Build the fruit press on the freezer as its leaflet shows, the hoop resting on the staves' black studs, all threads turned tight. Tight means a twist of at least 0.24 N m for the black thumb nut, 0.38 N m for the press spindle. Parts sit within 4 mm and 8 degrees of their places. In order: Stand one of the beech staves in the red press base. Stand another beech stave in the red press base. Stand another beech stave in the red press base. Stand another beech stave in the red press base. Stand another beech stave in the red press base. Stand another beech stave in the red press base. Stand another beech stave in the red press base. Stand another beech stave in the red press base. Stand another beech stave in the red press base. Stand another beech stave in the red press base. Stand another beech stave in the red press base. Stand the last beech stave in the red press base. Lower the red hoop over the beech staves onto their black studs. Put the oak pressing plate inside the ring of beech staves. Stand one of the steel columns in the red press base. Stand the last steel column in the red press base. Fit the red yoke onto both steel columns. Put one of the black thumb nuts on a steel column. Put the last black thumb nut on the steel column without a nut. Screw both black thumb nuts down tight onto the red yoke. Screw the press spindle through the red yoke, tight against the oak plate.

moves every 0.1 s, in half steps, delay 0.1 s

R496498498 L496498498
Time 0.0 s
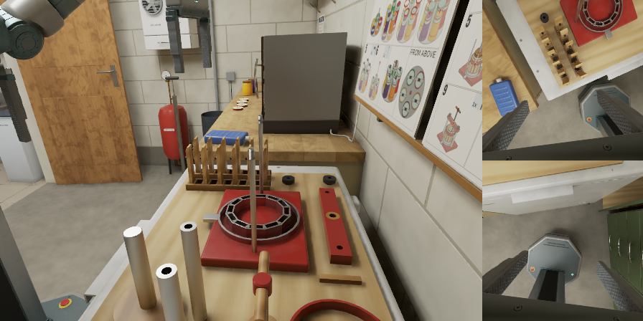C523 R384543374500600500459500409128e380481289 L469519457500600500459500409128e415429520

R498492498 L496492498
R498478498e498484498 L496478498e504482496
R498462500e500466498 L498460500e504464496
R496450500e500454498 L498448500e506450496
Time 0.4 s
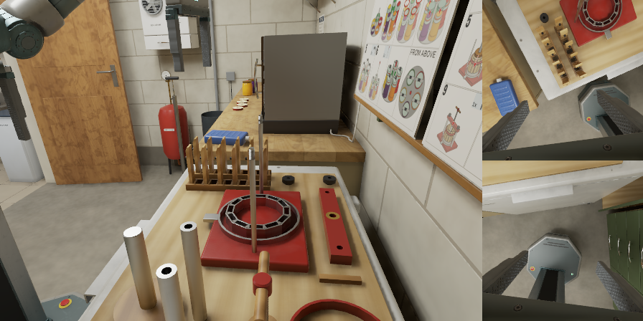C523 R384541373500600500459500409128e380479289 L469516457500600500459500409128e415426520

R496452500e500454498 L496450500e506450496
R496464498 L496462498e506464496
hold
R498492498
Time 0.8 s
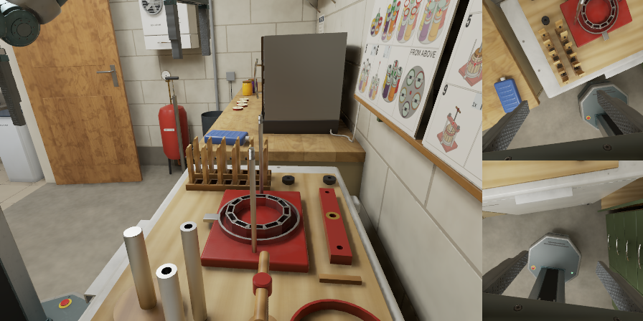C523 R384535374500600500459500409128e380473289 L469510457500600500459500409128e415420520

hold
hold
hold
hold
B505500504
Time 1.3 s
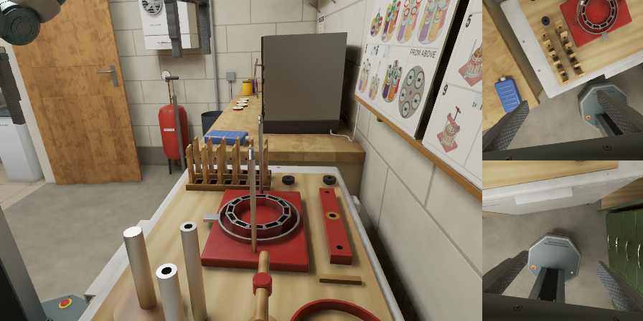C523 R384534373500600500459500409128e380472289 L469509457500600500459500409128e415419520

B514500510
B524499518
B532499524
B540499530
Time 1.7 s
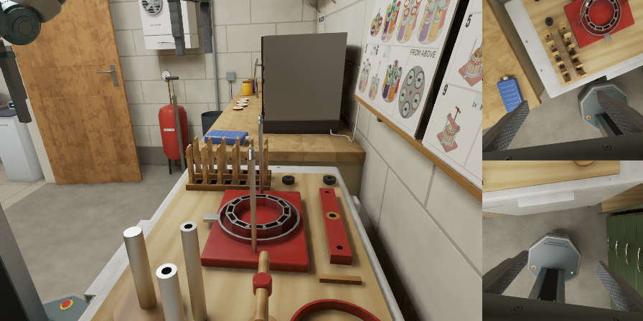C523 R392534374500600500462500407128e394472289 L473509461500600500462500407128e419419521

B546499534
B549499537
B550500538
B550500538
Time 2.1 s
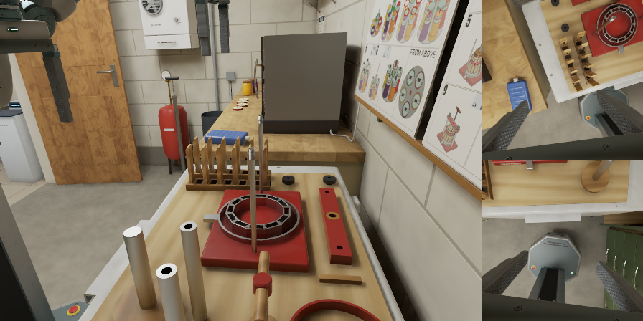C523 R415534374500600500472500404128e427472291 L487510469500600500472500404128e426419525

B548500537
B544500534
B538499529
B531499523
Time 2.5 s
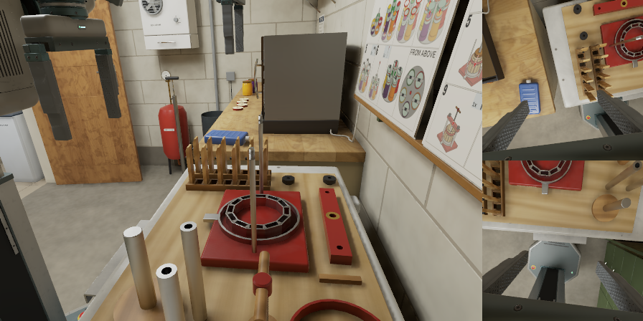C523 R435534378500600500482500402128e451472296 L498510480500600500482500402128e430419528

B522499517
B512500509
hold
hold
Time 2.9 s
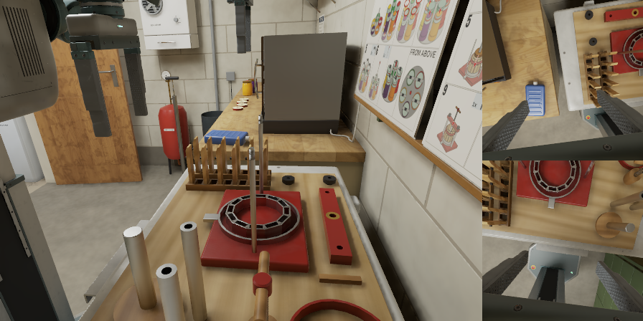C523 R447534381499600500487500401128e467472299 L504510485500600500487500401128e433419530

hold
hold
hold
hold
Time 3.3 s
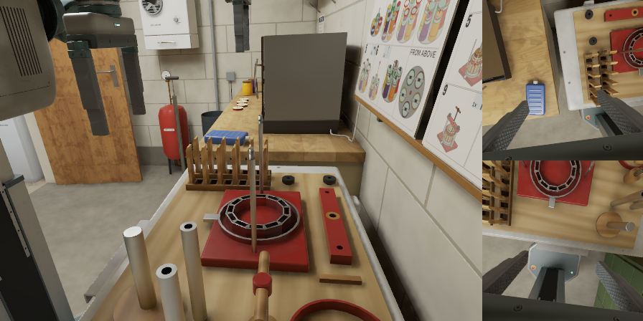C523 R446534381500600500487500401128e466472299 L503509486500600500487500401128e434419530

hold
hold
hold
hold
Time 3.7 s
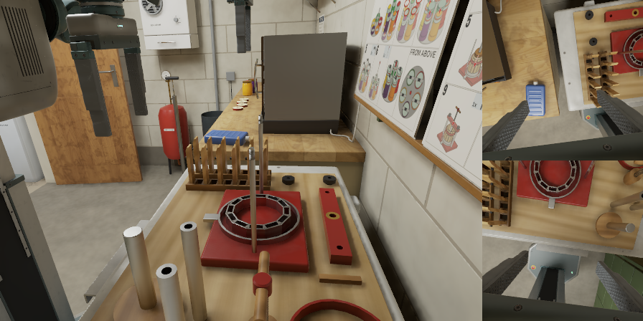C523 R446534381500600500487500401128e467472299 L503509485500600500487500401128e434419530

hold
hold
E493501
E471504
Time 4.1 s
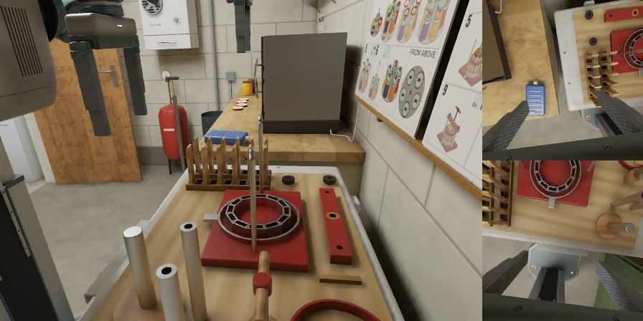C523 R446534381500600500487500401128e467472299 L503509485500600500487500401128e434419530

E444507
E426509
E430509
E453506
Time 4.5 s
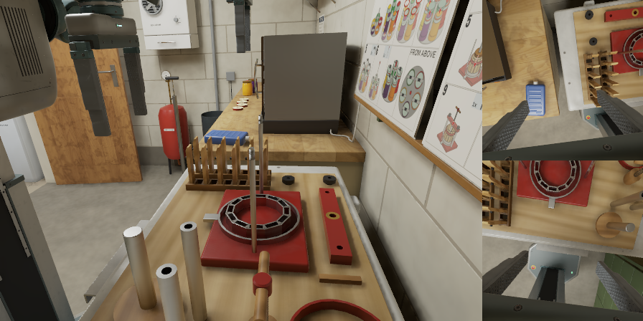C523 R446534381500600500487500401128e467472299 L503509485500600500487500401128e434419530

hold
hold
hold
hold
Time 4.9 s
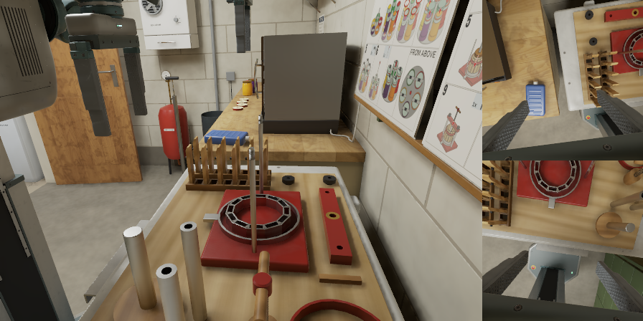C523 R446534381500600500487500401128e467472299 L503509485500600500487500401128e434419530

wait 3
Re495470493
Re489438493
Re483410496
Re480404499
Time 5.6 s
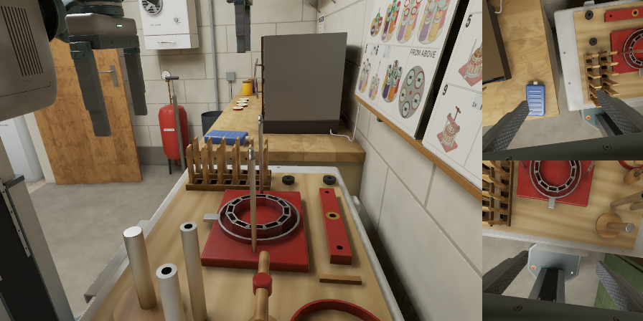C523 R446534381500600500487500401128e465464299 L503509485500600500487500401128e434419530

Re478406501
Re474404505
Re473406512
Re472406516
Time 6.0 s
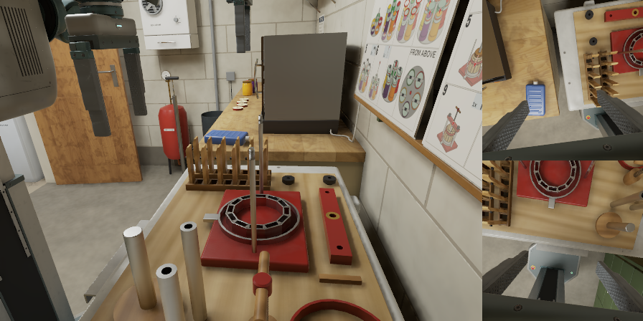C523 R446534381500600500487500401128e462448300 L503509486500600500487500401128e434419530

Re468406520
Re469414522
hold
Re487468510
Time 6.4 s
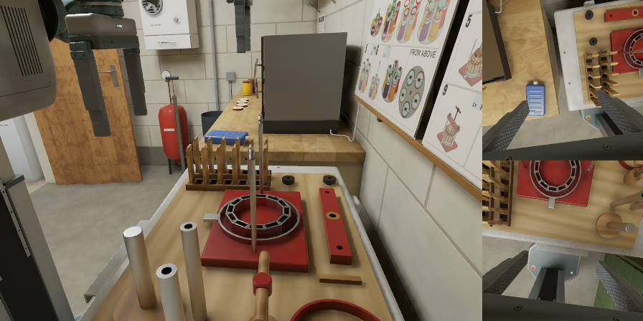C523 R446534381500600500487500401128e457434303 L503510485500600500487500401128e434419530

hold
hold
hold
hold
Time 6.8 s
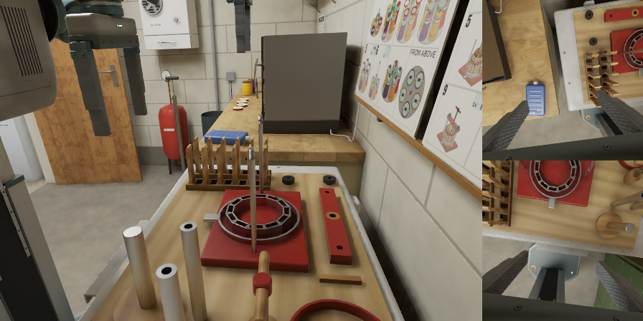C523 R446534381500600500487500401128e456432304 L503509485500600500487500401128e434419530

R501498478500506500500 L498510486500510500497
R506498455500514500500 L502524471500522500472
R515496415500524500500 L507546449500542500500
R523496384500534500500e440514379 L512566426500558500460
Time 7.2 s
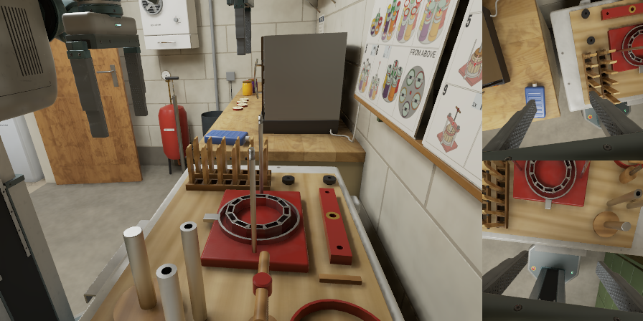C523 R447534377500600500483500402128e455432301 L504512483500600500480500402100e435420529

R529496355500542500500e416518354 L518586405500576500460
R532496341500548500500e399524346 L520602390500588498460
R533494332500550500500e385532348 L521612382500598498500
R533494332500550498500e378540357 L520618378498602498500
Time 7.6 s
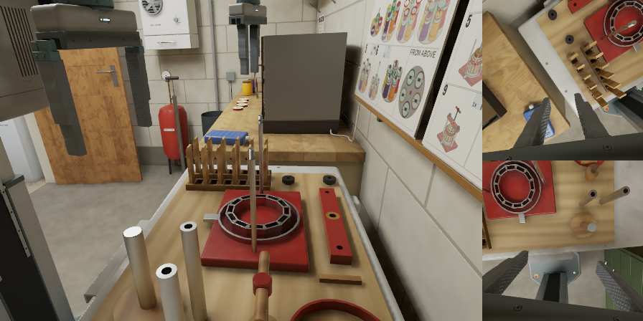C523 R452533354499600500460500408128e443435279 L507526468499600501441500419032e447424522

R534494330498552498500e374544371 L522618376498602498500
R534496330498552498500e376550387 L522618378498602498500
R533496338498550500500e387548408 L523614380498598498500e599586412
R529496353498544500500e402544428 L520606390498592498500e588610432
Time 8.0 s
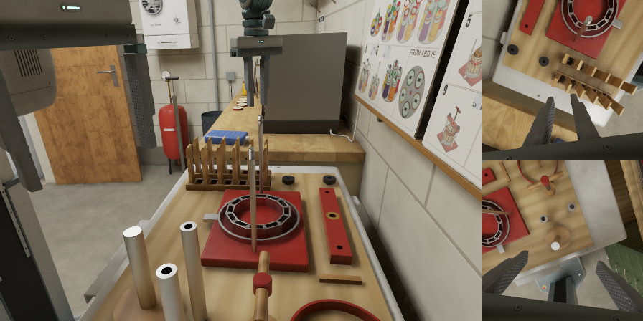C523 R458533327500600501436501424128e422442256 L511546449499600501407500464030e465433509

R523496382498536500500 L514578420498568498500e563598459
R517496413498526498500 L506546457e534568483
R510494450 L502516486498516498500
R503494477496508499500
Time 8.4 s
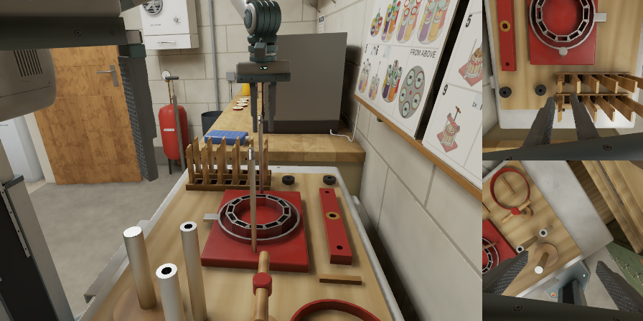C523 R462533308500600502422501437128e407448245 L513558436499600501400499499030e476447500

hold
hold
hold
hold
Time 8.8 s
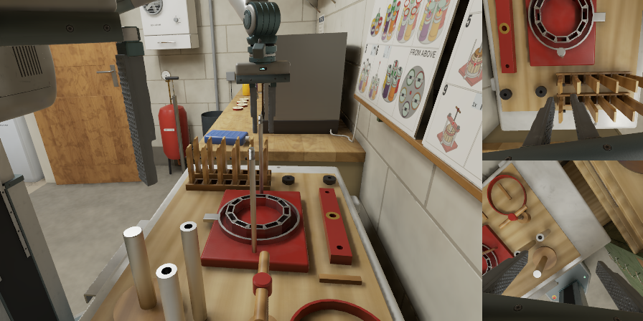C523 R463532306500600500421500439128e405449244 L514558436500600500400500500030e476449501

hold
hold
R497496504 L494496503
R497496504
hold
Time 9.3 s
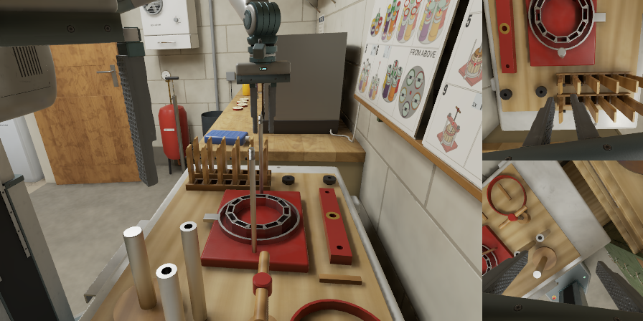C523 R463532306500600500421500439128e406449245 L513558436500600500400500500030e476449501

hold
hold
L493486509
L486476516
L472470534500502500500
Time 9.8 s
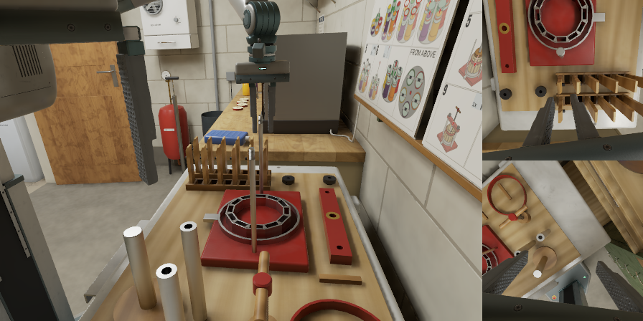C523 R463532306500600500421500439128e406449245 L513557436500600500400500500030e475448502

L456472552500504500500
L437470575500506500500
L422464595500506500500
L410460611500506500500
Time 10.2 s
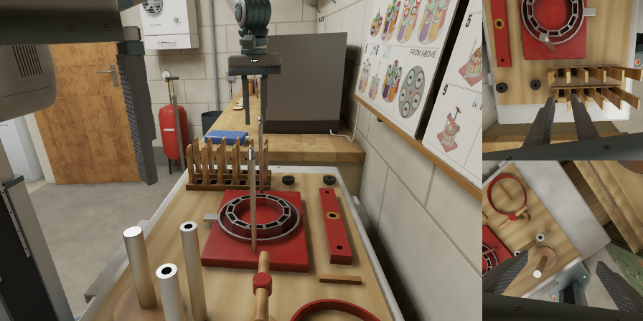C523 R463532306500600500421500439128e406449245 L507553443500600500400500502030e470445509

L402460618500508500500
L399460620500508500500e387510626
L399460620500508502500e377524627
L399460620502508502500e369540624
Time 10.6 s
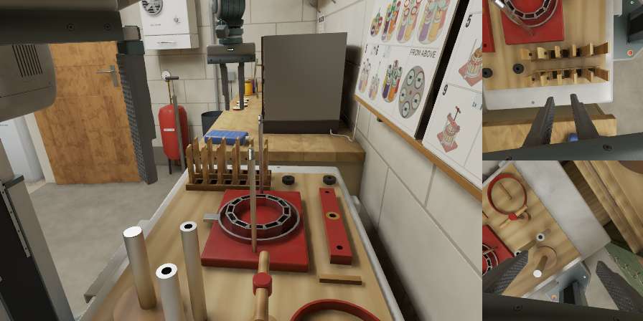C523 R463532306500600500421500439128e406449245 L491546464501600499400501507030e448444535

L398460618502508502500
L404464611502508502500
L413466602
L430472582502506502500
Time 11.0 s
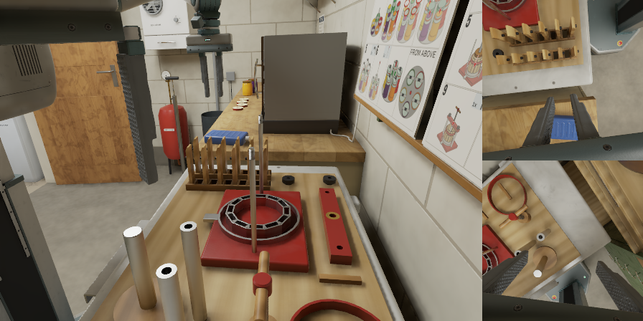C523 R463532306500600500421500439128e406449245 L475539483501600499401501511030e425455554

L448480561
L468488536
hold
hold
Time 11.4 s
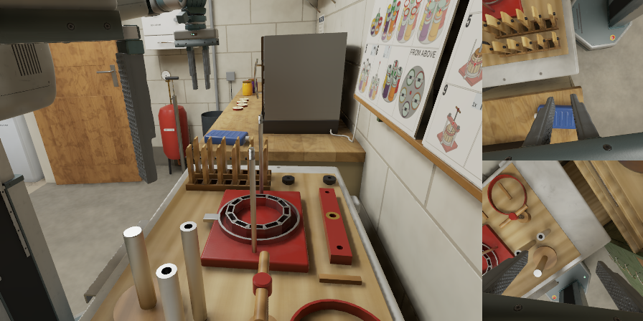C523 R463532307500600500421500439128e406449245 L467536492501600499401501513030e414465560

hold
L496496501
hold
hold
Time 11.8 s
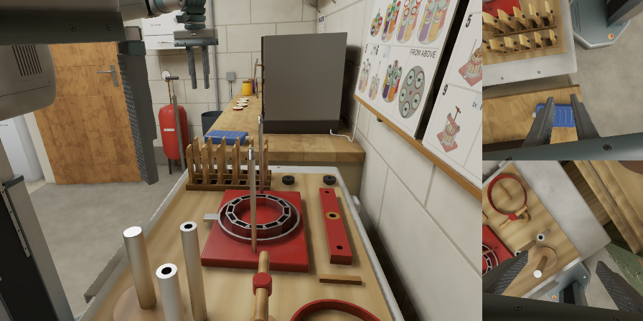C523 R463532306500600500421500439128e406449245 L467536493500600500401500513030e414465560

hold
L498498500
hold
L496498503500498500500
L495498505
L495498507
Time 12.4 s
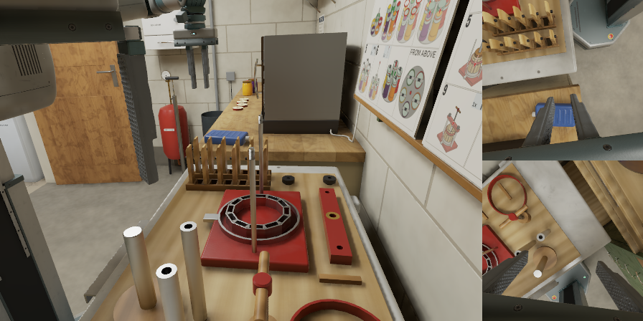C523 R463532306500600500421500439128e406449245 L467536493500600500401500513030e414465560

L495498509500498500500e494498501
L495500509500496500500e494496501
L495500509e494498501
L493498509500496500500e490498503
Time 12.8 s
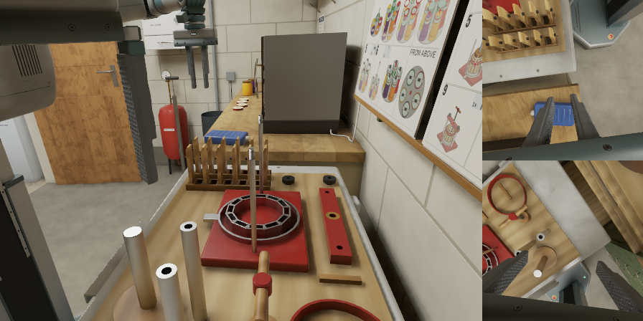C523 R463532306500600500421500439128e406449245 L466536494500600500401500511030e412466561

L493498511500496500500e488496504
L493498511500496498500e486500504
L493500511500496498500e486500504
L491502511500496500500e488500504
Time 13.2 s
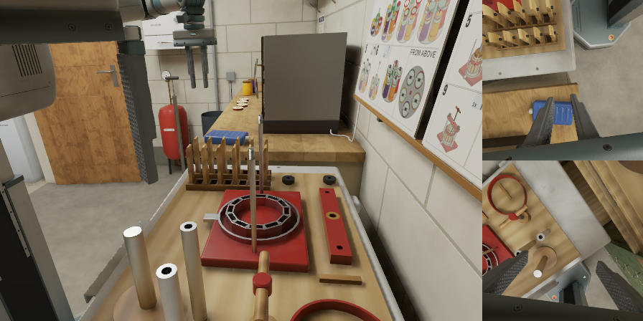C523 R463532306500600500421500439128e406449245 L466536496501600500400501509030e410467561

L491502511500496500500e488500504
L491502509500494500500e488500504
L491502509498494500500e486502504
L491502509e488506504
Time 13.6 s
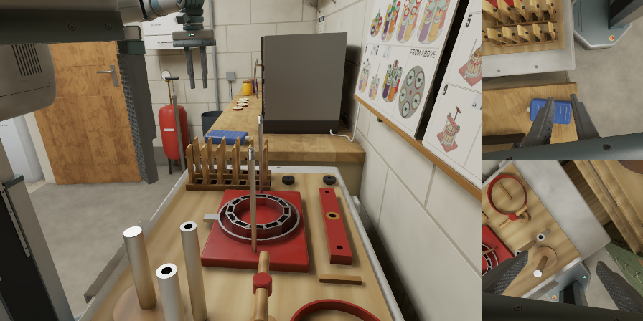C523 R463532306500600500421500439128e406449245 L465537498501600499400501506030e408468562

L491502509498496500500e486502504
L491504507498496500500e488504504
L493504505498494500500e490506503
L493506505e492508503
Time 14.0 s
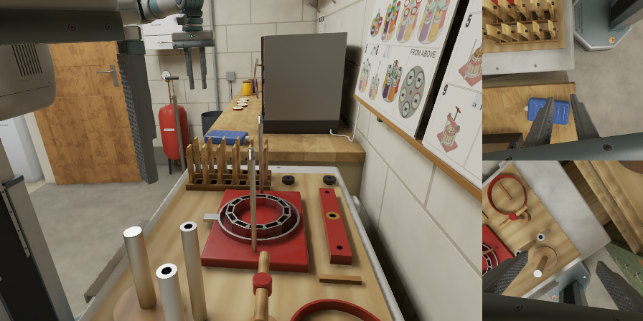C523 R463532306500600500421500439128e406449245 L464538499500600498400501503030e405471563

L492506503498496500500e492510503
L492506503496496501500e490512503
L492506501e492514503
L492508501496498501500e492516503
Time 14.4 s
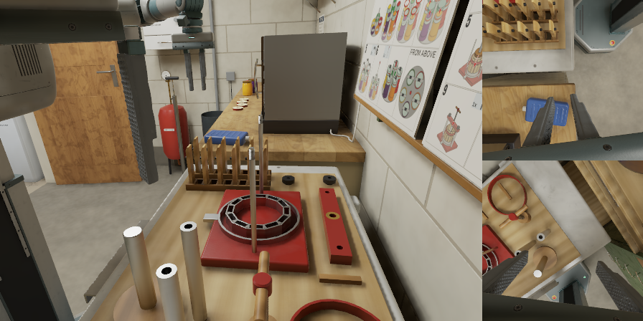C523 R463532306500600500421500439128e406449245 L463539499500600496400500501030e404472563

L492508499496498501500e494520503
L494508497e498526502
L495508493496500501500e504530501
L495508491e506532503
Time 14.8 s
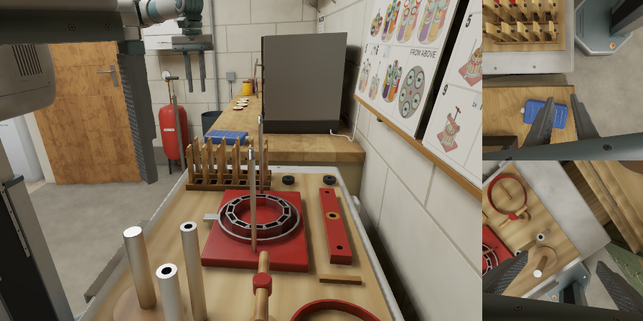C523 R463532306500600500421500439128e406449245 L463540499500600494400500500030e403474564

L497508490496500501500e510528499
L498508488e510528499
L500506488496500501500e512524498
L500506486
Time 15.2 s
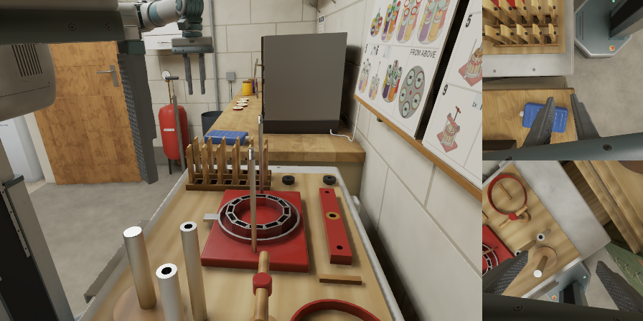C523 R463532306500600500421500439128e406449245 L463542498500600492400500500030e403477564

L500506486498502500500
Re500500502 L502506486498504500500e516522496
L502504486e516520496
L504502485498504500500e520516497
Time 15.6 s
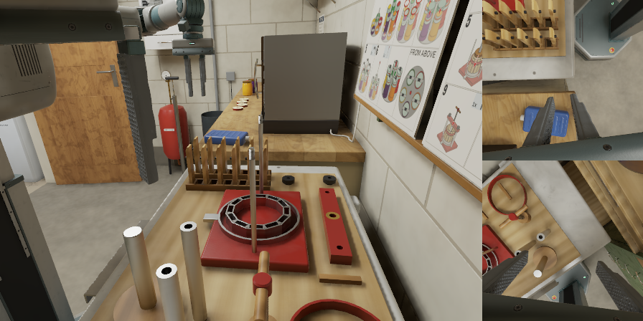C523 R463532306500600500421500439128e406449245 L463543495499600491400499501030e406481563

Re502498502 L504502483500504500500e522512495
L504502485500504500500
L504502485500506500500
Re502502502 L504500485e524506495
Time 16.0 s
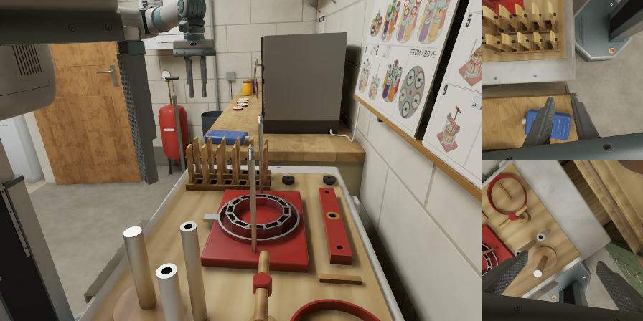C523 R463532306500600500421500439128e406449245 L464544493499600490400499503030e408483563

L504498487502506500500e524504497
L505496489e524500495
L505496489502504500500e524498495
Re502498502 L505498489502504500500e521496493
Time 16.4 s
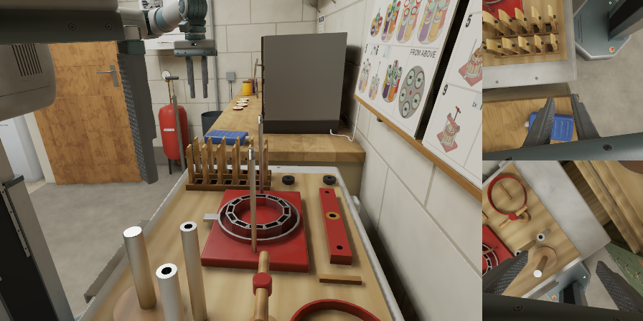C523 R463532306500600500421500439128e406449245 L465544491499600491400499506030e411483562

L505496491504504499500e522496495
L505494493504504497500e522494495
Re502498502 L503494496504504499500e519492493
L503494496504504499500e518494496
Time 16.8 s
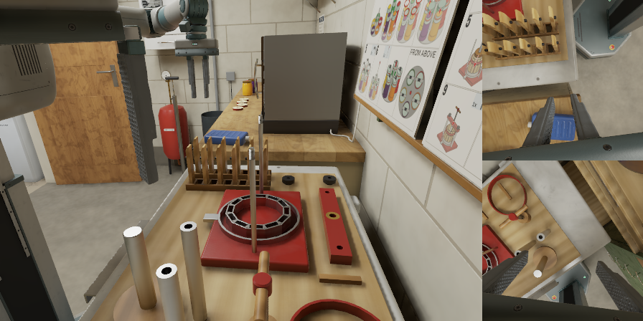C523 R463532306500600500421500439128e406448245 L466543490499600493400499509030e415482561

Re502502502 L503494496504504499500e517490494
L504494497504504499500e517490494
L504494497e515490492
L504494499504502499500e513492494
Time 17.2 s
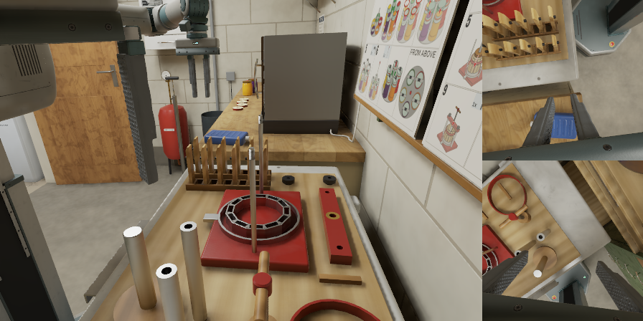C523 R463532306500600500421500439128e406448245 L467543489499600495401499511030e417481560

Re504500503 L502494500504502497500e514488496
L502494500504502497500e510490497
L502492500504502497500e511490494
L502492500504502499500e512490496
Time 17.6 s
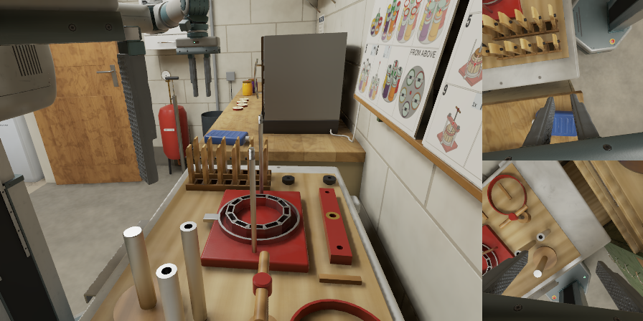C523 R463532306500600500421500439128e406448245 L468542489500600497401500512030e418479560

L502494502e511490494
L500494502e509492495
L500496502502500500500e507490495
hold
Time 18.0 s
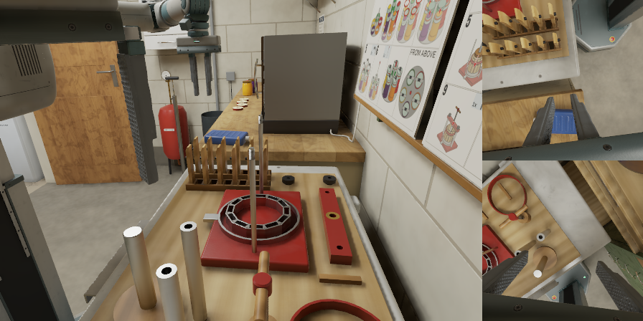C523 R463532306500600500421500439128e406448245 L469541490499600499401500512030e419478559

L498496500502502500500
L498496500
hold
L498498500502500498500
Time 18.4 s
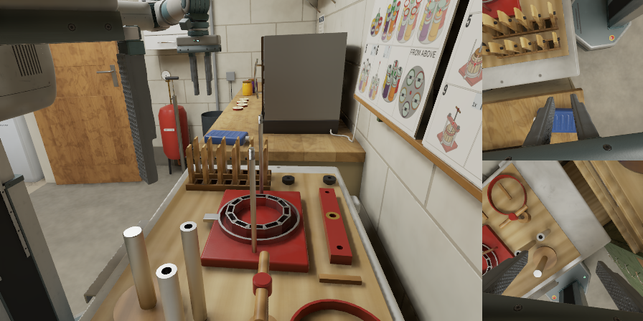C523 R463532306500600500421500439128e406448245 L469541490499600499401500513030e420477559

L498498500
hold
L498498500500500500500
hold
hold
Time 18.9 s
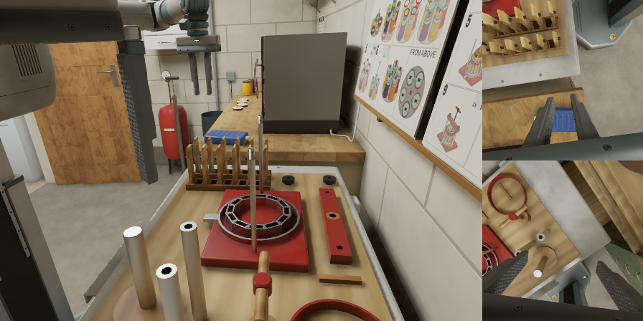C523 R463532306500600500421500439128e406448245 L469541490500600500401500513030e420477559

hold
hold
L498498498
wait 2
L512504480
L527512462
L550522433
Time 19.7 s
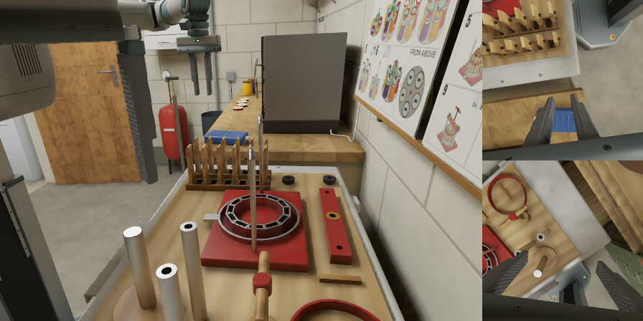C523 R463532306500600500421500439128e406448245 L470541488500600500401500513030e423476558

L569532410
L584538388e642482417
L593542377e647488404
L598542370
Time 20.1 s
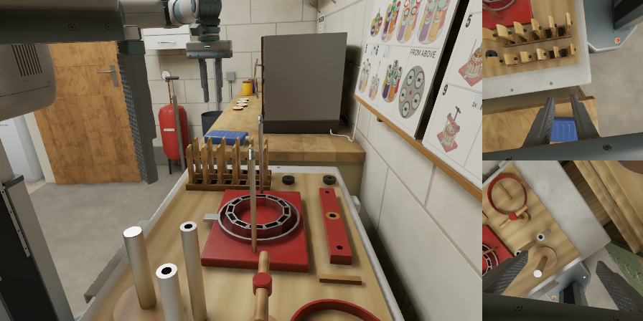C523 R463532306500600500421500439128e406448245 L482547474499600500401499513030e444474546

L598544368
L598546368
L600546370
L595542375e599518376
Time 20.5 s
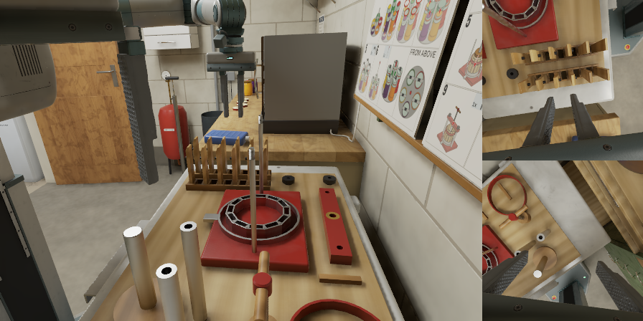C523 R463532306500600500421500439128e406448245 L498554453499600501401499513030e466476527

L588538384e583518382
L571536408e565518397
L551536431
L529542460
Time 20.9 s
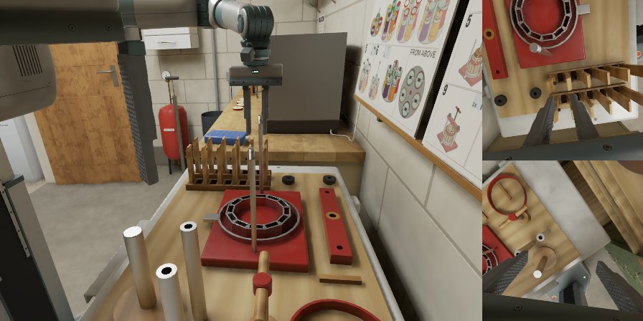C523 R463532306500600500421500439128e406448245 L511560437499600501401499513030e476478512

L514550482
L505554495
L502552502
L500536502
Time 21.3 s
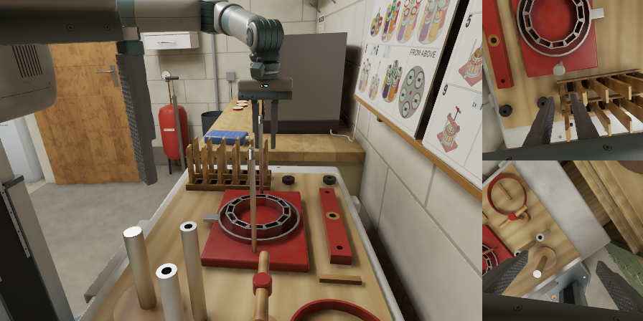C523 R463532306500600500421500439128e405448245 L515568431500600500401499513030e479482506

hold
hold
L496500501
hold
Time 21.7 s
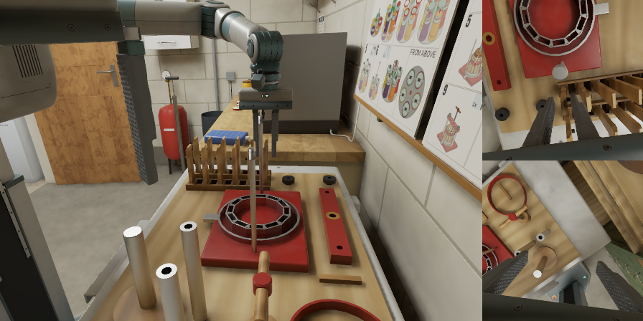C523 R463532306500600500421500439128e405448245 L515573431500600500401500513030e479485506

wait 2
L498498502
hold
L499498504
hold
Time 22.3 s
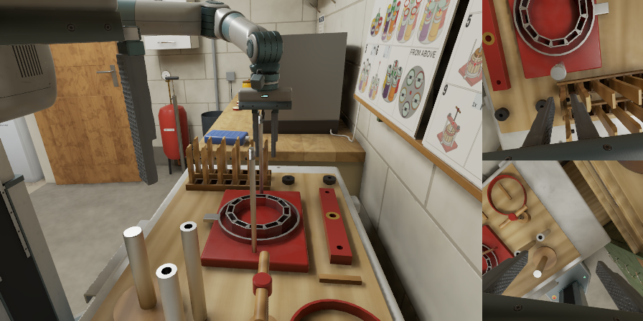C523 R463532306500600500421500439128e406448245 L515573431500600500401500513030e479485506

hold
hold
L498498500500500500470
hold
hold
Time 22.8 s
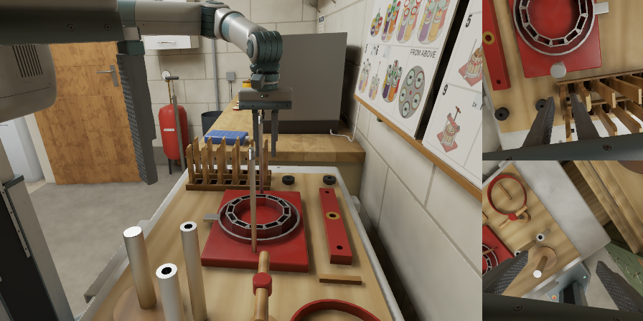C523 R463532306500600500421500439128e406448245 L515573432500600500401500513025e479485506

hold
L500496500
L498478502
L500456500500498498500
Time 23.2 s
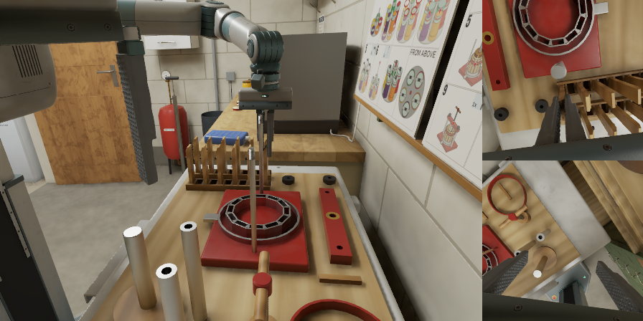C523 R463532306500600500421500439128e406448245 L515573432499600500401499513009e479485506

L504438497500486498500
L509434491500472498500e506464487
Re506504499 L517446478500442498500e511470476
L524460467500414500500e519478459
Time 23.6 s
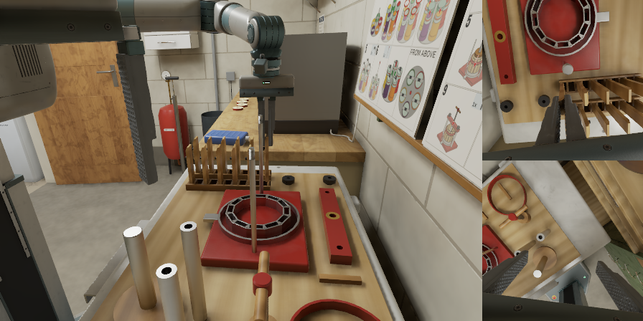C523 R463532306500600500421500439128e406448245 L516564431500600500400500504009e479481506

L529470456500390500500e522486451
L531472447500376498500e523488445
L527474442499370494500e524488438
L518478437499368490500e522486439
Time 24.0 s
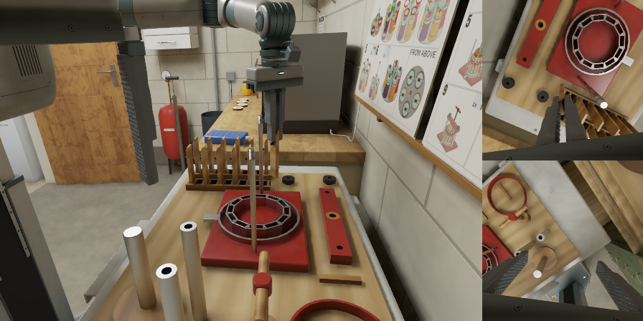C523 R463532306500600500421500439128e406449245 L521559422501600500421501438009e483477497

L508484434498368488500
L499490432496370488500
L495494430494372489500
L493494428492372487500e517494433
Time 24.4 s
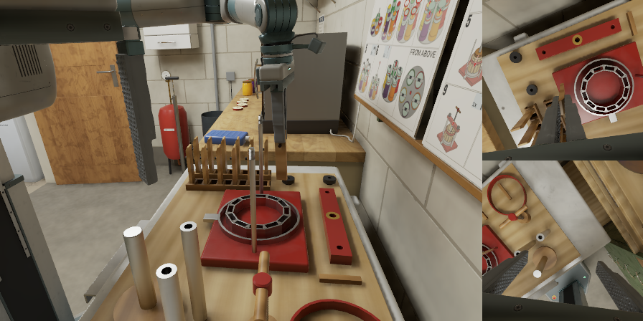C523 R463532306500600500421500439128e406449245 L522557411506600502483503402009e486476488

L492494426490370487500
L492492422488368487500
L490498423485368490500
L488506425485368490500e512512426
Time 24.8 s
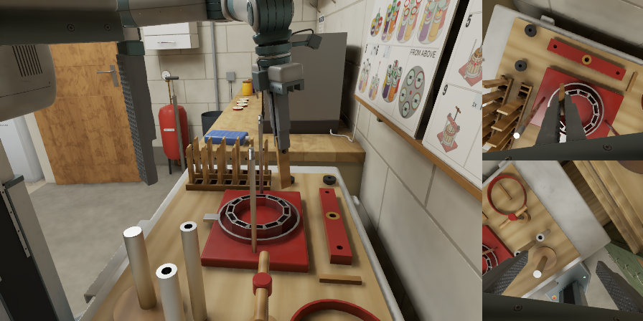C523 R463532306500600500421500439128e406449245 L521556398511599504554497416009e489475476

L489514433485374492500e510518434
L492516441485384494500e508516436
L494514452487404496500
L496508466489428495500
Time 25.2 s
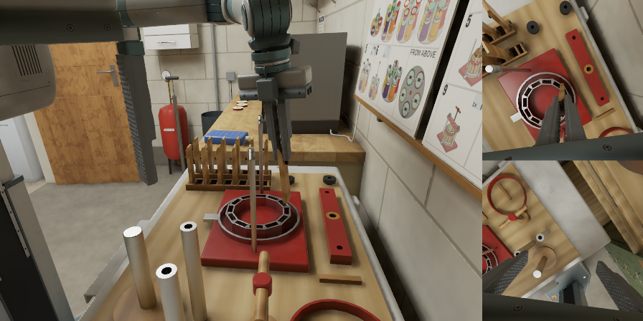C523 R463532306500600500421500439128e406449245 L520558389512599504592490461009e490477468

L495502480492456497500
L497500492496478499500
L498498498
hold
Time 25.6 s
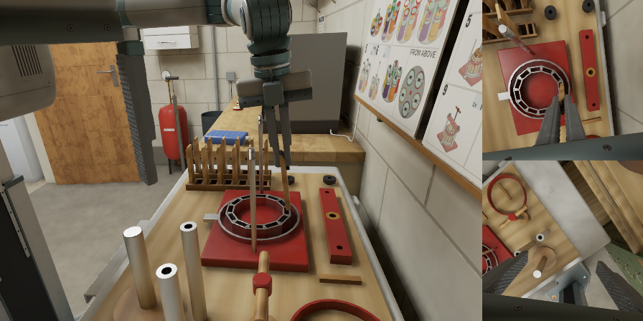C523 R463532306500600500421500439128e406449245 L520559385513599503598488486009e490478464

L498498500500498500500
hold
hold
hold
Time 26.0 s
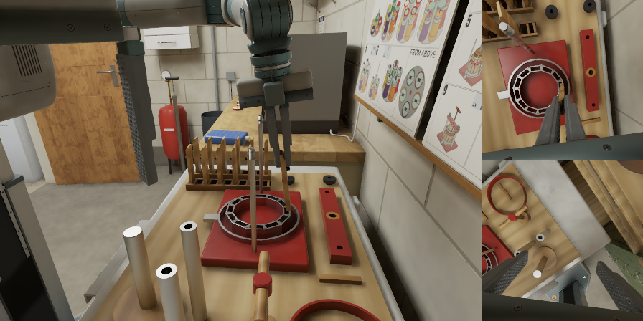C523 R463532306500600500421500439128e406449245 L520559385513599504598488487009e490478464

L499506508
L498514512
L498516512
hold
L494504501
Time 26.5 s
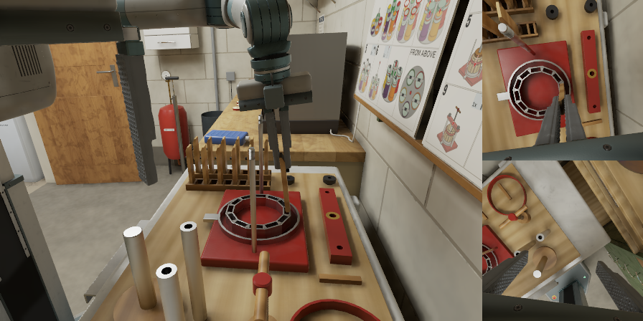C523 R463532306500600500421500439128e406449245 L520561386513599504598488487009e490480465

L489500495
L485500494
L487502494
L496504499499500506500
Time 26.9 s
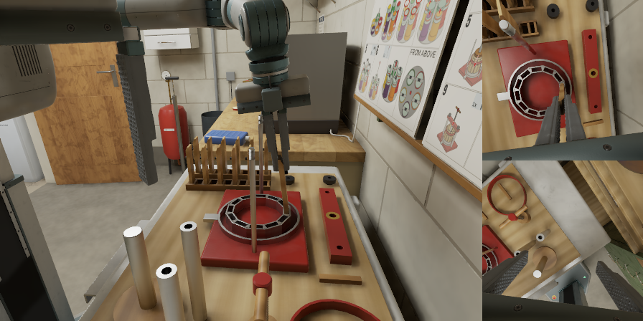C523 R463532306500600500421500439128e406449245 L519562385513599504598488487009e490480464

L504510501496500515500
L513516506493500523500
L520522512491500523500
L515526510492500519500
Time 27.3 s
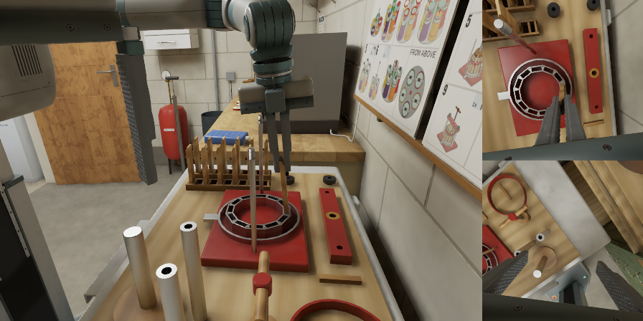C523 R463532306500600500421500439128e406449245 L521563386507600503599494487009e490483464

L509528509
L503520506499500504500
hold
hold
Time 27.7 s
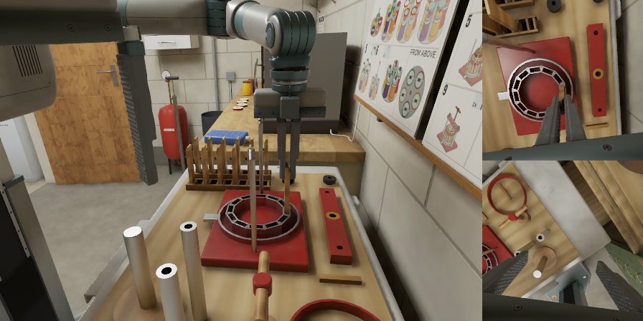C523 R463532306500600500421500439128e406449245 L523568386500600500599500487009e490486464

hold
hold
L498500502500500500514
hold
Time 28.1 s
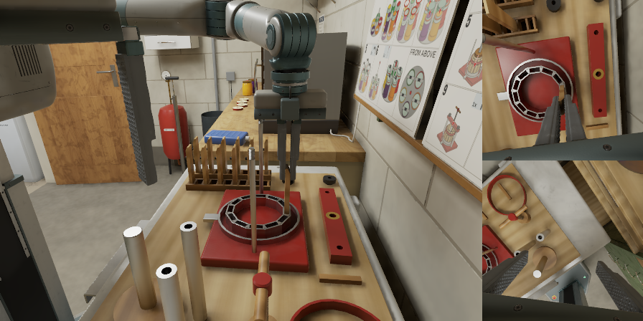C523 R463532306500600500421500439128e406449245 L523568386500600500599500487017e490486464

L498500502
hold
L498486502
L498466502
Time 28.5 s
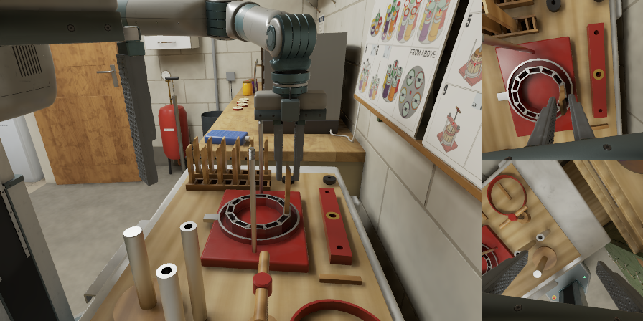C523 R463532306500600500421500439128e406449245 L523568386500600500599500487023e490486464

Re504500501 L495448505500506500500e500468502
L489440511500514500500
L477448523500532500503
L464464535500554500500
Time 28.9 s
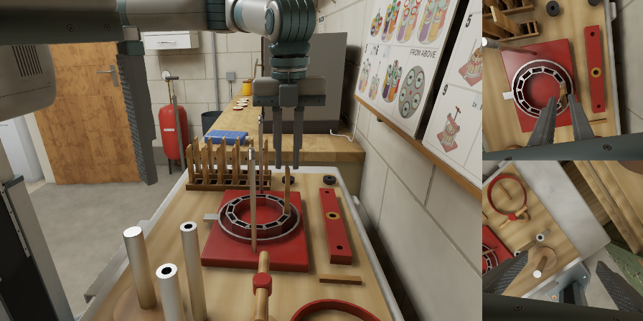C523 R463532306500600500421500439128e406449245 L521559388500600500598500480026e490481467

L448482547500580500500
L437492559500604500500e491496568
L428498566500620502503e488496574
L426502568502628502500e486498575
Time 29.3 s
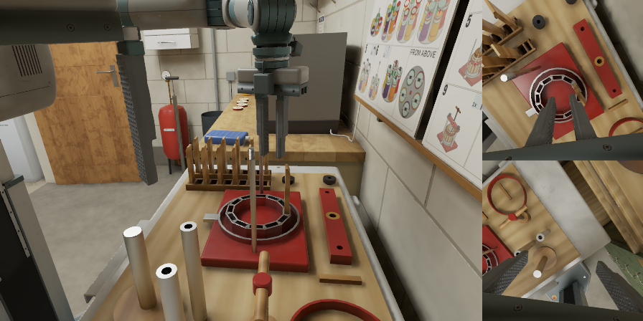C523 R463532306500600500421500439128e406449245 L513557396501600500575499434029e489479477

L430504570502632502500e483498573
L443504572502632502500e481500573
L455506574500634502500e481502567
L469508575500634502500
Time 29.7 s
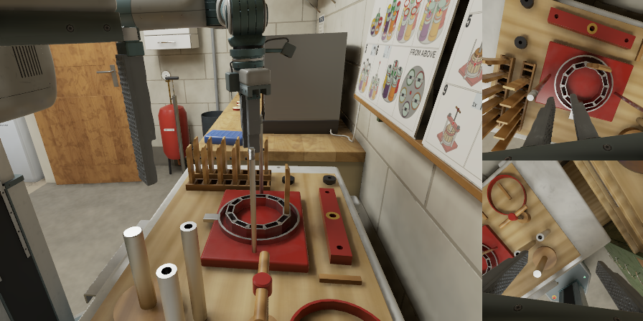C523 R463532306500600500421500439128e406449245 L504558405501600500520500402029e487479487

L484512575500634502500
L495516573502634500500
L505516572502634500500
Re504500503 L511516569502634500500e476504551
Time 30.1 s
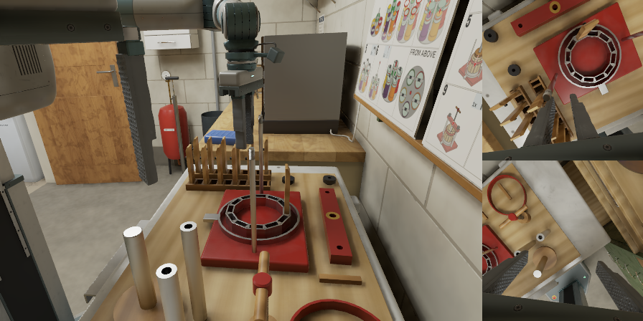C523 R463532306500600500421500439128e406449245 L502561419500600500439500421029e482480501

L513512567500632500500e476502551
L511508565500630500500e476498548
L508506558500618500500e479502541
L504510548500598500500e482502531
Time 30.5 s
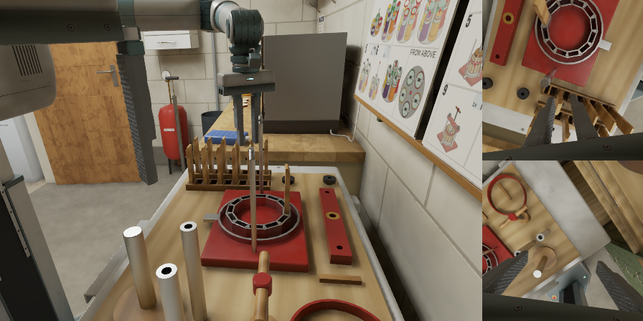C523 R463532306500600500421500439128e406448245 L504563429500600500402500481029e478480509

L500522534500570500500
L499538520502542500500
L497550510
L499554504
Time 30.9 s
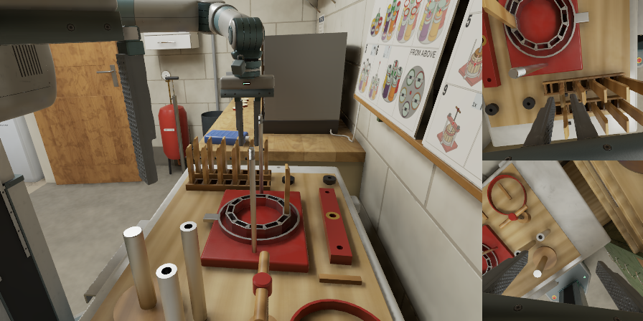C523 R463532306500600500421500439128e406449245 L504567433500600500401500511029e476482512

L498544502
L498526500
hold
hold
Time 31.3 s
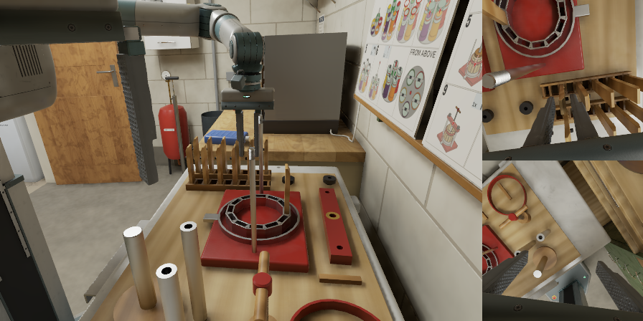C523 R463532306500600500421500439128e406449245 L504573433499600501401499513029e477486511

hold
hold
L498498502498500498471
hold
hold
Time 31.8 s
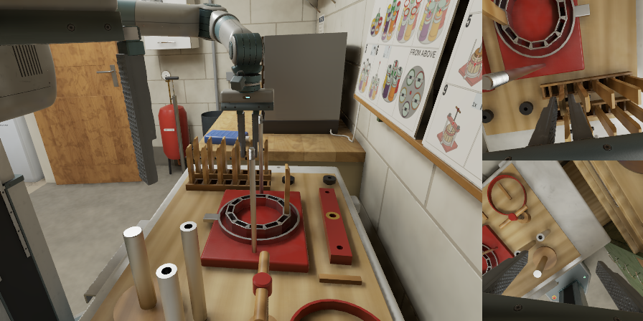C523 R463532306500600500421500439128e406449245 L504574433500600500401500513009e477486511

L498498500500500500500
L498488500
L498468500
L498448498500496500500
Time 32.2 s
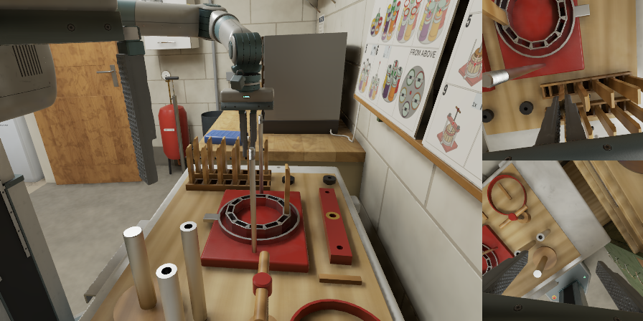C523 R463532306500600500421500439128e406449245 L504573433500600500401500513009e476486512

L495436493500488500500
L491442479500472500500
L487456461500450500500e518478467
L482470440500426500500e526486452
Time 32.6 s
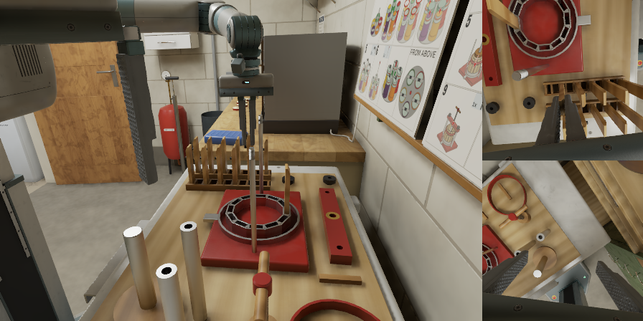C523 R463532306500600500421500439128e406449245 L503563430500600500400500499009e477481510

Re504496501 L477472418500406498500e534486433
L477472404497390496500e536486421
L487470397495380495500
L502472393493374493500
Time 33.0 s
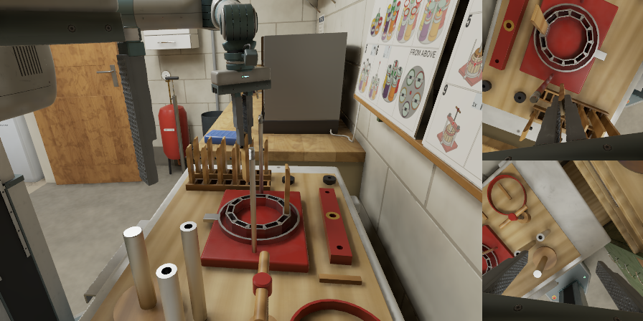C523 R463532306500600500421500439128e406448245 L501560418502600500412502453009e481479502

L520480389489370491500
L531490379489370489500
L535496366487370492500
L536500360485376492500e525510370
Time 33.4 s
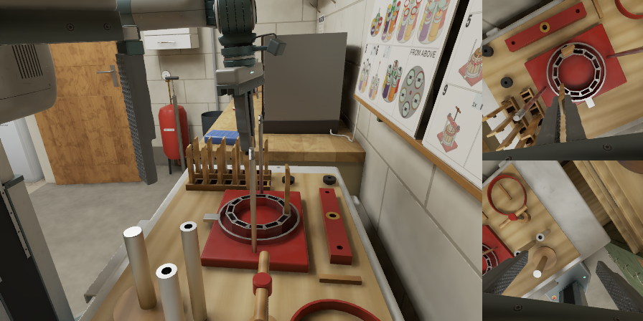C523 R463532306500600500421500439128e405449245 L505557397508600499474501403009e488479481

L533504369485384494500
L533506395485394496500
L532508435486404498500
L535510475488412498500
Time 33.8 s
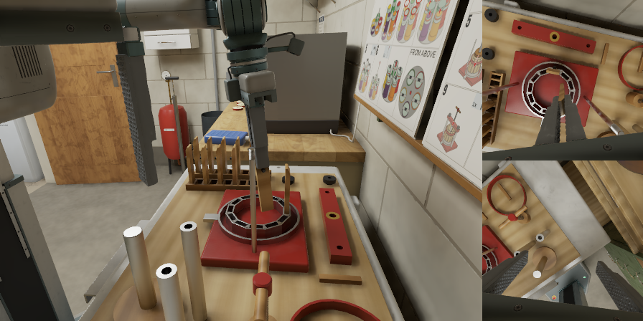C523 R463532306500600500421500439128e406449245 L510558379511599498529495404009e490480466

L536512511488418500500
L530512526490428499500
L523506521492438501500e499508510
L513502508494454501500
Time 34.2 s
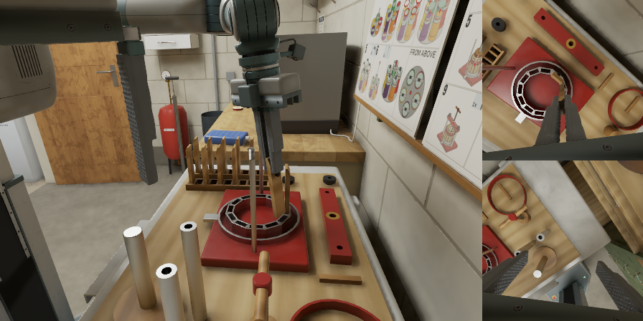C523 R463532306500600500421500439128e406449245 L516560380512599497571489430009e490484465

L506498501496472501500
hold
hold
hold
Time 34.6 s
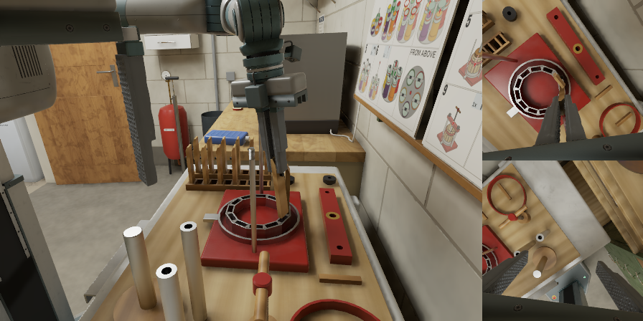C523 R463532306500600500421500439128e405449245 L517560379513599497579488439009e490484464

L499498504
hold
hold
L500506502
L503514504
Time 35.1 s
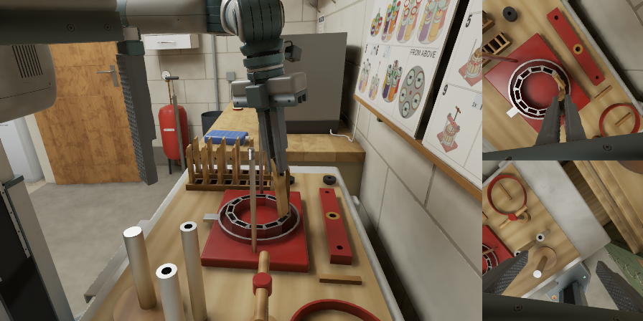C523 R463532306500600500421500439128e406449245 L517560379513599497579488440009e490484465

L503516504
hold
L492506503
L486502502
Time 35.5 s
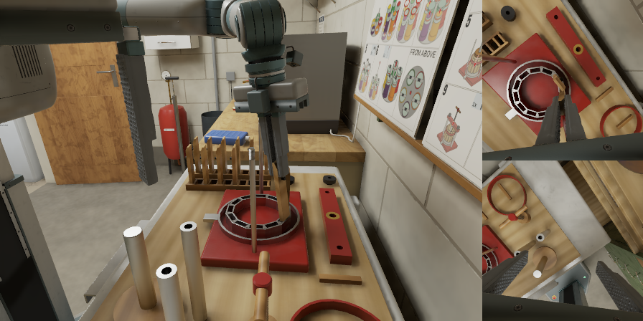C523 R463532306500600500421500439128e406449245 L517562380513599497579488440009e490486465

L480502501
L484502500
L494504499503500506500
L504510497504500516500
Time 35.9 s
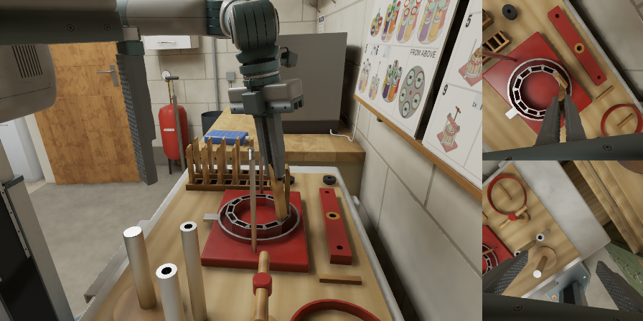C523 R463532306500600500421500439128e406449245 L516563379514599497579487440009e490486464

L514516498505500522500
L518522498503500524500
L516526500503500520500
L510526501502500512500
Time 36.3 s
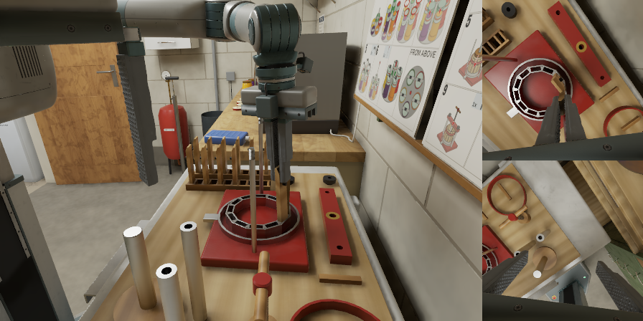C523 R463532306500600500421500439128e406449245 L519566379502600500580498440009e490489460

L502520502
hold
hold
hold
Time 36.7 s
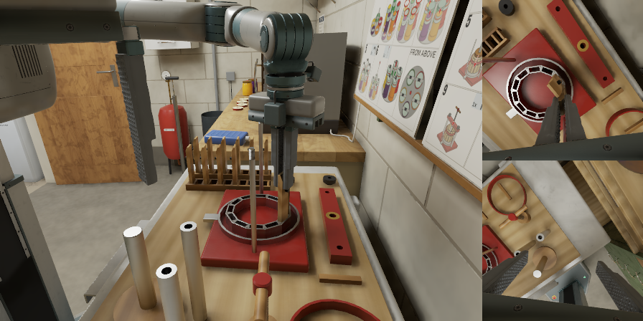C523 R463532306500600500421500439128e406449245 L519568379500600500580500439009e490490458

hold
L500500502500500500514
hold
L498500502
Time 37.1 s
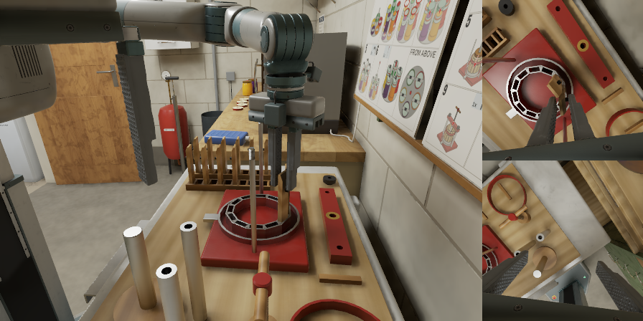C523 R463532306500600500421500439128e406449245 L520569379500600500580500439023e490491458

hold
L496486503
L498464502
L497446504500504500500e502468500
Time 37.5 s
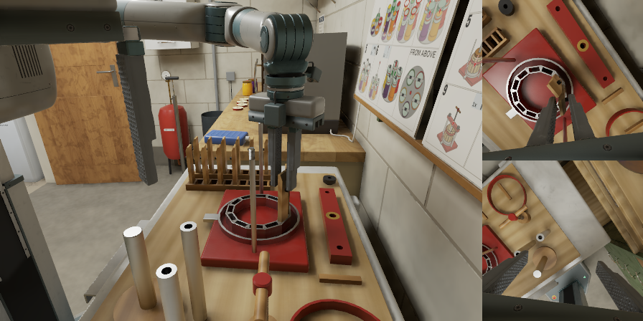C523 R463532306500600500421500439128e406449245 L519567379500600500579500439023e490490458

L491438509500510500500e503462504
L480448517500526500503
L467462528500544500500
L453478544500568500505
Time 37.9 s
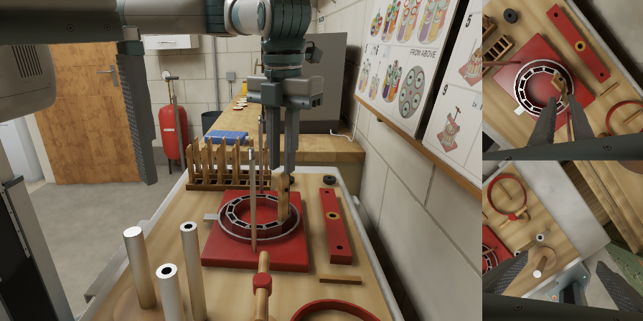C523 R463532306500600500421500439128e406448245 L518559380500600500574500433026e491485460

L442490564500592500500
L432496582500612502500e491496586
L426498594500626502500e486496597
Re504504499 L425500603500634502500e481494603
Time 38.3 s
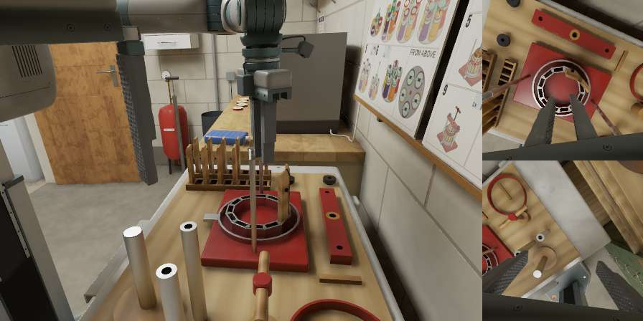C523 R463532306500600500421500439128e406448245 L508557392501600500522500403028e489483475

L427504606502638502500e477496604
L437508607502638502503e473498602
L449512605502638502500
L463516606500636502500
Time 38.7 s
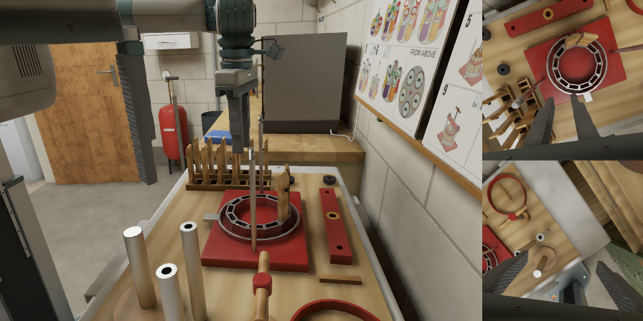C523 R463532306500600500421500439128e405449245 L497558409501600500448500415031e485482493

L476520606500634502500
L485518605500630500500e459502588
L489514598502622500500
L491510584502606500500
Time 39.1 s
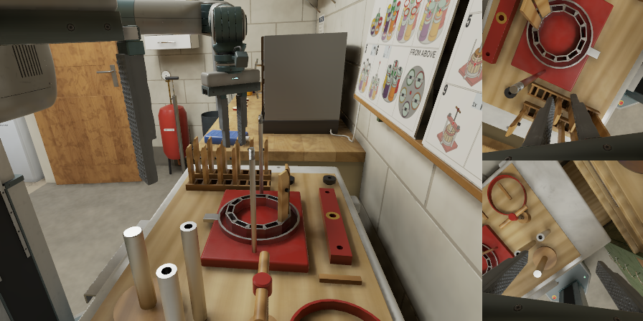C523 R463532306500600500421500439128e406449245 L494562425500600500404500472031e478483508

L492514566500582500500
L494524545500558500500
L497538527
L498548514500516500500
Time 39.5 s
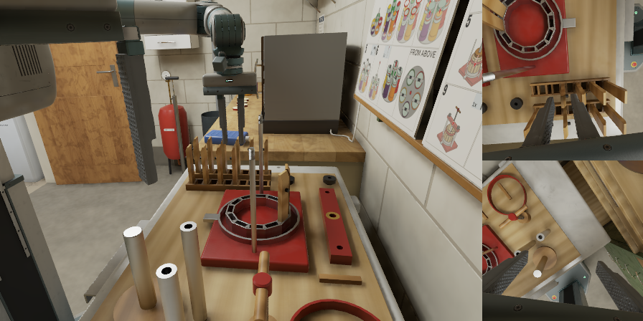C523 R463532306500600500421500439128e406449245 L493565434500600500401500510031e474485516

L499554506
L498546502
L496530501
hold
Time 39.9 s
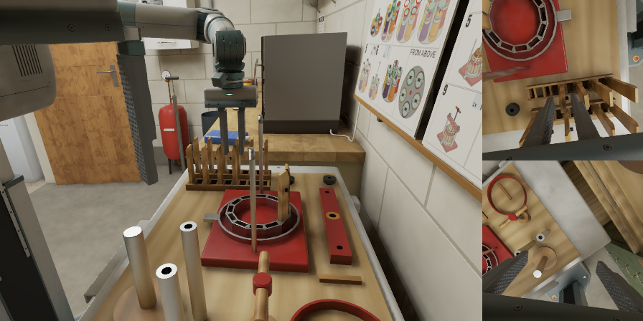C523 R463532306500600500421500439128e406449245 L494573435500600500401500513031e474489516

hold
L498500502
hold
L500498502500500500469
L498498500
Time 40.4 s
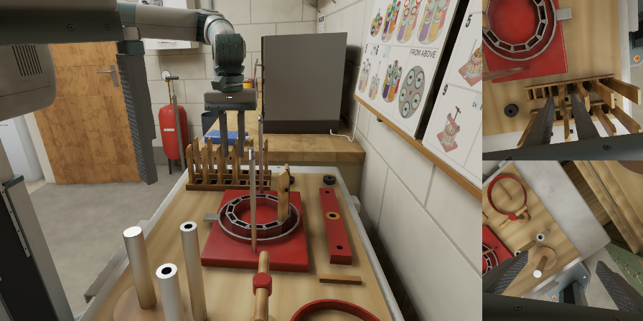C523 R463532306500600500421500439128e406449245 L493574435500600500401500513031e473490516

L498498500
hold
L498496500
L498480500
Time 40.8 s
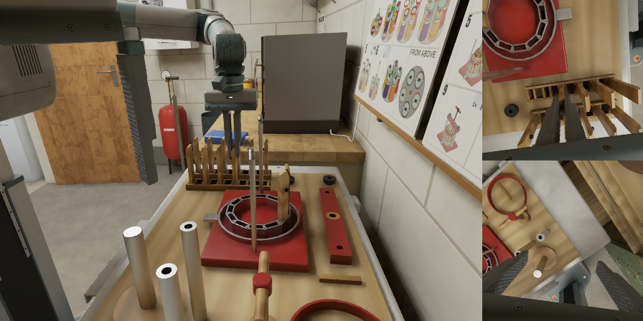C523 R463532306500600500421500439128e406449245 L493574435500600500401500513009e474490516

L498462500
L498444498500496500500
L499436492500490500500e507464491
L503446475500474500500e517470474
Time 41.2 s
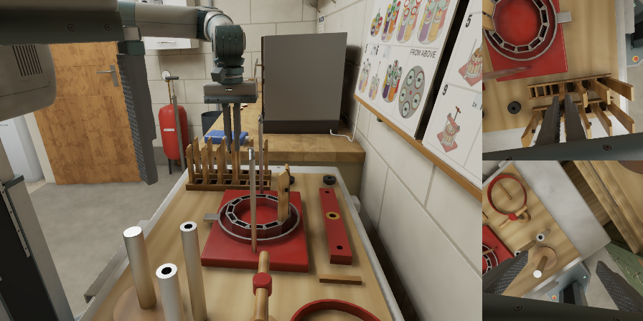C523 R463532306500600500421500439128e406449245 L494566434500600500401500511009e474486516

L504462457500458500500e525478460
L509472432500436500500
R498498500 L512472410498418498500
L518468391494400497500
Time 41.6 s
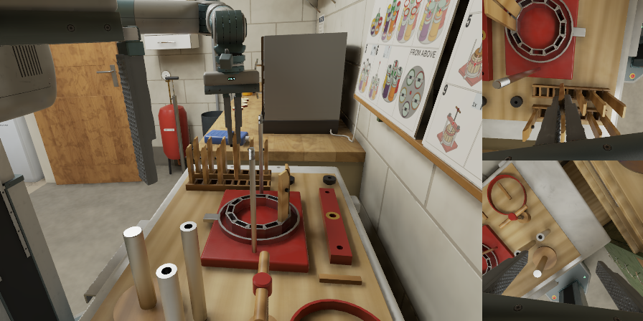C523 R463532306500600500421500439128e406449245 L495561425500600500402500480009e479483508

L520470378489386495500
L519474370485378494500
L519480364483374494500e537502394
L515486365483376496500
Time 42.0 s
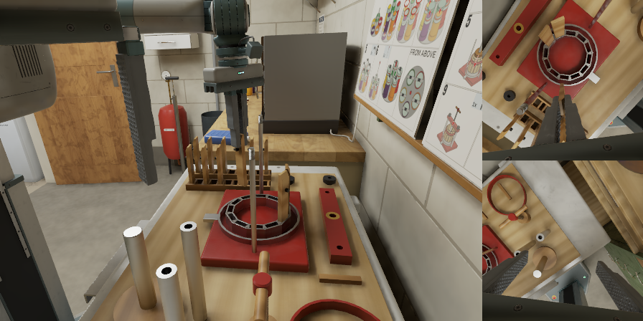C523 R463532306500600500421500439128e406449245 L499557404505600495435499424009e485483491

L513490369484382500500
L518498389484394502500
L531508411486404502500
L544516436488414504500
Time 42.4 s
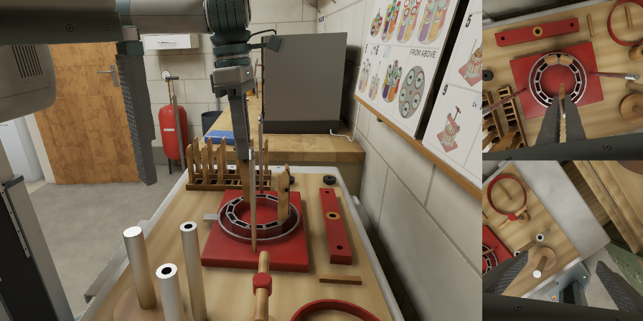C523 R463532306500600500421500439128e406449245 L502556386508599492485494401009e489484478

L552522451491420505500
L547518462493434505500
L536510469494448503500e503512459
L520504481496468501500e501504478
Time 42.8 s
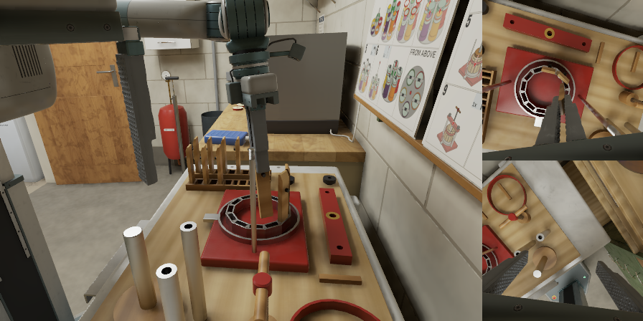C523 R463532306500600500421500439128e406449245 L510560377509599491531489406009e490489467

hold
hold
L498498502
hold
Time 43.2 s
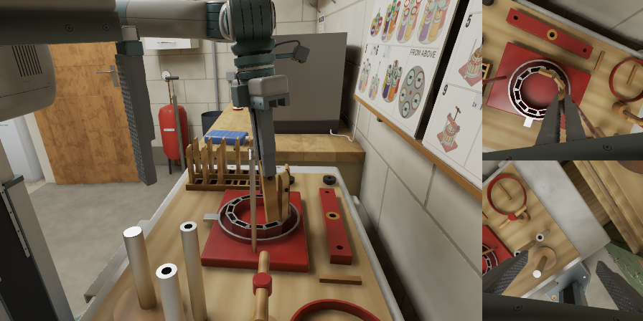C523 R462532306500600500421500439128e406449245 L511560376510599491538488408009e490488466

hold
L498510500500500498500
L498520500501500496500
L498522500
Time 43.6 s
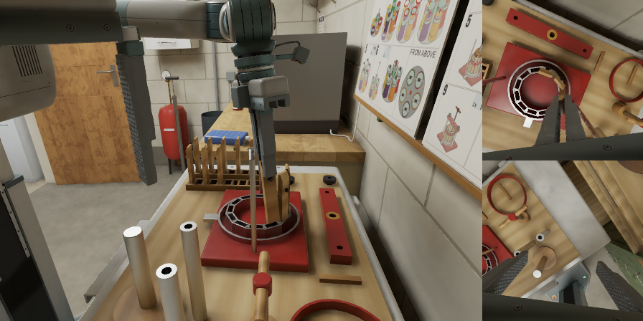C523 R463532306500600500421500439128e406449245 L511561375510599491538488408009e490489465

L498514502499498496500
L493508505
L489508508
L485508508500500500500
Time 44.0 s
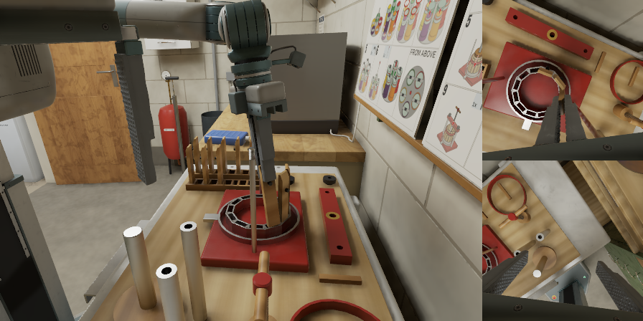C523 R462532306500600500421500439128e406449245 L511562375512599491538487408009e490490465

L483510508
L490514503507502507500
L501514496511500511500
L509514491514500518500
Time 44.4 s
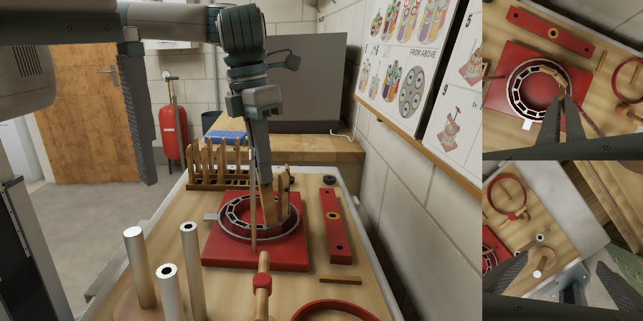C523 R463532306500600500421500439128e406449245 L510564375511599493538489408009e490491464

L513518488516500518500
L511524491512500515500
L507526495
L504520499
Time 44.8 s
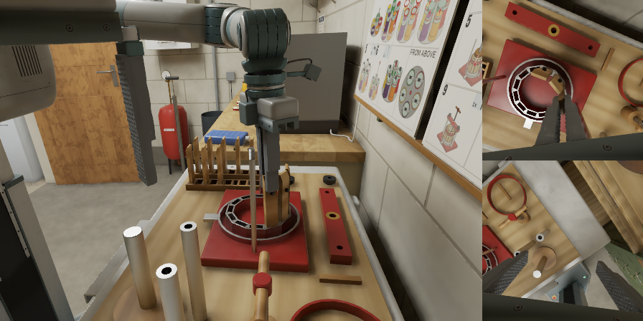C523 R463532306500600500421500439128e406449245 L512567374503600500539499408009e490492457

hold
hold
hold
hold
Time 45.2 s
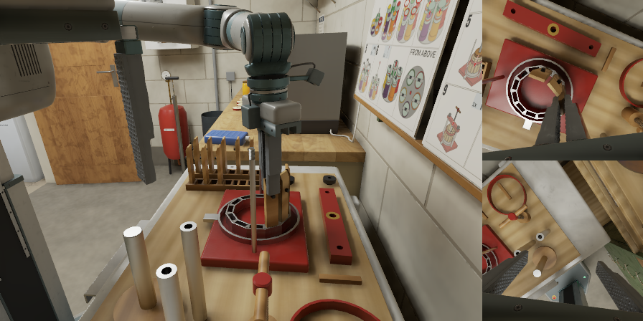C523 R462532306500600500421500439128e406449245 L513568374502600500539499408009e490493455

L498508502502500500514
L498508502
hold
hold
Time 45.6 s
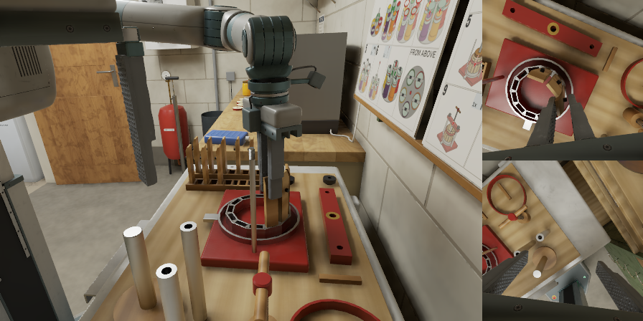C523 R463532306500600500421500439128e406449245 L513570373502600501539500408023e490493455

L496484503
L496466503
L497448504498502498500e503470506
L495440509498506500500e503462510
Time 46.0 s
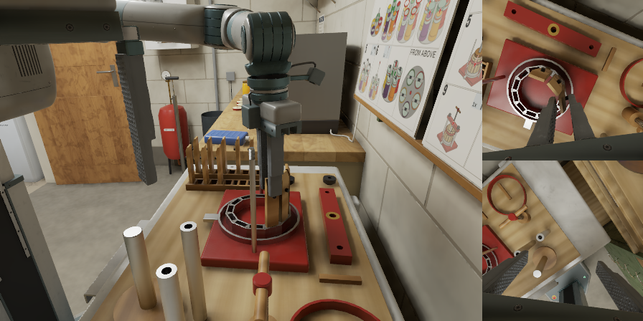C523 R463532306500600500421500439128e406449245 L513566373502600501538500408023e490491455

L490444519500518500503
L484458532500530500500
L474472552502550500500
L463486573502568502500
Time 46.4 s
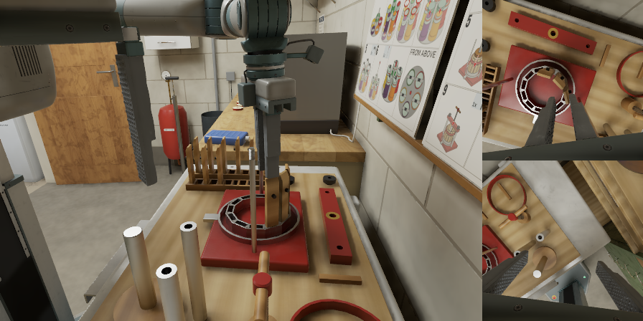C523 R463532306500600500421500439128e406449245 L511558378503600500524500403026e490486461

L454494593502588502504
L444502610502604502500e488498606
L439506621502614502500e481500617
L436510627503618504500e474500624
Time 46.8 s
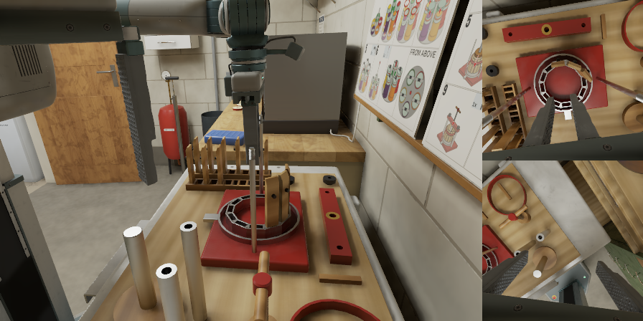C523 R463532306500600500421500439128e406449245 L503558394503600500471501404030e489485478

L436512627503620504500e468502623
L436514627503622504500e461500622
L438516627503620504500e455498621
L440516627503618504500
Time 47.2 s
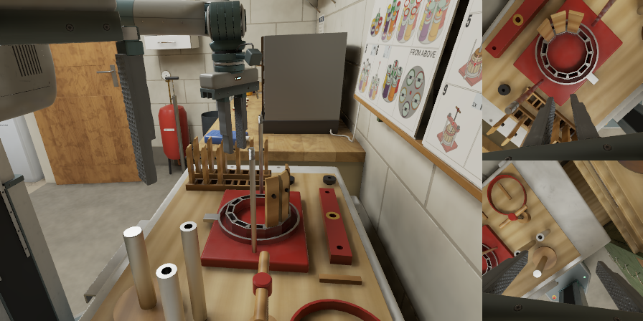C523 R463532306500600500421500439128e406449244 L493561414502600500417501444030e483485498

L447512616503608504500
L453508601500596502500
L462508580500576502500
L471514558500556502500
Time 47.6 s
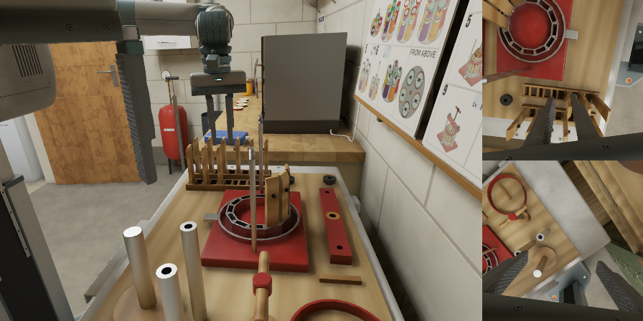C523 R463532306500600500421500439128e406449245 L485562431500600499400500497030e474485515

L483524537502536500500
L491540521
L495548511
L497552504
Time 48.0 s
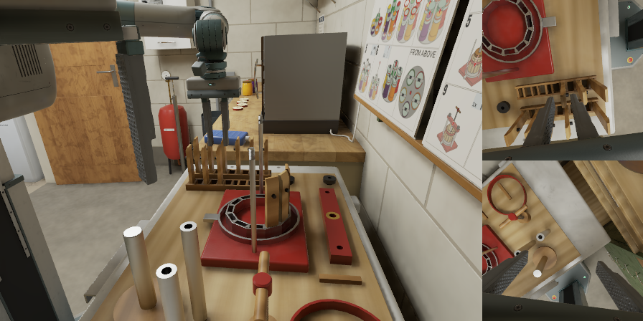C523 R463532306500600500421500439128e406449245 L483568436500600500401500513030e471488519

L498542502
L498526500500500500500
hold
hold
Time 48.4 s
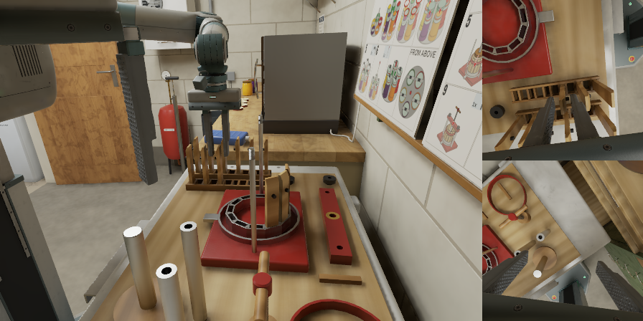C523 R463532306500600500421500439128e406449245 L483574436500600500401500513030e471491519

hold
hold
L498498502500500500470
hold
hold
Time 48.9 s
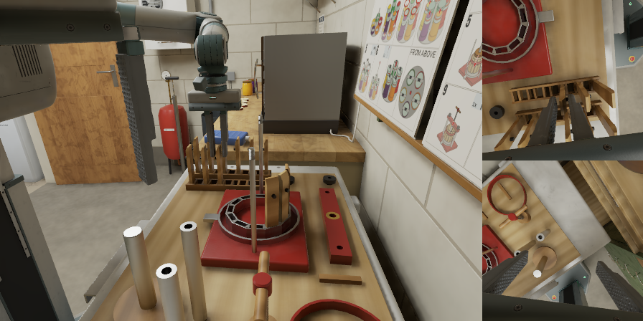C523 R463532306500600500421500439128e406449245 L483574436500600500401500513009e471492519

hold
L498488500
L498470500
L498450498500498500500e504466499
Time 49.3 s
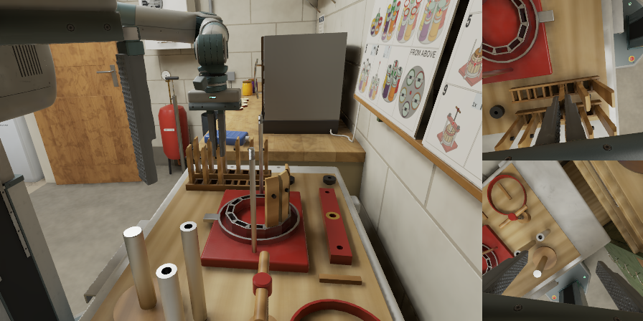C523 R463532306500600500421500439128e406449245 L483572436500600500401500513009e471491519

L499438494500496500500
L504442483500486500500
L508456467500474500500
L517470443498458500500
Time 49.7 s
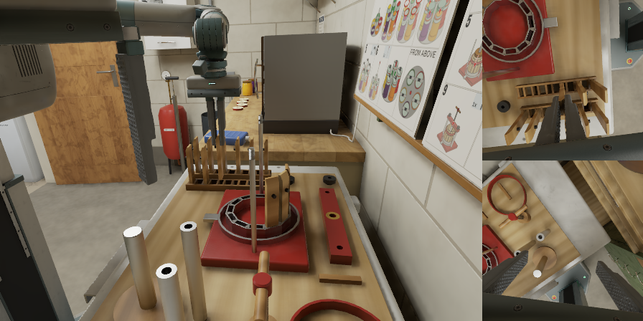C523 R462532306500600500421500439128e406449245 L484563434500600500400500506009e473485517

L526474420498440500500
L533474395494424499500
L540472372488408500500
L544472357484398500500
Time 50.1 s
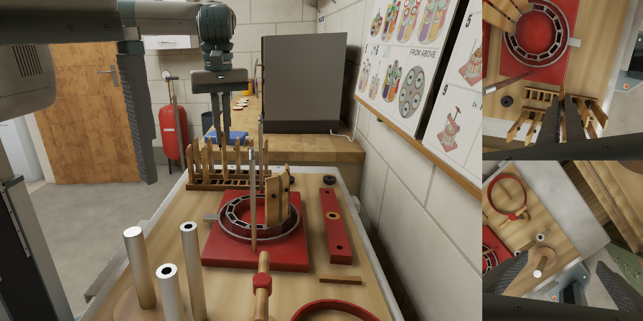C523 R463532306500600500421500439128e406449245 L488560421500600499403500474009e478485508

L549474348482392500500e544506385
L549482350482392502500e539508380
L548492357484396504500e533512381
L544506373487404506500e526516388
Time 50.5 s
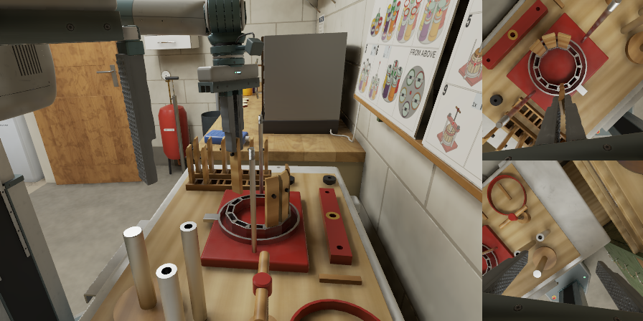C523 R463532306500600500421500439128e406449245 L496556397502600491435495425009e486485490

L538516392491416507500e518526403
L529520415493432507500e512524420
L522516439495448505500
L515508462496464503500
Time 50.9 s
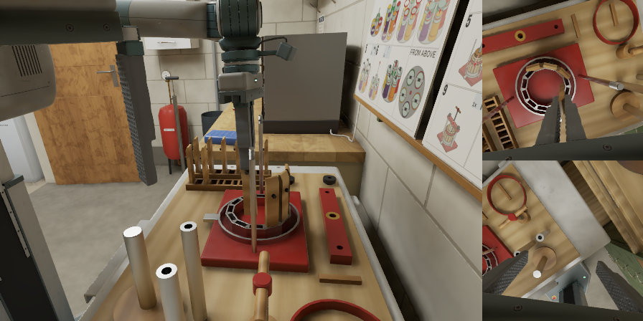C523 R463532306500600500421500439128e406449245 L503559379503599488475489404009e489488473

L508502481
hold
hold
hold
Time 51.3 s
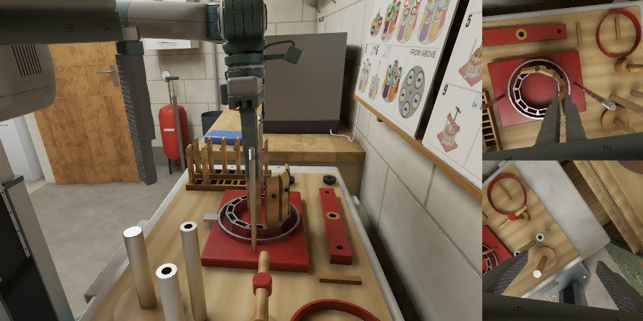C523 R463532306500600500421500439128e406449245 L504560375504599487487488402009e490490468

hold
L500506502
L502514502
L502516502
L498512502
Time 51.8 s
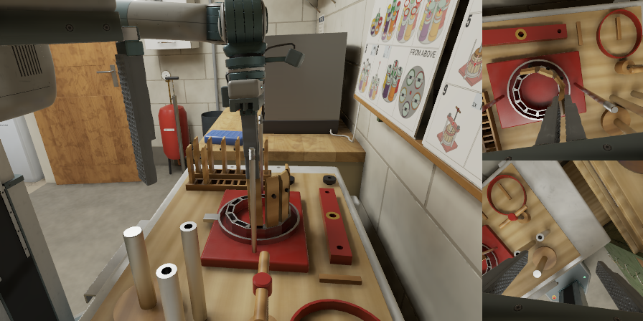C523 R463532306500600500421500439128e406449245 L505561375503599487487488402009e490490468

L495506507
L491502511
L488502516
L488502516502500500500
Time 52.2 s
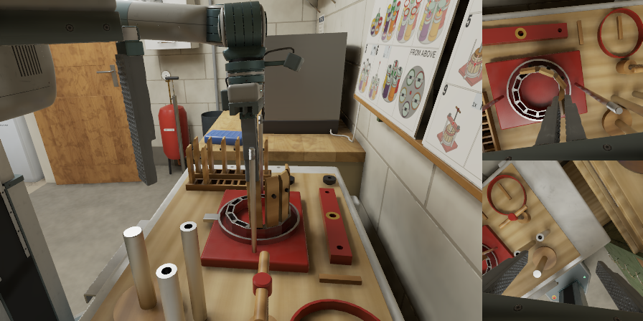C523 R463532306500600500421500439128e406449245 L504563376504599487487487402009e490491469

L493504505508500503500
L497508496515500506500
L502516486523500509500
L504522481523500509500
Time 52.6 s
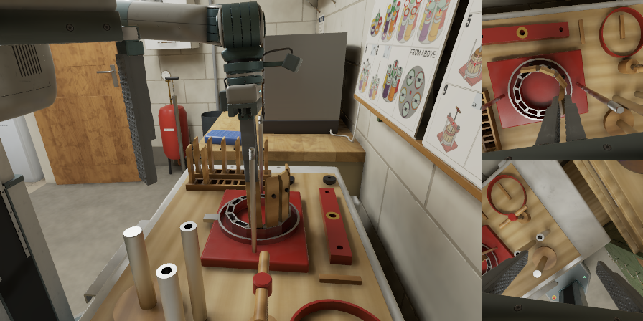C523 R463532306500600500421500439128e406449245 L504563375503600491487492401009e490491465

L504528483519500508500
L501528492
L500520498504500501500
hold
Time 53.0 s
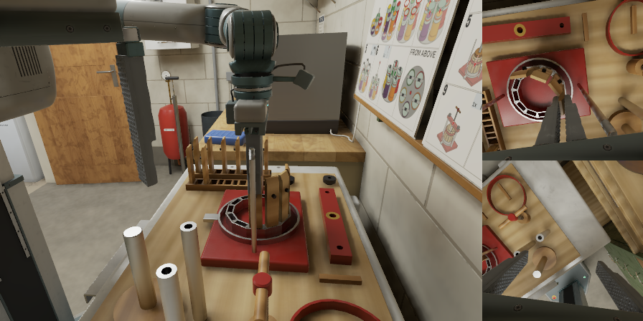C523 R463532306500600500421500439128e406449245 L505568373500600500487500401009e490492457

hold
hold
hold
L498500500502500500514
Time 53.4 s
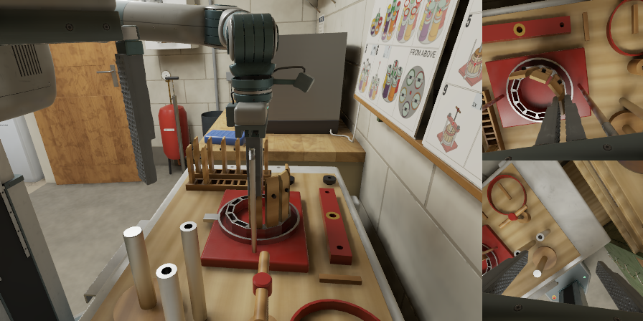C523 R462532306500600500421500439128e406449245 L505568373500600500488500401009e490492457

hold
L498500502
hold
L498486502
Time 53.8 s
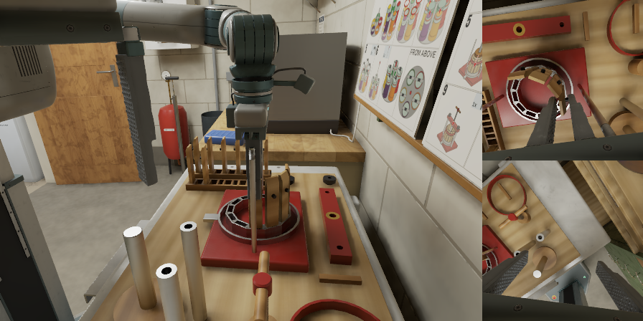C523 R463532306500600500421500439128e406449245 L505569373500600500487500401023e490493456

L498468502
L497450504498502500500
L491440511498506500500e503462510
L485446524500516500503e501466526
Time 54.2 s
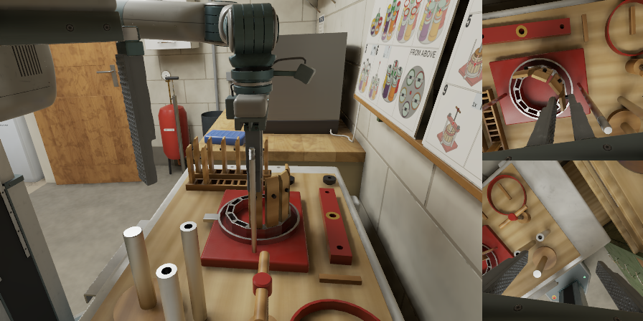C523 R463532306500600500421500439128e406449245 L505563373500600500486500401023e490489457

L477460543500530500500e501476540
L462480567500546500500e498488565
L452494593500564500500
L441500617500578500504
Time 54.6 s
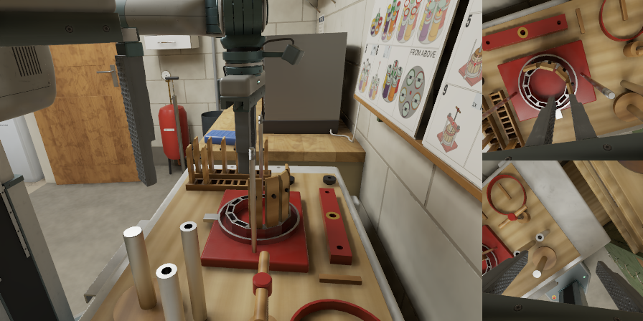C523 R463532306500600500421500439128e406449245 L500558382500600500465500406026e490485467

L433506634500592500500
L426510645502598502500
L425512649502602502500
L425514649502604502500e454496641
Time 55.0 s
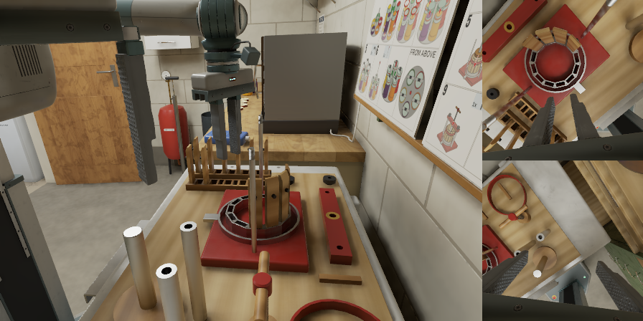C523 R463532306500600500421500439128e406449245 L489559404501600500422500437030e486486489

L425516649502602502500
L428514641502596502500
L434510626500586502500
L447510602500572502500
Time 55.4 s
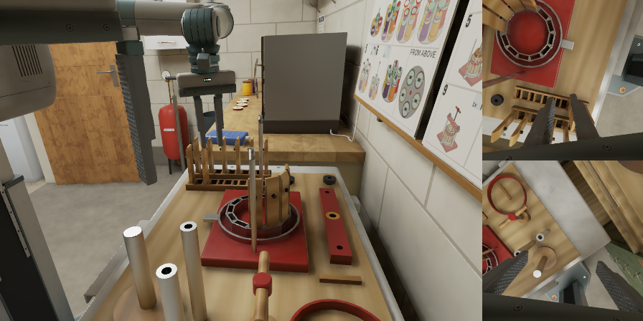C523 R463532306500600500421500439128e406449244 L479561424501600500402501481030e479485506

L460516578500554502500
L472526550502536500500
L484540528
L492550513
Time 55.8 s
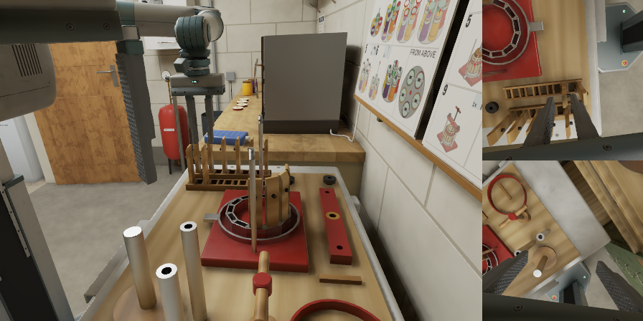C523 R463532306500600500421500439128e406449245 L473565437500600500401500512030e470487521

L497554504
L498544502
hold
hold
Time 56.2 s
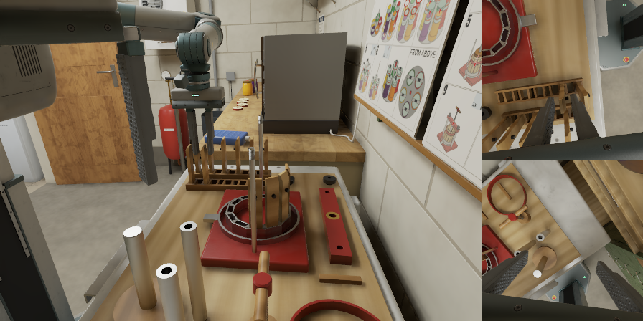C523 R463532306500600500421500439128e406449245 L473573437500600500401500513030e470492521

hold
hold
L498500500500500500470
hold
hold
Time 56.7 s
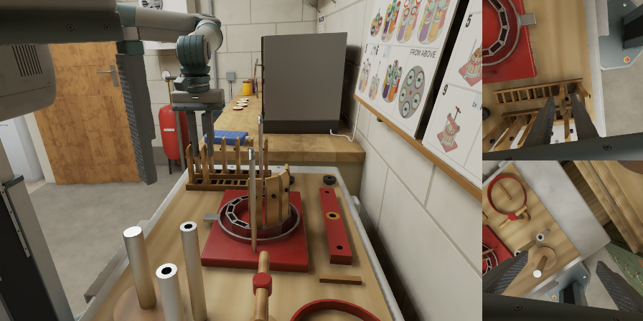C523 R463532306500600500421500439128e406449245 L473573437500600500401500513018e470492521

hold
L498496500
L498480500
L498460500
L500444498500498500500
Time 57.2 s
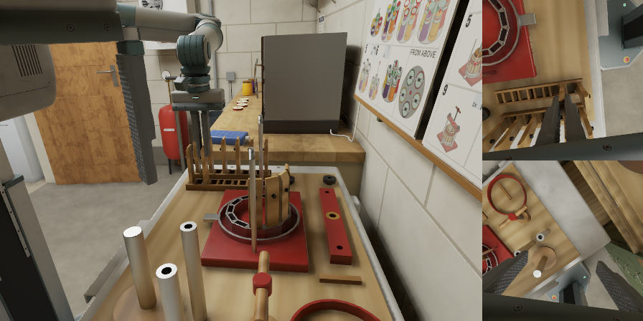C523 R463532306500600500421500439128e406449245 L473572437500600500401500513009e470491521

L501438492500496500500e509458493
L507448477500488500500
L515464460500480500500
L528476434498466502500
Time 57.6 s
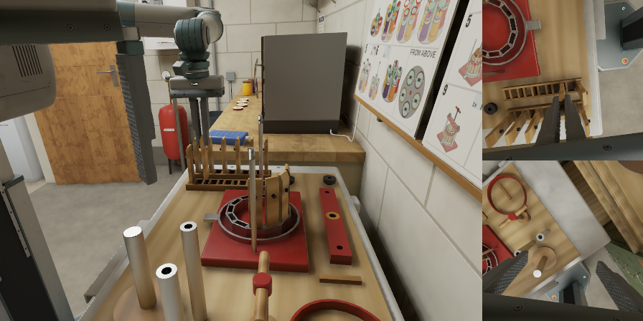C523 R462532306500600500421500439128e406449245 L473564436501600500401500510009e471486520

L541480410496454503500
L547480385492442503500
L553478368488434504500
L556476358485430506500
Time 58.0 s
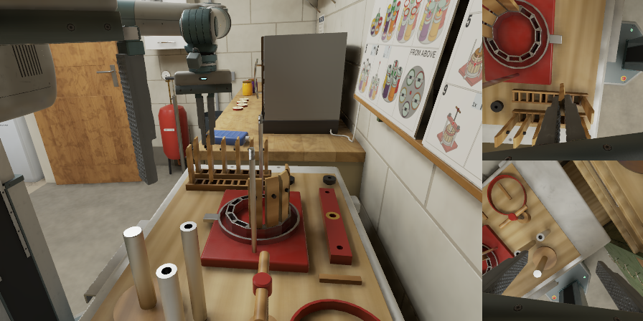C523 R463532306500600500421500439128e406449245 L480560420499600498402498483009e480486504

L560476355485428506500e541506396
L557482362487430508500e536508390
L554490370489434508500e530508393
L548506387493440507500e524514402
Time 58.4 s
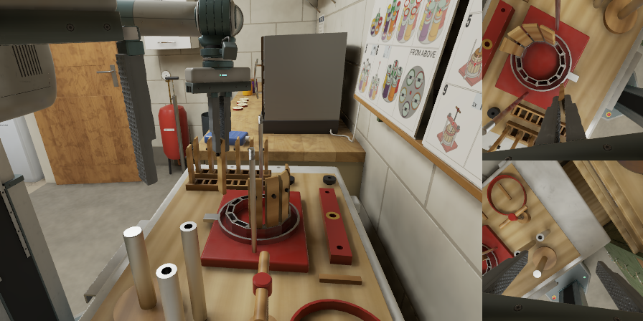C523 R463532306500600500421500439128e406449245 L490557397497599491416492446009e487487486

L542516406497448504500
L533518429499460504500
L524512449498470502500
L514504470498482500500
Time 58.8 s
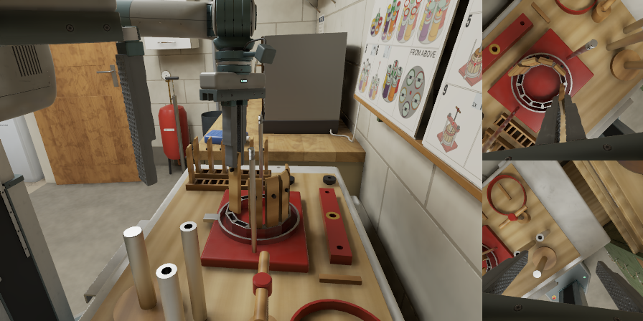C523 R463532306500600500421500439128e406449245 L496559382496599488433488426009e489488475

hold
hold
hold
hold
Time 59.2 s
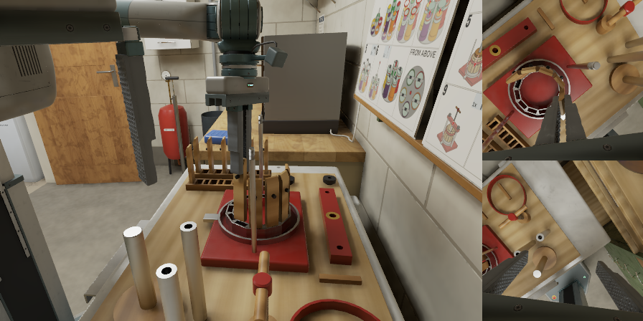C523 R463532306500600500421500439128e406449245 L498560378497599487439488421009e489489472

L500508500
L500514498
L500516498
L500510500
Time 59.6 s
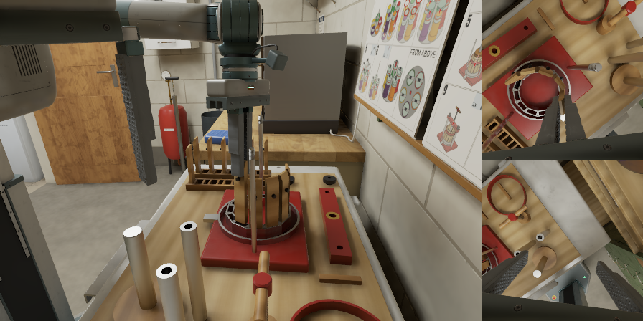C523 R463532306500600500421500439128e406449245 L499562378497599487439488421009e489490471

L497506508
L496502515
L496502519
L496504519502500500500
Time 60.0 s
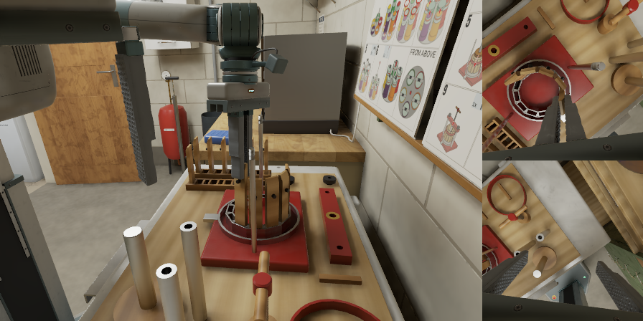C523 R463532306500600500421500439128e406449245 L498563379497599487439488422009e489491472

L495506507508500499500
L494510497516500498500
L494516487524500497500
L493522481526500497500
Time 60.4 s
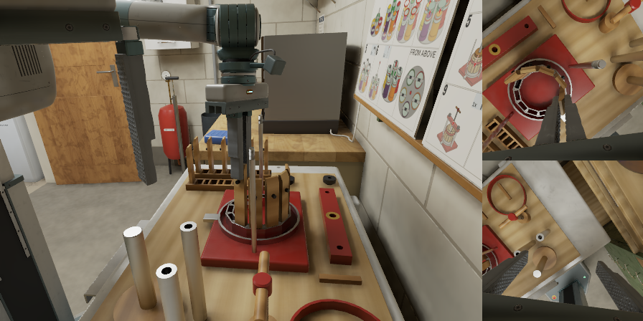C523 R462532306500600500421500439128e406449245 L498564378498600491439492421009e490491469

L494526485520500497500
L495526491512500496500
L496520497
hold
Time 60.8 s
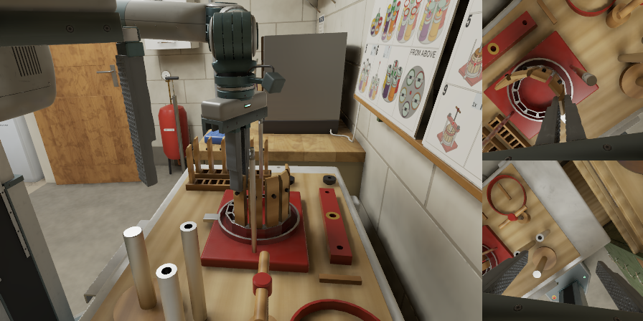C523 R463532306500600500421500439128e406449245 L498568376500600500439500421009e490491461

hold
hold
hold
L498502502500500500514
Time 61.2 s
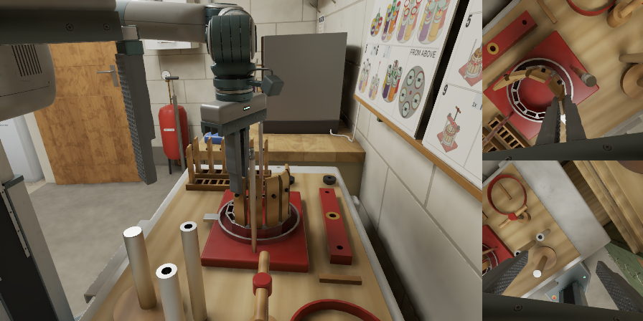C523 R463532306500600500421500439128e406449245 L498568376500600500439500421009e490491460

hold
hold
hold
L498486500
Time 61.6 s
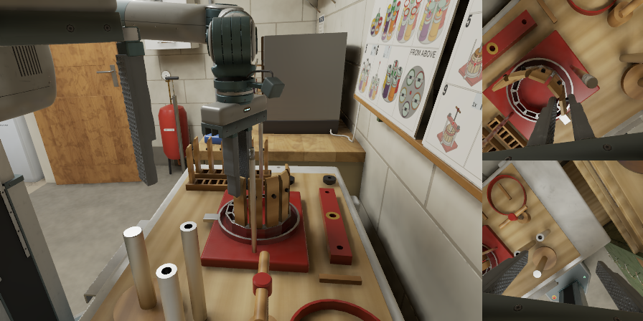C523 R463532306500600500421500439128e406449245 L498569376500600500439500421023e490491460

L498468500
L497450504
L493442511500504500500e503460506
L487450524500510500503e501468522
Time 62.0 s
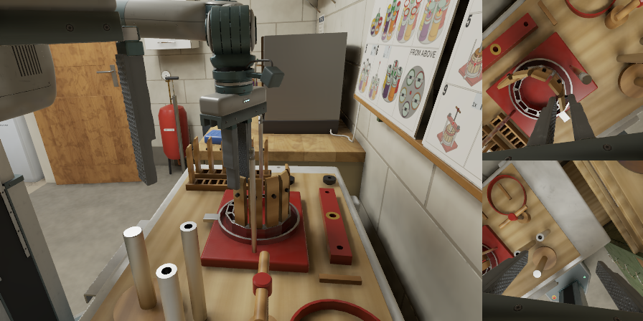C523 R463532306500600500421500439128e406449245 L497563376500600500439500421023e490488461

L477470539500518500500e500478534
L464488563500528502500
L449502589500540502500
L438504613500552500504
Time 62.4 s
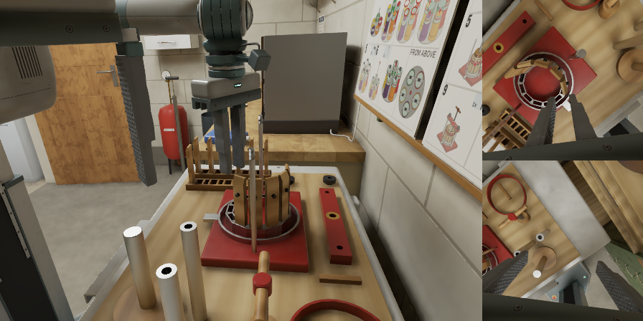C523 R463532306500600500421500439128e406449245 L494559382500600500431500428026e490485466

L426504629500560500500
L419506640500566500500
L416506644502568502500e463498630
L416510646502570502500e453498635
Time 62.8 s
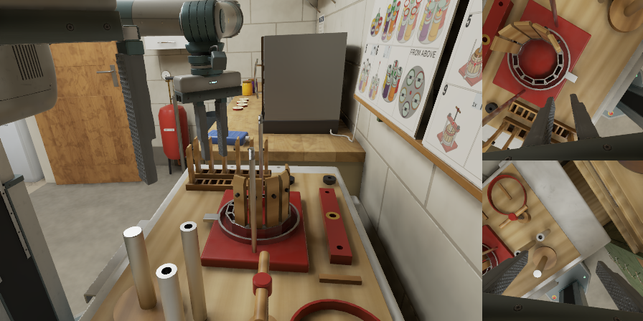C523 R463532306500600500421500439128e405450245 L481560406501600499409500459030e486485490

L418510644502570502500e445498634
L419512638502566502500e440500627
L428506624500558502500
L439508603500548502500
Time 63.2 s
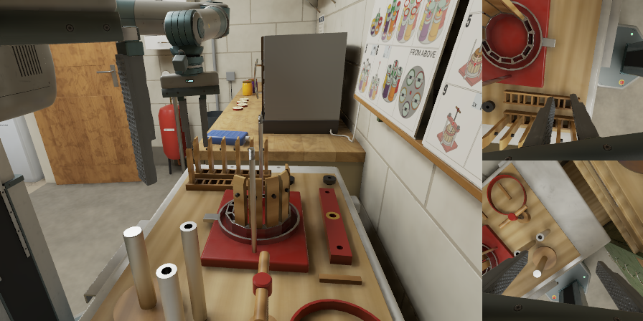C523 R462532306500600500421500439128e406449245 L470562425501600500400501491030e479485507

L454512577502536502500
L468526551502524500500
L482542529
L492550513
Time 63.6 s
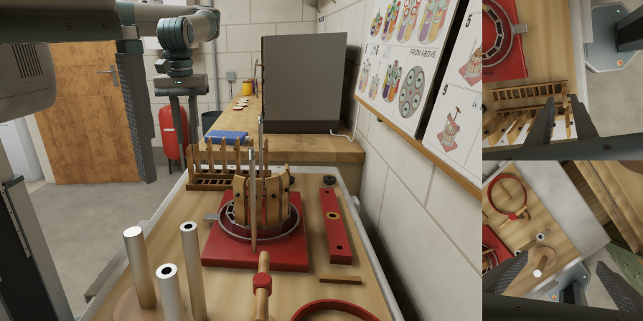C523 R462532306500600500421500439128e406449245 L462566438500600500401500512030e470487522

L497552504
L498542502
L498526500
L498510500500500500500
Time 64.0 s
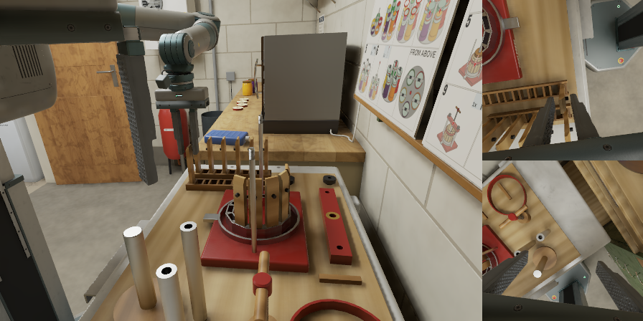C523 R463532306500600500421500439128e406449245 L462573439500600500401500512030e469492522

L498502500
hold
hold
L498498500500500500470
hold
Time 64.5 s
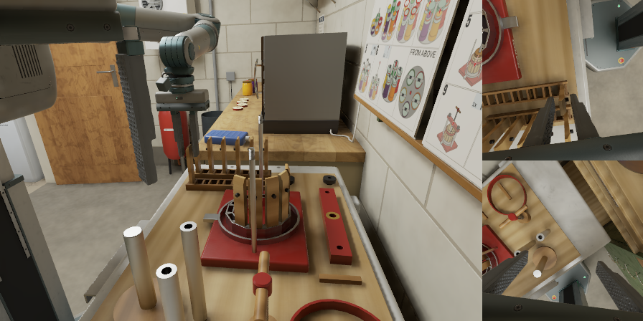C523 R463532306500600500421500439128e406449245 L462574438500600500401500513021e469492522

hold
hold
L498488500
L498466502
L500446498
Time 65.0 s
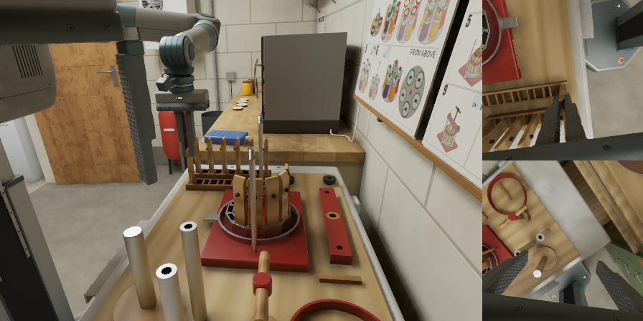C523 R463532306500600500421500439128e406449245 L462573438500600500401500513009e469492522

L503436494500498500500
L511444478500494500500
L525460458500488500500e531470456
L541474428498480502500
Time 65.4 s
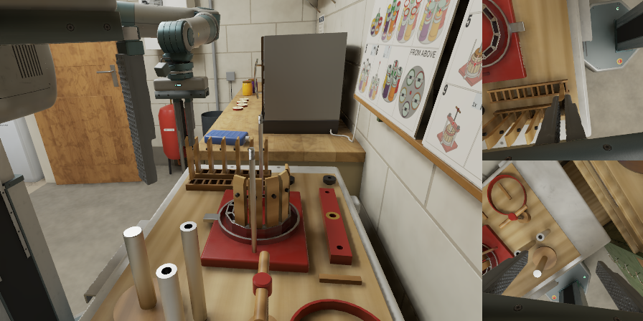C523 R462532306500600500421500439128e406449245 L463564437500600500401500511009e470487521

L559480397497474504500
L572480374493466507500
L580480358489462509500
L582480354489460511500
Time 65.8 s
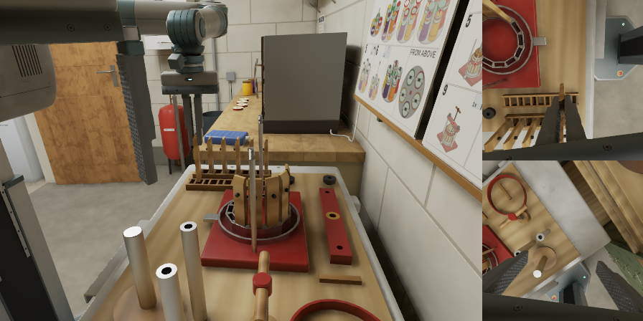C523 R463532306500600500421500439128e406449245 L473560420497600498400497495009e481484503

L582478354489460511500
L577484365491464509500e536504390
L567500382493466507500e529504395
L556510404496472503500e521510411
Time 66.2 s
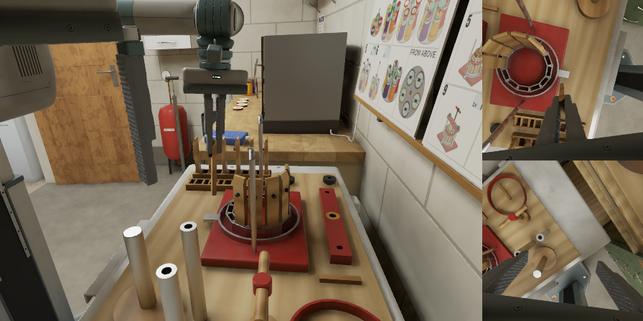C523 R463532306500600500421500439128e406449245 L485558399491599493403490477009e486485489

L545512428498478500500
L530508452500484500500
L517504476
hold
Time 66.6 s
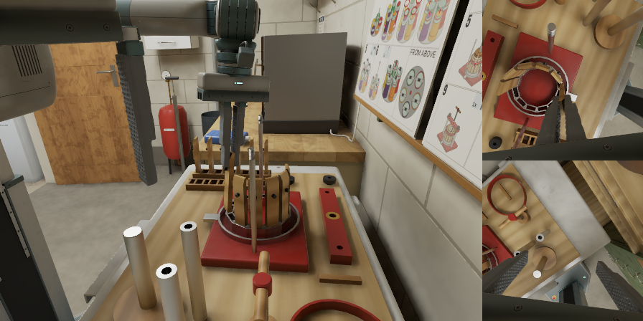C523 R463532306500600500421500439128e406449245 L494559385490599491408488464009e489486476

hold
hold
hold
L498508498
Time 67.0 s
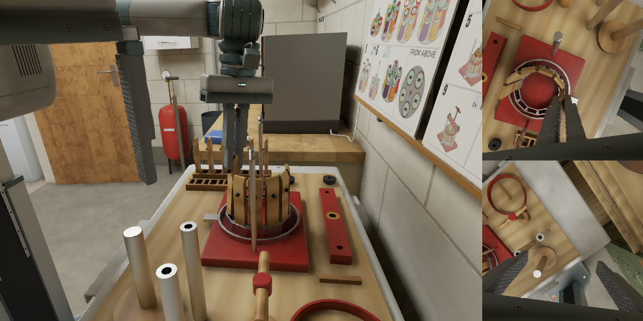C523 R463532306500600500421500439128e406449245 L495560384490599491408488462009e489487474

L499514496
L500516498
L500510500
L501506508
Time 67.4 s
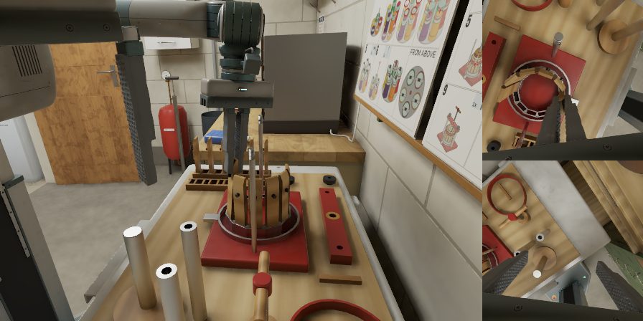C523 R463532306500600500421500439128e406449245 L495562383490599491408488462009e489488474

L504502514
L504502518
L504504516500500498500
L499504508505500493500
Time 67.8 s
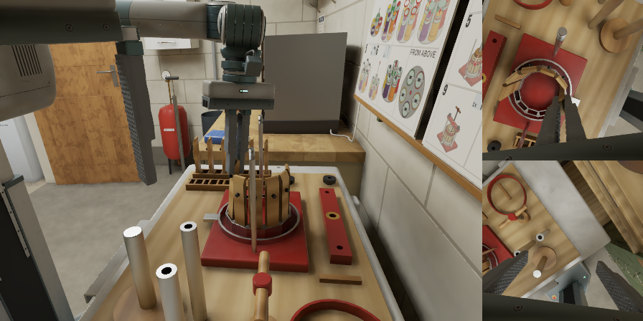C523 R463532306500600500421500439128e406449245 L495563385490599490408487462009e489489475

L494508501511500489500
L487516492518500486500
L484522486520500483500
L486526488
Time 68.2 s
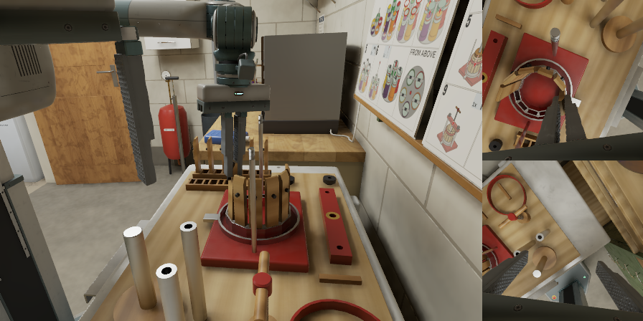C523 R462532306500600500421500439128e406449245 L494565383496600496408495461009e490488470

L491526493509500493500
L494520497503500496500
hold
hold
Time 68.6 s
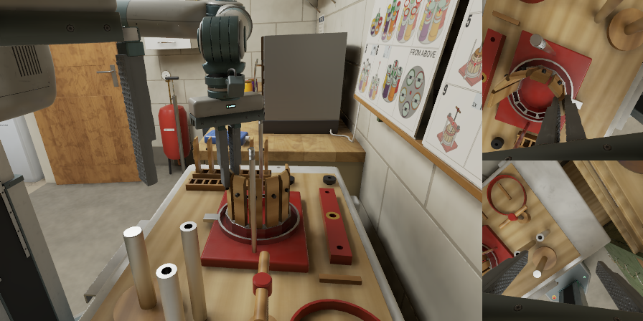C523 R463532306500600500421500439128e406449245 L493568382500600500408500461009e490489466

hold
L498502502
hold
L498502502498500500514
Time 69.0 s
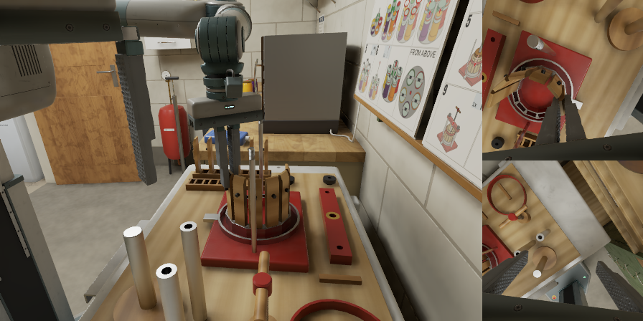C523 R463532306500600500421500439128e406449245 L493568382500600501408501461009e490489466

hold
hold
hold
L498486502500500500500
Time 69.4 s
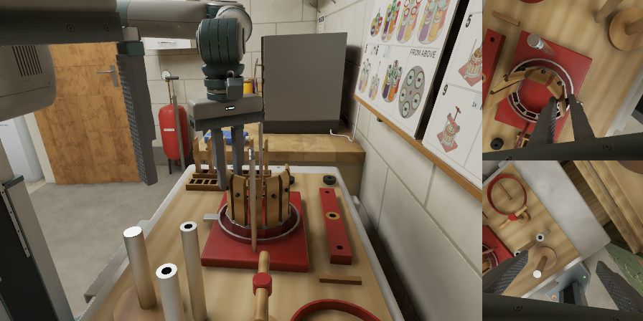C523 R463532306500600500421500439128e406449245 L493569382500600500408500461023e490489466

L498466502
L497448506e502464500
L494442513500502500500
L488452528500506500503
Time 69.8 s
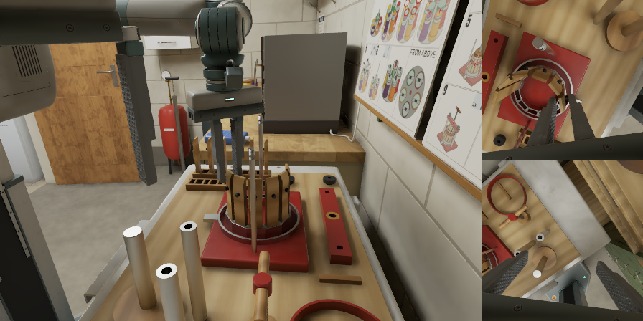C523 R463532306500600500421500439128e406449245 L493562382500600500408500462023e490484467

L480470549500510500500
L470488577500516500505
L458502608500522500500
L447506634500526500500
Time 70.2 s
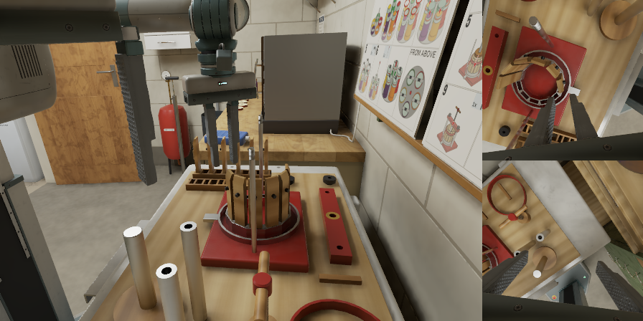C523 R463532306500600500421500439128e406449245 L489559393501600500405501469028e489482477

L441506651500530502500
L436504658500530502500e449494652
L434504660502532502500e439494651
L434506660502532502503e427494653
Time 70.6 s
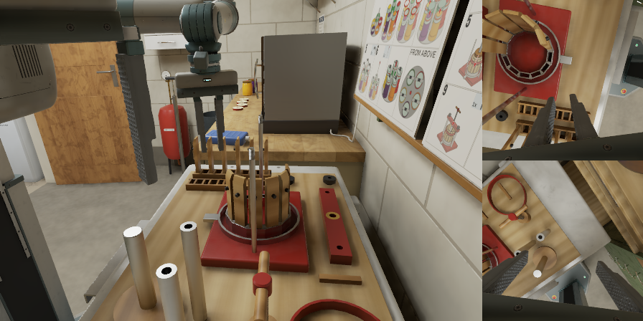C523 R463532306500600500421500439128e405449245 L481560414500600499401500483028e484483496

L434510662502532502500
L438510655500532502500
L443506647500530500500
L450508624502526500500
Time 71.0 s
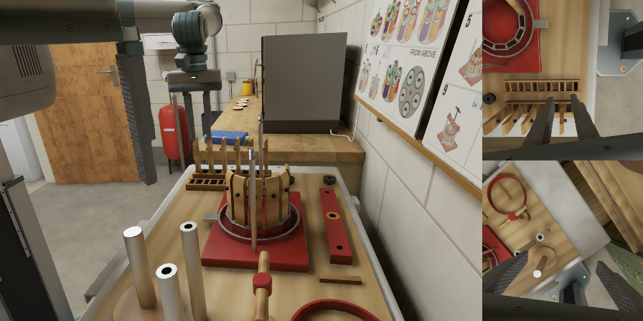C523 R463532306500600500421500439128e406449245 L470562442500600499400500503031e466483527

L460512596502520500500
L474524564
L485540536502506502500
L494550515
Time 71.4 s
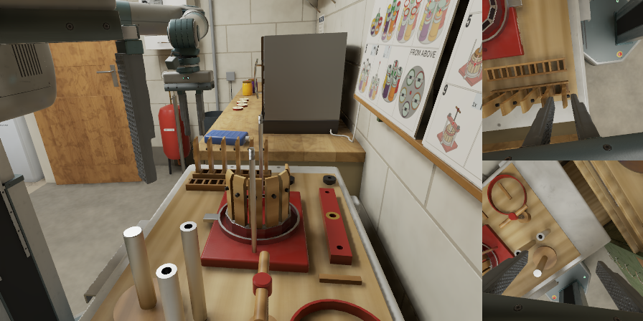C523 R462532306500600500421500439128e406449245 L465565455500600500401500512031e454485539

L497554506
L498544502
L496528501
hold
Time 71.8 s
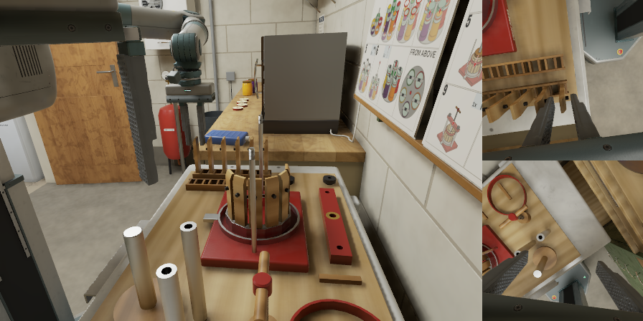C523 R463532306500600500421500439128e406449245 L464573456500600500401500513031e454489538

L498502500
hold
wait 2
L498498500500500500469
hold
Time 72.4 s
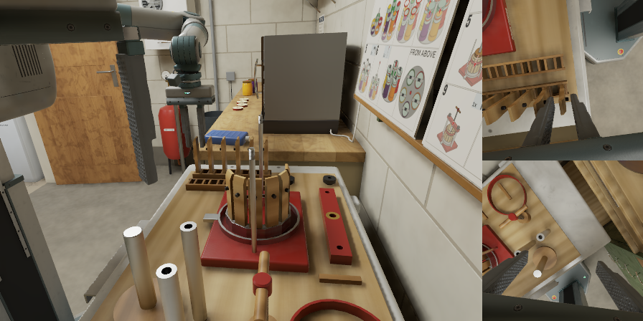C523 R463532306500600500421500439128e406449245 L464573456500600500401500513031e454489538

hold
hold
L498496500
L498478500e502484500
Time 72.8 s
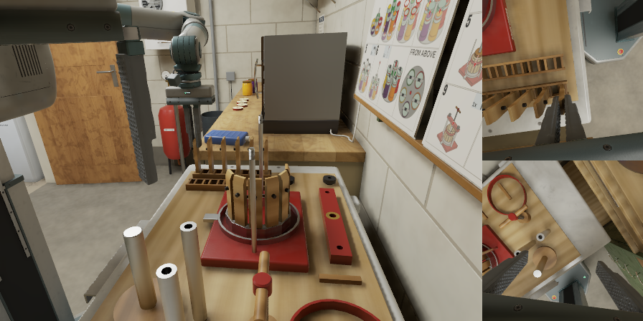C523 R463532306500600500421500439128e406449245 L464573456500600500401500513009e454489538

L498458500e501470504
L499442496
L500440488
L506452469
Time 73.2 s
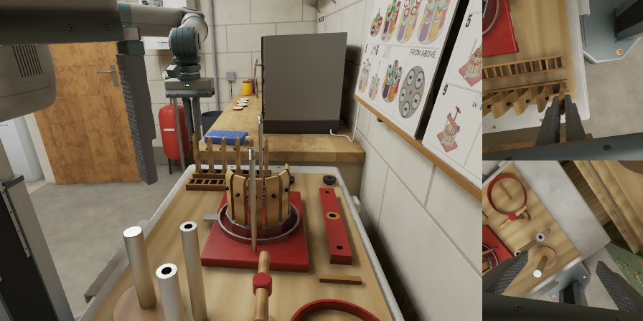C523 R463532306500600500421500439128e406449245 L465566455500600500401500512009e455484538

L513468448
L530478417498500502500
L544482389499500504500
L556482370497500508500
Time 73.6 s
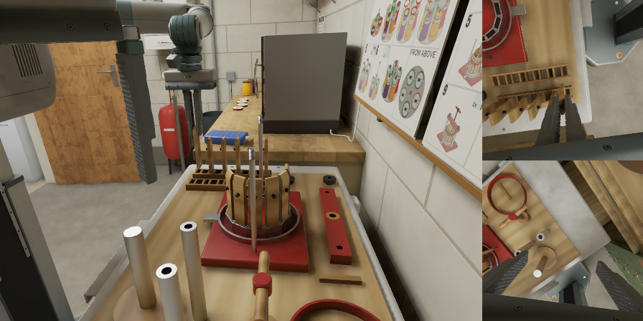C523 R463532306500600500421500439128e406449245 L469561444499600500401499513009e465482528

L562482357495500511500
L565480352494500513500e583494366
L565480352494500513500e573496363
L566482354495500511500e565496362
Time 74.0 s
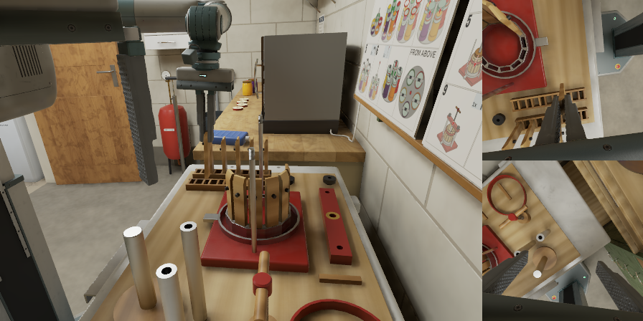C523 R463532306500600500421500439128e406449245 L480559421491600498401491513009e479481506

L564488360495500509500e555500364
L560500375
L555510394
L542514418
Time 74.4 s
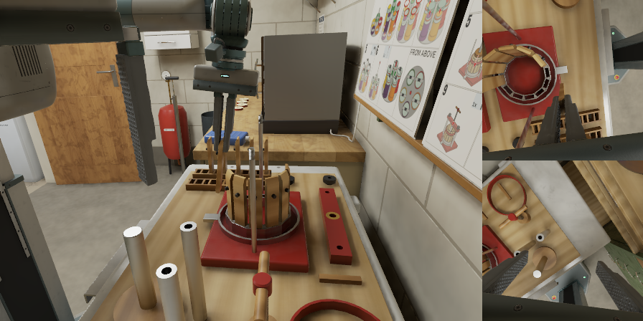C523 R463532306500600500421500439128e406449245 L489558401486599497402487513009e486481489

L531510442
L518504465
hold
hold
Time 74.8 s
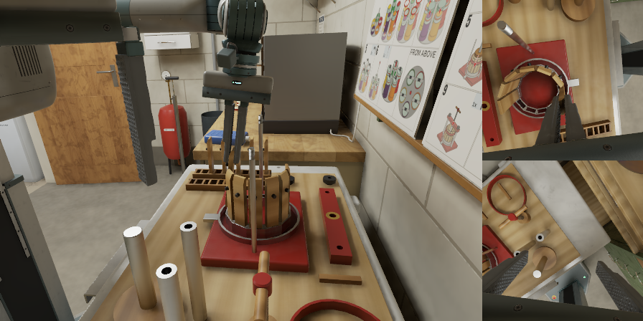C523 R463532306500600500421500439128e406449245 L494560391487599497402488513009e489483477

hold
hold
L498508500
L498516498
L498516498
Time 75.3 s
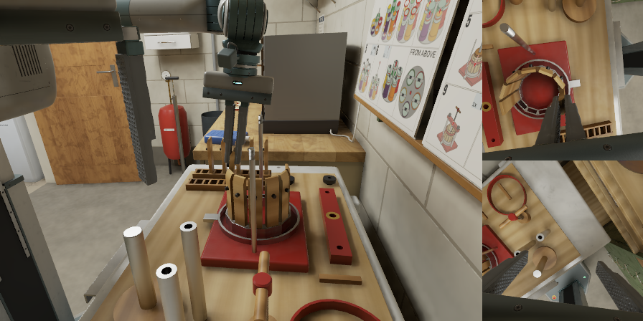C523 R463532306500600500421500439128e406449245 L494560391487599496402488513009e489484477

L500512500
L503506506
L507502509
L512502513
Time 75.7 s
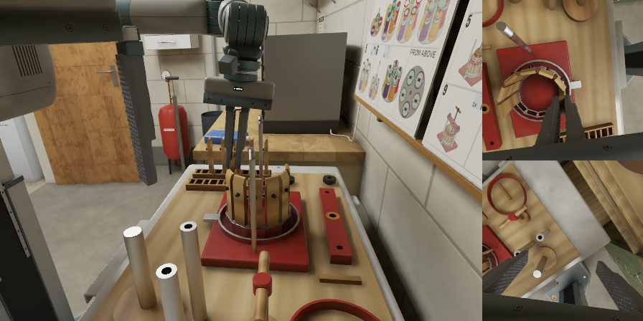C523 R463532306500600500421500439128e406449245 L494562390487599496402488513009e489485476

L512502513500500498500
L501506508503500492500
L492510503506500483500
L482516498507500477500
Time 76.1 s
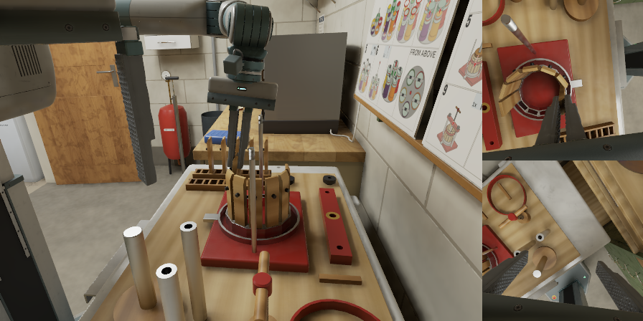C523 R462532306500600500421500439128e406449245 L495562391487599496402488513009e489485477

L479522495507500477500
L481524496506500481500
L488526498
L492520499
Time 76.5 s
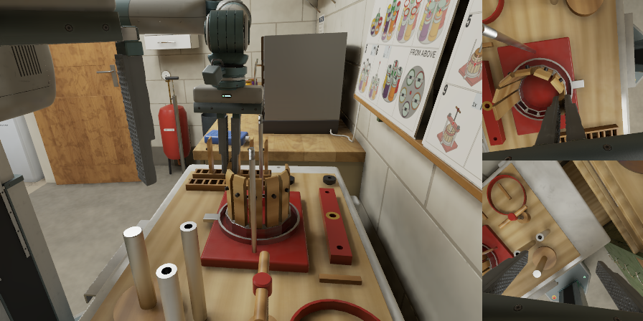C523 R463532306500600500421500439128e406449245 L492566390499600499401499513009e489485475

hold
hold
L498502502
hold
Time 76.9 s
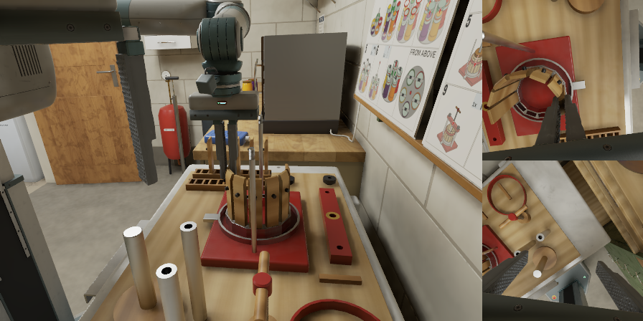C523 R463532306500600500421500439128e406449245 L492568390500600500401500513009e489486474

L498502502500500500500
L498502502500500500514
hold
hold
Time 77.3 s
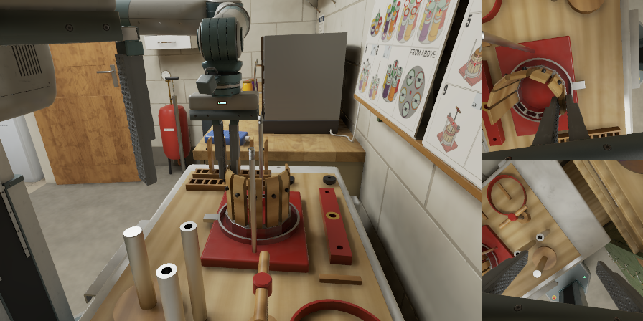C523 R463532306500600500421500439128e406449245 L492568390500600500401500513023e489486474

hold
L496486503
L498466502e502472498
L497448506e503462504
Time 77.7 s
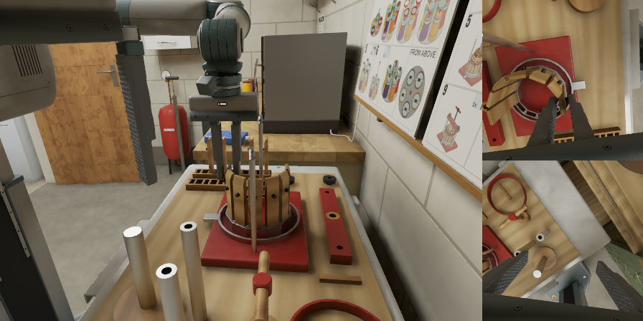C523 R463532306500600500421500439128e406449245 L492568390500600500401500513023e489486474

L496440513e499464508
L492450529500500500503e495472527
L485470552
L477488584500500500503
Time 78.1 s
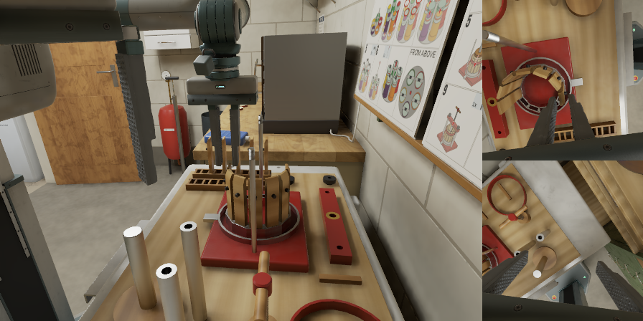C523 R463532306500600500421500439128e406448245 L492560391500600500401500513026e489480476

L469500615
L462504640
L458506657
L455508665e430500656
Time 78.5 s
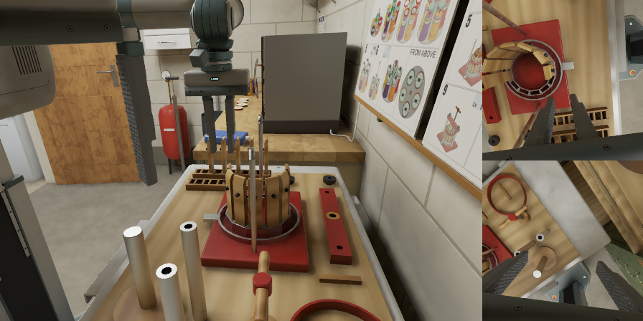C523 R463532306500600500421500439128e406448245 L488559408500600500401500513029e485480492

L453512667
L453512664
L455510653
L463510630
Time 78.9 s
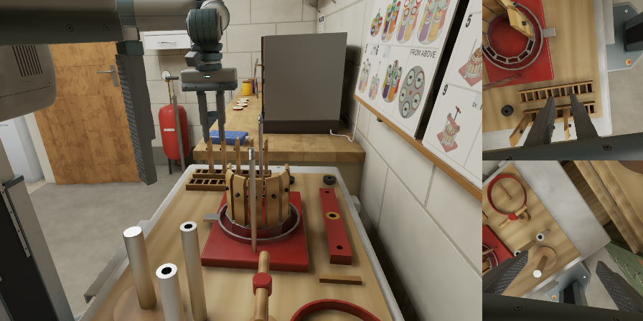C523 R462532306500600500421500439128e405449245 L481561434501600499401501513029e472480518

L471516601
L481528567
L489542538
L494552517e493520507
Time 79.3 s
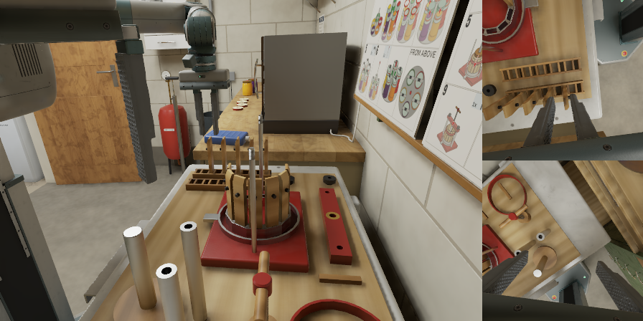C523 R462532306500600500421500439128e406449245 L475564453500600499401500513029e457483536

L497554504
L498544502
L496528501
hold
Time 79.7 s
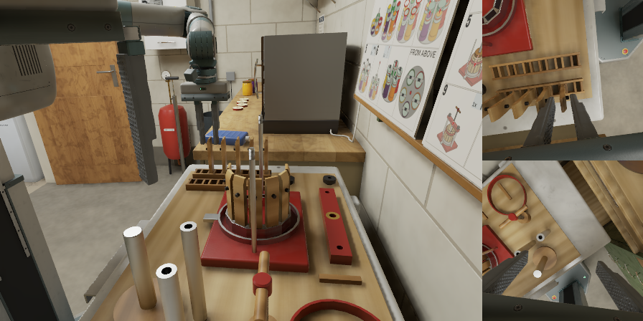C523 R463532306500600500421500439128e406449245 L475572454500600500401500513029e458486535

hold
hold
hold
hold
L498498500500500500471
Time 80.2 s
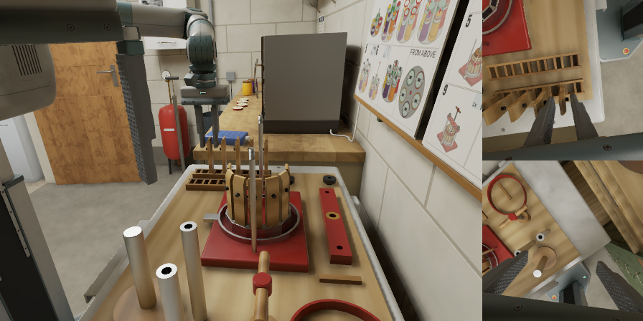C523 R463532306500600500421500439128e406449245 L475574455500600500401500513029e458486535

hold
hold
hold
L500494500
L498476500
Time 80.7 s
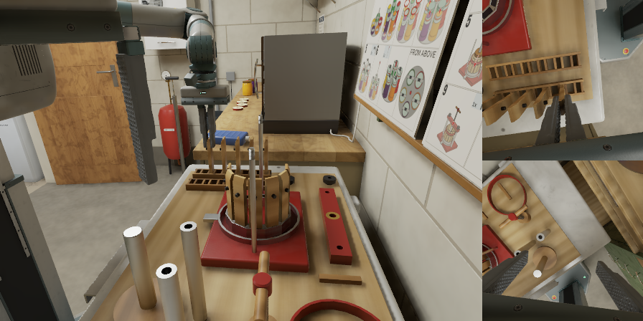C523 R463532306500600500421500439128e406449245 L475574455500600500401500513009e458486535

L498456500
L499442494500502500500
L500438486500504500500
L505452463500508500500
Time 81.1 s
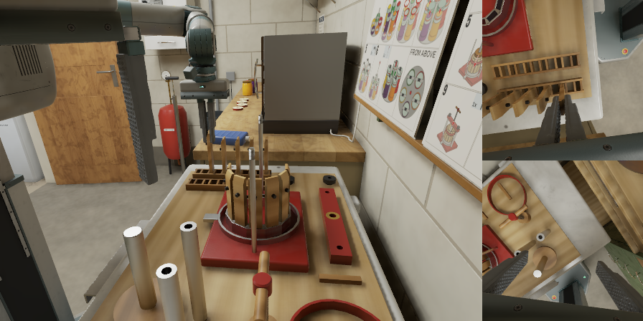C523 R463532306500600500421500439128e406449245 L475568454500600500401500513009e457484536

L512468440500514500500
L526480408501524504500
L541482382501532510500e593484381
L553482362502536514500
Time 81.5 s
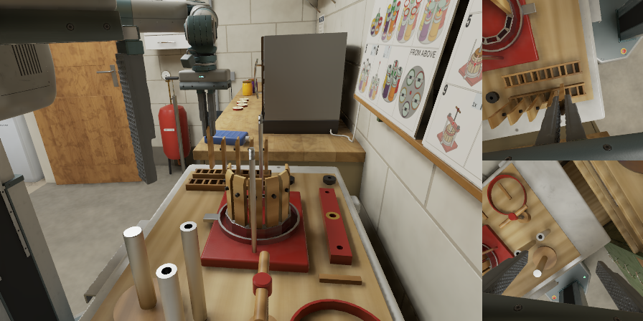C523 R463532306500600500421500439128e406449245 L478562444499600500403499522009e468481524

L557482349502538516500
L558482345500540514500
L557484347498540512500
L553492364497536508500
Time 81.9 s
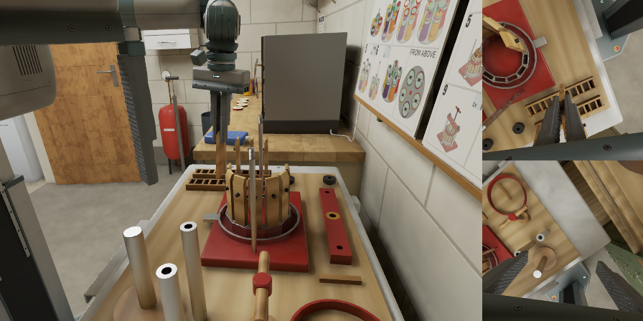C523 R463532306500600500421500439128e406448245 L487560423490599503409490540009e480479504

L547502383497530504500e538510374
L538506408496524501500e526510404
L530506434496518499500e515506431
L519502461
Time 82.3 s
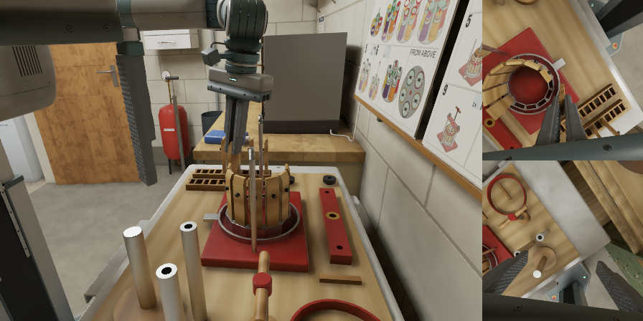C523 R463532306500600500421500439128e406449245 L496559400486599504419486557009e488481480

L508500483498506498500
hold
hold
hold
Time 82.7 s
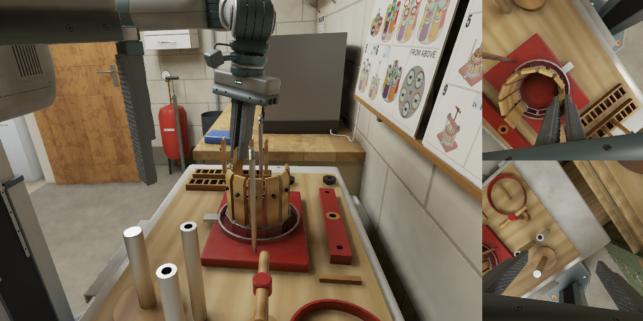C523 R463532306500600500421500439128e406449245 L497560397487599503421488561009e489481477

hold
L498506500
L496514501
L496516501
L498512500
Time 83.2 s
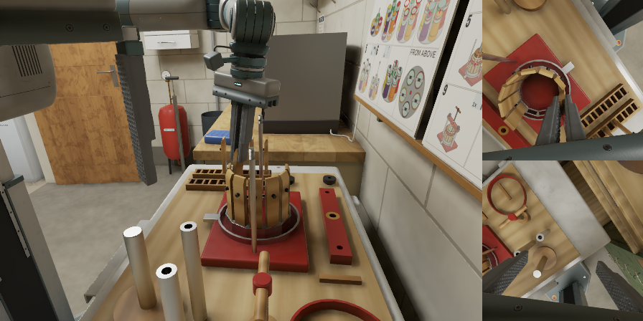C523 R463532306500600500421500439128e406449245 L497561397487599503421488561009e489482477

L504506501
L508502503
L513500504
L513502504500500498500
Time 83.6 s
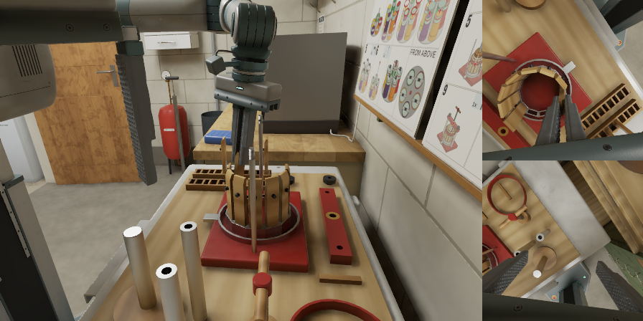C523 R463532306500600500421500439128e406449245 L498562396486599503421487561009e489483477

L505506505499500492500
L495510507496500482500
L483516508495500476500
L477522507495500474500
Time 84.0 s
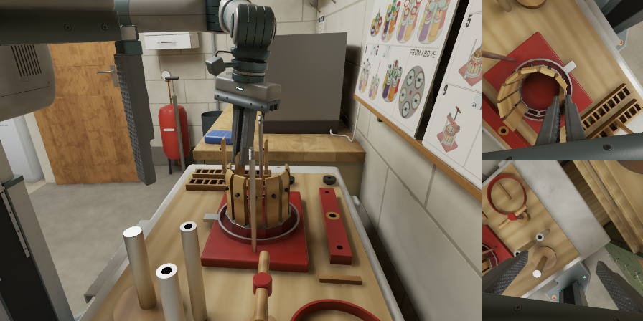C523 R462532306500600500421500439128e406449245 L498563397489599502421490561009e489483477

L481524507495500480500
L486526504
L492520503499500494500
hold
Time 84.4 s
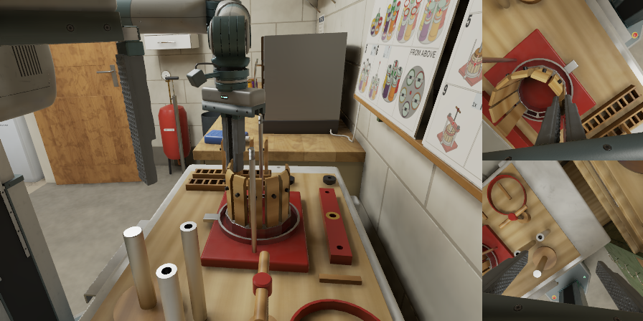C523 R463532306500600500421500439128e406449245 L495567397499600500421499561009e488484481

hold
hold
L498502502498500500514
hold
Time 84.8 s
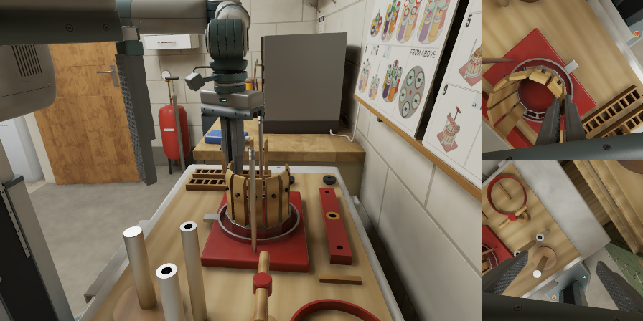C523 R463532306500600500421500439128e406449245 L495568397500600500421500561009e488485480

hold
L498498502
L498494502
L498478502
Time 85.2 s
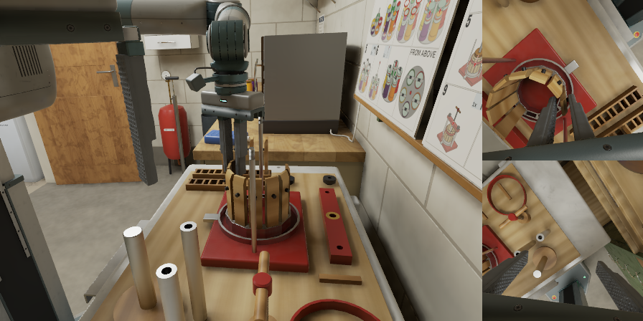C523 R463532306500600500421500439128e406449245 L495569397500600500421500561023e488485481

L499460504e502470500
L497444508500498500500e499462506
L496440515500496500503
L492454531500492500500
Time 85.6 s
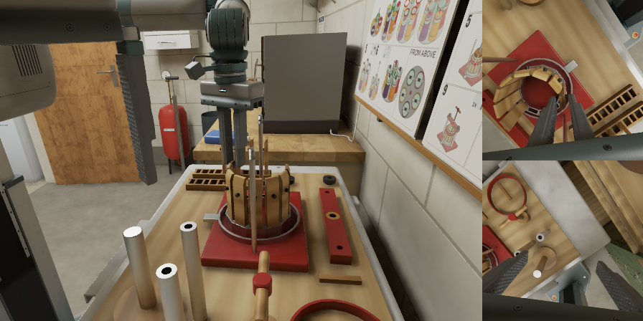C523 R463532306500600500421500439128e406449245 L495561398500600500420500560026e488480482

L489472552500486500503
L485490585500478500500
L480500611500472500500
L477504636500464500500
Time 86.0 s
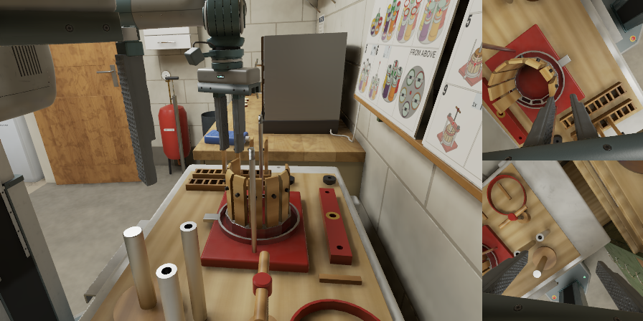C523 R463532306500600500421500439128e406449245 L493558407500600500415500553029e486478489

L473508651500460502500e439504635
L470512657502458502500e428504641
L470514655502458500500e419506636
L474512643502462500500e417506624
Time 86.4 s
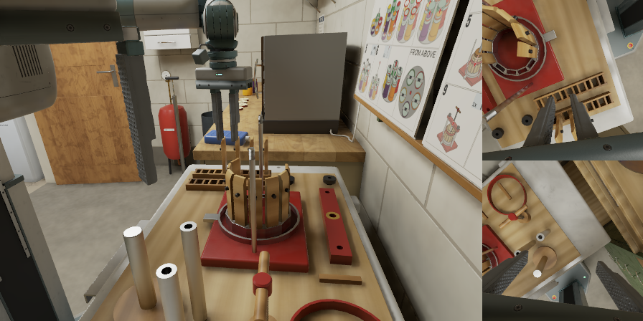C523 R463532306500600500421500439128e405449245 L489560434500600500405500530029e473479516

L478512624500466500500e422506601
L482518595500476502500
L486526564500482502500
L491538538
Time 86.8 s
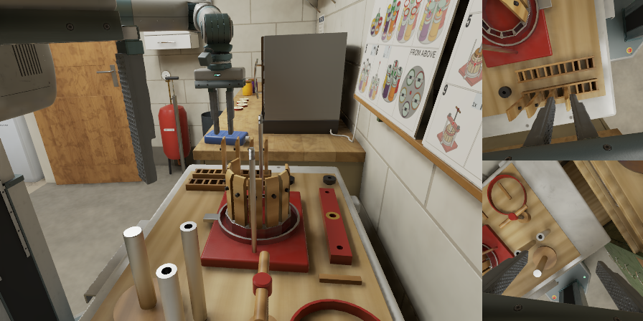C523 R462532306500600500421500439128e406449245 L486563451500600499401500515029e462480531

L494548517
L497552506
L498550502
L498534500
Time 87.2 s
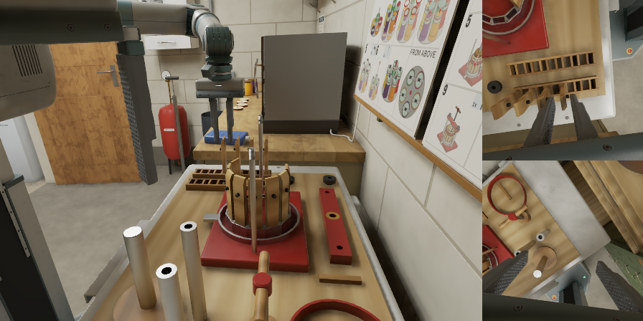C523 R463532306500600500421500439128e406449245 L486570453499600500401499513029e461484533

hold
hold
L498500500
hold
hold
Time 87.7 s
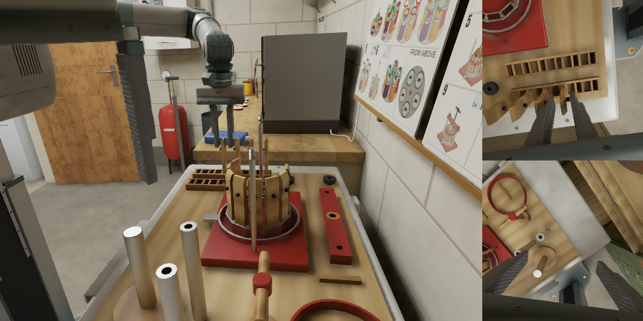C523 R463532306500600500421500439128e406449245 L486574453500600500401500513029e461486532

L498498500500500500471
hold
hold
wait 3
L498488502
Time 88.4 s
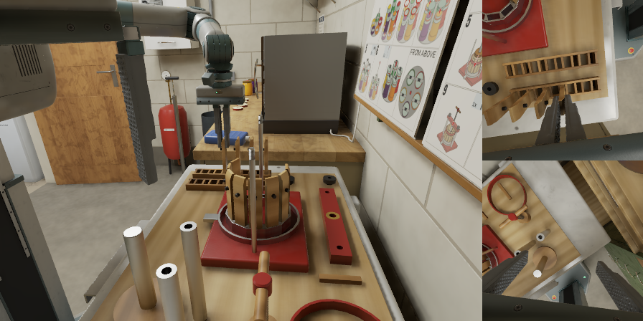C523 R463532306500600500421500439128e406449245 L486573453499600500401499513009e461486532

L498468502
L498448498500502498500
L499436492500504498500
L499444480502510498500
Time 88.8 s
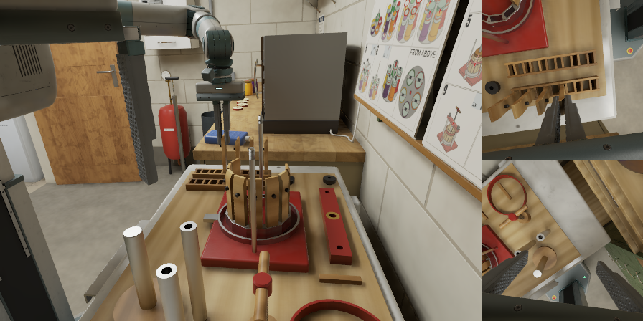C523 R463532306500600500421500439128e406449245 L486568453499600500401499513009e461483533

L503460461502520500500
L510476436502536502500e552480439
L524482408503552506500
L535484384505566509500
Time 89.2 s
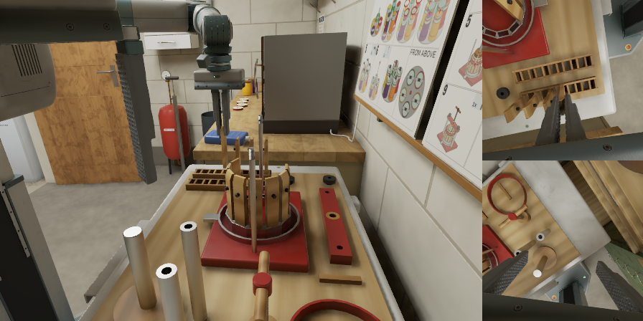C523 R462532306500600500421500439128e406449245 L486562448500600500403500523009e465481528

L545482367508576513500
L548482357508582513500
L550482354506584513500
L545488363502578512500e560496341
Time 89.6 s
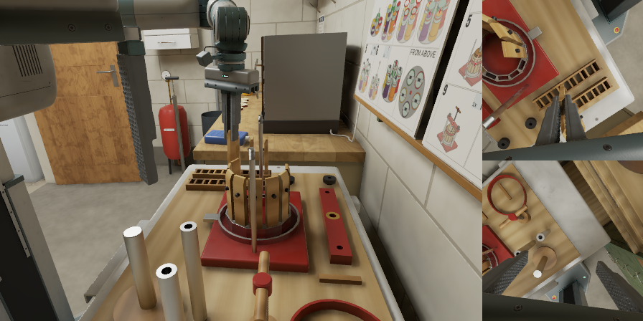C523 R463532306500600500421500439128e406449245 L495560425493600506423491563009e483478499

L541496380497570510500
L534502403495556507500
L527504426494542503500
L518502451496528501500
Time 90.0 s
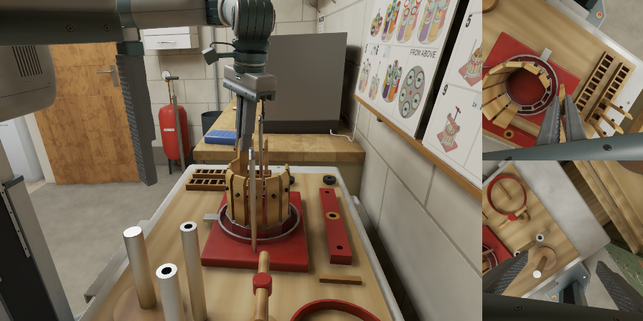C523 R463532306500600500421500439128e406449245 L501559407490599510450486586009e488478482

hold
hold
hold
hold
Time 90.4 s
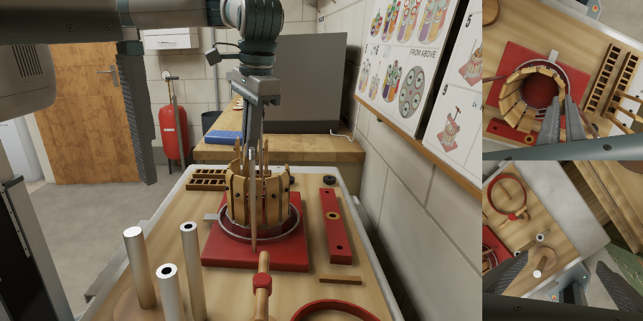C523 R463532306500600500421500439128e406449245 L503560401490599509461488591009e489479476

L494508503500502500500
L492516501
L492518501
L496512503
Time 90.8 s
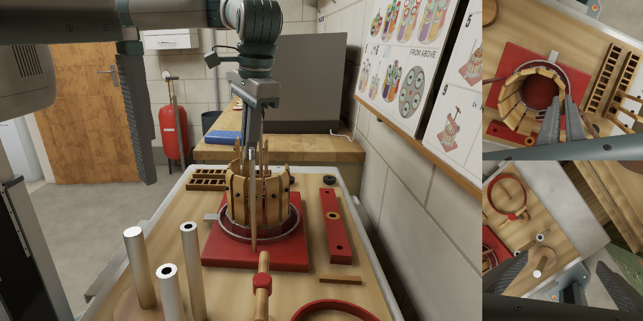C523 R463532306500600500421500439128e406449245 L502562400490599510462488592009e489481476

L504504499
L510502499
L514502496
L512502496498500498500
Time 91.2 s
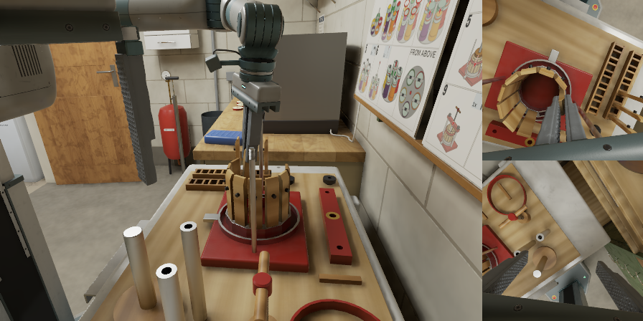C523 R462532306500600500421500439128e406449245 L503562400490599510462487592009e489481475

L506504503495500493500
L497508508490500487500
L488516516486500482500
L482522518483500480500
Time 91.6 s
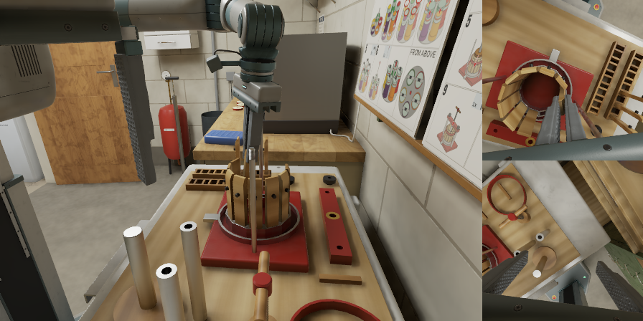C523 R462532306500600500421500439128e406449245 L503563401493600506462491592009e489482478

L484526516486500484500
L489526509
L493520505
hold
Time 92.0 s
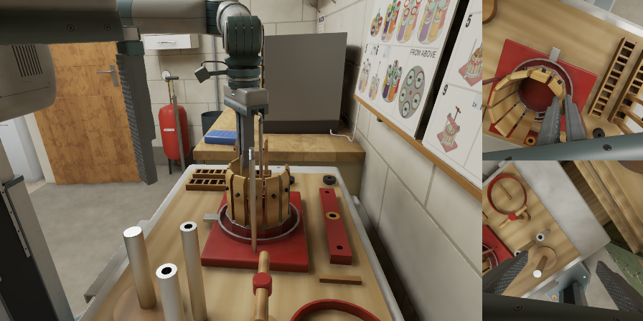C523 R463532306500600500421500439128e406449245 L501567402499600500462499592009e487484484

hold
hold
hold
L498502502498500500514
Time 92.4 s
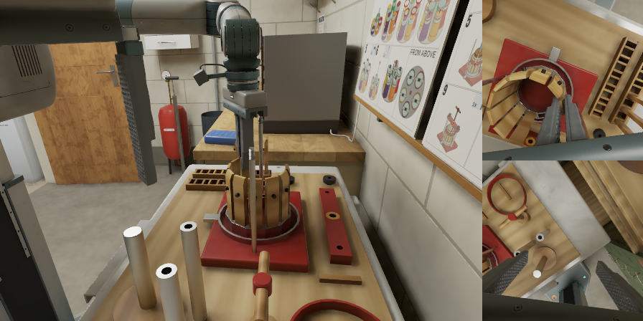C523 R463532306500600500421500439128e406449245 L501568402500600500462500592009e487485485

Le500498500
hold
hold
L496494503
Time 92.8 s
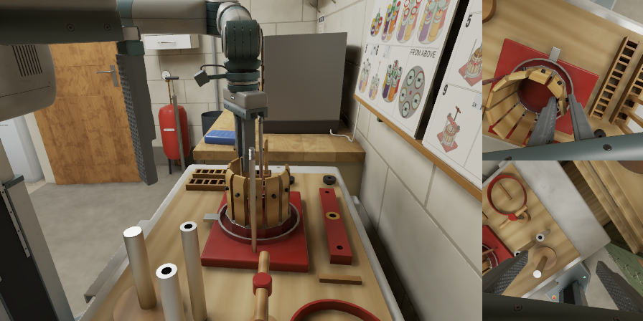C523 R463532306500600500421500439128e406449245 L501569402500600500462500592023e487484485

L496476503
L497456504
L497444506500498500500
L494442513500494500503
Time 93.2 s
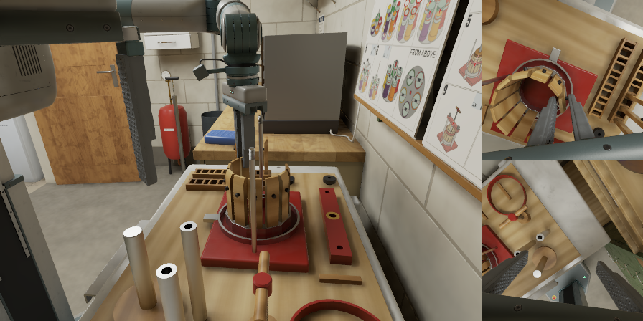C523 R463532306500600500421500439128e406449245 L501563402500600500461500592023e487481486

L488458528500484500500
L482474545500474500503
L475490572500460500500
L470498597500444500500e469496585
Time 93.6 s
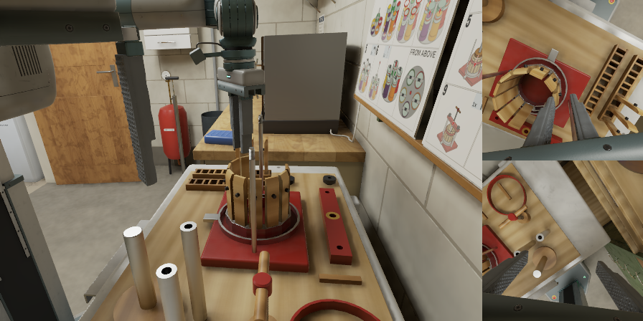C523 R463532306500600500421500439128e406449245 L499558408500600500450500587029e485479492

L473504620500430500500e456500609
L479506636500420502500e445500618
L488512643500414502500
L496514642500414502500
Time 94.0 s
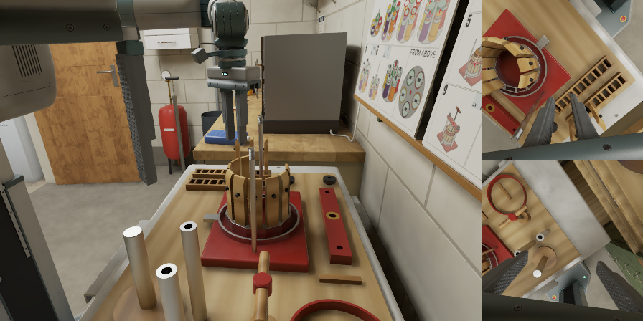C523 R462532306500600500421500439128e405449245 L496559429500600499419501558029e477479511

L501514629500422500500
L501514613502432500500
L499518585502448500500
L498524559502464502500
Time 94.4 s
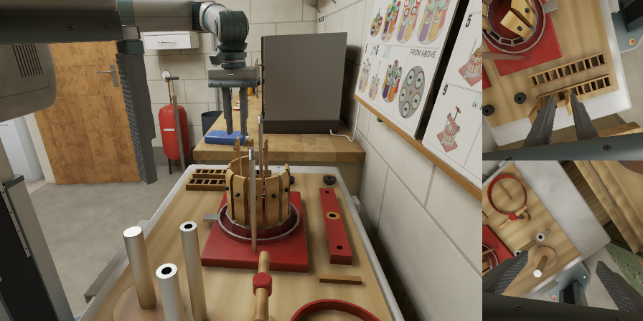C523 R463532306500600500421500439128e405449245 L496561446500600499403501525029e468480524

L498536533
L500546516500490500500e498518500
L499554506
L498552502
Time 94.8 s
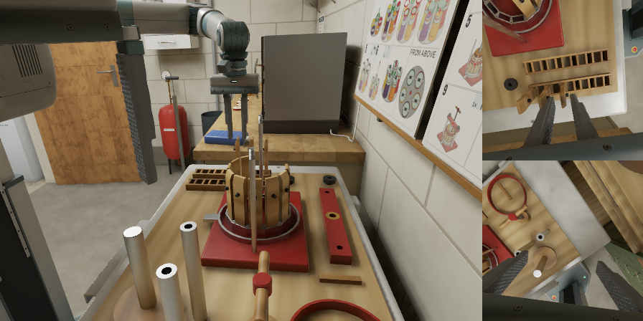C523 R463532306500600500421500439128e406449245 L496569452500600500401500513029e464484529

L498536500
hold
hold
hold
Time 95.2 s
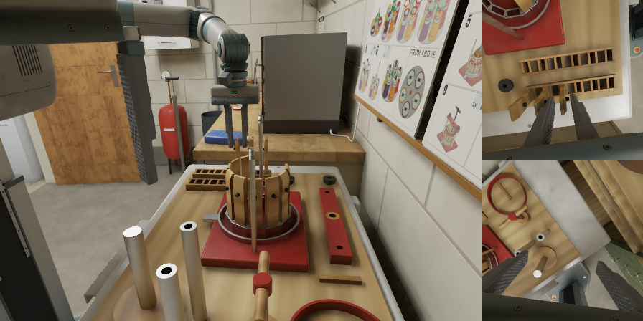C523 R463532306500600500421500439128e406449245 L496574452500600500401500512029e464486529

hold
hold
L498498500500500500471
hold
hold
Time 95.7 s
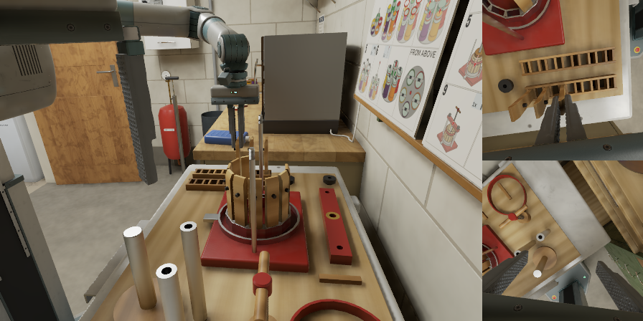C523 R463532306500600500421500439128e406449245 L496574452500600500401500512009e464486529

hold
L498494500
L498478500
L498458500500502500500
L499442494500504500500
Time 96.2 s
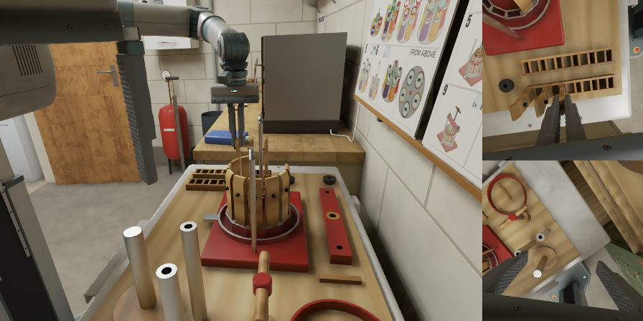C523 R463532306500600500421500439128e406449245 L496571452500600500401500513009e464485529

L498438486500508500500
L502452467500518500500
L509468448500532500500
L529480428502550500500
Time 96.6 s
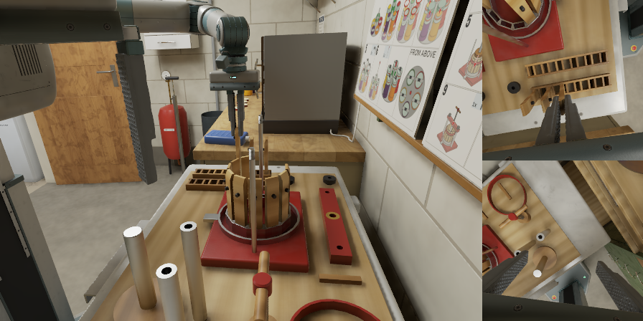C523 R462532306500600500421500439128e406449245 L496563449500600500402500519009e465482528

L553482410502566500500e566486405
L580480399504580501500e575484381
L597480393506588503500e577484363
L600482388509592505500e573492349
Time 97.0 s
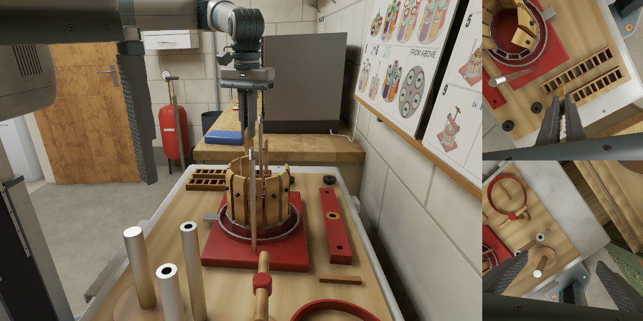C523 R463532306500600500421500439128e406449245 L506561435499600502416498553009e475480514

L590486387509592505500e564496344
L562488391509588505500e551494352
L533492399509580505500
L499494411507572507500
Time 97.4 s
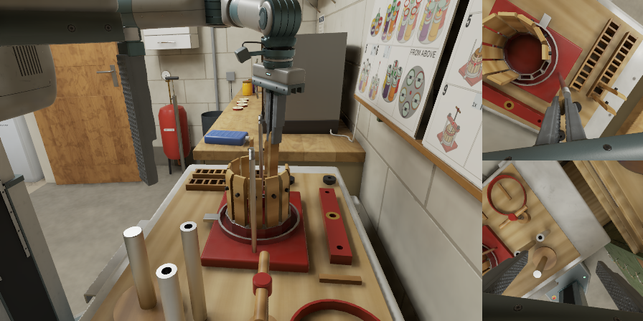C523 R463532306500600500421500439128e406449245 L520559414497600509457490590009e487478485

L472496425505566507500
L451502448503562508500
L439508468501558506500
L449508478499552506500
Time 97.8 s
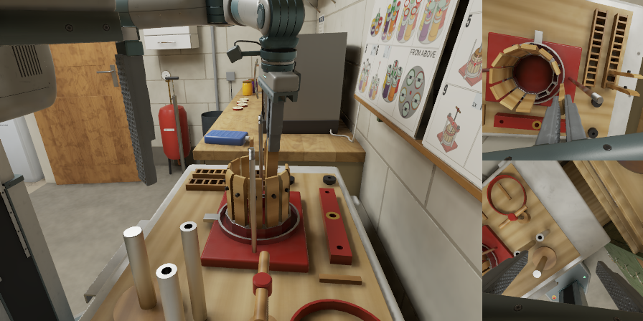C523 R463532306500600500421500439128e406449245 L514559404497599513493487599009e489478475

L463506483497544506500
L480502486
L491500493499514504500
hold
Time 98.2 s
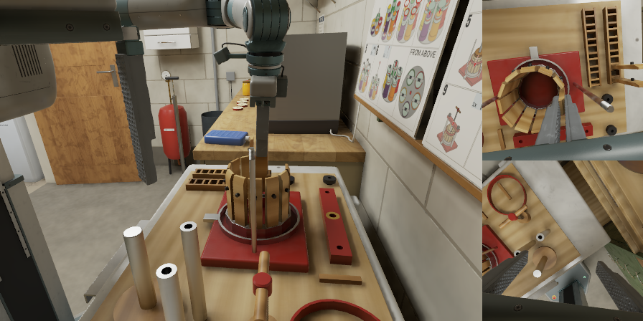C523 R463532306500600500421500439128e406449245 L510560401496599513512488599009e489479474

L498498500500502500500
hold
hold
L497508504
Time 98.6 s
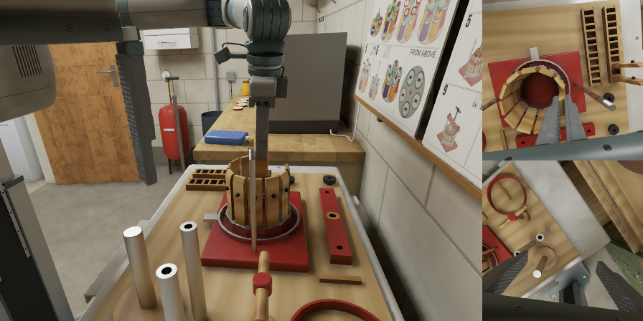C523 R463532306500600500421500439128e406449245 L510560401496599513513488598009e489479473

L495514505e500506500
L495516505e500508500
L496510503e501506494
L500506498e501504492
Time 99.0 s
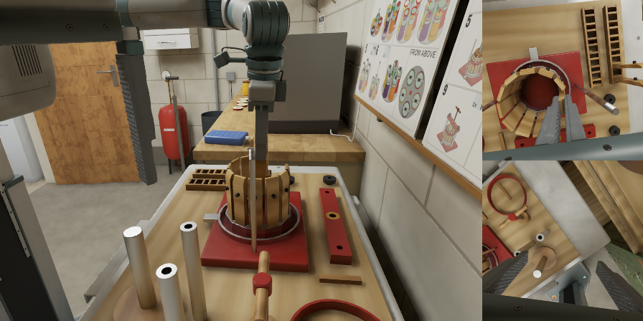C523 R463532306500600500421500439128e406449245 L510562401496599513513488598009e489480474

L503502494
L507502489
L509502491
L504504499494500497500
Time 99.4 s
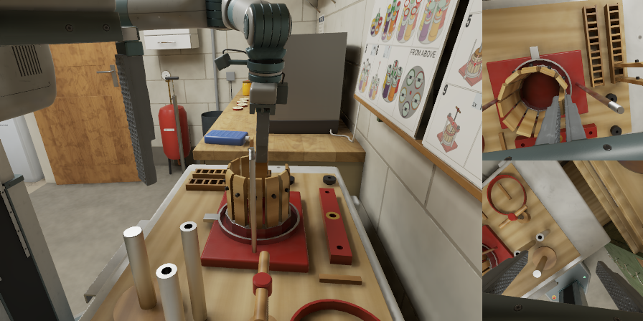C523 R462532306500600500421500439128e406449245 L510563400495599514513487598009e490480471

L499508508485500494500
L494516519477500491500
L491522525475500491500
L493524521479500493500
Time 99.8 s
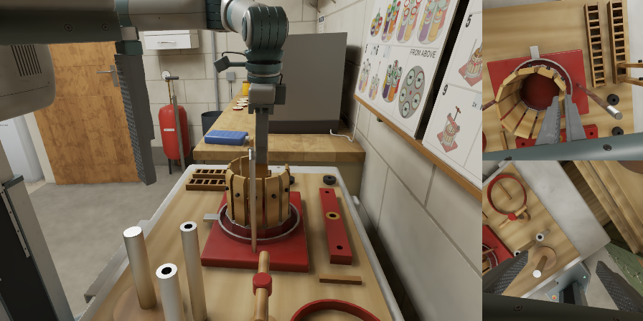C523 R462532306500600500421500439128e406449245 L510564402498600507513493599009e489481476

L494526515
L497520508
hold
hold
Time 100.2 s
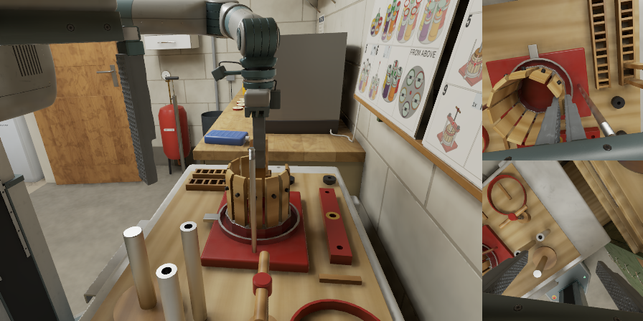C523 R463532306500600500421500439128e406449245 L509568404500600500513500599009e487485484

hold
hold
L496502503500500500514
hold
hold
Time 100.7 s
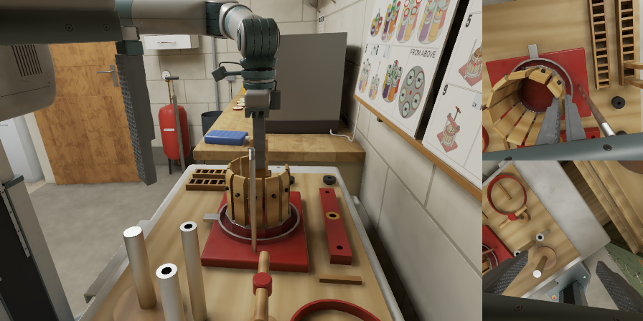C523 R463532306500600500421500439128e406449245 L509568404500600500513500599011e487485484

L498498502
L498494502
L498476502
L496458503
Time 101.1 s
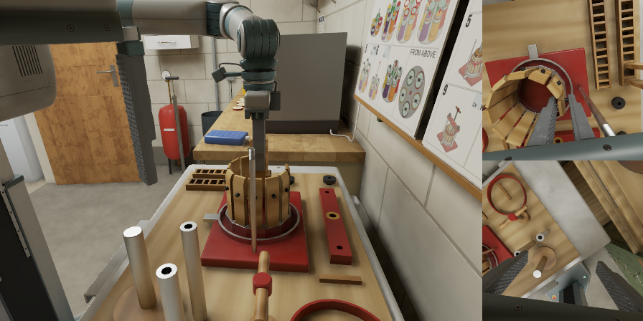C523 R463532306500600500421500439128e406449245 L509568404500600500512500599023e487485484

L492442503500496500500
L485438508500488500503
L472450518500472500500e494468519
L460470535500454500503
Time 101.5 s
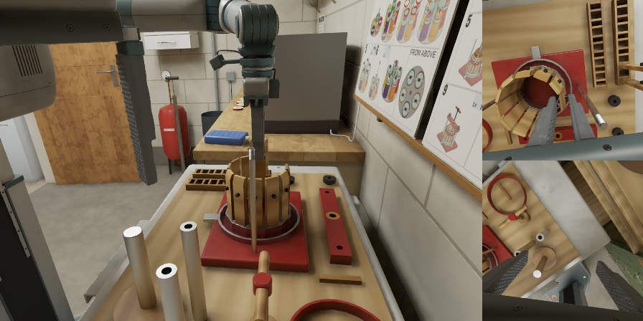C523 R463532306500600500421500439128e406449245 L508560404500600500509500600026e487480486

L452486565500434500500
L452494595498416500500
L467500619498400500500
L485508633500388502500e449506618
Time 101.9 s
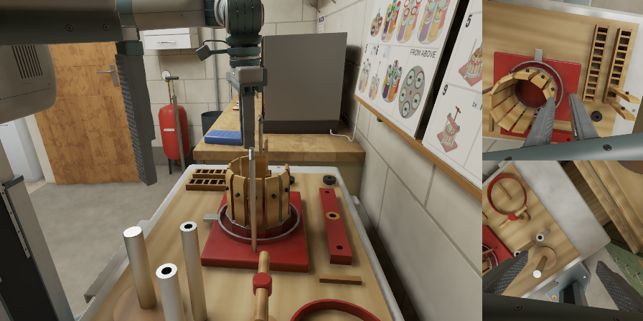C523 R463532306500600500421500439128e405449245 L501557414501600500471500596029e482479500

L506516636500380502500e446508608
L520520635500376502500e444510598
L526522622500384502500e447512586
L528516607500398500500
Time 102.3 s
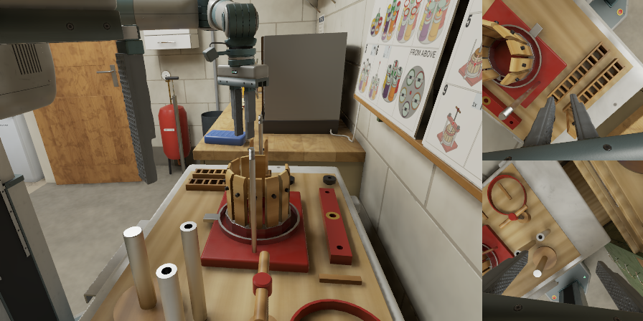C523 R463532306500600500421500439128e406448245 L502559433500600499423500564029e475480514

L523518582502422500500
L516524558502444500500
L509536535502468500500
L504548518500484500500
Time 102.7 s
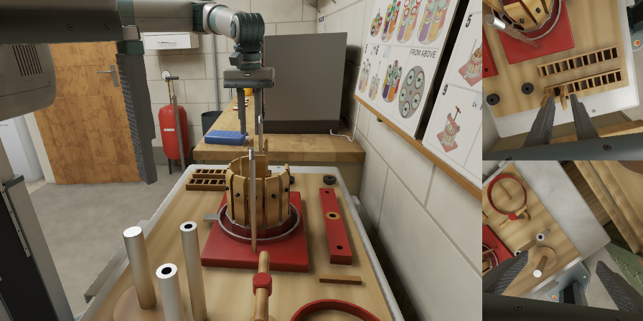C523 R462532306500600500421500439128e406449245 L506564449500600500402500517029e468482524

L501554508
L500550502
L498534500
hold
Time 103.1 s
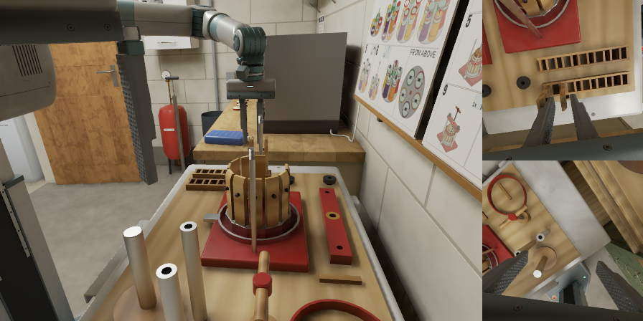C523 R463532306500600500421500439128e406449245 L507572450500600500401500513029e468487524

hold
hold
hold
L498500500500500500471
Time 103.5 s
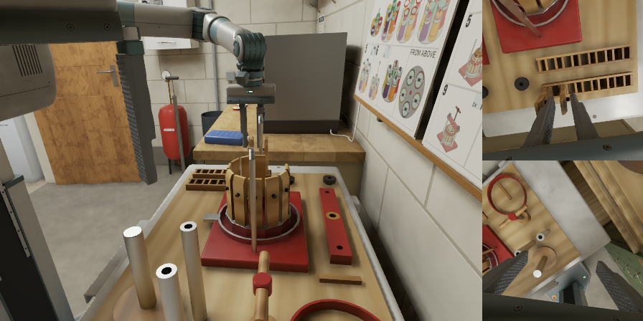C523 R463532306500600500421500439128e406449245 L507573450500600500401500513029e468487524

hold
hold
hold
L498496500
L498480500
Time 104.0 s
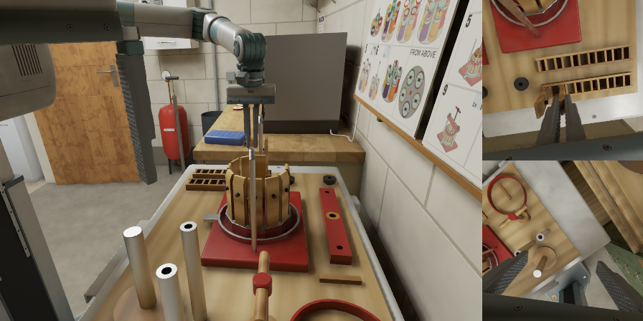C523 R463532306500600500421500439128e406449245 L506573450499600500401500513009e468487524

L498460500
L498442498500504498500e502466500
L499436490500510498500e505462495
L499448474500524498500e516472480
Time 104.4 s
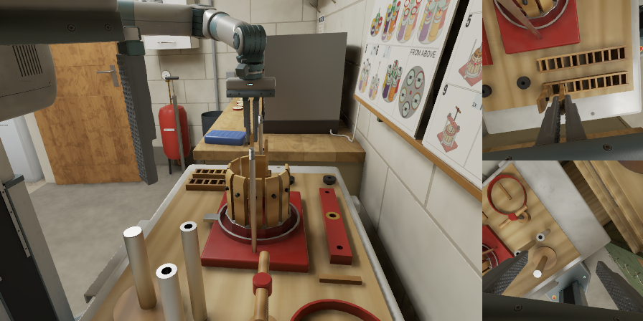C523 R463532306500600500421500439128e406449245 L507567450500600500401500514009e468485525

L502466457502542500500
L514478438502564502500
L530478419504582499500
L544474407508600501500
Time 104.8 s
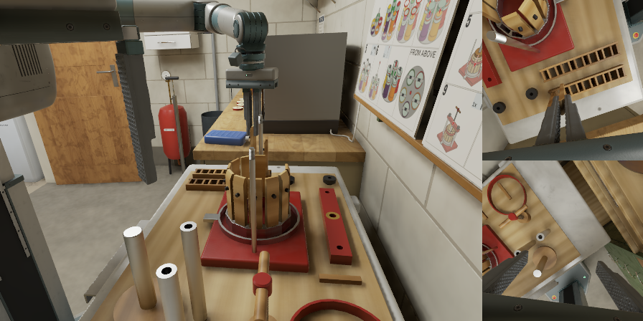C523 R463532306500600500421500439128e406449245 L509561441500600501410499544009e473481517

L551472398512614500500e567478376
L552474392514622500500e565478362
L550480389514624502500e558482357
L546486387513622504500e548488359
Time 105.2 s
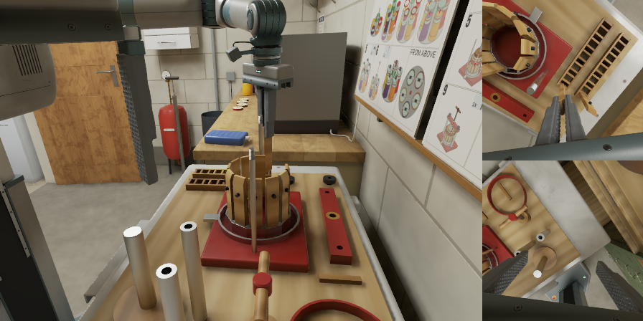C523 R463532306500600500421500439128e406448245 L516558427501600507448494585009e481478502

L538490388511618507500
L517498401509608507500
L495506418507598509500
L474512437505588509500
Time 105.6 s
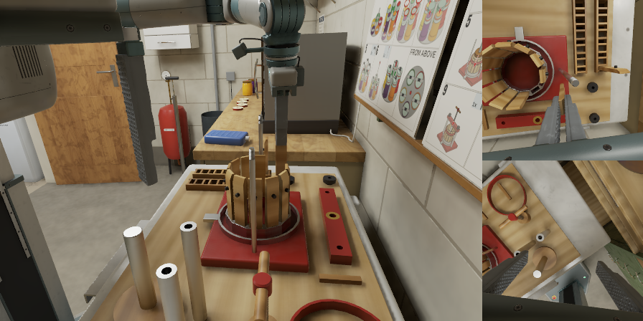C523 R463532306500600500421500439128e405449245 L522557407503599513517487598009e489477477

L459514451503580510500
L463510461501566508500e506508465
L476506469499550506500e504502471
L487502479499532504500
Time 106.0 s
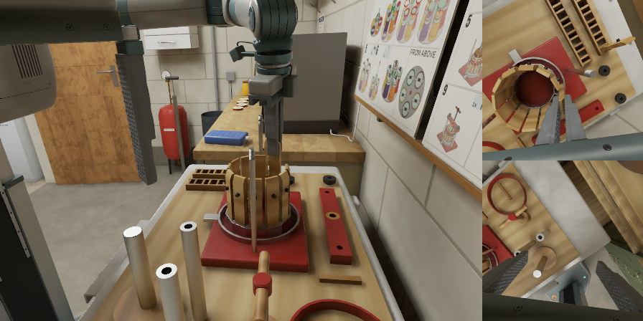C523 R463532306500600500421500439128e406449245 L517559399503599513555487583009e490478471

hold
hold
hold
hold
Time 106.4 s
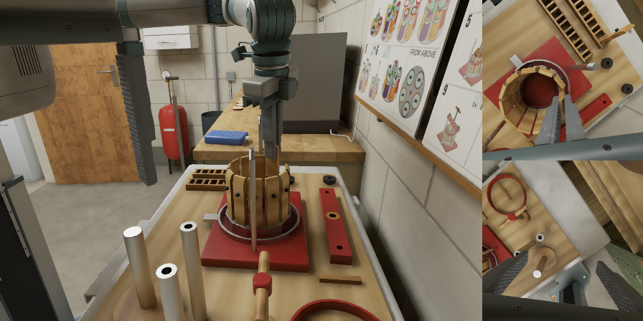C523 R463532306500600500421500439128e406449245 L516560398503599513561488579009e490478470

L497504504
L495512505
L495514505
L497512504
L498506498
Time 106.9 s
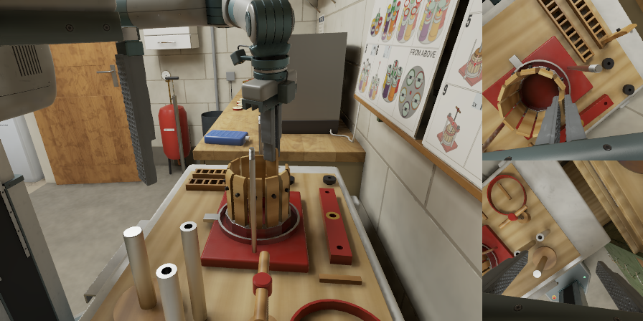C523 R463532306500600500421500439128e406449245 L516562398503599513560488579009e490479470

L499502492
L498500486
L498502486
L499504496494500501500
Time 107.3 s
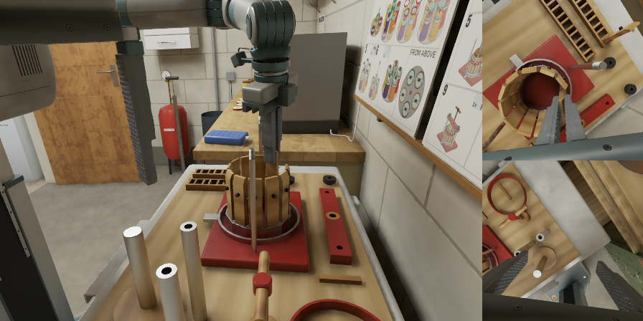C523 R463532306500600500421500439128e406449245 L516562397503599514560487579009e490479468

L503508508484500502500
L503514520476500503500
L503522526474500503500
L501526522480500503500
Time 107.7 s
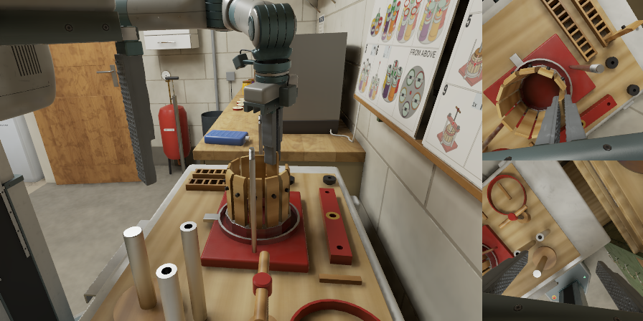C523 R462532306500600500421500439128e406449245 L516564399501600507560493579009e490481472

L500526516488500502500
L499520508
hold
hold
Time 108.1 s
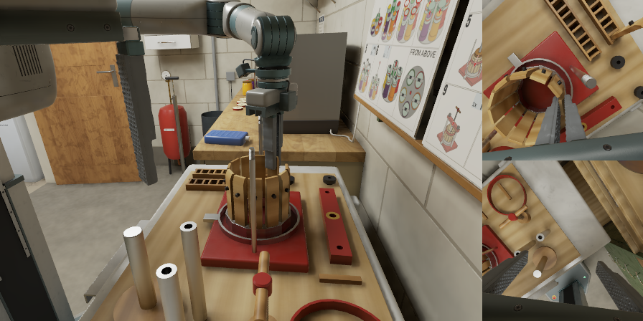C523 R463532306500600500421500439128e406449244 L516568400500600500561500580009e488485480

hold
hold
L499500504498500500514
hold
L498498502500500500500
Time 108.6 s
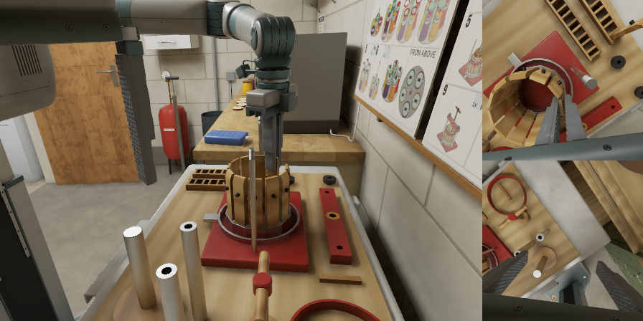C523 R463532306500600500421500439128e406449245 L516568401500600500561500580023e488486480

hold
L498486500
L498466502
L499450506500492500500
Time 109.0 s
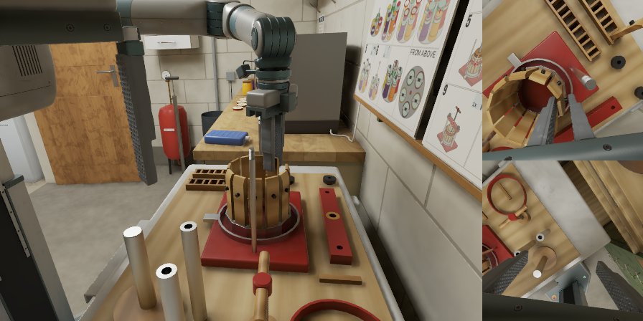C523 R463532306500600500421500439128e406449245 L517568401500600500561500580023e488485480

L504444512500478500500
L509452523500452500500e496472515
L517470536500422500500e495482523
L520488548500396500503e492492531
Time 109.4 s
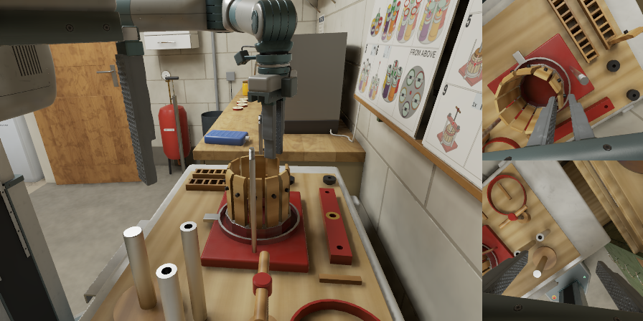C523 R463532306500600500421500439128e406449245 L517560402500600500552500586023e488481481

L521498554498380500500e492500533
L517504556500372500500e491504536
Re504498501 L513504555500368500500e491502536
L507504552500366500500e489502536
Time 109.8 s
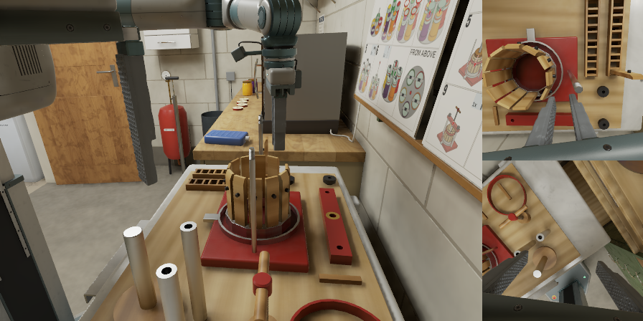C523 R463532306500600500421500439128e406448245 L521559411500600500483500598026e486480489

L501502550500366500500e489500536
L494500547500366500503e490500532
L492500545500366500500e488502534
L487500542500366500500e488502532
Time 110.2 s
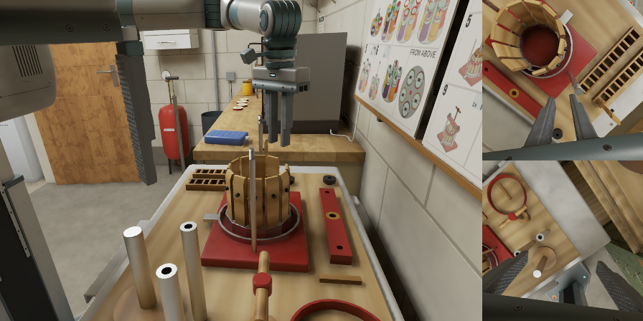C523 R463532306500600500421500439128e405449245 L522560418500600500426500567029e485480494

L487500540500366500500e486502534
L487500538500366500500e488498530
L489500538500366500500
L489502538500366502500
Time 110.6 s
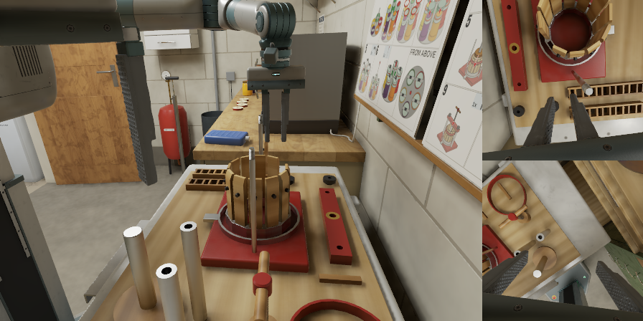C523 R463532306500600500421500439128e405449245 L520560425501600500401501488029e482479501

L489502538500366502500
L491504538500366500500e486504530
L493504539500366500500e487500526
L493504541500366500500e487500526
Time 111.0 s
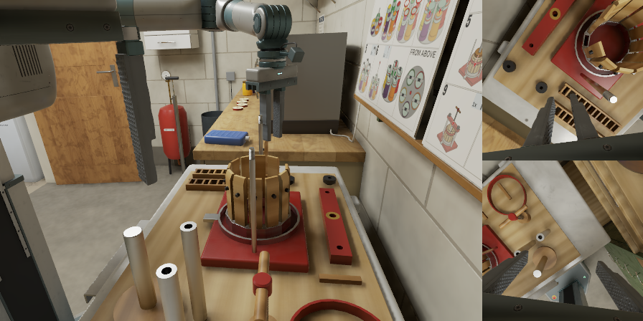C523 R463532306500600500421500439128e406449245 L519560430500600500429500430029e480480505

L491504539498366500500e486504528
L493502539498366500500e484504530
L493502541500366500500e484506530
L496502543500366500500e482504531
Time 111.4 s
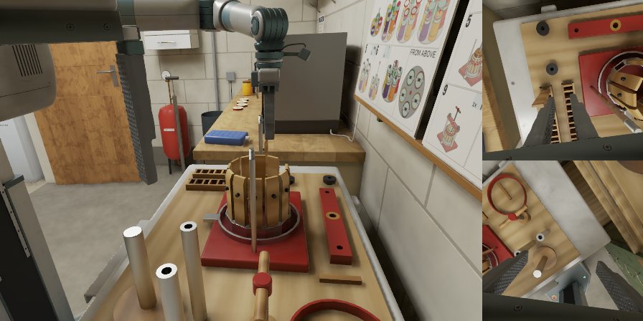C523 R463532306500600500421500439128e406449245 L518561436500600500496500400029e477480510

L493500541500366500500e484506528
L493500541500366500500e483502526
L495502541500368500500e483502526
L495506537500378500500e487506522
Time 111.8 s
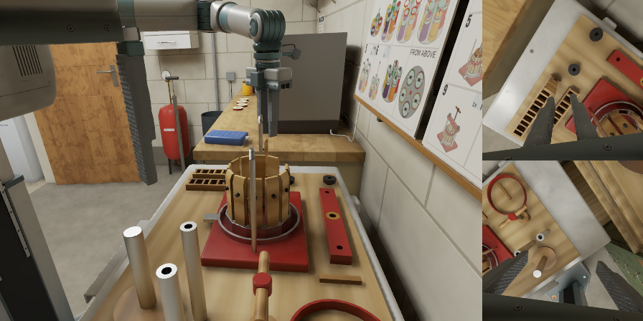C523 R463532306500600500421500439128e406449245 L517562443500600500566500425029e474481515

L496512533500396500500e486510520
L497524525500422500500e492512513
L498540514500452500500
L497550508500476500500
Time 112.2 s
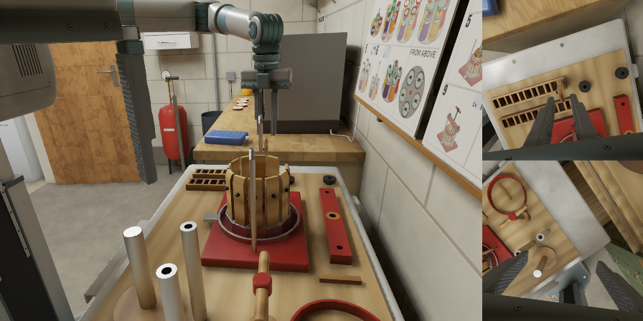C523 R463532306500600500421500439128e406449245 L517565449500600500598500481029e472482519

L497554504
L498544502
L498526500
hold
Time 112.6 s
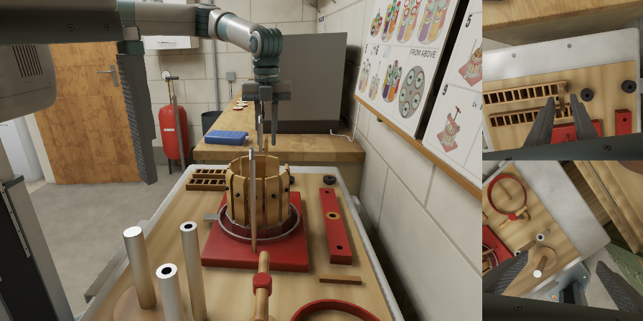C523 R463532306500600500421500439128e406449245 L517573449500600500599500487029e472486519

L498502500
hold
hold
L498498500500500500471
hold
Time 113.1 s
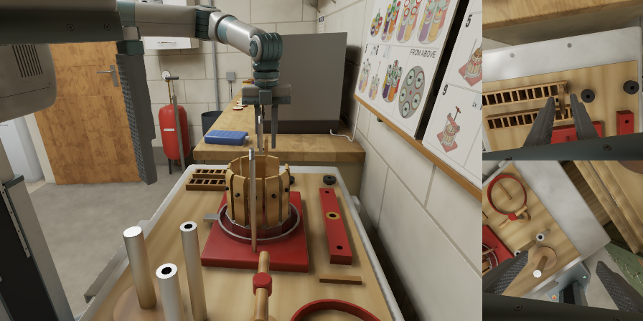C523 R463532306500600500421500439128e406449245 L517574449500600500599500487029e472486519

hold
hold
L498488500
L498468500
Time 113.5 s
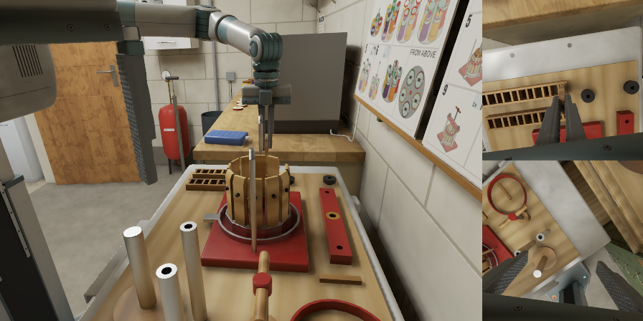C523 R463532306500600500421500439128e406449245 L517574449500600500599500487009e472486519

L498448498500504500500
L499436494500510500500
L504444481500526498500
L509460464500546498500
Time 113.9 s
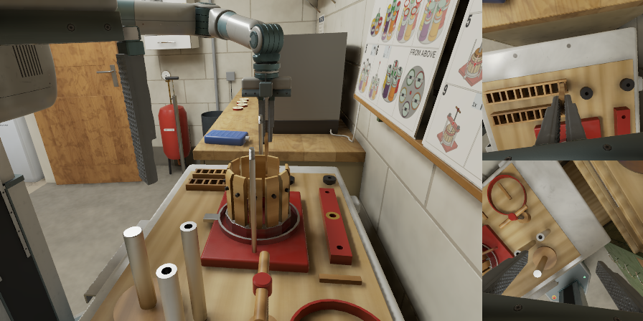C523 R463532306500600500421500439128e406449245 L517566448500600500599500484009e472483519

L514476440500572500500e533488445
L521482417499594504500e544492422
L523484402499612506500e552494404
L523484396497622506500e550500401
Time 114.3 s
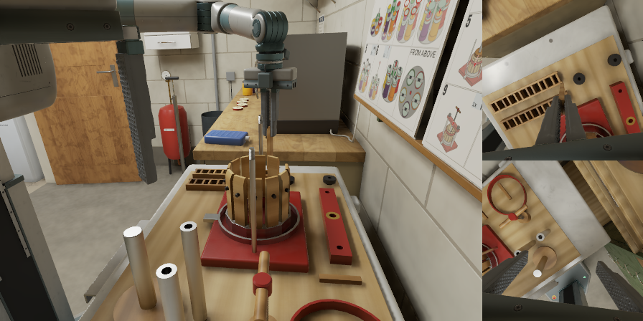C523 R463532306500600500421500439128e406449245 L519562441499600500588501452009e476481512

L521486396495628509500e547504397
L522488394491630509500e546506387
L529488385489630509500
L540486374489628508500
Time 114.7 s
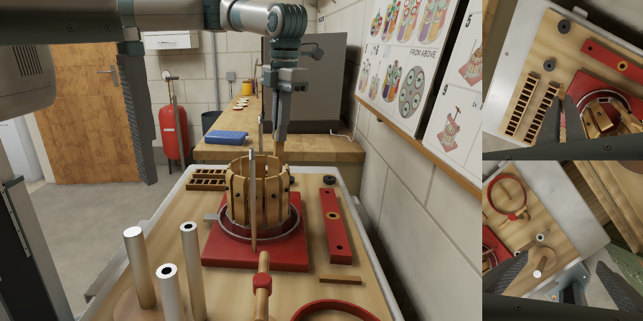C523 R463532306500600500421500439128e406449245 L524560421493600500528502404009e485481491

L544488371487624506500
L539490378486616504500
L520494405488606502500e517510383
L498498436488598500500e509506426
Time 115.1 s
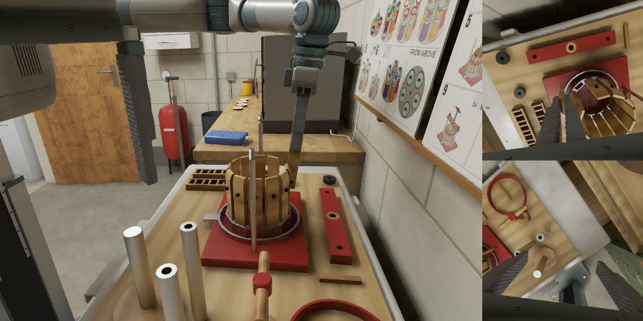C523 R463532306500600500421500439128e406449245 L531558401488599499461494408009e490484469

L474502469488590500500e503506473
L457506496488584500500e499508510
L454508506490574499500
L464504503492562499500
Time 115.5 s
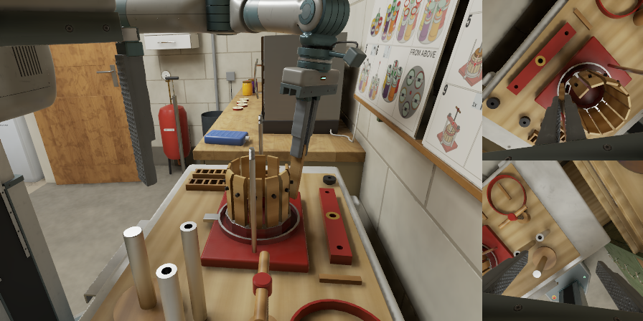C523 R462532306500600500421500439128e406449245 L527559395488599499421490440009e490484468

L477502497494544501500
hold
hold
L496498503500504500500
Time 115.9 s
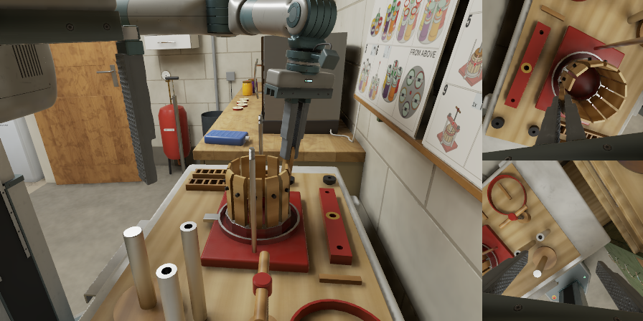C523 R463532306500600500421500439128e405449245 L524560394487599499409488460009e490485469

hold
hold
L499508504
L499516504
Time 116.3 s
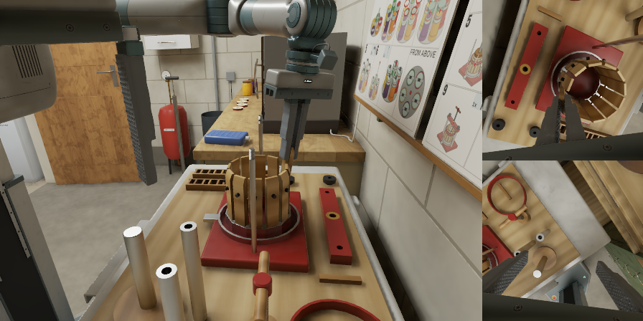C523 R463532306500600500421500439128e405449245 L524560394487599500409488461009e490485469

L499518504
hold
L502504502
L508500501
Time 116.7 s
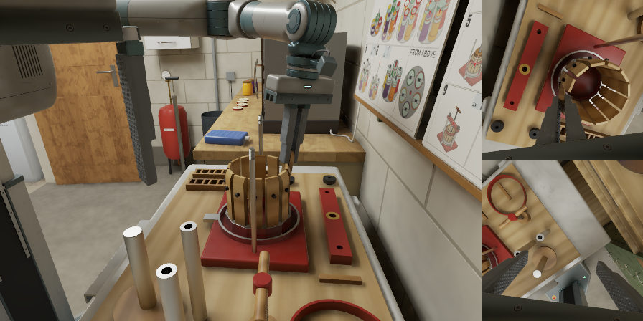C523 R463532306500600500421500439128e405449245 L524562395487599500409488461009e490487469

L512502498
L512502496
L502506498499500492500
L492510501500500484500
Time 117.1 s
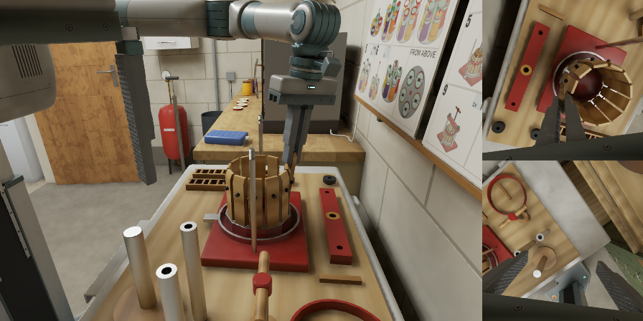C523 R462532306500600500421500439128e405449245 L525563394486599500409487461009e490487467

L480516503499500478500
L476520503499500476500
L480522505500500482500
L484526504
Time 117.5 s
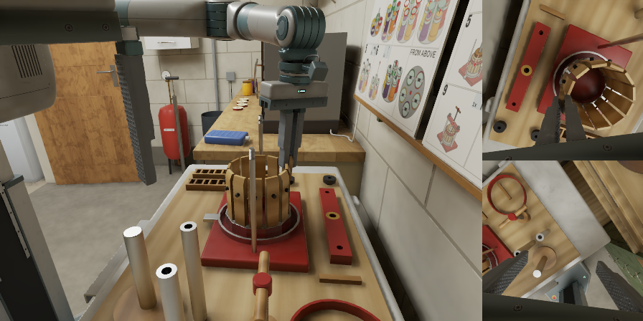C523 R462532306500600500421500439128e405449245 L523565394495600500408496462009e490487471

L490520503
L494510503500500498500
hold
hold
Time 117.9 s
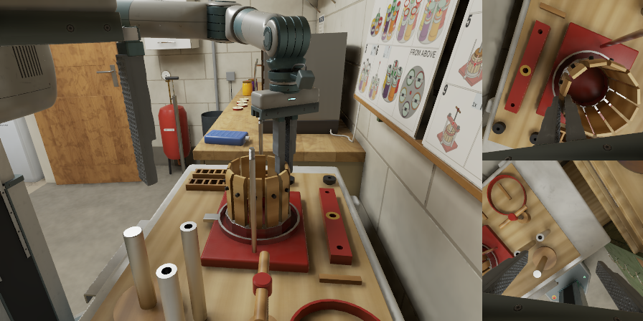C523 R463532306500600500421500439128e405449245 L522568394500600500408500462009e489488473

hold
hold
R517510506 L499502504500500500514
R538522511 L499498504
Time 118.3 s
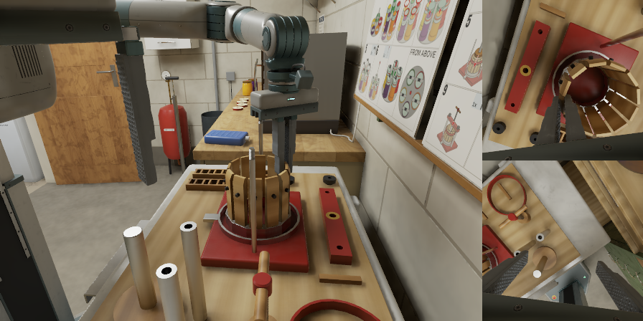C523 R463532306500600500421500439128e406449245 L521568394500600500408500462023e489489473

R571542517 L498480502
R600556521500502500486e596510544 L498460502e499474496
R622570526e614518556 L493444505
R635578529500502500461e622524567 L483438508500498500500
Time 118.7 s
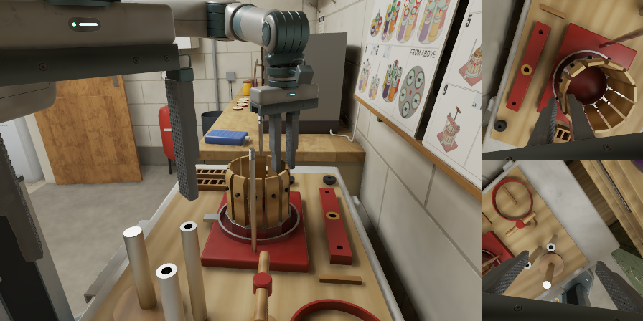C523 R475539308499600500420500440114e415450249 L521565395500600500408500462023e489487473

R641582530e622538573 L462444517500496500500
R645582529500502498470e619546579 L441456528500494500500
R647584529e616554586 L415460543500492502500
R645586529499502496477e611564590 L394460554500490502500
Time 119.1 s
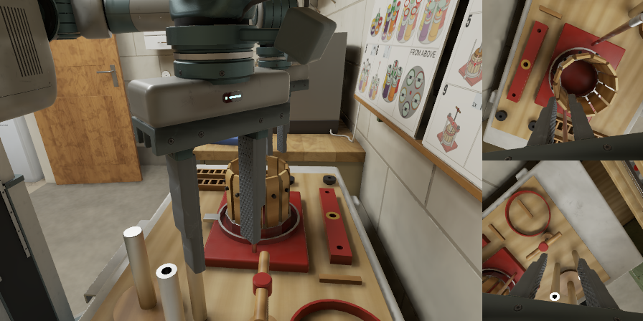C523 R501554313498600500420499441057e439457263 L514556398501600500409501459023e488480480

R640592534499504496500e607578597 L392456569500490502500
R634598537499504496491e600588602 L404454583500490502500
R628604540499506496500e595598611 L423454605500488502500
R622608540499506496500e586608616 L437454623500486502500
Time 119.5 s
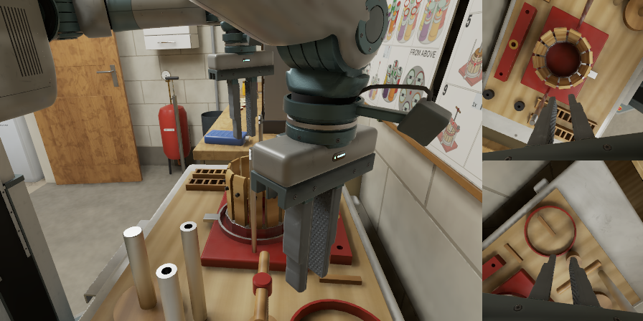C523 R523570318498600500418499442025e456469279 L498549410501600500411501454023e484476494

R610604540499508496500e574606619 L449452638500486502500
R598596538 L453452647500486502500
R581574530499506496500 L455450651500486502500
R561552520 L457450651502486502500
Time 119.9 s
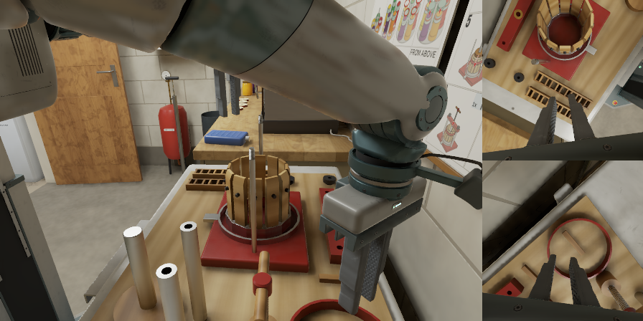C523 R540587324498600500416499445025e466486298 L491542433501600499415500447023e473472517

R538530511 L460452642502486502500
L462454628502486502500
L465464601
L471472572500492502500
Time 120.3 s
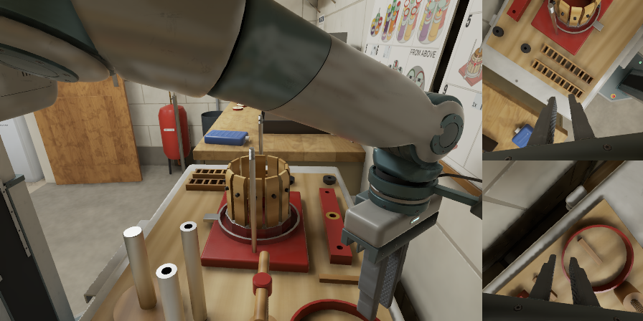C523 R545590326499600500416499446025e469491305 L485535455501600500420500441023e457471535

L481482541e464494533
L490490519
hold
hold
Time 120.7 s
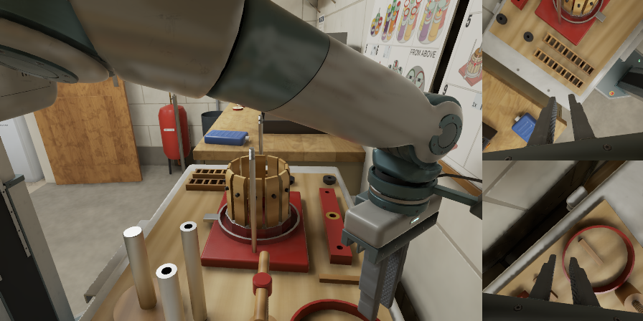C523 R545591326500600500416500446025e469491305 L483533460500600499421500439023e452470540

hold
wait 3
R496498497 L497498494
R495498495
hold
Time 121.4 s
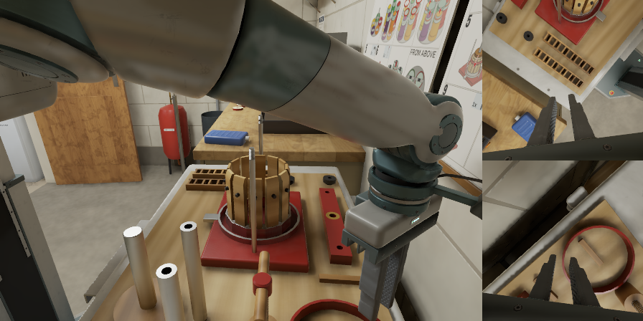C523 R545591326500600500416500446025e469491304 L483532460500600500421500439023e452470540

hold
L496498499
hold
hold
R497510496
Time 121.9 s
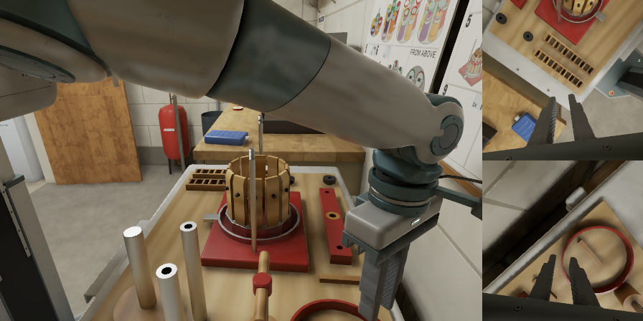C523 R545591325500600500416500446025e468491304 L483533460500600500421500439023e453470539

R499522494
R499534494
R497534494
R497524496
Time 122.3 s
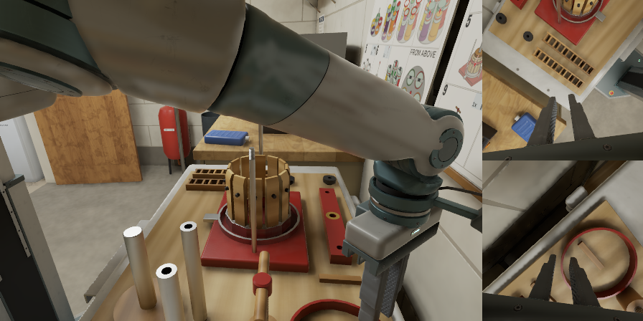C523 R546595325499600500416500446025e469495306 L483533460500600500421500439023e453470539

hold
hold
R498498500500500500475
hold
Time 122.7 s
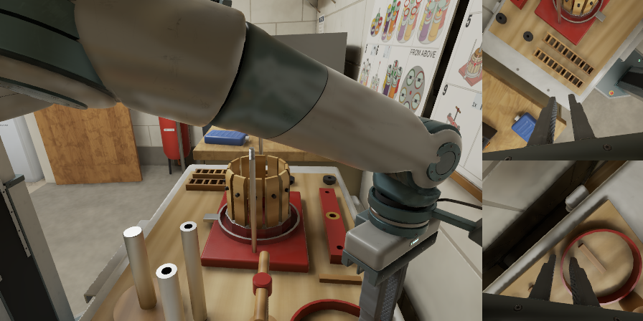C523 R546597325500600500416500446011e469496306 L483533460500600500421500439023e453470539

hold
R496498499
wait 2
R496478501
R499458506500498500500
R505440524500494500500
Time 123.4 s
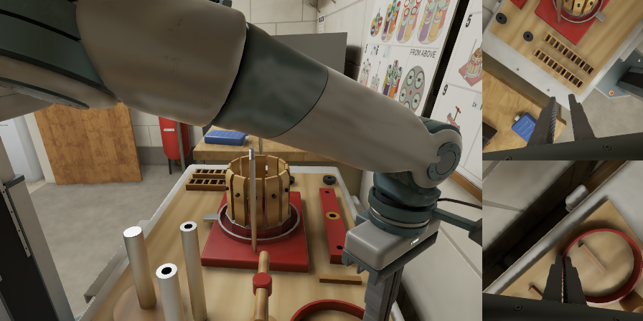C523 R546597325499600500416500446003e469496306 L483533460500600500421500439023e453470539

R508432547500492500500
R508422580500490500500
R503408602500490500500
R495394618498492502500
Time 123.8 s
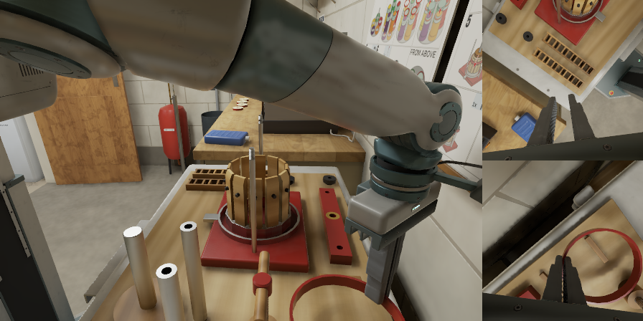C523 R548585333500600501418500442003e470487309 L483532460500600500421500439023e453470539

R488386623500494502500
R486384627500494502500e513432567
R487386629500494502500e512436577
R481392634e509442584
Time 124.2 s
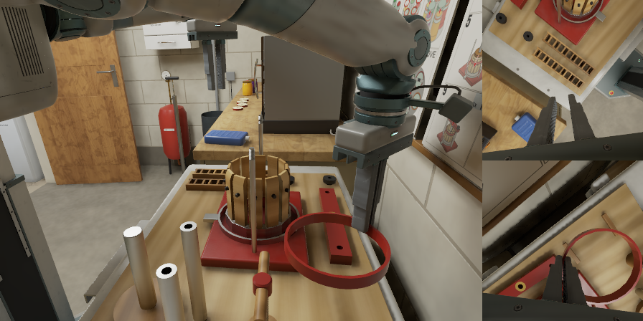C523 R547570351500600500420500440003e472478315 L483533460500600500421500439023e453470539

R474400639500500502500e507448588
R460410638500506500500e502446576
R449416636500512500500
R439434621500514500500
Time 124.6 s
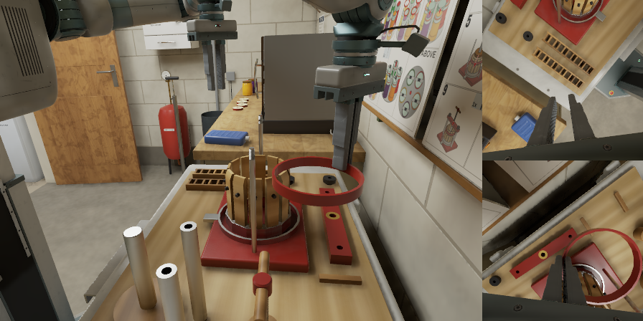C523 R543552376499600500420500440003e473465330 L483533460500600500421499439023e453470539

R435456601500514502500
R435488573500512502500
R436516549
R437542524
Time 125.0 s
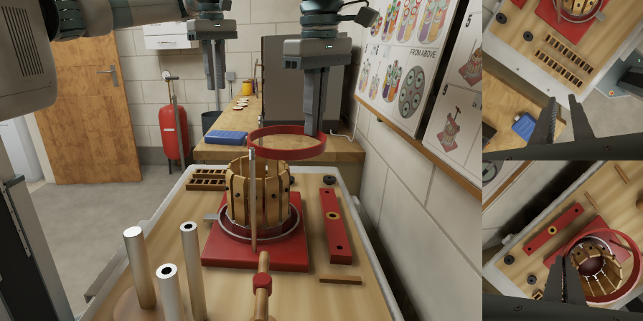C523 R534545392500600500416500446003e473460334 L483532460500600499421500439023e453470539

R439556512500500502500
R447546511500498502500
R458530516
R472512514
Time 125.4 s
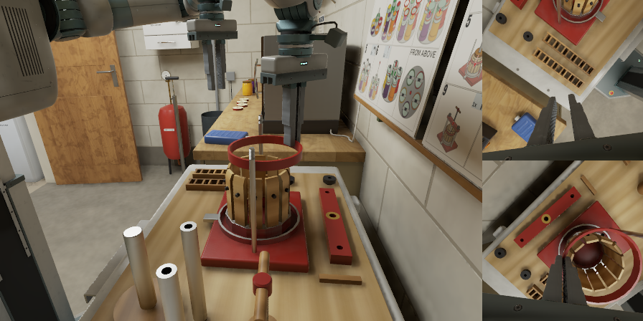C523 R524554396499600500415500447003e473461332 L483533460500600500421500439023e453470539

hold
hold
R496498499
hold
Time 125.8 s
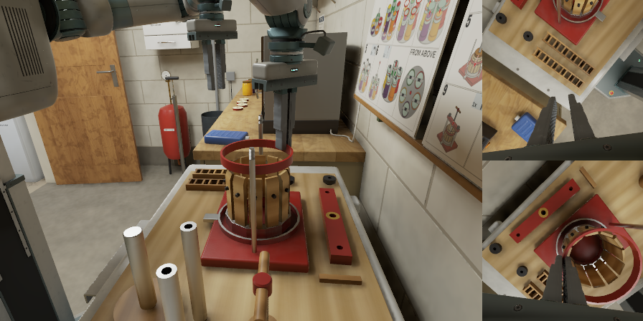C523 R522555398499600500416499446003e473461332 L483533460500600499421500439023e453470539

hold
R497506496
R499516496500498498500e501508506
R499522496501500496500
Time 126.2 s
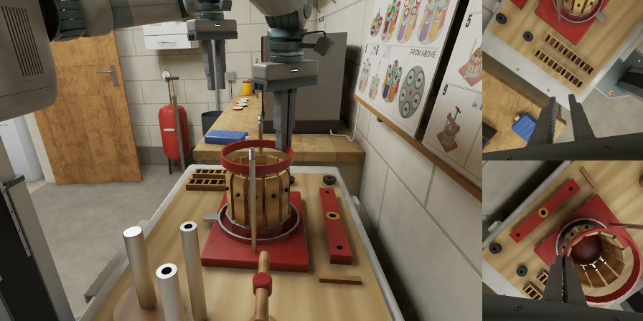C523 R522556398499600500416499446003e473462332 L483533460500600500421500439023e453470539

R499522496505500491500
R497514496507500489500
R495508495509500489500
R495502495509500489500
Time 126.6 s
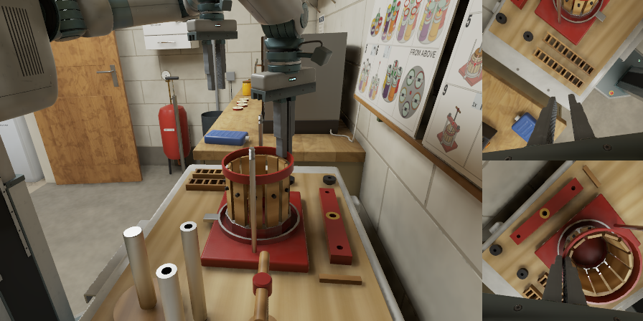C523 R522560397503600502416504446003e473462331 L483533460500600499421500439023e453470539

R494498497509500489500
R494496497508500487500
R494496497509500489500
hold
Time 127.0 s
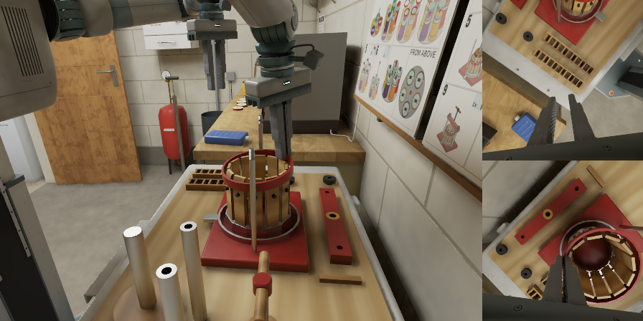C523 R522560397511599508417514447003e472460324 L483533460500600500421500439023e453470539

hold
hold
hold
R496498499500500498510
R496498499
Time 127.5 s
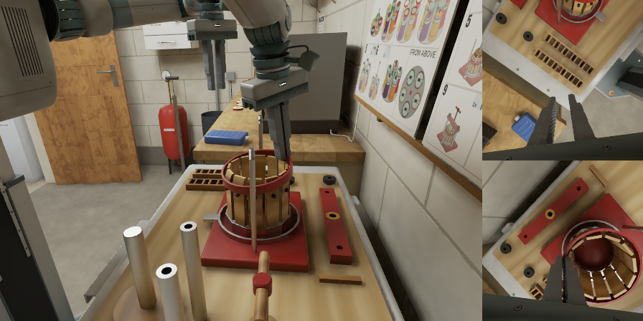C523 R522560397513599510417517447003e471459323 L483533460500600500421500439023e453470539

hold
hold
R498498498
hold
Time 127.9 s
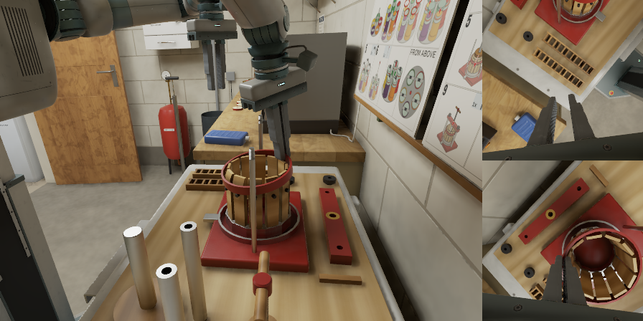C523 R522560397515598510417518447014e471459323 L483533460500600500421500439023e453470539

R498496498
R498480498
R496462497
R489454489
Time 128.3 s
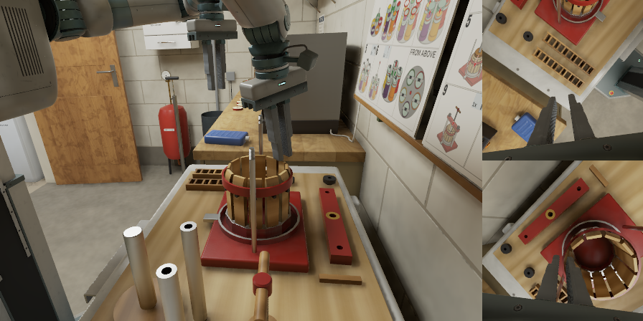C523 R522559397514599510417517447013e471458323 L483533460500600500421500439023e453470539

R479458481
R463472463500502500500
R446484444500504502508
R423492421501506504500e472468427
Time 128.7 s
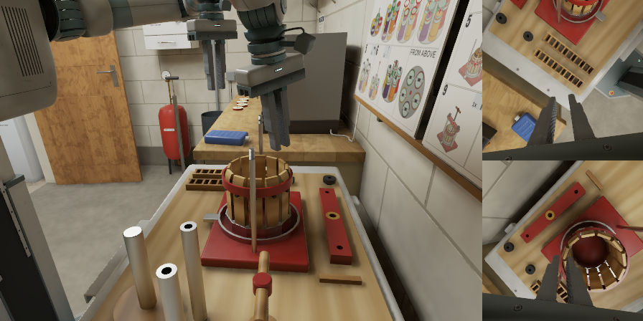C523 R518553393514598510417517447013e469453317 L483533460500600499421500439023e453470539

R405492404499508506511
R391492389495508511500
R382494382492510513509
R380494381492510515500e450472408
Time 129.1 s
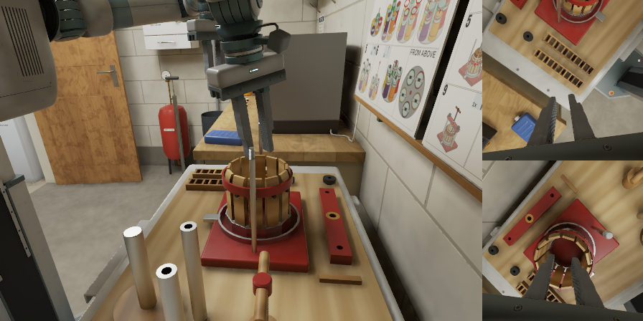C523 R504552378512599508414514451041e462446301 L483533460500600499421499439023e453470539

R379492379490510515506
R380488381492508515500
R380486381492508515503
R387494390494508513500e434504400
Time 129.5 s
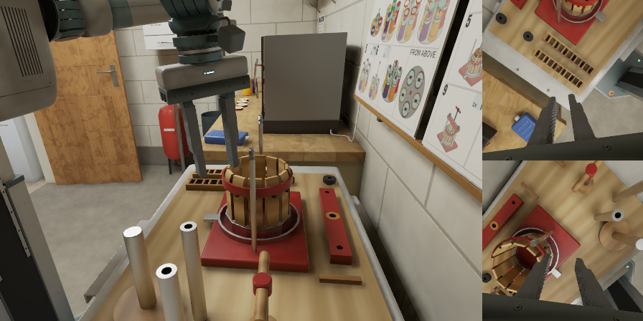C523 R485551359505600503411506455050e451442285 L483533460500600499421499439023e453470539

R398508396495508509500e436528399
R409530409497508506500e446546408
R421544420497508504500e450568408
R435540434498506502500e456566425
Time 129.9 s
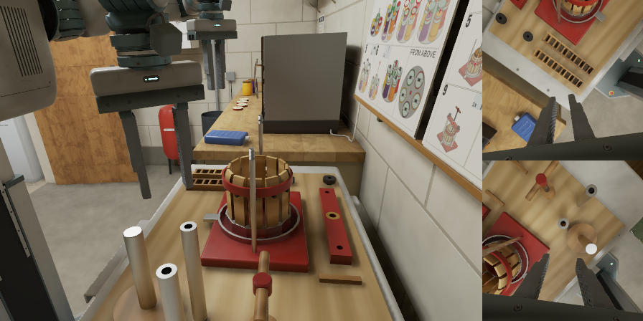C523 R469553343501600501409501459050e441447269 L483532460500600499421500439023e453470539

R449528448
R468514468
R482506484498502500500
hold
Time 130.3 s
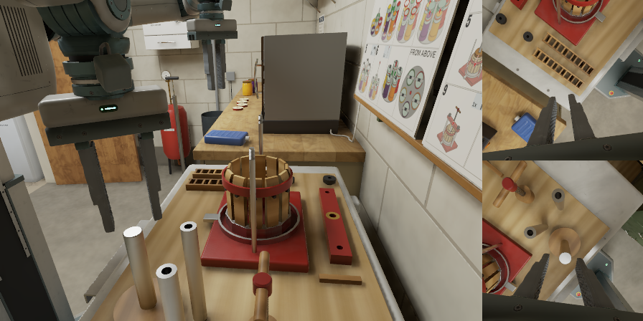C523 R461557335500600501408500461050e436454261 L483532460500600500421500439023e453470539

hold
hold
hold
hold
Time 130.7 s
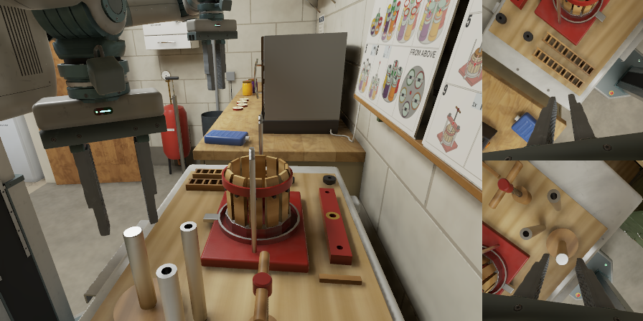C523 R461558334500600500408500462050e436454262 L483533460500600500421500439023e453470539

hold
R498500500
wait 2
R498516500
R498532500
R498548498e514548498
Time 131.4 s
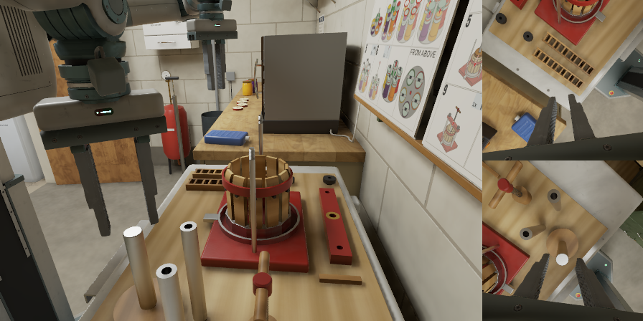C523 R461559335500600500408500462050e437455262 L483532460500600500421500439023e453470539

R500556498e513564494
R500556498e511564494
R500550500e512552498
R498534500e508530499
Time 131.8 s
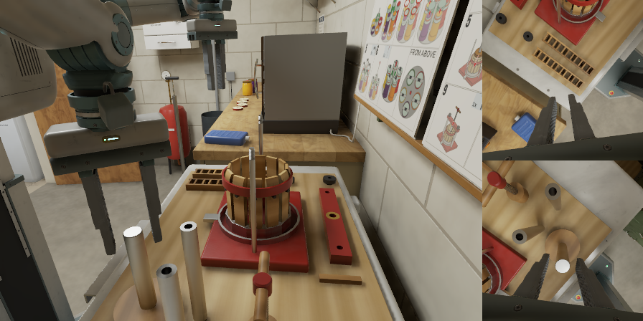C523 R461568334500600500408500461050e439464261 L483533460500600500421500439023e453470539

hold
hold
R498500500500500500460
R498500498500500500460
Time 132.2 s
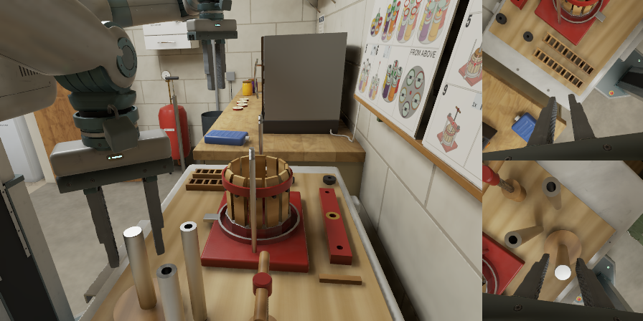C523 R461571334500600500408500462050e440466261 L483532460500600500421500439023e453470539

R498498498500500500465
hold
hold
hold
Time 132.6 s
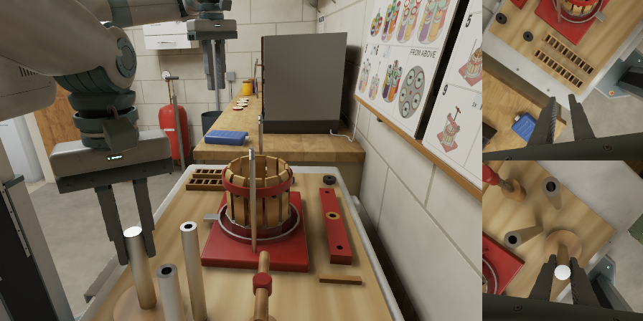C523 R461571334500600500408500461025e439466261 L483533460500600500421500439023e453470539

R498480500
R498460502
R498444514
R498436531
R509430551e525450535
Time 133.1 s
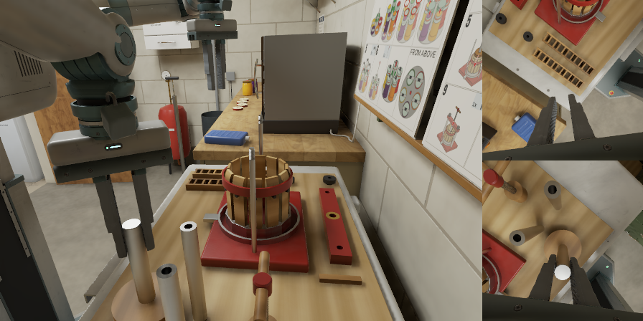C523 R461566335500600500408500462025e439462262 L483532460500600500421500439023e453470539

R525422565e537446554
R547410579e545438569
R560398587e547436579
R567392596e548438587
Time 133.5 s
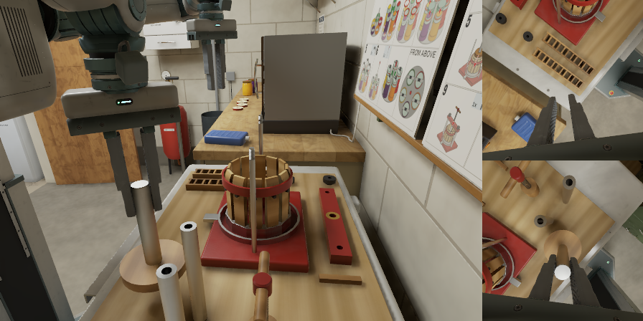C523 R466553346499600500408499462025e446452272 L483532460500600500421500439023e453470539

R570392600e544438591
R572392602e542446593
R575392597e537448594
R581396594e535456594
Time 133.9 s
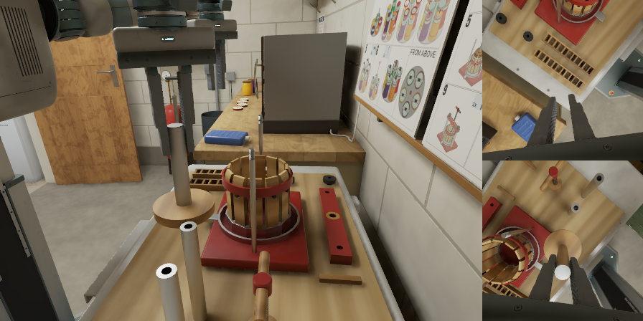C523 R478536362499600500408499462025e453443287 L483533460500600500421500439023e453470539

R584404590e535466594
R581424580e534478588
R576448569e533492580
R566482554e531508569
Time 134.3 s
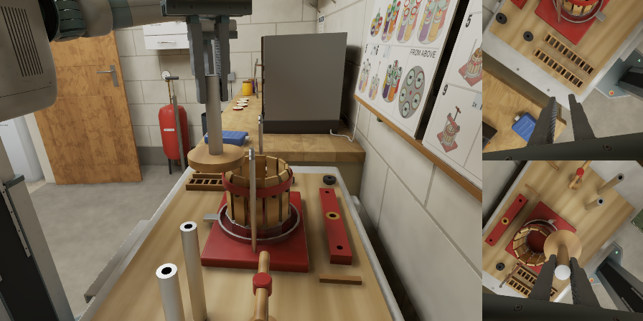C523 R490523375499600500408499462025e457438299 L483532460500600500421500439023e453470539

R558512541e532524556
R551540532e533536548
R548556526e532544544
R542548527
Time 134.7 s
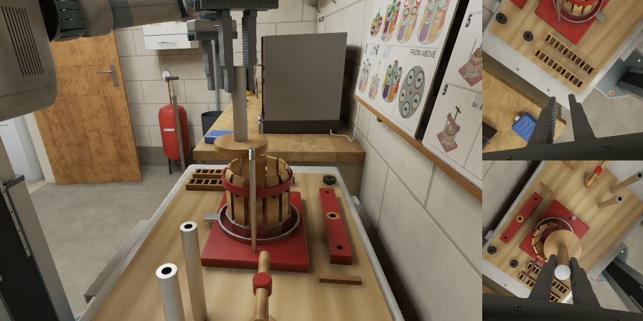C523 R502524384499600500408499462025e463442310 L483533460500600500421500439023e453470539

R534530526
R520512517
R507502509
hold
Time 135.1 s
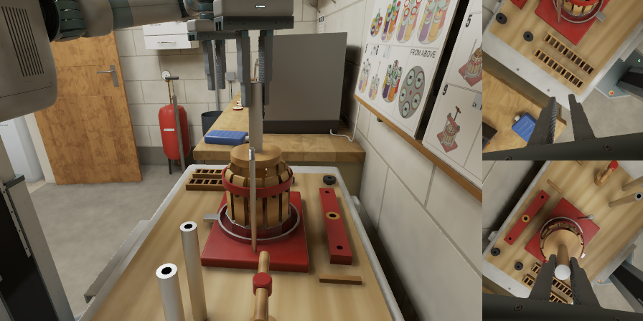C523 R507530388499600500408499462025e466445315 L483533460500600500421500439023e453470539

hold
hold
hold
R497510496
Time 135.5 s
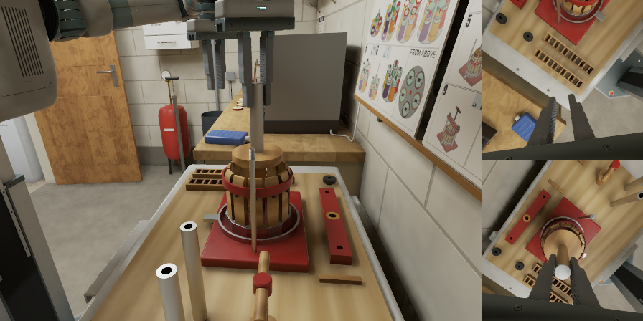C523 R507530388500600500408500462025e466445315 L483532460500600500421500439023e453470539

R497524496
R495540495
R496552497
R496572497
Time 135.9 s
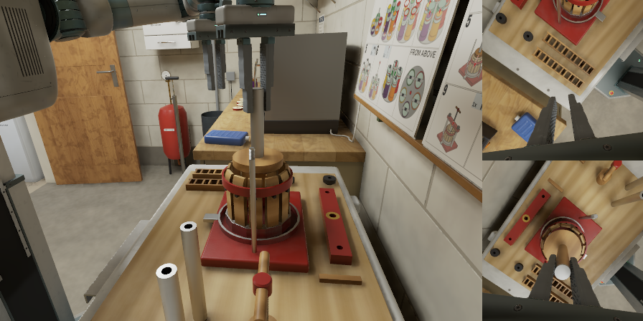C523 R507533388500600500408500462025e466447315 L483533460500600500421500439023e453470539

R496588499
R498596498e518554512
R498594498
R496578499
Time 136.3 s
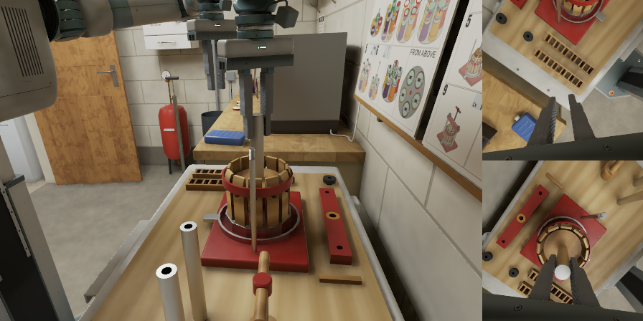C523 R507547388500600500408500462025e469455315 L483533460500600500421500439023e453470539

R496560499
R496546499
R496536499
R496524499
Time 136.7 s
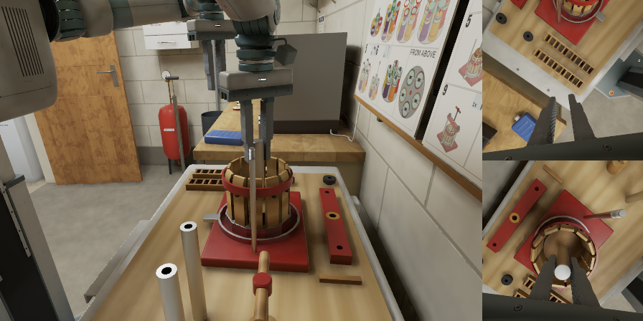C523 R507559388500600500408500462025e470461316 L483533460500600500421500439023e453470539

hold
R498500498
hold
hold
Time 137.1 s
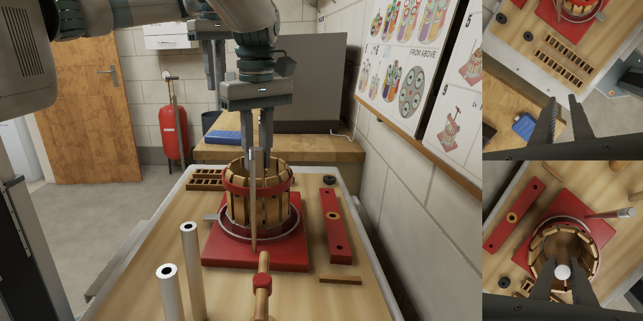C523 R507562388500600500408500462025e471463317 L483533460500600500421500439023e453470539

R498504498
R498512498
R498520498
R496522499500500500517
R496516499
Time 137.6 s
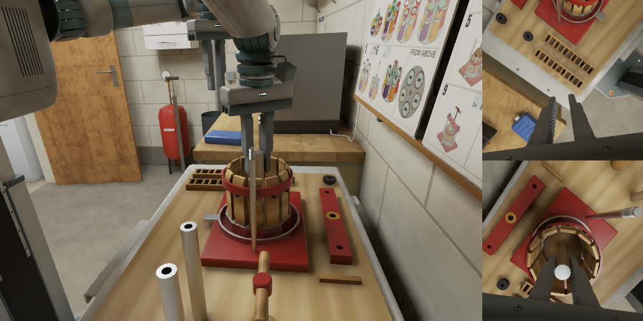C523 R507565388500600500408500462026e471465317 L483533460500600500421500439023e453470539

hold
hold
R498496498
R498480498
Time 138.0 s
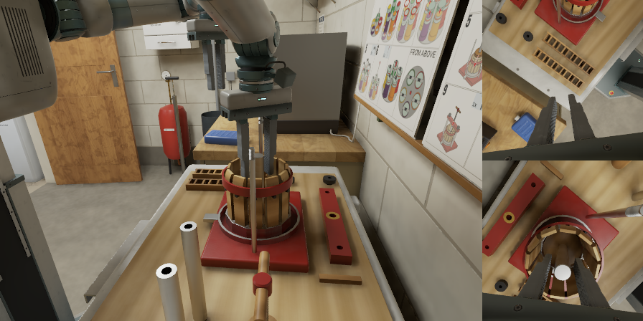C523 R507566388500600500408500462042e472466317 L483533460500600500421500439023e453470539

R498458498
R497434496
R495422495
R486430486500502500500
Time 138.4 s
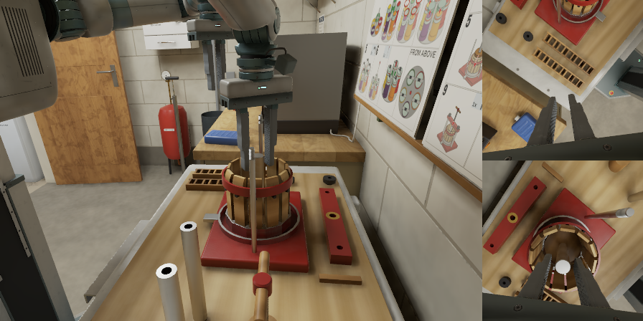C523 R507558388500600500408500462042e470461316 L483533460500600500421500439023e453470539

R475448475500506500500
R456468455500512500500e480466454
R439480435500518500503
R420488412500524500500
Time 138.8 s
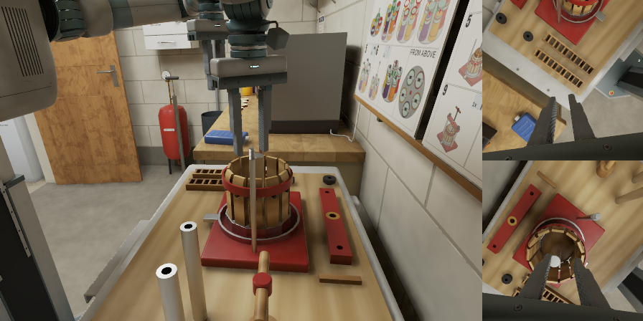C523 R503552383500600500406500465042e468457312 L483533460500600499421499439023e453470539

R407490393500530500503
R407494375500534502500e440476381
R418496366500538502500e432482378
R437500357500538502500e423492375
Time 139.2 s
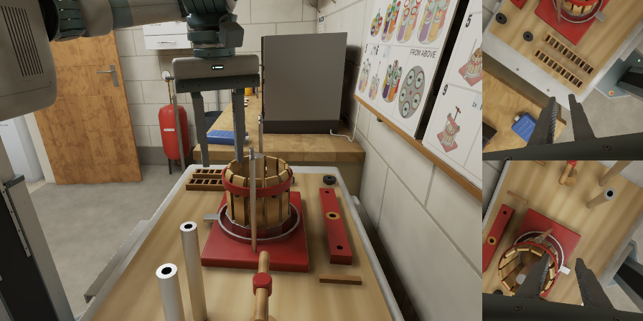C523 R488550363501600500401501484048e458450290 L483532460500600499421500439023e453470539

R457506354500538502500e419504377
R476514360500536502500e425516393
R486522375500532502500e436522412
R489520401498524502500
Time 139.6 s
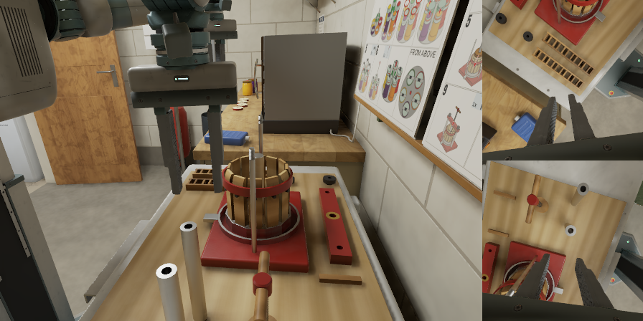C523 R483552341500600501400500505048e445451271 L483532460500600499421500439023e453470539

R488516425498518500500
R490508457
R493502479
hold
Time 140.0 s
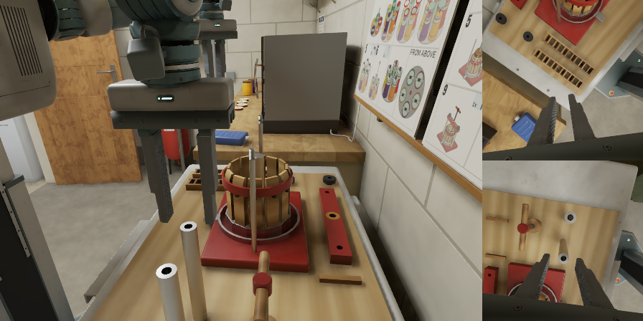C523 R482554331500600501401500512048e440453265 L483532460500600500421500439023e453470539

hold
hold
R498516498
R498534498
R496552499
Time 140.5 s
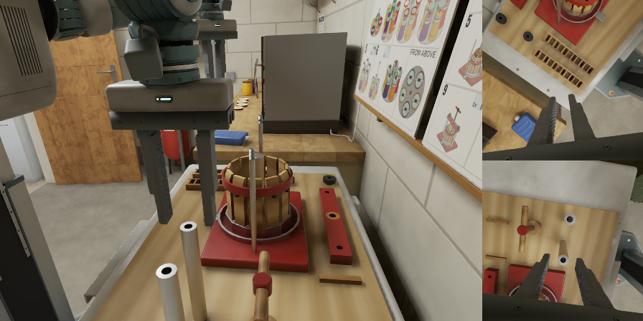C523 R482555331500600500401500512048e440455265 L483533460500600500421500439023e453470539

R498558500
R498562500e519534510
R496562501
R496560499
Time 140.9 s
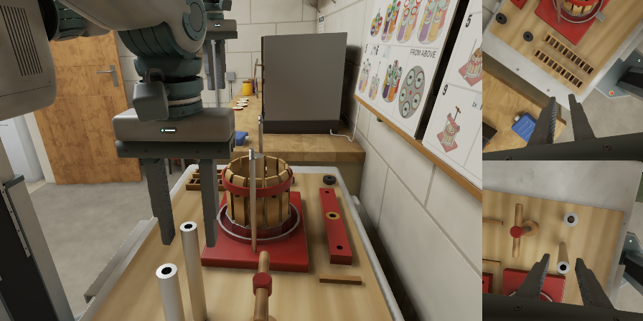C523 R482565331500600500401500512048e443460266 L483533460500600500421500439023e453470539

R496552499
R496536501
hold
hold
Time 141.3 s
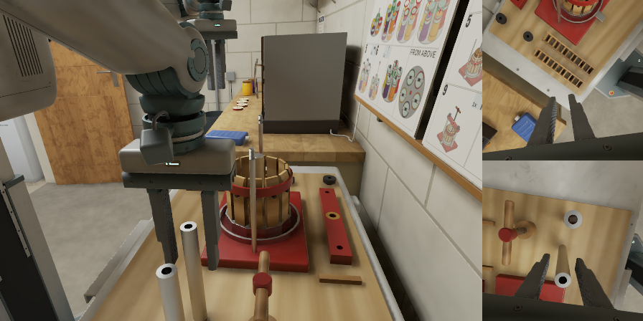C523 R481573331500600500401500512048e444464266 L483532460500600500421500439023e453470539

R498500498500500500460
R498498498500500500460
R498498498500500500460
hold
hold
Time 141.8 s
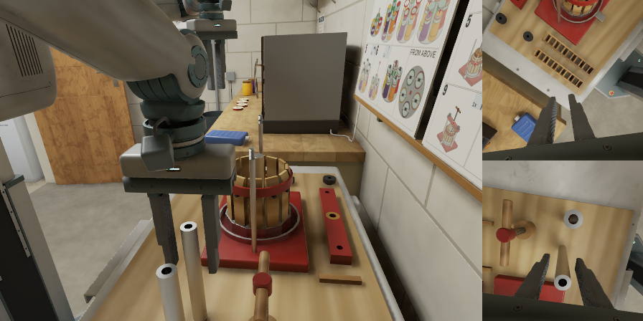C523 R481574331500600500401500512048e444465266 L483532460500600500421500439023e453470539

R498498500500500500460
R498498500500500500490
R498498500500500500490
R498498500500500500490
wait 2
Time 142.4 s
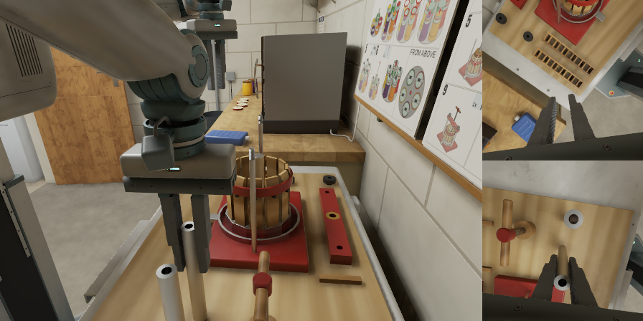C523 R481574331500600500401500512022e445464267 L483533460500600500421500439023e453470539

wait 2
R498478498
R498454500
R500430502e488460498
R505416507e488454500
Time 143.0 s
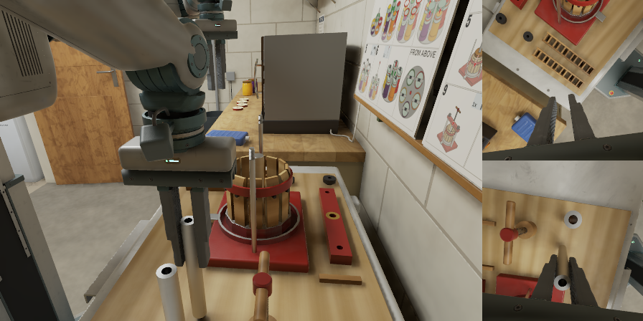C523 R481570331500600500401500512022e444463266 L483533460500600500421500439023e453470539

R520420516e500456512
R538430529e516464528
R560436543e535470550
R580432556e547470566
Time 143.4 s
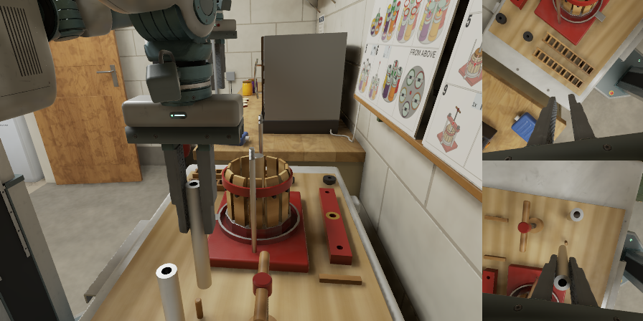C523 R485558334500600500401500512022e443456267 L482532460500600500421500439023e453470539

R593426564e552472576
R596420568e551472580
R594416570e552476586
R588416573e548474591
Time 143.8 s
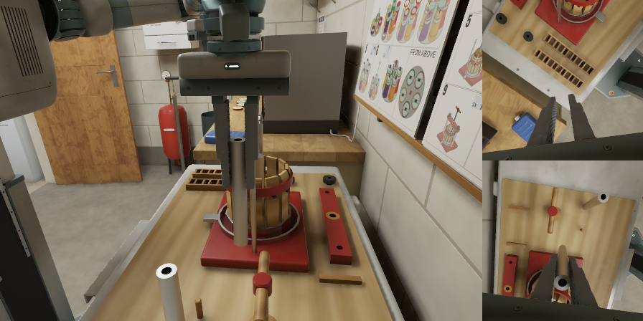C523 R502545346499600500401499513022e453450282 L483533460500600500421500439023e453470539

R575422579
R558428585
R532428593
R511426599
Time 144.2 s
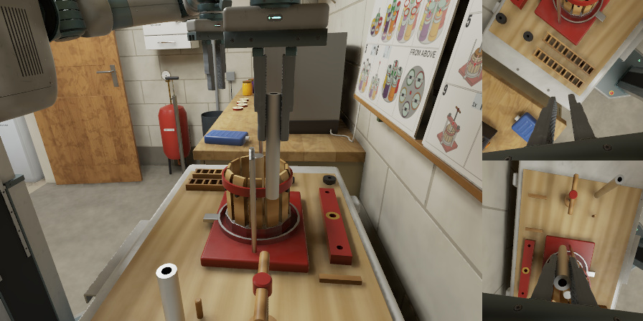C523 R513534357499600500401499512022e458447293 L483533460500600500421500439023e453470539

R494428610
R483434619e521464596
R479446630e522470604
R479456636e521476612
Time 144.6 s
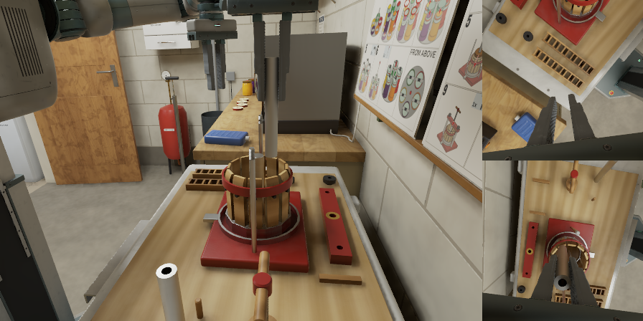C523 R512522378499600500401500512022e462439311 L483532460500600500421500439023e453470539

R482464640
R486470637
R488472627
R492472612
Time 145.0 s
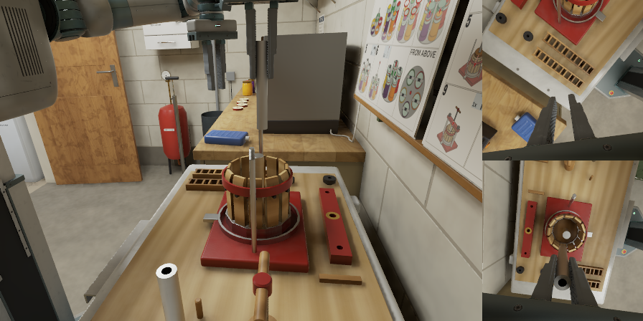C523 R510517401499600499401499512022e465437329 L483533460500600500421500439023e453470539

R498474589
R501478566
R503484538
hold
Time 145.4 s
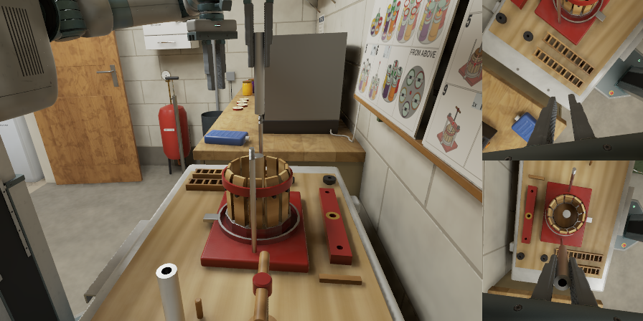C523 R511514414499600500401499512022e466437341 L483533460500600500421500439023e453470539

hold
hold
hold
hold
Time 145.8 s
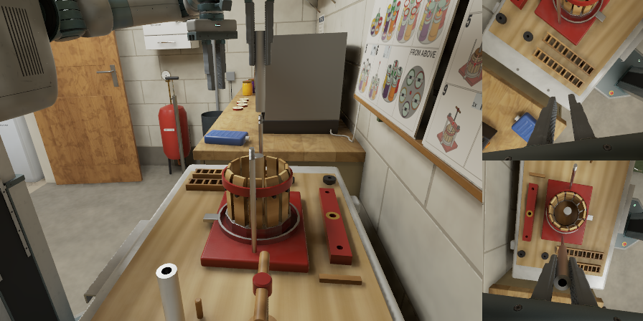C523 R511513414500600500401500512022e466437342 L483533460500600500421500439023e453470539

R496506499500502500500
R496516499
R496524497
R496526497
hold
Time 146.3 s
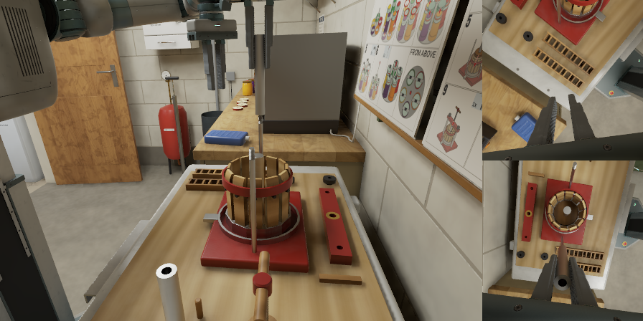C523 R511516414499600500401499513022e466439342 L483533460500600500421500439023e453470539

R496508497
hold
hold
hold
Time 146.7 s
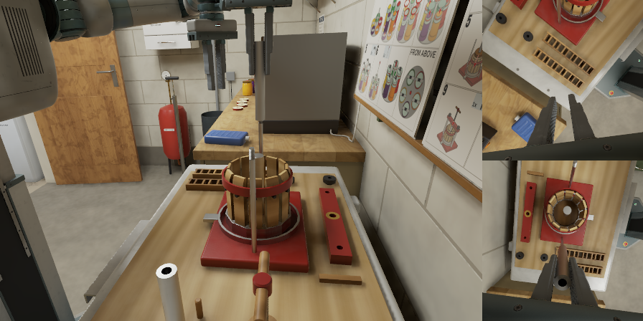C523 R511518414500600500401500513022e467440341 L483533460500600500421500439023e453470539

R496508499
R496522499e505510509
R496532499e507516509
R498538498
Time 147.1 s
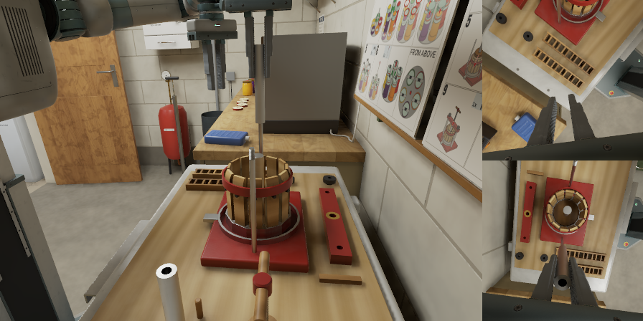C523 R511521414500600500401500513022e467440342 L483532460500600500421500439023e453470539

R498550498
R498574498
R500610498
R499634496
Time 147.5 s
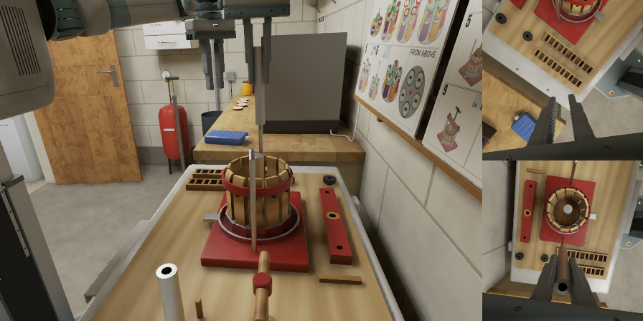C523 R510530415501600500401501513022e468445342 L482533460500600500421500439023e453470539

R497622496
R492618497
R494618497
R494618499e514570518
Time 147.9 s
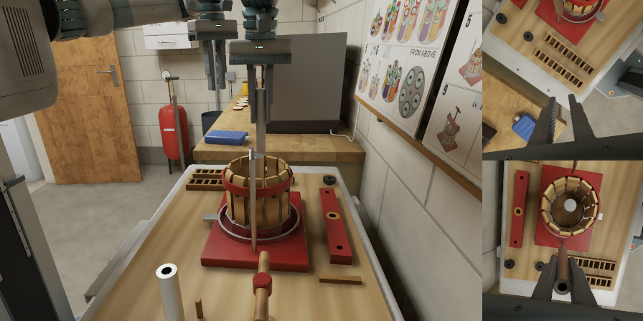C523 R511550414500600500401500513022e472456342 L483532460500600500421500439023e453470539

R496602499
R496582499
R496558499
R496542499
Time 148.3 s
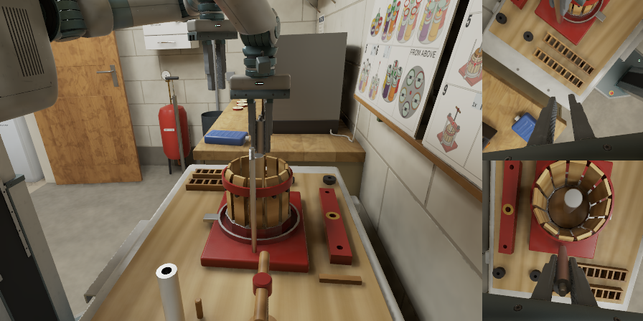C523 R511564414500600500401500513022e473463344 L483533460500600500421500439023e453470539

R496526499
hold
hold
hold
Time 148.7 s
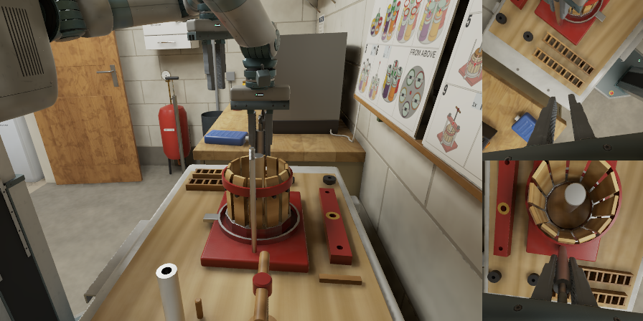C523 R511569414500600500401500513022e474467345 L483533460500600500421500439023e453470539

hold
R496502499
R496508499
hold
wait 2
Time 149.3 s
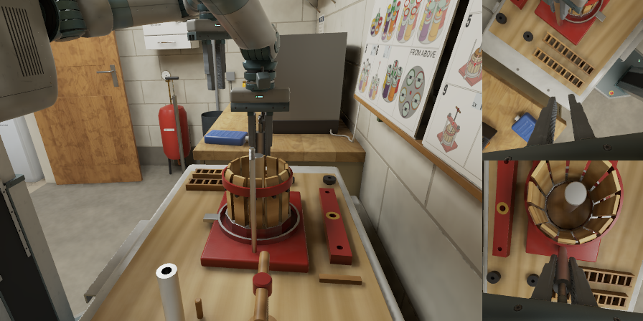C523 R511570414500600501401500513022e474468345 L483533460500600500421500439023e453470539

R496500499498500500524
hold
hold
hold
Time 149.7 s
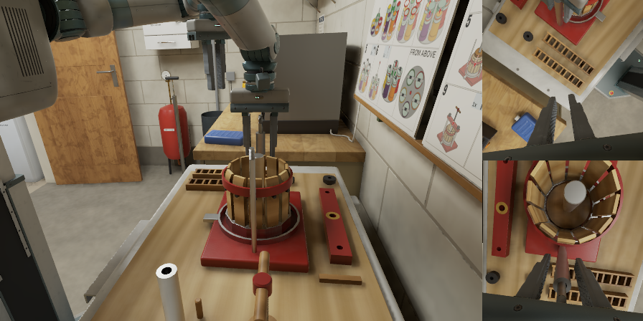C523 R510570415500600500401500513046e474468346 L483533460500600500421500439023e453470539

R497494496
R497476496
R497452496
R498418498
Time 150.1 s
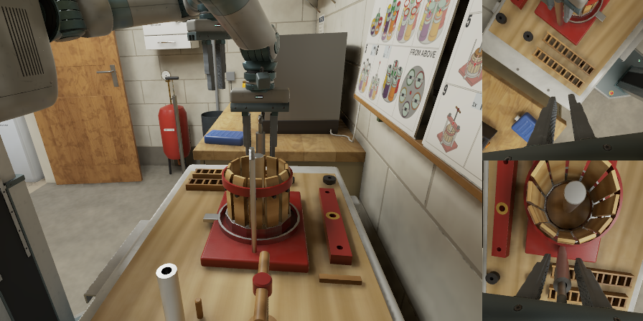C523 R510569414500600500401500513046e474466345 L483533460500600500421500439023e453470539

R497396496
R495400491
R490418483
R481450462
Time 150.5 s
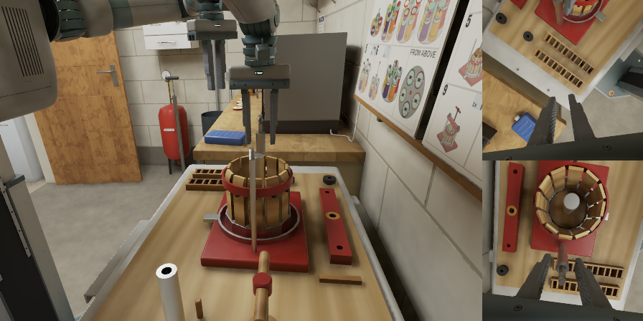C523 R510554414500600500401500513046e472457342 L483533460500600500421500439023e453470539

R472476439
R456492407500502500500e489470413
R438500381e481466387
R425500361e471462369
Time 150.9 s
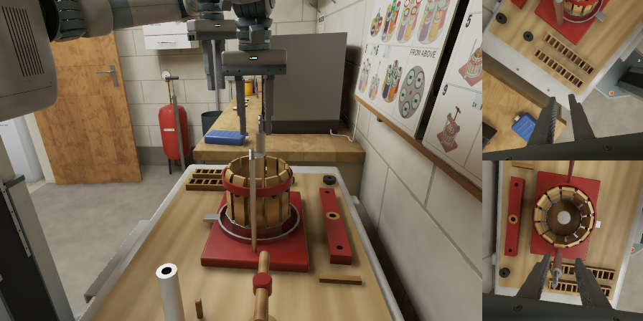C523 R507550406500600500401500513046e471453334 L483533460500600499421499439023e453470539

R416498350500500502503e461466358
R415498346e453474353
R419500341500500502500e444482352
R428502338e436490351
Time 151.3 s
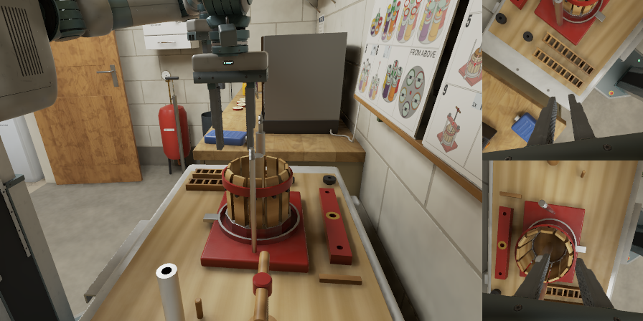C523 R493550380501600500401501514049e463445305 L483533460500600499421500439023e453470539

R436504333e428498354
R450502331e419504355
R459502328e411512358
R473506326e405530359
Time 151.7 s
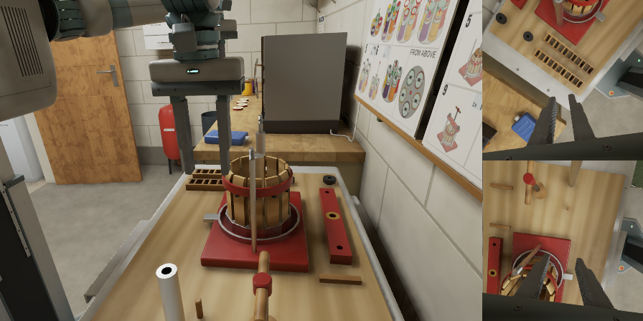C523 R484551353501600501401500514049e449445280 L483533460500600499421499439023e453470539

R479512327500498502500e401554364
R483518337
R485518353e410560399
R486512381e425556423
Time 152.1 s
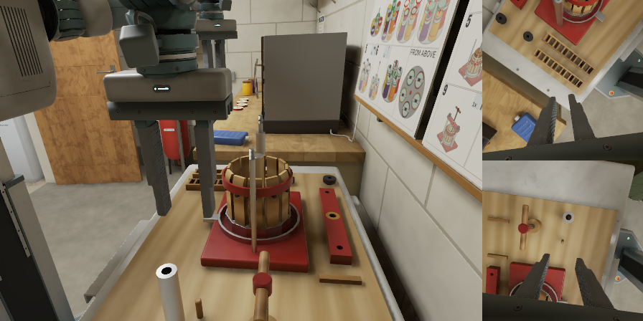C523 R481553326500600501401500513049e433453259 L483533460500600499421500439023e453470539

R484508411e442544445
R489504447e466528468
hold
hold
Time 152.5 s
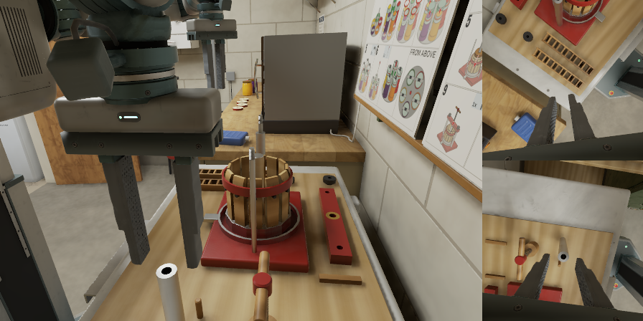C523 R479554312500600501401499513049e425458252 L483532459500600500421500439023e453470539

hold
hold
hold
hold
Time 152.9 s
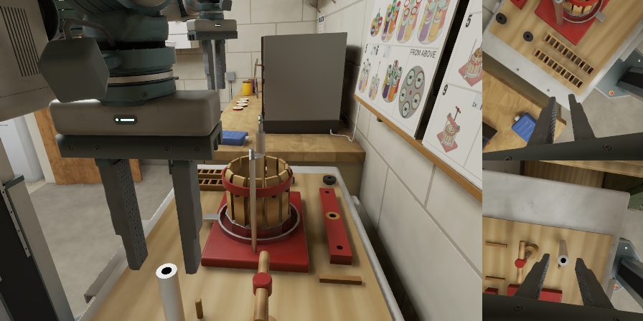C523 R479554311500600501401499513049e425459251 L483532460500600500421500439023e453470539

R496498501
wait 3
R498516502
R498534502
R496552503
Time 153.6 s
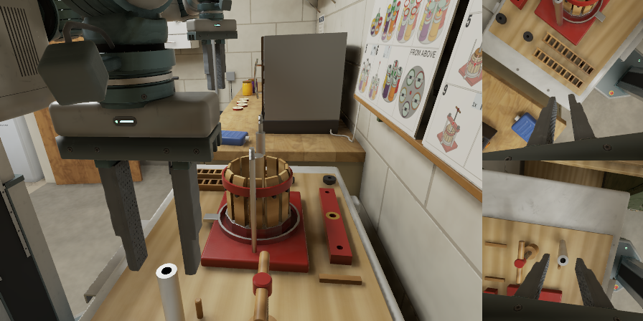C523 R479555311500600501401499513049e425459251 L483532460500600500421500439023e453470539

R496558501
R496562501
R496562501
R496560501e522526511
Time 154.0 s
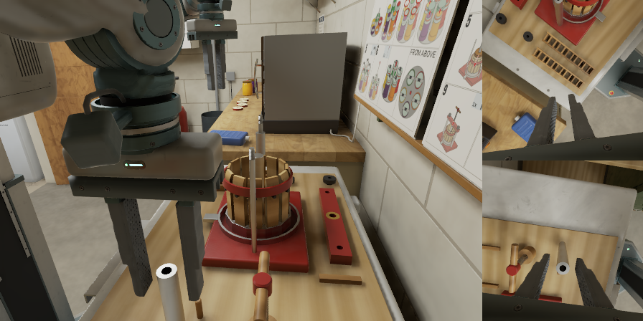C523 R479566312499600501401499513049e428465252 L483532460500600500421500439023e453470539

R498552500e517522508
R498534500
hold
hold
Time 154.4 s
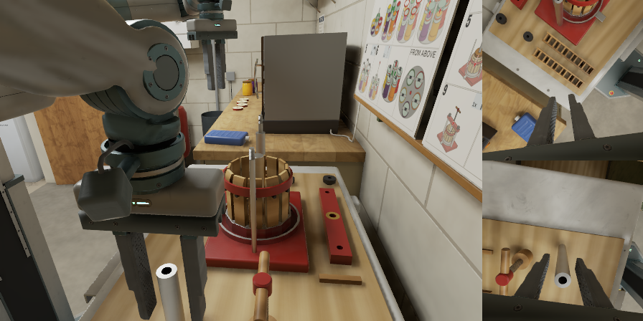C523 R479573312499600501401499513049e430468253 L483532460500600500421500439023e453470539

R498500500500500498460
R498500500500500498460
R498500500500500500460
R498500500500500500478
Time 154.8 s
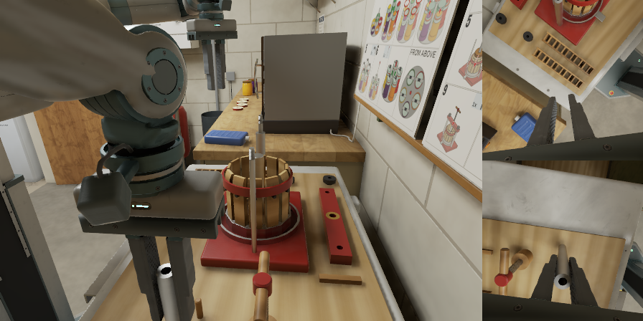C523 R479573312500600500401500513022e429468253 L483532460500600500421500439023e453470539

hold
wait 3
R496480501
R498458500
R501428504
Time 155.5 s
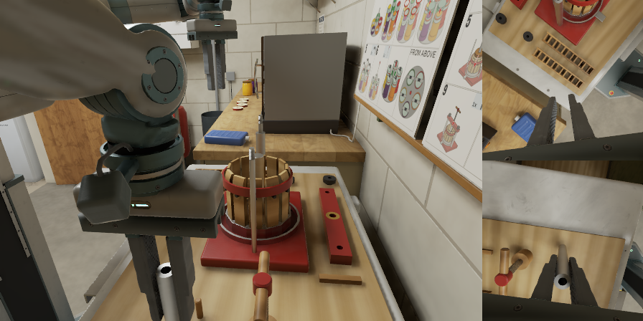C523 R479571312500600501401500513022e429467253 L483533460500600500421500439023e453470539

R501410510
R510406527
R520410548e526452531
R533406570e549442554
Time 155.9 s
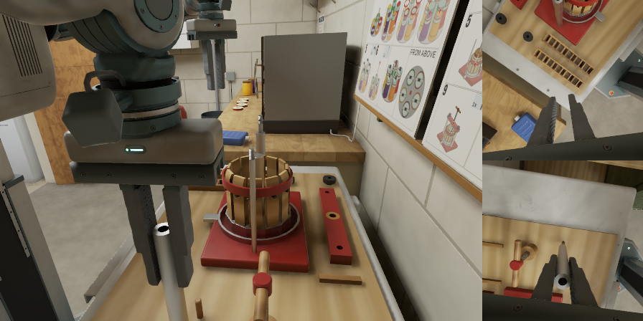C523 R480559314500600501401500513022e428462253 L482532460500600500421500439023e453470539

R544398589
R550392602
R550390606
R550386608
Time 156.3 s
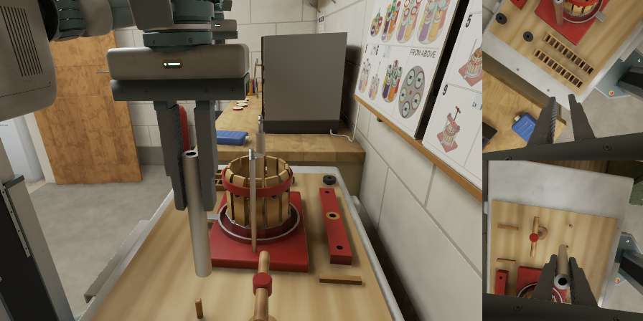C523 R487543328500600500401500513022e436452262 L483533460500600500421500439023e453470539

R550386608e557438593
R548384605e551436596
R545384597e542440593
R539396584e535450582
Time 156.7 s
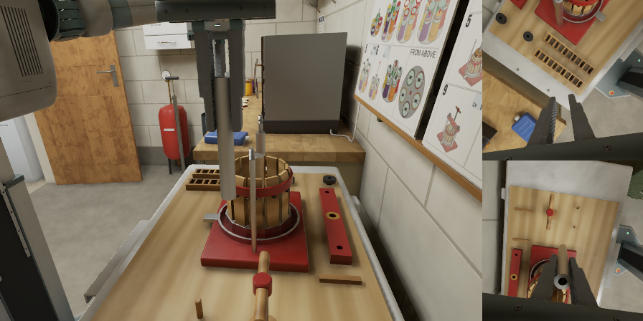C523 R497523347499600500401499513022e446439280 L483532460500600500421500439023e453470539

R531414569e527462571
R523450551
R517480540
R514500532
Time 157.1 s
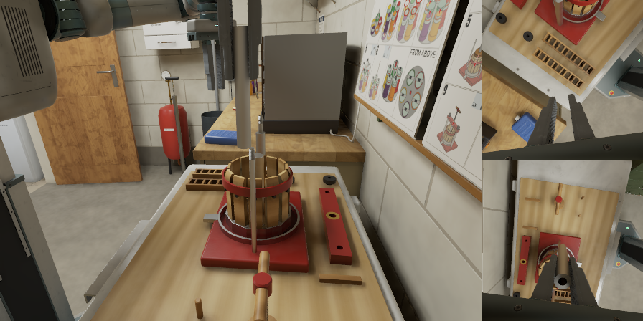C523 R501513357500600500401500513022e449435288 L483533460500600500421500439023e453470539

R512504527
R507502519
hold
hold
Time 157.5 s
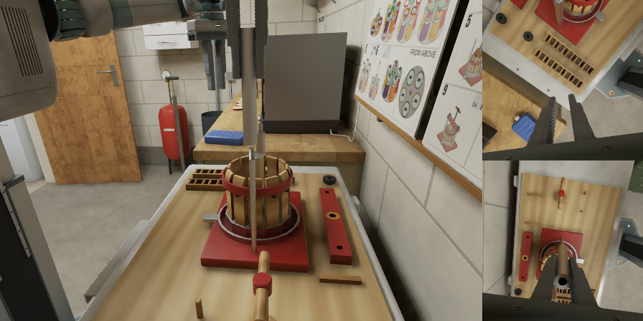C523 R504513361500600500401500513022e452435293 L483533460500600500421500439023e453470539

hold
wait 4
R497496496
hold
hold
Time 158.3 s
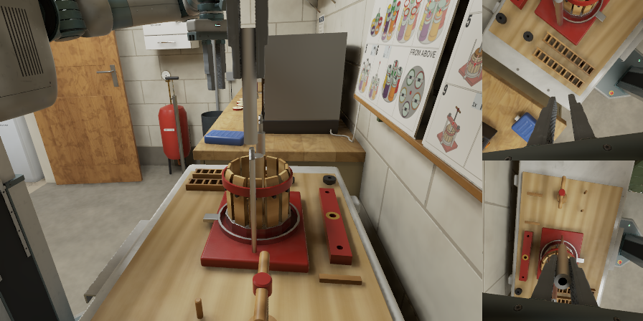C523 R504513361500600500401500513022e453435293 L483533460500600500421500439023e453470539

R497506494
R499516494
R497524494
R497524496
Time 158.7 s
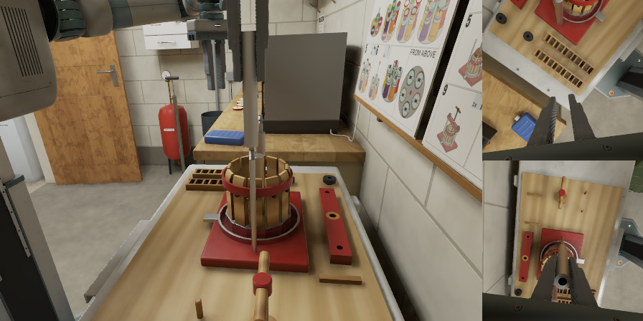C523 R504516361500600500401500513022e453436293 L483533460500600500421500439023e453470539

R498516498
hold
hold
hold
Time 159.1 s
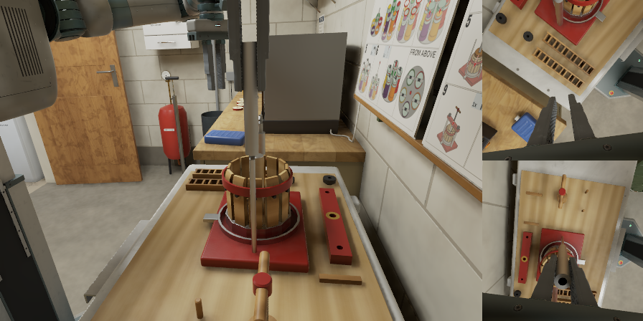C523 R504518361500600501401500513022e453437292 L483533460500600500421500439023e453470539

hold
R496510497
R496524497
R497534496
R498538498
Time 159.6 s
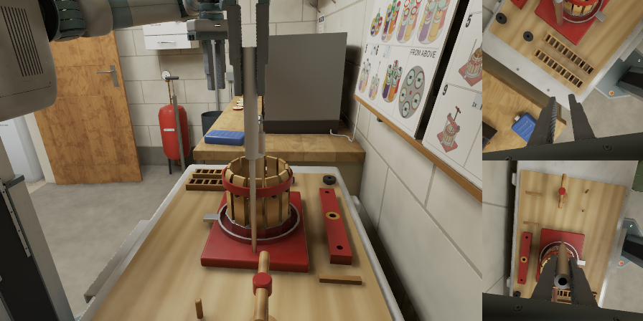C523 R504520361500600501401500513022e454439292 L483533460500600500421500439023e453470539

R498550498
R498574498e517534504
R497608496e523550503
R499632494e526564501
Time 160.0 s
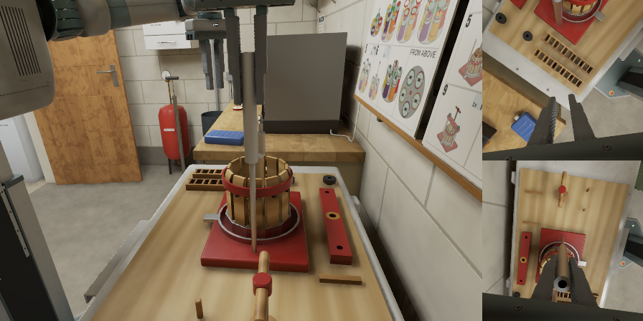C523 R504530361501600501401501513021e456443292 L482533460500600499421500439023e453470539

R497618496e527562507
R494620497e527564509
R496622497e528568511
R496620497e526570511
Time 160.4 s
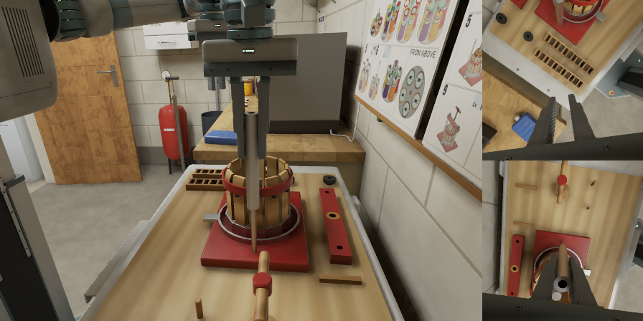C523 R504547361500600501401500513022e459451292 L483533460500600500421500439023e453470539

R497604496e522562511
R497582496
R496558497
R496544497
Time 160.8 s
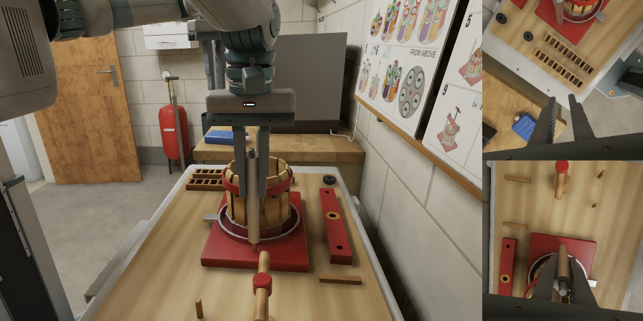C523 R504565361500600501401500513022e463462294 L483533460500600500421500439023e453470539

R496526497
hold
hold
hold
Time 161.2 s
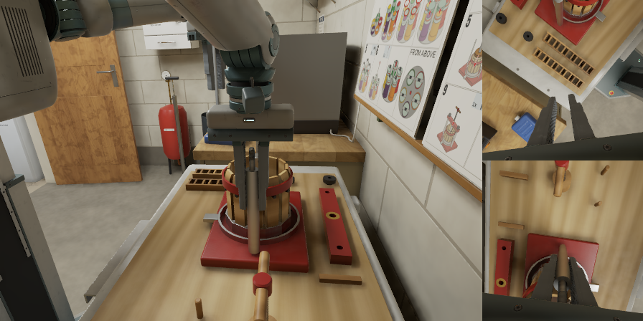C523 R504569361500600501401500513022e463464294 L483533460500600500421500439023e453470539

hold
R497504496
R497508496
R497508496
hold
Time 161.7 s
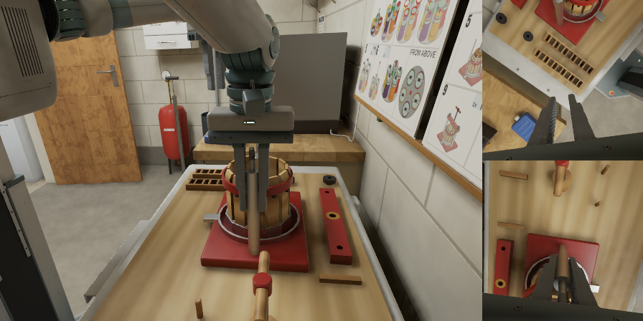C523 R504569361500600501401500513022e464465294 L483533460500600500421500439023e453470539

hold
R497504496498500500524 L510508487502504500500
R497500496 L526520470502510500500
R498484498 L550538451500518500500
R498458498 L572552434500524500503
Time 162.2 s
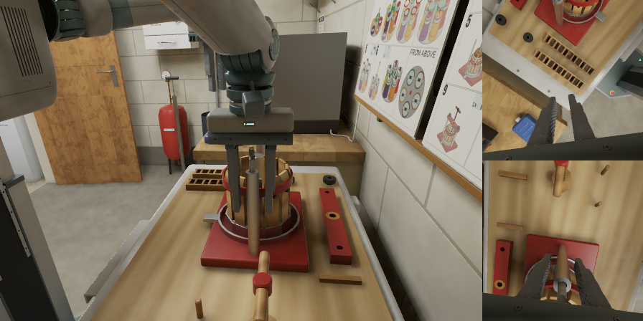C523 R504570361500600500401500513046e464465295 L485535457500600500419500441023e457471536

R498428498 L591564422500530498500
R498406498 L602572414500534498508e584532402
R496400497 L609576409500536498500e581532397
R493408493 L611580407500538498509
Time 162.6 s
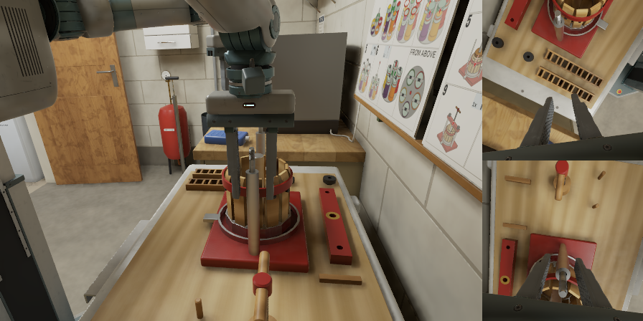C523 R504559361500600500401500513046e461457293 L500545445499600500410499456034e470476521

R485432478e479462481 L613580407499538496500
R475454461e473472465 L611582405499538496510
R457466437e458476439 L608582401499536496500
R440470415e443480419 L601582396499536496508
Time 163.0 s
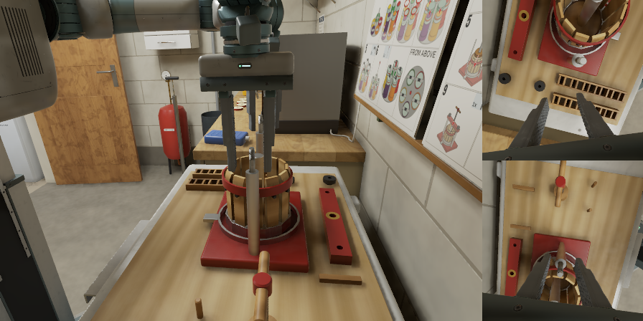C523 R502548357500600500401500513046e457451288 L519559431499600500403499476053e481483502

R422466397e425480401 L592582387499534496500
R411464387e409482391 L583582382499534496503
R402462382e396488386 L575582377497532496500
R399462378e387494390 L568582376497530496500
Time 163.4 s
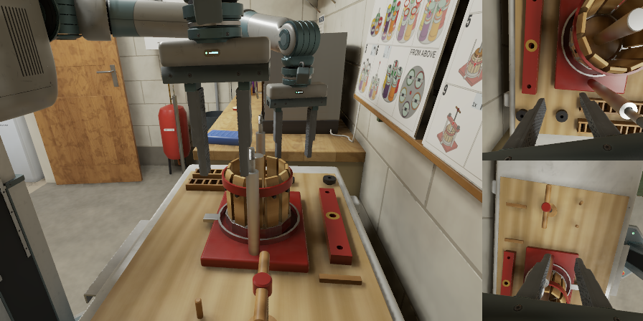C523 R490543340501600500401501513046e442448270 L534573413498600501400498495064e488491479

R399464378e379500393 L566576385499528496500
R402464380e374508400 L559568397499524496500
R407466387e375516409 L550554421499520496500
R414468398e381520423 L539540442499516496500
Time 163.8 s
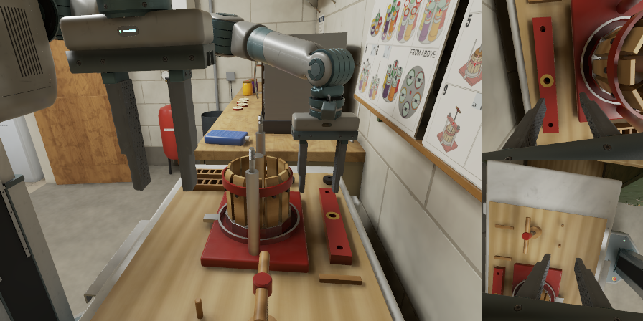C523 R474537320501600501401501513046e421448252 L544585394498600500401498510064e489499453

R431472420 L524522469
R448478442
R470486468
hold
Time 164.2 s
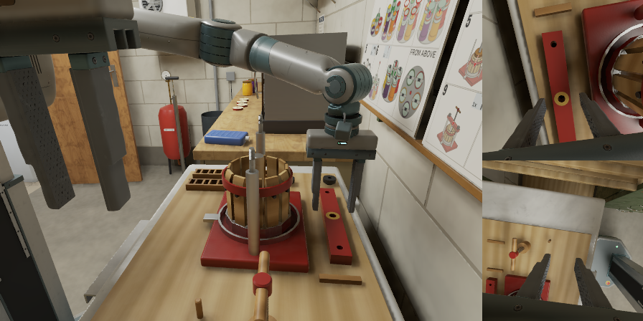C523 R464533307501600501401501513046e407451244 L548589388499600501401499516064e488502445

R494496497
hold
hold
hold
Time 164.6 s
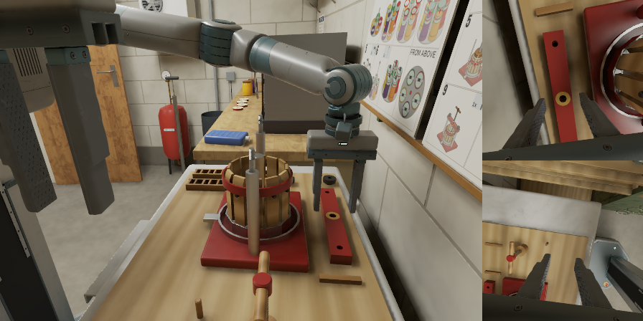C523 R463533306500600500401500513046e406451244 L549589388500600500401500516064e488502445

hold
hold
R499498506 L497498506
R499498508
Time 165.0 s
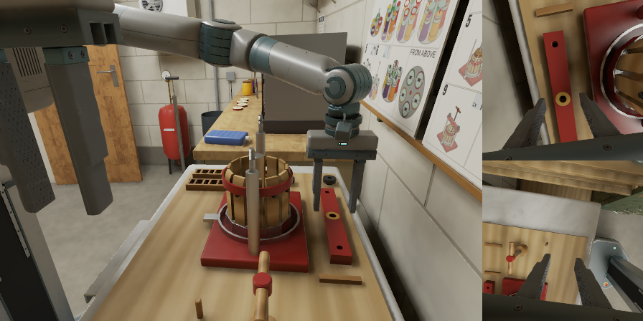C523 R463532306500600500401500513046e406451244 L549589388500600500401500516064e488502445

L497498506
hold
hold
hold
L498516502
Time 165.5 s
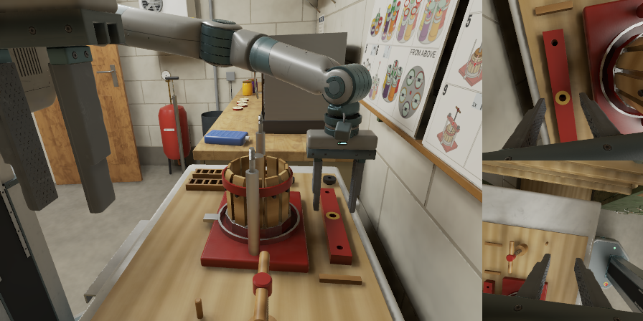C523 R463532307500600500401500513046e406451244 L549589389500600500401500516064e488502446

L498532502
L496548501
L496546501
L496534501
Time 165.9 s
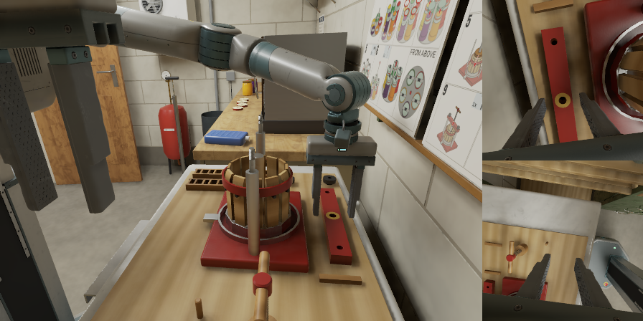C523 R463533307500600500401500513046e406451244 L549595389500600500401500515064e487506443

hold
hold
L496500503500502500460
L496498503500502500460
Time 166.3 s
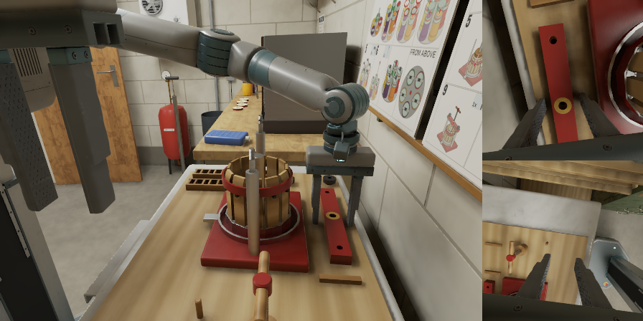C523 R463533307500600500401500513046e406451244 L549598389500600500401500516064e486507442

L496498503500500500460
L496498503498500500462
hold
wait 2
L496478503
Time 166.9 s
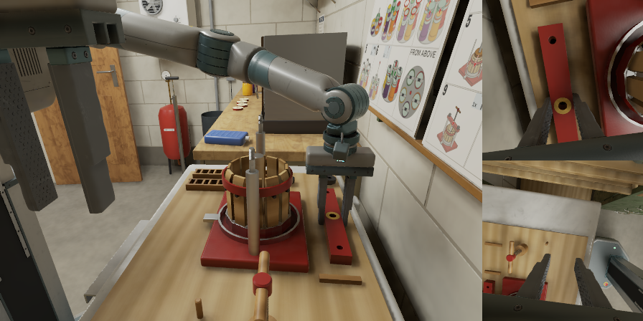C523 R463533307500600500401500513046e406451244 L549598389500600500401500516038e486507442

L494454503
L486418502
L476386499500498498500e518434544
L462364499e519420552
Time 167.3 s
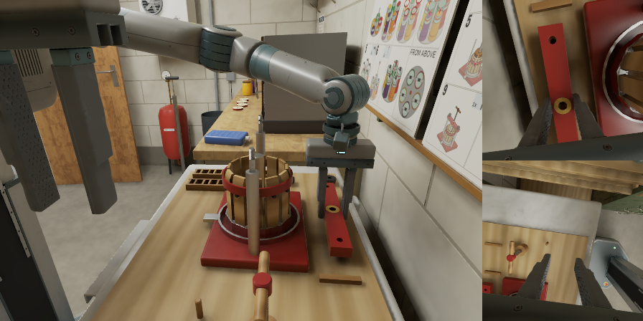C523 R463533307500600500401500513046e406451244 L547590389500600500401500516038e488502448

L452358500500496500500e515420553
L444358501e512424547
L439362500500496502500e507424541
L432368501e505424540
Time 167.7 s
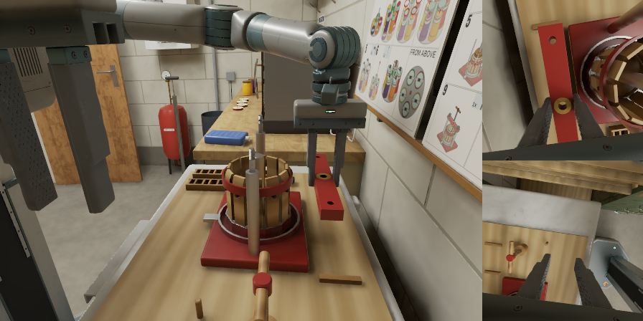C523 R463532307500600500401500513046e406451244 L539568388500600500401500514038e490489458

L421372500500498500500e503430538
R496496503 L416376503500498500500e499430538
L413376501e496432535
L414382503e497436523
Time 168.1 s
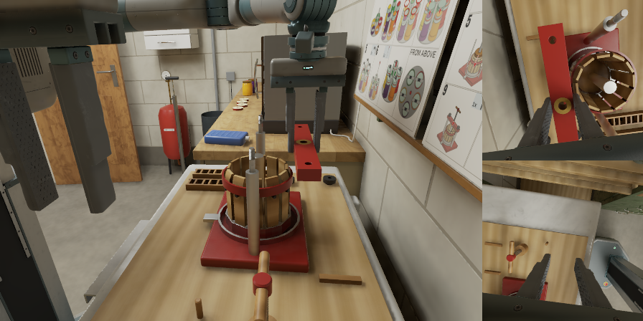C523 R463532307500600500401500513046e406451244 L529551388501600500401501512038e490480464

L416388503e495440521
L426408502e495450511
L434436503e495464511
L448474503e499486504
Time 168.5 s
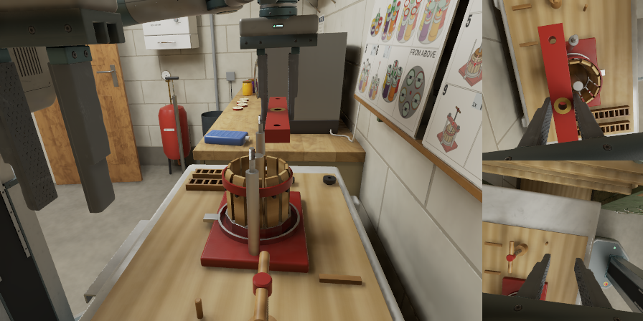C523 R463532307500600500401500513046e406451244 L515535388500600500401500512038e489469469

L458504501e501506504
L464514503e502512500
L468512502500502500500e502510498
L476502503e501504496
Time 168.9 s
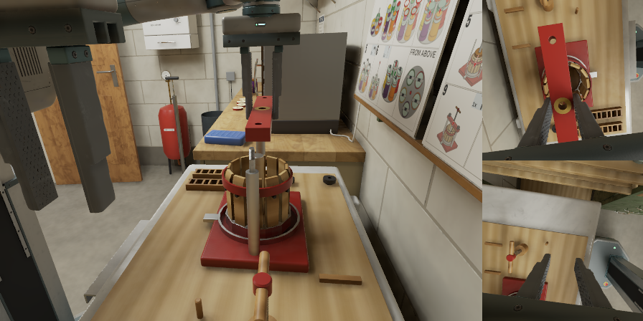C523 R463532307500600500401500513046e406451244 L509536388500600500401500512038e489470471

L484496502e500502500
L490492503500500500500e500498498
L494492503
hold
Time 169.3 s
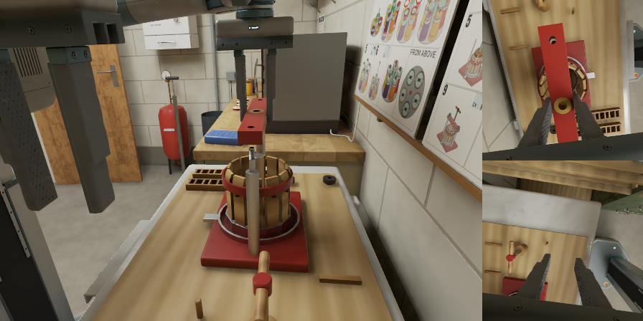C523 R463532307500600500401500513046e406451244 L507537388500600501401500513038e489470471

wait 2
L498500502502500500500
L498508502
L498516502
L498518502
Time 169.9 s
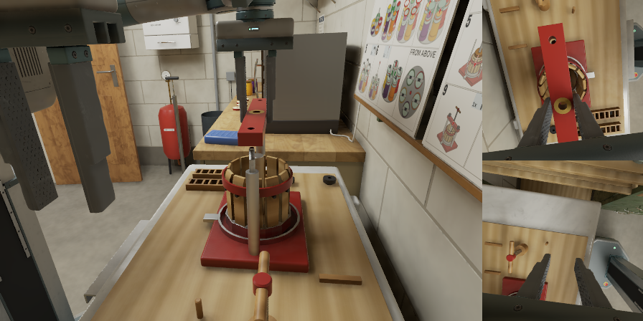C523 R463532307500600500401500513046e406451244 L507538388500600501401500513038e489471470

L496516503
L496514503
L496508503
hold
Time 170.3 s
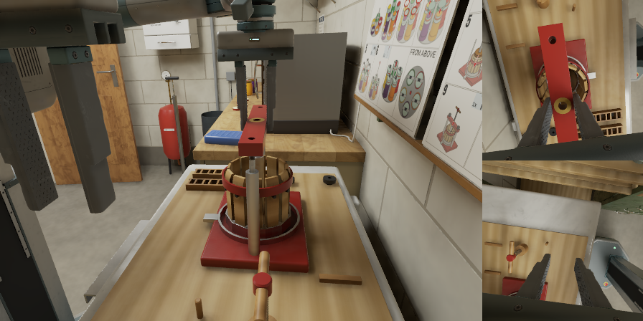C523 R463532307500600500401500513046e406451244 L507542388500600502401500513038e489473470

hold
hold
hold
L496504503
L498514502
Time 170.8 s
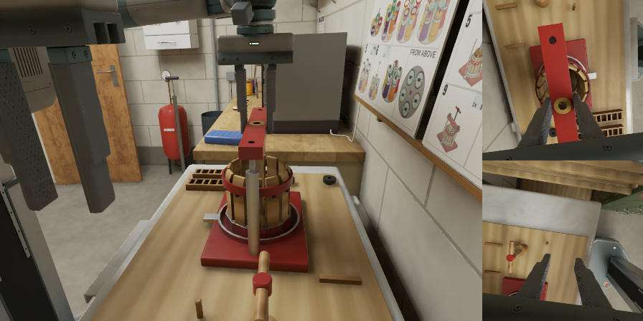C523 R463532307500600500401500513046e406451244 L507543388500600502401500513038e490473470

L496524503
L498528502
L496528503
L498526502
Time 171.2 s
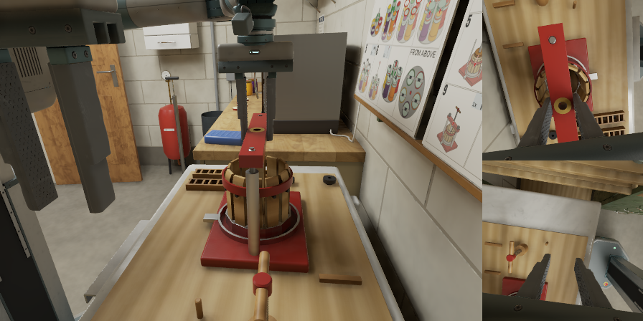C523 R463532307500600500401500513046e406451244 L507548388500600502401500513038e490477470

L496514503
hold
hold
L497500504502500500500
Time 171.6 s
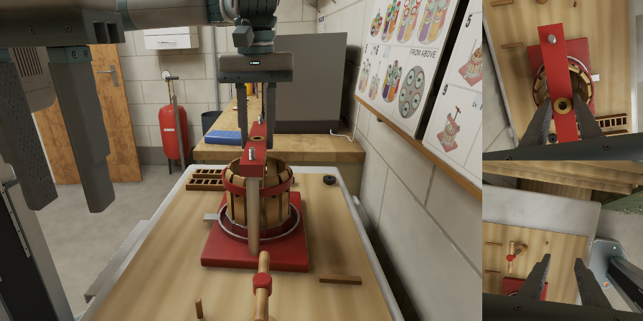C523 R463532307500600500401500513046e406451244 L507551388500600501401500513038e490478471

hold
hold
L497504504502500500522
hold
L498502502
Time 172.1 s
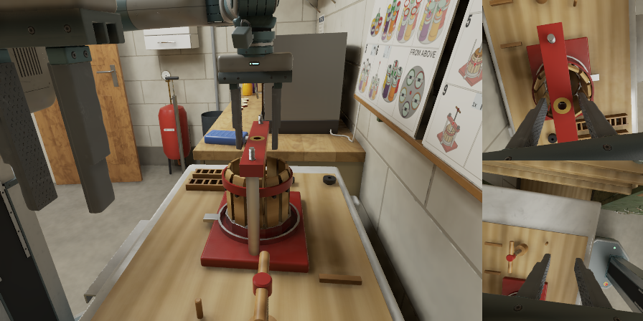C523 R463532307500600500401500513046e406451244 L507551388500600501401500513060e490479470

hold
L498488502
L498466502e499476496
L503448504
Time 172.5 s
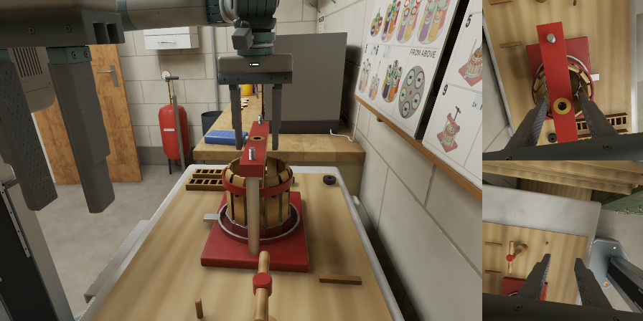C523 R463532307500600500401500513046e406451244 L507550388500600502401500513060e490478470

L509440509500504500500
L524448517500508500500
L546464528500516500500
R498498502 L570480545500524500500
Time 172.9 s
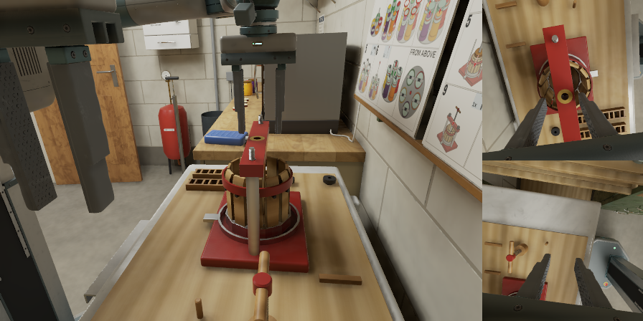C523 R462532307500600500401500513046e406451244 L511542390500600502401500517060e489473471

L593492561500532500500
L596508572498536500500
L584526574498536500500
L563554579498538500500e495534539
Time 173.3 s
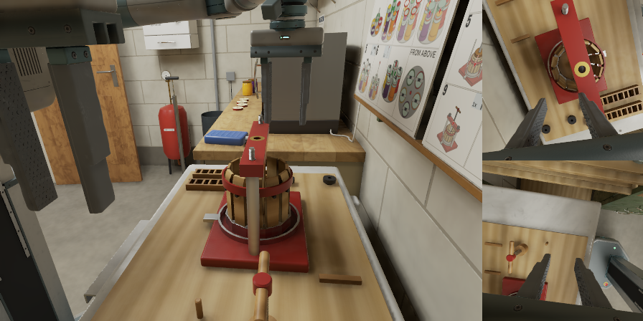C523 R463533307500600500401500513046e406451244 L526542400500600501406499535060e489475476

L545582585498540498500e494546547
L529606595498544498503e488556562
L514622605498546498500
L502630611500546498500
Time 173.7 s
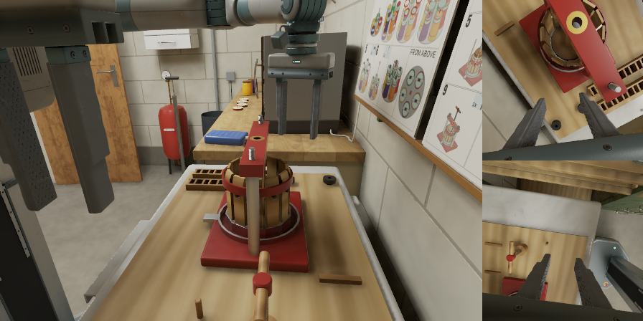C523 R462533306500600500401500513046e406451244 L532558414500600500417500556063e487483486

L492634610500544500500
L489630604500540500500
L490622596500538500500
L496600581500532498500e475548544
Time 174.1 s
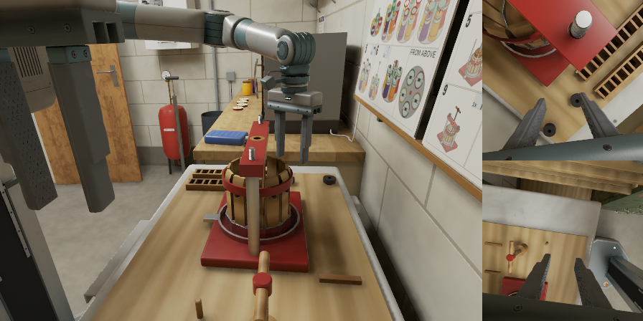C523 R463532307500600500401500513046e406451244 L531580431499600500433499574063e482494498

L502576564500526498500e482530531
L504548544500518498500e490520515
L501526526
hold
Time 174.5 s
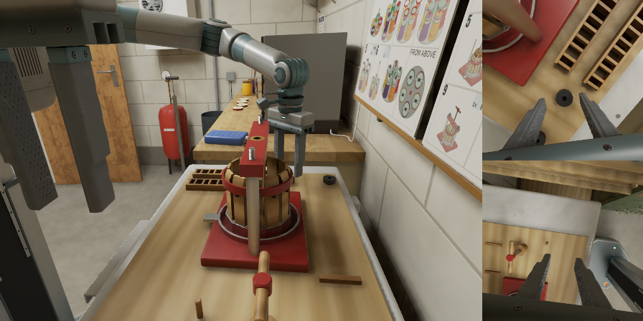C523 R463532307500600500401500513046e406451244 L532590440500600500443500582063e479498503

hold
hold
L498498500
hold
hold
L500498498
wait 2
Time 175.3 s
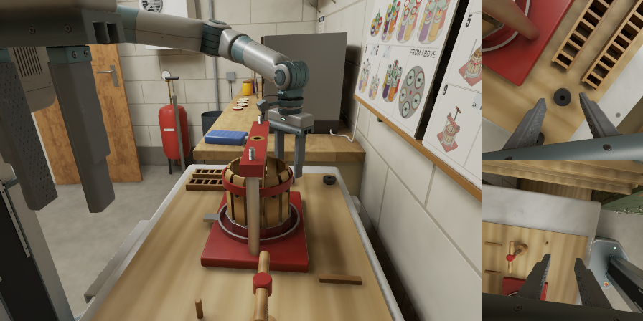C523 R463532307500600500401500513046e406451244 L532590440500600500443500582063e479499503

hold
hold
L498514500
L496532501
L496544501
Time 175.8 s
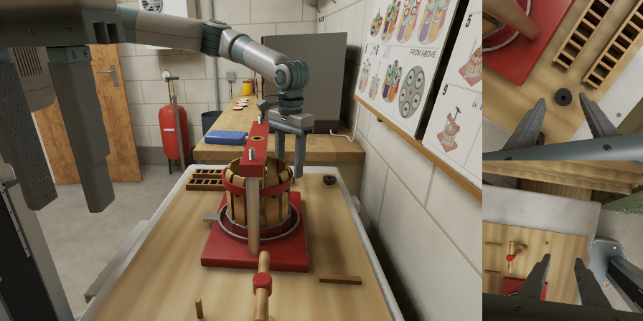C523 R463532307500600500401500513046e406451244 L532591439500600500443500582063e479499502

L496544503
L498530502
hold
hold
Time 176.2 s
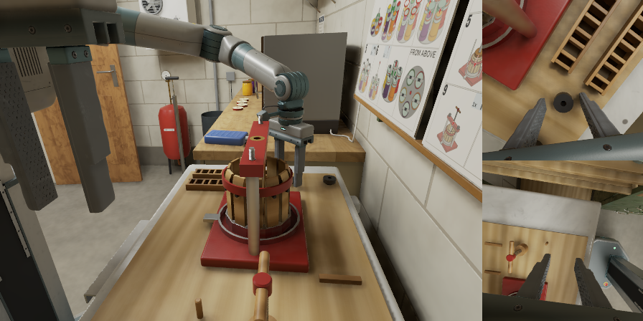C523 R463532307500600500401500513046e406451244 L532598439500600500443500582063e479503501

L498500502500500500460
L498498502500500500460
L498498502500500500460
L498498500500500500490
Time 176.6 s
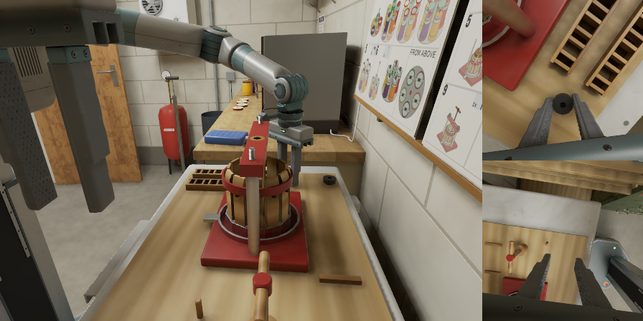C523 R463532307500600500401500513046e406451244 L532598440500600500443500582035e479503501

L498498500500500500490
L498498500500500500490
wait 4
L498478500
L499458494
L503436475
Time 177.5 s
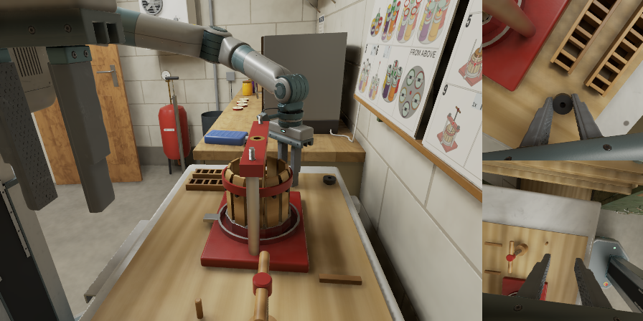C523 R463532307500600500401500513046e406451244 L532597439500600500443500582035e479502501

L504424455
L505408427e528456450
L502396407e532448435
L494390394e533442427
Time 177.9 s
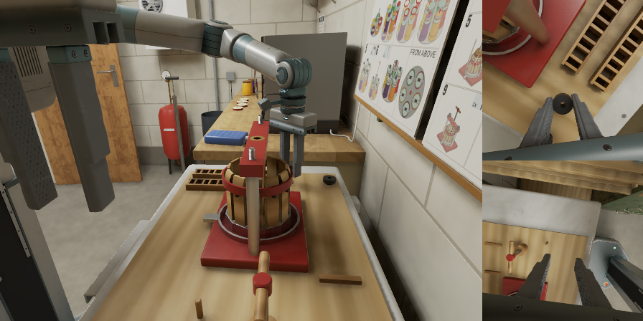C523 R463532307500600500401500513046e406451244 L533587433500600500443500582035e481498498

L487388387
L479390384
L472394381
L464398380
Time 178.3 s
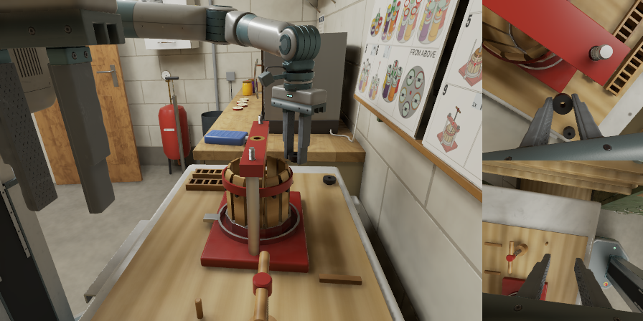C523 R463532307500600500401500513046e406451244 L531567413500600500443500582035e488486483

L456400381e516450409
L450396383e513446412
L447394388e508438410
L441396391
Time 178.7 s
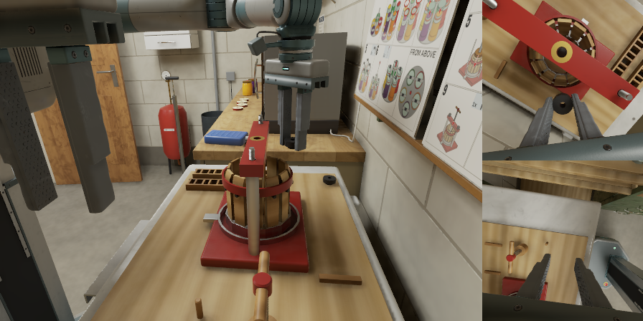C523 R463532306500600500401500513046e406451244 L525551393500600500443500582035e490477469

L438400395
L437416403
L440436415
L447468430
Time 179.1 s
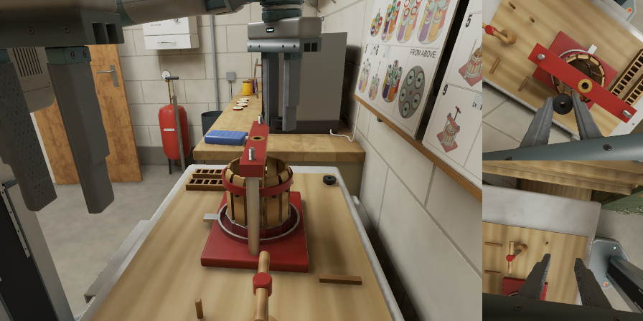C523 R463532306500600500401500513046e406451244 L516537378500600501443500582035e490471459

L452496444
L458524455
L461538463e499520464
L467532464e498518468
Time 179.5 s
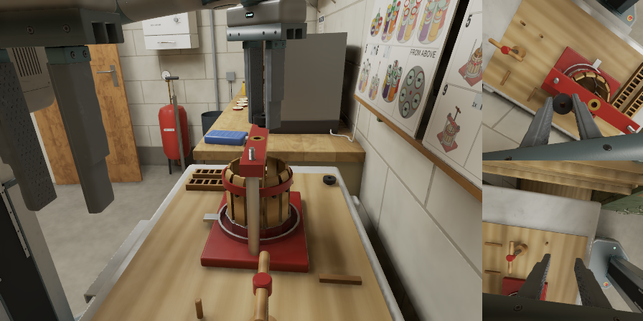C523 R463532306500600500401500513046e406451244 L509534367500600501443499582035e490469450

L474516467e497510464
L483504476e497504476
hold
hold
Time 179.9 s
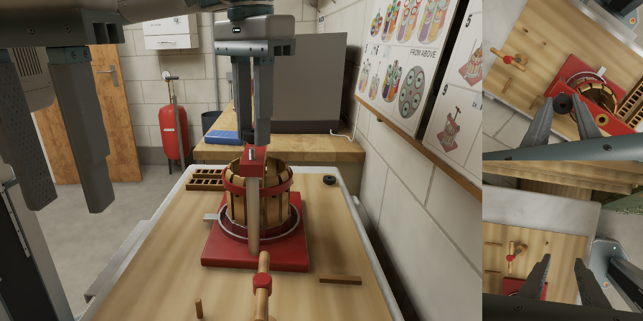C523 R463532306500600500401500513046e406451244 L504538361500600501443499582035e489471444

hold
hold
hold
L496498503
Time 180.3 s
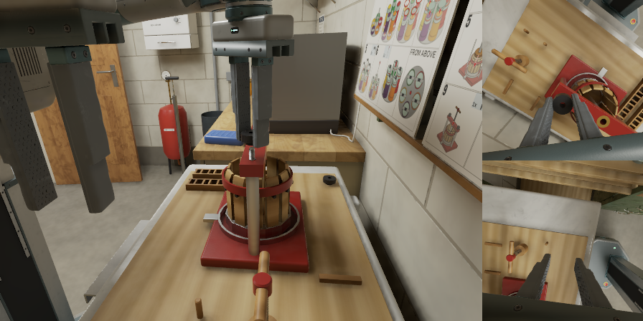C523 R463532307500600500401500513046e406451244 L504538361500600500443500582035e489471445

L497498504
hold
hold
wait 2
L496504503500502500500
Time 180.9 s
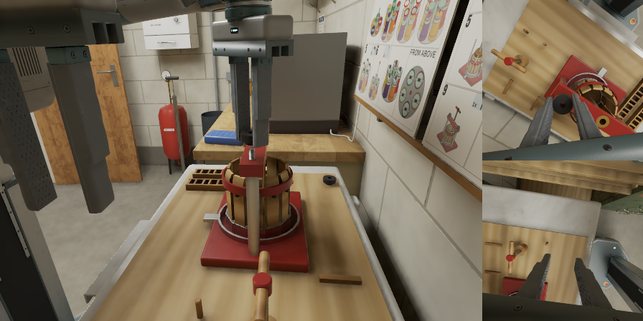C523 R463532307500600500401500513046e406451244 L504538361500600500443500582035e489471445

L494512503
L495520505
L497522504
L499522504
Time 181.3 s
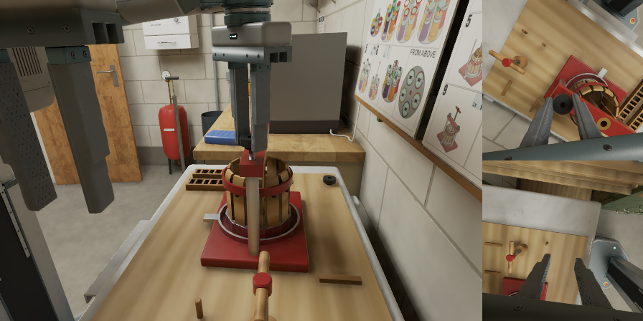C523 R462532306500600500401500513046e406451244 L503541361500600500444500583035e489472445

L499526504
L499528504
hold
hold
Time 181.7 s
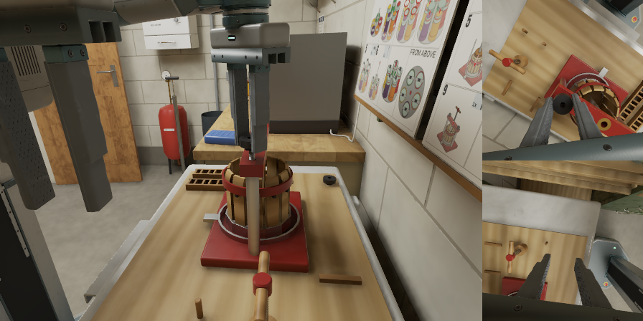C523 R462532307500600500401500513046e407451244 L503542361501600500443500582035e489473445

hold
hold
hold
L496500503500500500517
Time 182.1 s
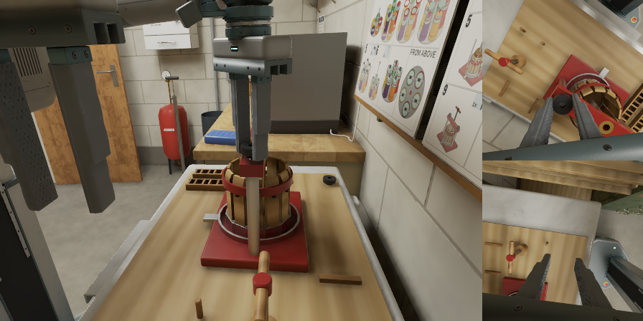C523 R463532307500600500401500513046e406451244 L504544361500600500444500583035e490474445

hold
hold
L498498502
L498486502
L498468502
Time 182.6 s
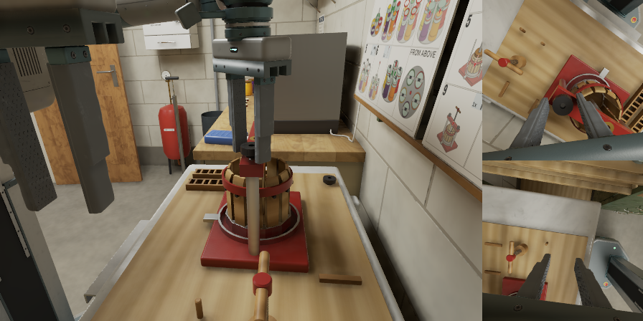C523 R463532306500600500401500513046e406451244 L503544361500600501444499583052e489474445

L503454506500498500500
L508452511500494500500
L521464521500488500500
L535482534498482500500
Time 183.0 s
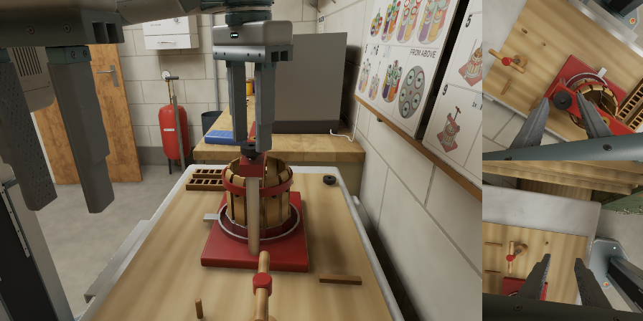C523 R463532306500600500401500513046e406451244 L504538362500600501442499582052e489471446

L553502552500472500500e503504536
L574518569500460500500e504508544
L590530587500450500503
L598538600500440500500
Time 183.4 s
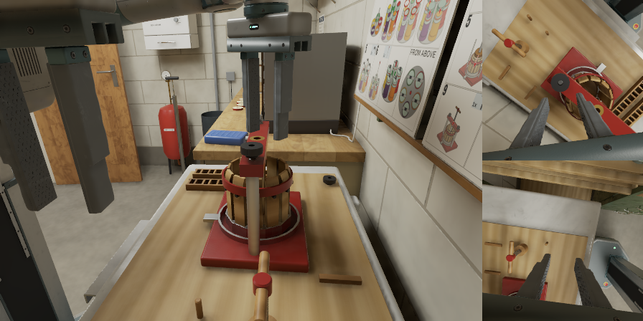C523 R463532307500600500401500513046e406451244 L514539370500600500429499571052e490472453

L595552609500434498506
L585568614500432498500
L576584615500432498500e500548564
L569592614500432498500e496550563
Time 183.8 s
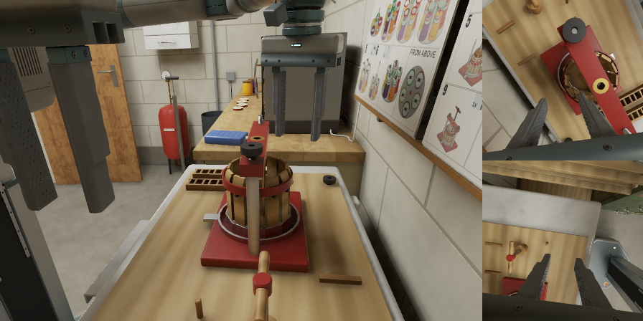C523 R463532307500600500401500513046e406451244 L528546385499600500411499545058e490476461

L567594614500432498503e497552553
L567594614500432500500e494552547
L567594614500430500500
L568594616500430498500
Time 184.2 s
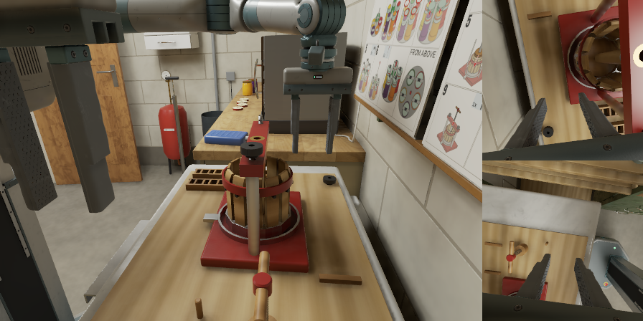C523 R463532307500600500401500513046e406451244 L541563405499600500400499503061e489486474

L567592614500430498500
L565592614500432498500
L562586607502436498500
L557578597502442498500
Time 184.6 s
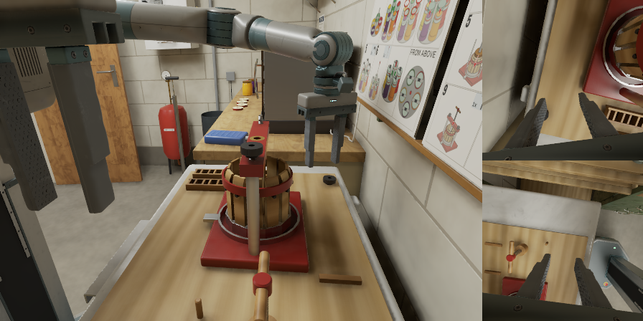C523 R463532307500600500401500513046e406451244 L551577421499600499405499469061e488493478

L549564580502452498500
L536546562500462498500
L523528539500474498500
L511514523
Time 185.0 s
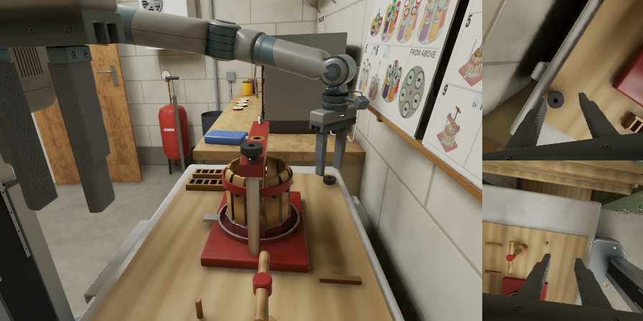C523 R463532307500600500401500513046e406451244 L559589435499600500418499442061e487501477

L503504510
hold
hold
hold
L498514500
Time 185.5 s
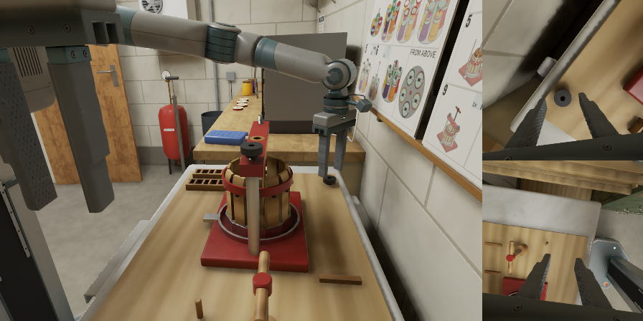C523 R463532307500600500401500513046e406451244 L561591438500600500422500437061e487502476

L498528500
L496542501
L496542503e500524470
L496530503
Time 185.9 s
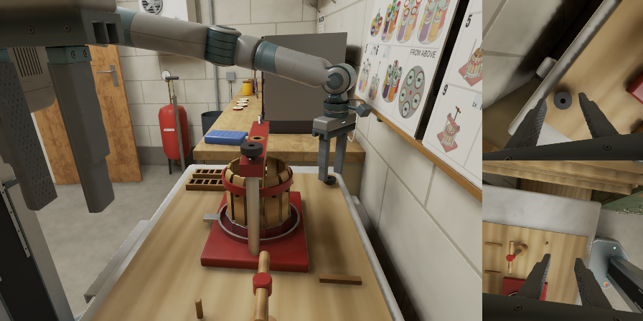C523 R463532307500600500401500513046e406451244 L561594437500600500422500437061e487504474

hold
L498504502
L496500503500500500460
L496498503500500500460
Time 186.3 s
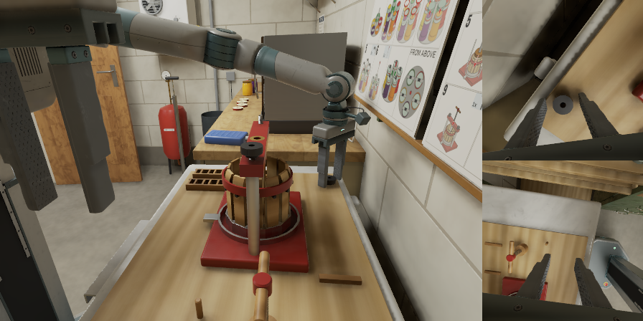C523 R463532307500600500401500513046e406451244 L561598438500600500422500438058e487506472

L496498503500500500460
L496498503500500500490
L496498503500500500490
L496498501500500500490
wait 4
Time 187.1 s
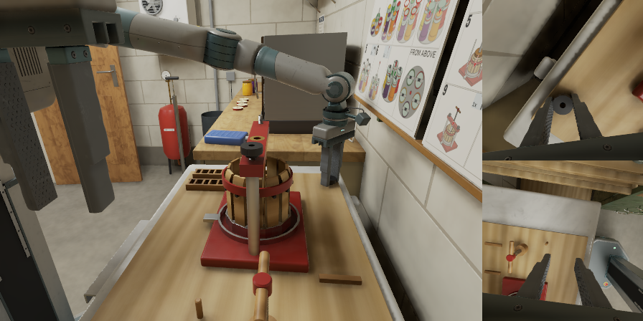C523 R463532307500600500401500513046e406451244 L561598437500600500422500438035e487506472

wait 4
R506498513500486500500 L494478501500498500500
R518500528500472500503 L490456497500494500500
R535500550500450500500 L477434493500478500500
R550502570500430500500e587480551 L457422483500462500500
R567502594500406500500e610478570 L436406476498442500500e496442563
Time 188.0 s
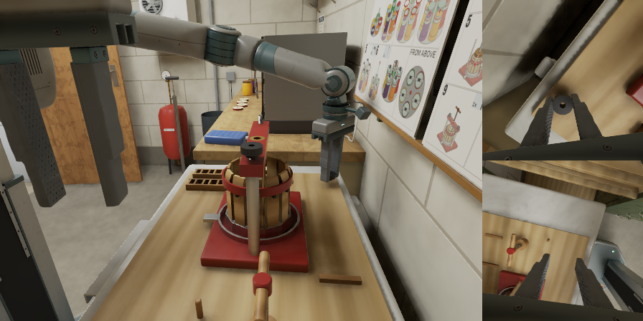C523 R466533311500600500400500495049e414449248 L559592436500600500426501432035e487501478

R579504613500386498503e626484586 L421390468498426500500e494432565
R589502624500374498500e632494598 L408376462498412502500e494426559
R594502629502368498500e631504608 L400370459498406502500
R596504631502366500500e626514613 L398366457499404504500
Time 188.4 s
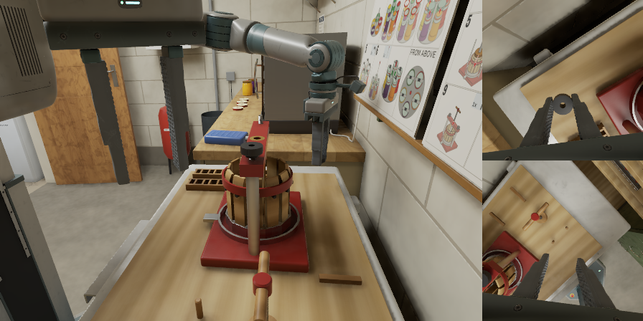C523 R479533329499600500422499437052e434447263 L547574431502600500460501408035e485489490

R594506631502366500500e618522616 L398364457499404504500
R589506624502374498500e603526612 L400364457499408504500
R581504610502384498500e586528602 L402364458500416502500
R566502590502406498500e568526586 L406372462500424502500
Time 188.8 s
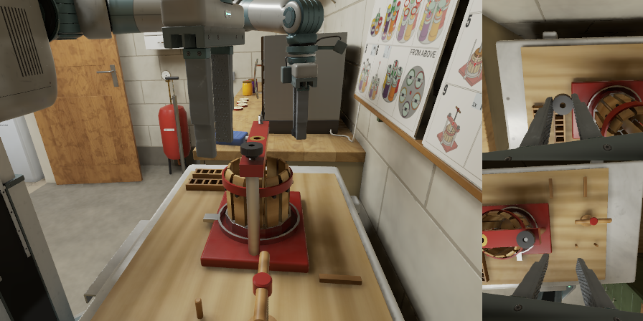C523 R493534347499600500477499403052e449449277 L534556425501600500505500400035e484480495

R549504568502426498500e551526568 L413386465500432502500
R532518542502452498500e534526544 L425416469498440502500
R517534522 L436448474498448502500
R507544509 L451490480501454504500
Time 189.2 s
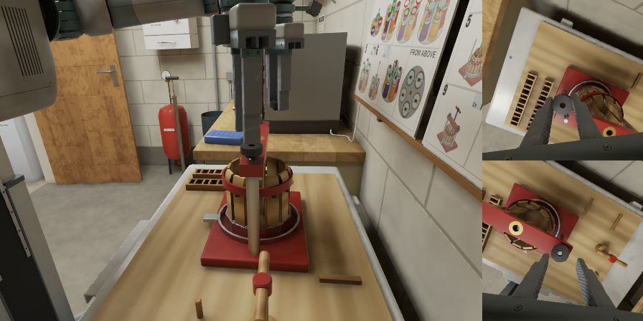C523 R503536360499600500525500403052e459454290 L519536418501600500547499412035e483468496

R501544504500496498500 L461518483500460502500
R498532500 L468524486500464502500
L470514488500468500500
L477504493498476500500
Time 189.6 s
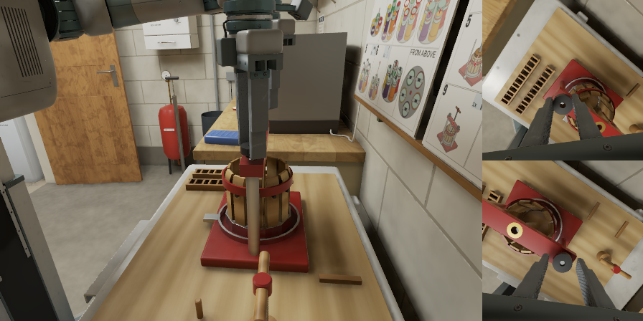C523 R504543361499600500528500404052e460457290 L513538416500600500566500425035e483469495

hold
R498498500
hold
hold
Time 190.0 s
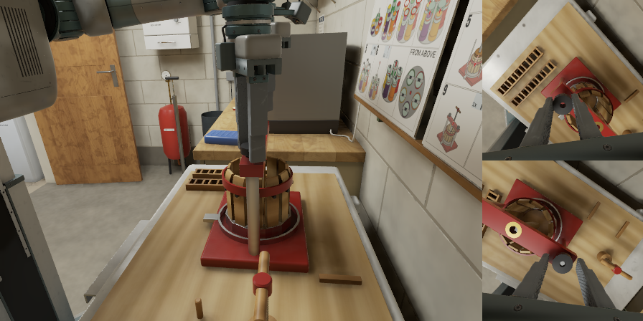C523 R504543361500600500528500404052e460457290 L511538415500600499572500431035e483469496

hold
hold
hold
R496498497 L498496498
hold
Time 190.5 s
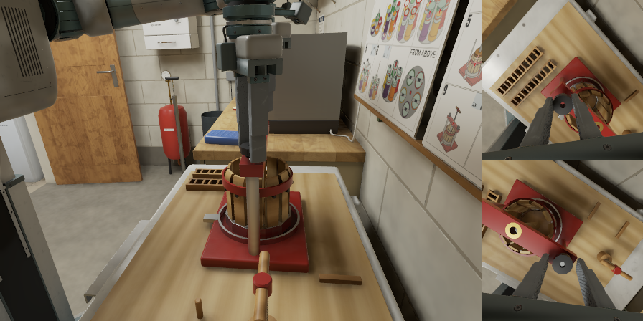C523 R504544361500600500528500404052e460457290 L511538415500600499572500431035e483469496

hold
L498498498
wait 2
L498506500
L498514500
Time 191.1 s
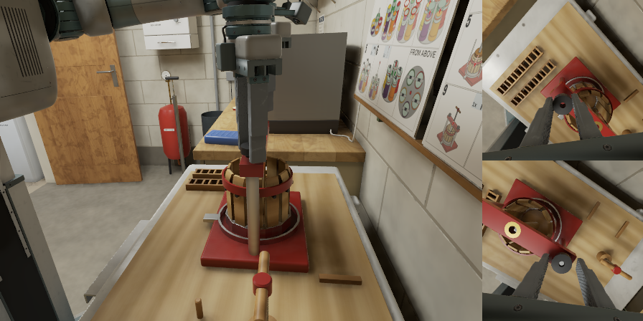C523 R504544361500600500528500404052e460457290 L511538415500600499572500431035e483469496

L498520502
L498522500
L498522500
L498520500
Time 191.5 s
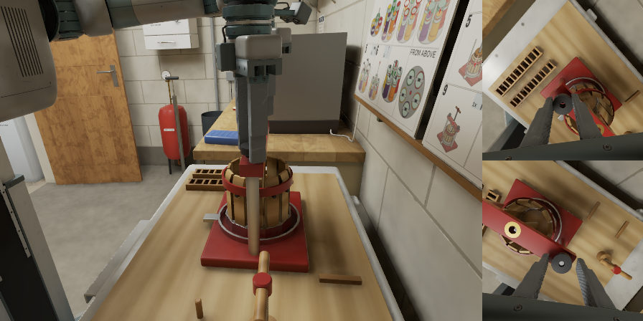C523 R504544361500600500528500404052e460457290 L511542415500600499572500431035e483471496

L498514500
hold
hold
hold
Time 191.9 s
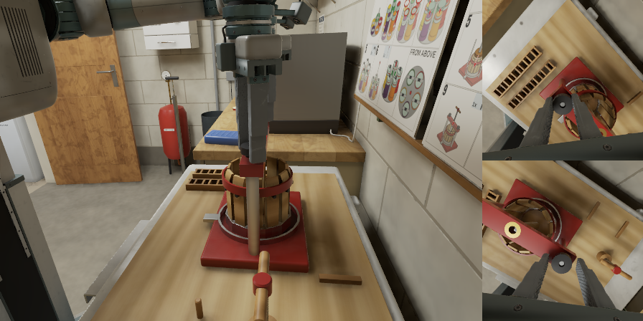C523 R504544361500600500528500404052e460457290 L511544415500600500572500431035e483472496

R498498498500500500495 L498498498500502500505
hold
R498498498500500500495
hold
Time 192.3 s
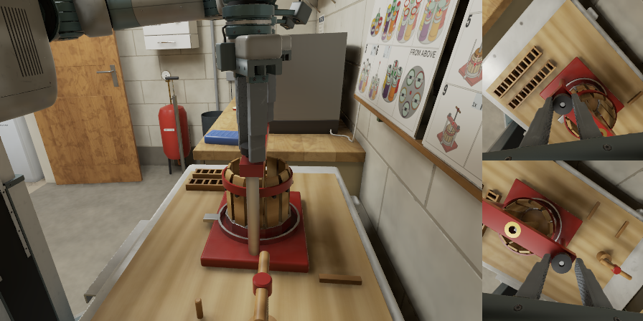C523 R504544360500600500528500404047e460457290 L511544415500600500572500430035e483472496

R498498500500500500495
hold
R498498498500500500495
hold
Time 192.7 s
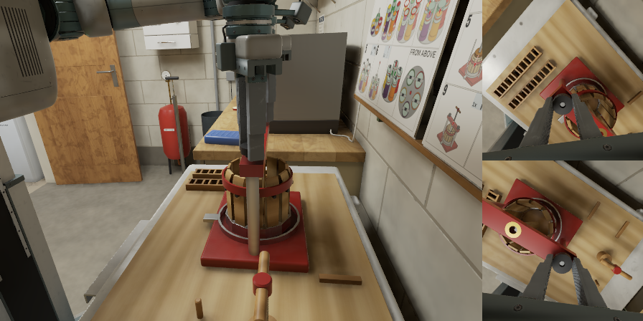C523 R504544361499600500528500404034e460457290 L511544415500600500571500430035e483473496

R497498496500500500495
hold
R497498496500526498500 L498498500500514500500
R497498496500568500500 L498500500500538500500
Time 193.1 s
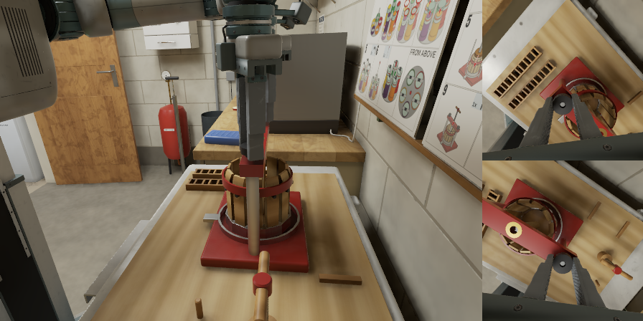C523 R504544361499600500525500403034e460457290 L511544415500600500570500429035e483473496

R497498496500610500500e501484508 L498500500500572500500e499502496
R499498496500634500500 L496500501500606500500
R499498496500644500500 L496500501500628498500
R499498494500646500500e499478510 L496500501500640498500
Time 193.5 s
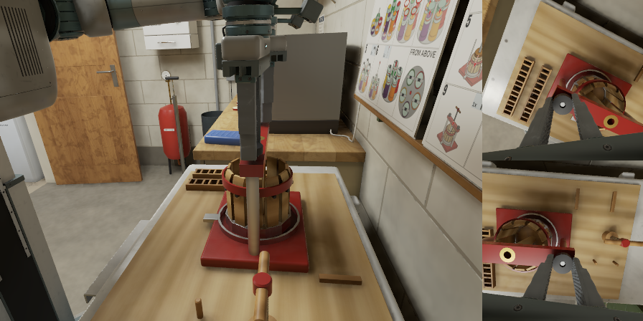C523 R504544361500600501461500408034e459454291 L511544415500600499527500404035e484473496

R499498494498648500500 L496500501500644498500
R497498494498648500500 L496500501500646498500e501504496
R497498492498648500500e498474514 L496500501502646500500
R497498492498648500500e498472516 L496500503502646500500
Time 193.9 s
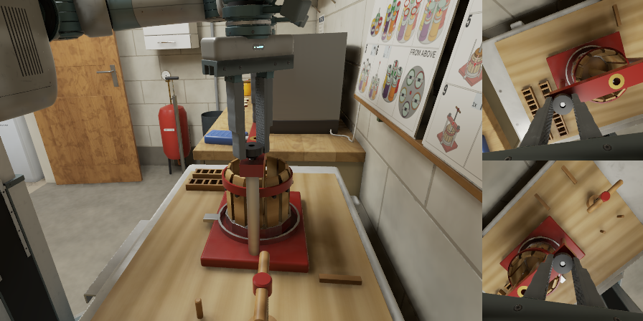C523 R504544361500600501406500466034e459450293 L511544415500600499449499414035e484474495

R497498492498648502500e498470518 L496500503502646500500
R497498492498648502500e498470518 L496500503502648498500
R495498493498648502500e499470520 L499500504502648498500
R495498493498648502500e499470522 L499500504500648498500
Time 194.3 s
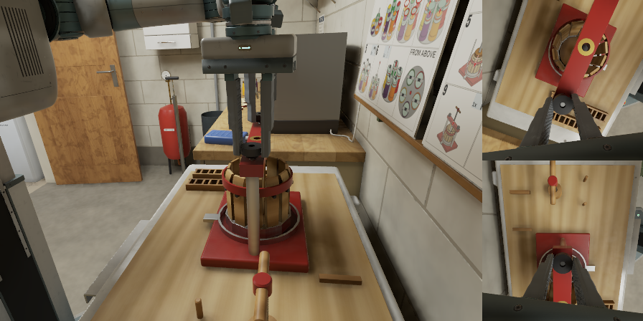C523 R504544361500600501407500536034e458446295 L511544414500600499405500469035e484474495

R495498493498648502500e499470524 L499500504502646498500
R495498493498648502500e497468527 L499500504502646498500
R493498493500648502500e498468529 L501500504502646498500
R493498495500648502500e498466531 L501500504500646498500
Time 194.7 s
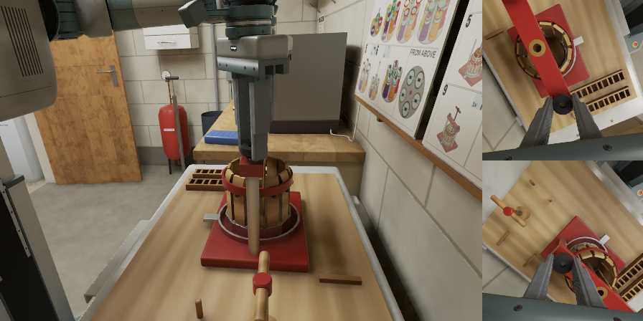C523 R504544361501600500463500593034e458440298 L511544414499600499413500549035e484475495

R493498495500648502500 L501500504500646498500
R493498495500648502500 L501500504499646496500
R493498495500624502500 L502500502499622496500
R494498497500580502500 L502500502500578498500
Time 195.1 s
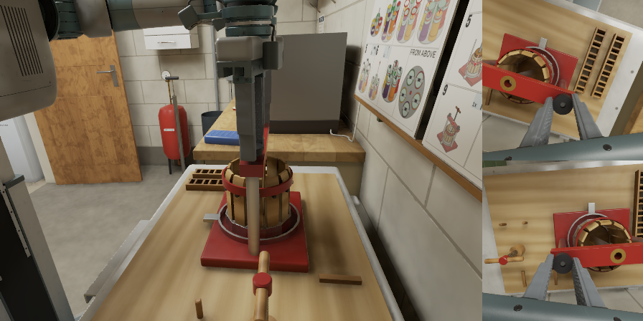C523 R504544361501600500543499590034e457434303 L510544415499600500476500597035e484476495

hold
R494498497
L502498502500504498500
R494498497500502502500
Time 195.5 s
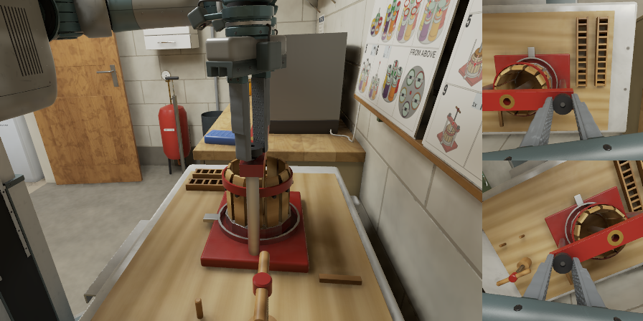C523 R504544361501600500564499577034e456431305 L510544415499600500500500600035e484477495

hold
R494498497500502502512 L502500502500498498511
hold
hold
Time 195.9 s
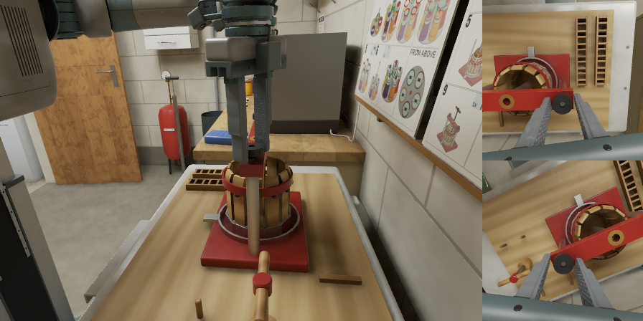C523 R504544360500600500565500576046e456431305 L511544415500600500501500600046e484477496

hold
R498500500500492500500 L496498499500492500500
R496500501500452500500e511552464 L496496499500454500500
R496498501500410500500e515576448 L496496499500410500500
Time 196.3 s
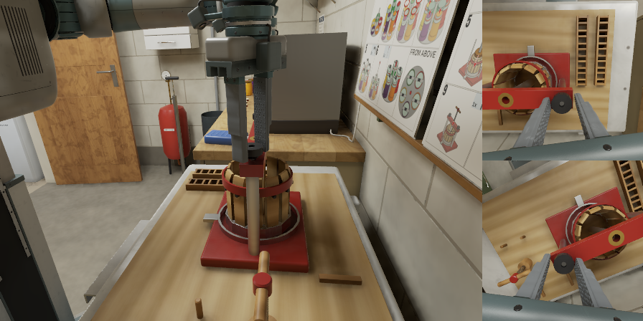C523 R504544361500600500563500578046e456431305 L511544415500600500498500600046e484477496

R498498498500376500500 L498498498500376500500
R499498496500362500500 L498498498500360500500e501496496
R500498498502356500500 L498498498500354500500
R498498500502354500500 L496498501500352500500e501494496
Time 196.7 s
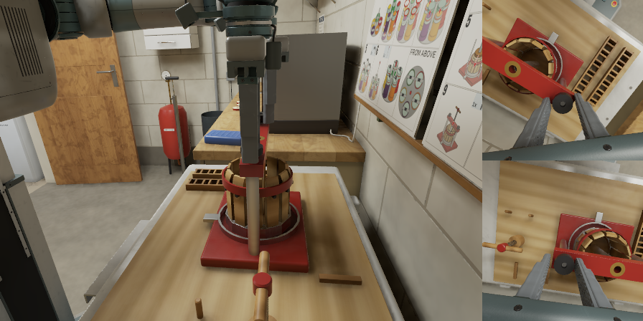C523 R504544360499600500491500600046e458443296 L511544415500600500429500570046e484476496

R498498500502354500500 L496498501500352500500
R496500501500354498500 L498498500500352500500
R496500501500354498500e505534489 L498498500500352500500e503494496
R498500498500354500500 L498498500500352500500
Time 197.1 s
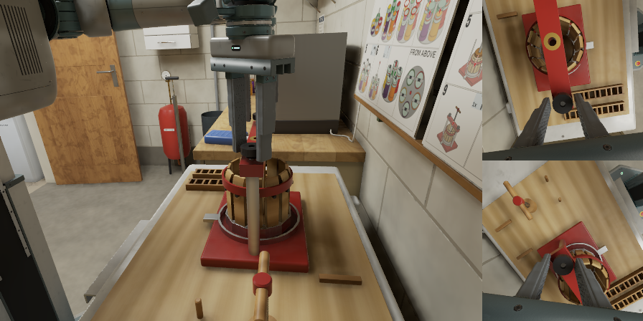C523 R504544361500600500420500561046e459449293 L511544415500600500400500494046e484476496

R498498498500354500500 L498496500500352500500
R498498500500354500500e505530491 L498498500500352502500e501494494
R498498500500352500500 L498498498500352502500
R498498500500352500500 L498498498500352500500
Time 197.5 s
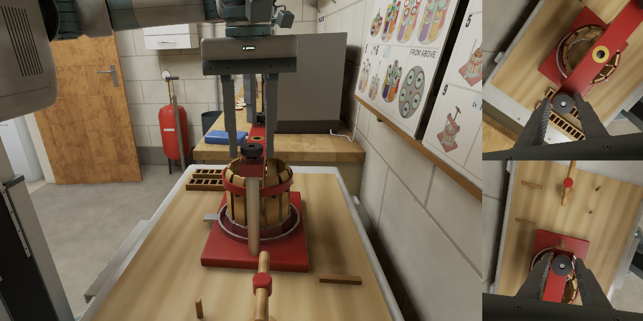C523 R504544361500600500402500483046e459453291 L511544415500600500437500422046e484474495

R498498500500354500500e505528495 L496498499500354500500
R498498500502354500500 L496498501500354500500
R496498501500354500500 L498498500498352500500e500492498
R496498499500354500500e503524496 L498498500498352500500
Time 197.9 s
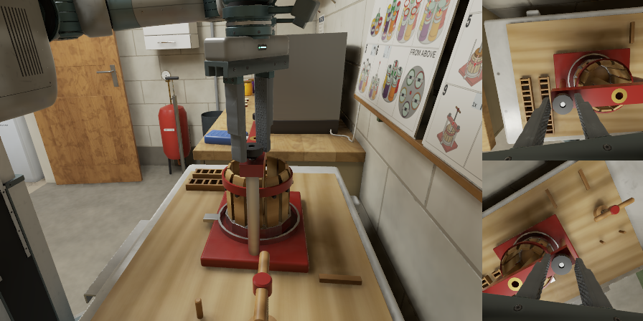C523 R504544361500600500446500416046e460458290 L511544415500600500515500401046e484474495

R498498498500354500500 L498498500500352500500
R498498500500354500500 L496498501500352500500
R498500500500360500495e504520497 L498498500500360500495
R498498500500398500500 L498498500500398500500
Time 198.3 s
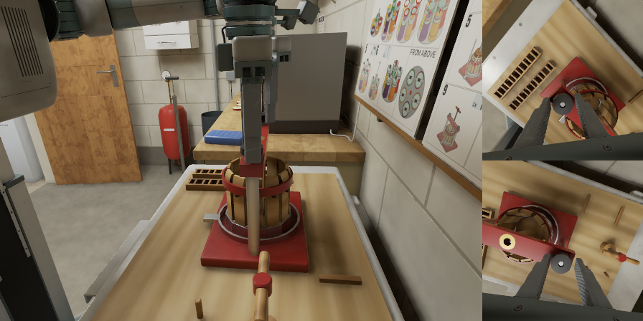C523 R504544361500600500525500403041e460461289 L511544415500600500583500444040e483472495

R498498500500442500495 L498498500500442500495
hold
R498498498500494498495 L498498498500494500495
hold
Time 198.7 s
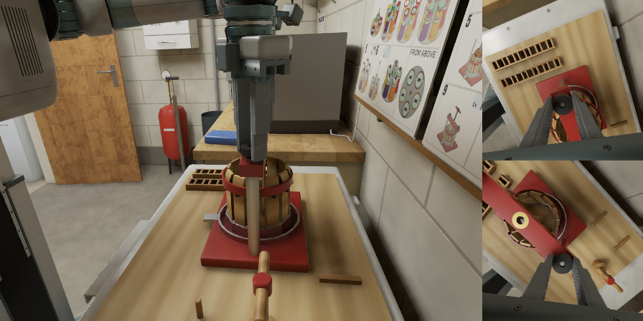C523 R504544361499600500548501412035e460461289 L511544415500600500594500467035e484472495

R497498496500508500500 L498498498500508500495
R497498496500546500500 L498498498500546498500
R497500496498592500495 L498498498500590500500
R497500496498626500500e501484508 L498498498500626500500e501508496
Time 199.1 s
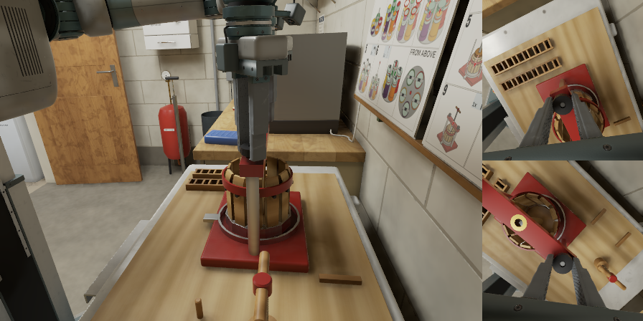C523 R504544361500600501530501405034e460461289 L511544415500600500585500448035e484472495

R497500496498642500500 L498498498500640500500
R497500496498646500500 L498498498500646500500
R497500494498648500500e499480510 L496498501500648500500e502508500
R497500494498648500500 L496498501500648500500
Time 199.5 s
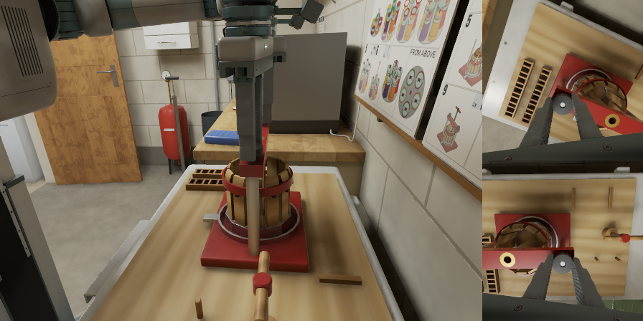C523 R504544361500600501453501412034e460458290 L511544415500600500522500402035e484473495

R497500494498650500500 L496498501500648500500
R497500494498650500500e499478510 L496498501500648500500e500508500
R497500494498650502500 L496498501500648500500
R497500492498650502500 L496498503500648500500
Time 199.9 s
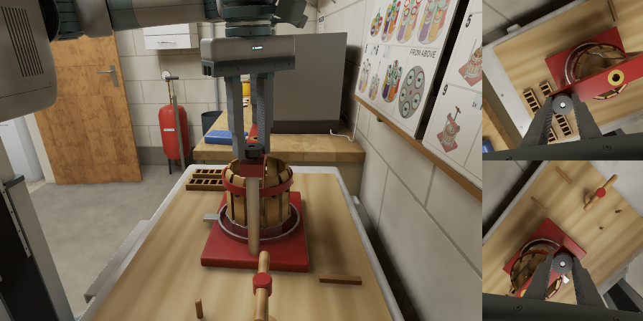C523 R504544361500600501403500475034e459454291 L511544415500600500442500418035e484474495

R497500492498650502500e500476514 L496498503500648500500e500506500
R495500493498650500500e498472512 L496498503500648500500
R495498495498650500500e498470516 L499498504500648500500
R495498495498648500500 L499498504500648500500
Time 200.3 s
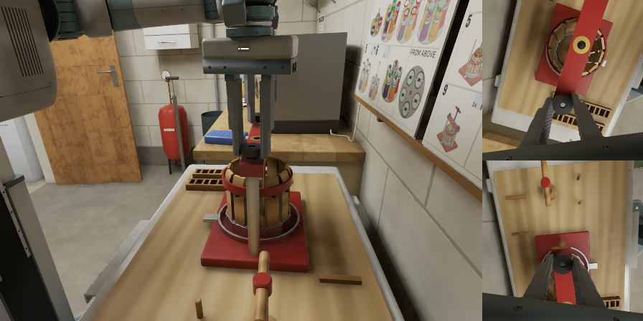C523 R504544361500600501416500554034e459449293 L511544414500600500401500488035e484475495

R495498495498648502500 L499498504500648500500
R495498495498650502500e499470522 L499498504500646498500e504506497
R495498495498650502500 L501498504500646498500
R495498495498650502500 L501498504502648498500
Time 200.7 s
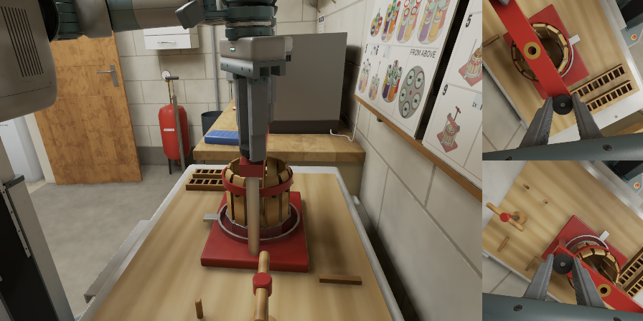C523 R504544361501600501483499599034e458444296 L510544414499600499424500565035e484476495

R495498495498650502500 L501498504500648498500
R495498495500642502500e497468527 L501498504500640498500e504504497
R495498495500604502500 L502498502500602498500
L502498502
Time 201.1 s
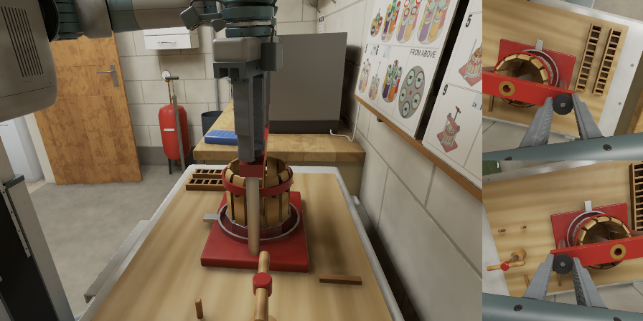C523 R504544361500600501555499583034e457439299 L510545415499600500491500600035e484477495

hold
hold
hold
L502498502500500498500
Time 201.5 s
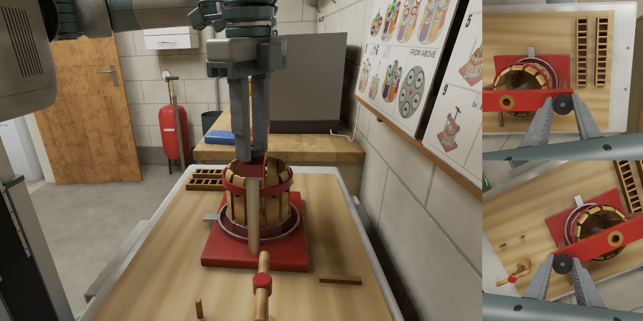C523 R504544361500600501563499577034e457438300 L510545415499600500501500600035e484477495

hold
hold
R496498497500502500512 L502498502500498498511
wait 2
R496498499500502500500
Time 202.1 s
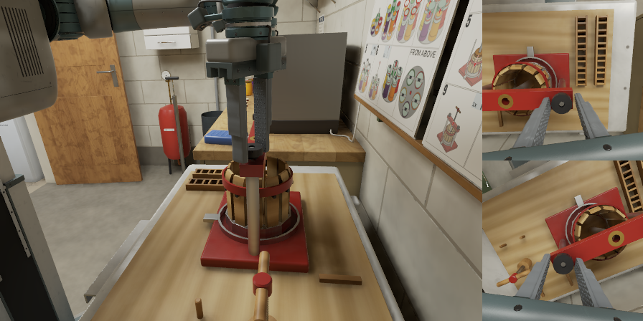C523 R504544361500600500564500577046e457438300 L511545415500600500501500600046e484477496

R498498498500476500500 L496498499500476500500
R498498500500432500500 L498498498500432500500
R498498500500392500500 L498498498500390500500
R498500498500368500500 L498498498500364500500e501498496
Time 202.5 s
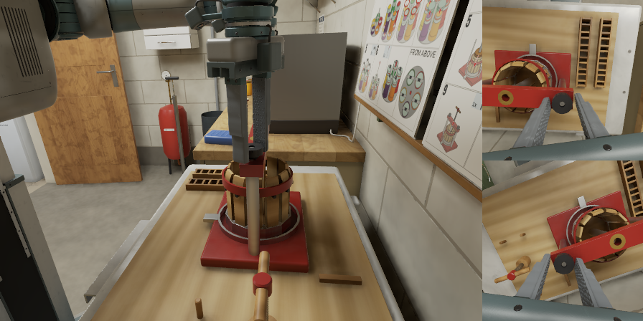C523 R504544361500600500547500588046e458440298 L511545415500600500480500598046e484477496

R498498498500358500500 L498498500500356500500
R496498499500354500500e508538485 L496498501500354500500
R498498500500354500500 L496498501500352500500e501496496
R498500500500354500500 L496498501500352500500
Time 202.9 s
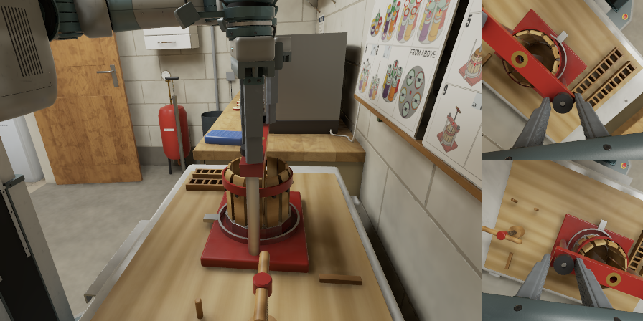C523 R504544360499600500470500596046e458446295 L511545415500600500416500554046e484476496

R498498500502354500500 L498498500500352500500
R496500501502354500500 L498498500500352500500e501492494
R498498498502354500500e502532486 L498498498500352502500
R498498498500354500500 L498496498500352500500
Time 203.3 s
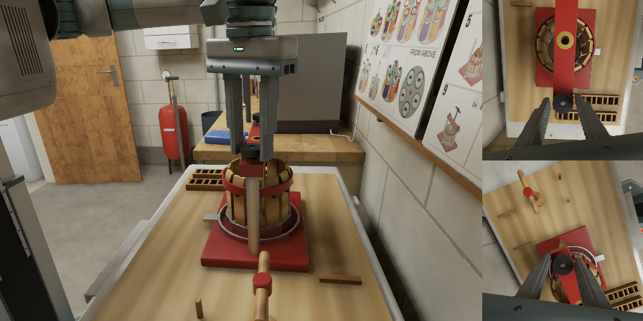C523 R504544361499600500410499543046e459452292 L511545415500600500404500474046e484475496

R498496500500352498500 L498498498500352500500
R496500501500352498500e505528493 L496498501500352500500
R496500501500354500500 L496500501500352500500
R498498500500354500500 L498498500498352500500
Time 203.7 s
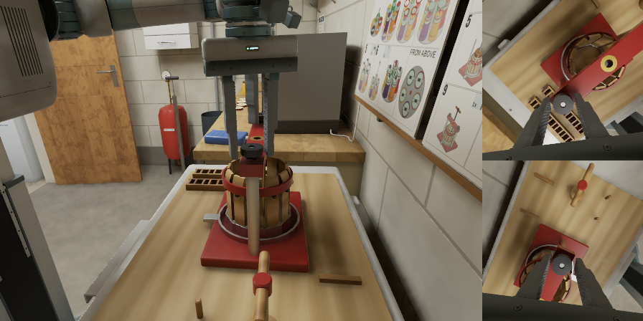C523 R504544360500600500404500472046e459454291 L511545415500600500446500416046e484474495

R498498500500354500500e505526495 L498498500498352500500e499496496
R498498498500354500500 L498498500498352500500
R498498498500354500500 L498498500500352500500
R498498500500354500500e504522497 L496498501500352500500
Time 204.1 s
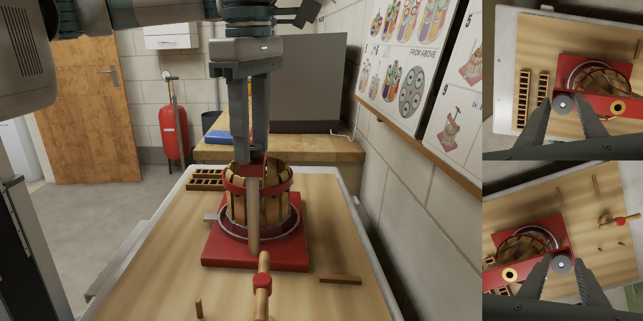C523 R504544360500600500455500411046e460458289 L511545415500600500526500403046e484473496

R498498500500352500500 L498498500500352500500
R498498500500378500495 L498498500500378500495e501492494
R496500501500422500500 L498498500498422500500
R496500501500462500495 L496498499498464500495
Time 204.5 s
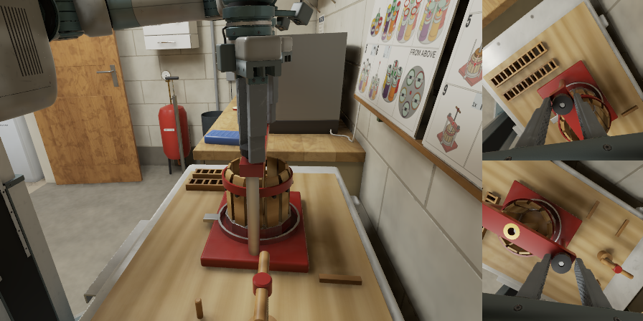C523 R504544360500600500539500408041e460462289 L511545415500600500590500457041e484472495

R498498500 L496498501
R500498498500496500495 L498498498500496500495
hold
hold
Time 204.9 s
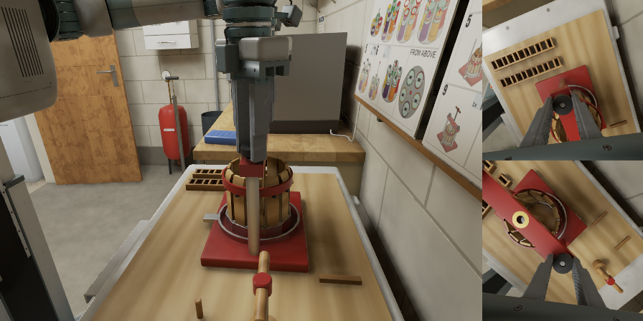C523 R503544361499600500548501412035e460462289 L511545415500600500594500467035e483472496

hold
R499498496500526498495 L498498498500526500495
R499498496500570498500e501488504 L498498498500570500500
R499498496500612500500 L498498498500610500500
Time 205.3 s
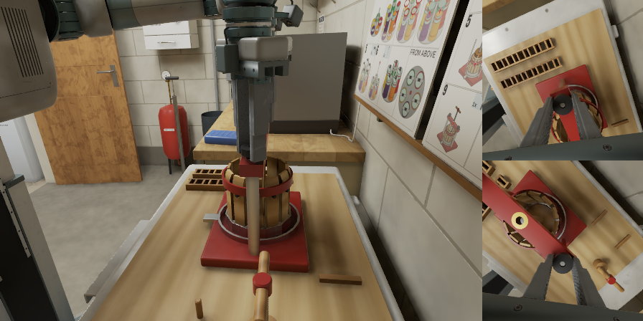C523 R503544361500600500537501407035e460462289 L511545415500600500589500455035e483472496

R499498496500636500500 L498498498500634500500
R499498496500644500500e501482510 L498498498500644500500
R499498496498648500500 L496498501502646500500
R499498494498648500500 L496498501500648498500e501502496
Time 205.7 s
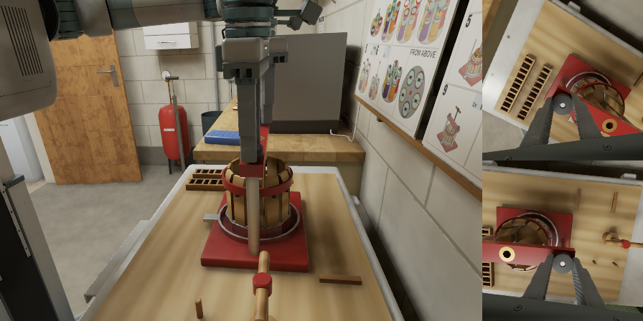C523 R503544361500600501462500407035e460459290 L511545415500600500532500405035e484474495

R499498494498650500500 L496498501500648498500
R499498494498650500500e499478510 L496498501500648498500
R499498492498650500500 L496498501500648500500
R497498492498650500500 L496498503502648500500
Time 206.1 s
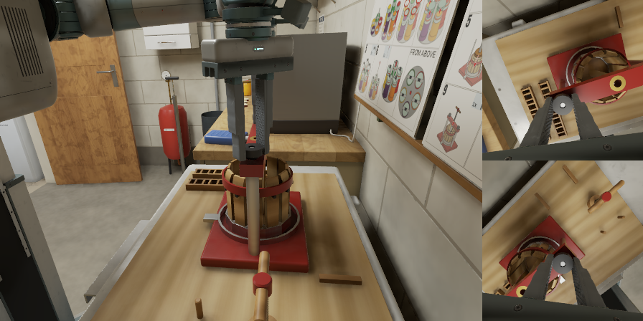C523 R504544361500600501406500465035e460455291 L511545415500600499451499413035e484474495

R497498492498650500500e500474514 L496498503502648500500
R497498492498650502500e498472512 L496498503502648498500
R495498493498650502500e500472518 L497498504502648498500
R495498493498650502500e500474518 L499498504502648498500
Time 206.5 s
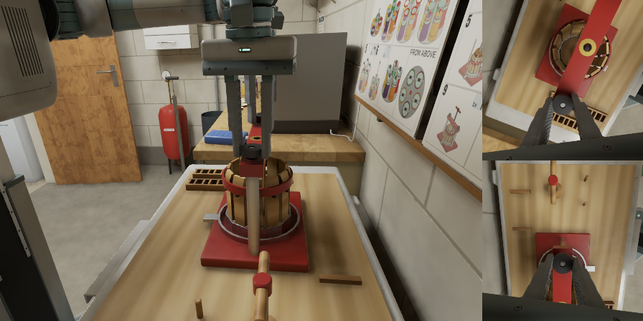C523 R504544361500600501407500536035e459452292 L511545414500600499405500467035e484476495

R495498493498648502500e500474518 L499498504502648498500
R493498493498648502500e498472518 L499498504502648498500
R493498493498650502500e499472520 L501498504500648498500
R493498493498650502500e499470522 L501498504500648498500
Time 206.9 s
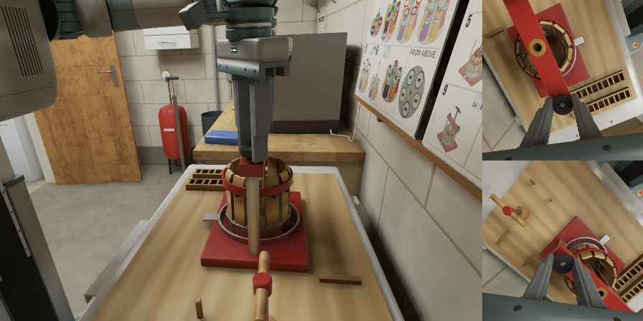C523 R504544361501600501473499596035e458445295 L510545414499600500418499557035e484476495

R493498495499650504500e499470524 L501498504500648498500
R493498495501650504500 L501498504500646498500
R493498495500624502500 L503498504500622498500
R494498497498580502500 L502498502500578498500
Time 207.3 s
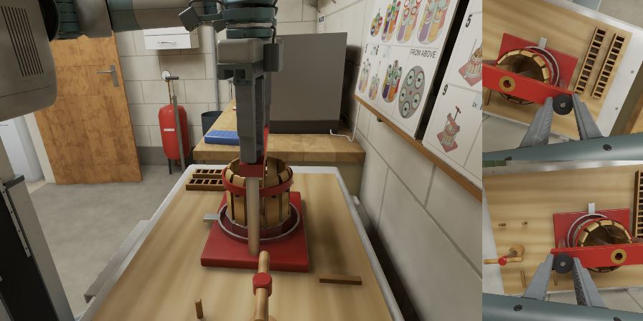C523 R504544361500600501550499586035e458440298 L510545415499600500484499599035e484477495

hold
hold
hold
hold
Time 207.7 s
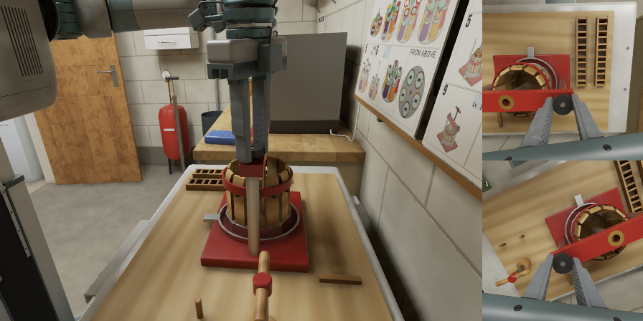C523 R504544361500600500563499577035e458439299 L510545415499600501500499600035e484478495

R494498497500502502511 L502498502498500498511
Le500498500
hold
hold
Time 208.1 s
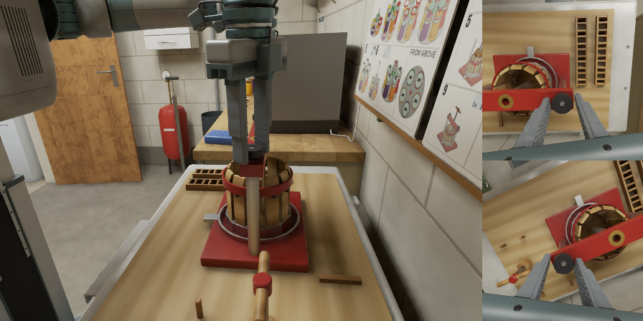C523 R504544361500600501564500577046e458439299 L511545415499600500501500600046e484477496

R496498499500494500500 L496498499500492498500
R498498500500456498500 L496498499500452498500
R498498500500410498500 L498498498500408500500e501500496
R498498500500376500500 L498498498500374500500
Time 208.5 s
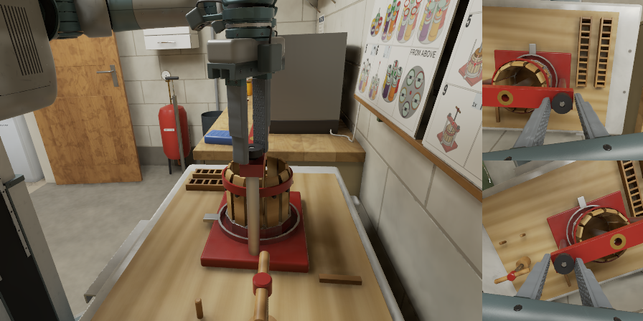C523 R504544361500600500547500588046e458440298 L511545415500600500480500598046e484477496

R498498498500360500500 L498498500500360500500
R498498498500356500500e506538485 L498498500500356500500e503494496
R498498498500354498500 L498498500500354500500
R496498501500354498500 L496496501500352500500
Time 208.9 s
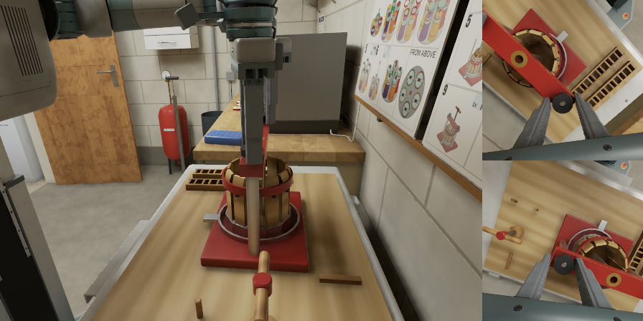C523 R504544360499600500480500598046e458445295 L511545415500600500422500562046e484477496

R496498501502354500500 L496496501500352500500
R498498500500354500500e507534489 L496498501500352500500e501496496
R498500500500354500500 L498498498500352500500
R498500500500354500500 L498498498500352500500
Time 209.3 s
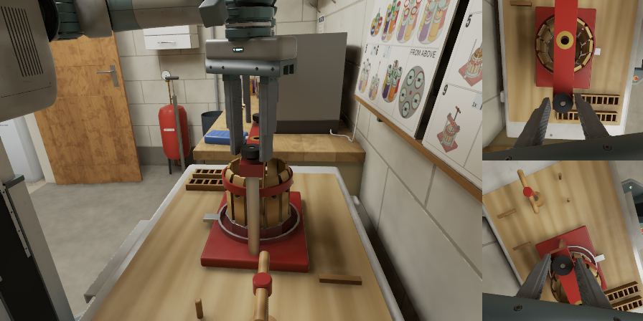C523 R504544360500600500410500543046e459451292 L511545415501600500404501474046e484475496

R498498500500354500500e505530493 L498498500498352500500e504496497
R498498498500354500500 L498498500498352500500
R498498500500354500500 L498498500498352500500
R498498500500352500500e503526496 L498498498500352502500e504496497
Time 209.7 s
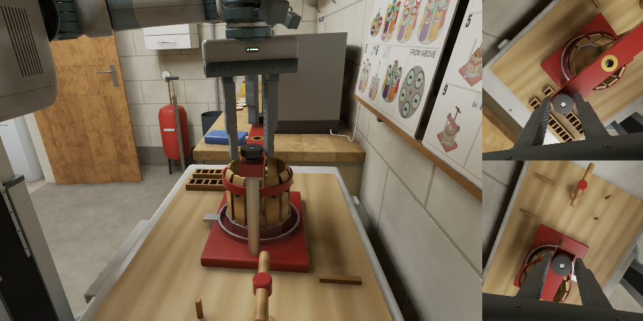C523 R504544360500600500407500463046e460455291 L511545415501600500455500411046e484475496

R498498500500352500500 L498498498500352502500
R498498498500354500500 L498498498500352500500
R498498498500354500500e503522496 L496498501500352500500e500494498
R496500501500354500500 L496498501500352500500
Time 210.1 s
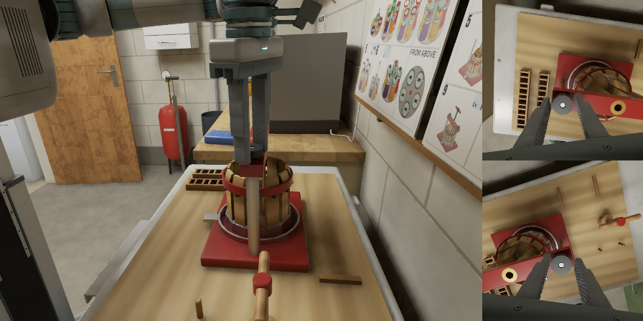C523 R504544360500600500465500407046e460459289 L511545415500600500535500407046e484474495

R496498501500354500500 L498498500500352500500
R496498501500360500495e504520497 L498498500500360500495e500494498
R498498500500398500500 L498498500500398500500
L498498500500444500495
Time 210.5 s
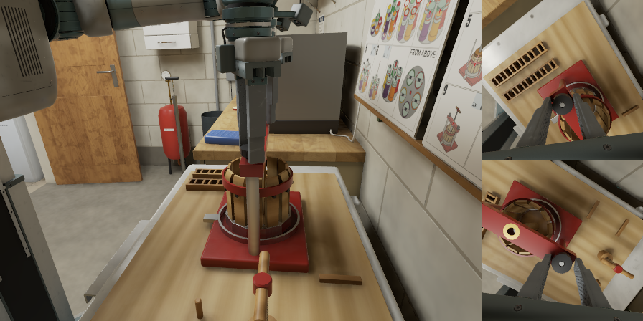C523 R504544360500600500539500408041e460462289 L511545415500600500590500457041e484472495

R498498500500478500495
R498498500 L498498500498494500495
R500498498500498500495
L498498498500500498495
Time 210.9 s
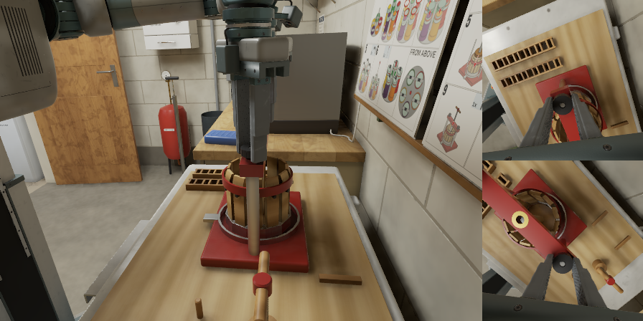C523 R503544361499600500548500412035e460462289 L511545415500600500594500466035e484472495

R500498498500500500495
R499498496500508498500 L498498498500508500500
R499498496500548498500 L498498498500546500500
R499498496500592500500e501490506 L498498498500590498500
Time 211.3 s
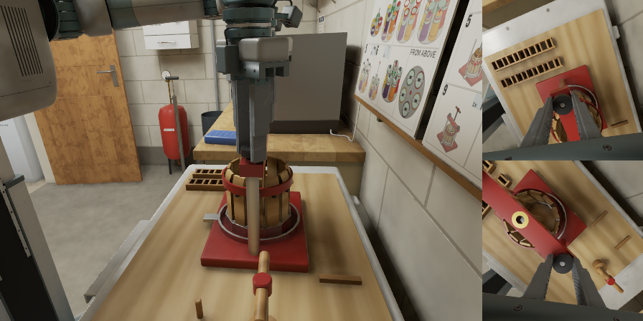C523 R503544361500600500543500410035e460462289 L511545415500600500592500460035e484472495

R499498496500626500500 L498498498500624498500
R499498496500640500500 L498498498500640498500e501504496
R499498496500646500500 L498498500500646498500
R499498496500648500500e501482510 L496498501500648500500
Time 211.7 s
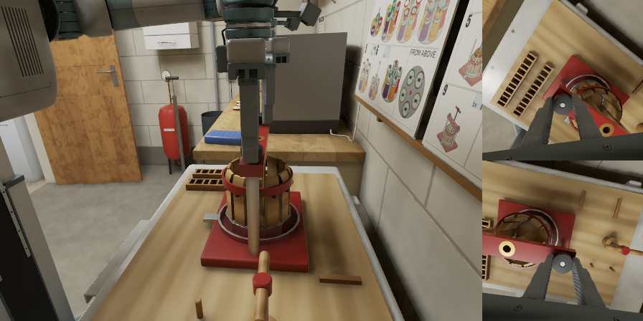C523 R503544361499600501482500402035e460460289 L511545415500600500551500414035e484473495

R499498494498650500500 L496498501500648500500
R499498494498650500500 L496498501500648500500
R499498492498650500500e499478510 L496498501500648498500
R497498492498650500500e499478510 L496498503500648498500
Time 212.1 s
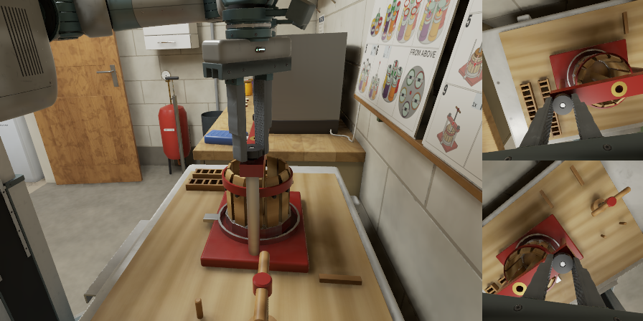C523 R504544361500600501411500455035e460456290 L511545415500600500461500408035e484475495

R497498492498650500500e500474514 L496498503500648498500
R497498492498650502500e500476514 L496498503502648500500
R497498492498650502500e500476514 L497498504502648500500
R495498493498650502500e500476514 L499498504502648500500
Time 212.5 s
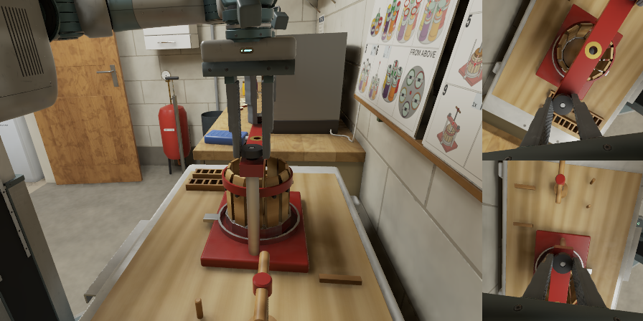C523 R504544361500600501403500526035e459453292 L511545414500600499409500458035e484476496

R495498493498648502500e500474516 L499498504502648500500
R495498493498648502500e500474518 L499498504502648498500
R493498493498648502500e498472518 L499498504502648498500
R493498493498650502500e499472520 L501498504502648498500
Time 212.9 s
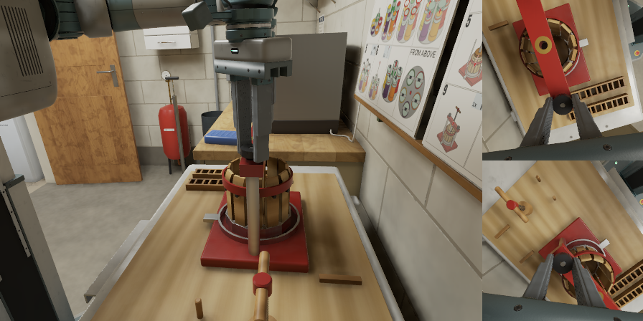C523 R504545361501600501453500588035e459448294 L511545414500600499408500539035e484476495

R493498495500650502500e499470522 L501498504502648498500
R493498495501650504500 L501498504500646498500
R493498495500642502500 L501498504500640498500
R494498497500604502500 L502498502500602498500
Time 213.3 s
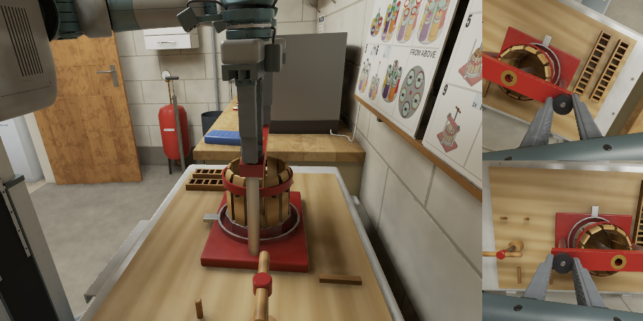C523 R504545361500600501543499590035e458441298 L510545415499600500476500597035e484477495

R494498497 Le500500500
hold
hold
hold
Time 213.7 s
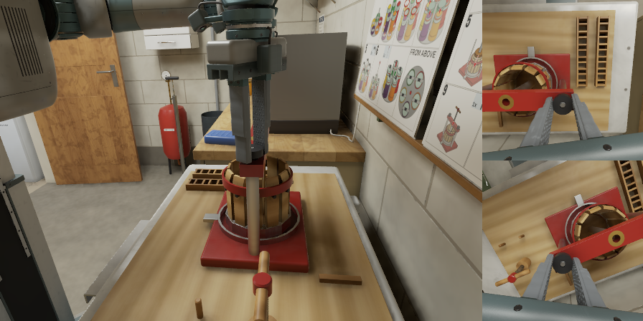C523 R504545361501600500564499577035e458440299 L510545415499600500500500600034e484477495

hold
R494498497500502502511 L502498502500500498512
hold
hold
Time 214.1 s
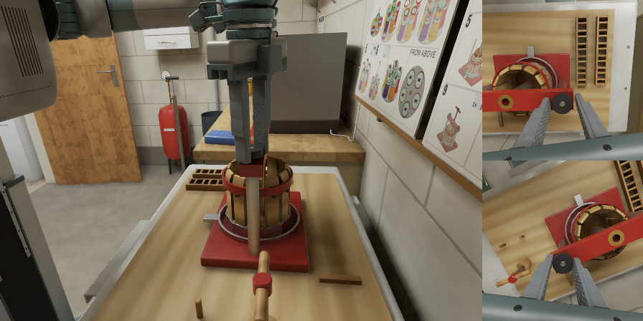C523 R504545361500600500564500577046e458440299 L511545415500600500501500600046e484477496

hold
R498498500500476500500 L496498499500474500500
R498498500500432500500 L496498499500430500500
R498498500500392500500e506530487 L498498498500390500500e501498496
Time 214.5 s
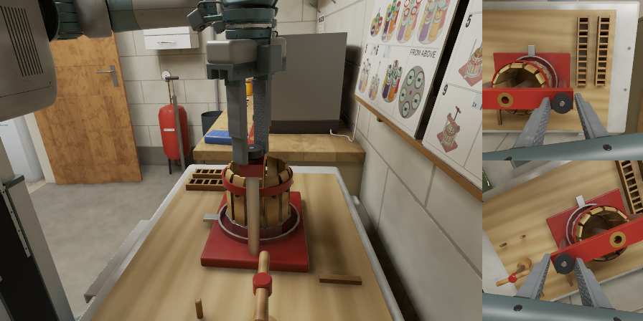C523 R504545360500600500559500581046e458440298 L511545415500600500494500600046e484477496

R498498498500366498500 L498498500500366500500
R496498501500358498500 L498498500500356500500
R496498499500354498500 L496498501500352500500e501496496
R496500501500354500500 L496498501500352500500
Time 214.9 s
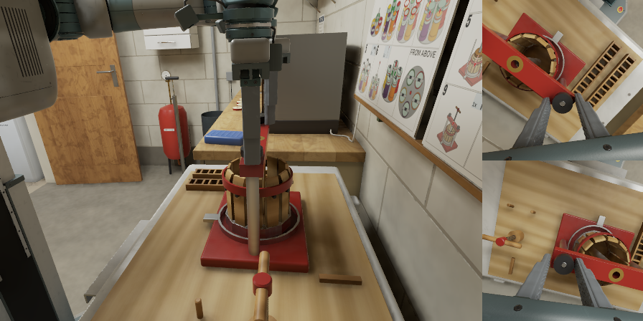C523 R504544361500600500491500600046e458444296 L511545415500600500429500570046e484477496

R498498500500354500500e506534487 L498498500500352500500
R498500500500354500500 L498498500500352500500
R498498498500354500500 L498498500500352502500e501498496
R498498498500354500500 L498498498500352502500
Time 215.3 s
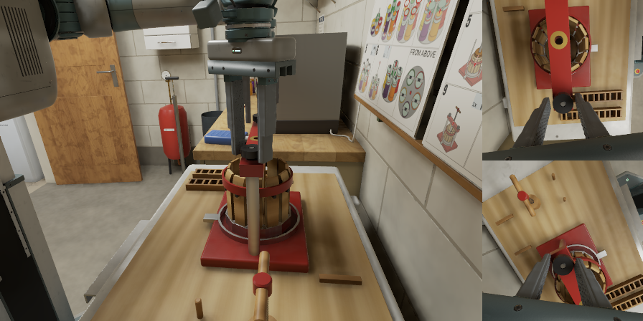C523 R504545361500600500415500552046e459451292 L511545415500600500401500484046e484476496

R498498500500354500500e505530491 L498498498500352500500
R498498500500354500500 L496498499500352500500
R498498500500352500500 L496498501500352500500e501496496
R498498500500352500500 L496498501500352500500
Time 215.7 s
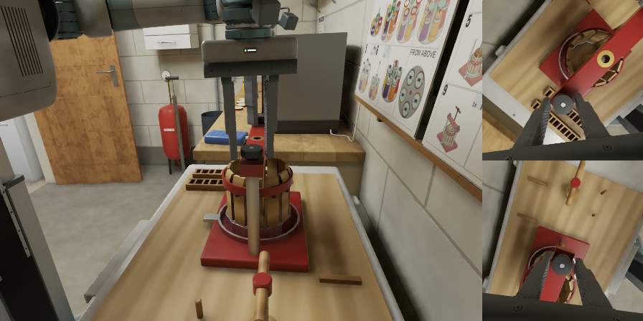C523 R504545360500600500401500483046e459454291 L511545415500600500437500422046e484475496

R496498501500354500500e503524496 L498498500500352500500e501492496
R498500498500354500500 L498498498500354500500
R498498498500354500500 L498498500498352500500
R498498500500354500500e504522497 L498498500498352500500e500494498
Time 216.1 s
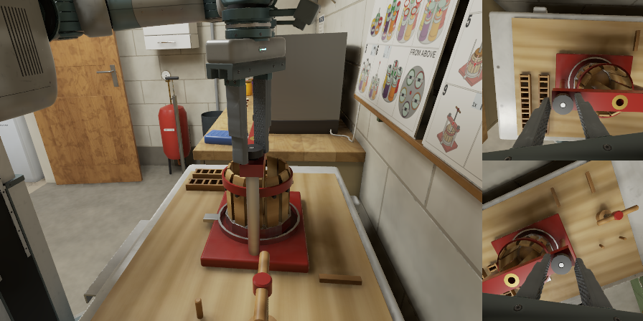C523 R504545360500600500455500411046e460459289 L511545415500600500525500403046e484474495

R496498501500354500500 L498498500498352500500
R498498500500354500500 L498498500500352500500
R498498500500378500495 L496496501500378500495
R498500500500422500500 L496498499500422500500
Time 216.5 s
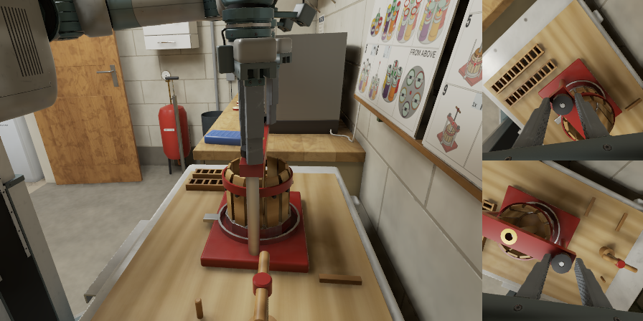C523 R504544360500600500533500405041e460462288 L511545415500600500587500452041e484473495

R498500500500462500495 L498498498500462500495
L498498500
R497498496500496500495 L498498500500496500495
hold
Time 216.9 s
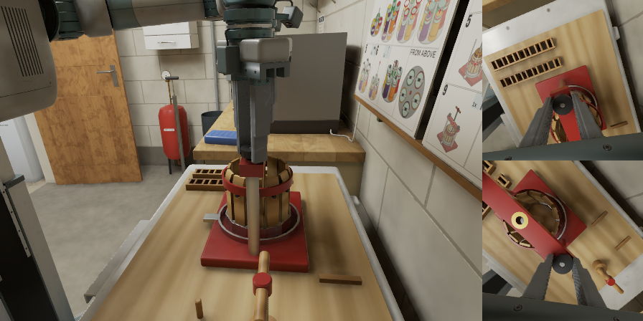C523 R504545361499600500548501412035e460463288 L511545415500600500594500467036e484473495

hold
hold
R497498496500526500495e501492504 L498498498500526500495
R497498496500570500500 L498498498500570500500
R497498496500610500500 L498498498500610500500e501502496
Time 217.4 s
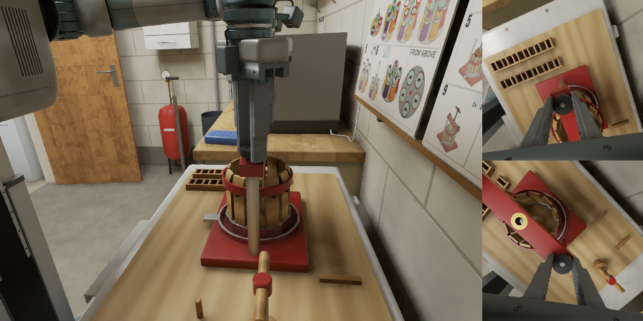C523 R504545361500600501537501407035e460462289 L511545415500600500589500455035e484473495

R497498496498634500500 L498498498500634500500
R497498496498644500500e501484508 L498498498500644500500
R497498496498648500500 L496498501500646500500
R497498494498650500500e502478512 L496498501500648500500
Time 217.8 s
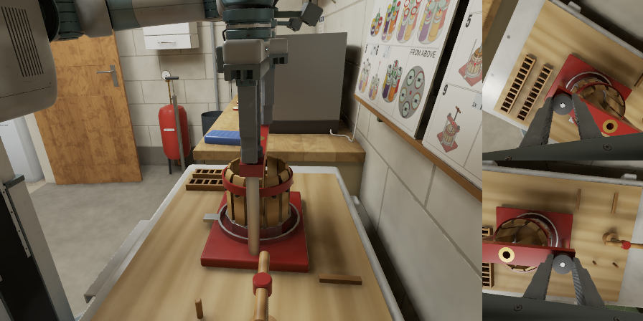C523 R504545361500600501472501404034e460460289 L511545415500600500542500409035e484474495

R497498494498650500500 L496498501500648500500
R497498494498650502500 L496498501500648500500e501504496
R497498494498650502500e499478510 L496498501500648500500
R497498494498650502500 L496498503500648500500
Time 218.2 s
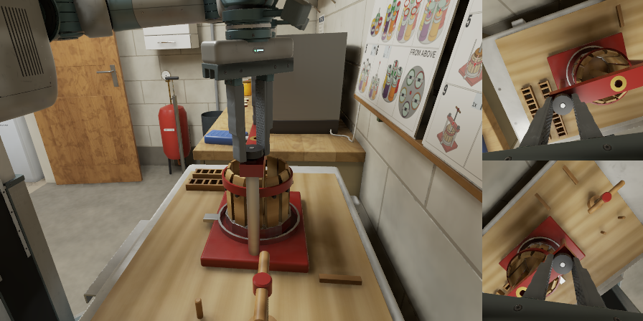C523 R504545361500600501406500465035e460456290 L511545415500600500451500413035e484475495

R497498494498650500500 L496498503500648500500
R495498495498650500500e500476512 L496498503500648500500
R495498495498648502500 L496498503500648500500
R495498495498648502500 L499498504500648500500
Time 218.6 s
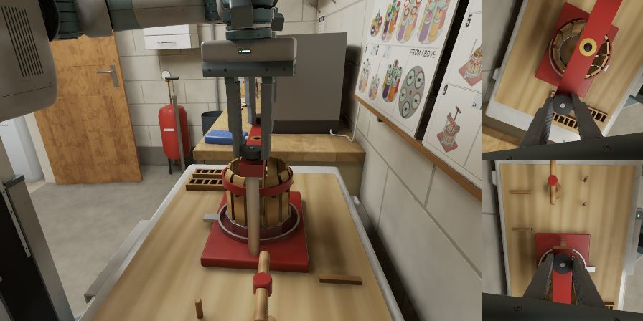C523 R504545361500600501411500545034e459452292 L511545414500600500403500477035e484476495

R495498495498650502500e500472518 L499498504500648498500e498506498
R495498495498650502500 L499498504500648498500
R495498495500650502500 L499498504500648498500
R495498495500650502500e499470520 L501498504500648498500e500504498
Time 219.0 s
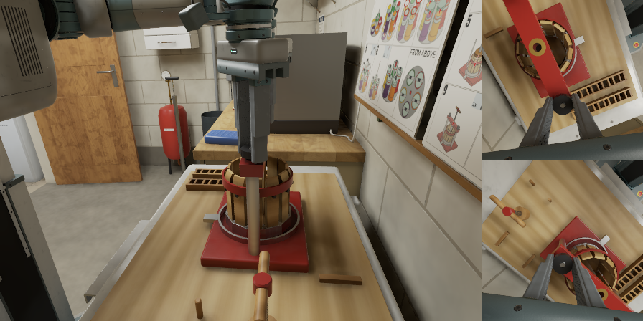C523 R504545361500600501473500596034e459447294 L511545414499600500418500557035e484477495

R495498495500650502500 L501498504500648498500
R495498495498650502500 L501498504500648498500
R495498495498624502500 L501498504500622498500
R496498497498580500500 L502498502500578498500
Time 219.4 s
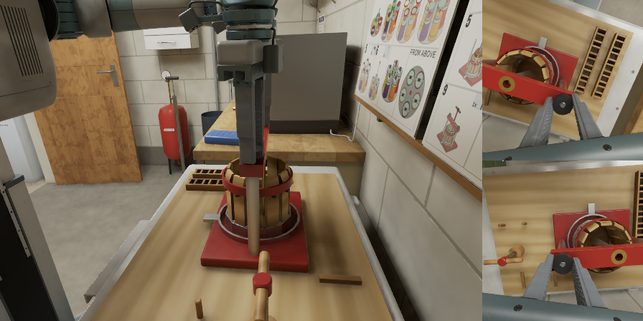C523 R504545361500600501550499586034e458441298 L510545415499600500484500599035e484477495

R496498497498540500500
hold
hold
hold
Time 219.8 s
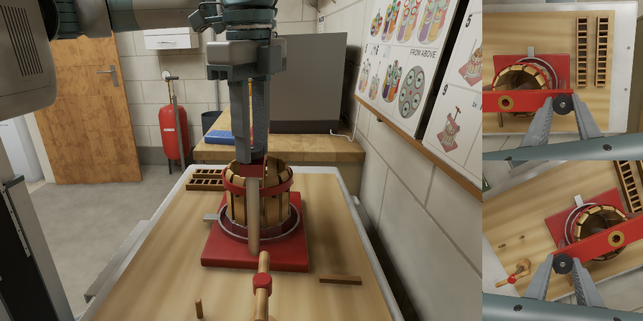C523 R504545361500600501564499577034e458440298 L510545415499600500501500600035e484478495

R496498497498502500511 L502498502500500498511
hold
hold
hold
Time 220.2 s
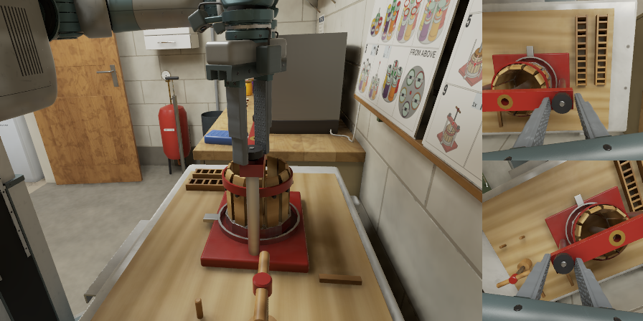C523 R504545360500600500564500576045e458440298 L511545415500600500501500600046e484478495

R496498499500492500500 L496498499500492500500
R496498499500454500500 L496498499500452500500e500494500
R498498498500410500500 L498498498500408500500
R498498500500376500500 L498498498500374500500
R498500500500362500500e508542485 L498498500500360500500
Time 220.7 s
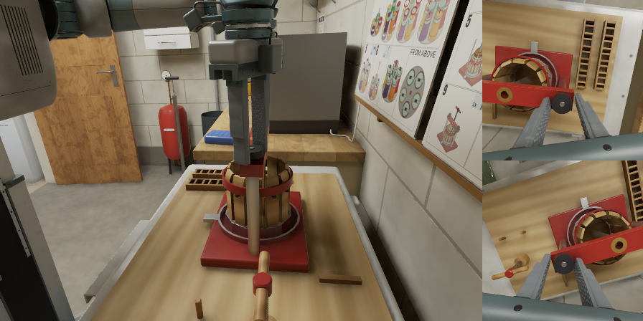C523 R504545360500600500547500588045e458441297 L511545415500600500480500598046e484477496

R498498498500356500500 L498498500500356500500e501498496
R498498498500354500500 L496498501500354500500
R498496500502354500500 L496496501500352500500
R496500501502354500500e505536489 L496498501500352500500e501496496
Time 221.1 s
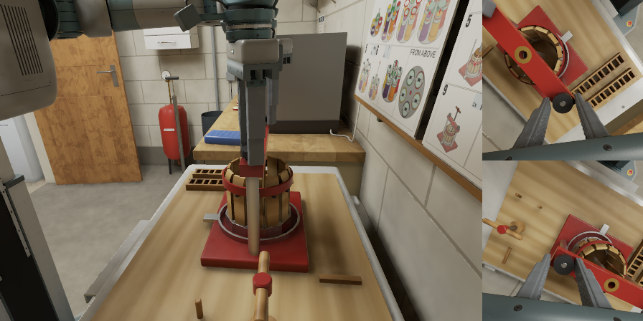C523 R504545360500600500461500592045e459448294 L511545415500600500411500545046e484477496

R498500500502354500500 L498498500500352500500
R498500498500354500500 L498498498500352500500
R498498498500354500500 L498496498500352500500e501496496
R498498500500352498500 L498498498500352500500
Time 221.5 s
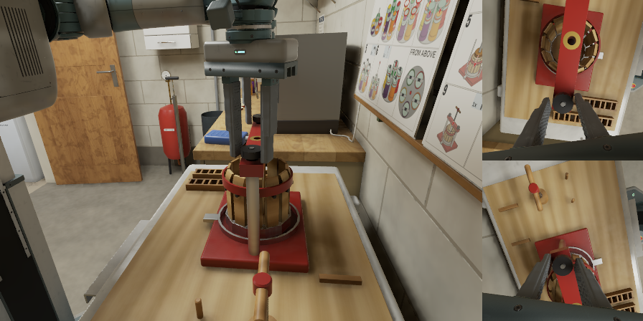C523 R504545360500600500410499543045e459452292 L511545415500600500403500474046e484476496

R496498501500352500500e505526495 L498498500500352500500e501494496
R496498501500352500500 L498500500500352500500
R498498500500354500500 L498498500498352500500
R498498500500354500500e503524496 L498498500498352500500e501496496
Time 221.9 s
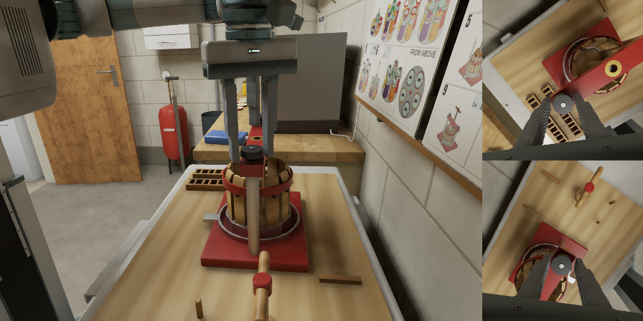C523 R504545361500600500412500453045e460457290 L511545415500600500464500407046e484475495

R498498498500354500500 L498498500498352500500
R498498500500354500500 L496498501500352500500
R496500501500354500500e504522497 L496498501500352502500e501494496
R498498500500354500500 L496498501500352500500
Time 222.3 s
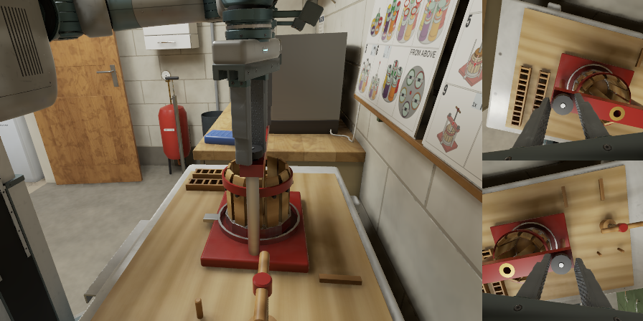C523 R504545360500600500465500406045e460460289 L511545415500600500536500407046e484474496

R498498500502360500495 L498498498500360500495
R498498500500398500500 L498498498500398500500
L498498498500444500495
R498498500500478498495
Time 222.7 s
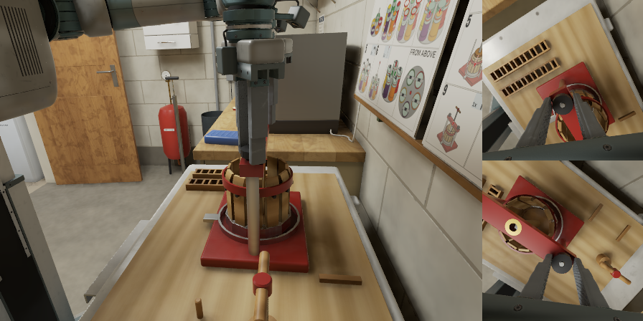C523 R504545360499600500539500408040e460463288 L511545415500600500590500457041e484473495

L498498500498494500495
R498498498500498500495
R498498498500500500500
hold
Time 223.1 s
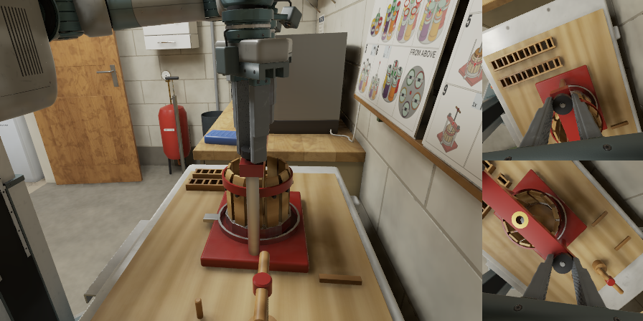C523 R504545361500600500548500412034e460463288 L511545415500600500594500466035e484473495

R497498496500508500500 L498498500500508498495
R497500496500546500495e501492504 L498498500500546498500
R497500496500592500500 L498498500500590498500
R497500496500626500500 L498498500500624498500e501502496
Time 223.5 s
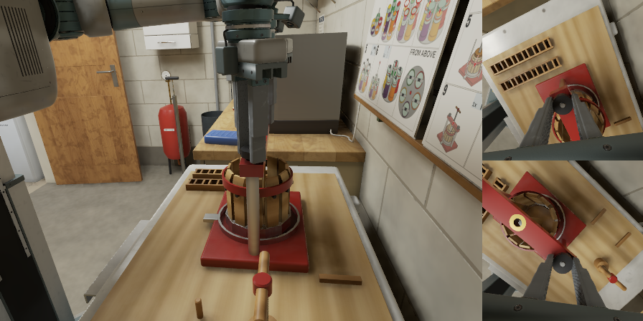C523 R504545361500600500530500405034e460462289 L511545415500600500585500448035e484474495

R497500496500642500500 L498498500500640498500
R497500496500646500500e501484508 L498498500500646498500
R497500496500648500500 L498498500500650498500
R497500494500648502500 L498498500500650498500
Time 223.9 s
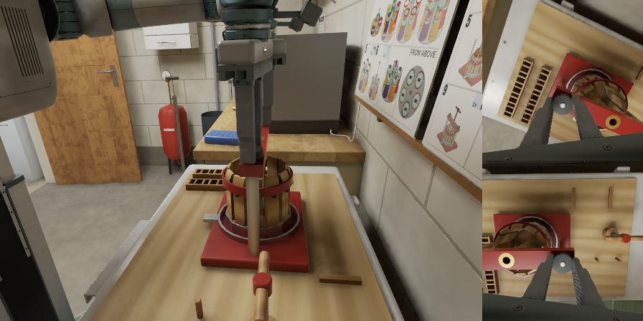C523 R504545361500600500453500412034e460459290 L511545415500600500523500403035e484474495

R497500494500650502500e499480508 L498498500500650498500
R497500494500650502500 L496498501500648500500e501504496
R497500494498650500500 L496498503500648500500
R497500492498650500500 L496498503500650500500
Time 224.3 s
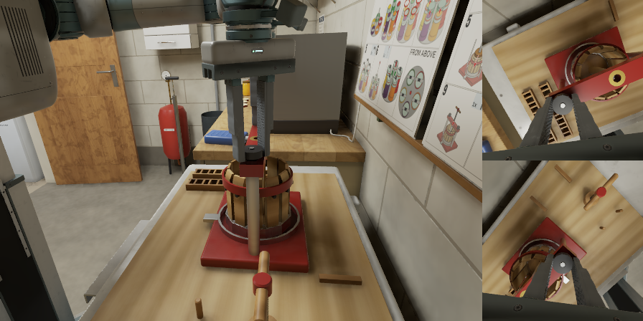C523 R504545361500600501406500465034e460456290 L511546415500600500452500412035e484475495

R497500492498648500500 L498498502500650500500
R497500492498648502500e500476512 L498498502500650498500e502506498
R495500493498648502500 L498498502500648498500
R495500493498650502500 L499498504500648498500
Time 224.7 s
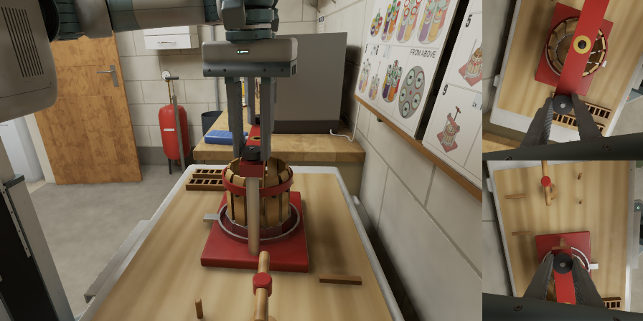C523 R504545361501600501416500554034e459451292 L511546414500600499401500487035e484476495

R495500493498650502500 L499498504502648498500e501502496
R493500495498650502500e500474518 L499498504502650498500
R493500495498650502500 L501498504502650498500
R493498495501650504500e499468522 L501498504500650498500
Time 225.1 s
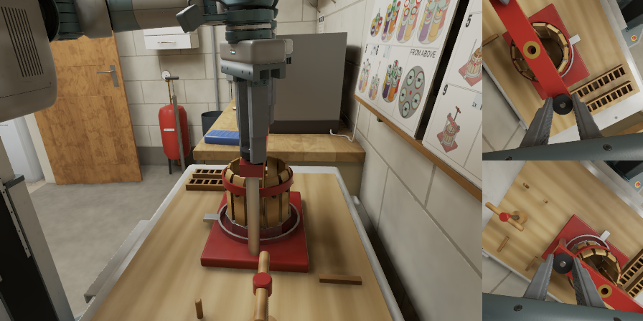C523 R504545361501600501473500596034e459448294 L511546415499600500417499556035e484476495

R493498495501648504500 L500498502500648498500
R493498495501642504500 L500498502499640496500
R494498497500604502500 L500496502499602496500
L500496502500560498500
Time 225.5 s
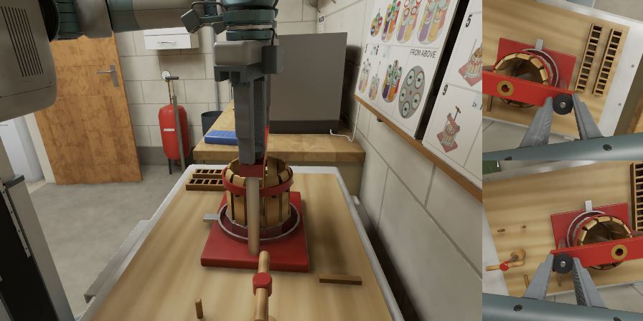C523 R504545361500600501555499584034e458441298 L511546415500600500489500599036e484478495

hold
hold
hold
hold
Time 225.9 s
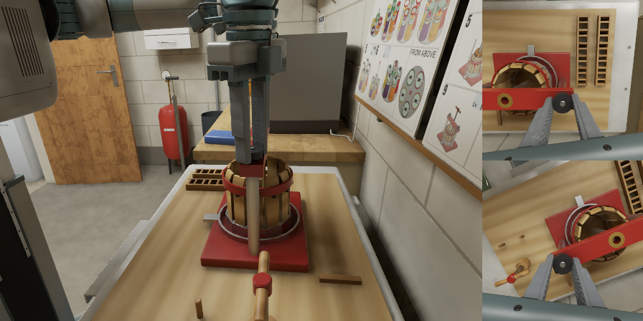C523 R504545361500600501562499578034e458441298 L511546415500600500499500600035e484478495

R495498495498506500518 L496496501500502500517
hold
L496498501
hold
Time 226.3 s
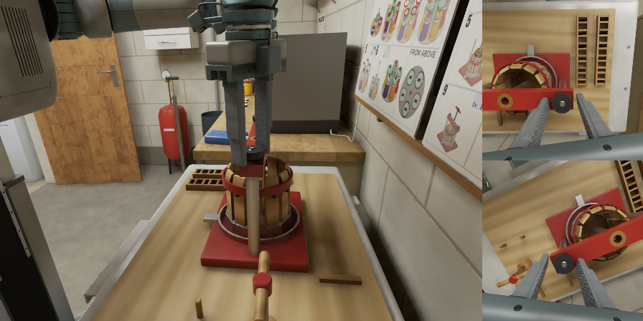C523 R503545360500600500564500577052e458440298 L511545415500600500500500600052e484478496

R500488500 L498488500
R500468500 L498468500
R497452496500496500500 L494448503e498466500
R496444486500486500500 L489442509500496500500e495468509
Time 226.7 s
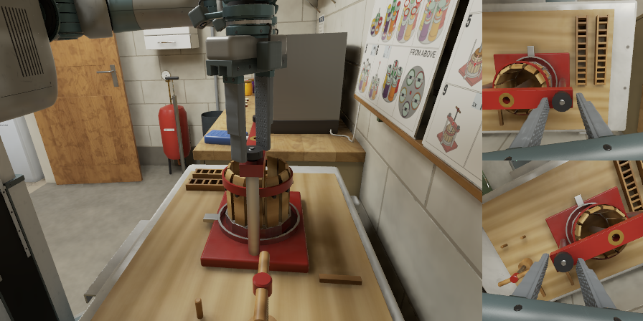C523 R504541360500600500564500577052e457439298 L511542415500600500500500600052e484476496

R496456470500468500500 L479450527500488500500e489474524
R498474452500448500500 L466468547500480500500e480484545
R499494434502424500500 L453480573500468500500
R499508417500402500500 L436486599500458500500
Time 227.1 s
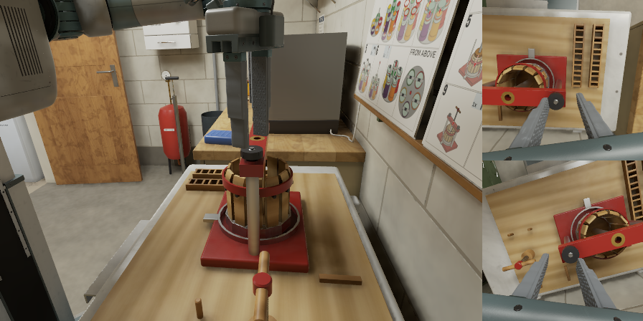C523 R504536354500600500543500590052e453439291 L507536422500600500491500600052e480472503

R498524409500386500497e478552424 L421488621500448500500
R496546410500376500500e481560430 L409486637500442502500
R497564416500372500500e486570437 L407488639500440502500
R498576420500368500500e487574443 L412488632500444502500
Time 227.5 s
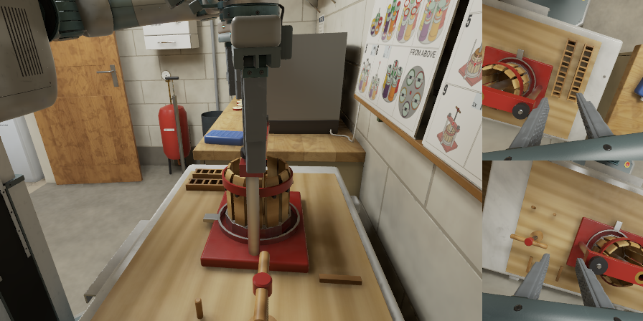C523 R504542340500600500478499598049e450448279 L494534442501600499461501592052e468471524

R500580421500366498500e487574449 L426490613502452502500
R502580421500366498500e484570452 L443492586502464502500
R500576425500374498500e484568458 L461494556502476502500
R499568432500384500500e485558466 L478496529
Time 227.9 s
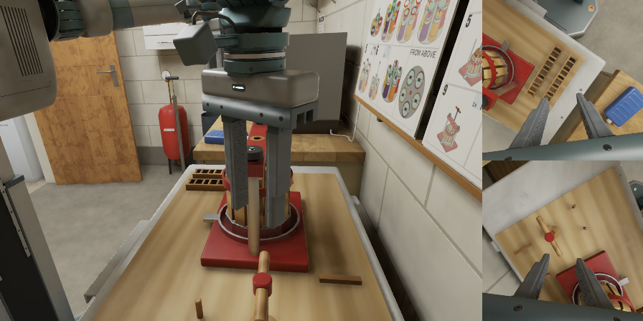C523 R504555327500600500418500557049e447459271 L484533458501600499441501581052e455471538

R499556444500404500500e489546475 L489496511500494502500
R498540456500426500500
R498524472500452500500
R498510484
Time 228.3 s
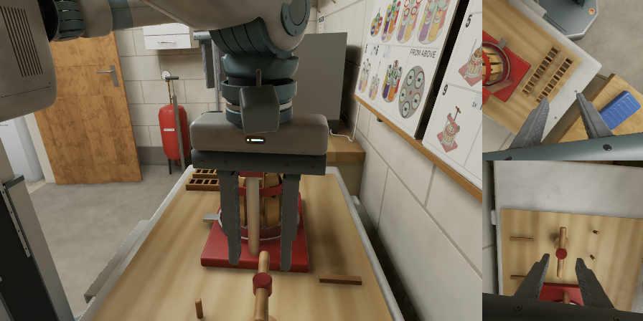C523 R504563320499600500401499516049e445464267 L483532459500600500439500579052e453472539

hold
hold
hold
hold
R498518498
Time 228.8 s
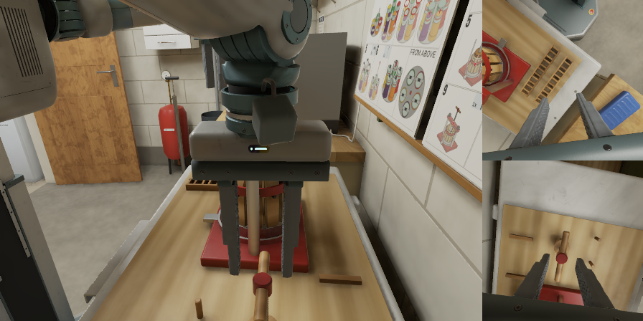C523 R504564318499600500400499509049e444465266 L483532460500600500439500579052e453472539

R498538498500504500500
R500554498
R500556498500506498500
R500540498
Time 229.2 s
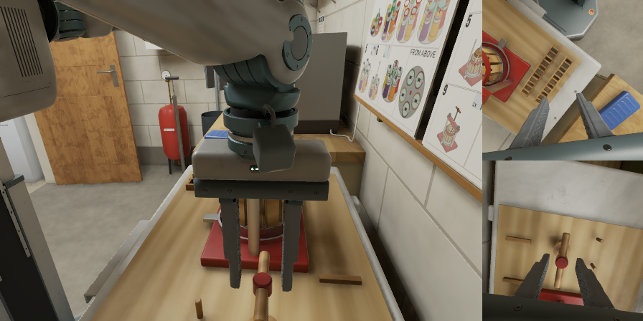C523 R505571318499600500401499511049e446470267 L483532460500600500439500579052e453472539

hold
hold
R498500500500500500460
R498500500500500500460
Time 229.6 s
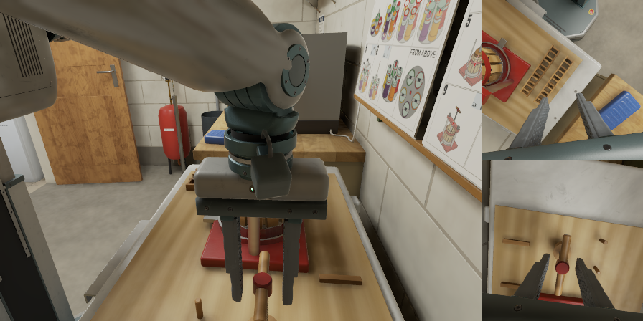C523 R505574318500600500401500512044e446471267 L483532460500600500439500579052e453472539

R498498500500500500460
R498498500500500500490
R498498500500500500490
R498498500502500500490
hold
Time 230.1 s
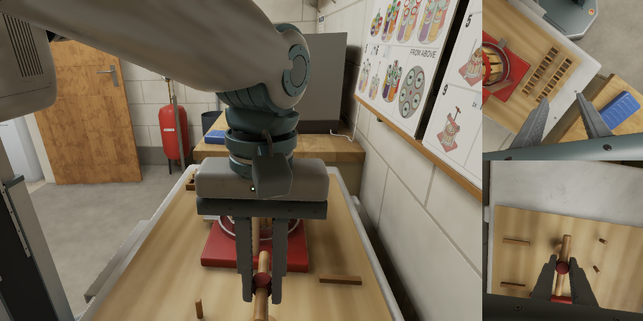C523 R505574318500600500401500512023e446471267 L483532460500600500439500579052e453472539

hold
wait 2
R498498500500500500500
hold
hold
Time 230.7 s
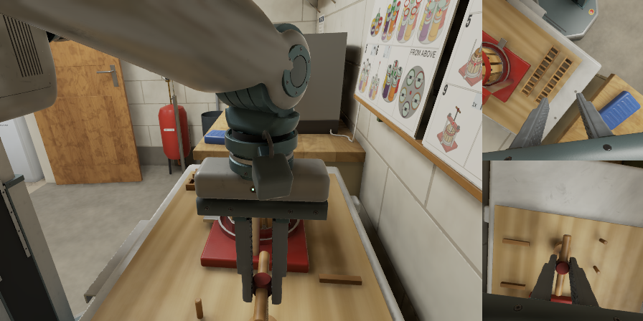C523 R505574318500600500401500512023e446471267 L483532460500600500439500579052e453472539

R498478500
R498456500
R499428504e494458501
R499410510 L496498501
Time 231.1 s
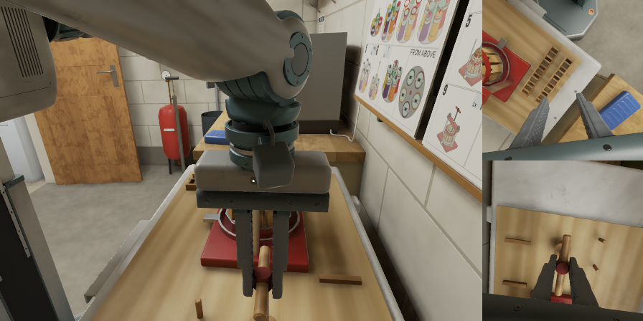C523 R505570318500600500401500512023e445470267 L483532460500600500439500579052e453472539

R506408531500496500500
R515412556502492500500
R523412584500488500500
R528404603500486500500
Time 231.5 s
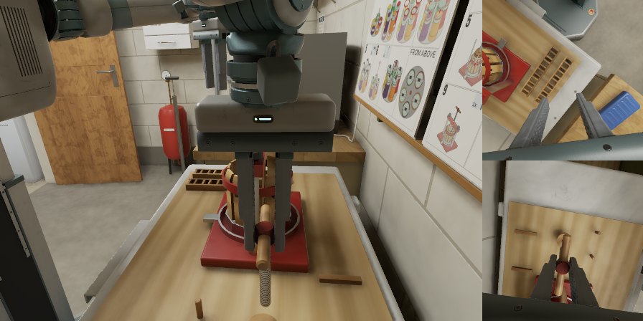C523 R506556324500600500401500510023e446462268 L482532460500600500439500579052e453471539

R530396619500484500500
R532392623500484500500e551446594
R530392625500484500500e550446602
R528390625500484498500e544446605
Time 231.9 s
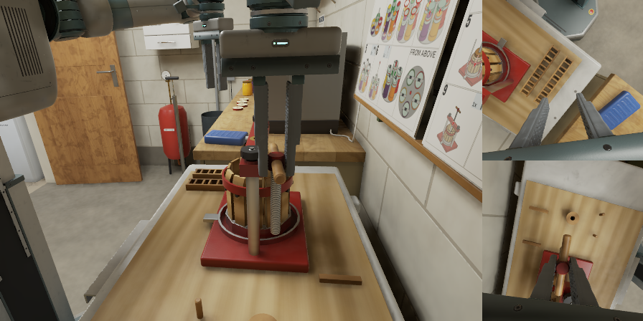C523 R512540342499600500400499501023e453454280 L483532460500600500439500579052e453471539

R521390626500484498500e538450606
R508390624500484498500e529450601
R493398618500486500500e522452594
R480412610502486500500e515456583
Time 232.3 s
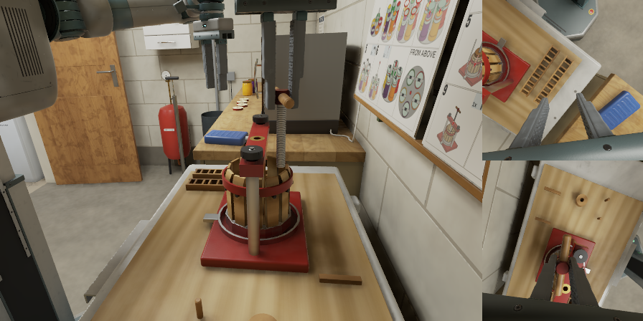C523 R516523363500600500400500492023e459445297 L483532460500600500439500579052e453472539

R470440593502488500500
R465472575502490500500
R463506559500490500500
R464528551500492500500
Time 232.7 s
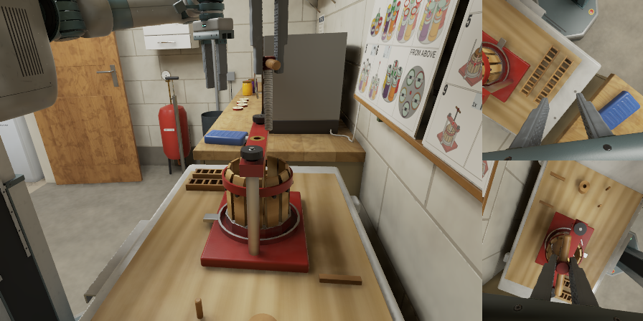C523 R511514380500600500401500485023e461439310 L483532460500600500439500579052e453472539

R472528546500492500500
R481514541500492500500
R488502530
hold
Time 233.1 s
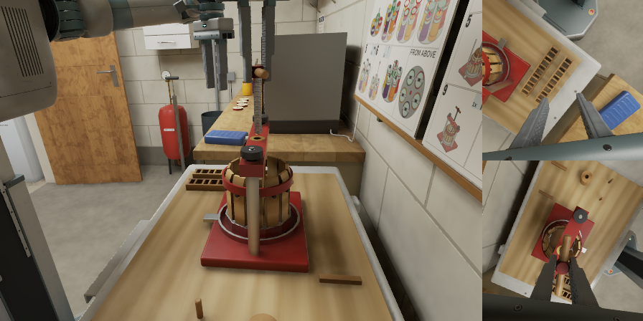C523 R507518387500600499402499481023e463440314 L483532460500600500439500579052e453472539

hold
R496498499502500500500
R497498496
hold
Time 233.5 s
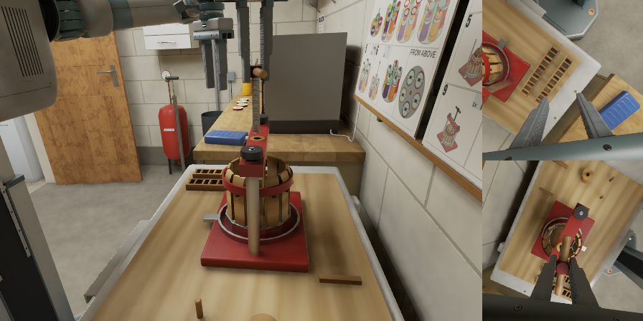C523 R507518387500600500402500480023e463440315 L483532460500600500439500579052e453471539

R498500498
R500506498
R500512498
R500516498
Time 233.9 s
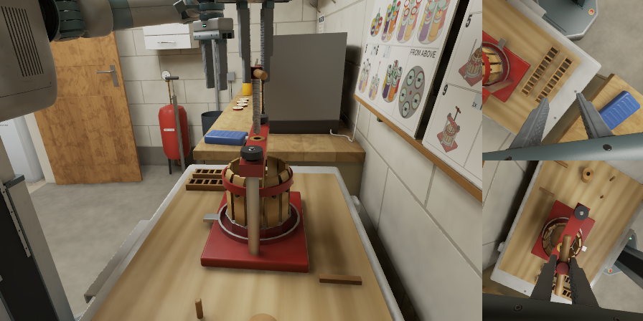C523 R507519387500600500402500480023e464441314 L483532460500600500439500579052e453472539

R498518498
R498518498
R496514499
hold
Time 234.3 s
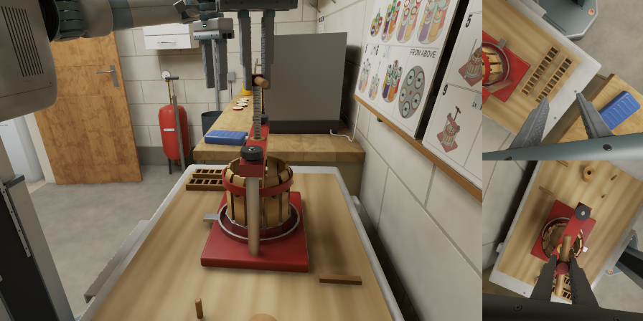C523 R507522387499600500402499480023e464442314 L483532460500600500439500579052e453472539

hold
hold
R498502498500544498500
R498502498500588498500e496480513
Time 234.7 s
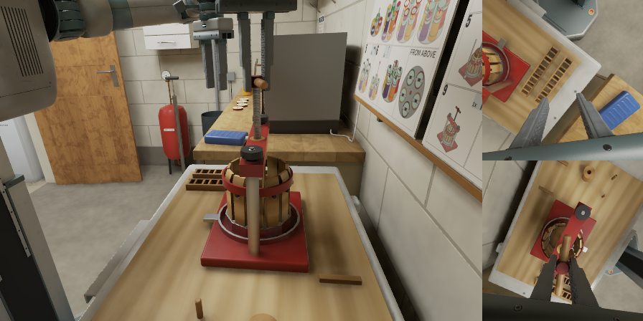C523 R507522387500600500401500485023e464442315 L483532460500600500439500579052e453472539

R498502498500622498500
R500502498500636500500e491466521
R500502498500638500500
R500500498500640500500
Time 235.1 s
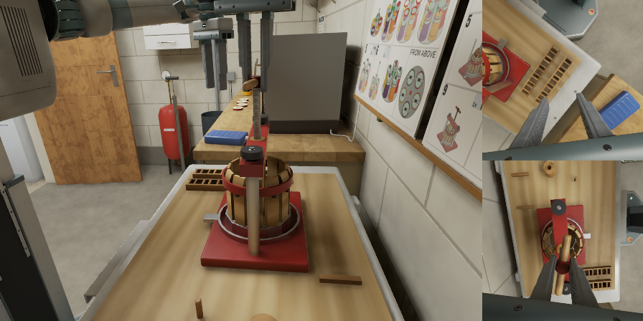C523 R507523387500600500415499553023e463437317 L482532460500600500439500579052e453471539

R500500498498640500500
R500500498498640500500e486462532
R500500498498640500500
R499500496498640500500
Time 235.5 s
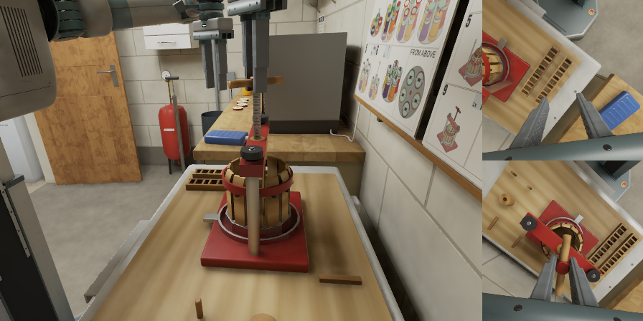C523 R507523388500600500477500597023e460430321 L483532460500600500439500579052e453472539

R501500496498640500500
R501498496498640500500e483458543
R501498496498640500500
R501498496498640500500
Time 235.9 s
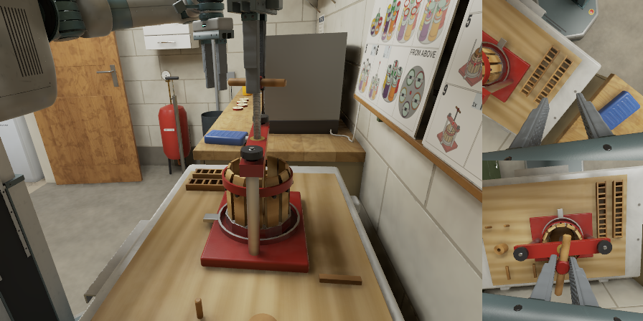C523 R507523388500600501553500585023e457423326 L483532460500600500439500579052e453471539

R499498494498640500500
R499498494498634500500
R499496494498598500500
R499496494
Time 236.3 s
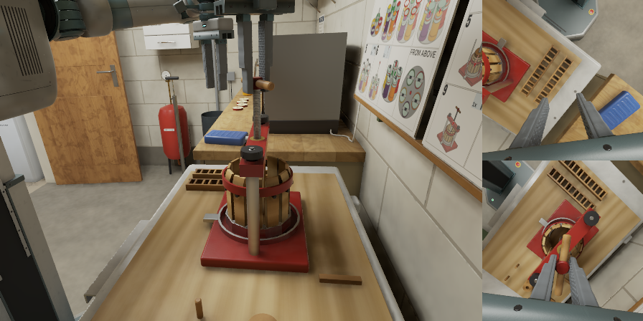C523 R507523388500600501594500534023e454418331 L483532460500600500439500579052e453471539

R499496494498522500500
hold
hold
hold
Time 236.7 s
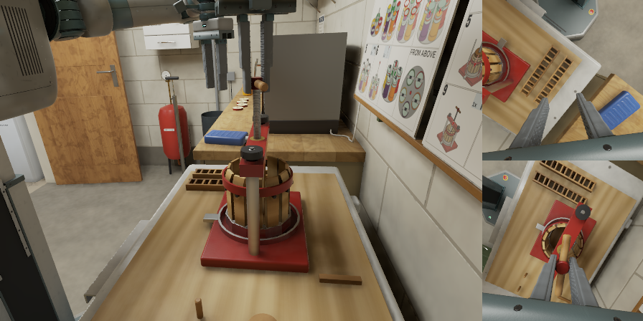C523 R507523388500600501598500519023e453416334 L483532460500600500439500579052e453471539

R499498494498500500540
R501498496498500500540
R516498512500500500540e523532505
R530498532500500500540e536552509
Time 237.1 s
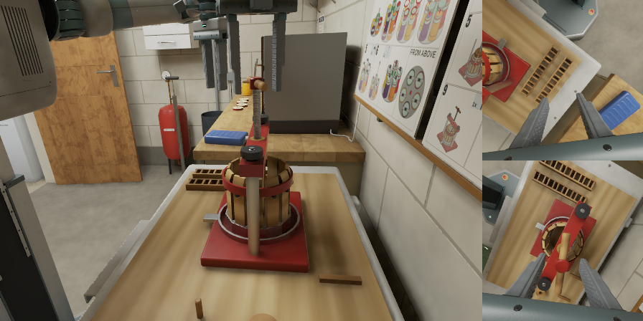C523 R508523388500600500598500519063e453417334 L483532460500600500439500579052e453471539

R543498551500500500540e545566522
R550498562500498500540
R557500569500486500540
R579498576502470498540
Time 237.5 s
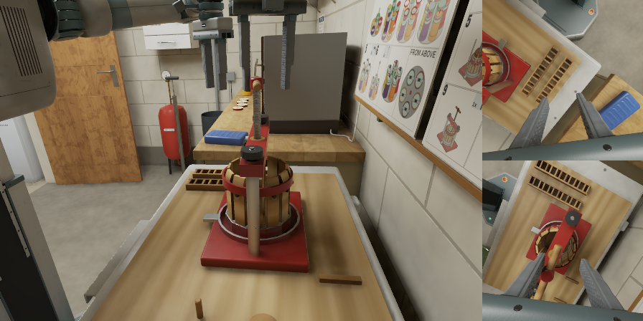C523 R516522397499600500598501521085e460426340 L482532459500600500439500579052e453471539

R582504558500458500540
R583502530502454498522e540592545
R571498489501454496500e534580514
R553500455501452496500e524556483
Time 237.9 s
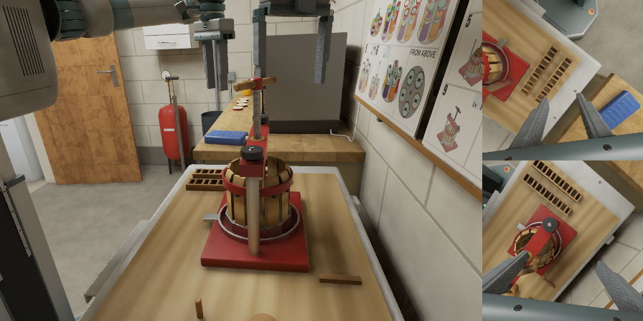C523 R529523404499600500590501544128e466440348 L483533460500600499439500579052e453471539

R519500431502452498500
R488500421502452498500
R447500430502452500500
R414500445500452500500
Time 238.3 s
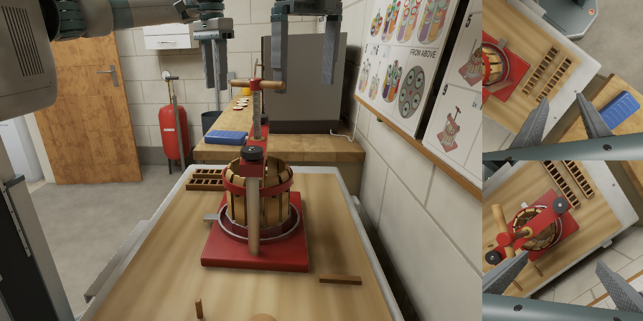C523 R530524393500600500575500566127e467440337 L483532460500600500439500579052e453471539

R388498474500452500500
R374498506500452500500
R379498544500452500500
R393498575498452502500
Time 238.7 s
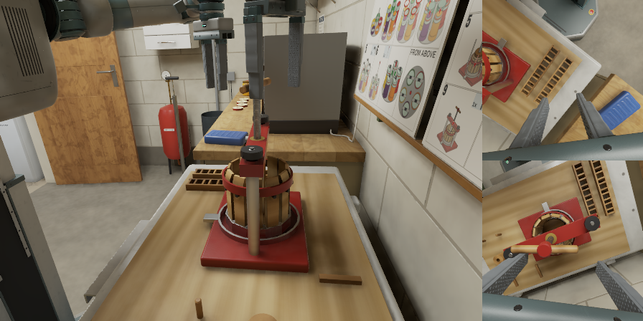C523 R512524393501600501555499584127e462432326 L483532460500600500439500579052e453471539

R424500597498454502500
R456500609500454502500
R495502601500454502500
R525502585500454502500
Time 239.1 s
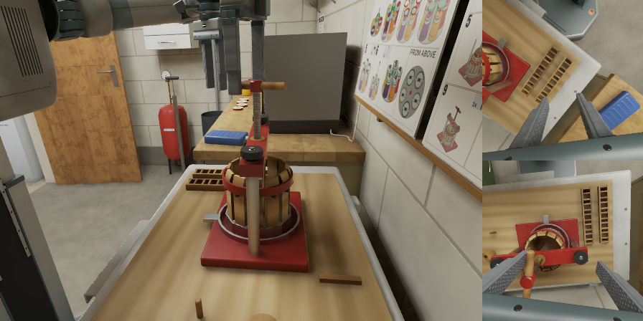C523 R504524408500600499530500595128e463433337 L483532460500600500439500579052e453471539

R551500554502454500500
R565500520502454500500
R564500478502452500500
R551502443502452498500 L497498496
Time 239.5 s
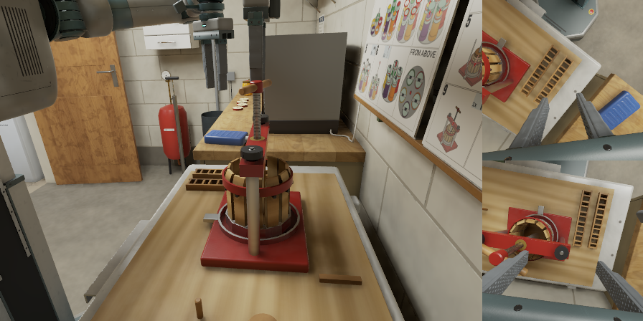C523 R513525415499600500505500600128e467441344 L483532460500600500439500579052e453471539

R523502412502452498500
R489502397502452498500e496496406
R450500396500452500500
R417500406500452500500
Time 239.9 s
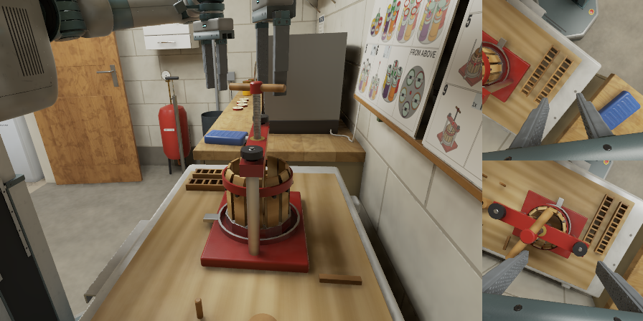C523 R515525403500600500481500598127e467442335 L483532460500600499439500579052e453471539

R390498434500452500500
R374498462500452500500
R375498500500454500500
R385500531498454502500
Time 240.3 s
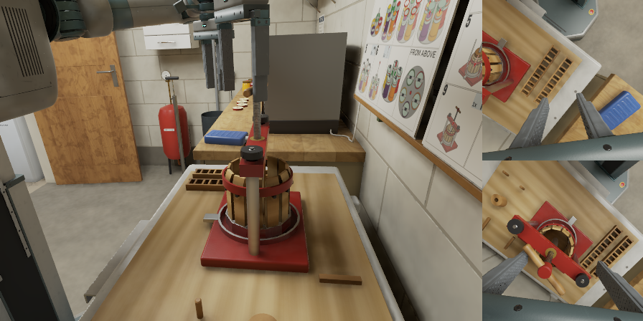C523 R496525393501600501452500588128e462436316 L483532460500600500439500579052e453472539

R413500560498454502500
R445500576500454502500
R486500576500454502500e521518568
R521500568500454502500e522528564
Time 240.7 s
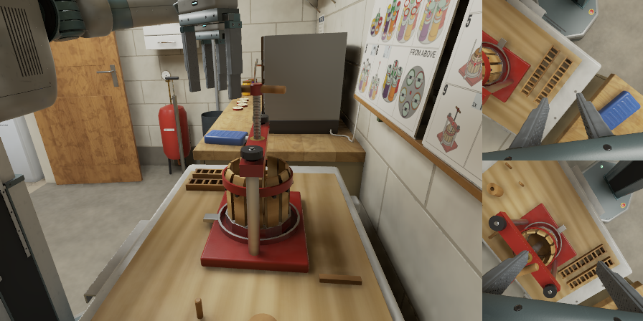C523 R486526403500600500431500572128e464436323 L483532460500600500439500579052e453472539

R553500537500452502500e522536544
R568502511500454500500
R556502497502466500500
R533500494
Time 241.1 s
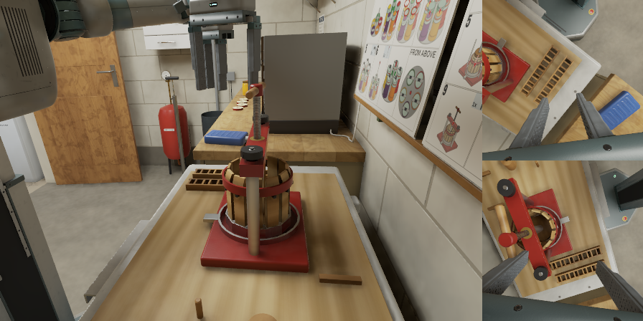C523 R494526408499600500416500555127e466440329 L483532460500600500439500579052e453472539

hold
hold
hold
hold
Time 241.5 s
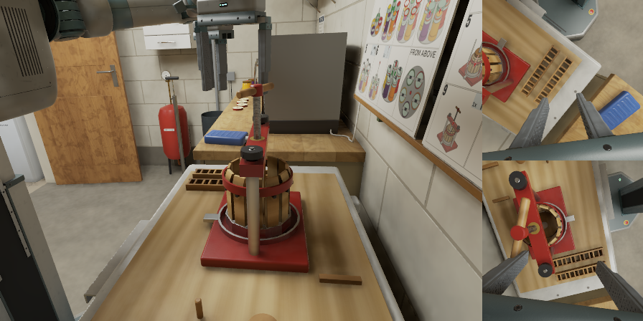C523 R496526407499600500414499550127e467442329 L482532460500600500439500579052e453471539

R520500467500486498500
R538500433500470498500
R539500396500458498500
R520500374500454500500
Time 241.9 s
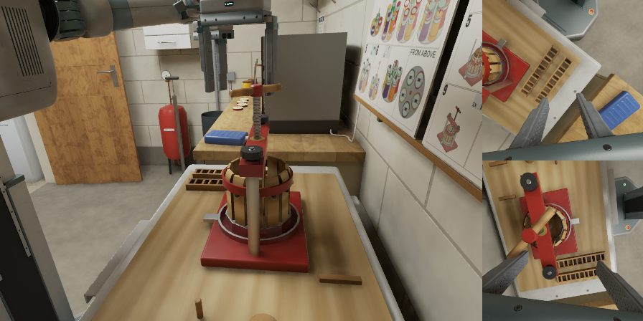C523 R501526400500600500408500539127e467444322 L483532460500600499439500579052e453471539

R485500371500452500500
R452502377500452500500
R421500403498454500500e464500398
R402500432498454500500e465492418
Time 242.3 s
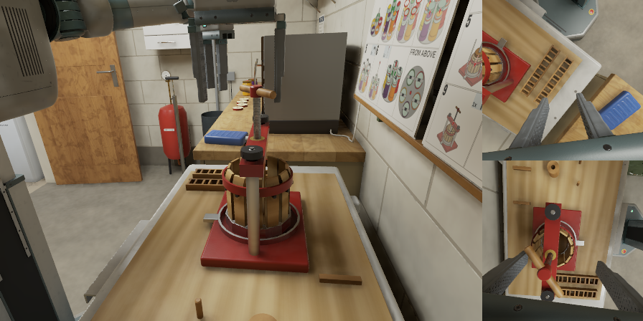C523 R496527381500600501401500513128e462446303 L483532460500600500439500579052e453471539

R397500471498454500500
R406500504498454500500
R430500537498454502500
R459500560500454502500
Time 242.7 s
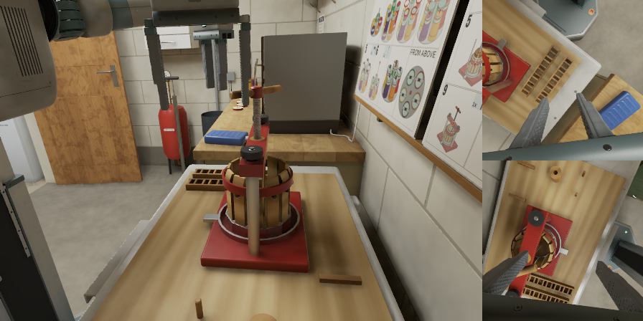C523 R482527379501600500401501487128e459444298 L483532460500600500439500579052e453472539

R499500569500452502500
R537502566500452500500
R572502545500452500500
R597502520502452500500e523532537
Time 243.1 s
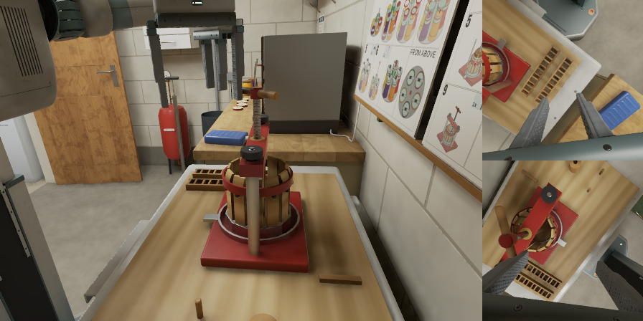C523 R485527389500600500408500461127e464447308 L483532460500600500439500579052e453471539

R608502480502452500500
R608500446502452498500
R589502410500452498500
R564500389500452498500
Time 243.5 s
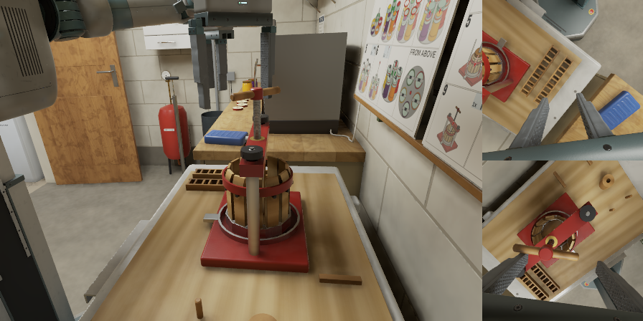C523 R502528384499600500422500437127e466453306 L483532460500600500439500579052e453472539

R527502380500454498500
R495500382500454498500
R461500402500454498500
R436500430500454498500e462502428
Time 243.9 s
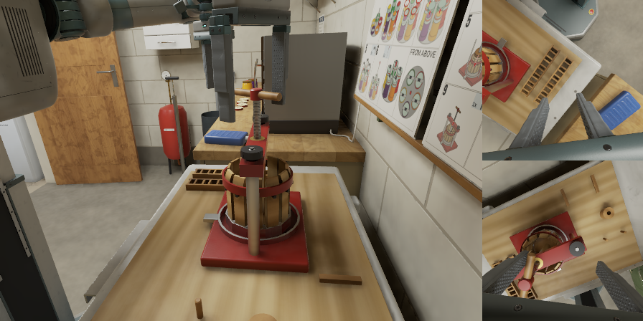C523 R505528365500600501442500419128e460456292 L483532460500600500439500579052e453472539

R425500469500454500500
R426500508498454500500
R445500545498452500500
R469500573500452500500
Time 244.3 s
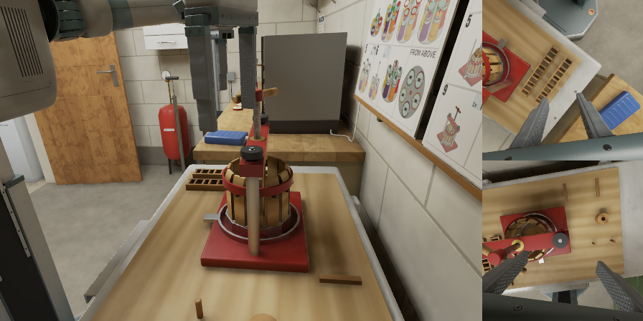C523 R494528364500600500465500407128e457455287 L483532460500600500439500579052e453472539

R507500588500452500500
R542500589500452502500
R579500576500452500500e547518597
R604500557502452500500e540520588
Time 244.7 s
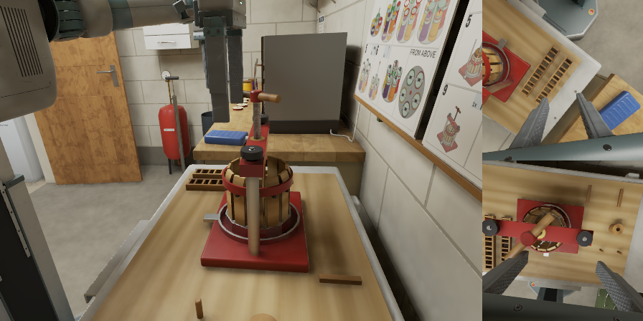C523 R499529377499600500491500400127e464457300 L483532460500600500439500579052e453472539

R618502521502452500500
R617502487502456498500
R592502462502470498500
R557500454499484496500
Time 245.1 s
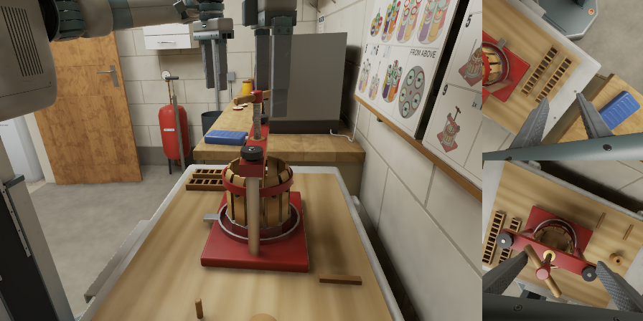C523 R517529379498600500517501401128e468461309 L483532460500600500439500579052e453472539

R519500473
R488498500
R458498534
R439498556
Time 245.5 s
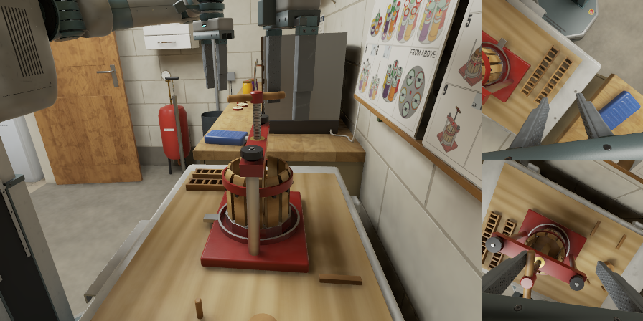C523 R519529376499600500519500402128e468461307 L483532460500600500439500579052e453471539

R436498563
R442498554
R460496533
hold
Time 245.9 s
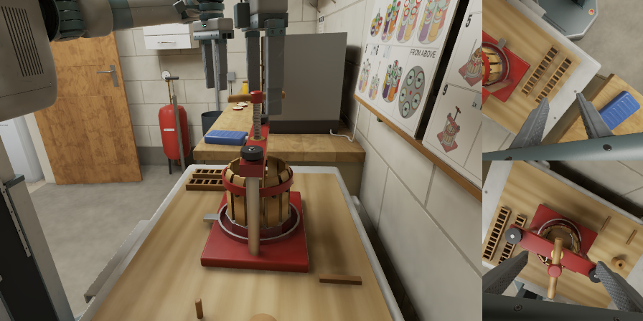C523 R509529386500600499519499402128e469460310 L483532460500600499439500579052e453472539

hold
R494498501
hold
hold
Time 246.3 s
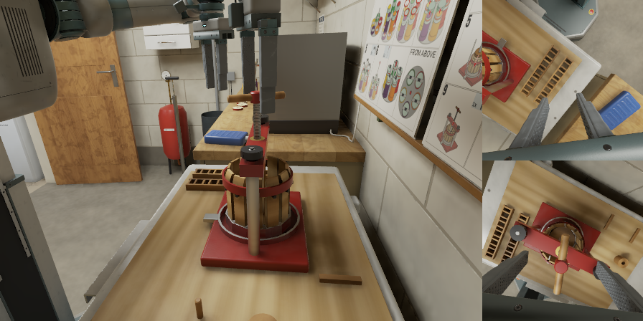C523 R508529387500600500519500402128e469460311 L483532460500600500439500579052e453472539

R498498498502500500460
R498498498502500500460
R497498496500500500460
R497498496500500500460
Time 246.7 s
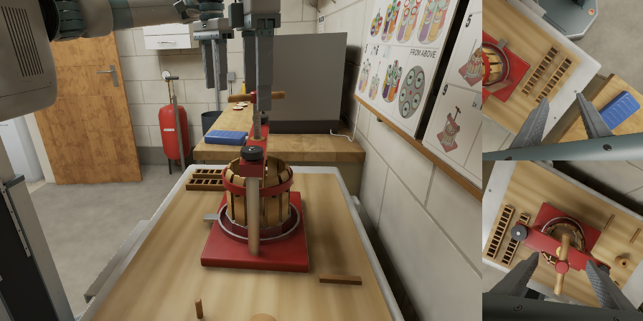C523 R508529387500600500519500402079e469460311 L483532460500600500439500579052e453472539

R498498498500500500466
hold
R498498498500500500460
R496498499500500500460
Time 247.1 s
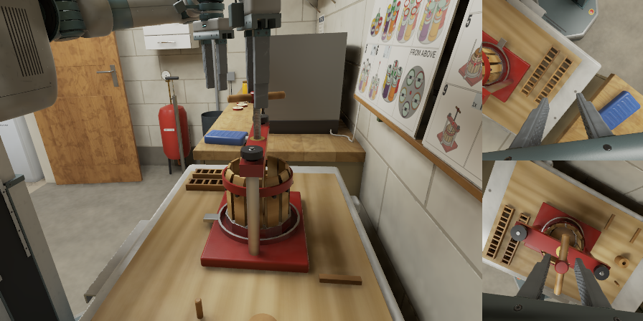C523 R508529388500600500519500402023e469460311 L483532460500600500439500579052e453472539

R497498494500500500477
hold
R497498496500522500500
R497500496500558500500e499488504
R497500496500592500500
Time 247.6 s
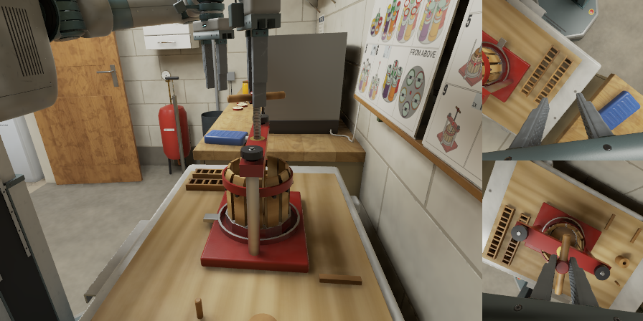C523 R508529388500600500513500401023e469459311 L483532460500600500439500579052e453471539

R497500496500614500500
R497500496500622500500
R497500496500624500500
R497500496500624500500e497480508
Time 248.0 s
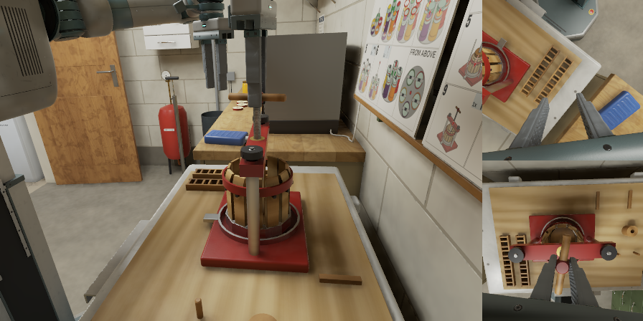C523 R508529388500600500454500411023e468456312 L483532460500600500439500579052e453471539

R497500496500624500500
R497500496500620500500
R497500496500612500500
R498498498500590500500
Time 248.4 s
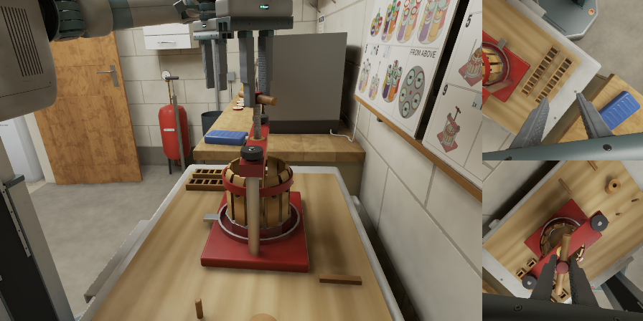C523 R508529387500600500408500460023e467452312 L483532460500600500439500579052e453472539

R498498498500558500500
hold
hold
hold
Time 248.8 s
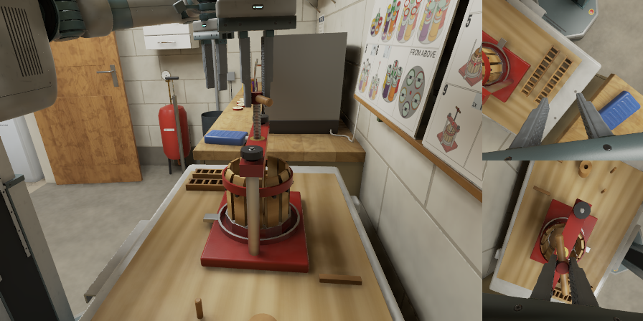C523 R507529387500600500401500490023e467451313 L483532460500600500439500579052e453472539

hold
R498498498500504500532
hold
hold
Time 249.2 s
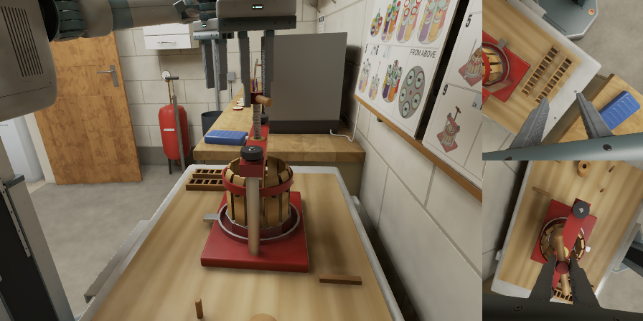C523 R508529387500600500400500491055e467451313 L483532460500600500439500579052e453472539

R498498498
R498494498
R498478498
R496456497
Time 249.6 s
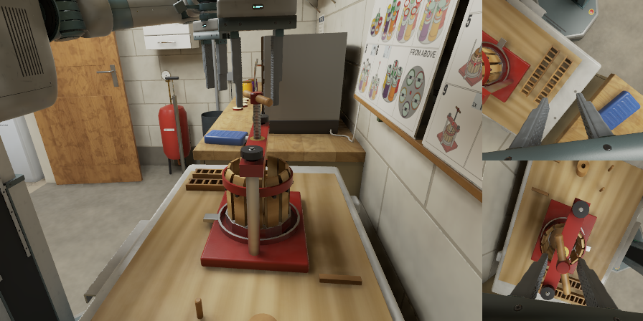C523 R508529387500600500400500492055e467451313 L483532460500600500439500579052e453472539

R493442493
R488440483e487468492
R479456464500502500500e482472472
R468474444500504500500
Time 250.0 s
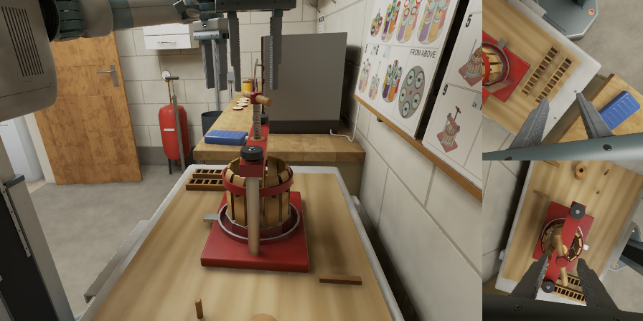C523 R507520385500600500400500492055e465446311 L483532460500600499439500579052e453472539

R450490414500508500500
R437498385500510500500
R424508367500510502500
R417516356500510502500e428508364
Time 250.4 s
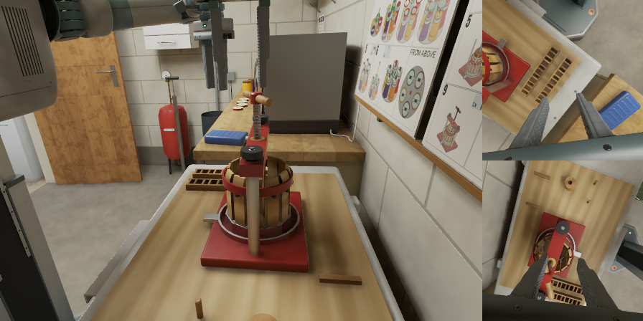C523 R498519369501600500400501497055e457444294 L483532460500600499439500579052e453471539

R414524354500512502500e420514365
R414528352500512502500e410520367
R412532352500512502500
R412532352500510502500
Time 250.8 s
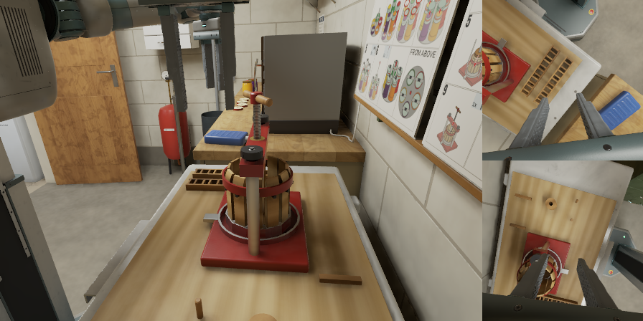C523 R486523349500600501400500502055e447445277 L483532460500600499439500579052e453472539

R412532352498510502500
R414530354498510502500e379542389
R417530360498510500500e374542399
R423526371498510500500e376542413
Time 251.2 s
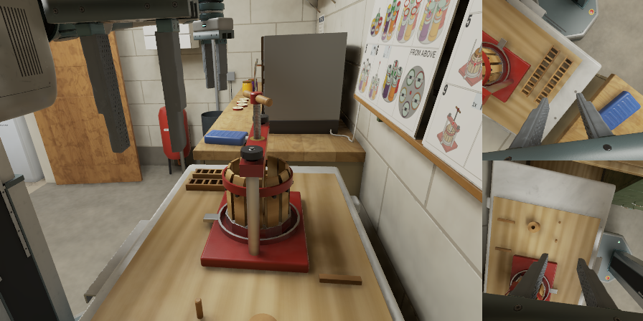C523 R471529322500600501400500509055e423454252 L483532460500600499439500579052e453472539

R438520395498508500500
R454514423498506502500
R472508455
hold
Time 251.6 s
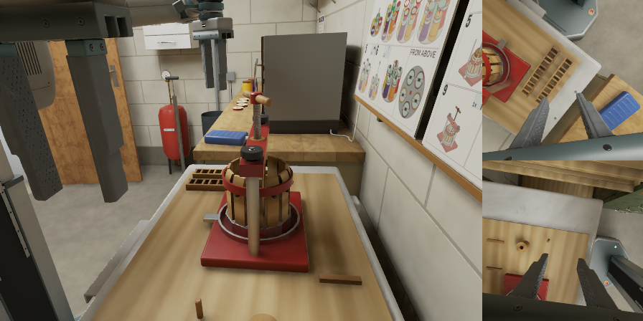C523 R463532307500600501401500513055e408459242 L482532459500600500439500579052e453472539

hold
hold
hold
hold
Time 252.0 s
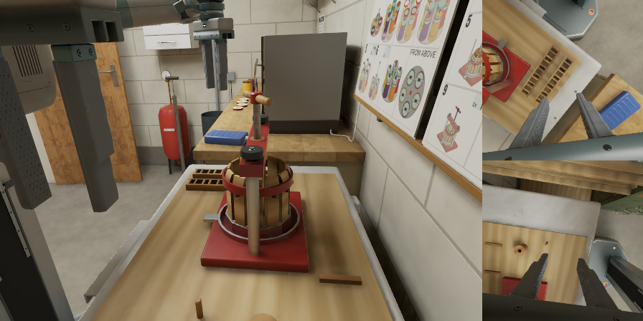C523 R462532307500600500401500513055e407460242 L483532460500600500439500579052e453472539

hold
hold
R498498500
hold
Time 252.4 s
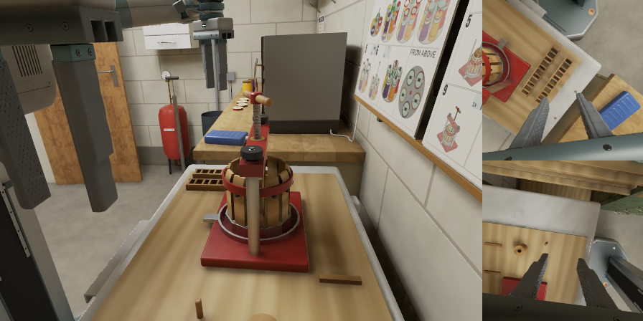C523 R462532306500600500401500513055e407460242 L483532460500600500439500579052e453472539

hold
hold
hold
hold
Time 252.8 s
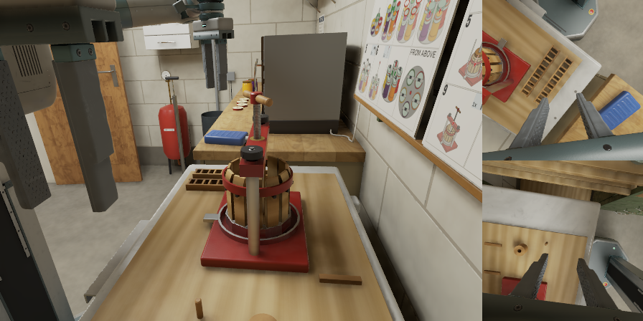C523 R462532306500600500401500513055e407460242 L483532460500600500439500579052e453472539

done
